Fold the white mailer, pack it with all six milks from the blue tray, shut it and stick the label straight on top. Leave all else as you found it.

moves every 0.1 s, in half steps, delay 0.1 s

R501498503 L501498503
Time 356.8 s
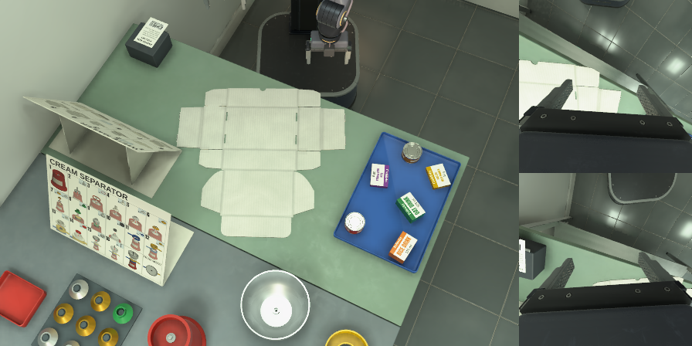C565 R445881576500600500600500496110e439776639 L528890525500600500600500496110e561793585

B502502497
B508507490
B517514480
B526520471
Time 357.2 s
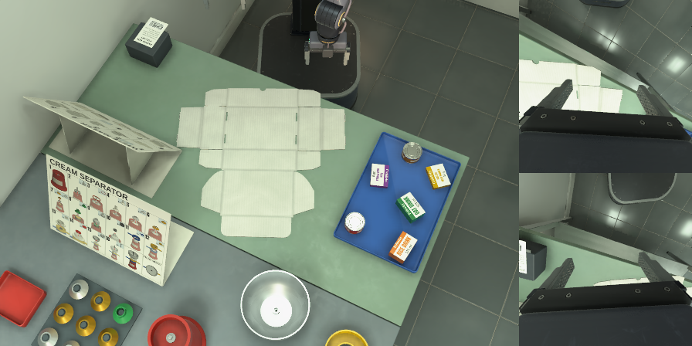C565 R445881576500600500600500494110e440776639 L527890523500600500600500494110e561793583

B534526461
B540531454
B546535448
B551538442
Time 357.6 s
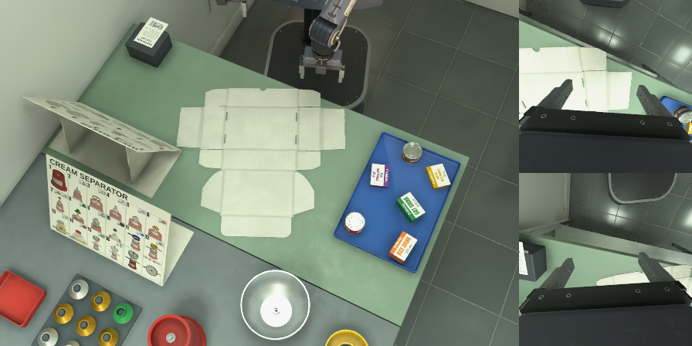C565 R447881570500600500598500482110e448776633 L521890507500600500598500482110e562793565

R503500497 B551538441
B553540439
B554541438
B551538442
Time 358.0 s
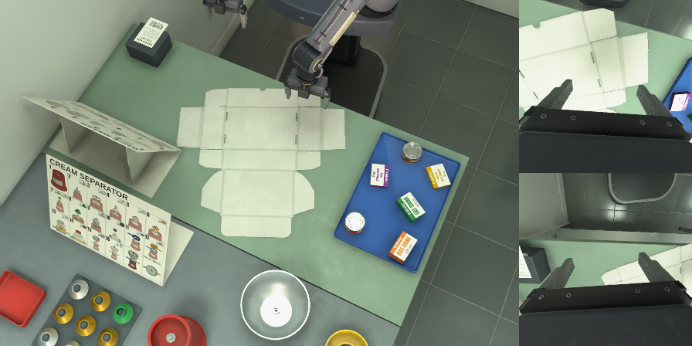C565 R447881560500600500593500464110e460776623 L509890485500600500593500464110e560793535

B547535447
B542532452
B535528458
B528522467
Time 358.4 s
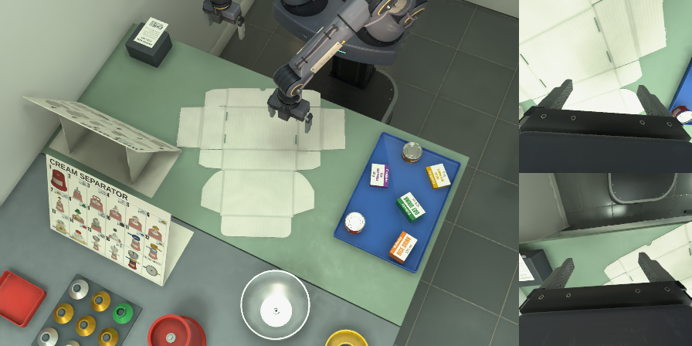C565 R446881551500600500587500450110e469776611 L496891468500600500587500450110e553793509

B521516476
B512509486
hold
hold
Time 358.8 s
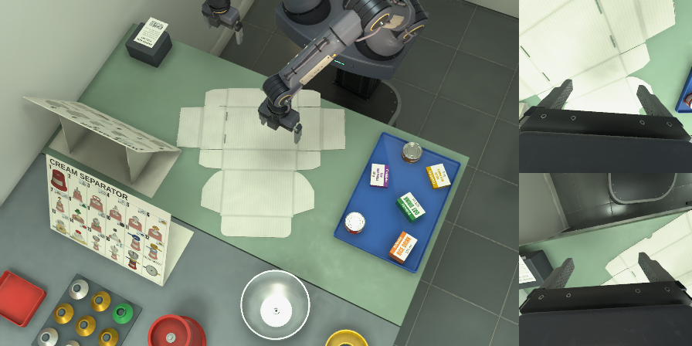C565 R445881549500600500584500445110e472776606 L489891462500600500584500445110e548793497

hold
L501500498
hold
hold
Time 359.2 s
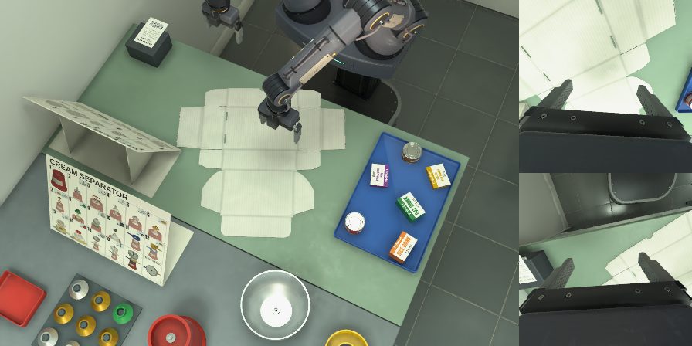C565 R445881549500600500584500445110e472776606 L489890462500600500584500445110e548793497

hold
R502500501 L502500501
R502510501e499512497 L502510501e498514499
R502526501e498528499 L502526501e498530499
R502540501e499540497 L502540501e498542499
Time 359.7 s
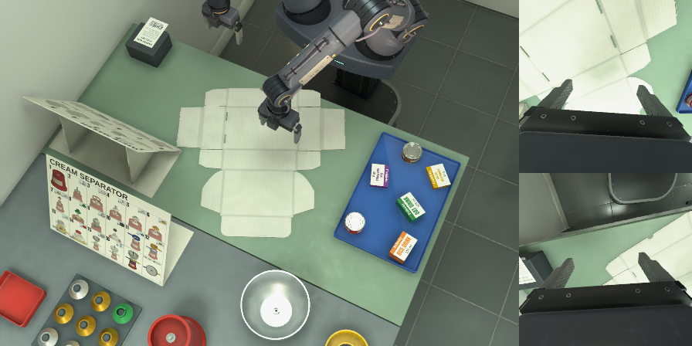C565 R445883549500600500584500445110e472777606 L489892462500600500584500445110e548794497

R502550501e496544494 L502550501e497546497
R504552502e494544493 L502552501e497548497
R502544501e497542497 L502544501e498544499
R502540501e499542497 L504542502e498544499
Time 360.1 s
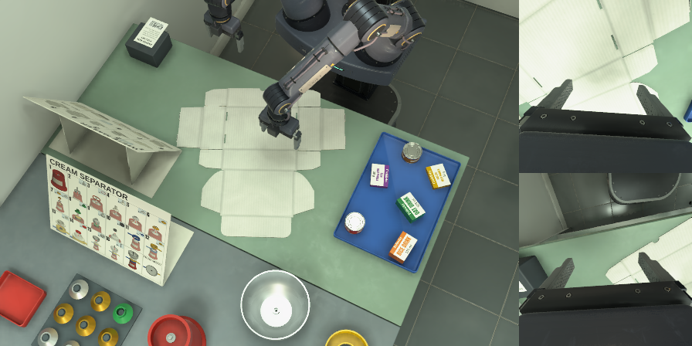C565 R445894549500600500584500445110e471786605 L489903462500600500584500445110e548803497

R502538501e500542500 L504538502e500542500
R502538501e500542500 L502538501e500542500
R502538501e500542500 L502538501e498542499
R502536501e500542500 L502536501e500542500
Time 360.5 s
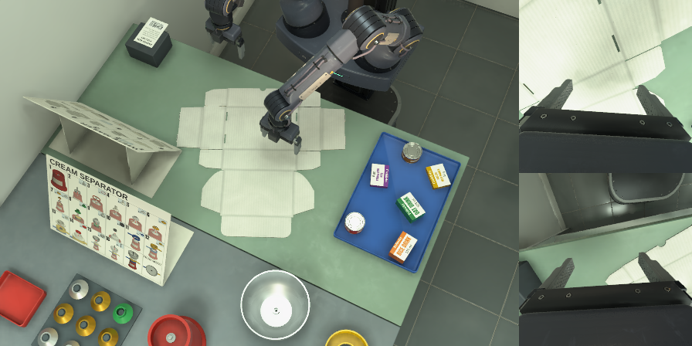C565 R445903549500600500584500445110e471795605 L489912462500600500584500445110e548812497

R502526501e504540506 L502526501e504538502
R502512501e504524506 L502512501e502522501
hold
hold
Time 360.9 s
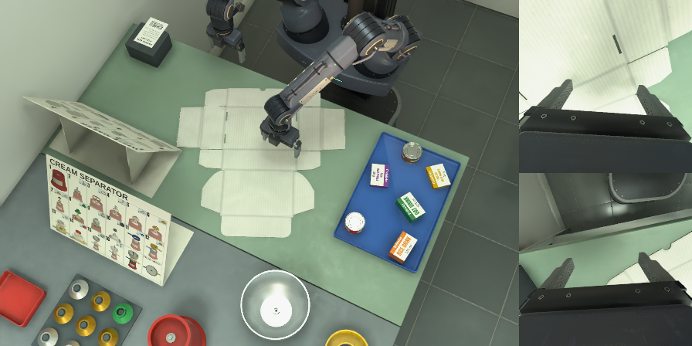C565 R445908549500600500584500445110e472803606 L489917462500600500584500445110e548820497

hold
L502500501
R503500499500500500495 L503500503500500500495
R496502485500492500500 L514498523500492500500
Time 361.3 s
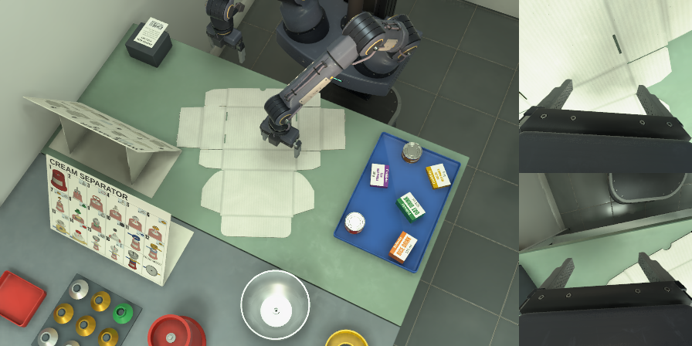C565 R445908549500600500584500445110e472802606 L490917462500600500584500445110e548819497

R486508466498484499487 L527498549501484503487
R480512450499478497500 L540498569500480504500
R477514442499474497479 L547498579501476503480
R476514440499472497500 L549498584501474503500
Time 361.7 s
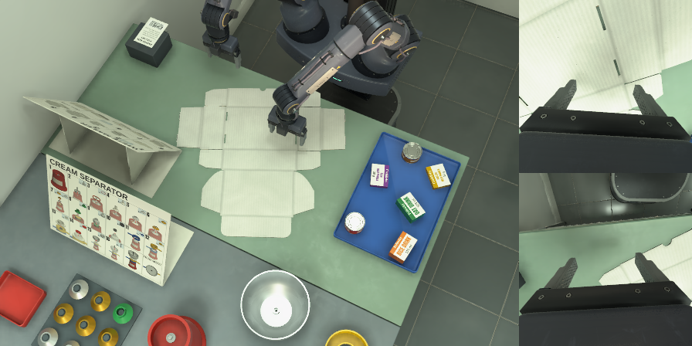C565 R441910541502600500590498456091e468804599 L496917473498600500590502456091e553814502

R475514441499474497492 L548498586501474503492
R475514441499474497500 L549498584501472503500
R476514440498472499493 L549498584501472503493
R477516438496472498500 L551500585501474503500
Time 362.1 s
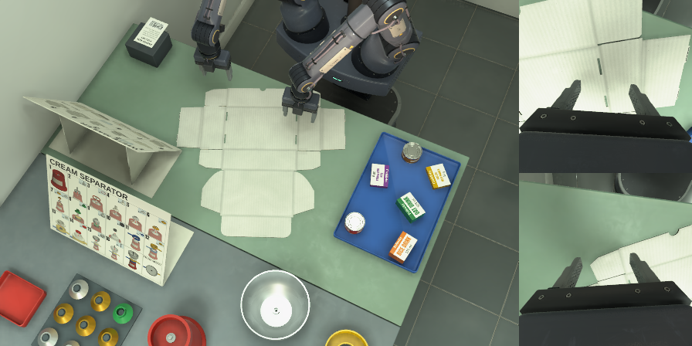C565 R435913528504600500597496475075e459808587 L506917491496600500597504475076e561806512

R475520441497474497496 L549502584501474503495
R479536452499478497500 L544520575502478501500
R488552467498484499500 L536540559502482501500
R494546482499492502500 L520544535502490501500
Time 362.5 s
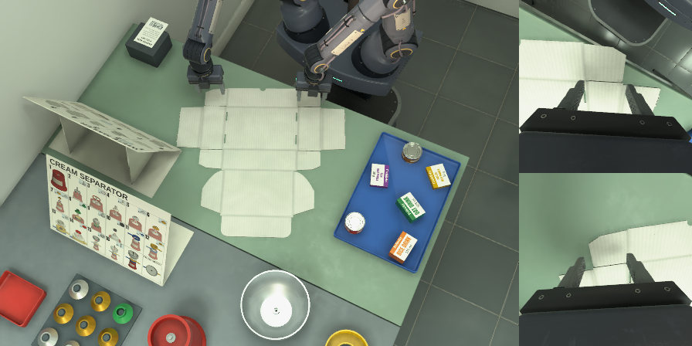C565 R430920516507600500600493494070e452816576 L516920508494600500600506492070e568801521

R498534495 L509538515502496501500
R500524500 L503530503
R501520503 L502522501
R502512501 L502512501
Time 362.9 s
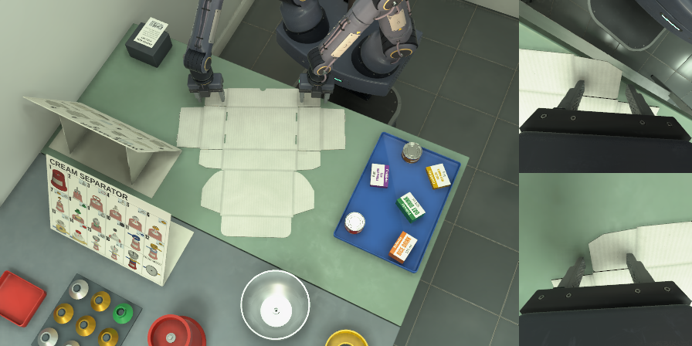C565 R430927515506600500600494496070e449820572 L517927511494600500600506496070e562803521

hold
hold
R508506501 L496506500
R514504502 L488504502
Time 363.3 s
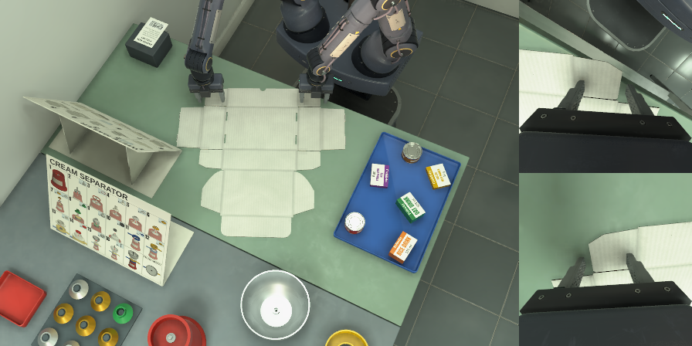C565 R430928515504600500600496496070e449820571 L517928511495600500600505496070e561803521

R522502500 L482504501
R526500500 L478502501
R520494500 L482494501
R511486500 L491486501
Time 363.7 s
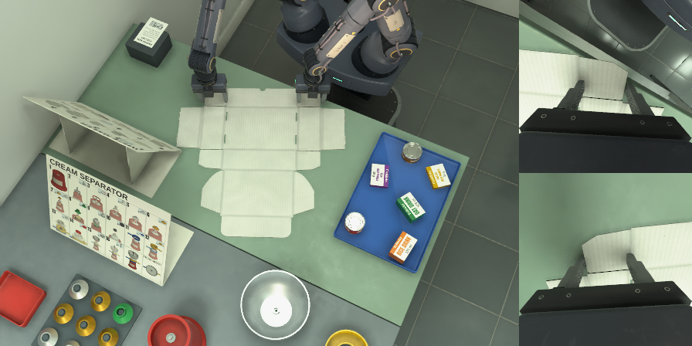C565 R433928514504600500600496496070e450819571 L515928511496600500600504496070e559804521

R508474501 L493476501
R513468501 L491466501
R517464501 L487462501
R520466500 L487466501
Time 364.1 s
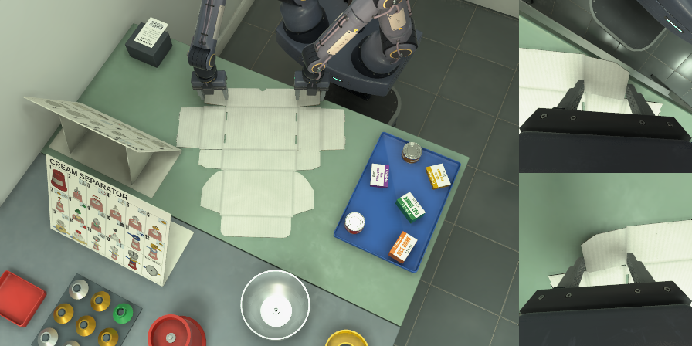C565 R433922514505600500600495496071e452817573 L514922511495600501600505496071e563802522

R508490501 L496490500
R496516500 L509516499
R488532502 L516530498
R488532502 L516530498
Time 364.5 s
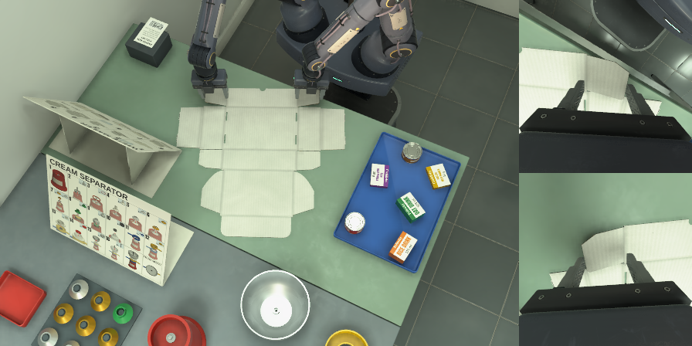C565 R433922514505600500600495496070e452816574 L514922511494600501600506496070e564802522

R493524501 L511524500
R499514502 L504516502
R508506501 L495508502
R513498501 L490500502
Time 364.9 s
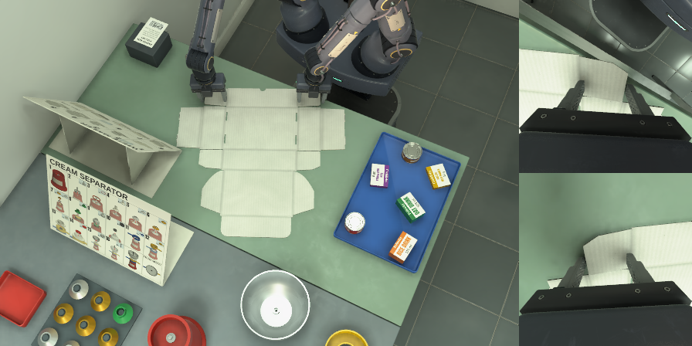C565 R432927514506600500600494496070e450819572 L515927511494600501600506496070e561803521

R513484499 L491484501
R513472501 L491470501
R517468501 L487466501
R522468500 L485468500
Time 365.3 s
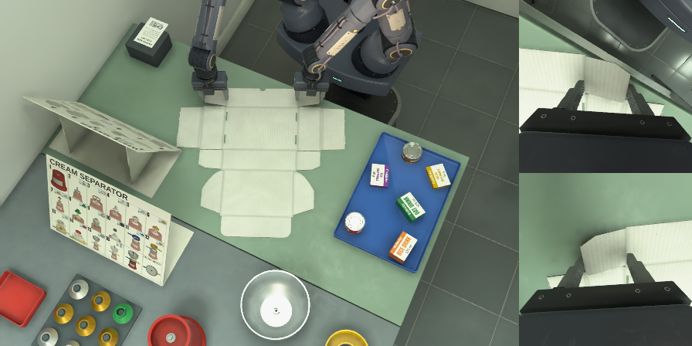C565 R433923514505600500600495496071e451817573 L513923511495600501600505496071e562802522

R533462499 L489480500
R546462498499500497489
R557482498501498494500 L496498500
R561504500499500491500
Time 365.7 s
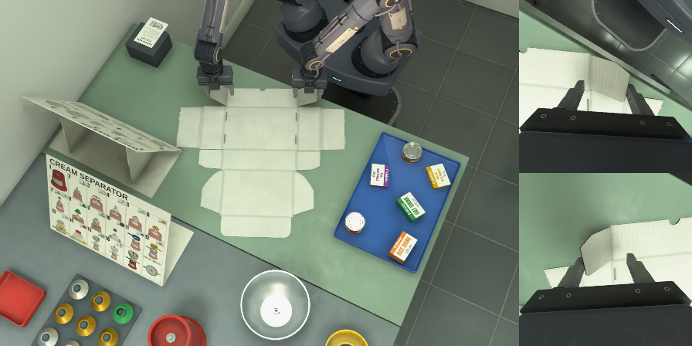C565 R440916514505600500600495496070e455813576 L512920511495600501600505496070e564802522

R566520498499500491500
R568526499499500491500
R553530499
R537534500 L499496502
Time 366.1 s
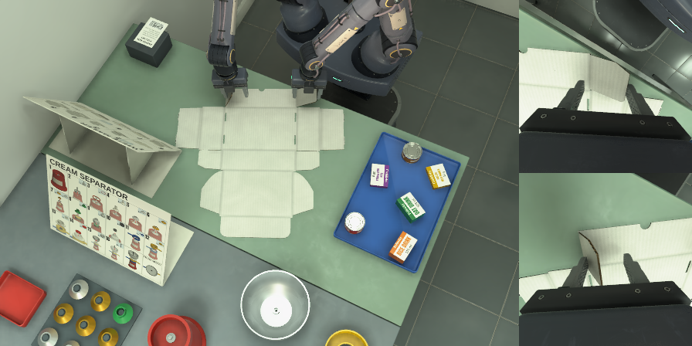C565 R453920513512599500599488496060e457813575 L511920511494600501600506496070e564802522

R519532502 L490484502
R508524501 L475474502499500502490
R502512501 L451480503498500504500
L427498504499500506500
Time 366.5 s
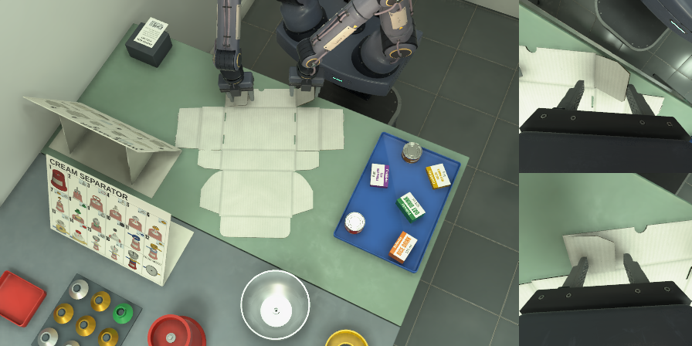C565 R457925513511599499599489496060e456814571 L508916511494600500600506496071e565801523

L414518502501500509500
L418530504502500512500
L442532503501500509500
L464534502
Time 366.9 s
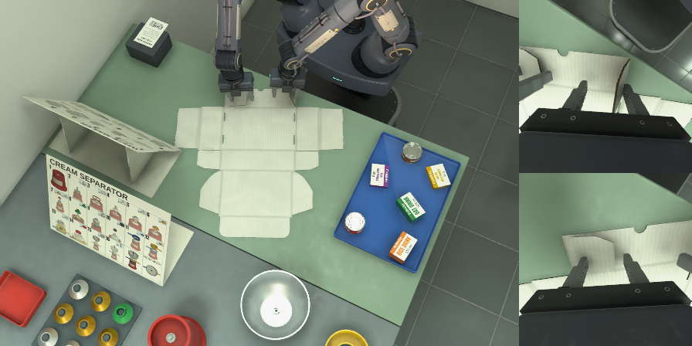C565 R456926513511599500599489496060e457814571 L491920512489599501599511496060e553805523

L484532502
L496524500
L502512501
R502502501 L504502500
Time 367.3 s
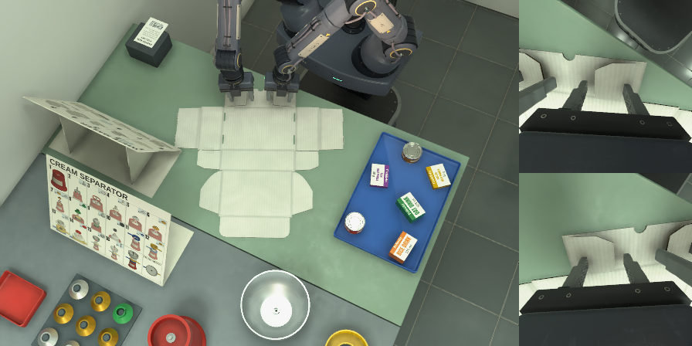C565 R456926513511599499599489496060e457814571 L488926512488599500599512496060e546809522

R493482501 L513482499
R475458502 L530458500500500500500
R445450502500500504500 L561450500500500496500
R426462505501500509500 L579462499499500491500
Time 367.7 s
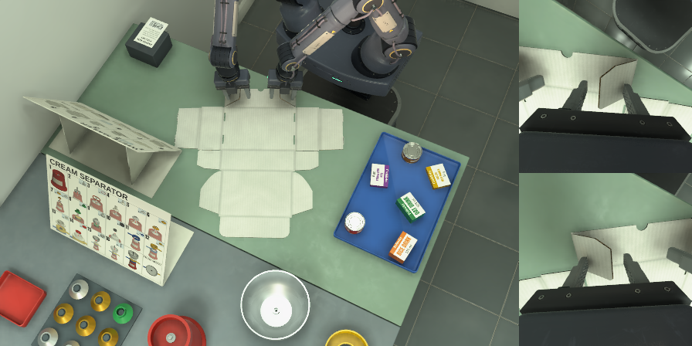C565 R452920514511599500599489496060e457813574 L492920512489599500599511496060e551807523

R446478503 L555480498
R480492500500500504500 L522492500500500496500
hold
L502500501
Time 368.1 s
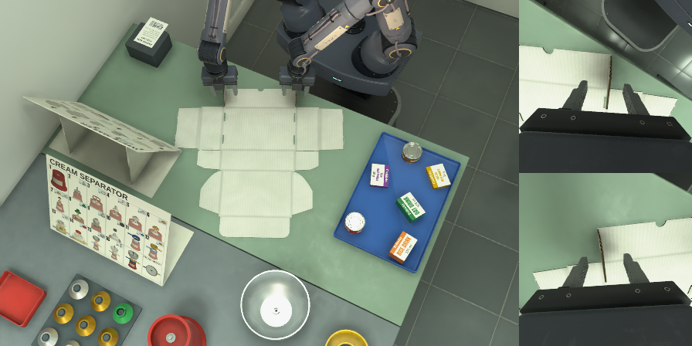C565 R443916514507600500600493496060e456813576 L501916512493600500600507496060e560803523

hold
hold
R503498503
L504498502
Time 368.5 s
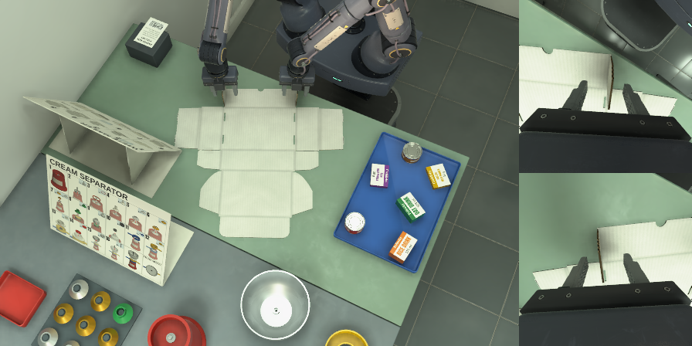C565 R443917514507600500600493496060e456813576 L501916512493600500600507496060e560803524

R504498502
hold
hold
hold
R498498473 L503500473
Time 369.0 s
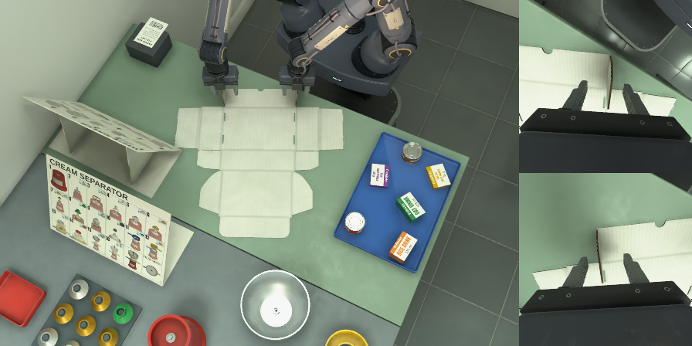C565 R443916514507600500600493496060e456813576 L502916512493600500600507496060e560803524

R494498443 L507500442
R486502416 L513500414
R480502404499500502504 L519502404500500500504
R473502399 L526504398
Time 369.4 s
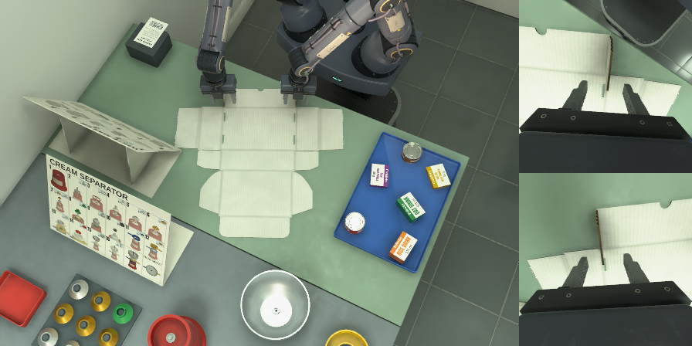C565 R441917503507600500600493496060e455817568 L503916501493600500600507496060e561804519

R465504398499500502507 L533506397498500499507
R461506398 L536506396
R462508401498500499503 L537506398500500500510
R464512406 L532510405
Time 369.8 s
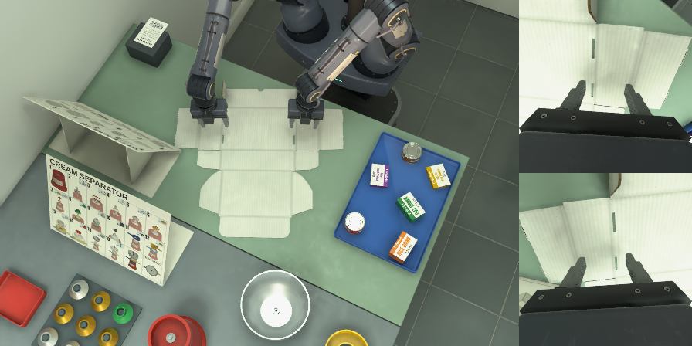C565 R434918481506600501600494496067e453830551 L509918478494600500600506496067e563807509

R469516415 L526518413
R479522432499500502500 L518524432
R490528452 L510528452
R496522474 L504522476
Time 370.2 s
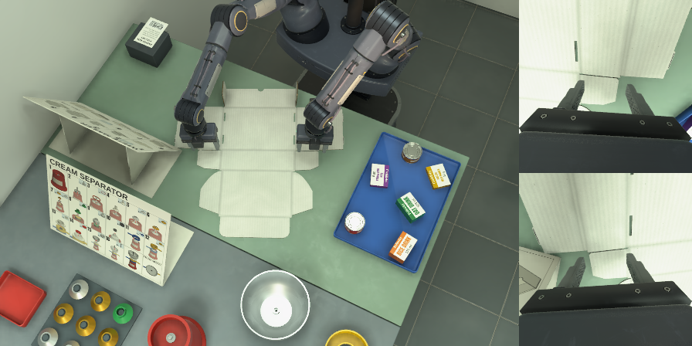C565 R427922463507600501600493496070e453850534 L514922459494600501600506496070e563812499

hold
hold
hold
hold
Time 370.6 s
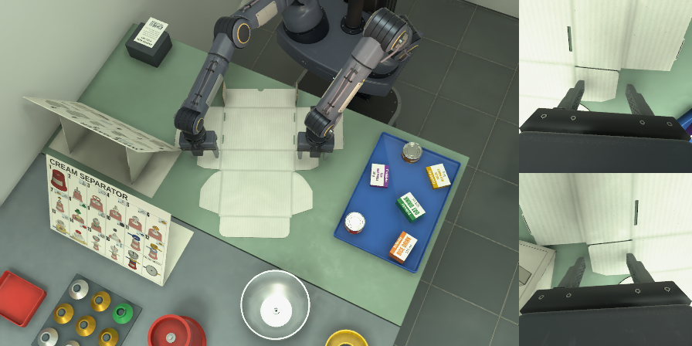C565 R427925460506600500600494496070e455855531 L515925456494600501600506496070e561814496

hold
L499498502
hold
L499498502
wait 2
R504512500 L493512501
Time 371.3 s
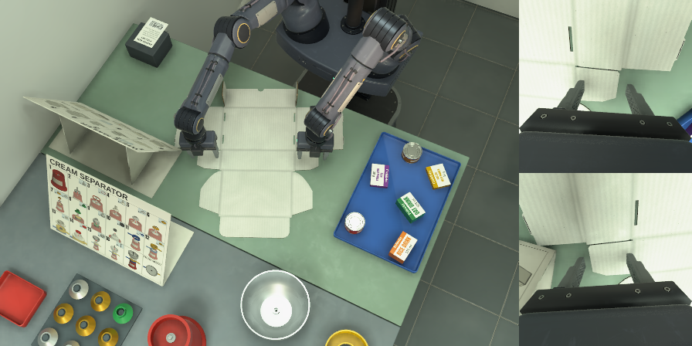C565 R427925460506600500600494496070e455855531 L514924456494600500600506496070e561814496

R510522498500498500500 L485522500500498500500
R514520497 L480518500
R517504501 L484504502
R517496501 L488494503
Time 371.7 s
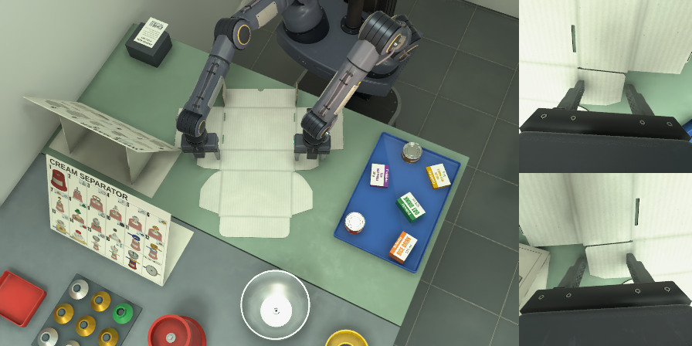C565 R428927459506600500600494496070e455856530 L512927456494600500600506497070e558816495

R511486500 L493486501
R511474500 L493474501
R513466501 L490466502
R517462501 L486462503
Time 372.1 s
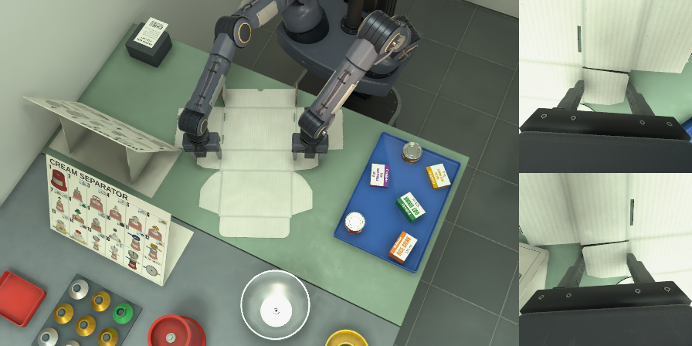C565 R429925459505600500600495496071e456854531 L511925456495600501600505497071e558815496

R519466502 L486464503
R508490501 L495488502
R495516502 L508516501
R488530502 L515530500
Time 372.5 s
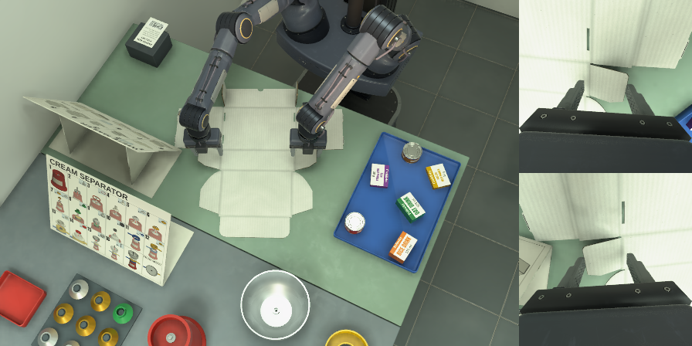C565 R430920459505600500600495497070e457851531 L509920456494600500600506497071e559814498

R488532502 L515532500
R493524501 L510524502
R499514502 L503514503
R507506503 L495506502
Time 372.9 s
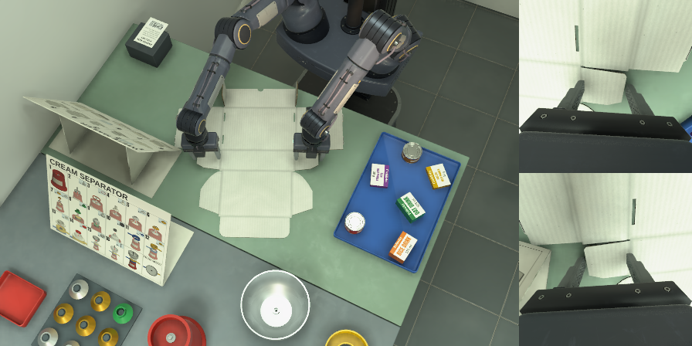C565 R428926459506600500600494497070e455856530 L512926456494600501600506497070e559815496

R512498503 L490500502
R514484502 L490484502
R514472502 L490470502
R517466501 L487464501
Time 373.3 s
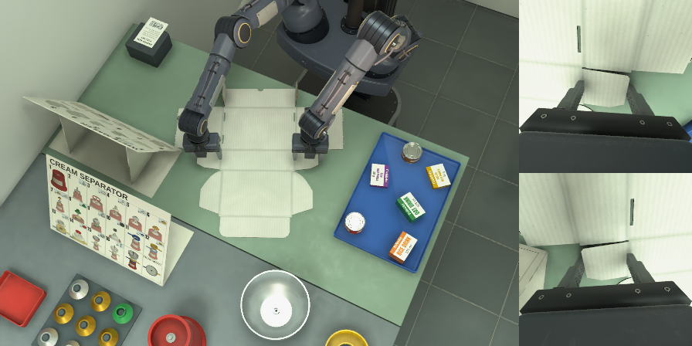C565 R429926459506600500600494497071e455854531 L510926456494600501600506497071e558816496

R522466500 L484468502
R532464501 L487480501
R546460500499500497489
R558480501500500496500
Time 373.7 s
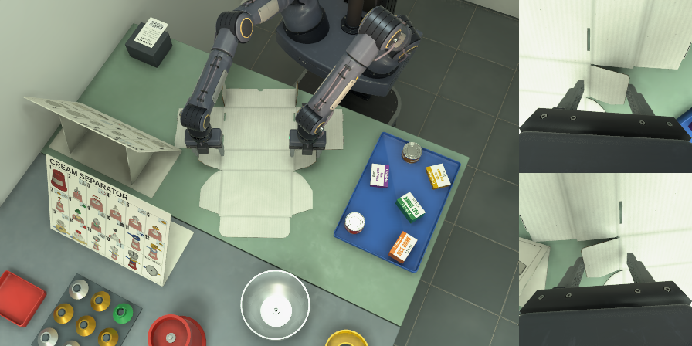C565 R432918459505600500600495496071e457849532 L508920456495600501600505497071e559814498

R563504501501500494500 L497500501
R565518500499500491500
R564528499498500488500
R552532500
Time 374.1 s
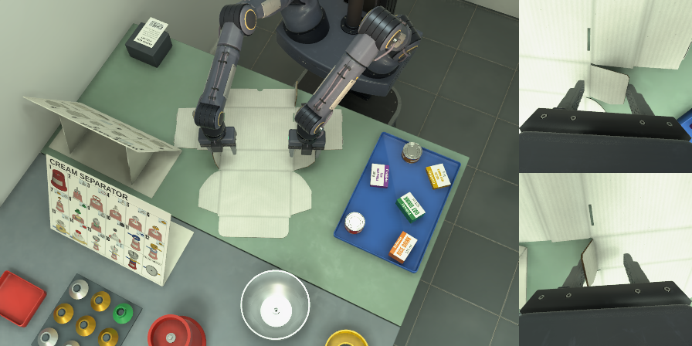C565 R445918458509600500600491496060e460844533 L508920456494600501600506497070e558814498

R539534501 L499496502
R519530502 L488484502
R507524503 L473472502500500500490
R501514503 L448480504498500504500
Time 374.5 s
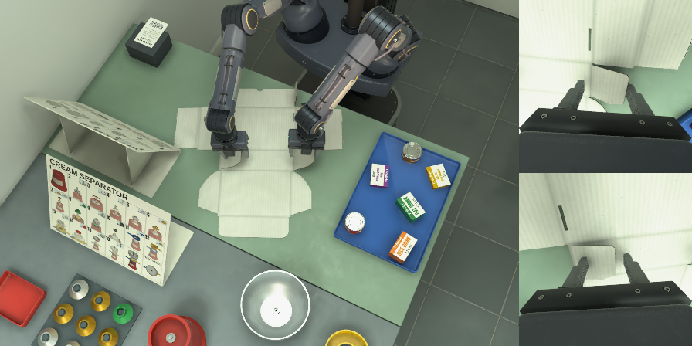C565 R453925458512599499599488497060e461844532 L507919456494600501600506497070e558814498

L426498505499500506500
L415516505501500509500
L419528502501500509500
L443532502499500506500
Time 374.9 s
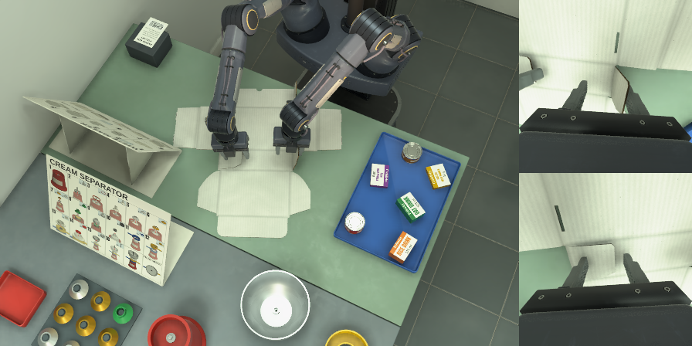C565 R453925458511599499599489496060e461844532 L493918457491600501600509497060e551817498

L464534502
L482530501
L495524502
L500512500
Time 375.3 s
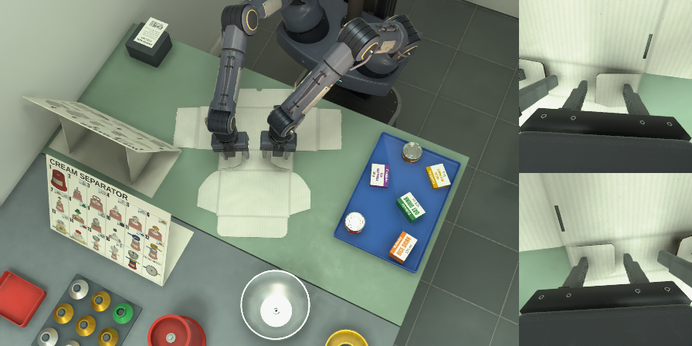C565 R453926458511599499599489496060e461844532 L484925457488599501599512497060e544823496

R501502503 L504502502
R490482502 L513480499
R473458502 L530458500
R444448504500500504500 L558450501500500496500
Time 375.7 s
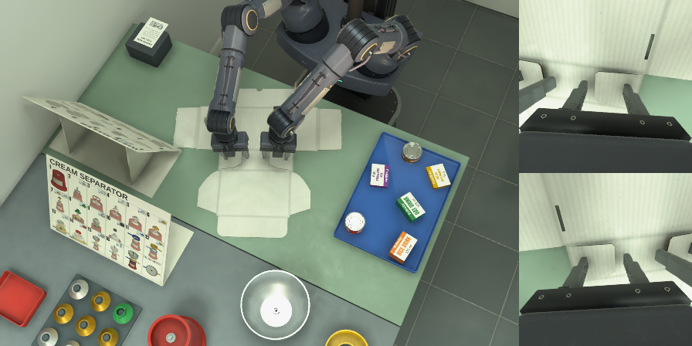C565 R452925458512599500599488497060e461844532 L485924457488599501599512497060e545823496

R426458505501500509500 L578460501499500491500
R444478504501500509500 L557478498499500491500
L524492499
hold
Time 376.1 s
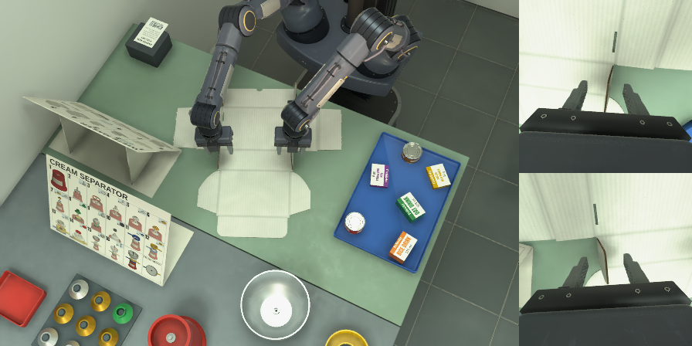C565 R440916459507600500600493496060e459845533 L497916456492600500600508497060e554816498

hold
hold
hold
R501498524491500501497 L502498501503500499497
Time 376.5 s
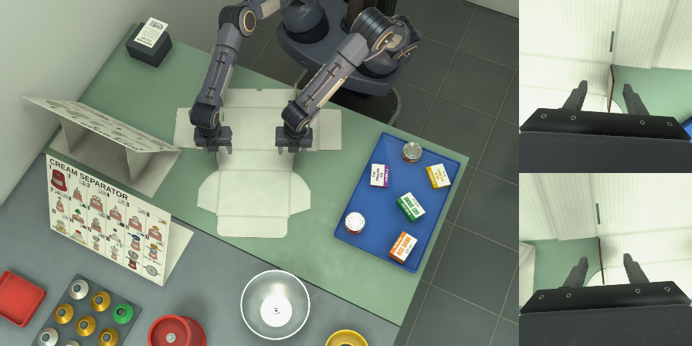C565 R440916459507600500600493497060e459845533 L498916456493600500600507497060e553816498

R499498548482500501495e468430571 L502496496505500498494
R500494567475502502500 L502496494507500499500
R502496577472502503496 L502496494509502499491
R503496584468500504500 L505496493512500498500
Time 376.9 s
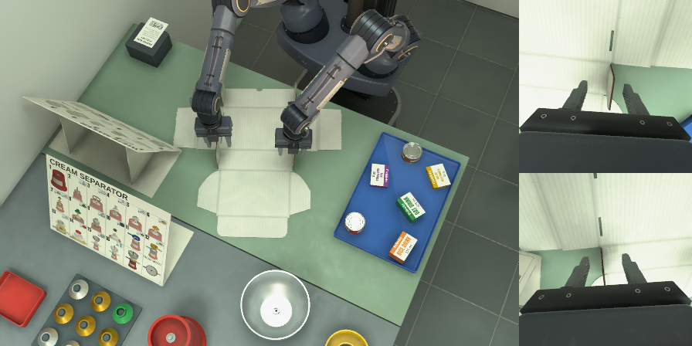C565 R439916467505599489600494497055e455832545 L498916456494600504600506497059e553817497

R504496588466500503497 L504496491512500497497
R503496590466502503500 L501498492512500497500
R503494590466502503497 L503496493510500496496
R504494593466500503500 L504496491510500496500
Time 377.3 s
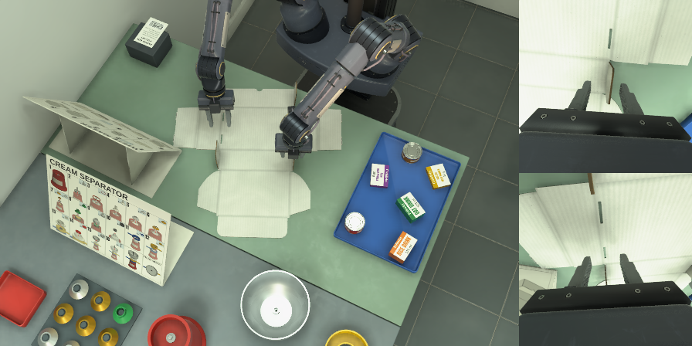C565 R440916485502593464600497497048e452817570 L498915454496599512600504497048e552820493

R503494590466500503497 L504496491510500498497
R503496580471500503500 L503496493510502498500
R502496562478500501500 L502496494507502499500
R502496551482500501500 L502498494507500499500
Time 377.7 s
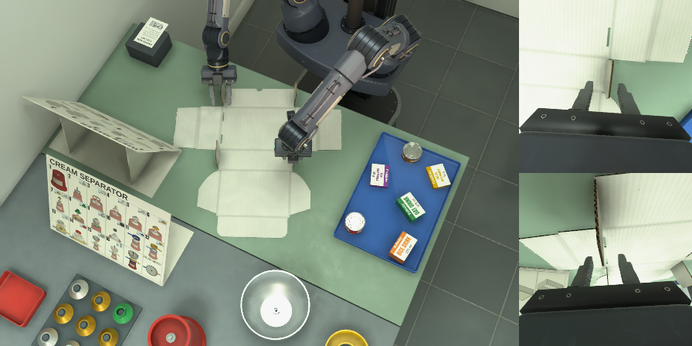C565 R440914504499582443600499497042e452813594 L499915452499598520600501497041e551824489

R500496550482500501500e486516572 L502498494507500499500
R501496548482500501500 L503498497505500498500
R499496543484502502497 L503498497504500500500
R500496526490500502497
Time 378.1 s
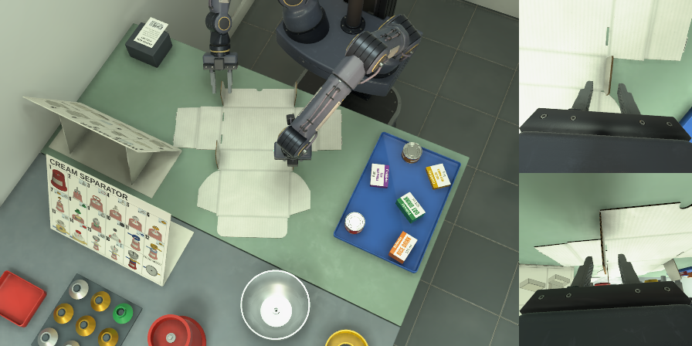C565 R441914514499574432600499497042e449816610 L499914451501597525600500497041e550827487

R501498509497500501500
hold
L502498501
R502498501
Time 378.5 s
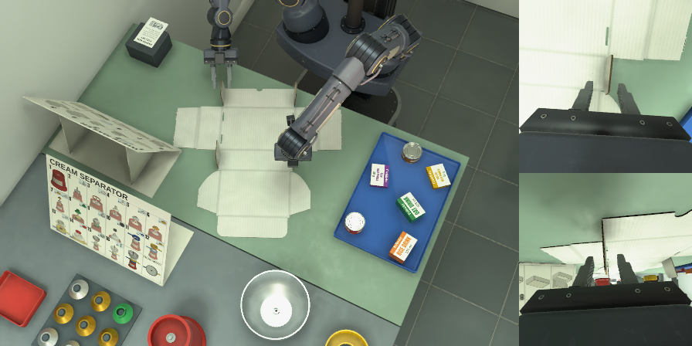C565 R440913517498571429600500496039e448818616 L499914450500597526600500497041e550827487

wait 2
R502506494500500500486 L501508503500500500484
R504512491500500500461 L500516504500500500460
R503508493 L501514503
hold
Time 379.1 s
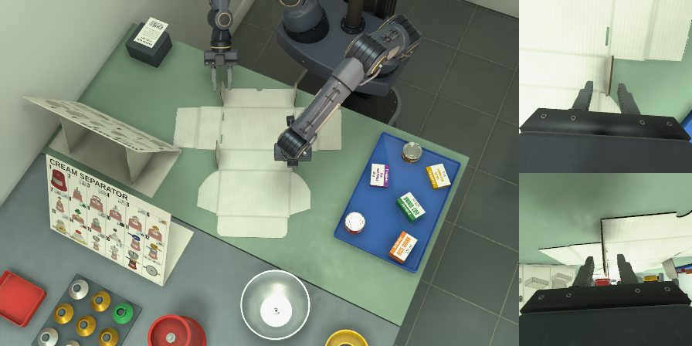C565 R441915516498571430600500497036e447819614 L499916451501597526600500497041e549828486

hold
hold
hold
hold
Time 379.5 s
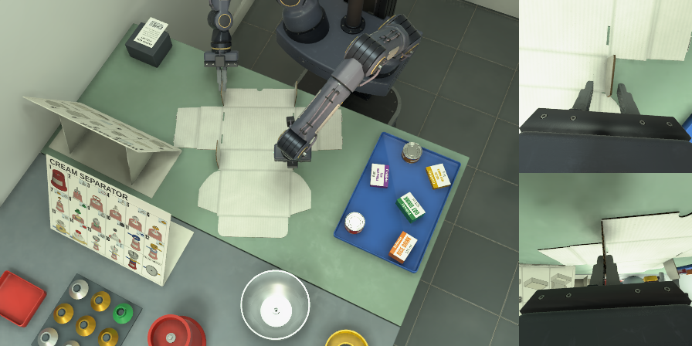C565 R440915516498571429600500496002e447819613 L499917451501597526600500497033e549828486

hold
hold
hold
R504500500502500501500 L501498503
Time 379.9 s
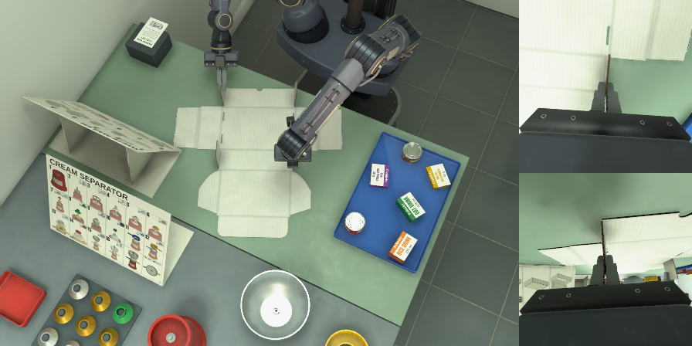C565 R440915516497571430600500496002e447819613 L499917451501597526600500497002e549828486

R504498495511500500500 L502496505494500499500
R504496491520500498500 L501494507487502501500
R503496488526500496500 L501492509480502502500
R504496486527500498500e536472441 L500490511478500501500
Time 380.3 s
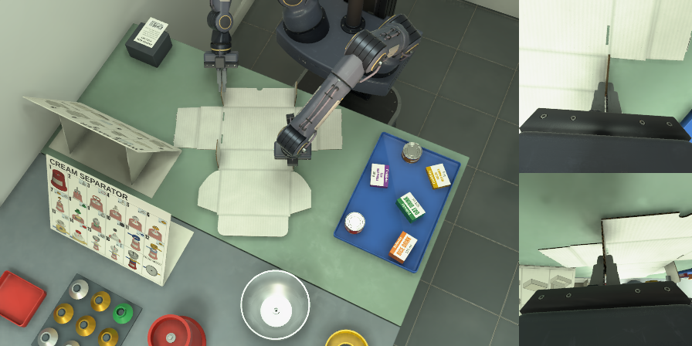C565 R440915515497576435600500496002e451814607 L499916451501598521600500496002e550826489

R504496486527500498500e526482448 L501490513476500501500
R505496483531500498500 L502488516471500503500
R506496481536500498500 L505488519466500503500
R507498479538502497500 L506488522464502502500
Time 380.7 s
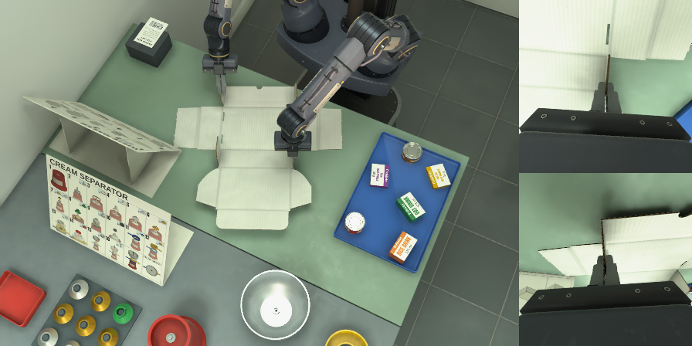C565 R440913512498588453600500496002e459808595 L499914454501600502600499497002e551818498

R509498478538502497500 L508490523462502501500
R511500479538502497500 L508490523462502501500
R511502479536502498500 L508492523466502503500
R508502486520502498500 L504496515481502503500
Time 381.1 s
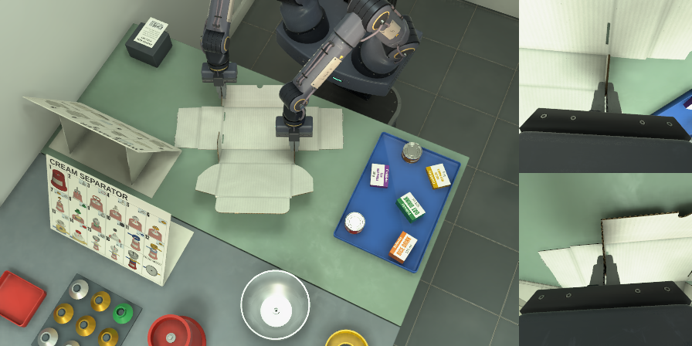C565 R441913508499598481600501496002e459810581 L500911458500597474600499497002e552810512

hold
hold
R507504488514500497505 L503500512487500501505
R509506480529500497500 L507498520473500502500
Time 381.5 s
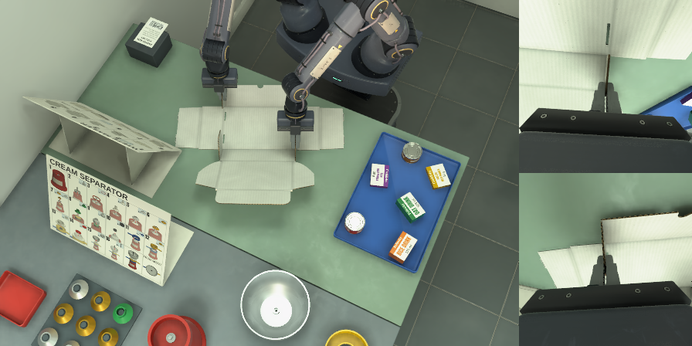C565 R441913507499599490600501496002e459811576 L501911459499594466600500497002e551808517

R510510476538502499500 L508498523467502501500
R512512477534502497500 L509502524470502500500
R511520474523502497500 L509504524468500499500
R512530468512502498500 L509506525465500500500
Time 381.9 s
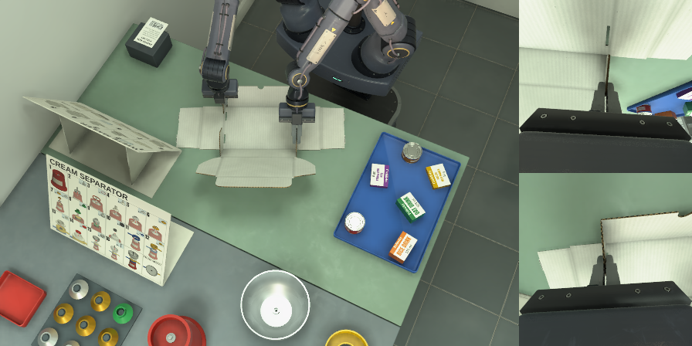C565 R442913503500599516600501497002e459818560 L502910463498584446600500496002e546807533

R512538468503502499505 L507508525466500498500
R510542472 L508510523468498499500
R510542476 L508514521468498499500
R509542480 L508516523468500499500
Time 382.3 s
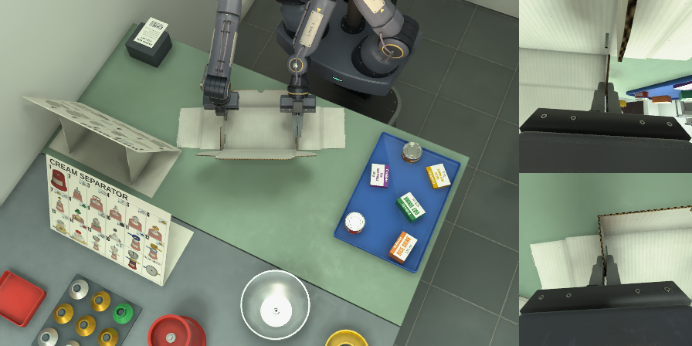C565 R442918496499598522600502497004e459824551 L503910468496567425600501496002e534817561

R507532488 L507520525478498500500
L507526525492498499500
L505530524
L507532520e494514508
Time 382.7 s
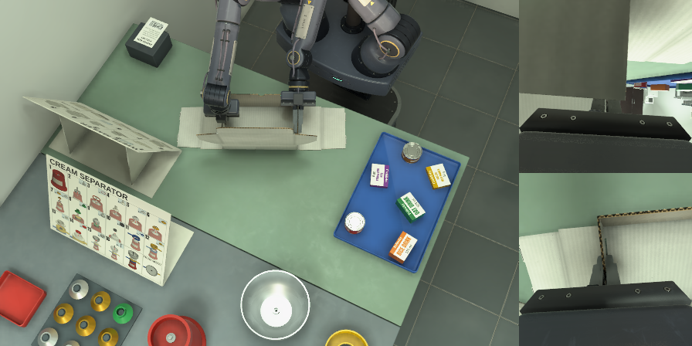C565 R443923494500598522600500497003e458828547 L503912473496552415600500496003e527835581

L506524511e495502496
Le496496490
R506506501
hold
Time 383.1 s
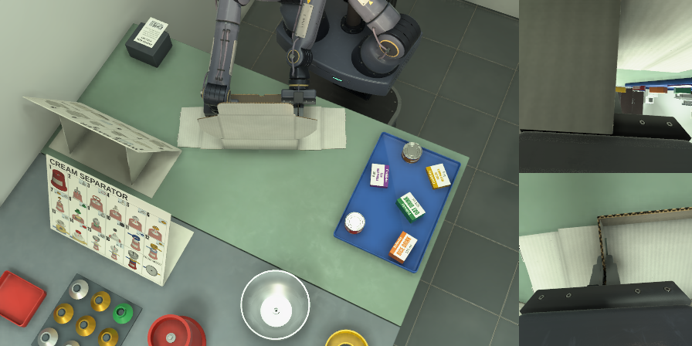C565 R443923494500598521600500497003e458828548 L503916476496552415600500496003e527837584

R506504501498502499518
R506500501
R506494501498502499522
R504492500
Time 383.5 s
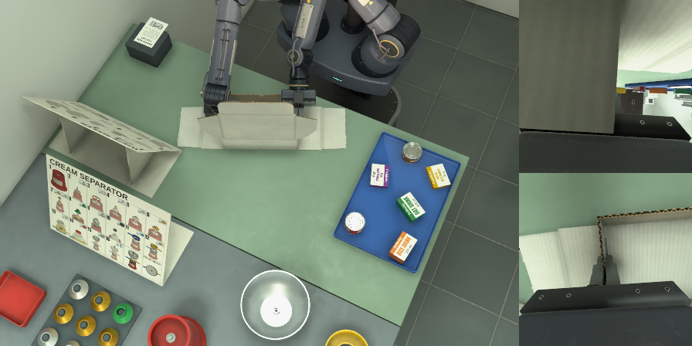C565 R443923494501598521600500496002e458827548 L503916476496553415600500496002e528836583

hold
R503498499500500500500
R502494501
R503474503
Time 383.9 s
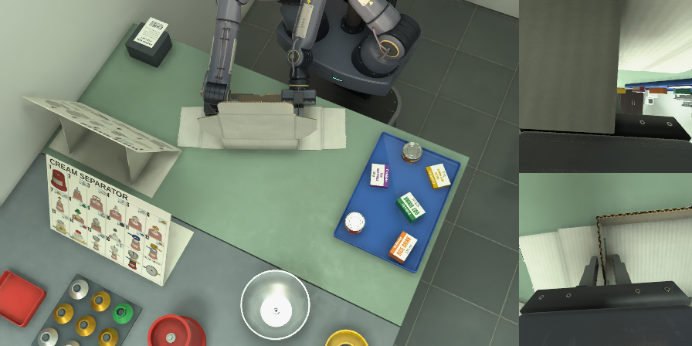C565 R443922494501598521600500496024e458827548 L503916476496553415600500496002e528836583

R498450504500500500497
R481432498496500500500
R458428491488500502490
R433452484482500501500
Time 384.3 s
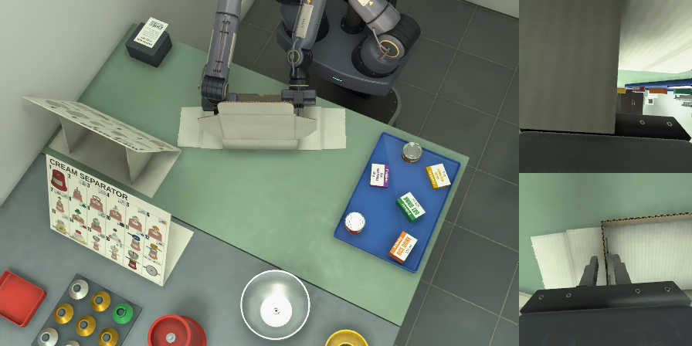C565 R441913494501598519600500496024e459824552 L503916476496553415600500496002e528836583

R414480476478500501485
R403498478478500501500
R403510483482500501500
R406524490
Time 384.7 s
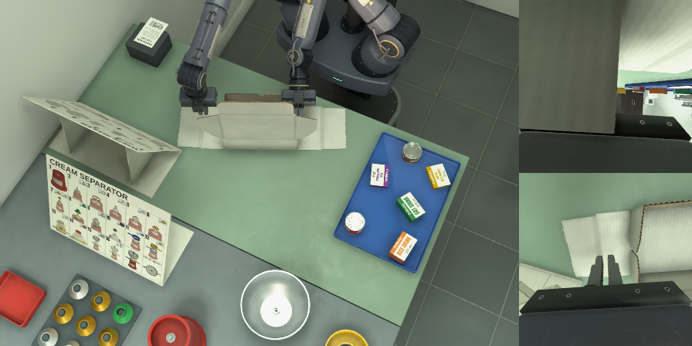C565 R424907490500600505600500496007e453825556 L503916476496553415600500496002e528836583

R409540498496500500492
R421554501
R436564503499500502500
R464558502
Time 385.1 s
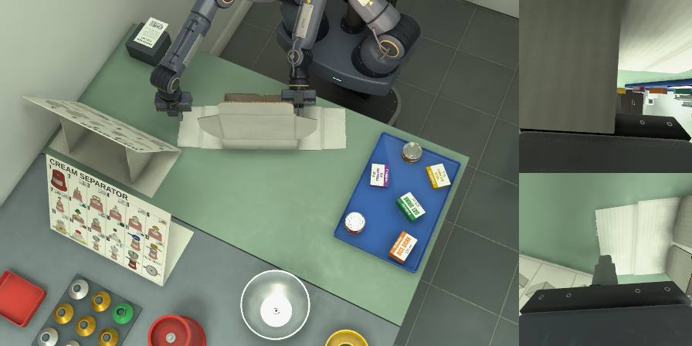C565 R404915489501600500600499496000e444837553 L503916476496553415600500496002e528836583

R484546502
R498524499
hold
hold
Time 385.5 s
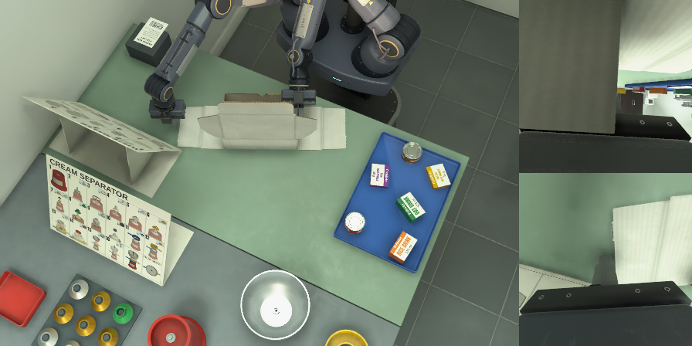C565 R399925489500600500600500496000e441843551 L503916476496553415600500496002e528836583

R502498501 L503506497
hold
hold
R503498499
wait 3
R507512503
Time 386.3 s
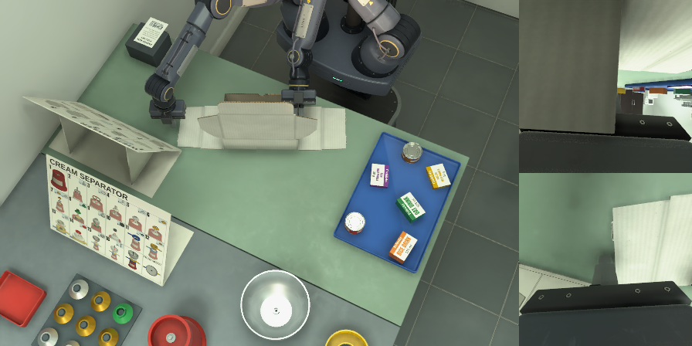C565 R399925489500600500600500496000e441843550 L503916476496553415600500496002e528836583

R511522505
R515516504
R519504502
R517492501
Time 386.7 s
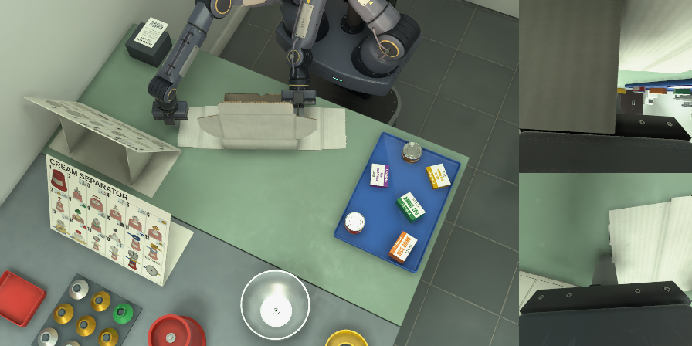C565 R400928489500600500600500496000e441843551 L503916476496553415600500496002e528836583

R513480499
R512466498
R514462497500500496500
R521460496500500485500
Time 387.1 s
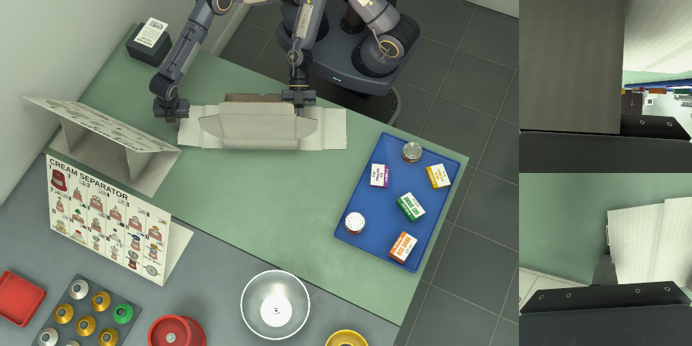C565 R402924490499600500600501496000e443840552 L504916476497553415600500496002e528835583

R525460498498498473500
R531464498498500464500
R538472497499500462500
R550480495499498461500
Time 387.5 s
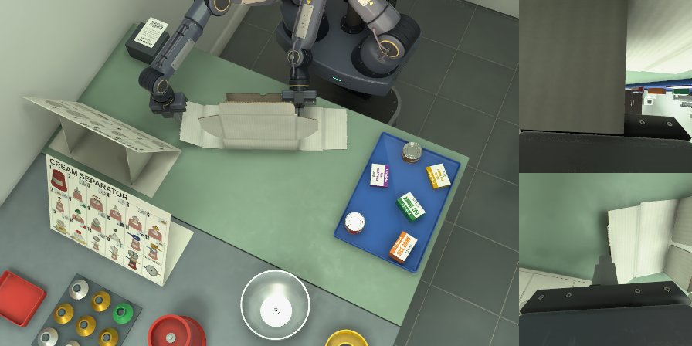C565 R405916490518598499598482496000e441842552 L504916476497554416600500497002e528835582

R556488496498500458500
R555504498499500461500
R548518499499500467500
R533536499498500480500
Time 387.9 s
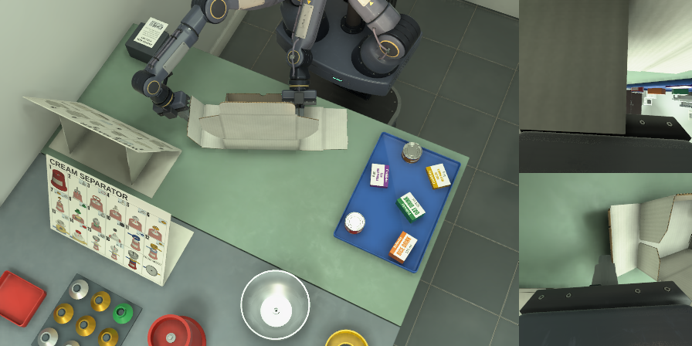C565 R415915489544590499590456496000e437850551 L504916476498554416600500497002e528835582

R525546498497500492500
R526512496490500509500
R528464495478500521514
R540440493474502526510
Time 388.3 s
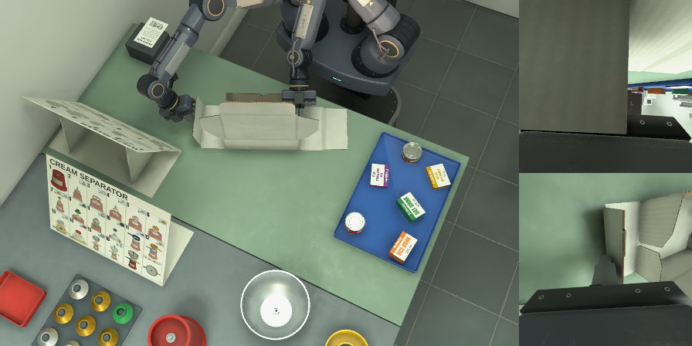C565 R420919488545589493589455498000e436849553 L504916476498554416600500497002e528835582

R547440492473502528530
R552448490473504528500
R554458490471506527540
R550472491471508527540
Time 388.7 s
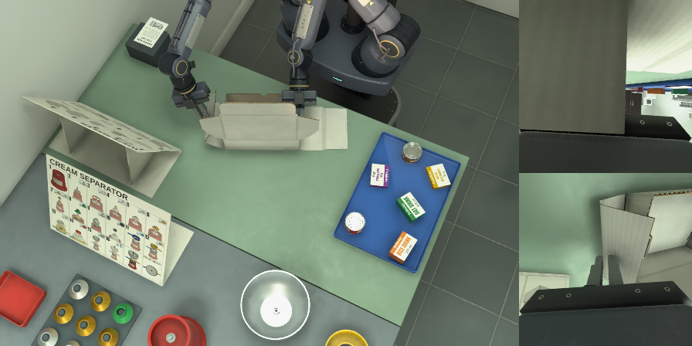C565 R429908487525593474597475503009e443828567 L504916476498554416600500497003e528835582

R541486491474510526540
R544494493474510526534
R545498495474510526500
R529498497483506514500
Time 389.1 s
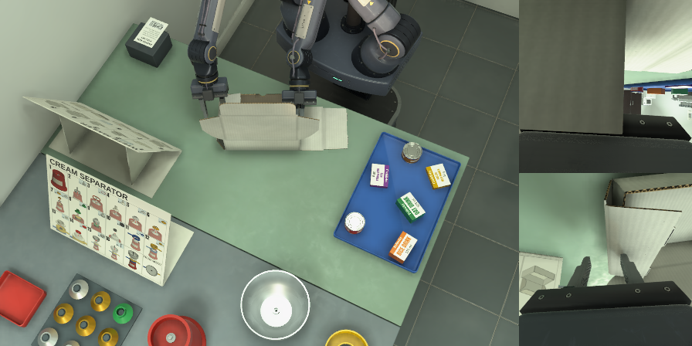C565 R438905485505589454600494499055e452815577 L504916476498554416600500497002e527835581

hold
R500500500
hold
R502504501
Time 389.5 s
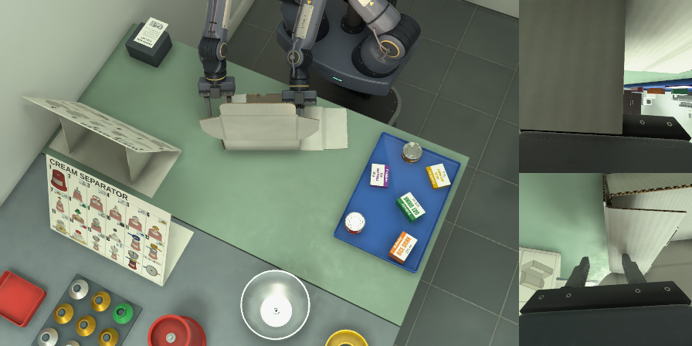C565 R440905485501586450600498498055e455812579 L504916476498554416600500497002e527835581

R513518501501502503500
R526532500500504504500
R530544500
R528548501501500503491
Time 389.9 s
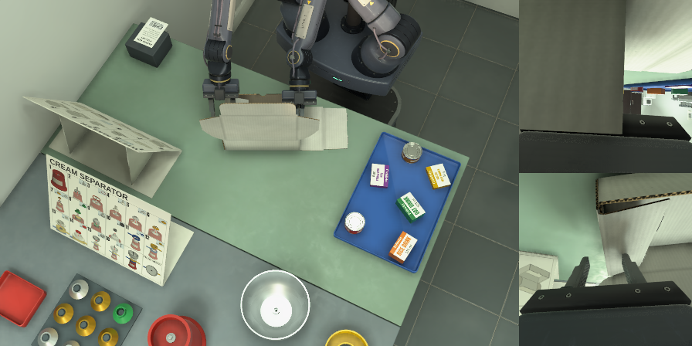C565 R444909485499586449600499496055e457812577 L504916476498554416600500497002e527835581

R517548501
R506546501502500501479
R493538501502500501500
R488530502502500501473
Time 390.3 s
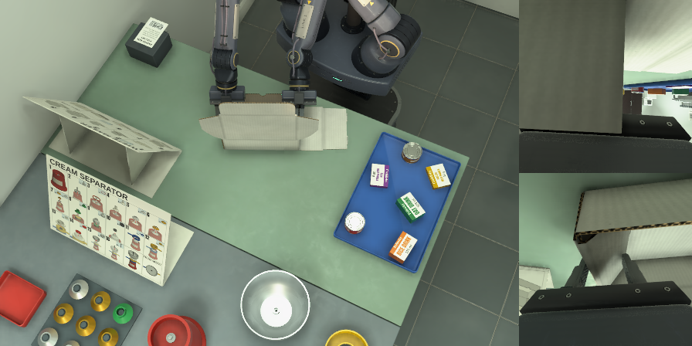C565 R447919485498586450600500496050e456814571 L504916476497554416600500497002e528835582

R489520500
R492510499500500500496
R493504501
R491502501501500503490
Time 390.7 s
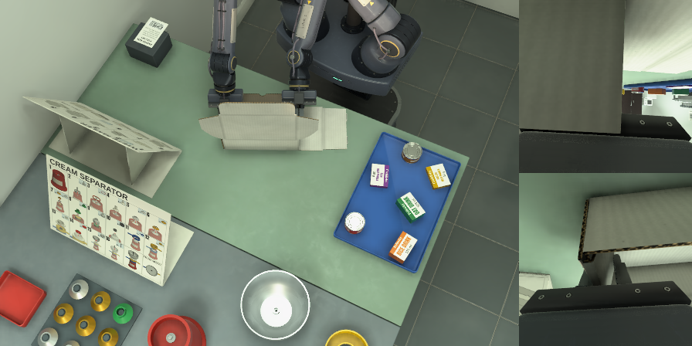C565 R445922485499586450600499496026e454817570 L504916476497554416600500497002e527835582

R493500501501500503486
R494500499501500503490
R496500500501500503491
R496500500500500504492
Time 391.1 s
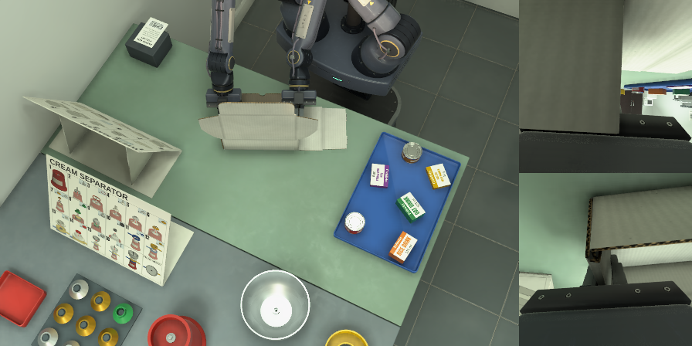C565 R444922485500587450600498497016e453817570 L504916476497554416600500496002e528835582

R496500500500502504492
R497500501500502504492
R500500500501500503493
R503500499501500503495
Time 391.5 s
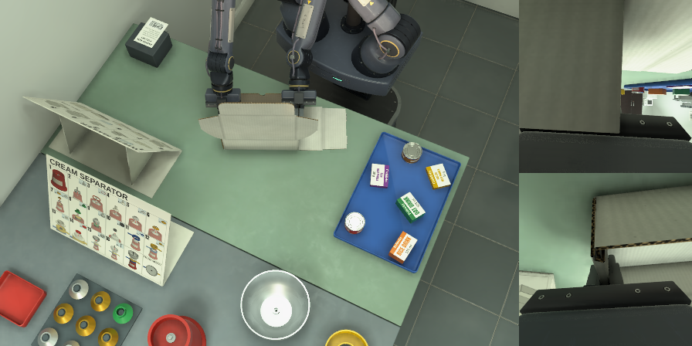C565 R443922485498586450600500496009e453817570 L504916476497554416600500496002e528835582

R503500499502500501495
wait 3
R503508499500500500509
R502516501
R502528501
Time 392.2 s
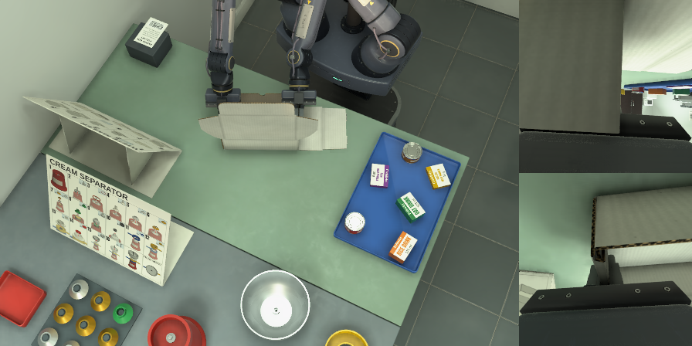C565 R443922485498586450600500496009e453817570 L504916476497554416600500496002e528835582

R502538501
R503534499502500501509
R503536499
R503534499
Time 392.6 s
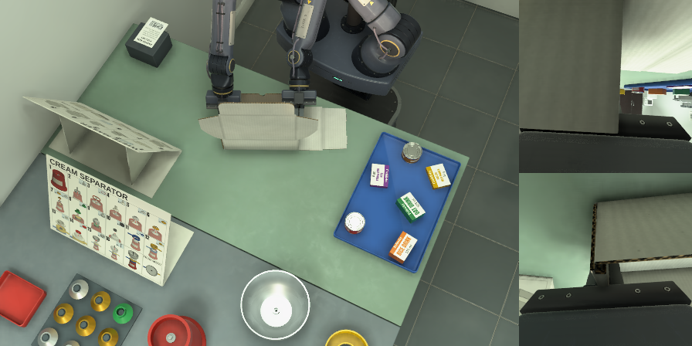C565 R443925485498588452600501497010e453818568 L504916476497554416600500496002e527835582

R503530497
R502516496
R502504496
R502500496
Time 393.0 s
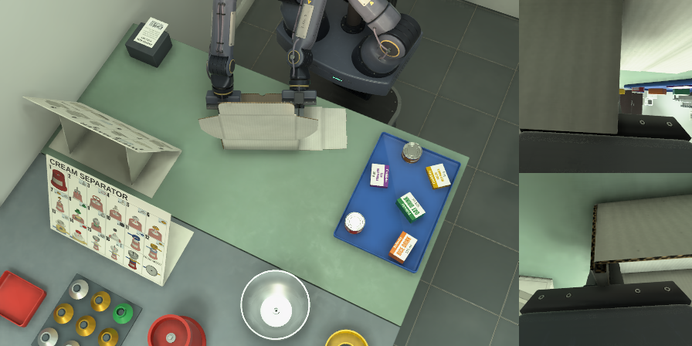C565 R443925486498588453600500497010e453818567 L504916476497554416600500496002e527835582

hold
hold
R503504497496502500490 L500504500497500501519
L500500500497500501523
hold
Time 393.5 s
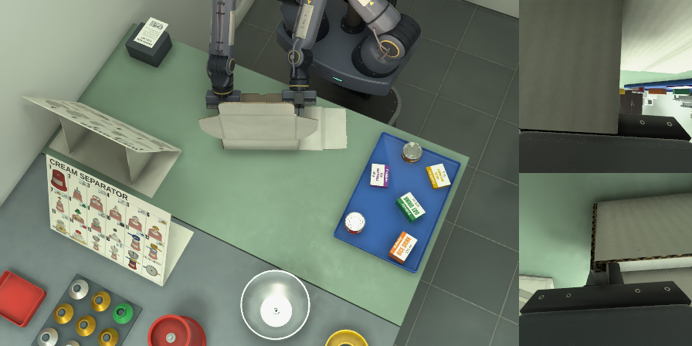C565 R443925485498587451600500497010e453818568 L504916476497554416600500496002e528835582

hold
hold
hold
hold
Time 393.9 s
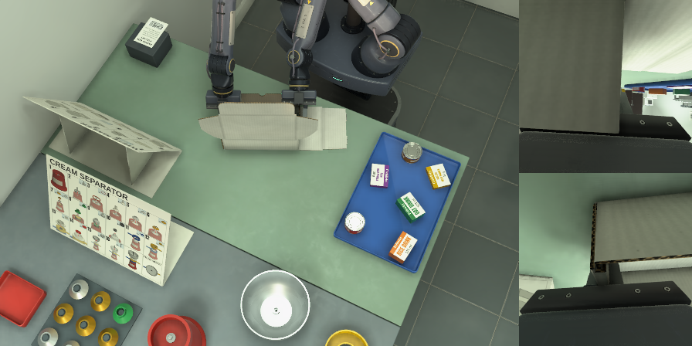C565 R443925485498587451600500496009e453818568 L504916476497554416600500496025e528835582

L502498501
L501476503
L503454503e531454487
L503464503500500500500e527452477
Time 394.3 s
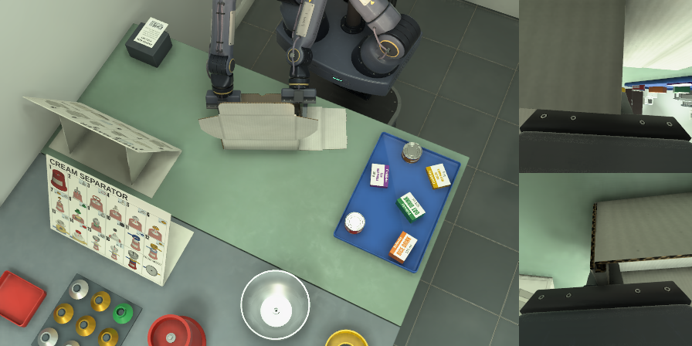C565 R443925485498587451600500496009e453818568 L503912476497553415600500496025e529834582

Le513468475
Le505478474
L503498499500500500497e509474469
R503504499 L512476503506500501500e538442451
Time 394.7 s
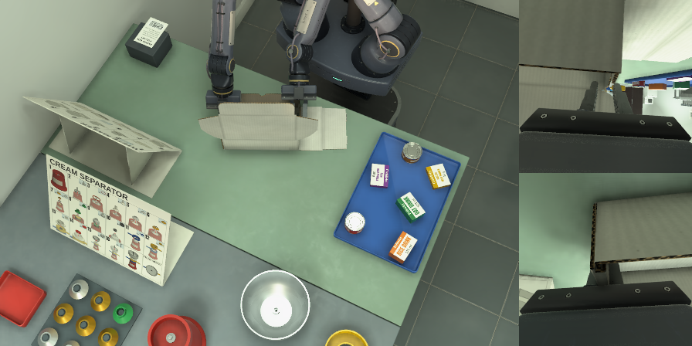C565 R443925485498587451600500496009e453818568 L504909477497553415600500496025e533825577

L525452508518500499500e579408432
L536458513529500499500e597404415
L543484512533500499500e590426410
L545500511535500500500
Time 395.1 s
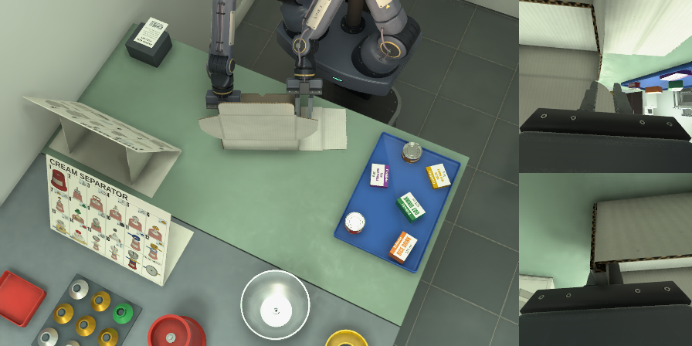C565 R443925485498587451600500496009e453818568 L509902478497566425600500496025e547809563

L545506511536498498500
L545508513536498498491
L545508513538500499488
L547508511537500500500
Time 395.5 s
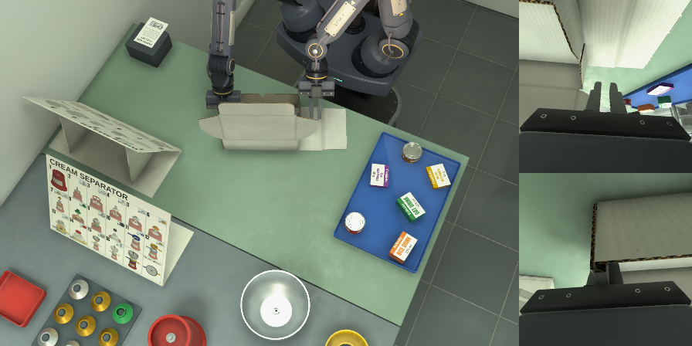C565 R443925485498587451600500496009e453818568 L518904481498583445600500496010e564799544

L549510512535500500500
L554516512536500498500
L559522510538500499496
L564528508538500499500
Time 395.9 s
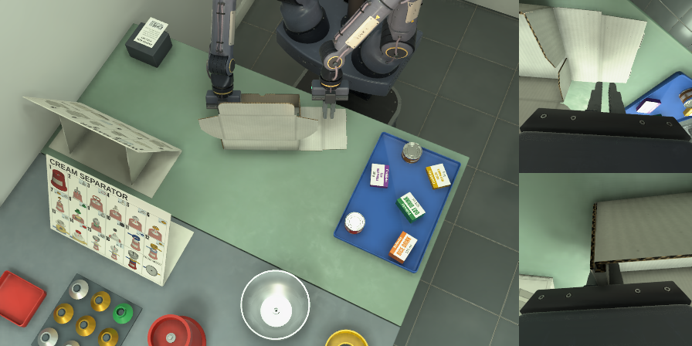C565 R443925485498587451600500496009e453818568 L529907483499595469600500496004e579798530

L569536506535500500495
L569550506533500499500
L566562504529500497500
L542558503518500499500
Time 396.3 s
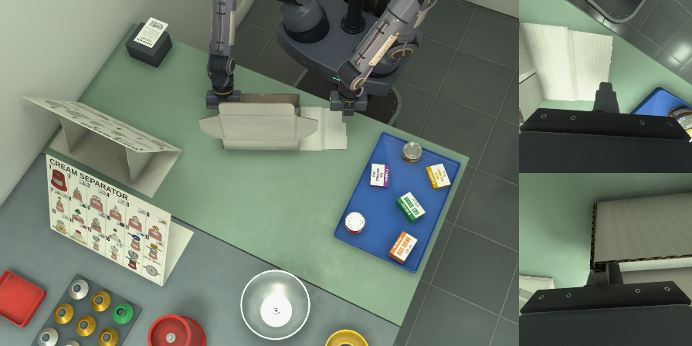C565 R443925485498587451600500496009e453818568 L544916484499600494600500496000e586799521

L523550501
L507530503
L502510501500500500500
hold
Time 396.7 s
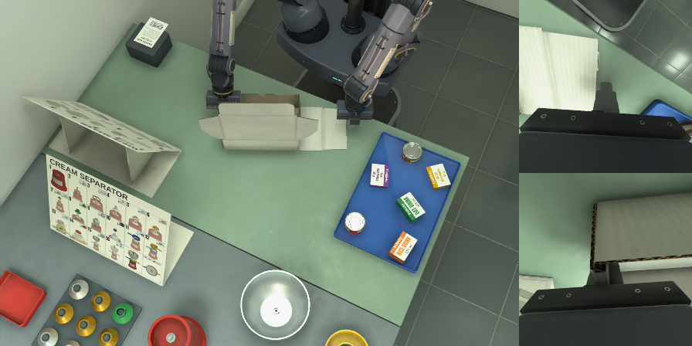C565 R443925485498587451600500496009e453818568 L548925484500600500600500496000e580801515

hold
L498512499
L494524499
L487518499
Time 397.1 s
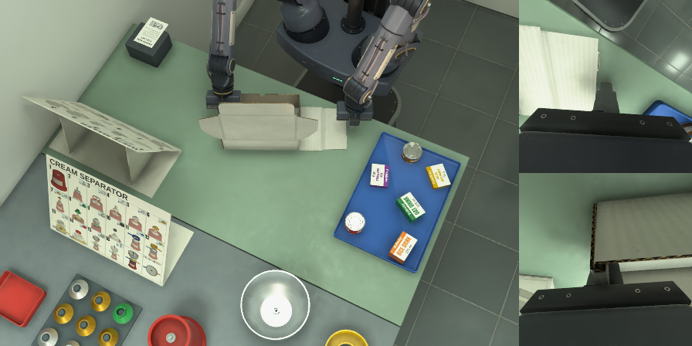C565 R443925485498587451600500496009e453818568 L548927484500600500600500496000e579802514

L484504502
R502498501500500500500 L501502503500500500514
L502502501500500500505
hold
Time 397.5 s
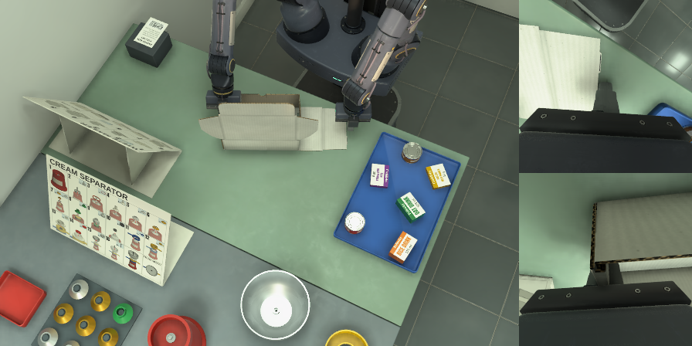C565 R443925485498587452600500496009e453818568 L547928484500600500600500497000e576802513

hold
hold
R502498501
L501498503
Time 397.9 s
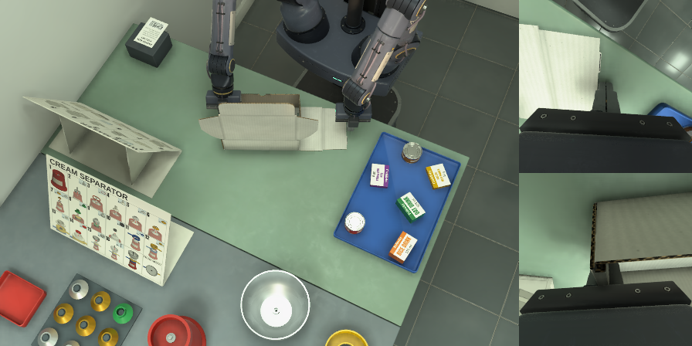C565 R443925485498587451600500496009e453818568 L547928484500600500600500496000e576802512

L501494503
L501490503
hold
hold
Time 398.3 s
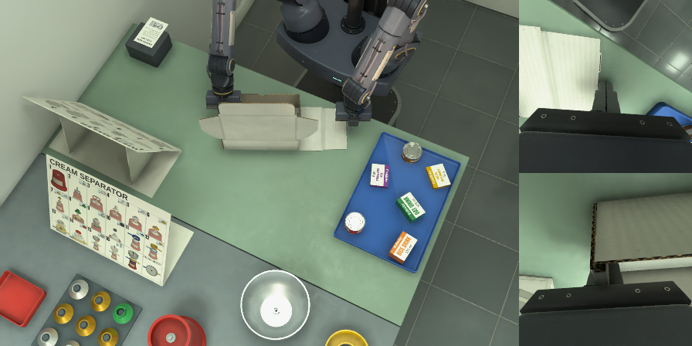C565 R443925485498587451600500496009e453818568 L547927484500600500600500496000e577802513

hold
L499504497
L497508497
L494506498
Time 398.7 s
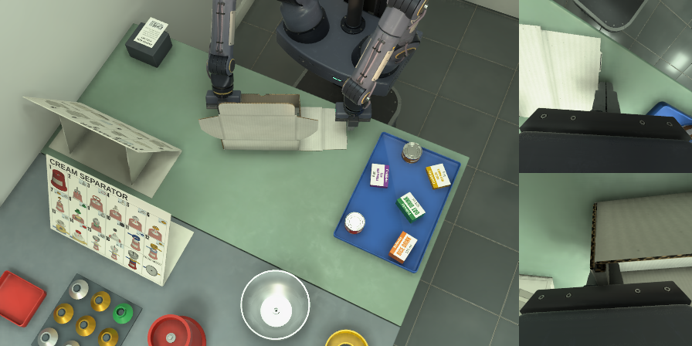C565 R443925485498587452600500496009e453818568 L547928483500600500600500496000e577802513

L491500501
L493490501
L493480501
L493472501
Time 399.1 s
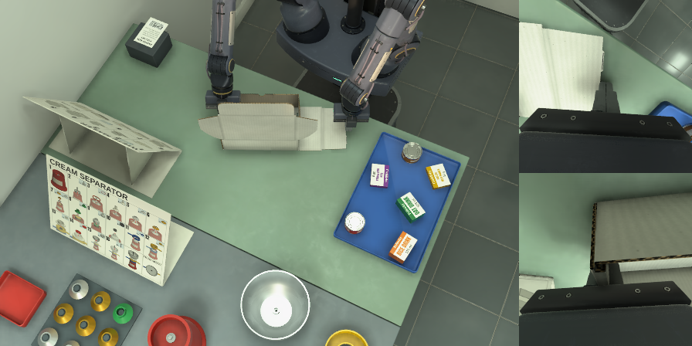C565 R442925485498587451600501496009e453818568 L546927483500600500600500497000e575802513

L490466502
L485462500500500515500
L480460502501502529500
L473464502501502538500
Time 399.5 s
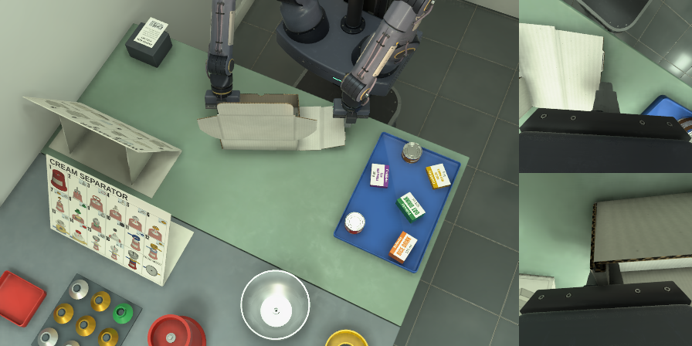C565 R442925485497587452600501496009e453818568 L544920483494600501600506497000e582801516

L466472503501500538500
L455478503501500539500
L448488504501500539500
L453502504501500538500
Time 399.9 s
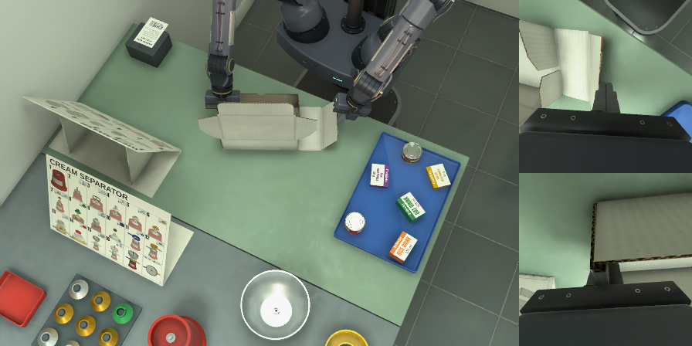C565 R442924485497587452600501496009e453818568 L536914484468595502594533496000e595801517

L462516503501500533500
L473536502500500520500
L482548501499500506500
L485518500492500494500
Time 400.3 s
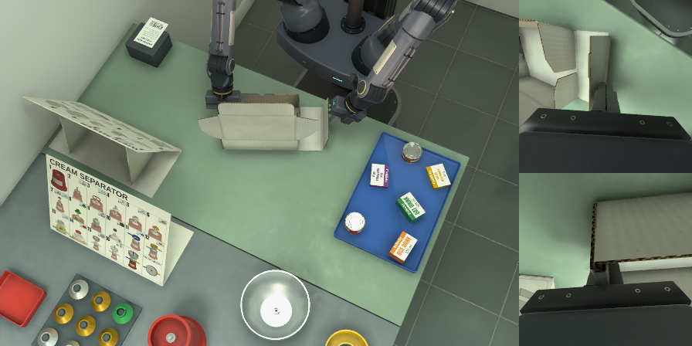C565 R443924485498587452600501496009e453818568 L529920484451587502587549497000e594803510

L483478499484500487500
L476456501479500482510e480476561
L472454499479498482500e479480559
L468456497479496482500e473484554
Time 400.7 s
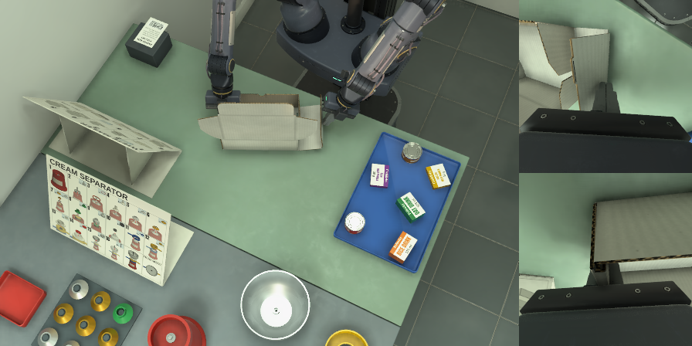C565 R442925485498587452600501496009e453818568 L525916483460591492592539492000e589801515

L462456497476496481530e459486556
L457460495473494477500
L455468494471492477540
L459478495469492476500
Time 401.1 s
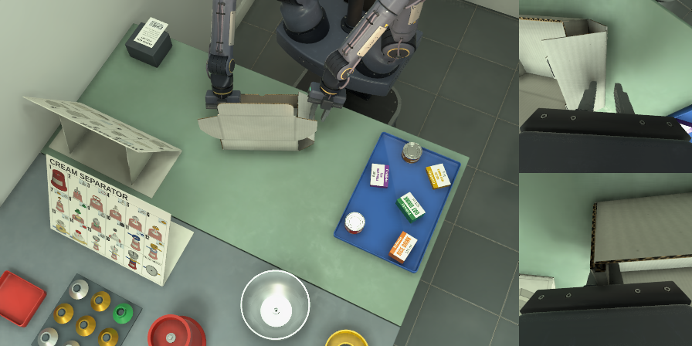C565 R442925485497587452600501495009e453818568 L517908483475593475597523490036e580798527

L461488494469490476500
L460494496469488476500
L464498498474490480500
L481498498
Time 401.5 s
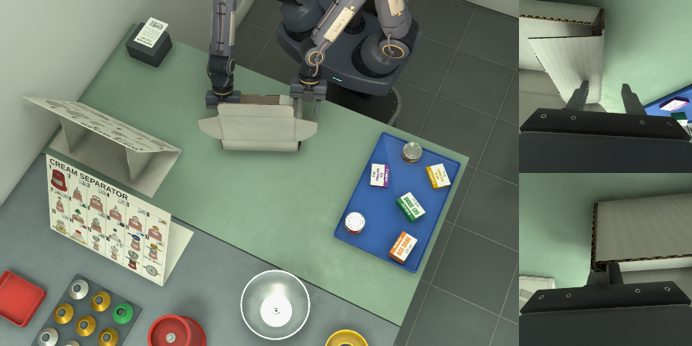C565 R443925485497587452600500495009e454817568 L508906482493588454600504493055e560801544

L499498497
L503498497497498501500
hold
hold
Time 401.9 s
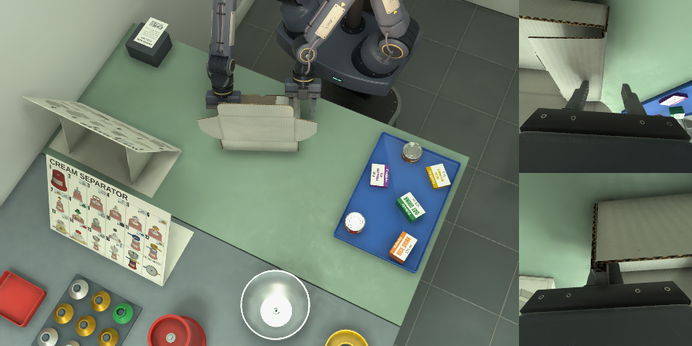C565 R443925485497588452600500495009e454817568 L506906482496587451600502495055e554803549

L490514498499498497500
L477530499500498496500
L470542498
L477544499498498499491
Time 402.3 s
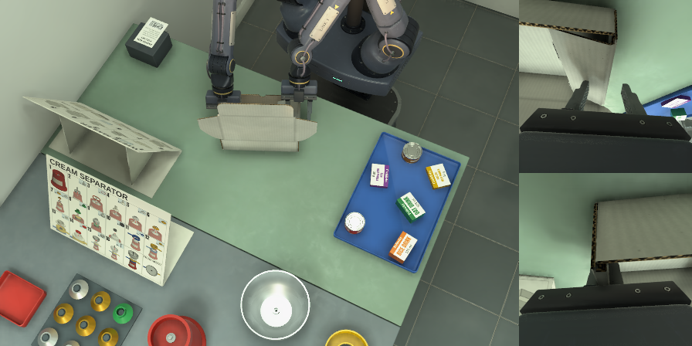C565 R443925485497588452600500495009e454817568 L503910482498587451600500495055e550805549

L488542502
L497540501500500500479
L509536499
L513530499500500500488
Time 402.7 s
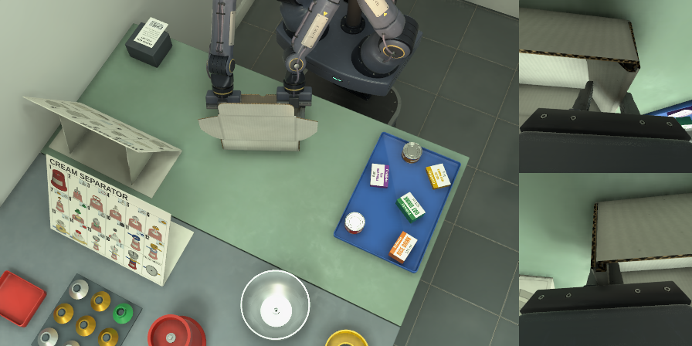C565 R443925485498588452600500496009e454818568 L501919482498587451600500496035e540810550

L513520499
L511512500500500500495
L511504500500500500496
L511504500499500497490
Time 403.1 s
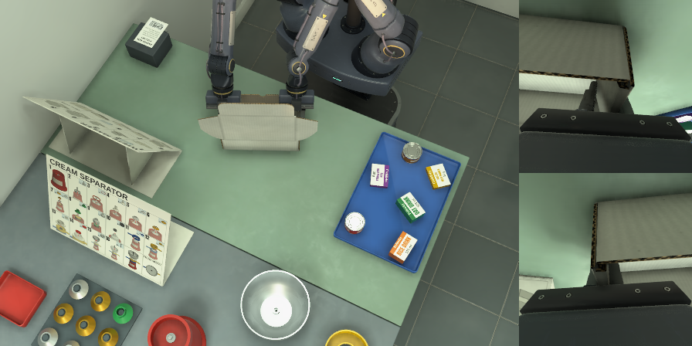C565 R443925485498588452600500496009e453818568 L502922482497587450600501496027e538812550

L512502498499498497490
L513502499502498496490
L513500499
L512498498
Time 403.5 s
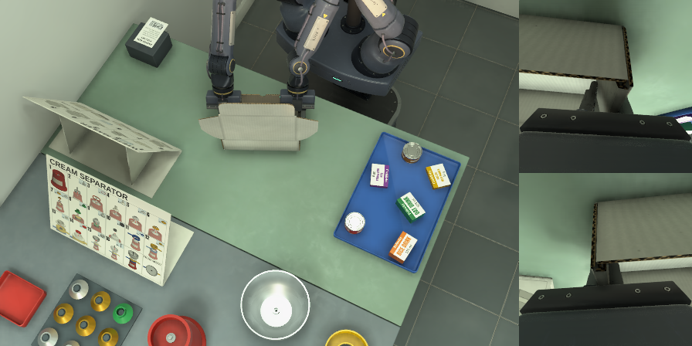C565 R443925485498588452600500496009e454818568 L502922482496587451600502496025e538812550

L510500498499500493490
L509500499499500493490
L507500499500500496490
L507502499500498496490
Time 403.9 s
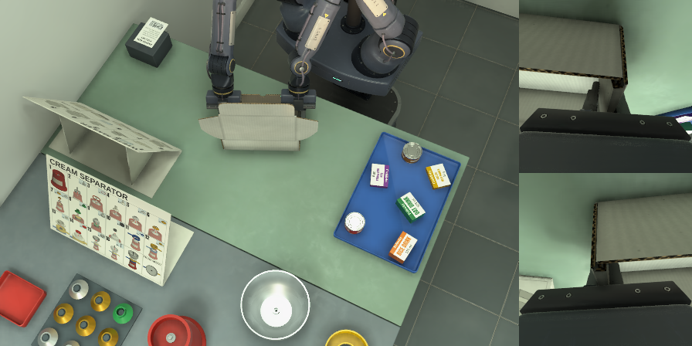C565 R443925485498588452600500496009e454818568 L503922482496587450600502496019e539811550

L507502499500498496491
L504502500500500496491
L504502500500500496492
L503502499499500497494
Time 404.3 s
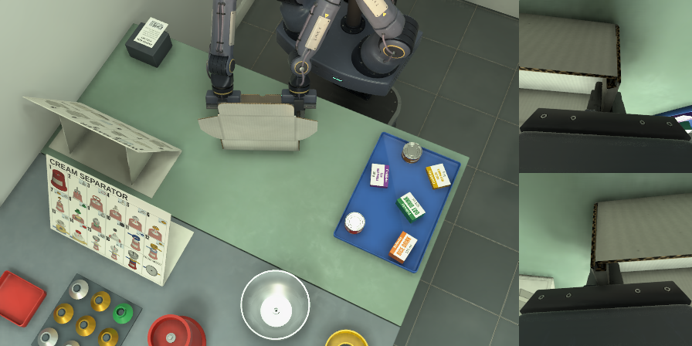C565 R443925485498588452600500496009e454817568 L504922482497587450600501496010e539811550

L501502498501500498495
L501502498501500498495
L500502500500500500495
hold
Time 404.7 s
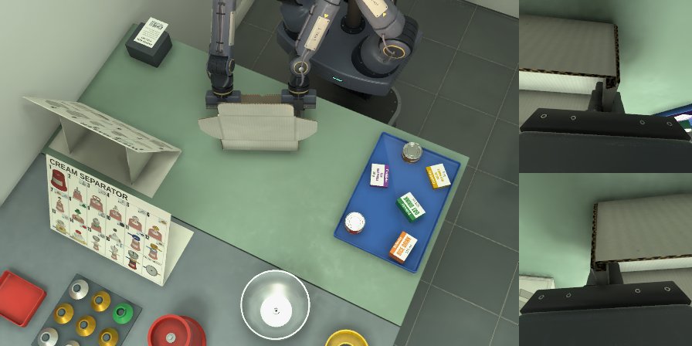C565 R443925485498588452600500496009e454818568 L504922482498587451600500496009e539811550

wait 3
L501510498500500500509
L503518499
L503528499
L503538499
L501532498498500499509
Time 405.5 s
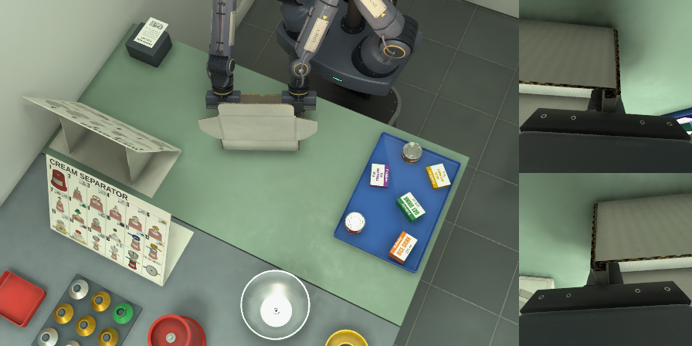C565 R443925485498588452600500496009e453818568 L504925482498587451600500496010e537812549

L501534498
L502532496
L502528494491498501500
L502514494
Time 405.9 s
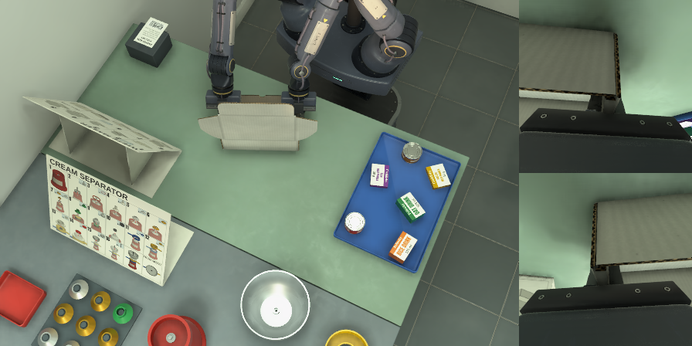C565 R443925486497588452600500495009e454818568 L504926483498589455600500495010e537812546

L503500493
L501498494
hold
L502502496
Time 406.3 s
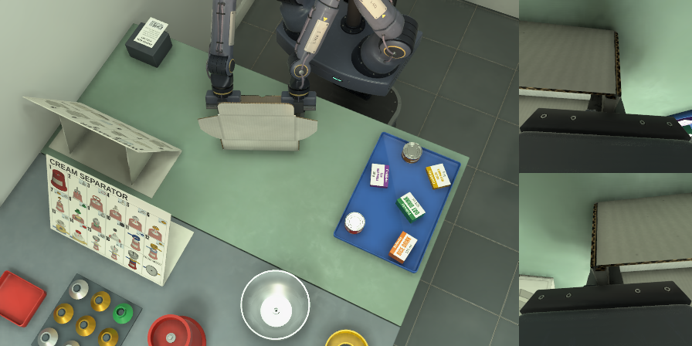C565 R443925485498588452600500496009e454818568 L504925483498588453600500496010e537812548

hold
R504498500497500501517 L502502496494500499516
R504494500 L502498496
R507490499498500499521 L502494496496500500520
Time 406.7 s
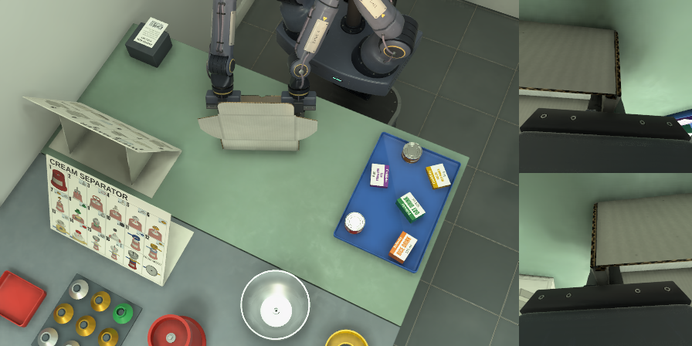C565 R443924485497588452600501496009e454817568 L504925483498588452600500496010e537812548

hold
hold
R502498501
hold
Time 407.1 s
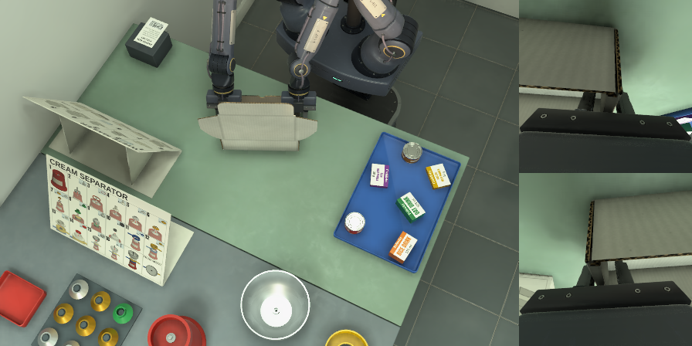C565 R443923485498587451600500496030e454817569 L504924482498587451600500496030e537813549

hold
R502494501 L502494501
R502482501e501484498 L502482501e498484499
R502466501e499468497 L502466501e496468498
R502452501e498458499 L501454503e500456500
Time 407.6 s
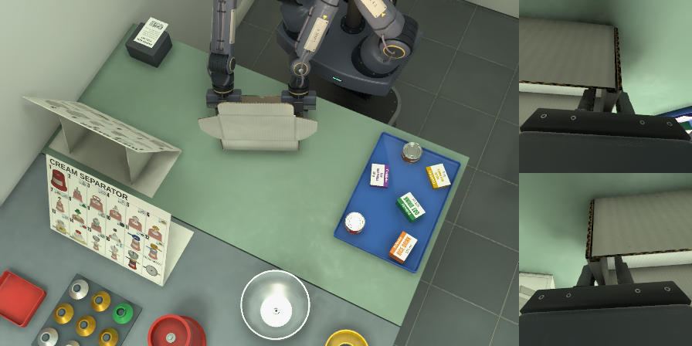C565 R443922485498587451600500496030e454815569 L504922482498587450600500496030e537811550

R502448501e501456503 L502448501e507454499
R503450499e501456503 L502450501e505454498
R503456499e500458500 L502456501e501458498
R502458501e499460497 L502460501e496460498
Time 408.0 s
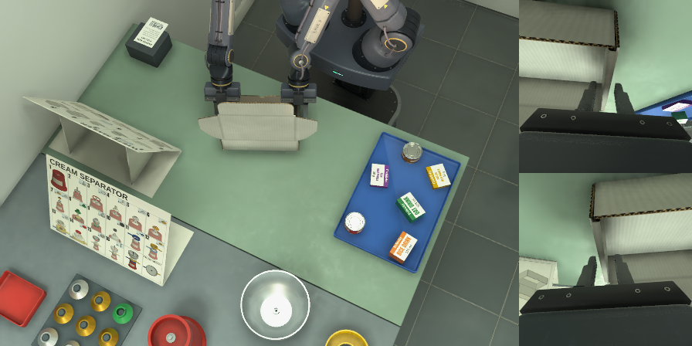C565 R443911485498587451600500496030e455806570 L504912482498587450600500496030e538801550

R502462501e497462497 L502464501e494462499
R502474501e495468491 L502474501e487470499
R502488501 Le490484498
hold
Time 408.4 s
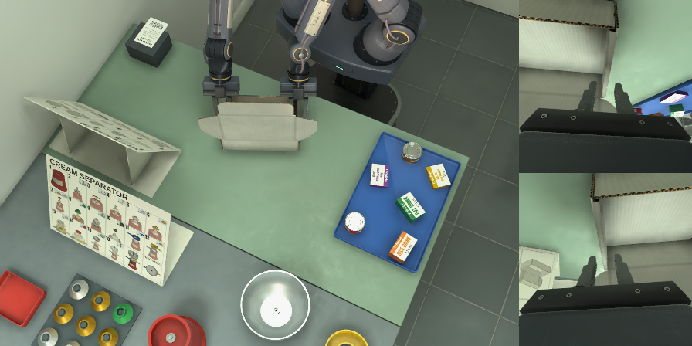C565 R443904485498587451600500496030e454797569 L504904482498587450600500496030e537793550

hold
hold
hold
R482488512 L519480497
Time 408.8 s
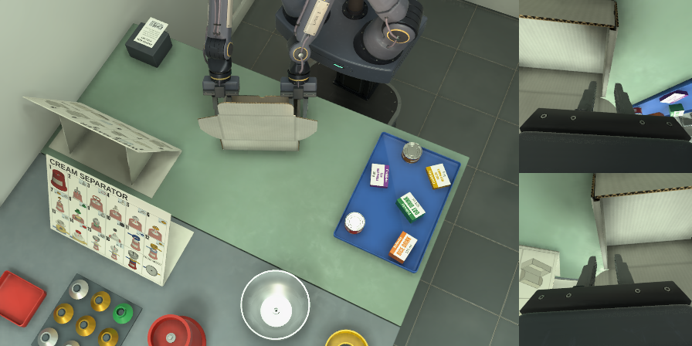C565 R443903485498587451600500496030e454797569 L504904482498587450600500496030e537793550

R458476521500498500512 L538466492502500501500
R435464514494496498500 L569470486506500501500
R424460496487494495531 L595486477509500499500
R419460472481492490500 L609496475509500499500
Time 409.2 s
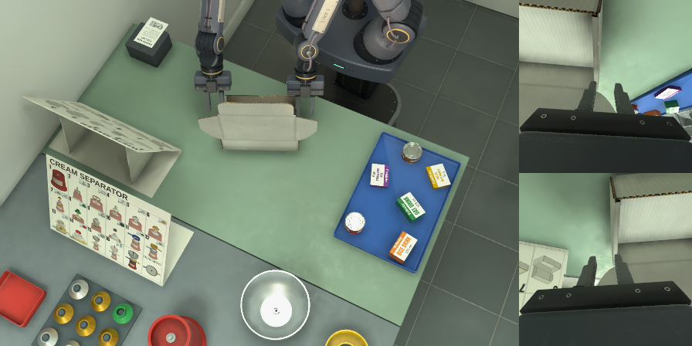C565 R435899488499587450600499497030e449798575 L511899481498588452600500496030e544787547

R424460454478490486540 L609498475509500499500
R422458447476490485500 L608498470509500499500
R429460448475490487520 L598500459509500499508
R441468460481492490500 L575504436509498499500
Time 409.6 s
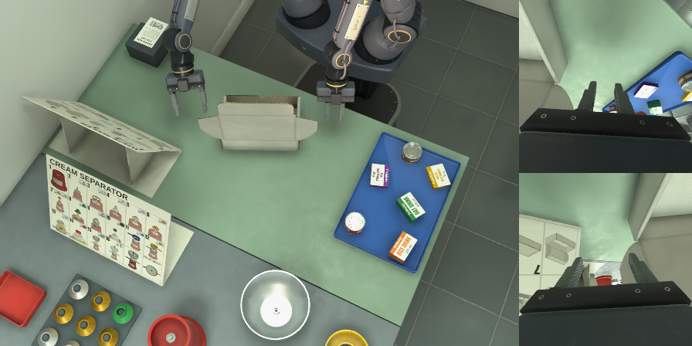C565 R418891479511578438599490505081e436810582 L534899474498591459600500495030e559781536

R460478472485494494500 L548508412509498499516
R480488485 L526510398509500499500
R497496497496500498500 L509510397509500499524
L504512393509500499500
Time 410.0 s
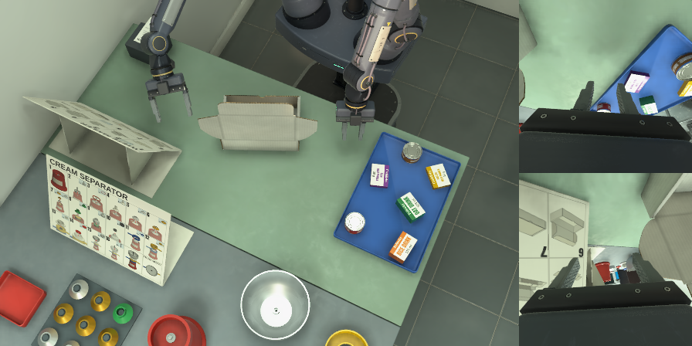C565 R408886473518570430598486511090e429820581 L545901457498594465600500496045e569782517

R504500502500500500500 L502512394509500499508
R502498501 L504512395509500499500
L504512395508500501508
L503512397508500501500
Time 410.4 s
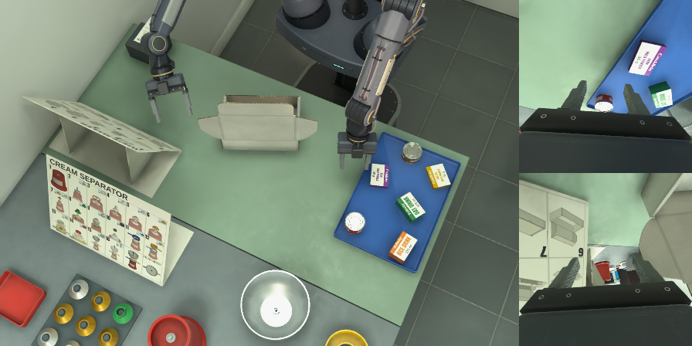C565 R408886473518569430598485511090e429820581 L545904433499596472600499496063e570790498

L502512394508500501508
L501512396508500501500
L502512399506500501504
L502508418504500500500
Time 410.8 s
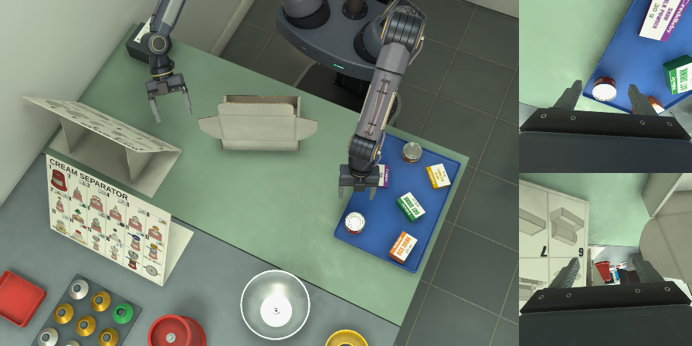C565 R408886473518569430598485511090e429820581 L545907410499598479600500495079e569803482

L500504444504500500500
L499500471
L501500492
hold
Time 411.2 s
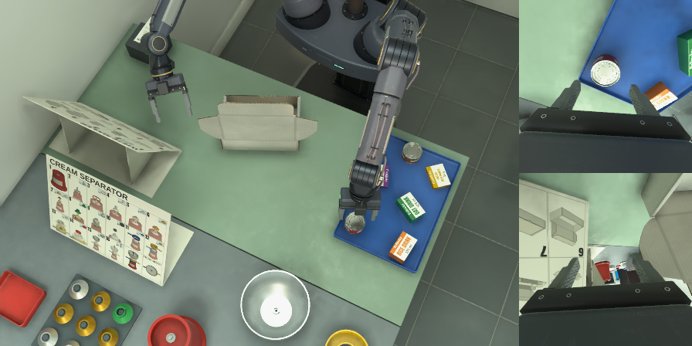C565 R408886473518569430598485511090e429820582 L545908397499599483600500495083e568814473

hold
L502516501
L501538498
L501552498
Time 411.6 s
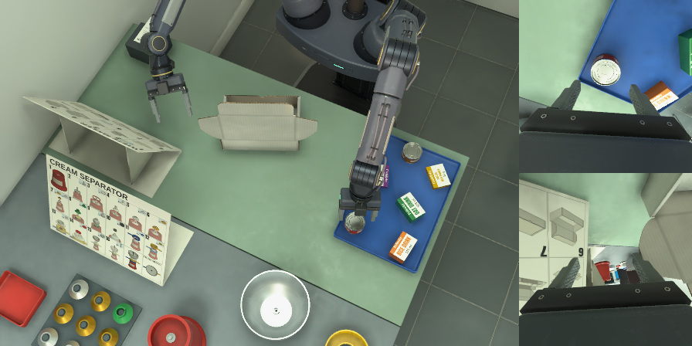C565 R408886473518569430598485511090e429820581 L545909397499598483600500495083e568814473

L501552498
L502540501
L501526503
L501512503
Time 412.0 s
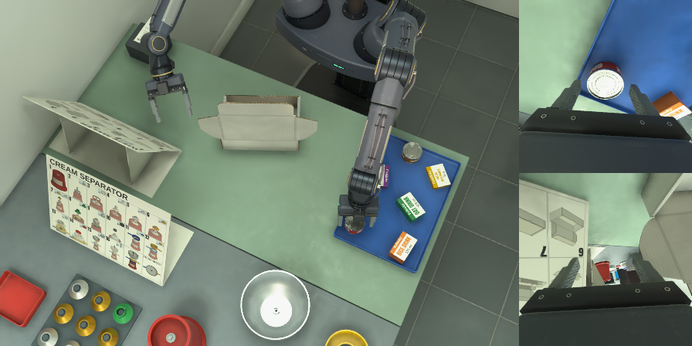C565 R408886473518569430598485511090e429820581 L545920396499599483600500496083e567820470

hold
L502498501
L502498501500500500471
hold
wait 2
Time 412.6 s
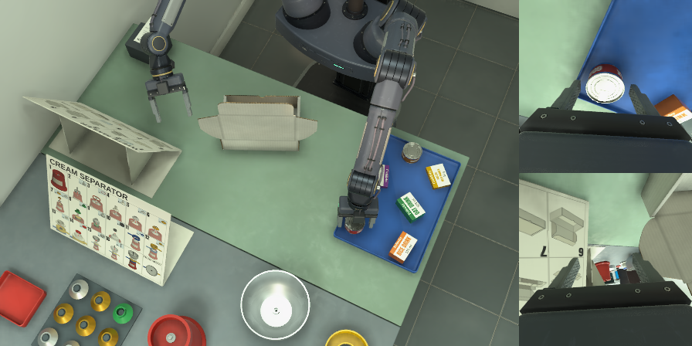C565 R408886473518569430598485511090e429820581 L545922396499599483600500496083e566821469

hold
hold
hold
hold
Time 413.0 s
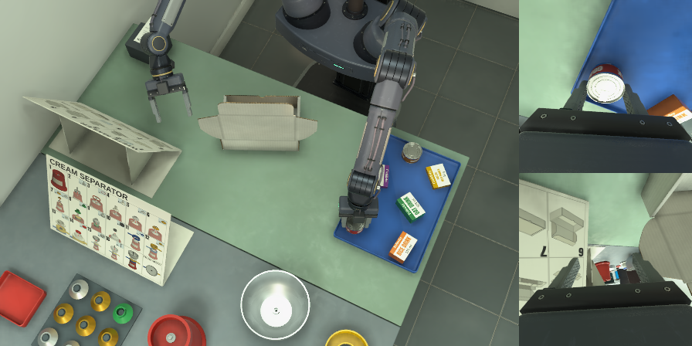C565 R408886473518569430598485511090e429820581 L545922397499599483600500496058e566821469

L501498503500500500495
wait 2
L502472501
L501442503
L502416512
L501406529
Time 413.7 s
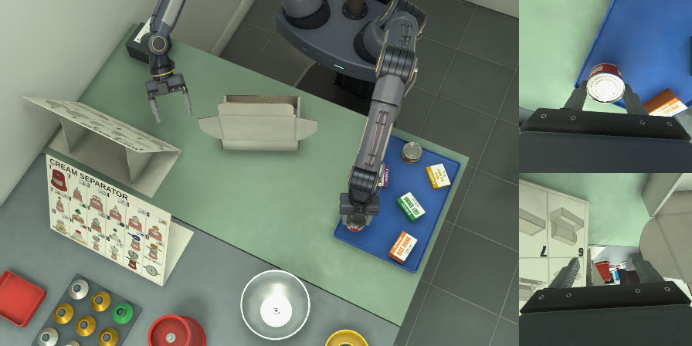C565 R408886473518569430598485511090e429820581 L545914397499599483600500496058e567818471

L501428559
L500456587500500500500
L502474603
L501484609
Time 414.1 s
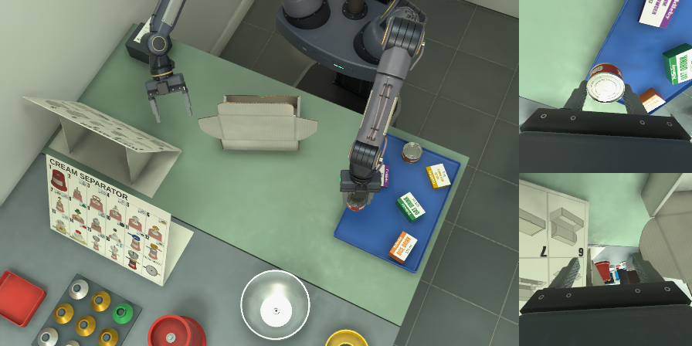C565 R408886473518569430598485511090e429820581 L545901411499598482600500496058e570803481

L499490608
L500490607
L501488609
L502488607
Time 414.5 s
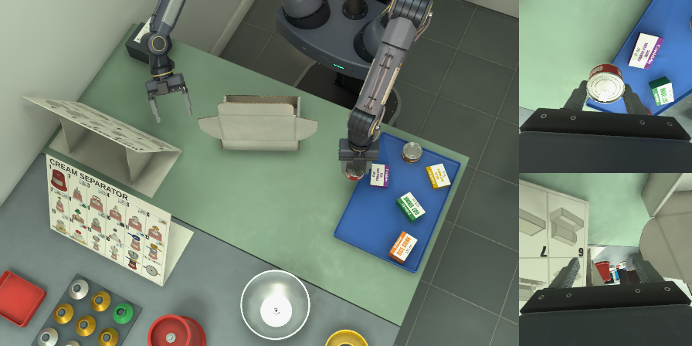C565 R408886473518569430598485511090e429820581 L545899434499598482600500496058e574791495

L502490607
L501490605
L498490608
L490490605
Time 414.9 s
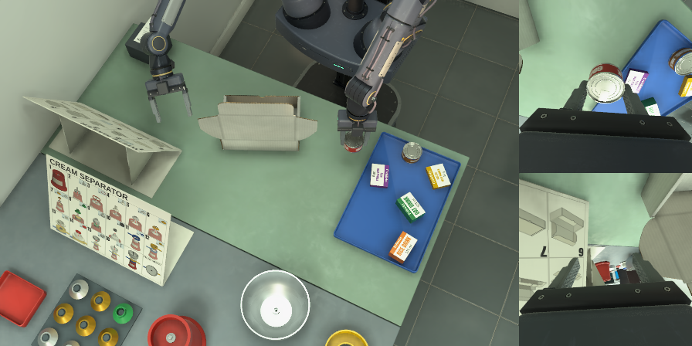C565 R408886473518569430598485511090e429820581 L545897457499598482600500496058e580783509

L463494586
L431498564
L408502537
L399504513
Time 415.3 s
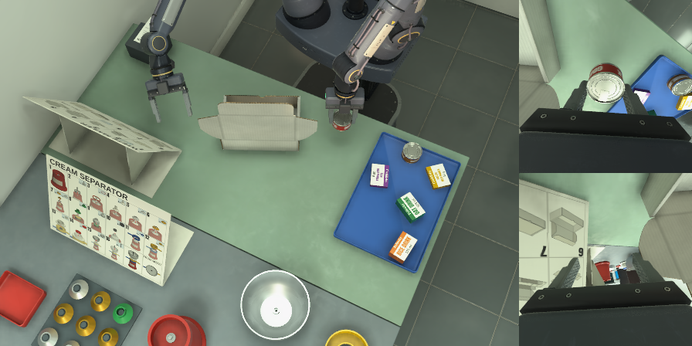C565 R408886473518569430598485511090e429820581 L535896474500598482600500496058e579781517

L396504504
L394504503
L396504504
R504498502 L396504504
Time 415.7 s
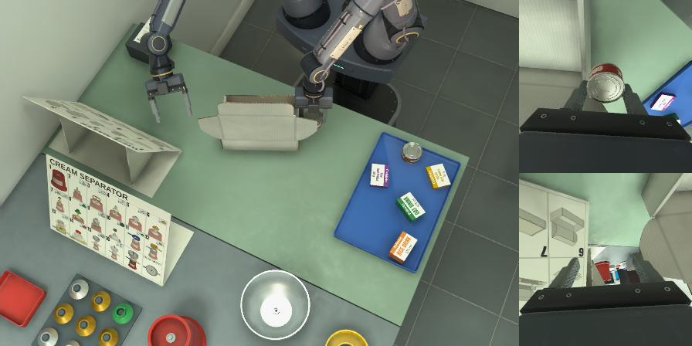C565 R408886473518569430598485511090e429820581 L512897475500599483600499496058e562784515

L396504504
L396504504
L394504503
L399504502
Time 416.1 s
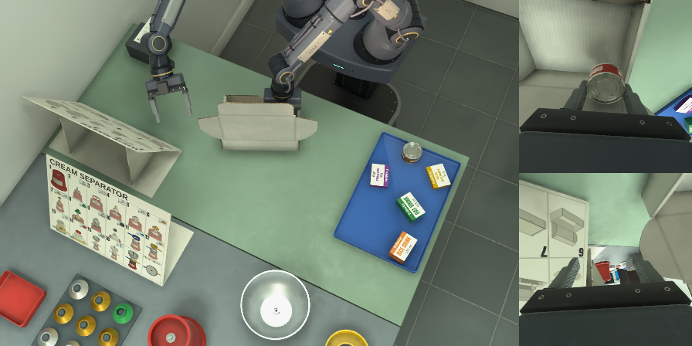C565 R408886473518569430598485511090e429820581 L489899475500598483600499496058e546791515

L421504501
L447502501
L475500502
hold
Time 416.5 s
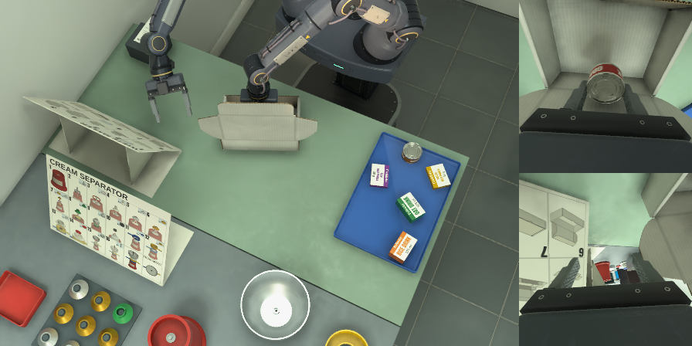C565 R408886473518569430598485511090e429820581 L473900476500598483600500496058e534799515

hold
L503496499
L503500499
L503518499
L504538500
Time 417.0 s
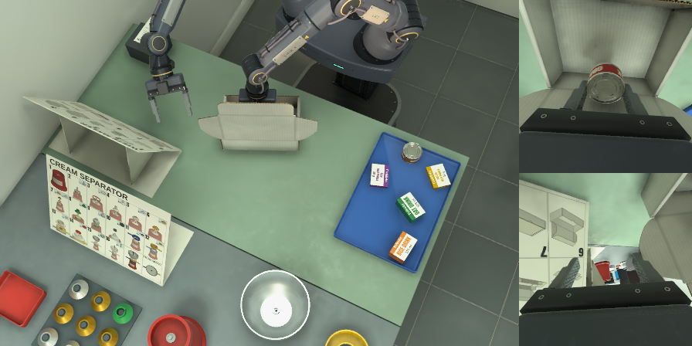C565 R408886473518569430598485511090e429820581 L473900476499598483600500496058e533800515

L502554501
L502564501
L504568502
L504564502
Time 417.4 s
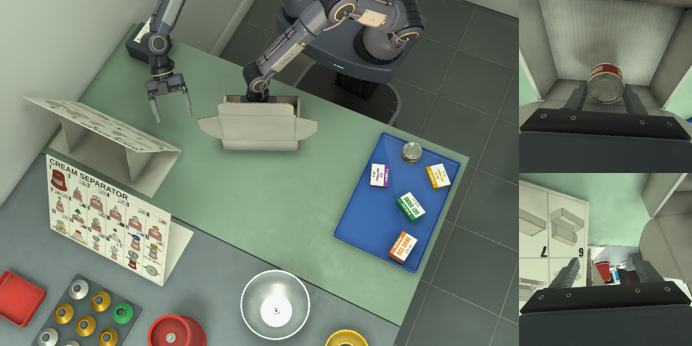C565 R408886473518569430598485511090e429820581 L473911476499598483600500496058e529805514

L502546501
L503526499499500502514
L503510499500500500509
L504502502500500500500
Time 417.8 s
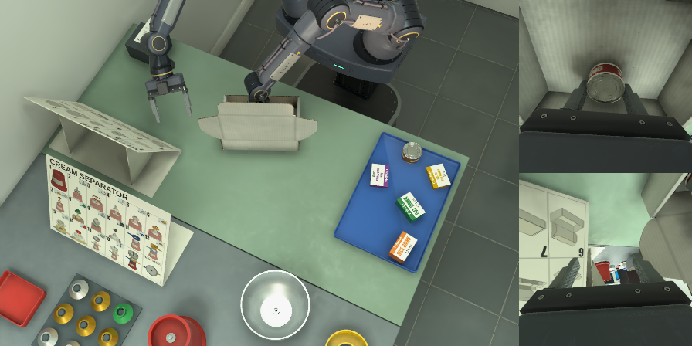C565 R408886473518569430598485511090e429820581 L473922476499598482600500496058e525810512

hold
hold
hold
hold
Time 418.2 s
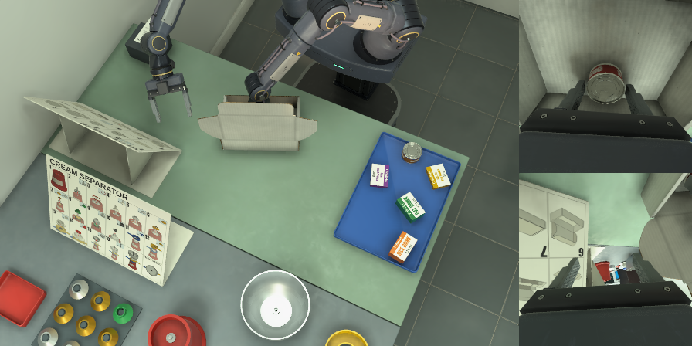C565 R408886473518569430598485511090e429820581 L473922476499598483600500496067e524810512

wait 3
L503498499
hold
hold
L504498502
hold
L502494501
L503472503
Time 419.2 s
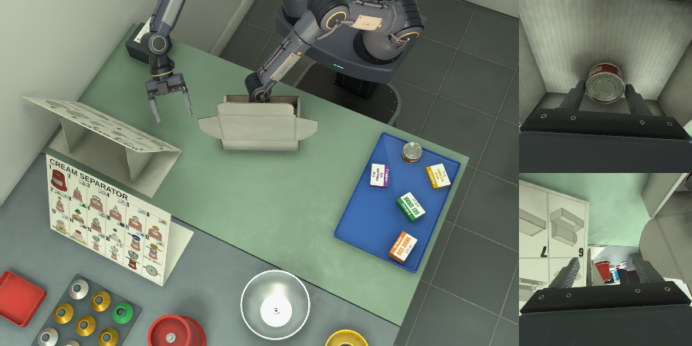C565 R408886473518569430598485511090e429820581 L473922476499598482600500496067e525810512

L504444506
L511416509
L525408508
L556426506500502500500
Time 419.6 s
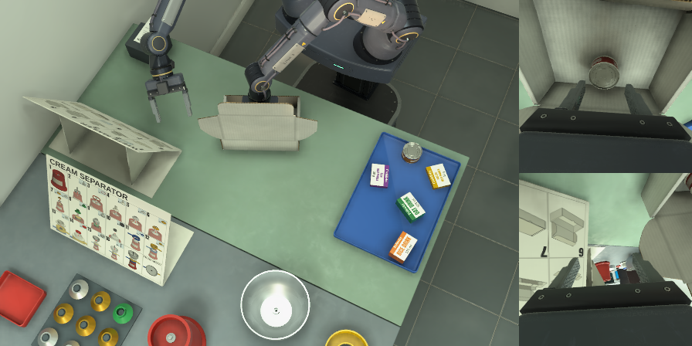C565 R408886473518569430598485511090e429820581 L474909477499598482600500496067e529804514

L587452500
L606478497500502500500
L611490495500502500500
L611498495501502498500
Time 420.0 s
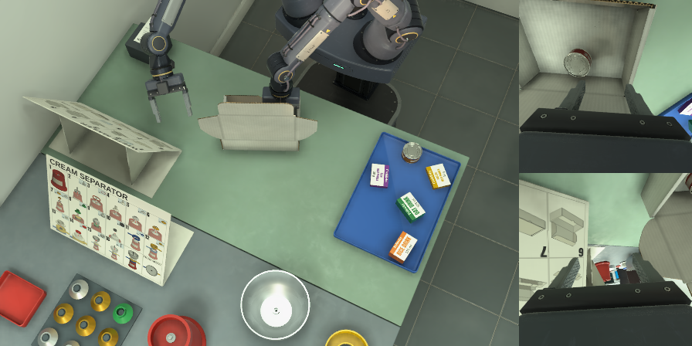C565 R408886473518569430598485511090e429820581 L493900477498598482600501494067e544792516

L612498493501502498500
L611498495500504500500
L613496494
L613496496501502498500
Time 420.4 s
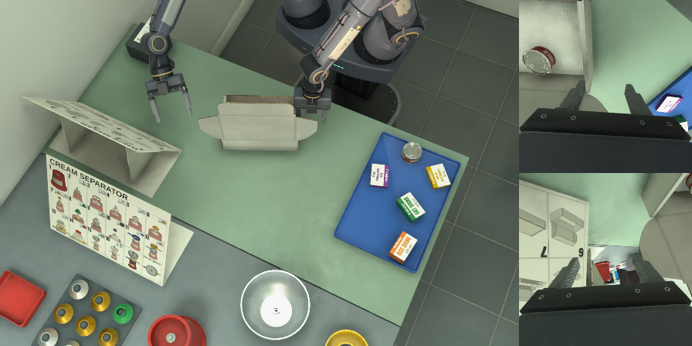C565 R408886473518569430598485511090e429820581 L517900475498598482600501492067e560785515

L609498494501502498500
L610500493500502500500
L611502489500504500503
L608506481
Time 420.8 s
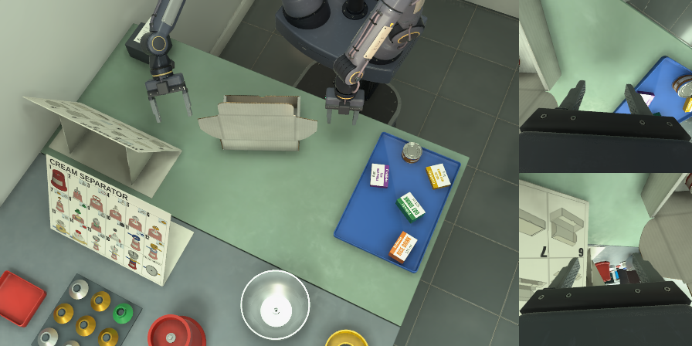C565 R408886473518569430598485511090e429820581 L540899474497598483599501490067e578781516

L607512474499504497507
L607516469499506497500
L606518467500508500510
L603518468500506500500
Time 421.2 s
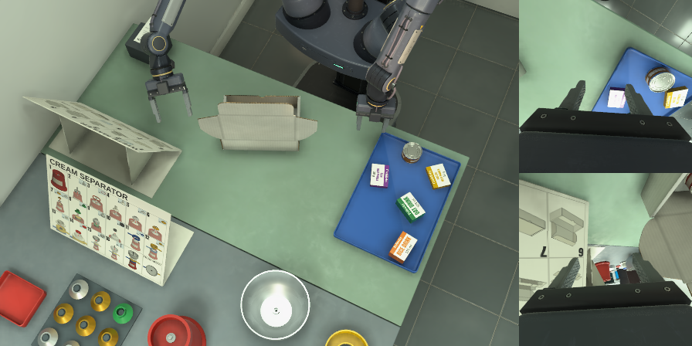C565 R408886473518569430598485511090e429820581 L563902467497598483599500485067e591781515

L601518467498506499512
L600518464499508497500
L599516466501506498500
L580514475500504500500
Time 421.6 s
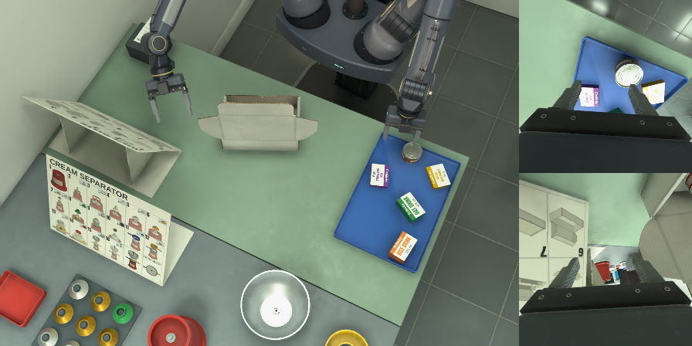C565 R408886473518569430598485511090e429820581 L585906460496598483598500480080e599783512

L557510483498504499500
L527504492
L510500498500502500503
L502498501500500500500
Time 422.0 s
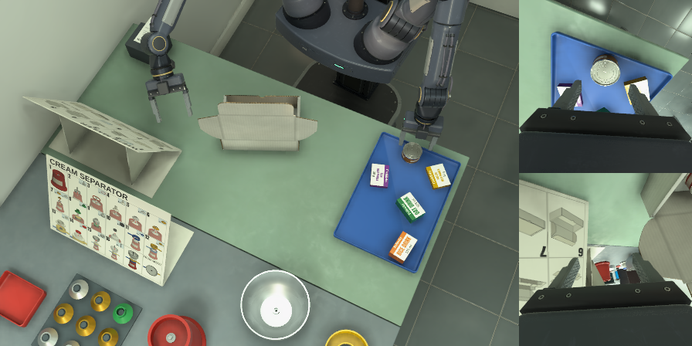C565 R408886473518569430598485511090e429820581 L595908456496598483598500478080e602785509

hold
hold
hold
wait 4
L499500502
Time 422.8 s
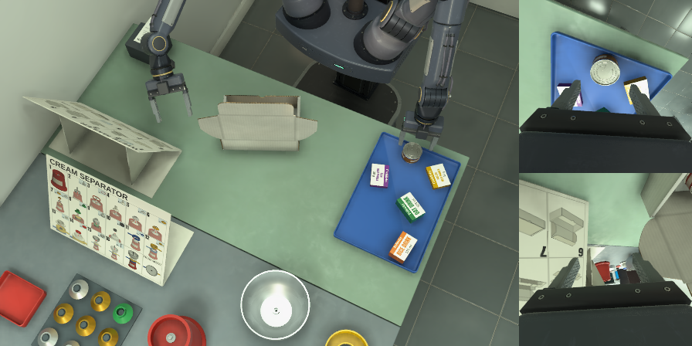C565 R408886473518569430598485511090e429820581 L595908456496598483598500478083e602785509

hold
hold
hold
L501524498
L502550496
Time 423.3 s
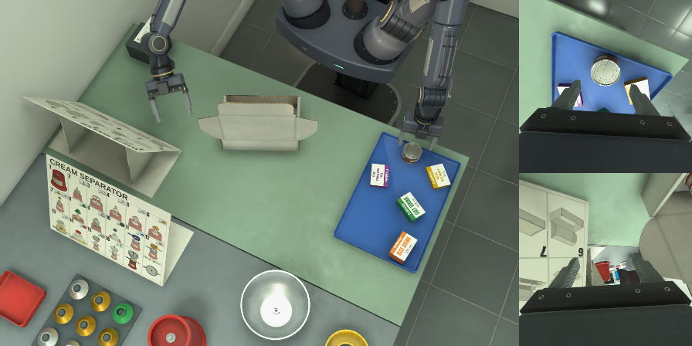C565 R408886473518569430598485511090e429820581 L594908456496598483598500478083e602785509

L501564498
L500566500
L501554503
L502534501
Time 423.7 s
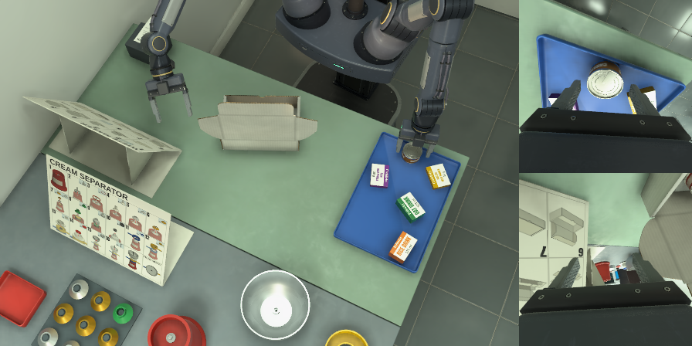C565 R408886473518569430598485511090e429820581 L594921456496598483598500478083e599791496

L500516500
hold
hold
L501498503500500500471
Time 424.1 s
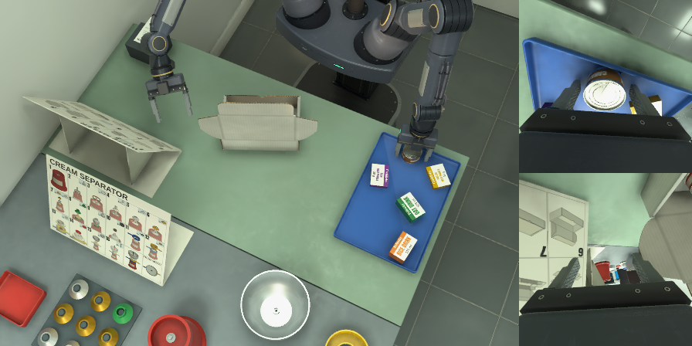C565 R408886473518569430598485511090e429820581 L594926455496598483598500478083e599794491

hold
hold
L502498501
hold
hold
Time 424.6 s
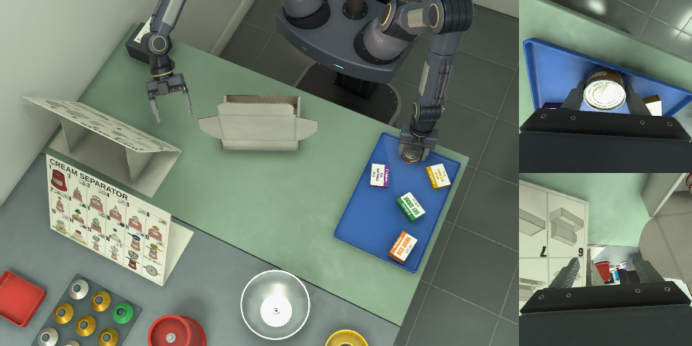C565 R408886473518569430598485511090e429820581 L594926456496598483598500478058e599794492

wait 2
L500498500500500500494
hold
L501500503
hold
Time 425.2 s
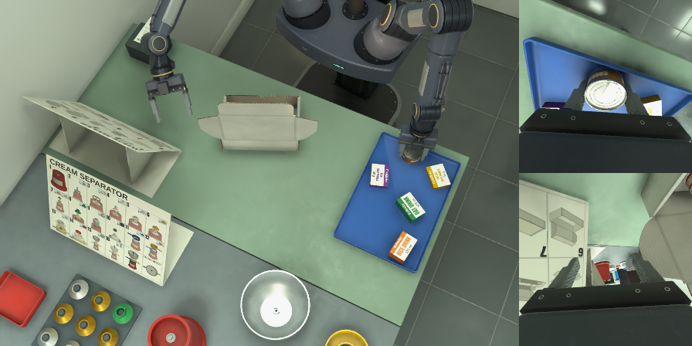C565 R408886473518569430598485511090e429820581 L594926455496598483598500478058e599794492

hold
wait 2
L502472501
L499442502
L489416506
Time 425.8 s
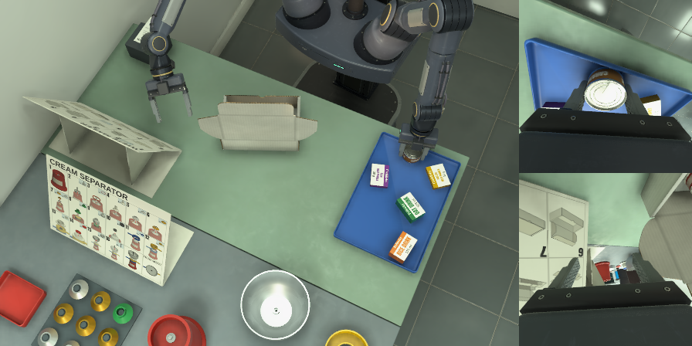C565 R408886473518569430598485511090e429820581 L595924456496598483598500478058e599793494

L473406512500498500500
L445426522500496500500
L418452530500494500500
L403472535500494500500
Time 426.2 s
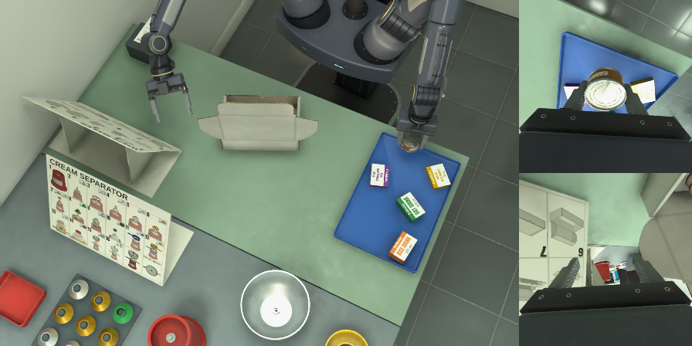C565 R408886473518569430598485511090e429820581 L588907458496598483598500480058e599784511

L401482538500494500500
L398484539500494500500
L397484538499492502500
L398486539501492503500
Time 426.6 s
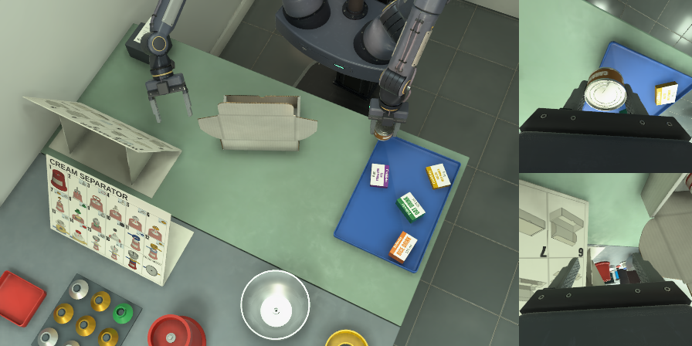C565 R408886473518569430598485511090e429820581 L567902466498598482599499484058e594781515

L399488537502494501500
L396492534502496501500
L395496531499496502500
L396502530499496502500
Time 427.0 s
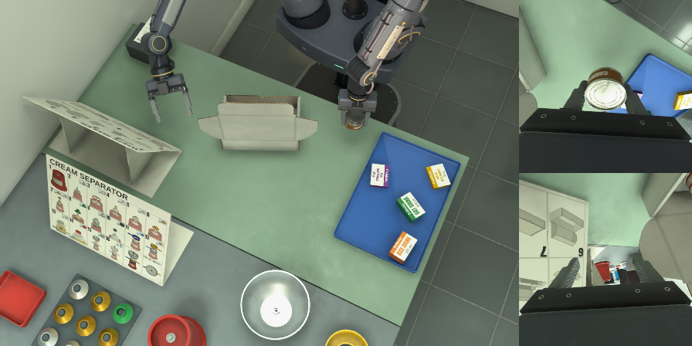C565 R408886473518569430598485511090e429820581 L544900474499598483599499489058e581780517

L396504530
L394504529502498501500
L395504527501498503500
L395506527499498502500
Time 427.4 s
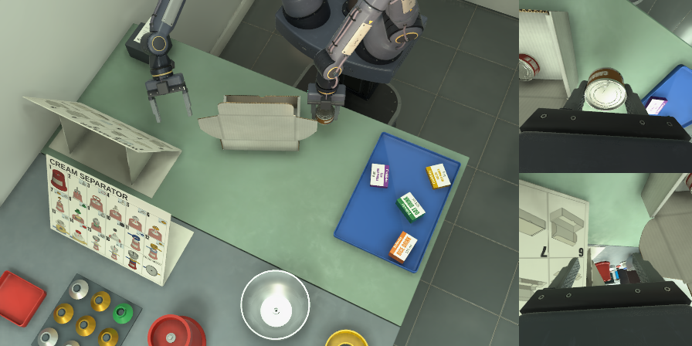C565 R408886473518569430598485511090e429820581 L522900480499598483600499491058e564783518

L395506527499498502500
L397504528499498502500
L397504528500496500500
L398504526
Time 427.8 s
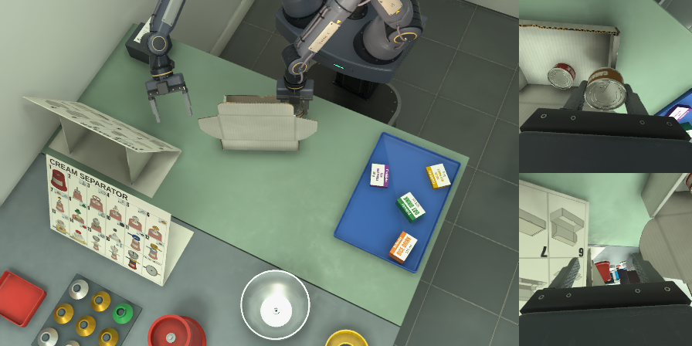C565 R408886473518569430598485511090e429820581 L498902486499598482600500493058e548788521

L400504525501498503500
L422504521
L448502515
L475500507
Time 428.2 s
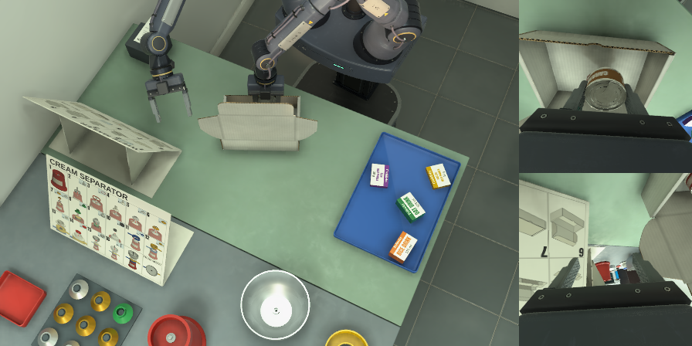C565 R408886473518569430598485511090e429820581 L477903491500598483600500495058e534796524

hold
L502498501
hold
hold
hold
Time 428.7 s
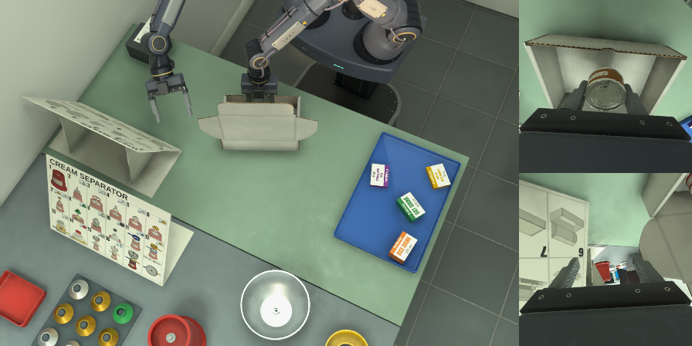C565 R408886473518569430598485511090e429820581 L474904492499598483600500495058e532797525

L504496500
L505496498
hold
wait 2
L504518502
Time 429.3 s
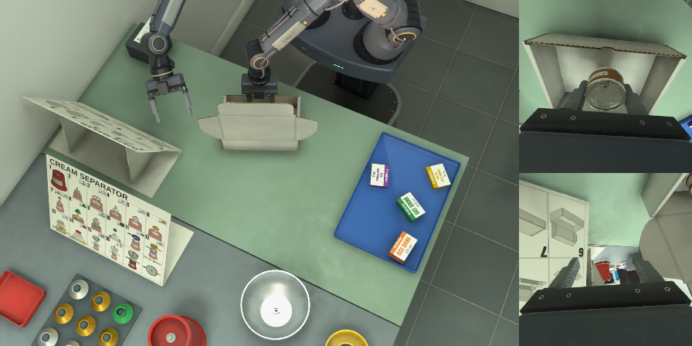C565 R408886473518569430598485511090e429820581 L474903492499598483600500495058e533797525

L504540502
L502558501
L502564501
L502566501
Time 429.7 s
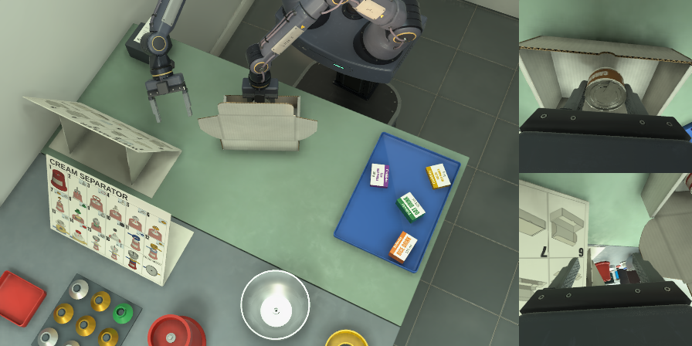C565 R408886473518569430598485511090e429820581 L474911492499598483600500495058e529801524

L502564501
L502544501
L502524501500500500514
L504510502500500500509
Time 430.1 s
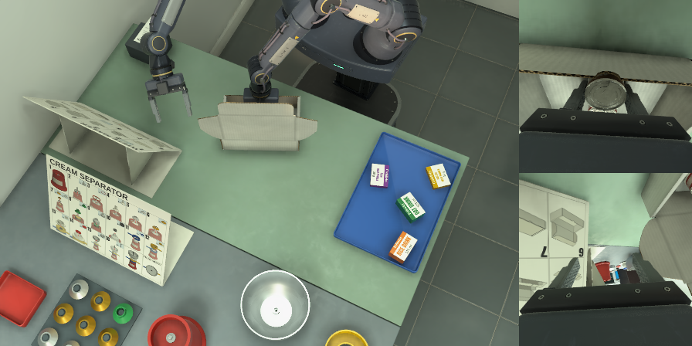C565 R408886473518569430598485511090e429820581 L474924492499598483600500495058e523808523

hold
hold
hold
hold
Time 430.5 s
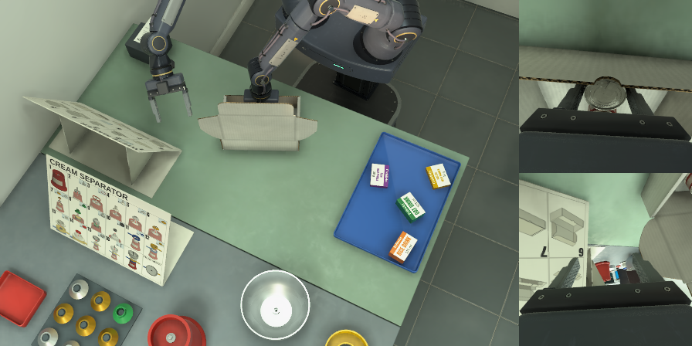C565 R408886473518569430598485511090e429820581 L474926492499598483600500495067e522809523

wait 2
L503472499
L503444499
L504418500e539458501
L511402500500498500500e549452502
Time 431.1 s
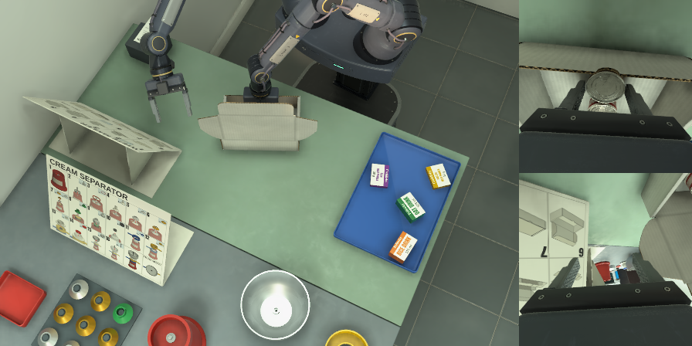C565 R408886473518569430598485511090e429820581 L474920492499598483600500495067e525805523

L534408493500496500500
L562428487500494500500
L585458480500494500500
L599482477500492500500
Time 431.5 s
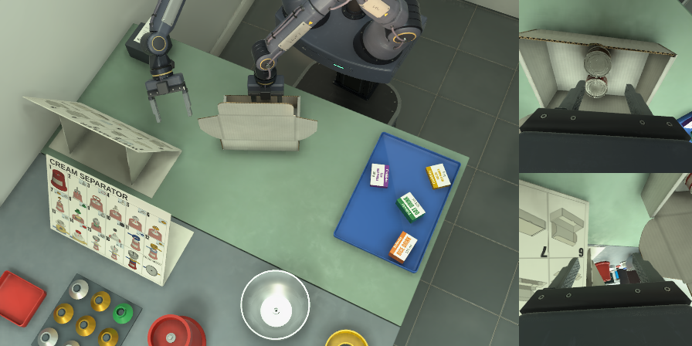C565 R408886473518569430598485511090e429820581 L481902490499598483600500498067e538794524

L607496474500492500500
L604498475501492498500
L604498475499492497500
L604496475498492499500
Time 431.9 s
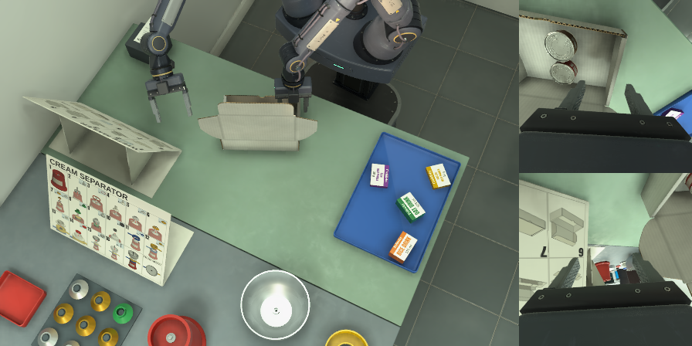C565 R408886473518569430598485511090e429820581 L502900485500599483600500503067e551787522

L604496475500492500500
L606498476500490500500
L606498476500490500500
L605498473501492498500
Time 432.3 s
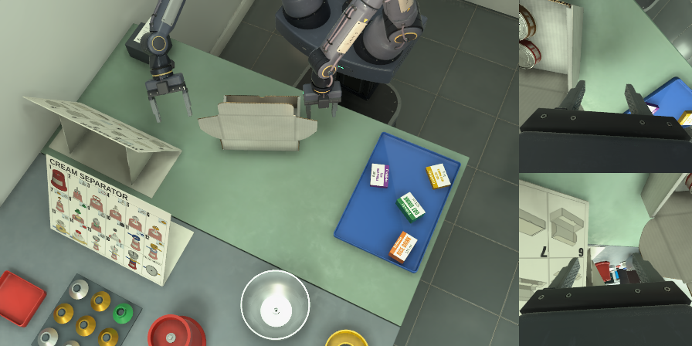C565 R408886473518569430598485511090e429820581 L524899479501598482600501510067e565782520

L598500464501490498500
L593502451500488500500
L581506437498488499500
L571510426498486499500
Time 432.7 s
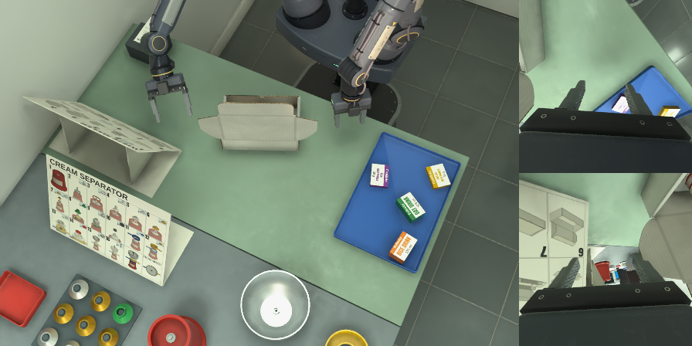C565 R408886473518569430598485511090e429820581 L546900471502599483599501517067e578781517

L563510418500486500500
L563510414500484500503
L562512416498484499500
L562512416498484499500
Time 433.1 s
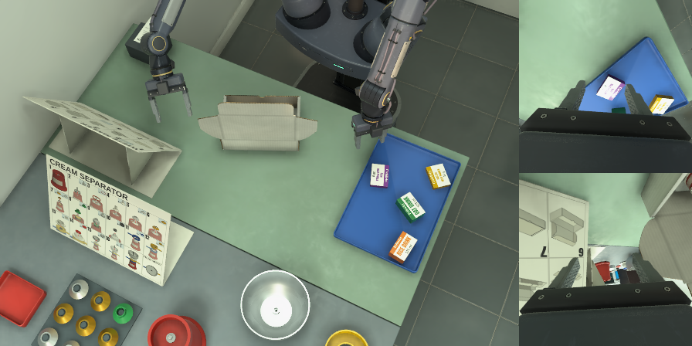C565 R408886473518569430598485511090e429820581 L560902453504599484596501528067e580784508

L560510417500486500500
L558510416500486500504
L561512413498484499500
L561512413498486499500
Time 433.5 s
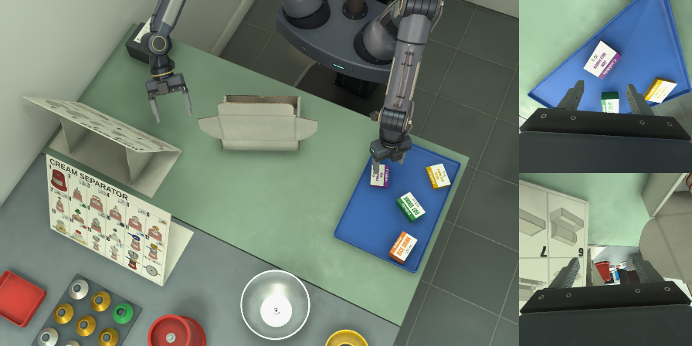C565 R408886473518569430598485511090e429820581 L573905435506599484592500538071e580790497

L560510415500486500500
L558510420500486500500
L547508435498488499500
L534506456497492501500
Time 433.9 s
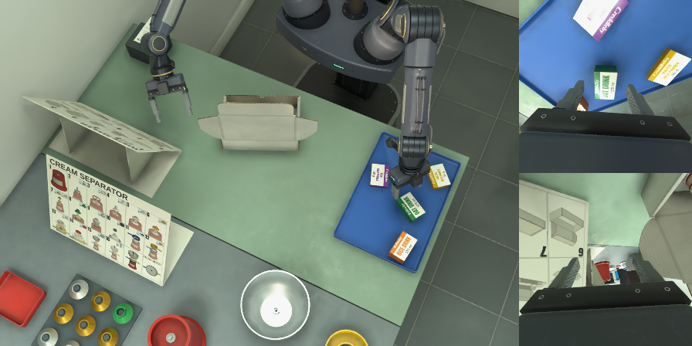C565 R408886473518569430598485511090e429820581 L585907416508599485588500548071e582799485

L516502478
L506498496
hold
hold
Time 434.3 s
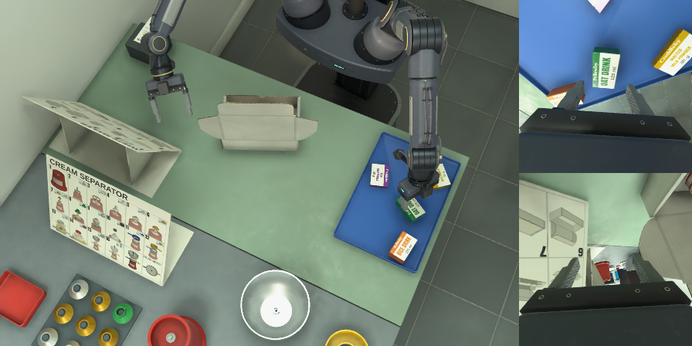C565 R408886473518569430598485511090e429820581 L590908410508598485586501551071e583802481

hold
hold
L499498502
L497498501
hold
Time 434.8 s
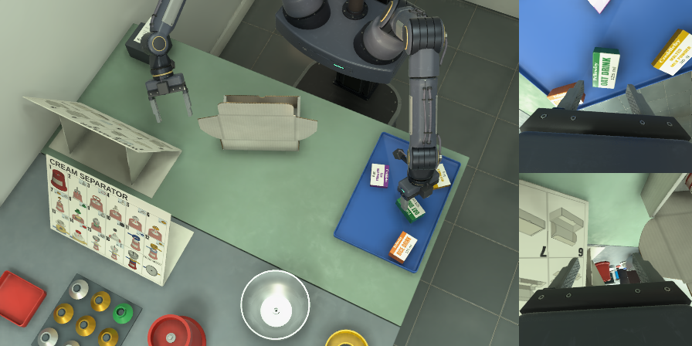C565 R408886473518569430598485511090e429820581 L590908410509598485586501551071e583802481

hold
hold
L499524502
L499550502
L500566500
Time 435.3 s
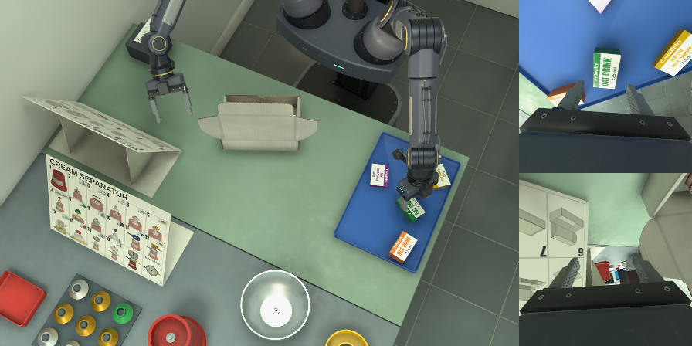C565 R408886473518569430598485511090e429820581 L589910410509598485586501551071e582803480

L502564501
L502554501
L501534503500500500500
L499516502
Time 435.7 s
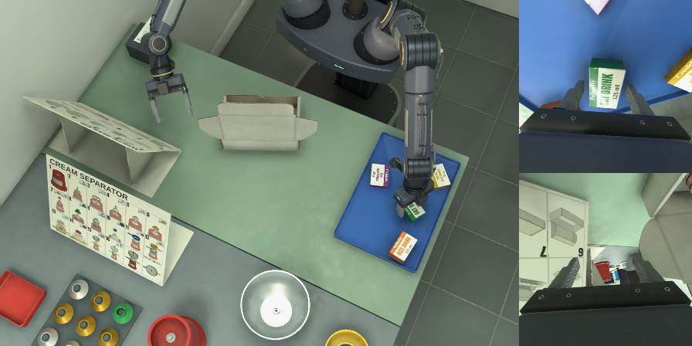C565 R408886473518569430598485511090e429820581 L589924409509598485586500551071e581810474

hold
hold
L502498501500500500474
hold
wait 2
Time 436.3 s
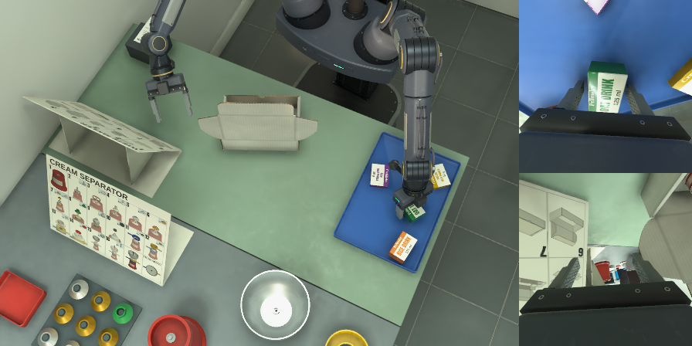C565 R408886473518569430598485511090e429820581 L589926409509598485586500551071e581812473

hold
hold
hold
L501498503500500500494
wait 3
L499472502
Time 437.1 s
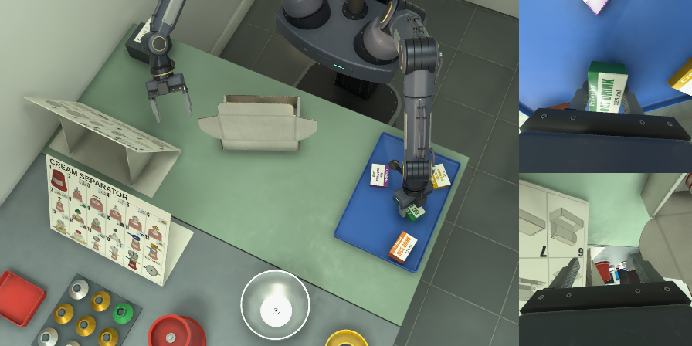C565 R408886473518569430598485511090e429820581 L589926410509598485586500551050e581812473

L499442502
L494416508
L488408523500504500500
L471428548500508500500
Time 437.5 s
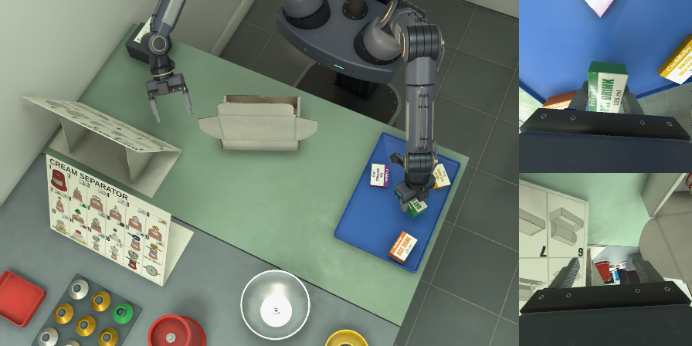C565 R408886473518569430598485511090e429820581 L588913411509598485586500551050e581805478

L453454569500512500500
L445474583500514500500
L442484586500514500500
L443490587501514498500
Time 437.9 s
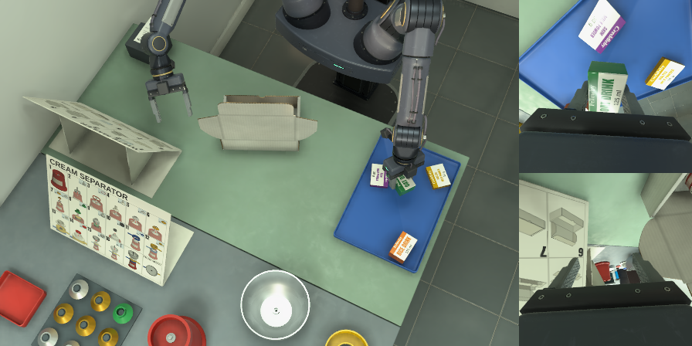C565 R408886473518569430598485511090e429820581 L578904426507598484590501543050e581794491

L443490589501514498500
L443490589502514501500
L443490587502516501500
L441490588500516500500
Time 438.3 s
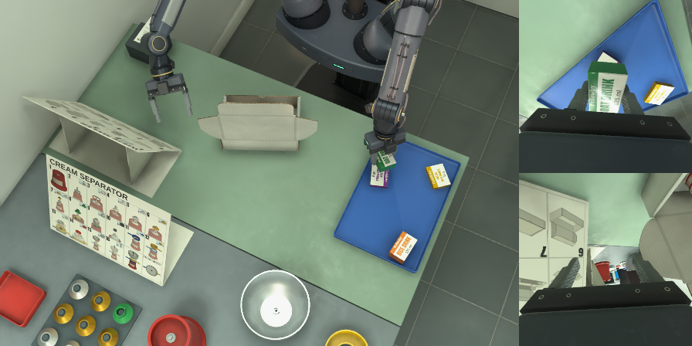C565 R408886473518569430598485511090e429820581 L566902445506598483594500533050e580786502

L442488586500514500500
L442490586502514501500
L440490585502514501500
L430492577500514500500
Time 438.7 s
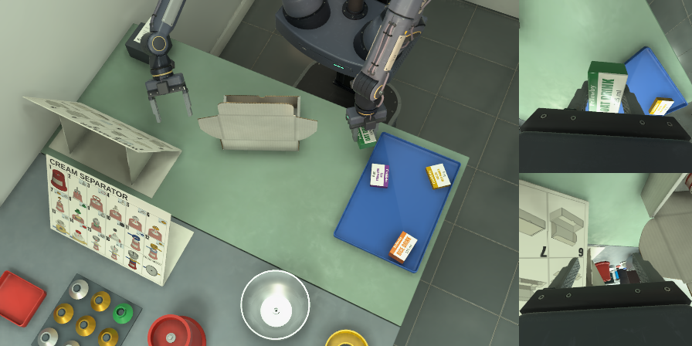C565 R408886473518569430598485511090e429820581 L553900463504598483598500522050e579782513

L419494563500512500500
L408500543502510501500
L402502526502508501500
L397504517499508502500
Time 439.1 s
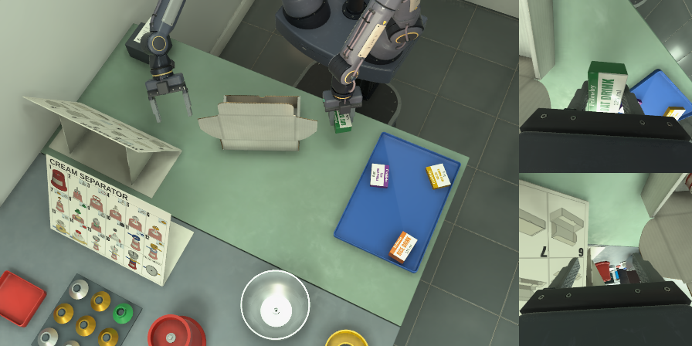C565 R408886473518569430598485511090e429820581 L534900475503598483599500514050e572781518

L398504515499508502500
L396502514499508502500
L399502513500508500500
L397504512502506501500
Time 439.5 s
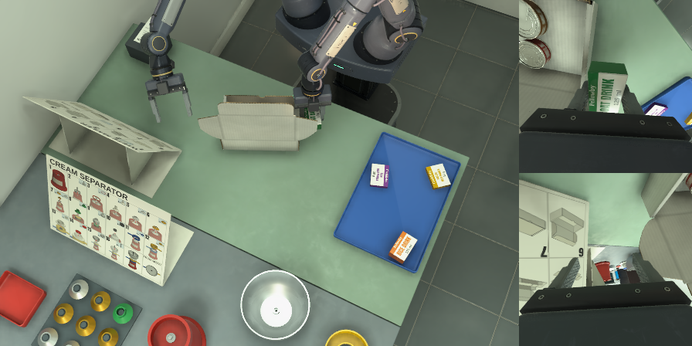C565 R408886473518569430598485511090e429820581 L512901478502598482600500508050e557785519

L399504511501506503500
L399502511499508502500
L397502512499508502500
L399504511499506502500
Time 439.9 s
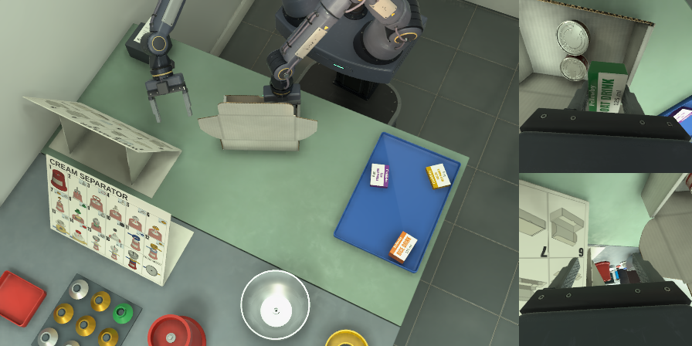C565 R408886473518569430598485511090e429820581 L489902481501598482600499503050e543792519

L399504511499506502500
L399502513500508500500
L405502514500508500500
L424502509499506502500
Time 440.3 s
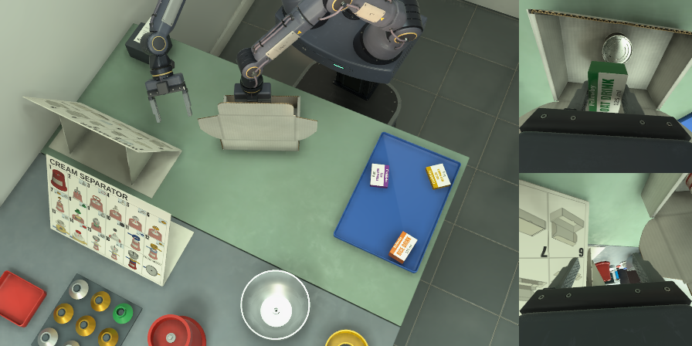C565 R408886473518569430598485511090e429820581 L466903484501598482600499498050e529802520

L449500507
L475498502
hold
hold
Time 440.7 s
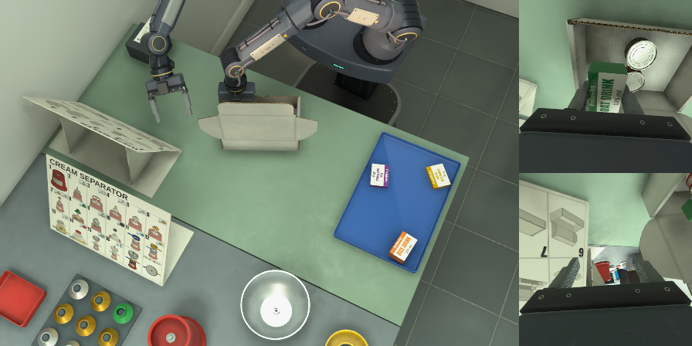C565 R408886473518569430598485511090e429820581 L456903485499598482600500496050e522809521

hold
hold
L502498501
L502508501
L502528501
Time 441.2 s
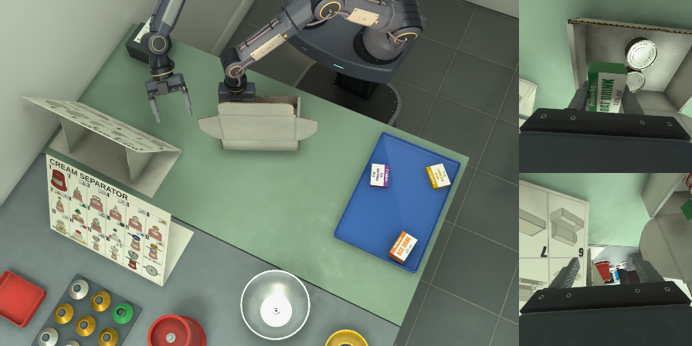C565 R408886473518569430598485511090e429820581 L456904485499598482600500496050e522809520

L504548500
L504558500
L502564501
L502566501
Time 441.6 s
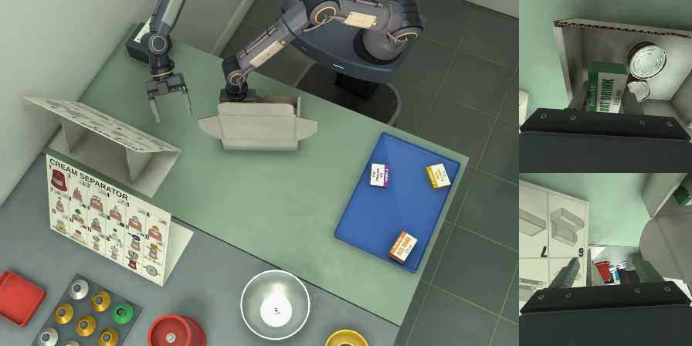C565 R408886473518569430598485511090e429820581 L457915485500598482600500496050e519813520

L502556501
L502536501
L502518501500502500514
L503504499500502500509
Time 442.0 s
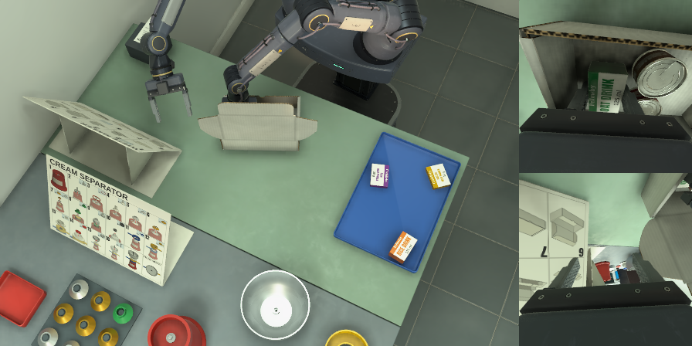C565 R408886473518569430598485511090e429820581 L456926485500598482600500496050e515820519

hold
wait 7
L504498502
hold
hold
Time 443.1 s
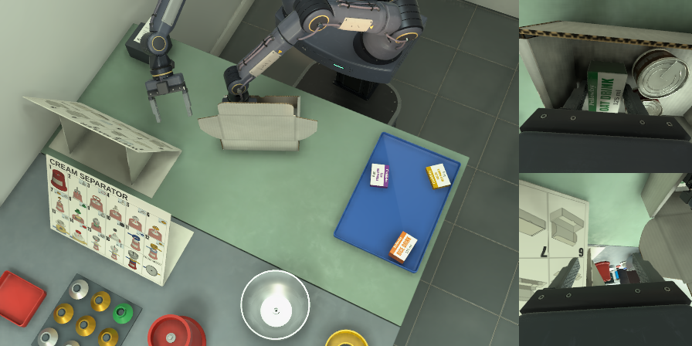C565 R408886473518569430598485511090e429820581 L457926485500598482600499495059e515820519

hold
L504472500
L504442500
L504414500
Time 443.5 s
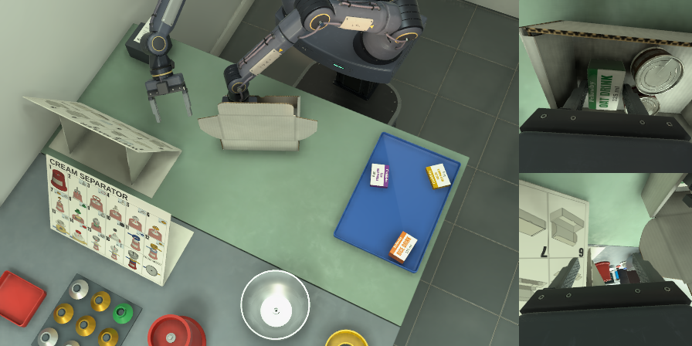C565 R408886473518569430598485511090e429820581 L457922485499598482600500495059e516819519

L511400500
L538410497500502500500
L569428492500504500500
L592460489500506500500
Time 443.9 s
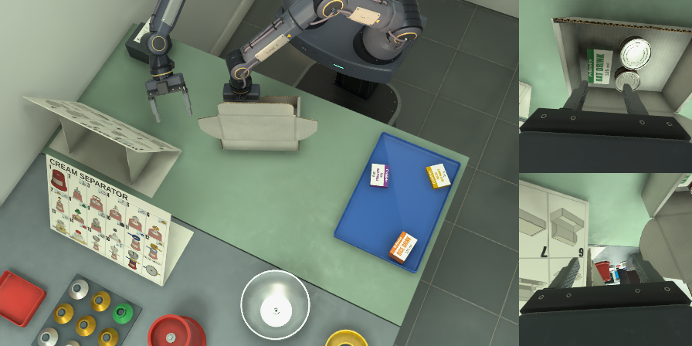C565 R408886473518569430598485511090e429820581 L462903484499598482600500494059e524807520

L602484489500506500500
L609496490500506500500
L609498488500506500500
L609498488501506498500
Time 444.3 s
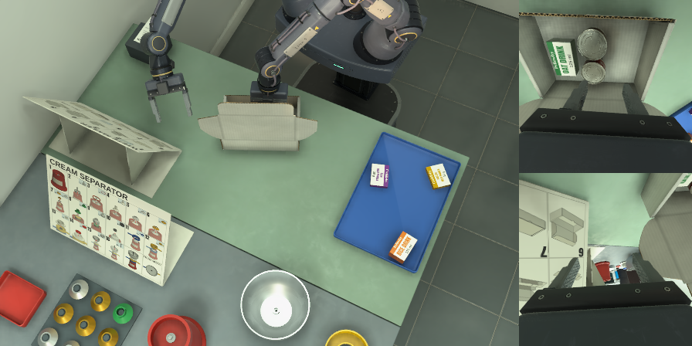C565 R408886473518569430598485511090e429820581 L484900481498598482599501489059e539794519

L608498487501506498500
L608498487500508500500
L607496489500508500500
L609496488501506498500
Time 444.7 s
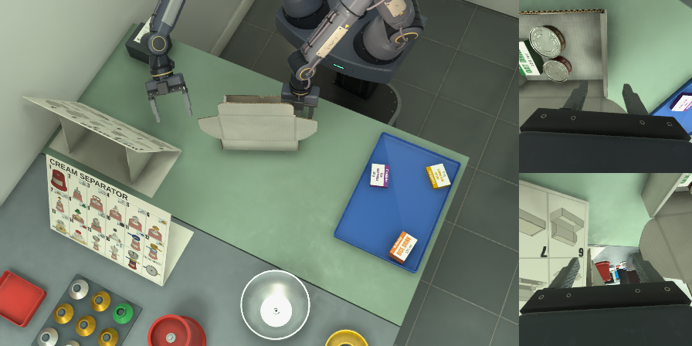C565 R408886473518569430598485511090e429820581 L507900478496598482599501484059e554786517

L609498488501506498500
L609498488500506500500
L610498486500506500500
L605500473500508500500
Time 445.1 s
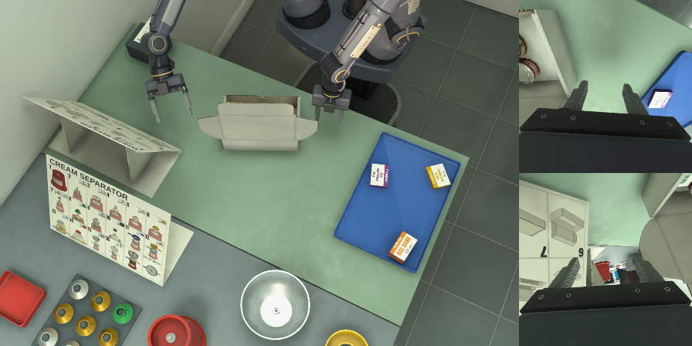C565 R408886473518569430598485511090e429820581 L530899475496598483598501479059e572782516

L597502457501510498500
L577504433499510497500
L558506414498510499503
L545508404500510500500
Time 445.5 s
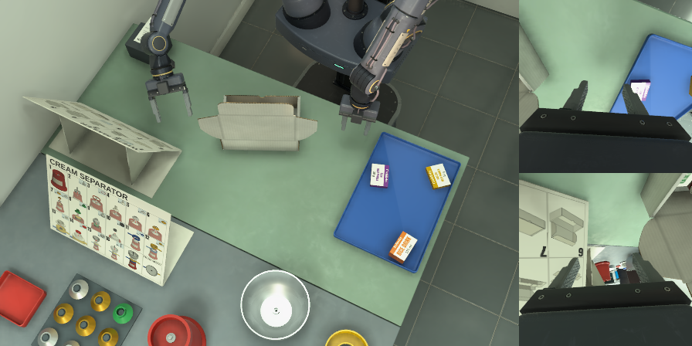C565 R408886473518569430598485511090e429820581 L549900464495598483596500472059e585782513

L542508403500512500500
L541508400498512499500
L538508401498512499500
L537508403500510500500
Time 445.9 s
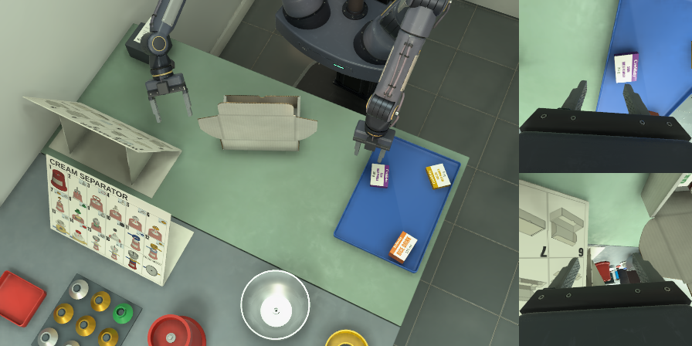C565 R408886473518569430598485511090e429820581 L557902442494598484593500464062e586787501

L538508401500510500503
L539508399498512499500
L539508404498512499500
L539508404499512502500
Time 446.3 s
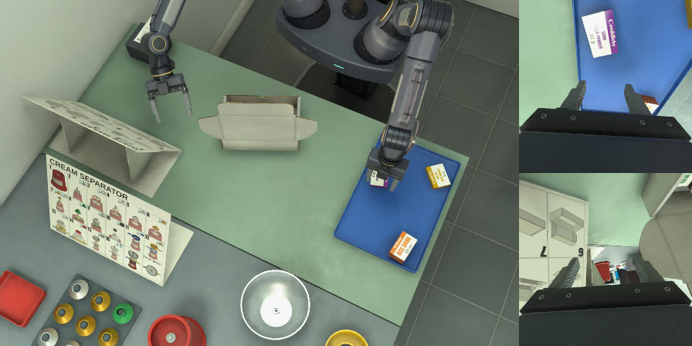C565 R408886473518569430598485511090e429820581 L565904420493599485590500456065e587795489

L538508401499510502500
L538508401498510499500
L538508401498512499503
L538508401498512499500
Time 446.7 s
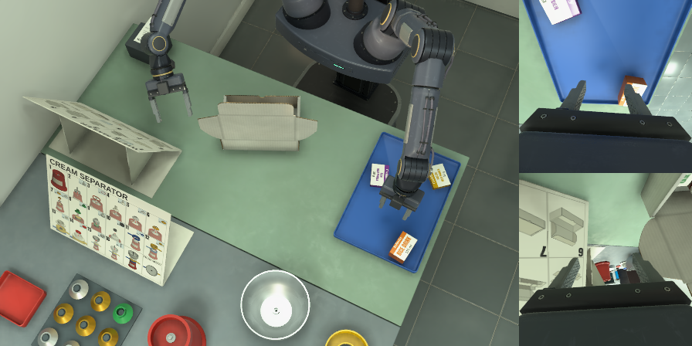C565 R408886473518569430598485511090e429820581 L573906398491599486586500448065e589808476

L537508403497510501500
L529506421497508501500
L520502448498506499500
L511498474
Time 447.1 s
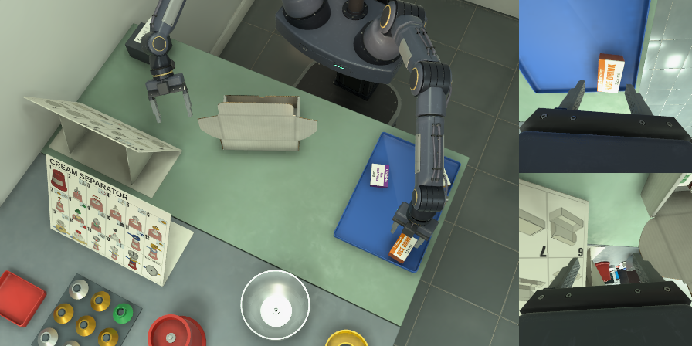C565 R408886473518569430598485511090e429820581 L580908380490599486582501442068e590827464

L503498493
hold
hold
hold
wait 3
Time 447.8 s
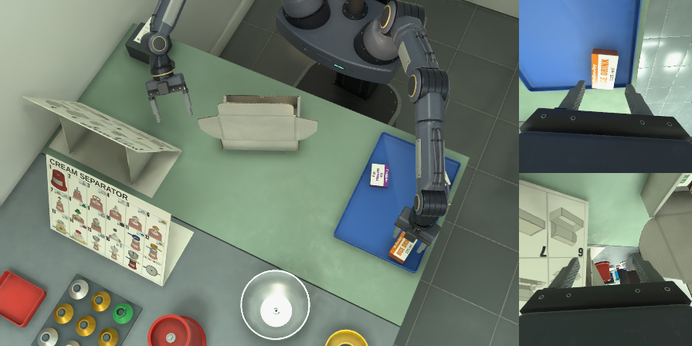C565 R408886473518569430598485511090e429820581 L580908378490598486581500442068e590832462

L498498504
hold
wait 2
L499522502500500500503
L498548504
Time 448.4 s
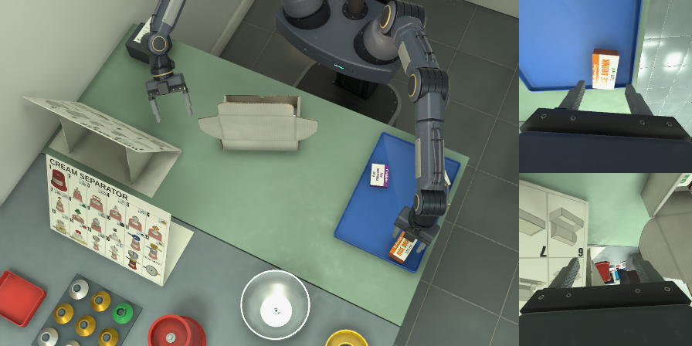C565 R408886473518569430598485511090e429820581 L580908378490598486581500442068e590831462

L498566504
L499564502
L498554504
L499532502
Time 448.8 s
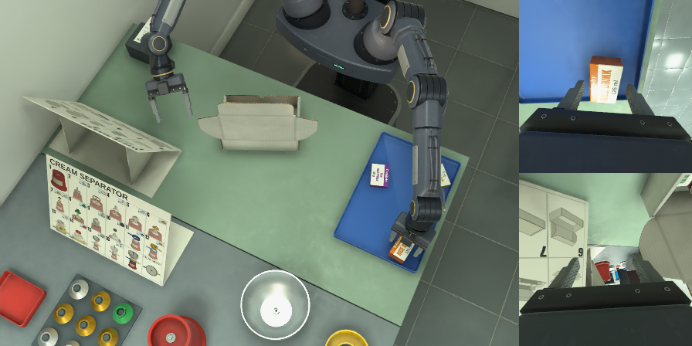C565 R408886473518569430598485511090e429820581 L580921378490599486581500442071e590837460

L501514503
L501504503
hold
L501498503499500502475
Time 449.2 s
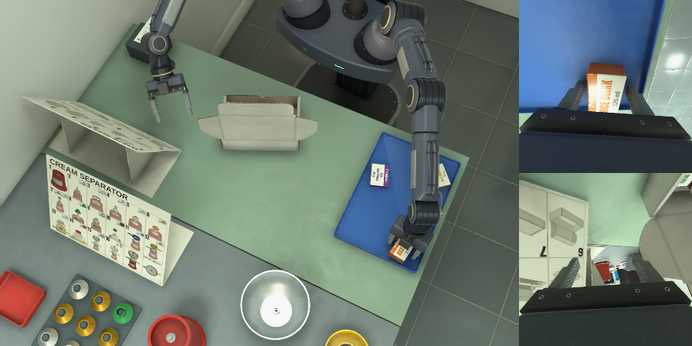C565 R408886473518569430598485511090e429820582 L580926378490599486581500442071e590840460

hold
hold
hold
hold
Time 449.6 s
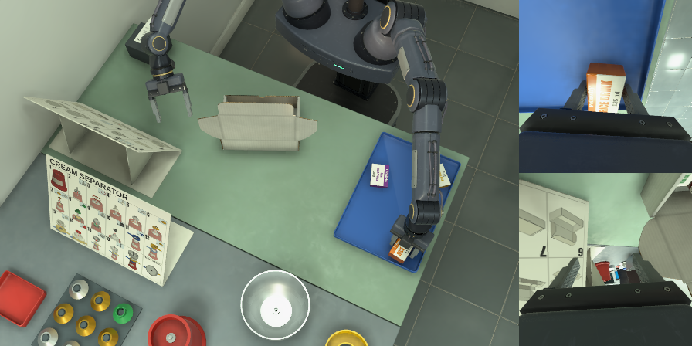C565 R408886473518569430598485511090e429820581 L580926378489598486581500442051e590839460

hold
hold
L499498502500500500495
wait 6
L501472503
L500442504
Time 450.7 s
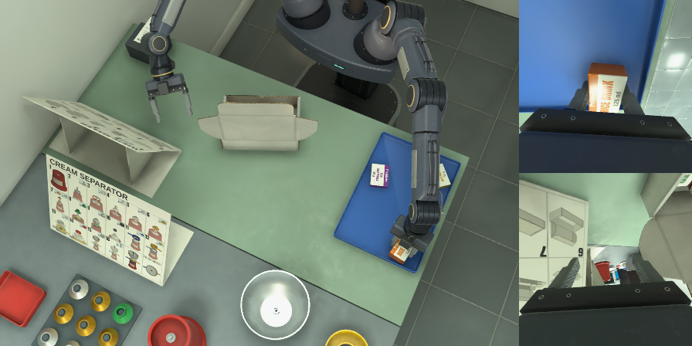C565 R408886473518569430598485511090e429820581 L580925378489598486581500442050e590840460

L497416512500498500500
L491408527
L481426555500494500500
L472452581500490500500
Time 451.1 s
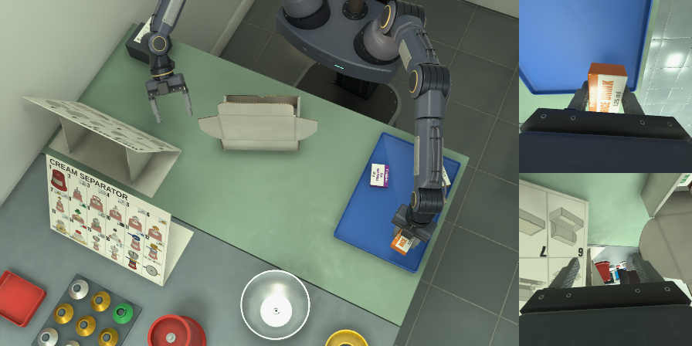C565 R408886473518569430598485511090e429820582 L578909381489598485582500443050e590828464

L467476599501490498500
L465486602501490498500
L463490602500488500500
L463490602502488501500
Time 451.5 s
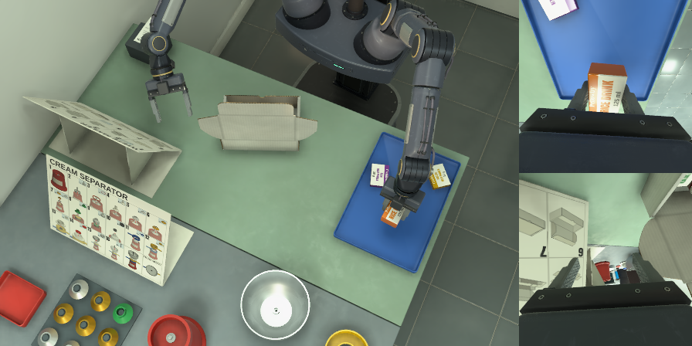C565 R408886473518569430598485511090e429820582 L571904402491598484586499450050e589808476

L466492601502490501500
L466492601502490501500
L463492602502490501500
L463492602500488500500
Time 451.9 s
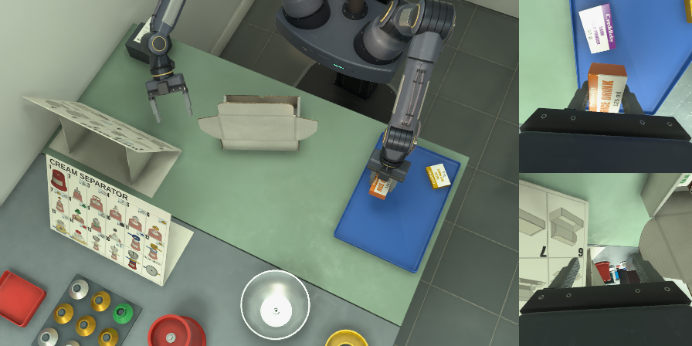C565 R408886473518569430598485511090e429820581 L563903424492598484590500457050e588795488

L467492599500488500500
L466490601500490500500
L467490599503490499500
L464492600503488499500
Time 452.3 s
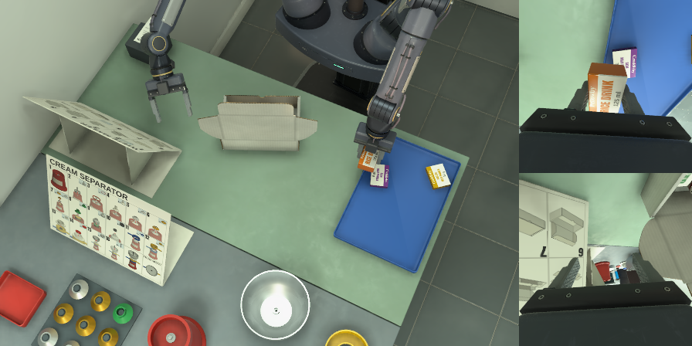C565 R408886473518569430598485511090e429820581 L556901445494598483594500465050e587787501

L464492600500488500500
L461492596500490500500
L450494587502488501500
L433498576502488501500
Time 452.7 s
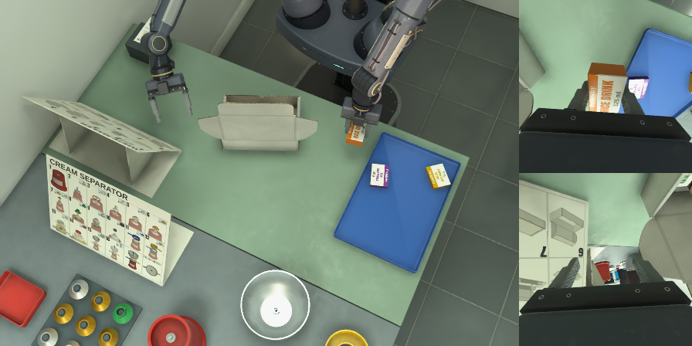C565 R408886473518569430598485511090e429820581 L547900466495598483596500473050e586782512

L416502555500488500500
L405504533500488500500
L398506524502488501500
L400506520501490503500
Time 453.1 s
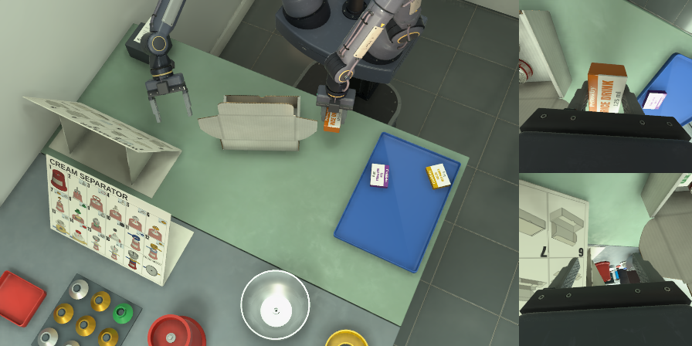C565 R408886473518569430598485511090e429820581 L528900477498598483598499482050e573782515

L401506519499490502500
L397506517499490502500
L397506517499490502500
L401506519499490502500
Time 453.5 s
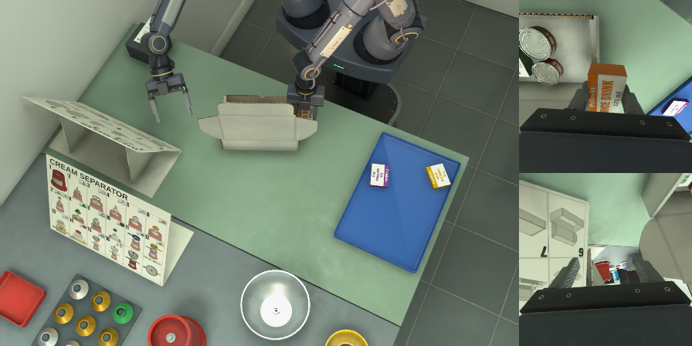C565 R408886473518569430598485511090e429820581 L506902481498598482599500490050e556786517

L421504516500492500500
L450502511500494500500
L477500503
hold
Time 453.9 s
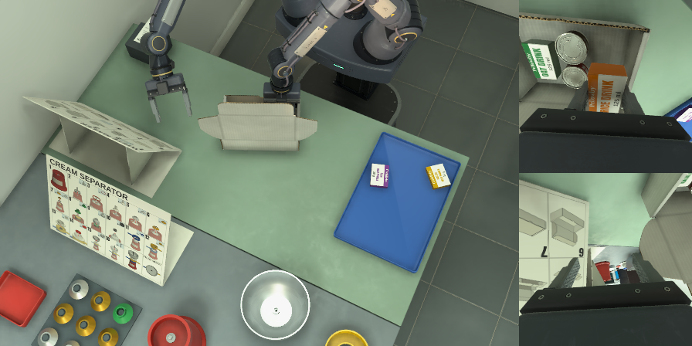C565 R408886473518569430598485511090e429820581 L491903484500598482600499496050e543792519

L502498501
hold
hold
hold
L505498498
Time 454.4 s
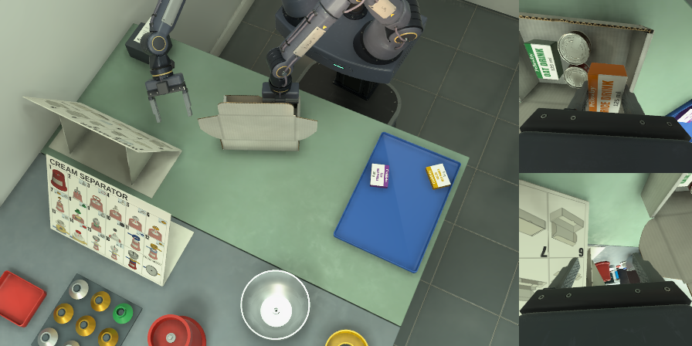C565 R408886473518569430598485511090e429820581 L490903483500598482600500496050e542792519

hold
hold
hold
L503518499
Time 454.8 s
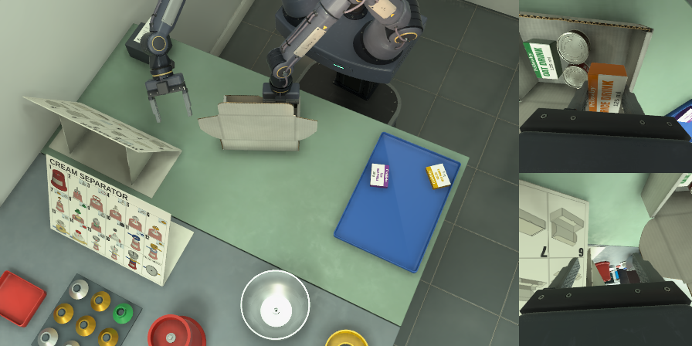C565 R408886473518569430598485511090e429820581 L490903483500598482600500495050e542792519

L503540499
L503558499
L502564501
L502564501
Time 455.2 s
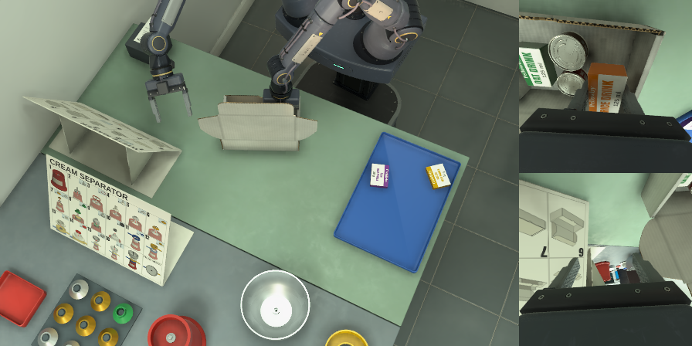C565 R408886473518569430598485511090e429820581 L490913483500598482600499496050e538796518

L504562502
L504546502
L504526502499500502514
L502510501499500502509
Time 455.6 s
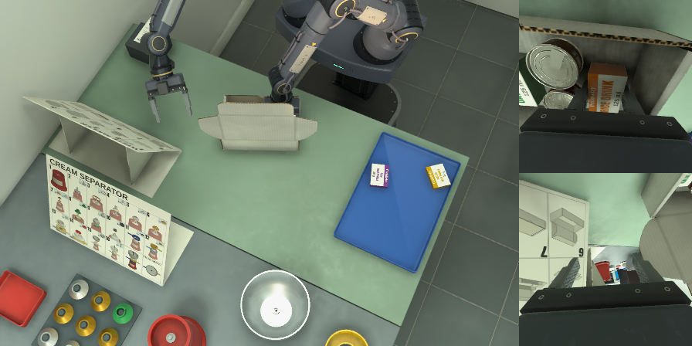C565 R408886473518569430598485511090e429820581 L491925483500598482600500496050e530803516

hold
hold
hold
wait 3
L503472499
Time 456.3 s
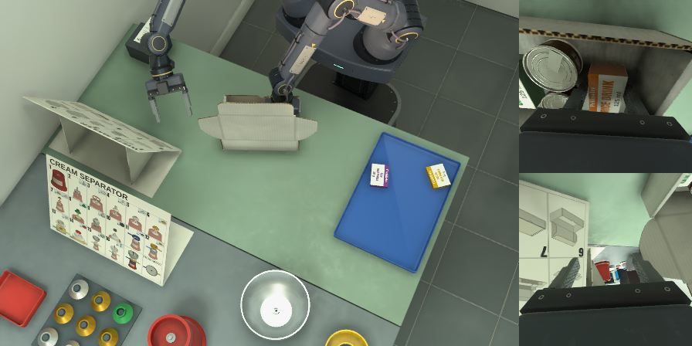C565 R408886473518569430598485511090e429820581 L491926483499598482600500496059e529803516

L503442499
L504414502
L513402501500498500500
L539410495500490500500
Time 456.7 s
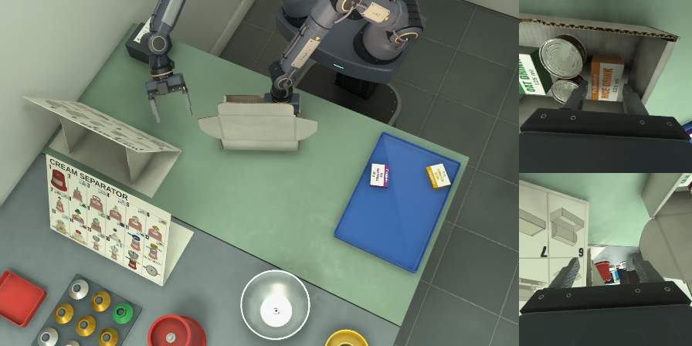C565 R408886473518569430598485511090e429820581 L491915483499598482600500495059e536797518

L568430488501482498500
L591462485503478499500
L605484484500474500500
L612494483500470500500
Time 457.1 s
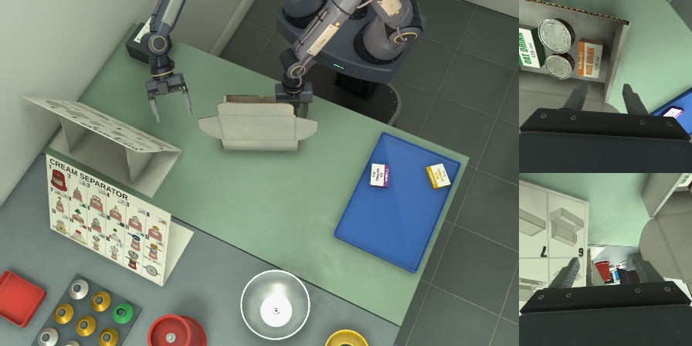C565 R408886473518569430598485511090e429820581 L503900481501598483600500507059e551787520

L609496484500470500500
L612498483500472500500
L608498481500472500503
L603500477501468498500
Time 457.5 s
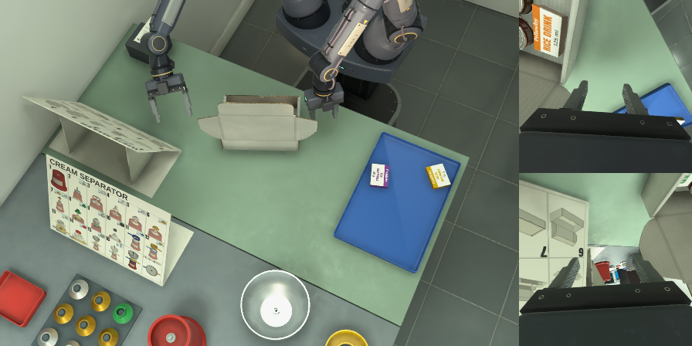C565 R408886473518569430598485511090e429820581 L527899477504598483596501528059e564782520

L595502471499466497507
L579506462498462499500
L559508458500462500512
L547510455501462498500
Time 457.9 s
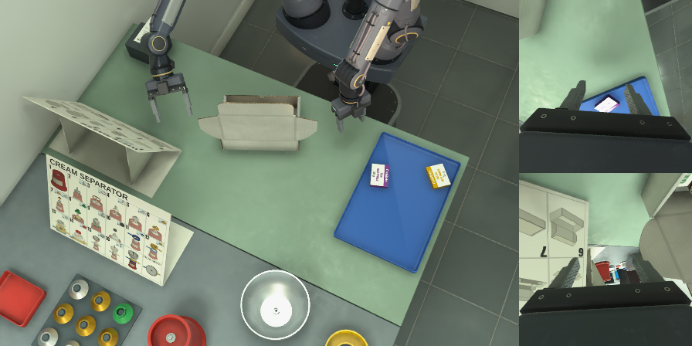C565 R408886473518569430598485511090e429820581 L546900470508598485586501551066e572781518

L539510454500462500505
L533510453500462500500
L531512452500462500506
L531512452498462499500
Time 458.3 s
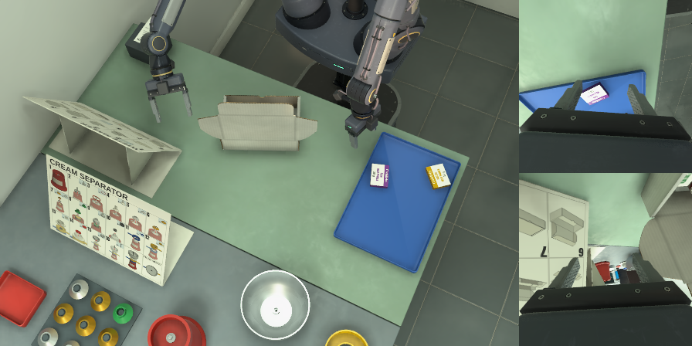C565 R408886473518569430598485511090e429820581 L555903460513599489568500574077e568784512

L533512453498462499506
L532512455500462500500
L532512455500462500506
L533510453500462500500
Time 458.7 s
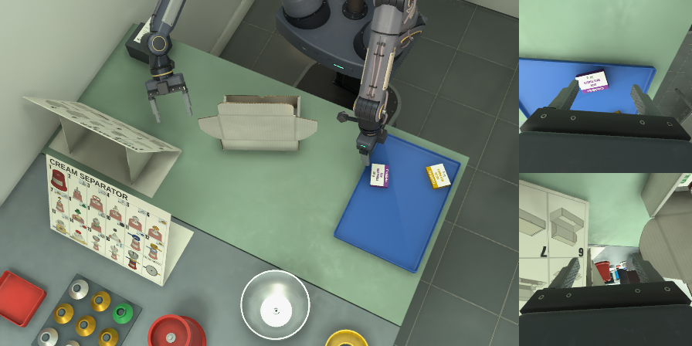C565 R408886473518569430598485511090e429820581 L561905450516598492544500590089e564788504

L530510454497464501500
L525510463497472501500
L517506475500480500500
L509502489
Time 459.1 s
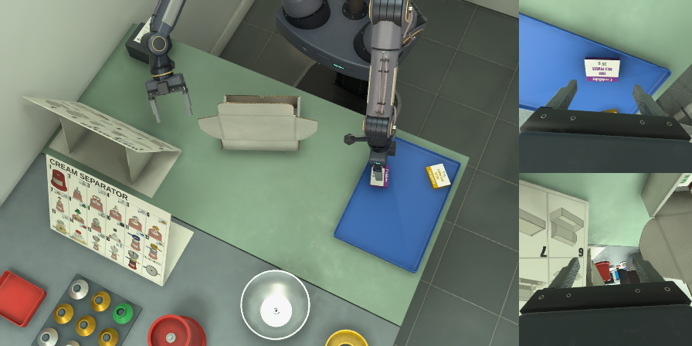C565 R408886473518569430598485511090e429820581 L568908440517598496519500598095e562794497

L503500497500498500503
hold
hold
hold
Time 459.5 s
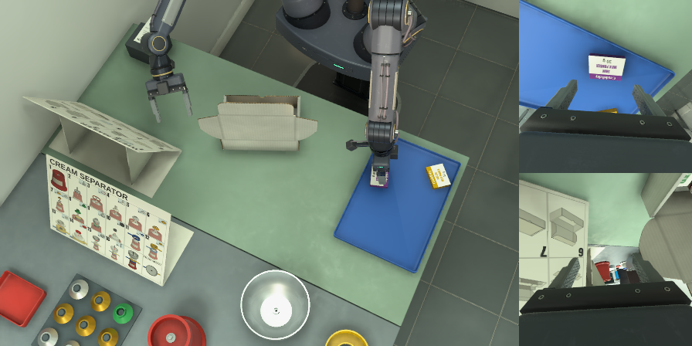C565 R408886473518569430598485511090e429820581 L568908438517598498515500599097e561795495

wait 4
L501498503
hold
hold
hold
L502524501
L501550498
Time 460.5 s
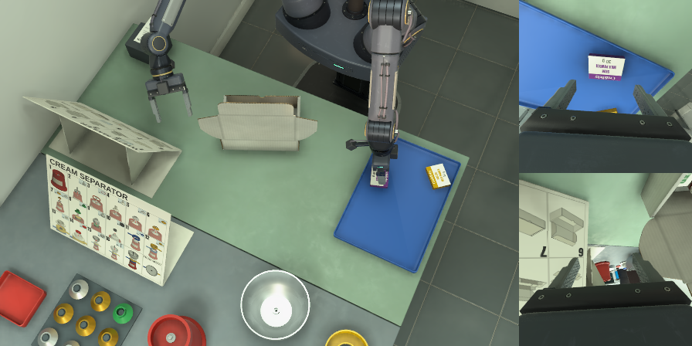C565 R408886473518569430598485511090e429820581 L568908439517598497515500599098e561795495

L503566499
L502564501
L501554503
L500536500
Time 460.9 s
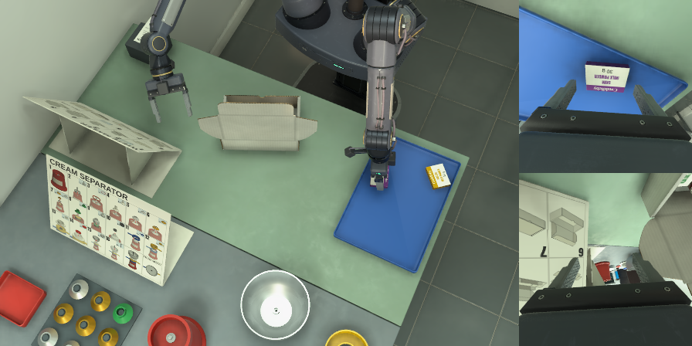C565 R408886473518569430598485511090e429820581 L568921438517598498515500599098e558801488

L502516501
hold
hold
L500498500499500502472
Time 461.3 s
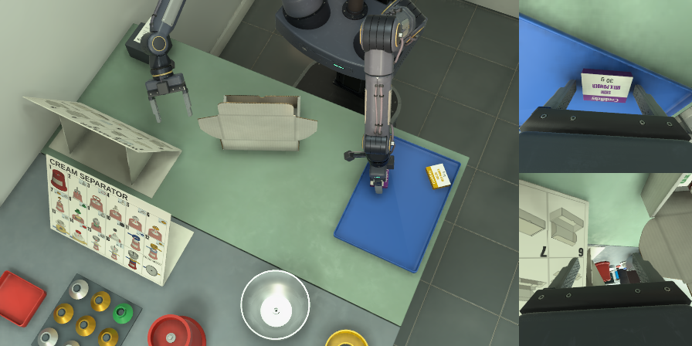C565 R408886473518569430598485511090e429820581 L569926438517598498515500599098e556805486

hold
hold
hold
hold
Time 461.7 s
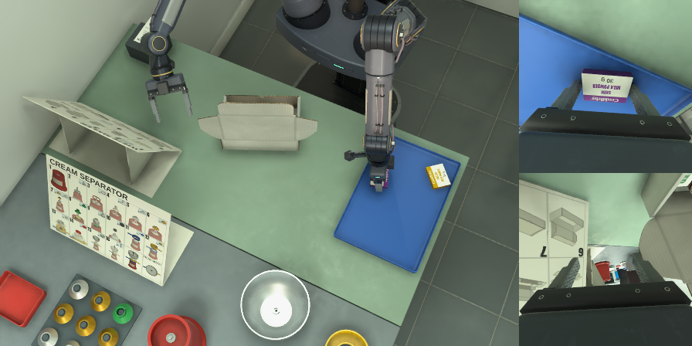C565 R408886473518569430598485511090e429820581 L568926438517599497515500599076e557804486

L502498501
hold
L502498501500500500494
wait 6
L501472503
L501442503e516466529
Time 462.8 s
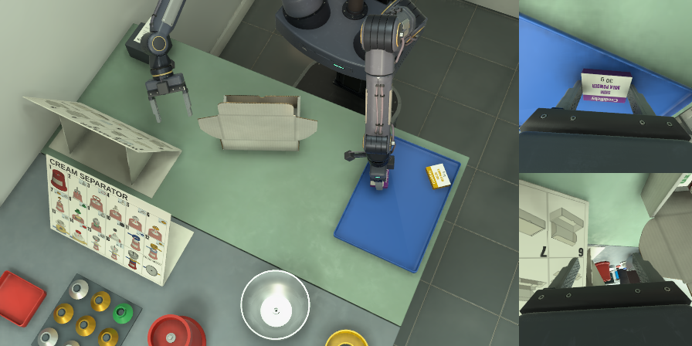C565 R408886473518569430598485511090e429820581 L568926438517599497515500599073e557804486

L496418509500506500500e522452546
L490410519501514498500e523446558
L481426535501524498500
L476454546500532500500
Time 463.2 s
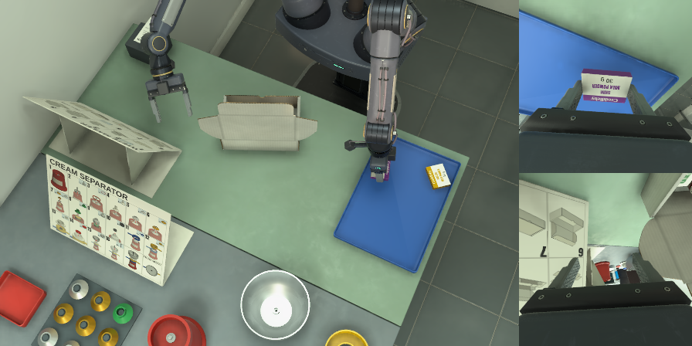C565 R408886473518569430598485511090e429820581 L567910440517599496520500598073e562795495

L473478547500536500500
L471486548500538500500
L471490548500538500500
L471490548500538500500
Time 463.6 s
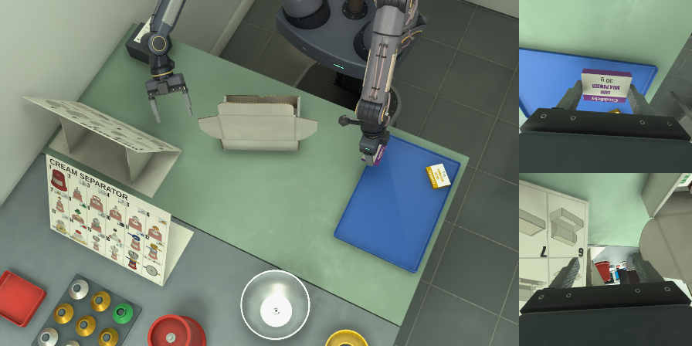C565 R408886473518569430598485511090e429820581 L561904450515598492545500590073e566787505

L472490549500538500500
L471490548500538500500
L470490550502538501500
L468490549502538501500
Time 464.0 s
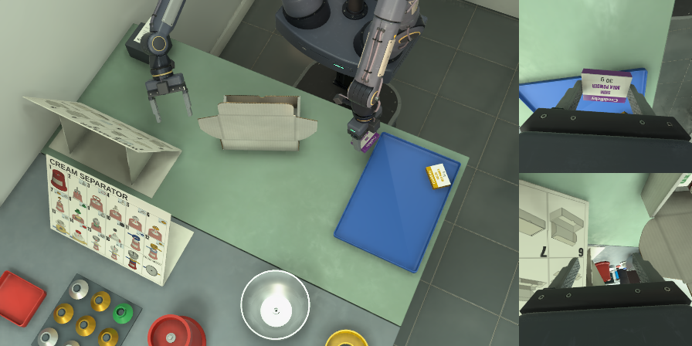C565 R408886473518569430598485511090e429820581 L555902460513598487568501573073e569783513

L463490547500536500500
L450492546500536500500
L430496542500534500500
L414498533500530500500
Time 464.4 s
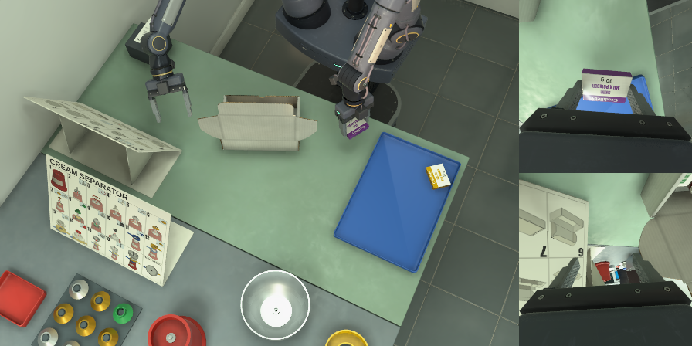C565 R408886473518569430598485511090e429820581 L546900470509598485586500551073e571781518

L400500525500526500500
L397504517500520500500
L396504514502518501500
L396504514501518503500
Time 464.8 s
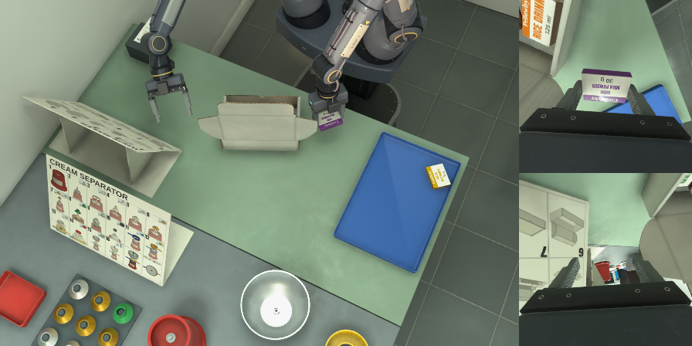C565 R408886473518569430598485511090e429820581 L525900476507598483594499533073e560783520

L396504514499518502500
L397504512499518502500
L397504512499518502500
L399504513500518500500
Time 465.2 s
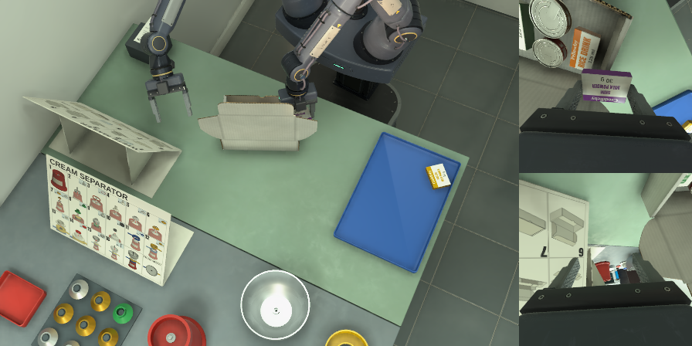C565 R408886473518569430598485511090e429820581 L501901479504598483598500520073e547789520

L394504514500520500500
L397504512501518503500
L399504513501518503500
L399504513499518502500
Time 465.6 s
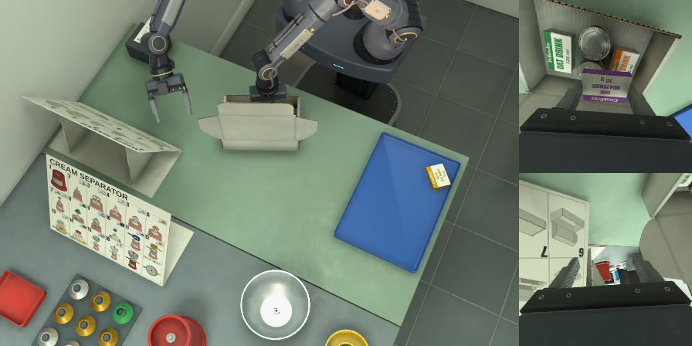C565 R408886473518569430598485511090e429820581 L479903482502598483600499507073e534797520

L422502510499514502500
L447500508499510502500
L475498502
hold
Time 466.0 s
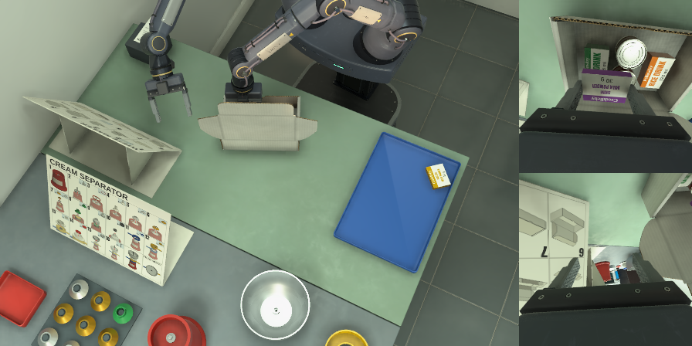C565 R408886473518569430598485511090e429820581 L461903484500598483600500496073e525806520

hold
hold
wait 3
L504498500
hold
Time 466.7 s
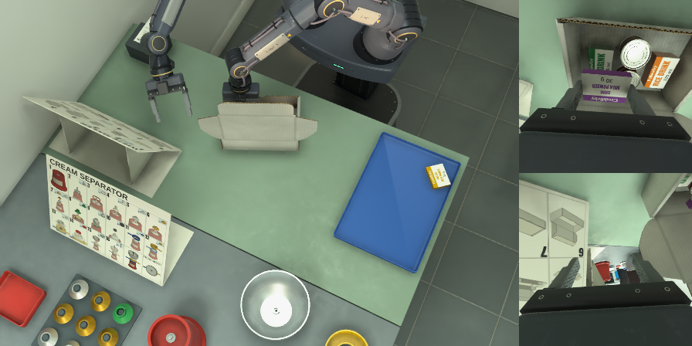C565 R408886473518569430598485511090e429820581 L460903485499598482600500495073e524807520

hold
hold
L502516501
L502538501
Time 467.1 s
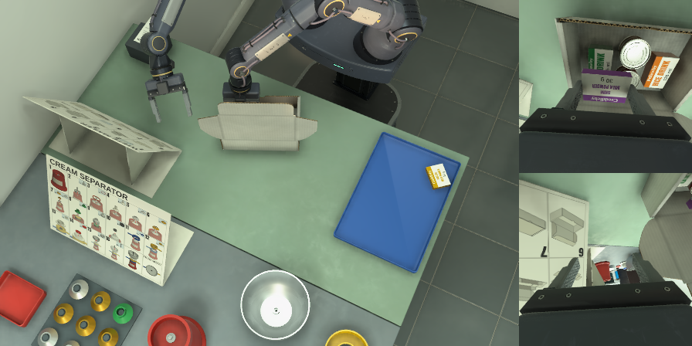C565 R408886473518569430598485511090e429820581 L460904484499598482600500495073e524807520

L502554501
L502556501
L504542502
L504524502500500500514
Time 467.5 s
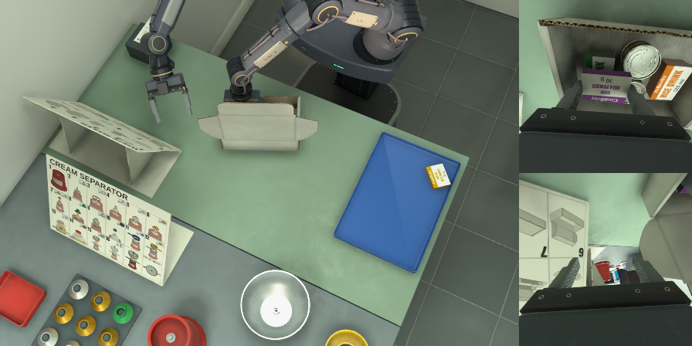C565 R408886473518569430598485511090e429820581 L460915484499598482600500495073e521812519

L502508501500500500509
hold
hold
hold
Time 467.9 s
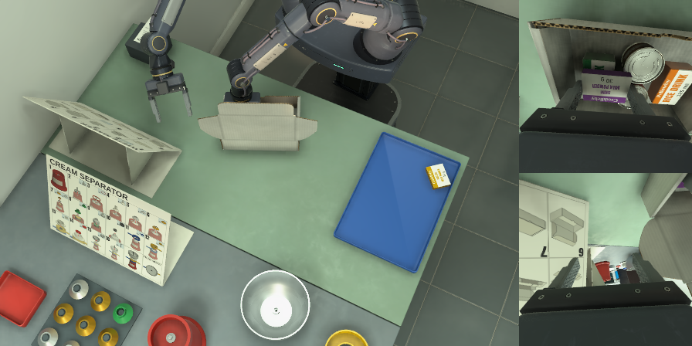C565 R408886473518569430598485511090e429820581 L460917484499598482600500495080e519813519

hold
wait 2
L503472499
L506442501
L524422499
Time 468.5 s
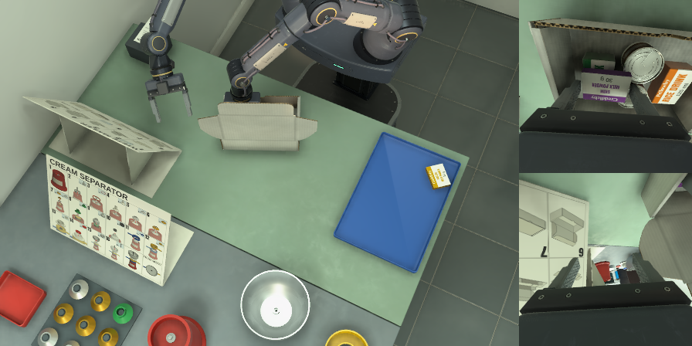C565 R408886473518569430598485511090e429820581 L460915484500598482600500495082e520812519

L547422496500498500500
L576446491
L601474487500496500500
L609494488500496500500
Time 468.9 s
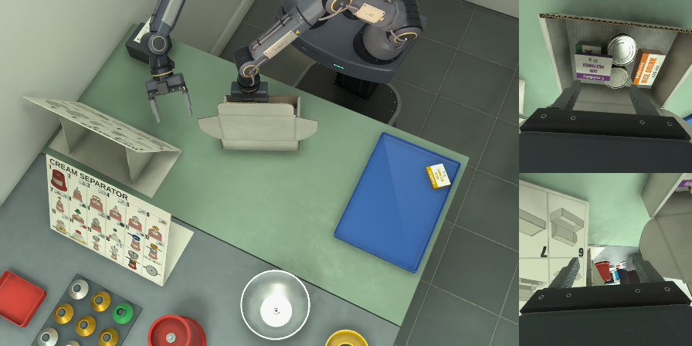C565 R408886473518569430598485511090e429820581 L469901483499598482600500496082e531800520

L611496489500496500500
L611496489
L610498486501496498500
L608498485
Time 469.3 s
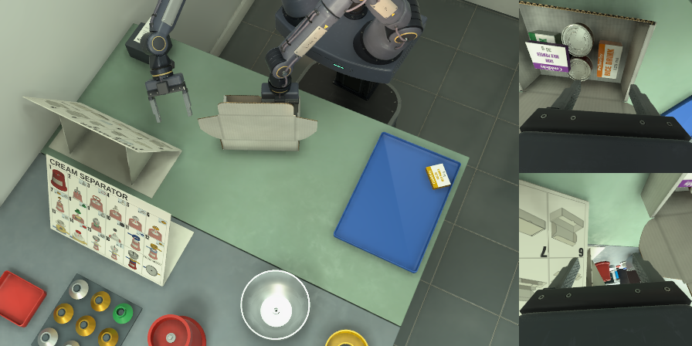C565 R408886473518569430598485511090e429820581 L493900480499598482600501499082e545790519

L612498487500496500500
L611498489500496500500
L609496490500496500500
L610496486501496498500
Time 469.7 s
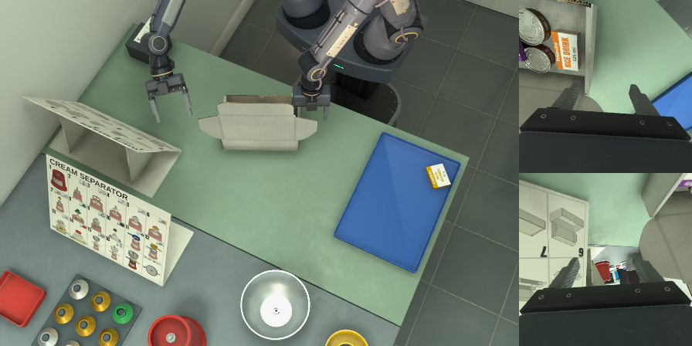C565 R408886473518569430598485511090e429820581 L516900477500598482600501502082e560784518

L610498486501496498500
L610500482498496499500
L608502476498494499497
L606506467500494500500
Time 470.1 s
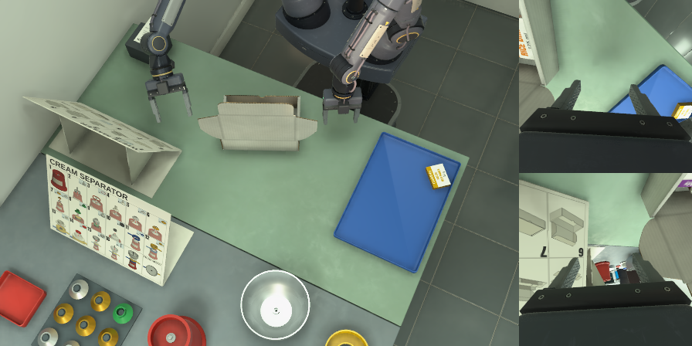C565 R408886473518569430598485511090e429820581 L539899474500598482600501504082e576781517

L602508459501492498500
L598510453501492498500
L598512448500492500493
L598512448498492499500
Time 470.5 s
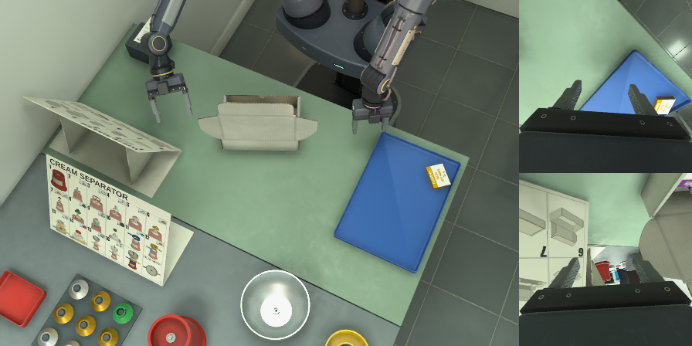C565 R408886473518569430598485511090e429820581 L561901465501599483600500509079e587781514

L598512448498492499497
L596510449500492500500
L595512451500494500497
L595512451498494499500
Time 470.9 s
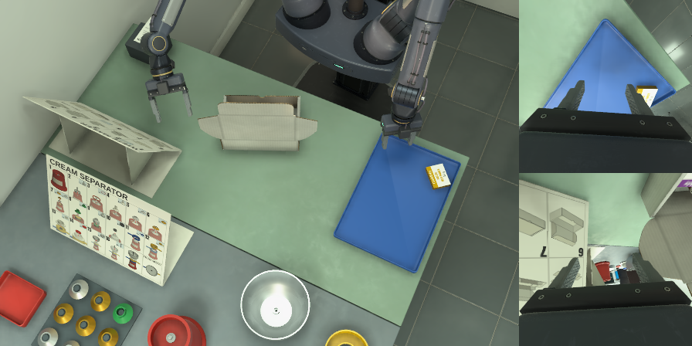C565 R408886473518569430598485511090e429820581 L582904454502599483599501515069e593783509

L596512449498492499497
L598512448498492499500
L592512452500494500500
L577508463500494500500
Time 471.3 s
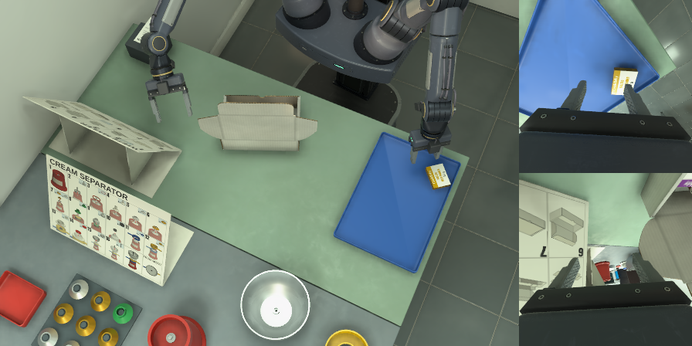C565 R408886473518569430598485511090e429820581 L602907442503598483598501520063e598788501

L551504476
L525500487498498499500
L508500497
hold
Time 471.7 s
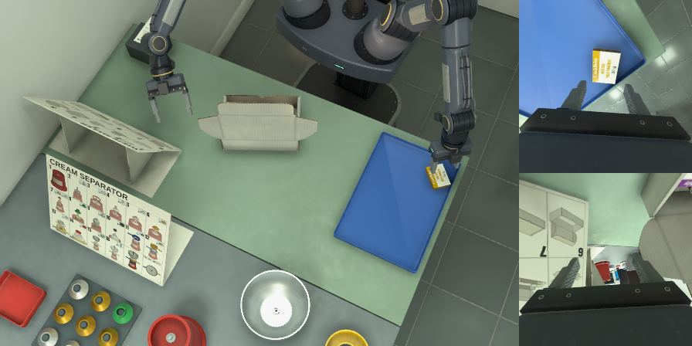C565 R408886473518569430598485511090e429820581 L614908436503598483597501523063e601791496

hold
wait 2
L499498502
hold
hold
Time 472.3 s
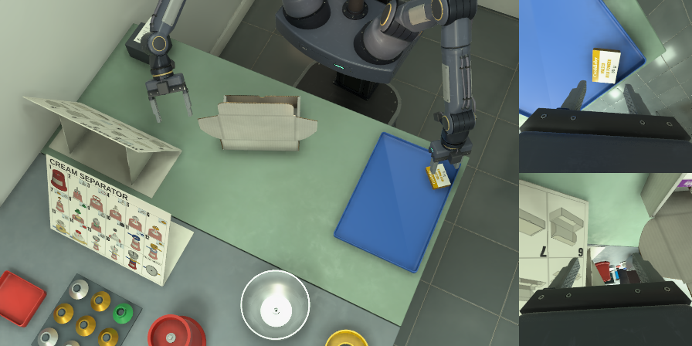C565 R408886473518569430598485511090e429820581 L614908436504598483597501523063e601791496

hold
L499524502
L499550502500502500500
L499566502
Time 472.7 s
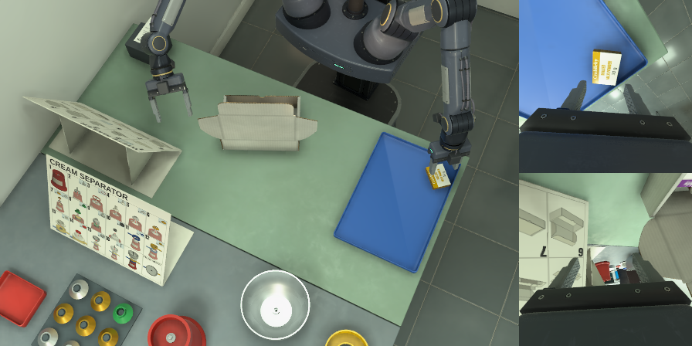C565 R408886473518569430598485511090e429820581 L614912436504598483597501523063e601792495

L502566501
L501554503
L501534503
L499516502
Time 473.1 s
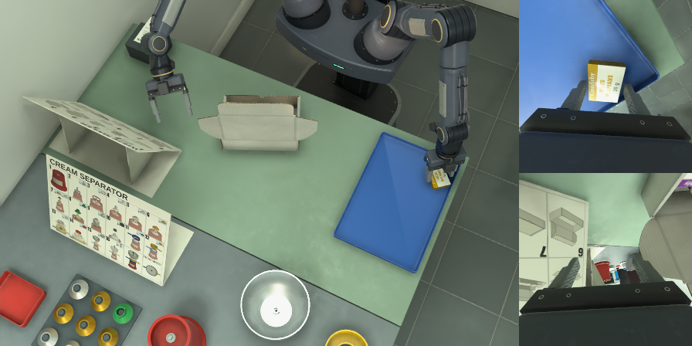C565 R408886473518569430598485511090e429820581 L614925436504598483597500522063e601799486

hold
hold
L502498501500500500486
hold
hold
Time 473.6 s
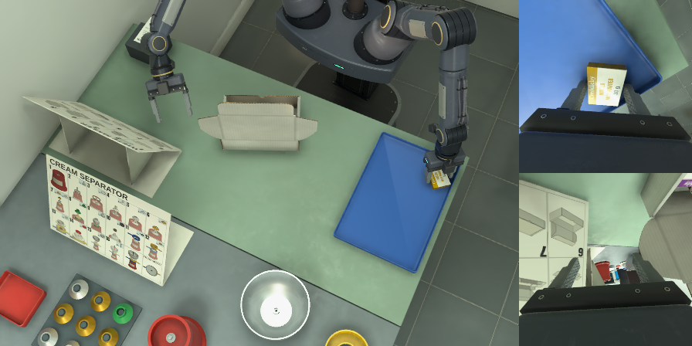C565 R408886473518569430598485511090e429820581 L614926436504598483597500523063e602801485

L499498502
hold
hold
L501498503500500500494
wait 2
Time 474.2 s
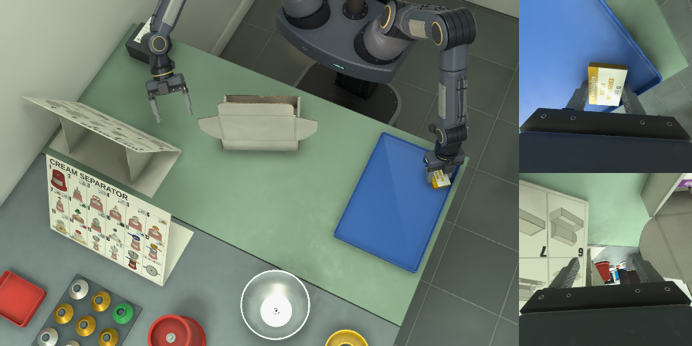C565 R408886473518569430598485511090e429820581 L614926436504598483597500522053e602801485

hold
L502472501
L499442502
L491418507
L477410514500502500500
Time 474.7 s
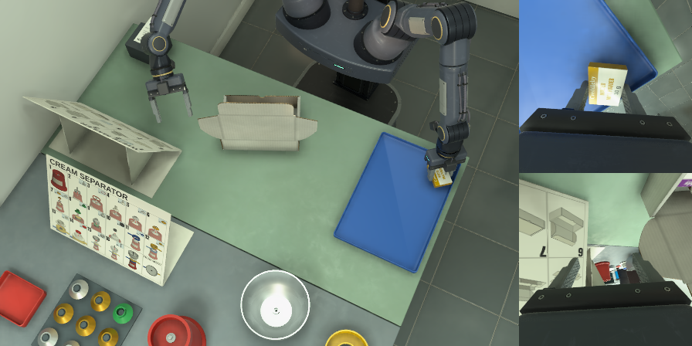C565 R408886473518569430598485511090e429820581 L614920436504598483597500522053e601797489

L451428529500504500500
L425456542500506500500
L414478548500506500500
L408486552500506500500
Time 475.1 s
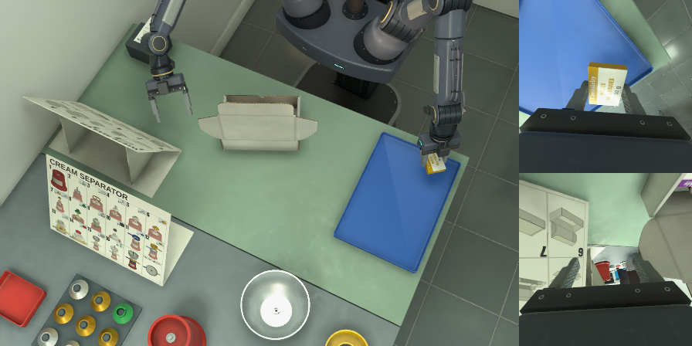C565 R408886473518569430598485511090e429820581 L604905442503598482598500520053e598787502

L406490553502508501500
L408490552502508501500
L406490553500508500500
L408490552500506500500
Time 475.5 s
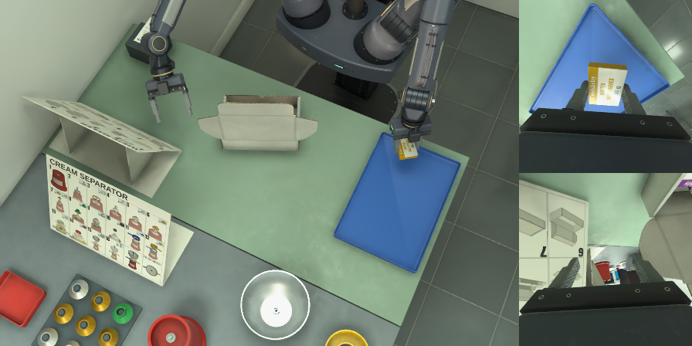C565 R408886473518569430598485511090e429820581 L583903453502598482599500515053e594783510

L406490551502506501500
L406490551502508501500
L406490551499508502500
L406492551499506502500
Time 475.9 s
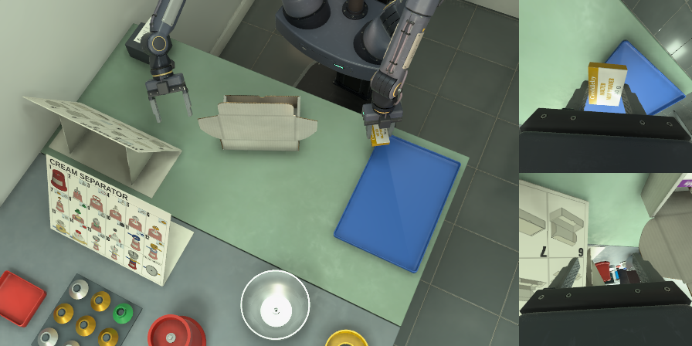C565 R408886473518569430598485511090e429820581 L563901464502598482600500509053e589781514

L404494546500506500500
L404496537502506501500
L401500529502506501500
L399504522501506503500
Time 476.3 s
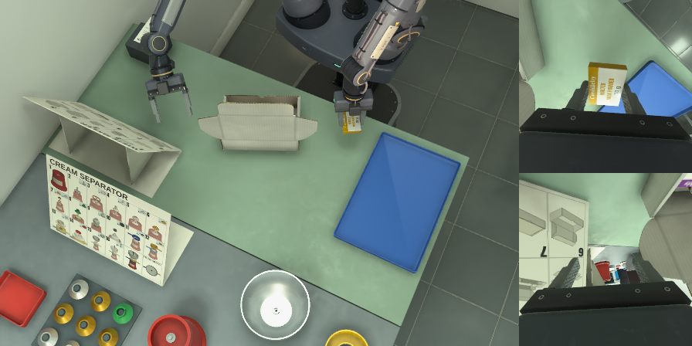C565 R408886473518569430598485511090e429820581 L542900473501598482600499505053e578781517

L396508519499506502500
L396508519499506502500
L394506518
L397506517500504500500
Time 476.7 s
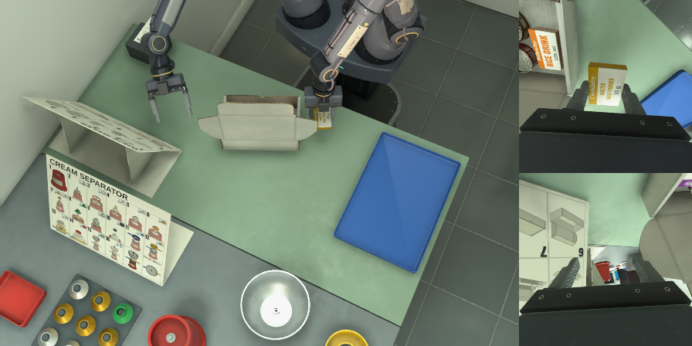C565 R408886473518569430598485511090e429820581 L519901478500598482600500500053e562784517

L399506518500506500500
L403506517501506503500
L422504515
L446504510499504502500
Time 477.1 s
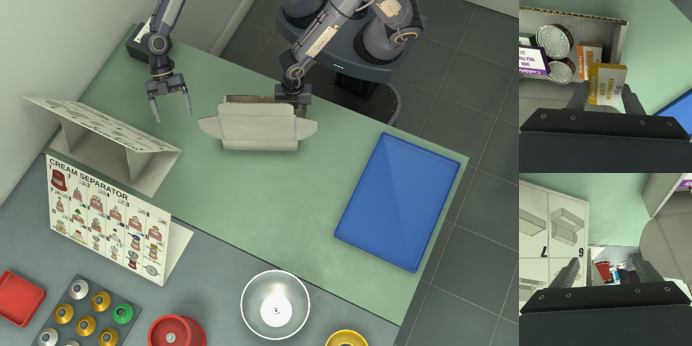C565 R408886473518569430598485511090e429820581 L497903482500598482600499497053e547790518

L474502504
hold
hold
hold
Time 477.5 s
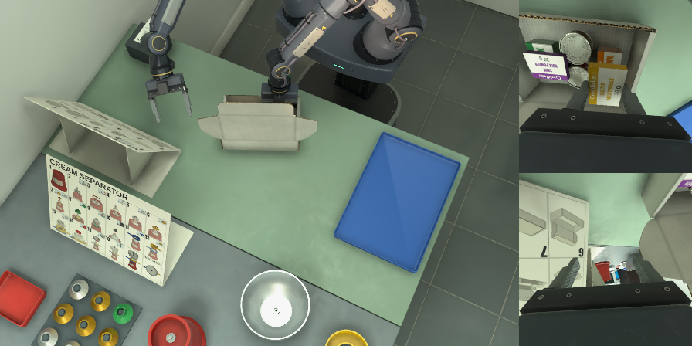C565 R408886473518569430598485511090e429820581 L489904483499598482600500495053e542792519

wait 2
L504498500
hold
L504498500
hold
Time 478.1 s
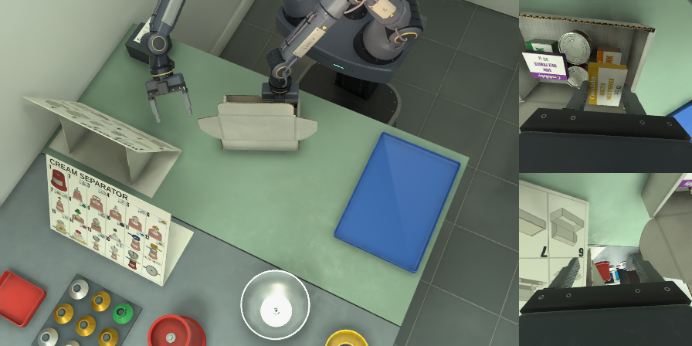C565 R408886473518569430598485511090e429820581 L490904483499598482600500495053e542792519

hold
L502518501
L502538501
L502554501
L502556501
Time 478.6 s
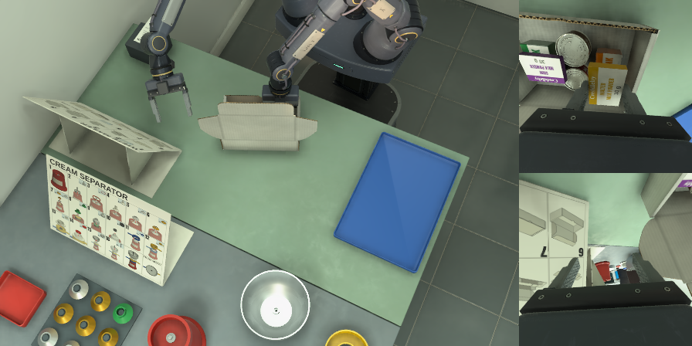C565 R408886473518569430598485511090e429820581 L490908483499598482600500495053e540794518

L502544501
L503526499500500500515
L504510500500500500509
hold
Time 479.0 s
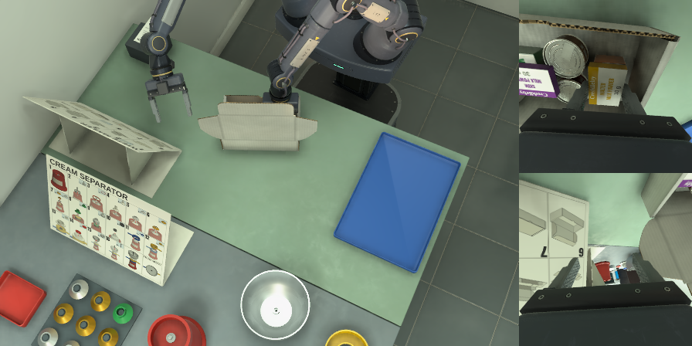C565 R408886473518569430598485511090e429820581 L490917483500598482600500495053e534799517

hold
hold
hold
hold
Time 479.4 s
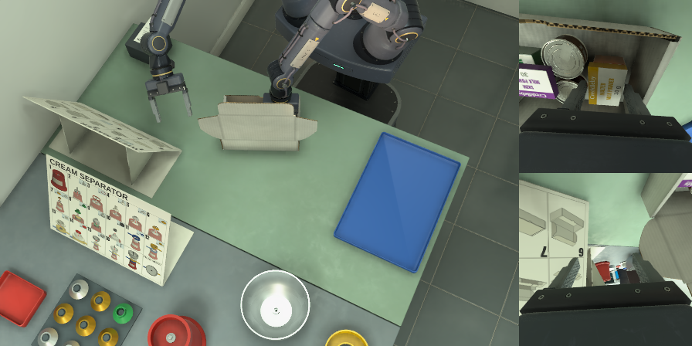C565 R408886473518569430598485511090e429820581 L490918483499598482600500495062e534799517

hold
L502472501
L502442501
L500414500
L496398498500500500507
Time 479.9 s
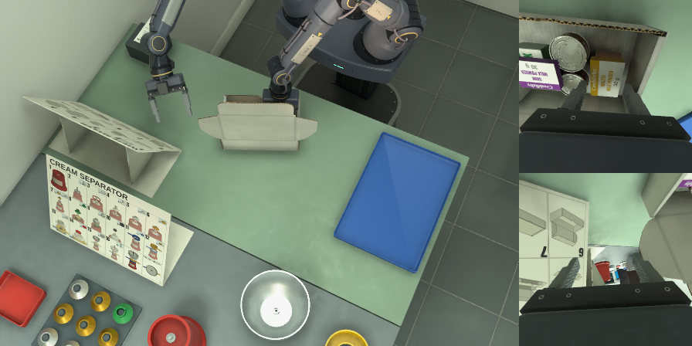C565 R408886473518569430598485511090e429820581 L490910483499598482600500495062e537796518

L490392493
L483394488500500500512
L479394489
L479396489500500500506
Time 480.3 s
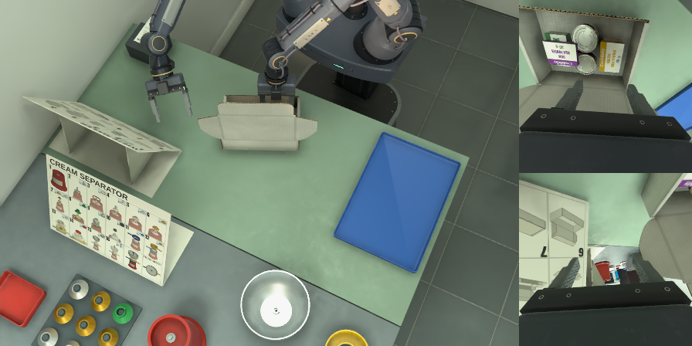C565 R408886473518569430598485511090e429820581 L487887481499598482600500495074e548789520

L478394486
L478396486500500500506
L478394486
L477398482500500500503
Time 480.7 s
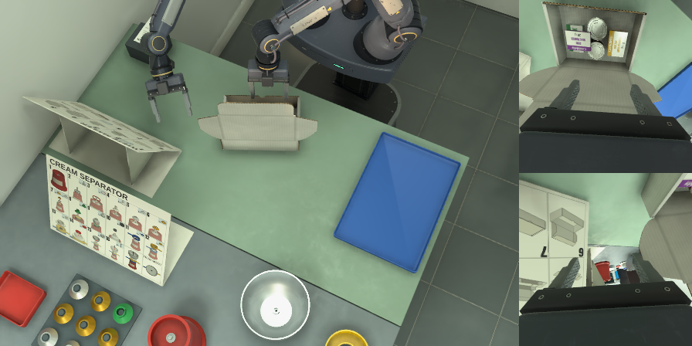C565 R408886473518569430598485511090e429820581 L481864478499598482600500495086e551787521

L481416459
L485442437
L493474436
L499496447
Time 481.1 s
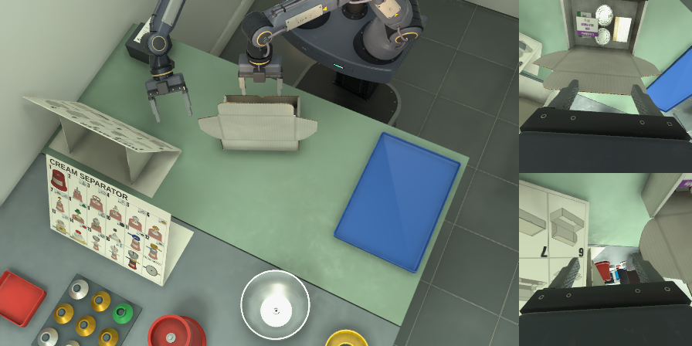C565 R408886473518569430598485511090e429820581 L477848469499598482600500495089e548789517

L501504472
hold
hold
hold
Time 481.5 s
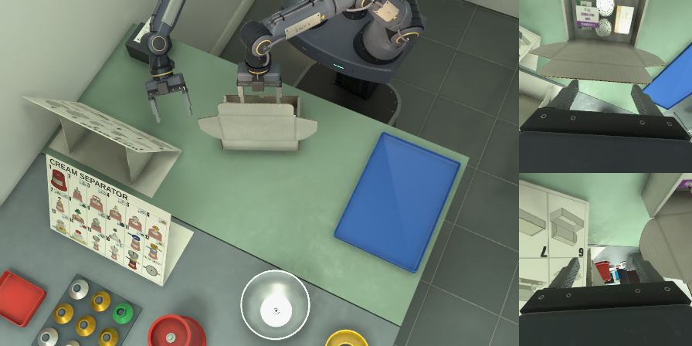C565 R408886473518569430598485511090e429820581 L477848464499598482600500495089e545792514

L504510500
L504518502
L504518502
L502514505
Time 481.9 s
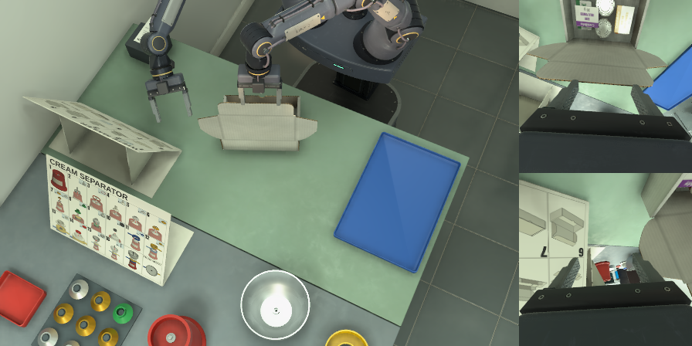C565 R408886473518569430598485511090e429820581 L477851464499598482600500495089e545792514

L503510519
L504510536
L505516545
L505522545
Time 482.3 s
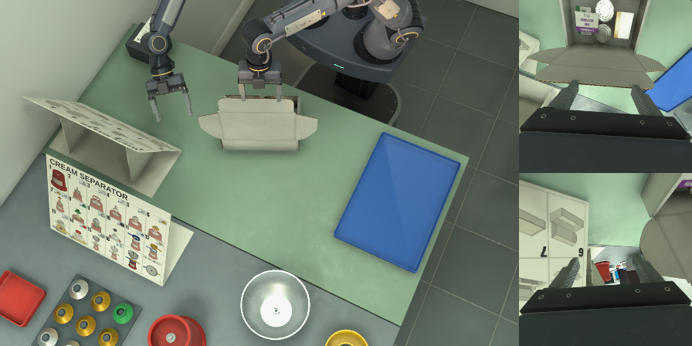C565 R408886473518569430598485511090e429820581 L477852469499598482600500495089e546791516

L505528544500500500500
L505532539498500499500
L505538530496500500500
L504546521493500501500
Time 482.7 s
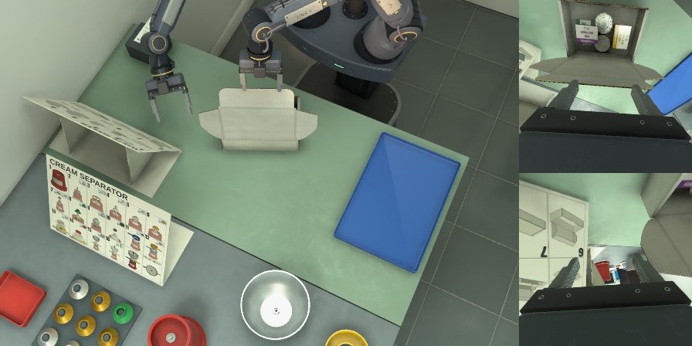C565 R408886473518569430598485511090e429820581 L477854478499598480600500495089e549788521

L503554514487500501500
L503554512482500501500
L502558510480500500500
L503562499478500501500
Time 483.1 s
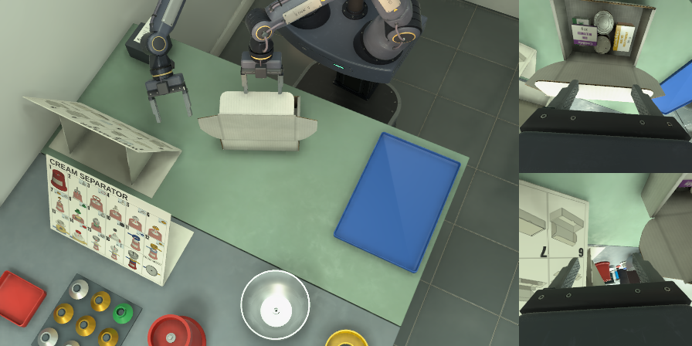C565 R408886473518569430598485511090e429820581 L477865481498595470600500496090e549787526

L502562490473500502500
L504552486474500500500
L504532491485502500500
hold
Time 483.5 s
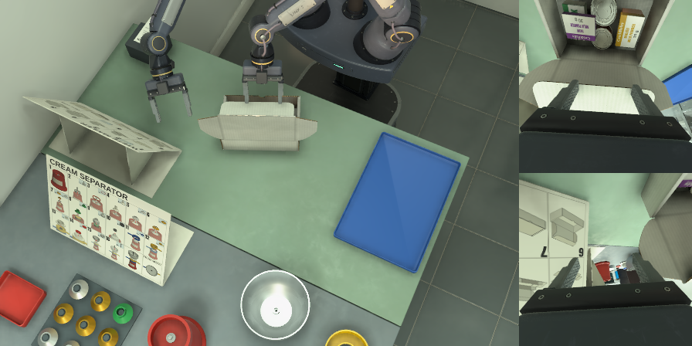C565 R408886473518569430598485511090e429820581 L477877479498589454600500495089e544788532

L503502499497500501500
hold
hold
R504498495 L511484520500500500500
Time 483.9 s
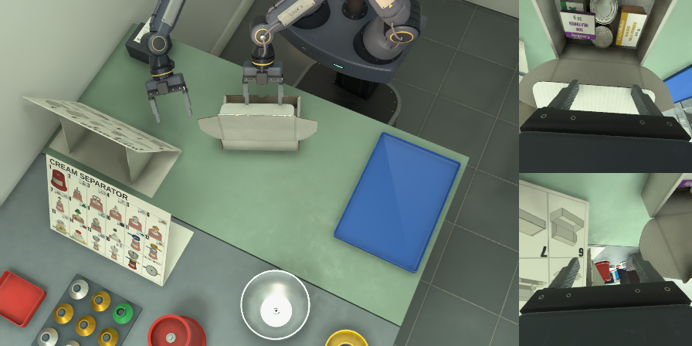C565 R408886473518569430598485511090e429820581 L477877479498588452600500495089e543789534

R507498490 L523470538496500500500
R508496486 L552468542490502502500
R508496482 L579476534487502505500
R509498480 L599488518485504509500
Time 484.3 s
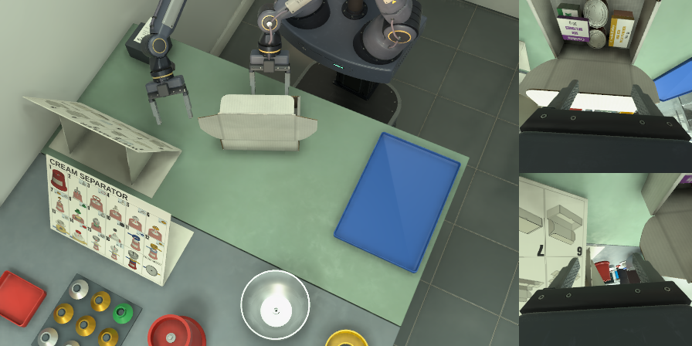C565 R409886470518569430598485511090e429820580 L485872486496585448600501494089e550785539

R508500482 L604496505485506509500e593472511
R506498481 L607500500486504507500
R507498479 L605504495486504507500
R509498480 L595516477488506508500
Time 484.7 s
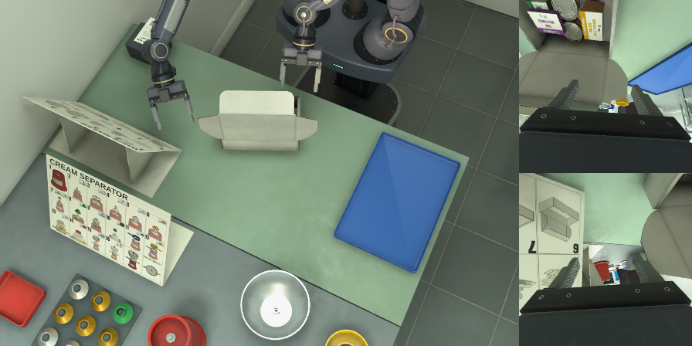C565 R410886466518569430598485511090e430821576 L507871487489579439599507490089e570778542

R509498480 L586528456488506508500
R506498481 L575536441491504507500
R505498483 L569540436491504507500
R504498485 L560536441493506506500
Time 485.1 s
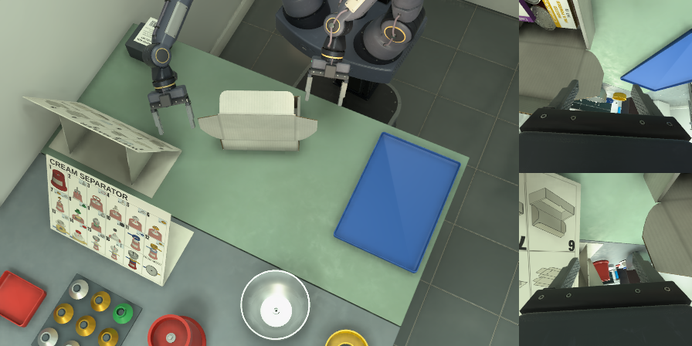C565 R411886461518569430598485511090e430823572 L524878477481573434598512485089e581777541

R505498487 L552532448495506502500e479502474
R506498485 L542526446495504502500e495504439
R507498483 L522518427496502505500e490508426
R505500483 L505512411
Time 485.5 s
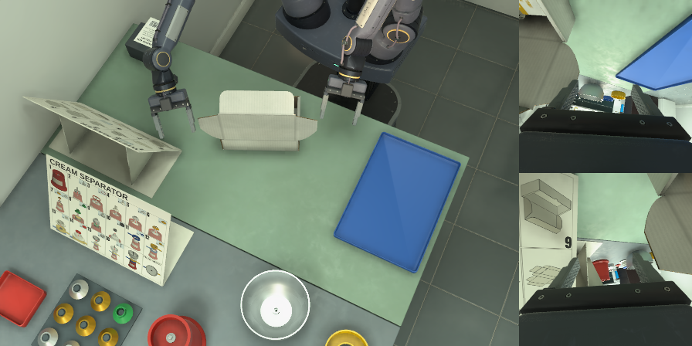C565 R412886458518569430598485511090e431824569 L534885464477570432597514481089e578777535

R504498486 L495506424
R504498491 L493498449e493510460
L496494474e501504477
Le499502491
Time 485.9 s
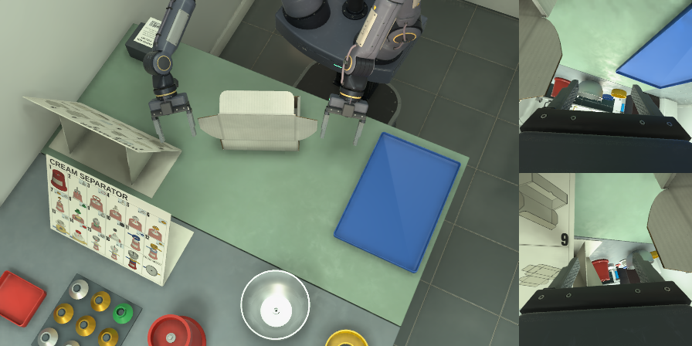C565 R412886455518569430598485511090e431825566 L533886450476569432597515481089e575779523

R502498501
hold
R502498501
hold
L501498503
L498498504
hold
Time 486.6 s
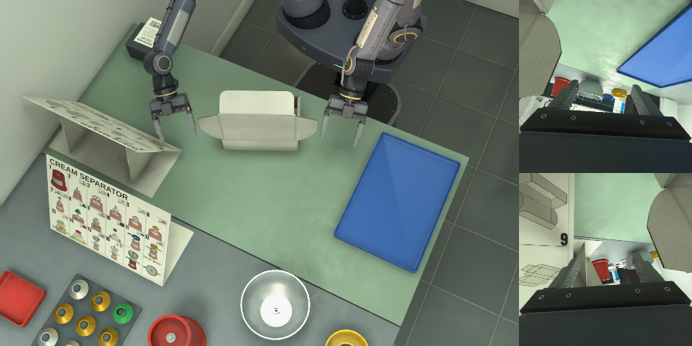C565 R412886455518569430598485511090e431825566 L532886449476569432597515481089e575780522

L502500501
hold
hold
R506498501 L497498503
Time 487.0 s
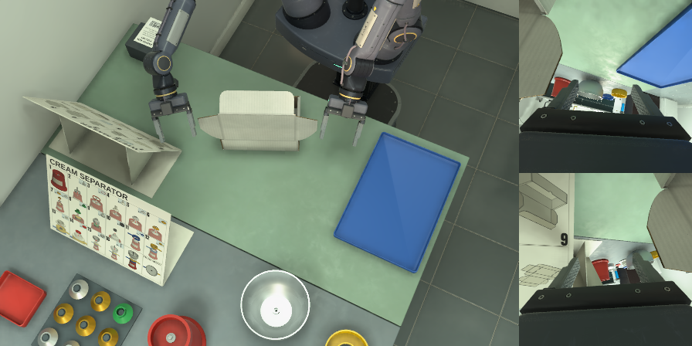C565 R412886455518569430598485511090e431825566 L532886450476569432597515481089e575780522

R515498500 L490498502
R520498500 L487498501
R517498501 L487498501e492504494
R513496510496500500500 L491498511496500500500e501502494
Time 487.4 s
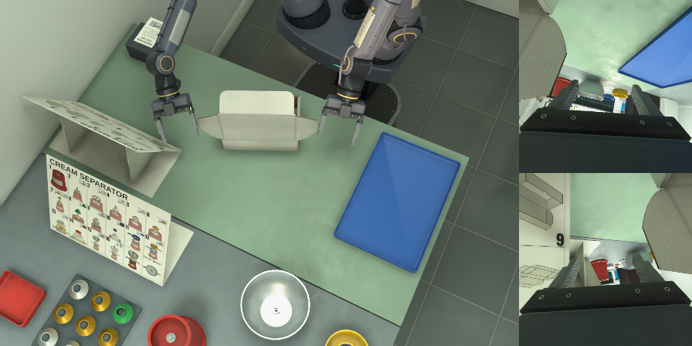C565 R414886455518569430598485511090e432824566 L530886450476569432597515481089e573780522

R511494524489500500500 L497496523488500502500e503500497
R511494535487500501500 L498494536487502501500
R514496539488500502500 L496496540487502501500
R518500538491500501500 L491500542491500501500
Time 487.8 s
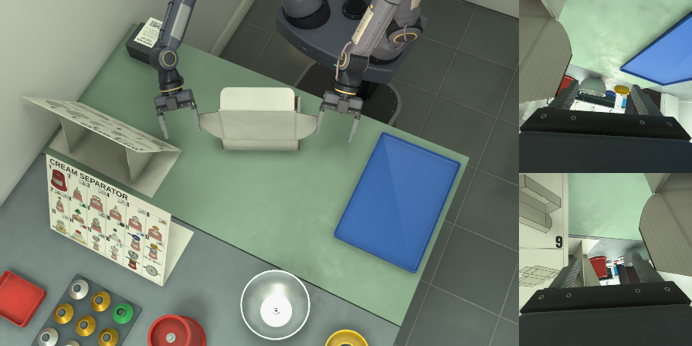C565 R416885459517565426598486511089e430822573 L529885454476565428597514480089e574780522

R521502537 L486504542
R528504540 L479504543
R533506540 L474506541
R540506539 L469508541498500499500e453504528
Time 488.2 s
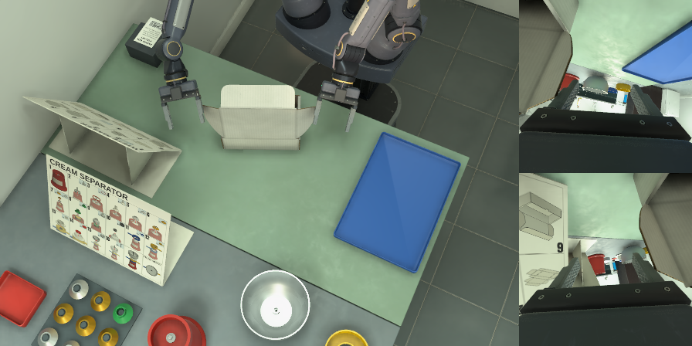C565 R419886467517562424598487512089e429820582 L527886463475562425597514479089e572780525

R543508536496500500500 L463508541496500500500
R547506529494498499500 L458508532494500499500
R547506522494496499500 L457506525495502502500
R535504515 L469506517495502502500
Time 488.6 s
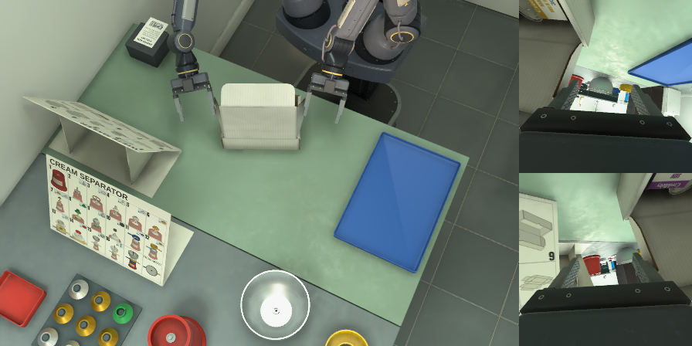C565 R427888475518560422598487512090e429818590 L519888471475560424597513479089e562781530

R518506514496500498500 L489506515
R510510517496498498500 L498510519497502501500
R508514523 L499514523
R507518525502498501500 L500518526503502499500
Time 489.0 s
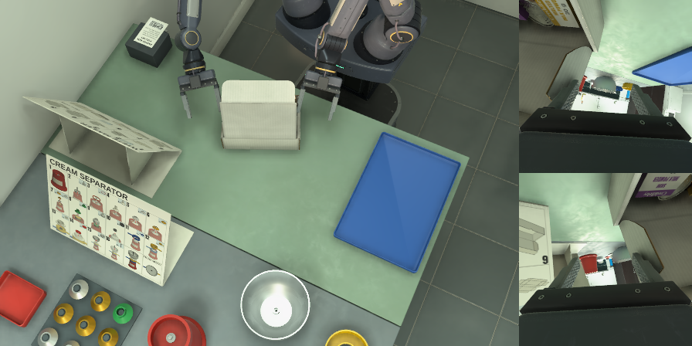C565 R431889478519557420598487514089e428820594 L515889474474557422597514478089e556783532

R507522525506500501500 L501522524507500499500e482506512
R506526527513500501500 L502528525512500498500
R504530526517498501500 L501532524516502498500
R506534522520498500500 L501534522520502498500
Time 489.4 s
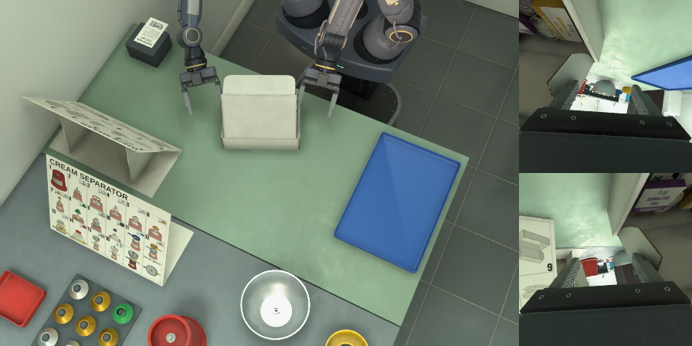C565 R431893484519560422598486513089e428819597 L515893480474560424597515479089e552784535

R507536520522498500500 L502536520520500498500
R506536518522498500500 L502536516520500498500e499506467
R504534515520500500500 L503536514520500498500e502506460
R504532510519500502500 L502532510519500497500e500506463
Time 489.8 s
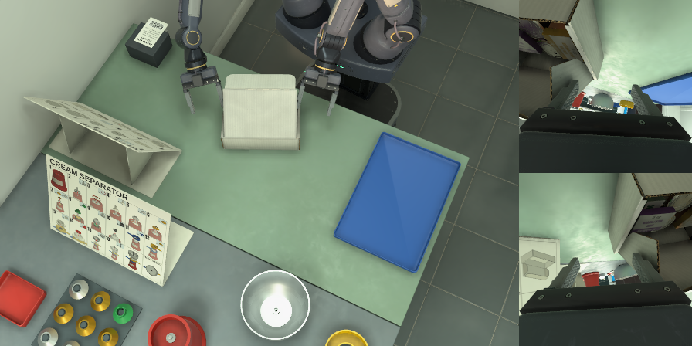C565 R432900488520570432598483512089e430815592 L515900485474570433597517480089e552784530

R505528509517500501500 L502530510518500499500e498506469
R505520504513500501500 L502520505512500498500e499506478
Le498504488
hold
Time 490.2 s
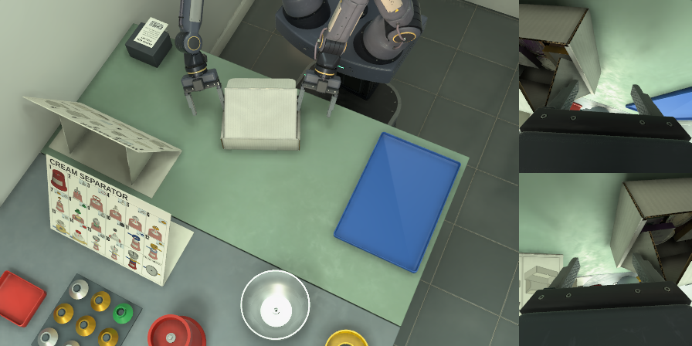C565 R432906490520577440598482510089e432814587 L516906487475577441597518482089e552786524

hold
R504500500 L503498497502500501500
L515484491504500500500
L529468482508500497500
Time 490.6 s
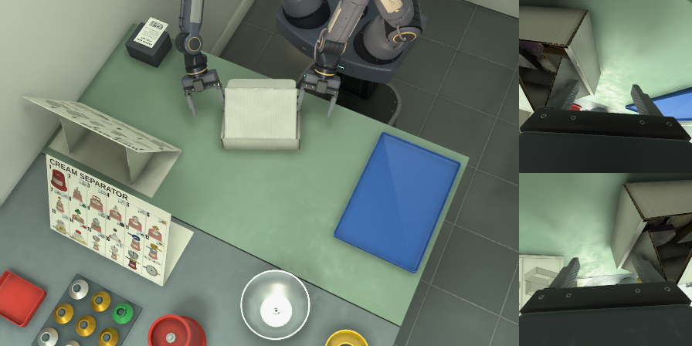C565 R432907490520578440598482510089e432813587 L516906487475578442597518482089e552786523

L526464479513498495500e561474520
L514468478518496493500e550482519
L500470478521496492500e553490483
L499470476524496489500e564498451
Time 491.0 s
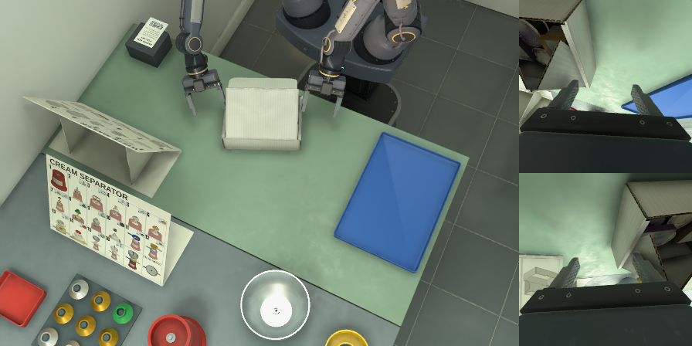C565 R432907490520578441598482510090e432813586 L520900482479584449598515485089e564781526

L499470476527496488500
L482472477529496488500
L459478478531496489500
L434492481528498490500
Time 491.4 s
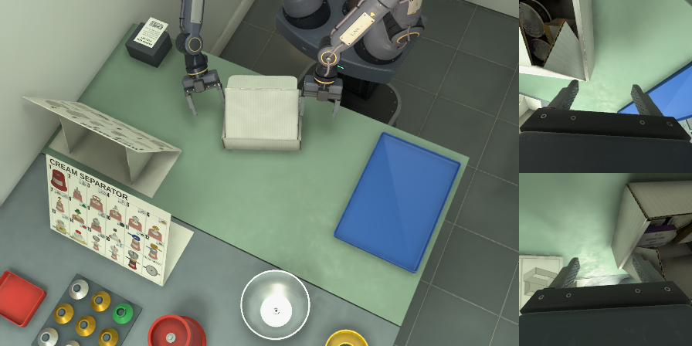C565 R432907490520578441598482510090e432813586 L517893477488593466599510491089e575782515

L414502483524498491500
L406508486519498491500
L406508486518498493500
L409514489515498496500
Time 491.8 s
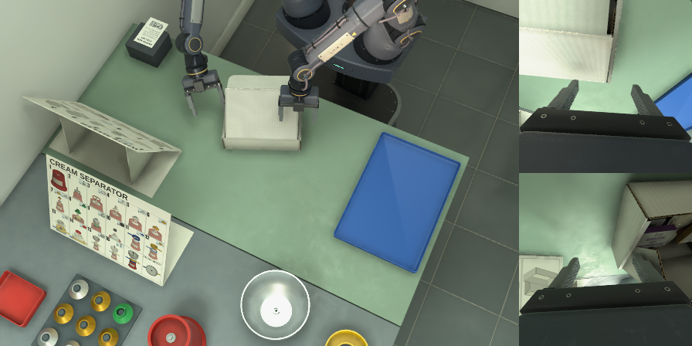C565 R432907490520578441598482510090e432813586 L500893473496599484600503495089e562789505

L414524494512498497500
L428530500
L454530502
L477528503499500502500
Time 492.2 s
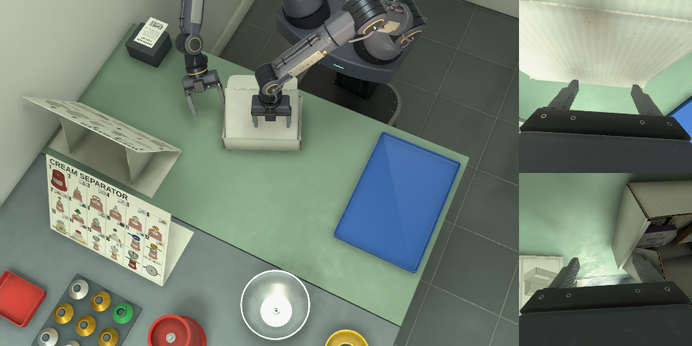C565 R432907490520578441598482510090e432813586 L482898471500600493600499496089e545800499

R501496503 L496528500
R491488516 L502522501
R477478534499502502493
R480458557500502504500 L503508499
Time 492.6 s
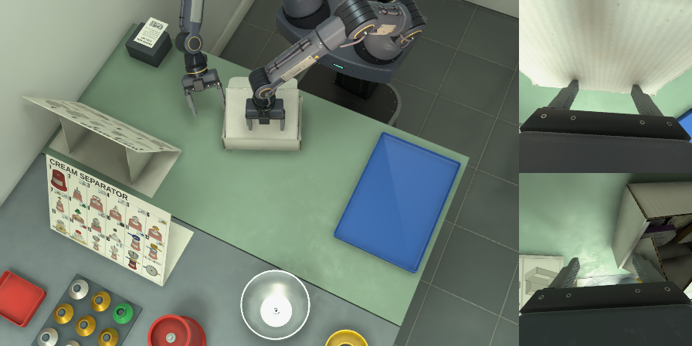C565 R431906491520578441598482510090e432813588 L478903472500600493600499496089e541803499

R496440575499504506488
R509432582501506509500
R513432582501506509492 L504504500
R536446563501506509500
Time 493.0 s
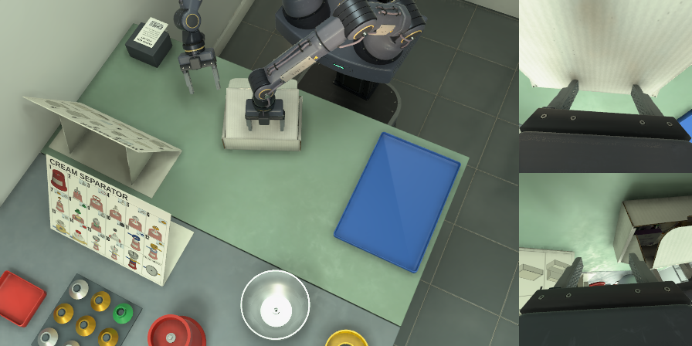C565 R429895506514579440599487506078e441802602 L478903472500600493600499496090e541804498

R564464543500506511493
R589482521502508512500
R601496504502510512497
R587504494501506509500
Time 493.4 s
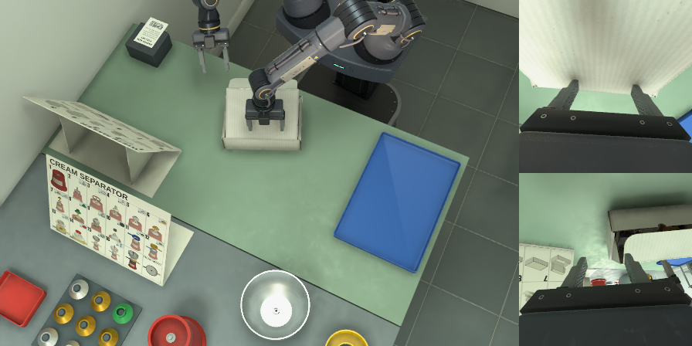C565 R441887516505580440600495501063e458790609 L478903472500600493600500496089e541804498

R563508494500502504500
R548510494499502502500
R548510494499502502500
R547510492
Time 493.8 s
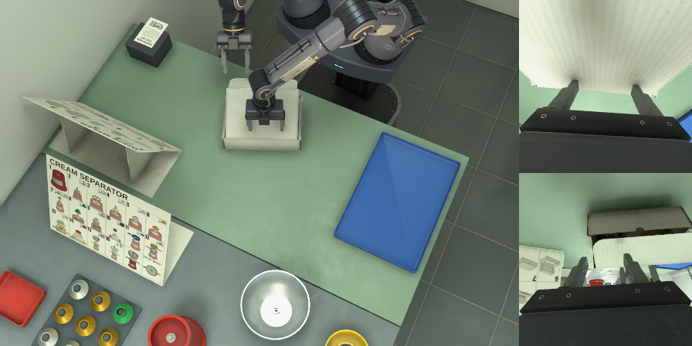C565 R456888515499580440600499497060e465786605 L478903472500600493600499496089e541804498

R548512490
R541512491
R524506495
R509502499
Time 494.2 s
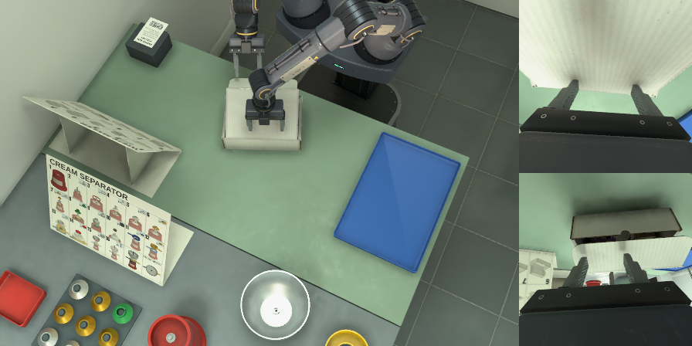C565 R465891513498580440600500497060e469783598 L478903472500600493600500496089e541804498

hold
hold
R509516499
R512532497499502502500
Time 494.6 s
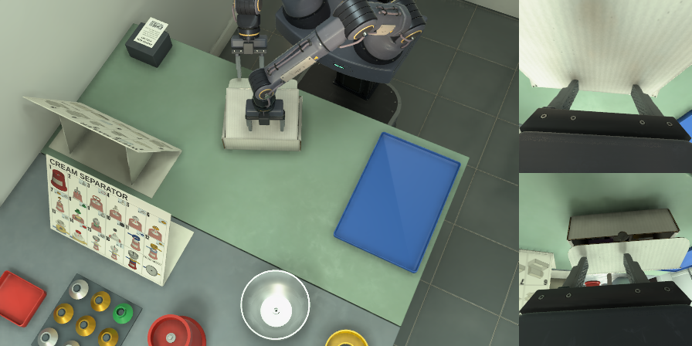C565 R466892513498580440600500497060e469783597 L478903472500600493600500496089e541804498

R510532491
R504528485
R500522478
R501516477
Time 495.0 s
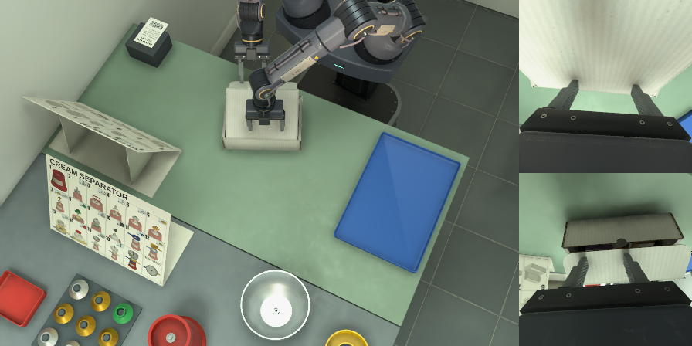C565 R467898511497580440600500496060e469784586 L478904472500600493600500496089e541804498

R502512475500500500500
R501510477
R502514486e500508470 L508506501
R503522499e497510471 L514510504
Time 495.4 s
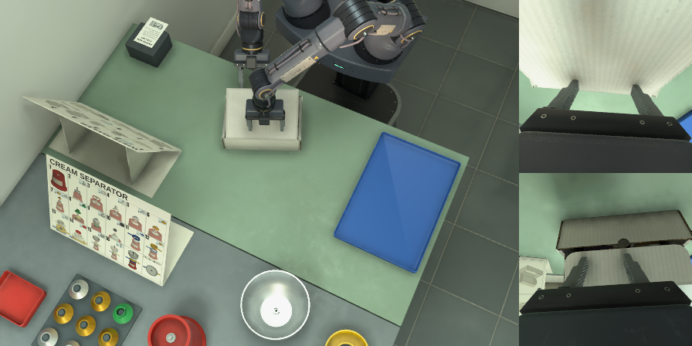C565 R467902506497580440600500495060e468786578 L478904472500600493600500496089e541804498

R502528505e491514466 L513514505
R501530507 L510516507500502500500
R501520503
hold
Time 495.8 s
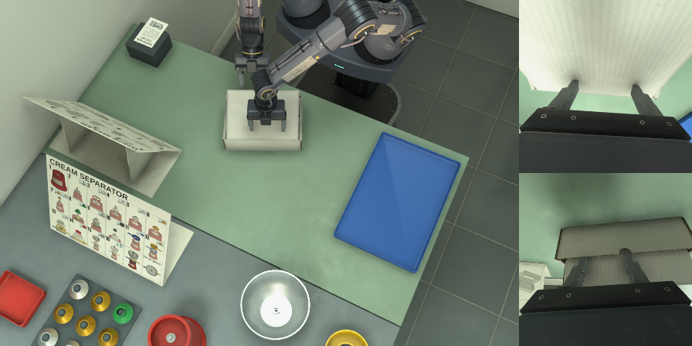C565 R467907507497580440600500496060e467788572 L479905472499600492600500496089e541803498

hold
hold
R501494507 L508510501500498500500
R503490514 L510514502500496500500
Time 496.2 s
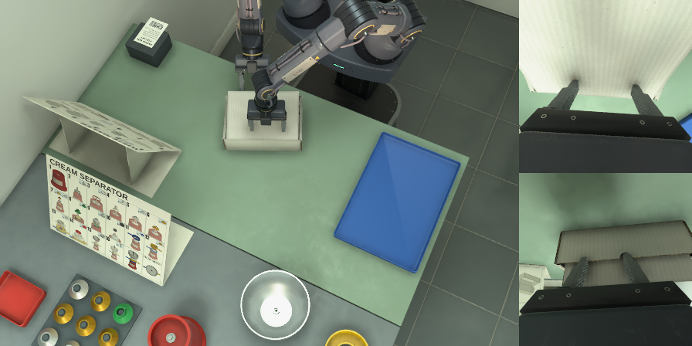C565 R467908507497580440600500496060e467789570 L479906472499600492600500495089e541803498

R498482521 L510518502
R491474520 L510518502
R486468518 L508518501
R485468511 L508518501
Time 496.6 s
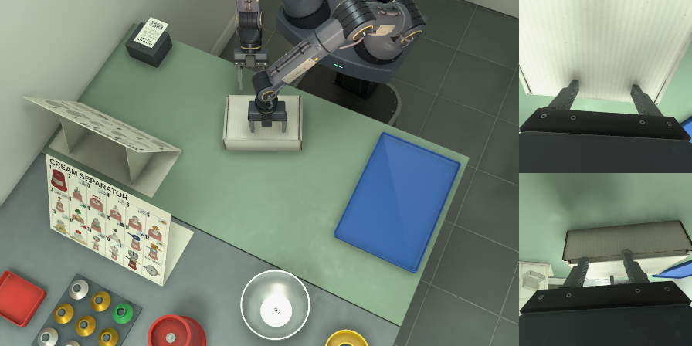C565 R466904511497580440600500496060e467786577 L479908473499600492600500497089e540804498

R490480504
hold
R503498499
hold
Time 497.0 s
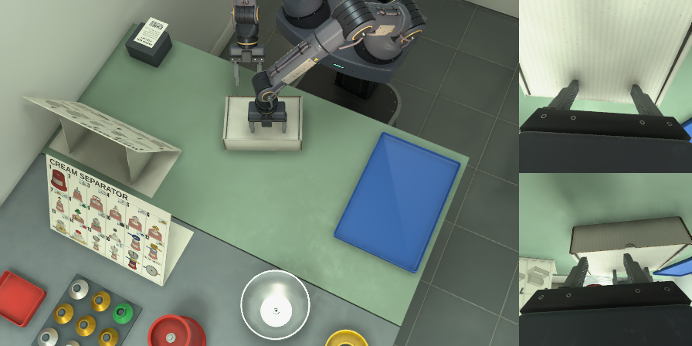C565 R464901512497580440600500496060e466785584 L479909473500600492600500497089e540804498

R499498502 L508506501
R489496515496506494500 L508486501
R477496529492512488500 L510462502500504500492
R467494540489518485500 L508452506500516500500
R463494547487520484500e475512559 L513462510501526498483
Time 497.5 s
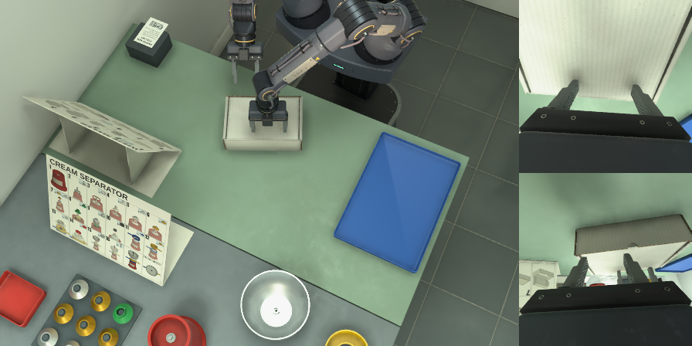C565 R461901514498578438600496491060e462787590 L480905473500600493600500496089e542803499

R457496549486522481500e482510558 L516476509501530498500
R455496548485522478500e488510554 L516486509501534498480
R455496550485524478500e496508546 L516492509501534498500
R453496554485524478500e500504535 L517496512501534498492
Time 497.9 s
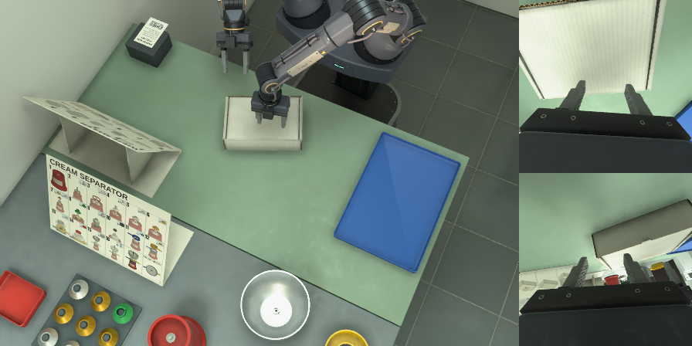C565 R452900525498572430595480477060e458789603 L483900475500600493597499474065e547799499

R453494554485524478500e501502524 L516496509500536500500
R450494555486526477500 L516496509501538498493
R451496553486524477500 L516496509501536498500
R450498555485524478497 L517496512501536498492
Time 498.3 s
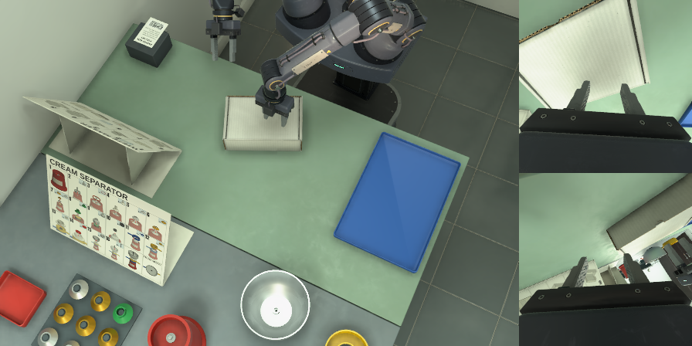C565 R441899536496564423585462463060e459789609 L486899477499600494586498449050e551798497

R451500553485524478500 L517496512501536498500
R449500552485526478495 L518496510501536498493
R447500553485526478500 L517496507501536498500
R449502552485524478500 L515496511501534498492
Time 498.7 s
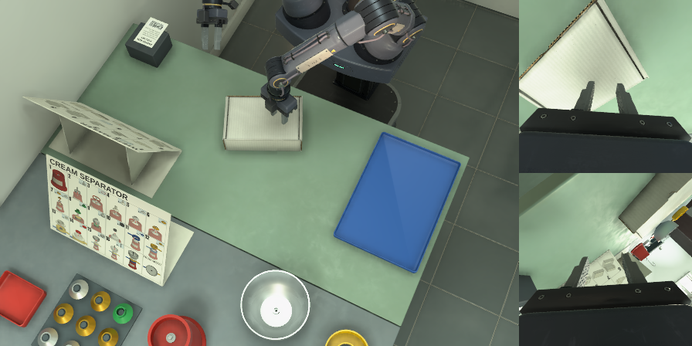C565 R430899548491556418569444454055e456792612 L489898479499600495569497428035e554797496

R449504554485524478500 L515496511501536498500
R447504553485526478494 L515496511501536498492
R448504550485526478500 L516496509501536498500
R448506550485524478497 L518496510501536498493e518502488
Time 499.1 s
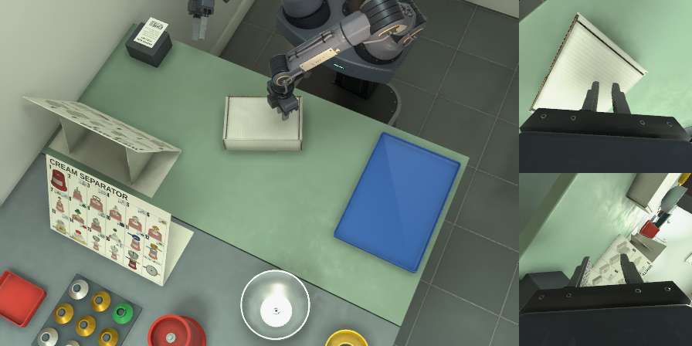C565 R418899559484549414549429450049e451796615 L492898481499600495547496412019e558796495

R448508550485524478500 L518496510501534498500
R448510550485524478496e476530525 L516496509501534498494
R448510550484524480500 L518496510501536498500
R448510550484526480496 L518496510501536498495
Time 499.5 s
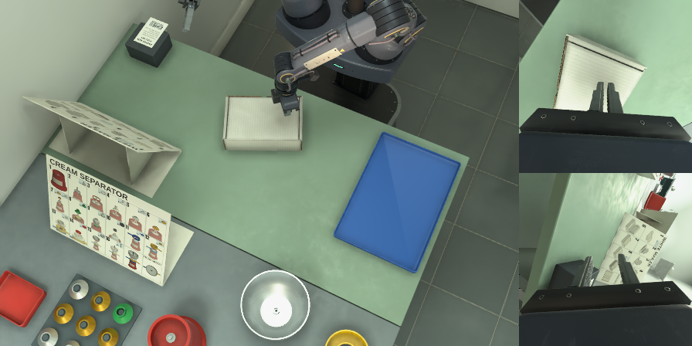C565 R407901570476542413527417452042e445802619 L495897483499600496522497402003e561796493

R446510549485526478500 L516496509501530498500
R446510549485524478496 L512498507501522498500
R445510553485526478500 L508498506500514500500
R447512553485526478500 L506498502
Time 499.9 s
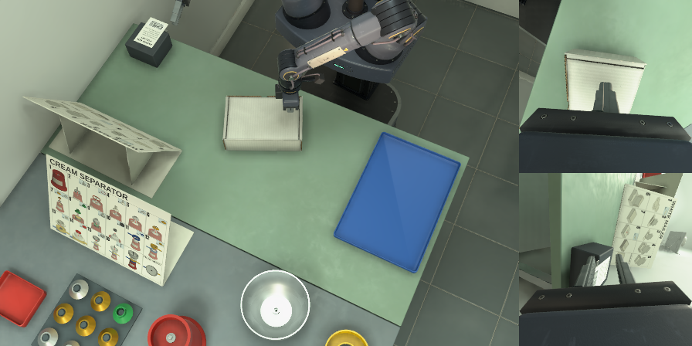C565 R395904581467537413505409459034e441809624 L498897484500600497500497400000e564796492

R455510544488522482500
R466506533491516485500
R481502520494510493500
R494500508498504499497
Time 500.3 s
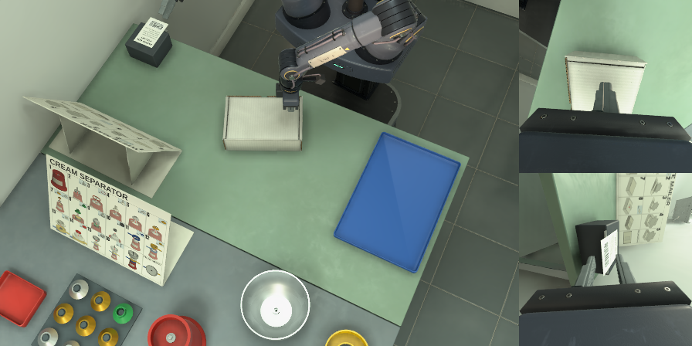C565 R385907591458535416486406469034e438814626 L498896485500600497497497400000e565796492

hold
hold
hold
hold
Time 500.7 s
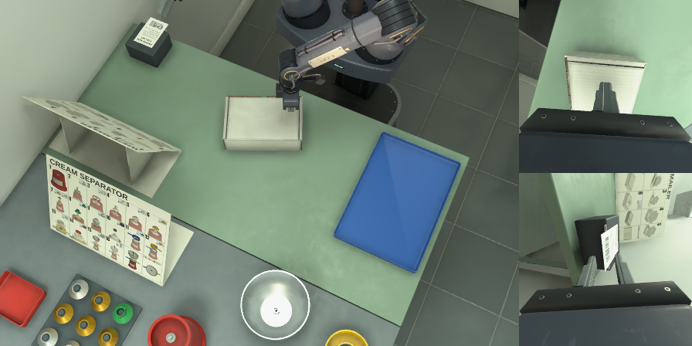C565 R383907592457534416485406470031e437815627 L498896485500600497497497400000e565796492

R498506488
R494512478500502500500
R489510469
R487502469
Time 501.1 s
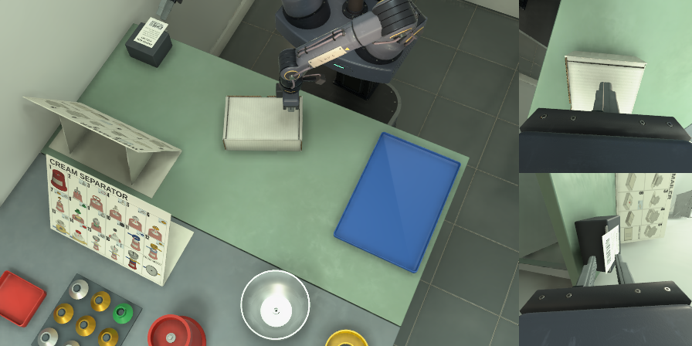C565 R383908589457534417484406470031e436816626 L498896485500600497497497400000e565796492

R489498474
R492496483500500500485
R498492490
R502490496
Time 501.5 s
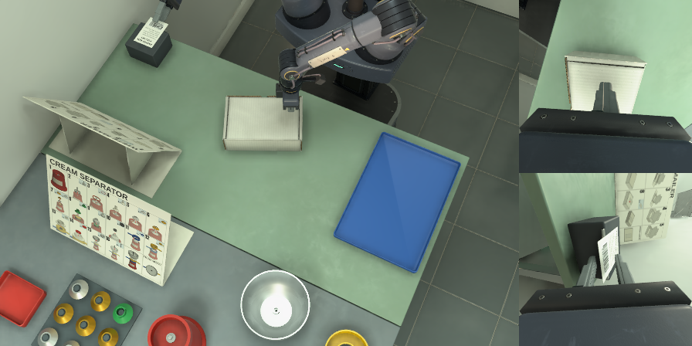C565 R380909584456534417484406470031e435817624 L498896485500600497497497400000e565796492

hold
hold
R502498501500500500484
hold
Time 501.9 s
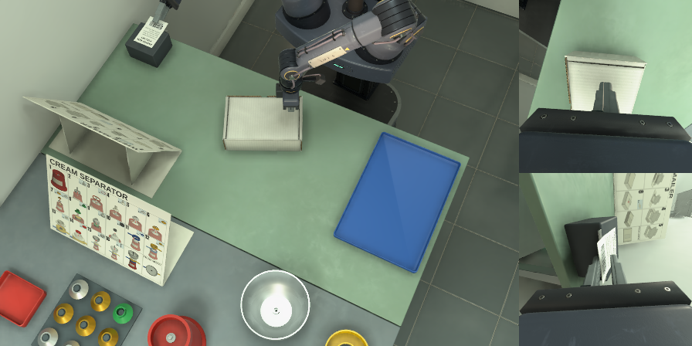C565 R380908583456534417484406470016e435816624 L498896485500600497497497400000e565796492

hold
hold
hold
hold
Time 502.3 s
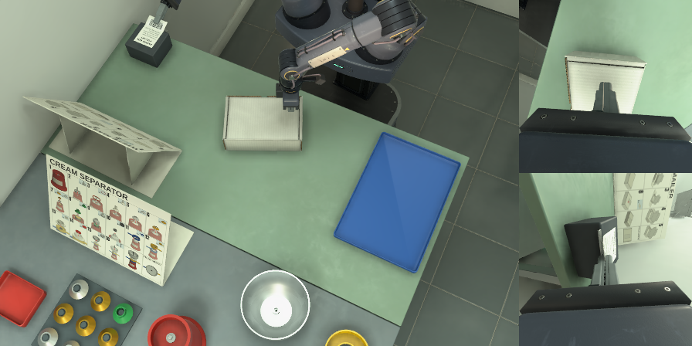C565 R380908583457534417484406470000e435816624 L498896485500600497497497400000e565796492

R504472502504500500500
R504446500508500497500
R515426491509500495500
R527420477509496495500
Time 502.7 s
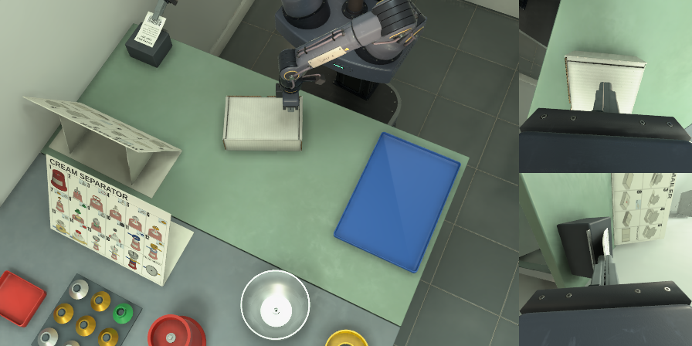C565 R380901583457538418483407466000e439811622 L498896485500600497497497400000e565796492

R546442454508494497500
R565470434504490500500
R573488425500488500500
R576496424500488500500
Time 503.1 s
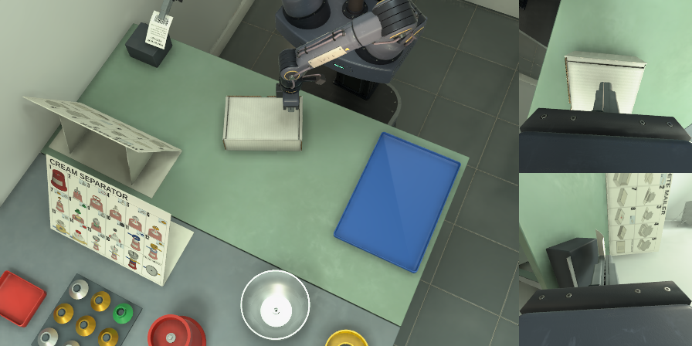C565 R391890571462542418483409461000e450797616 L498896485500600497497497400000e565796492

R576498424500490500500
R578496425500490500500
R578498425500488500500e511490494
R575498426500488500500
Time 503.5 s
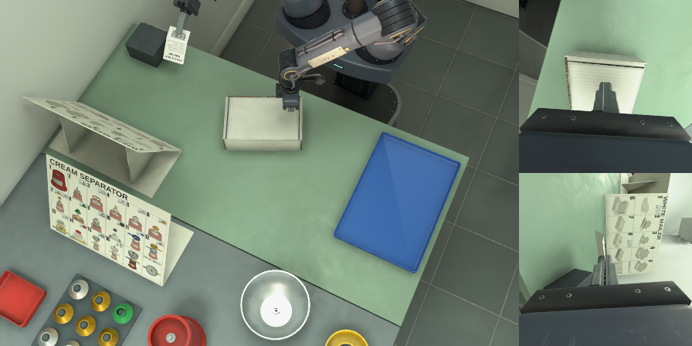C565 R407890555469542415486409460000e454793613 L498896485500600497497497400000e564796492

R574498427500488500500
R577498426500488500500
R577498426500488500500
R575498426500490500500
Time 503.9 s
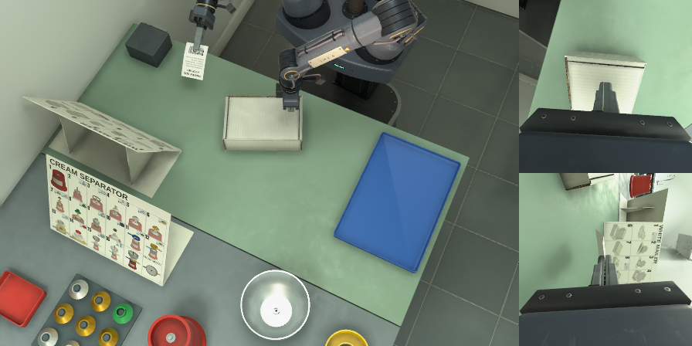C565 R423890538476543413489409459000e455792611 L498896485500600497497497400000e564796492

R575498426500490500500
R578498425500488500500
R574498427500488500500
R577496426498488499500
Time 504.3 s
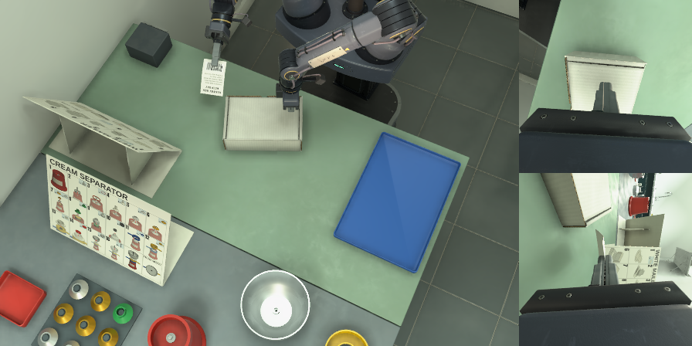C565 R438890522483543411493410458000e452793606 L498896485500600497497497400000e564796492

R577498426498490499500
R578498425500490500500
R578498425500488500500
R576498428500488500500
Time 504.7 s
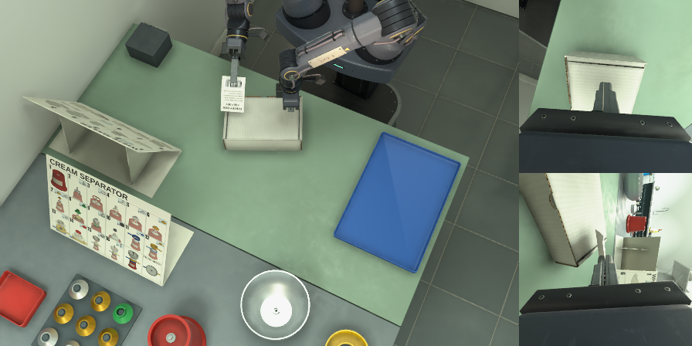C565 R454890505491543410496410458000e448796594 L498896485500600497497497400000e564796492

R579500432500490500500
R582500441500492500500
R569502466
R550504489
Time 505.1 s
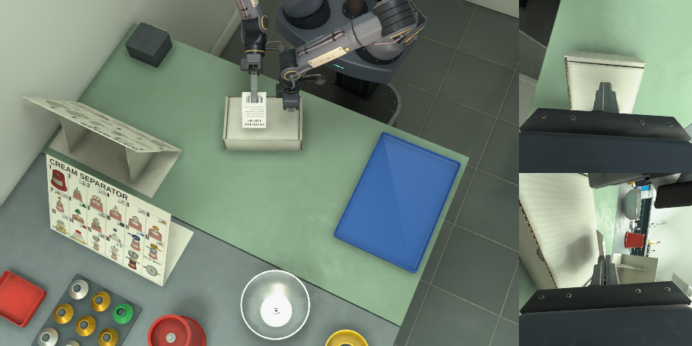C565 R471891491497543410499410457000e448798578 L498896485500600497497497400000e564796492

R528502501
hold
hold
hold
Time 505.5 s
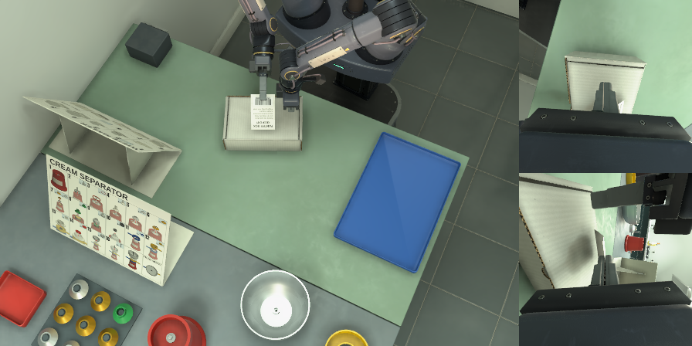C565 R476891491497543410499410457000e449799572 L498896485500600497497497400000e565796492

R502506501 L496502500
R502514501 L487504501
R501520503 L471508501
R501522507 L456512501
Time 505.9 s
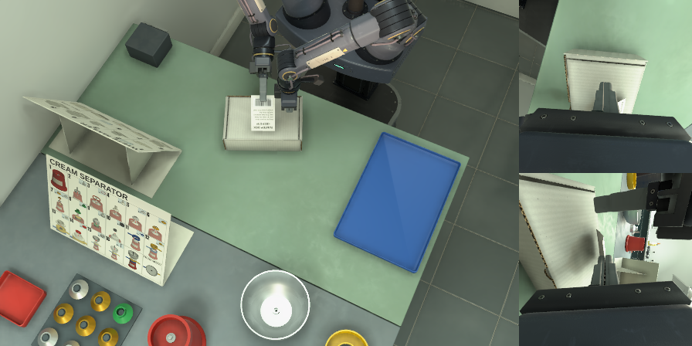C565 R476893491497543410499410457000e448801571 L496897485500600497497497400000e563796492

R501526513 L450512500
R502530516 L449508502500502500500
R502532516 L449506502
R501532513 L451508503
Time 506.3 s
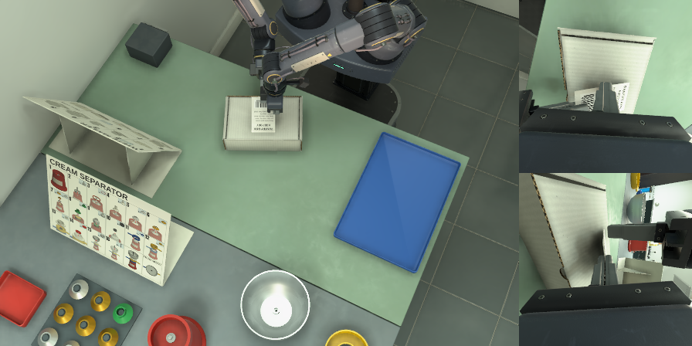C565 R476900493497543410499410457000e445806567 L485900485500600497496497400000e554801491

R502530510 L457518503
R503524508 L466528503
R502514505 L480532500
L496532500
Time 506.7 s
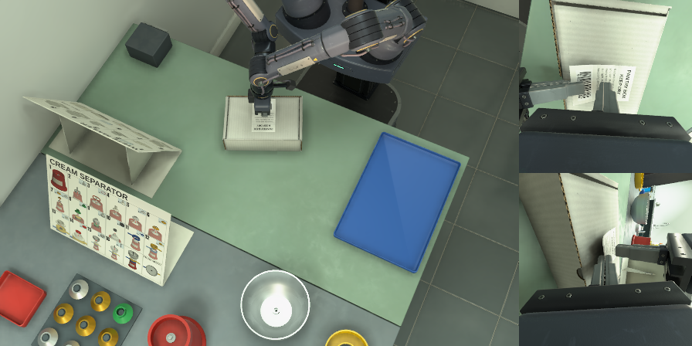C565 R476906495497542410499409458000e441813562 L476904485500600497496497400000e545807491

L502528501
R502498501500500500514 L502526501
L502518501
R502494501
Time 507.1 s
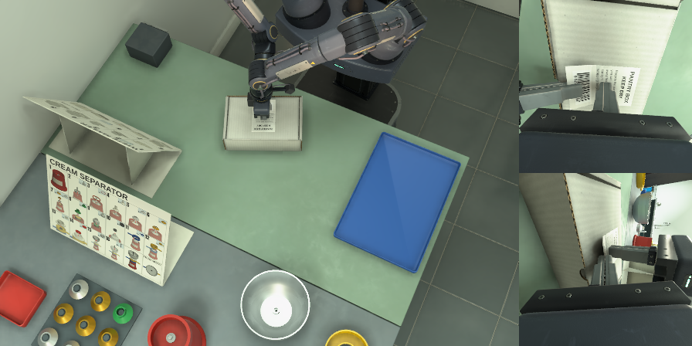C565 R476907495497543410499410457000e440814562 L476909485500600497496497400000e543809490

hold
L502516501
hold
hold
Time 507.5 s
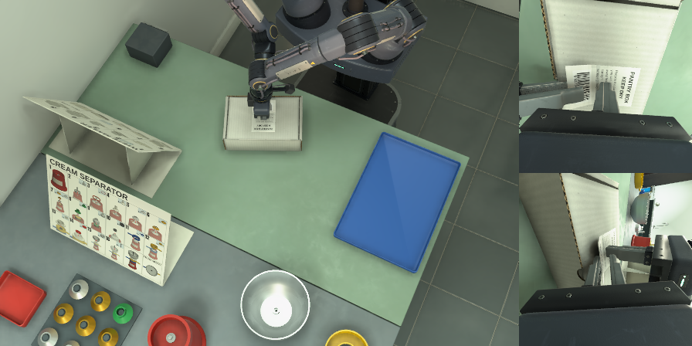C565 R476906495497542409499409458013e440814562 L476909485500600497496497400000e543809490

hold
R501500513 L502516501
R502498527 L502518501
R501496539
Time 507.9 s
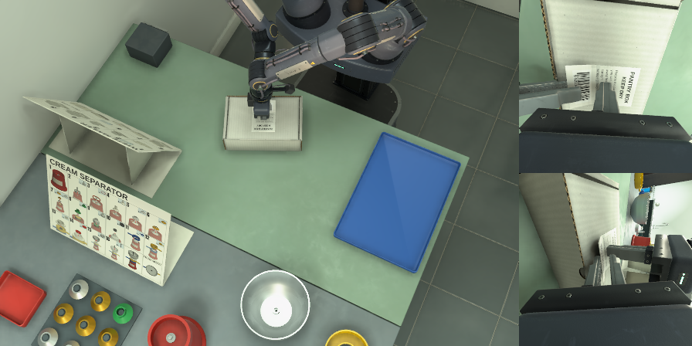C565 R476906497497542409499409458013e440814562 L476909485500600497496497400000e543809490

R497490542500500500506 L502520501
R482482536
R463476526500500500516 L502516501
R446472510 L502504501
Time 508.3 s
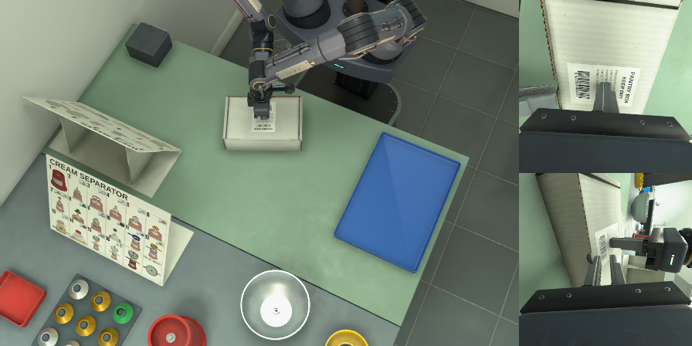C565 R474903504497542409498409458018e439812569 L476909485500600497496497400000e543810490

R440472498 L502490501500500500540
R460480496 L502486501500500500540
L504490502499500502540
L504498502499500502540
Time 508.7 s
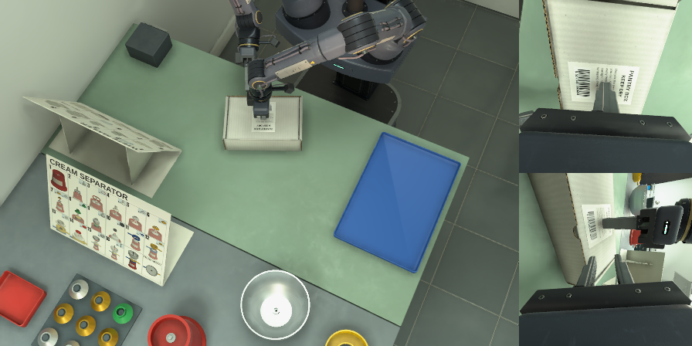C565 R464899505497543410498410457030e441804582 L476908485500600497496497400000e543809490

L503498499500500500536
hold
hold
hold
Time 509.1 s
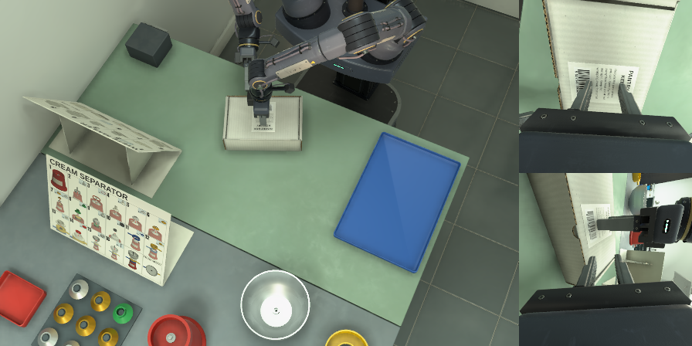C565 R464899505497543410498410457030e441804582 L476907485500600497496497400043e543809490

L502502501
L502510501
L502520501
L504520502
L502518501
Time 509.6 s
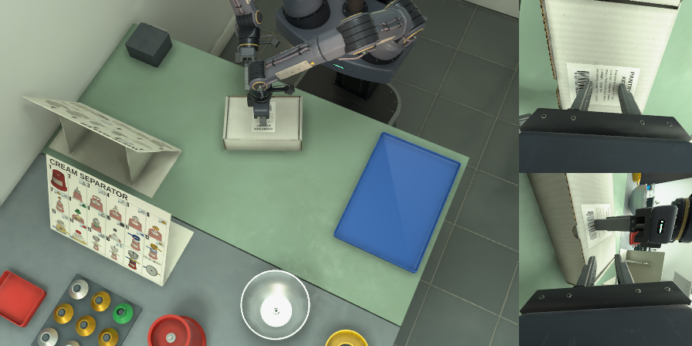C565 R464899505497543410498409457030e441804582 L476909485500600497496497400043e543809490

L504504502
L504490502500500500540
L504486502500500500540
L501488503499500502540
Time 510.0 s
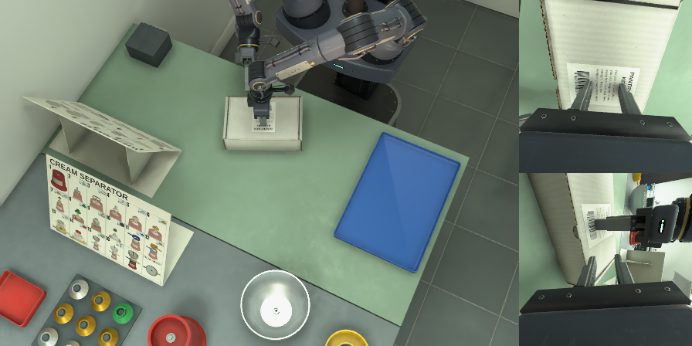C565 R464899504497543410498410457030e441804582 L476909485500600497496497400043e543809490

L502496501499500502540
L502498501500500500538
hold
hold
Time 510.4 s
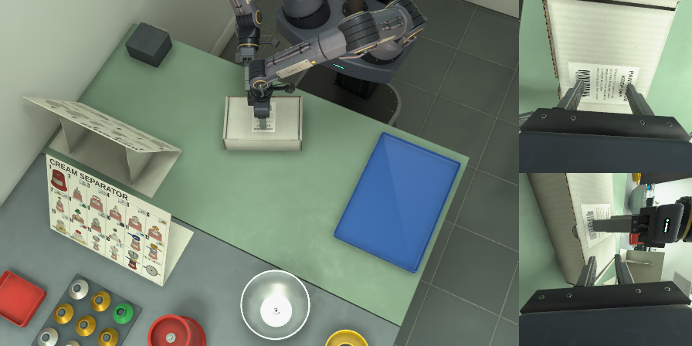C565 R464899505497543410498409458030e441804582 L476907485500600497496497400079e543808490

hold
hold
hold
L503502499
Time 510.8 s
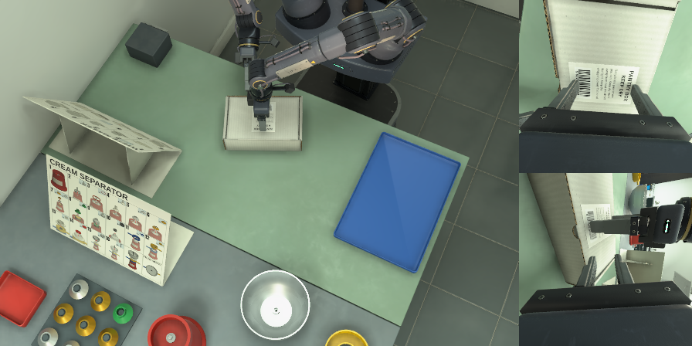C565 R464899505497543410498409458030e441804582 L476907485500600497496497400088e543809490

L503510499
L502520501
L502520501
L502520501
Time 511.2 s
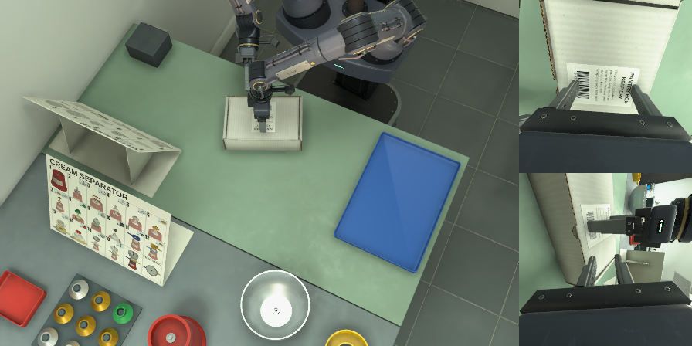C565 R464899505497542410499409458030e441804582 L476909485500600497496497400088e543809490

L502522501
hold
hold
hold
R478486500499500502506 L502496501e506500496
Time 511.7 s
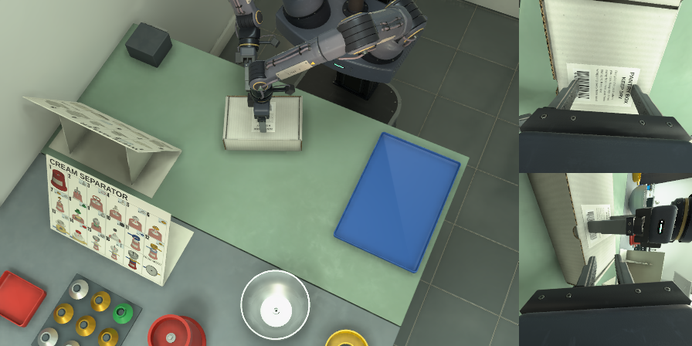C565 R464899505497542410499409458030e441804582 L476909485500600497496497400088e543810490

R453474497499500502516 L504466502e515488500
R432462497500500500500 L514426502
R420454499500500500525 L527402503
R414452498e524474551 L539398501
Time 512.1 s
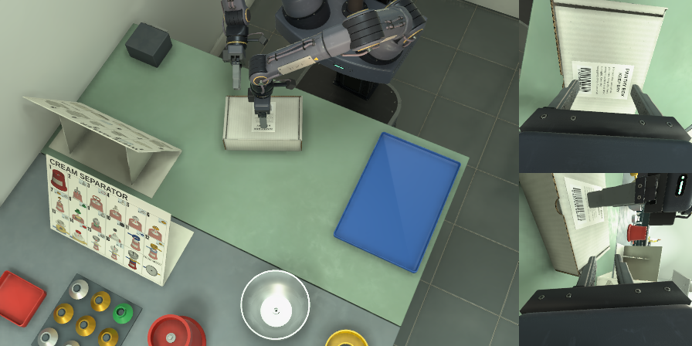C565 R452893504497542409499409458034e444800590 L478899485500600497496497400088e546806490

R415456496500500500519e518482538 L541406500
R434466498 L535426500
R455474498 L526448500
R478486500 L514474502
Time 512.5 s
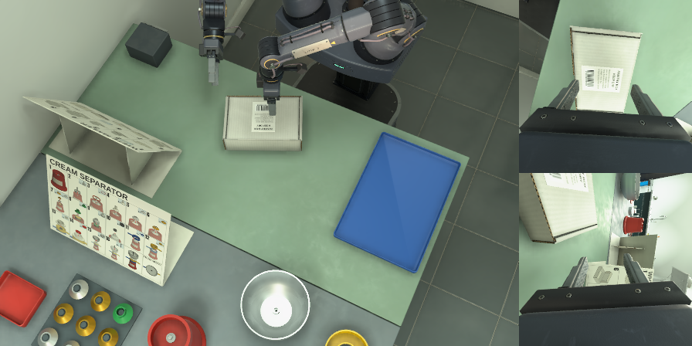C565 R436885503497543410499409458060e448796600 L485881485499600497496497400088e558797494

R494494499
hold
hold
hold
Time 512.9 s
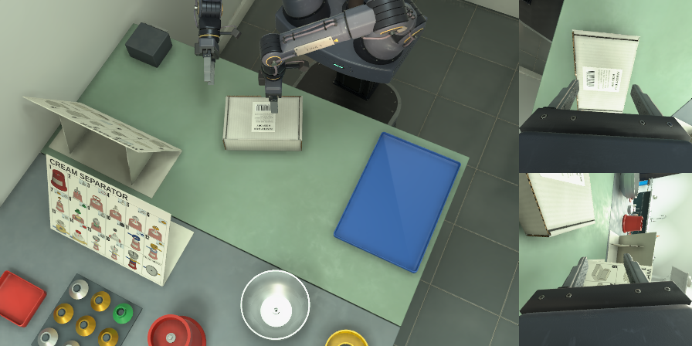C565 R434884503497542409499409458060e448795600 L486879485500600497496497400088e560795495

hold
hold
hold
R504498502
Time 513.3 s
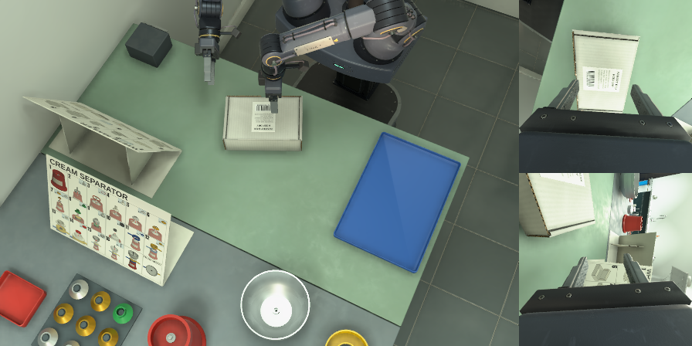C565 R434884503497542409499409458060e448795600 L486879485500600497496497400088e560795495

hold
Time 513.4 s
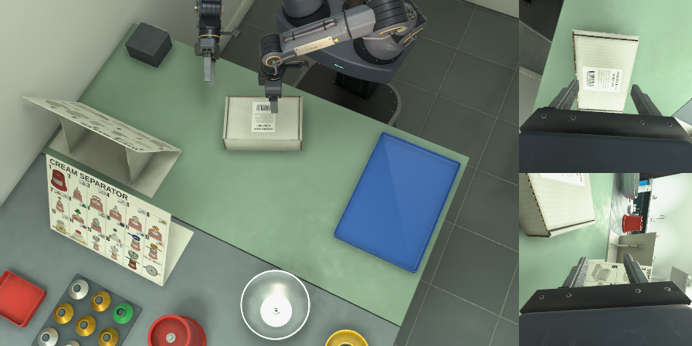C565 R434884503497542409499409458060e448795600 L486879485500600497496497400088e560795495

hold
hold
hold
hold
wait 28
done
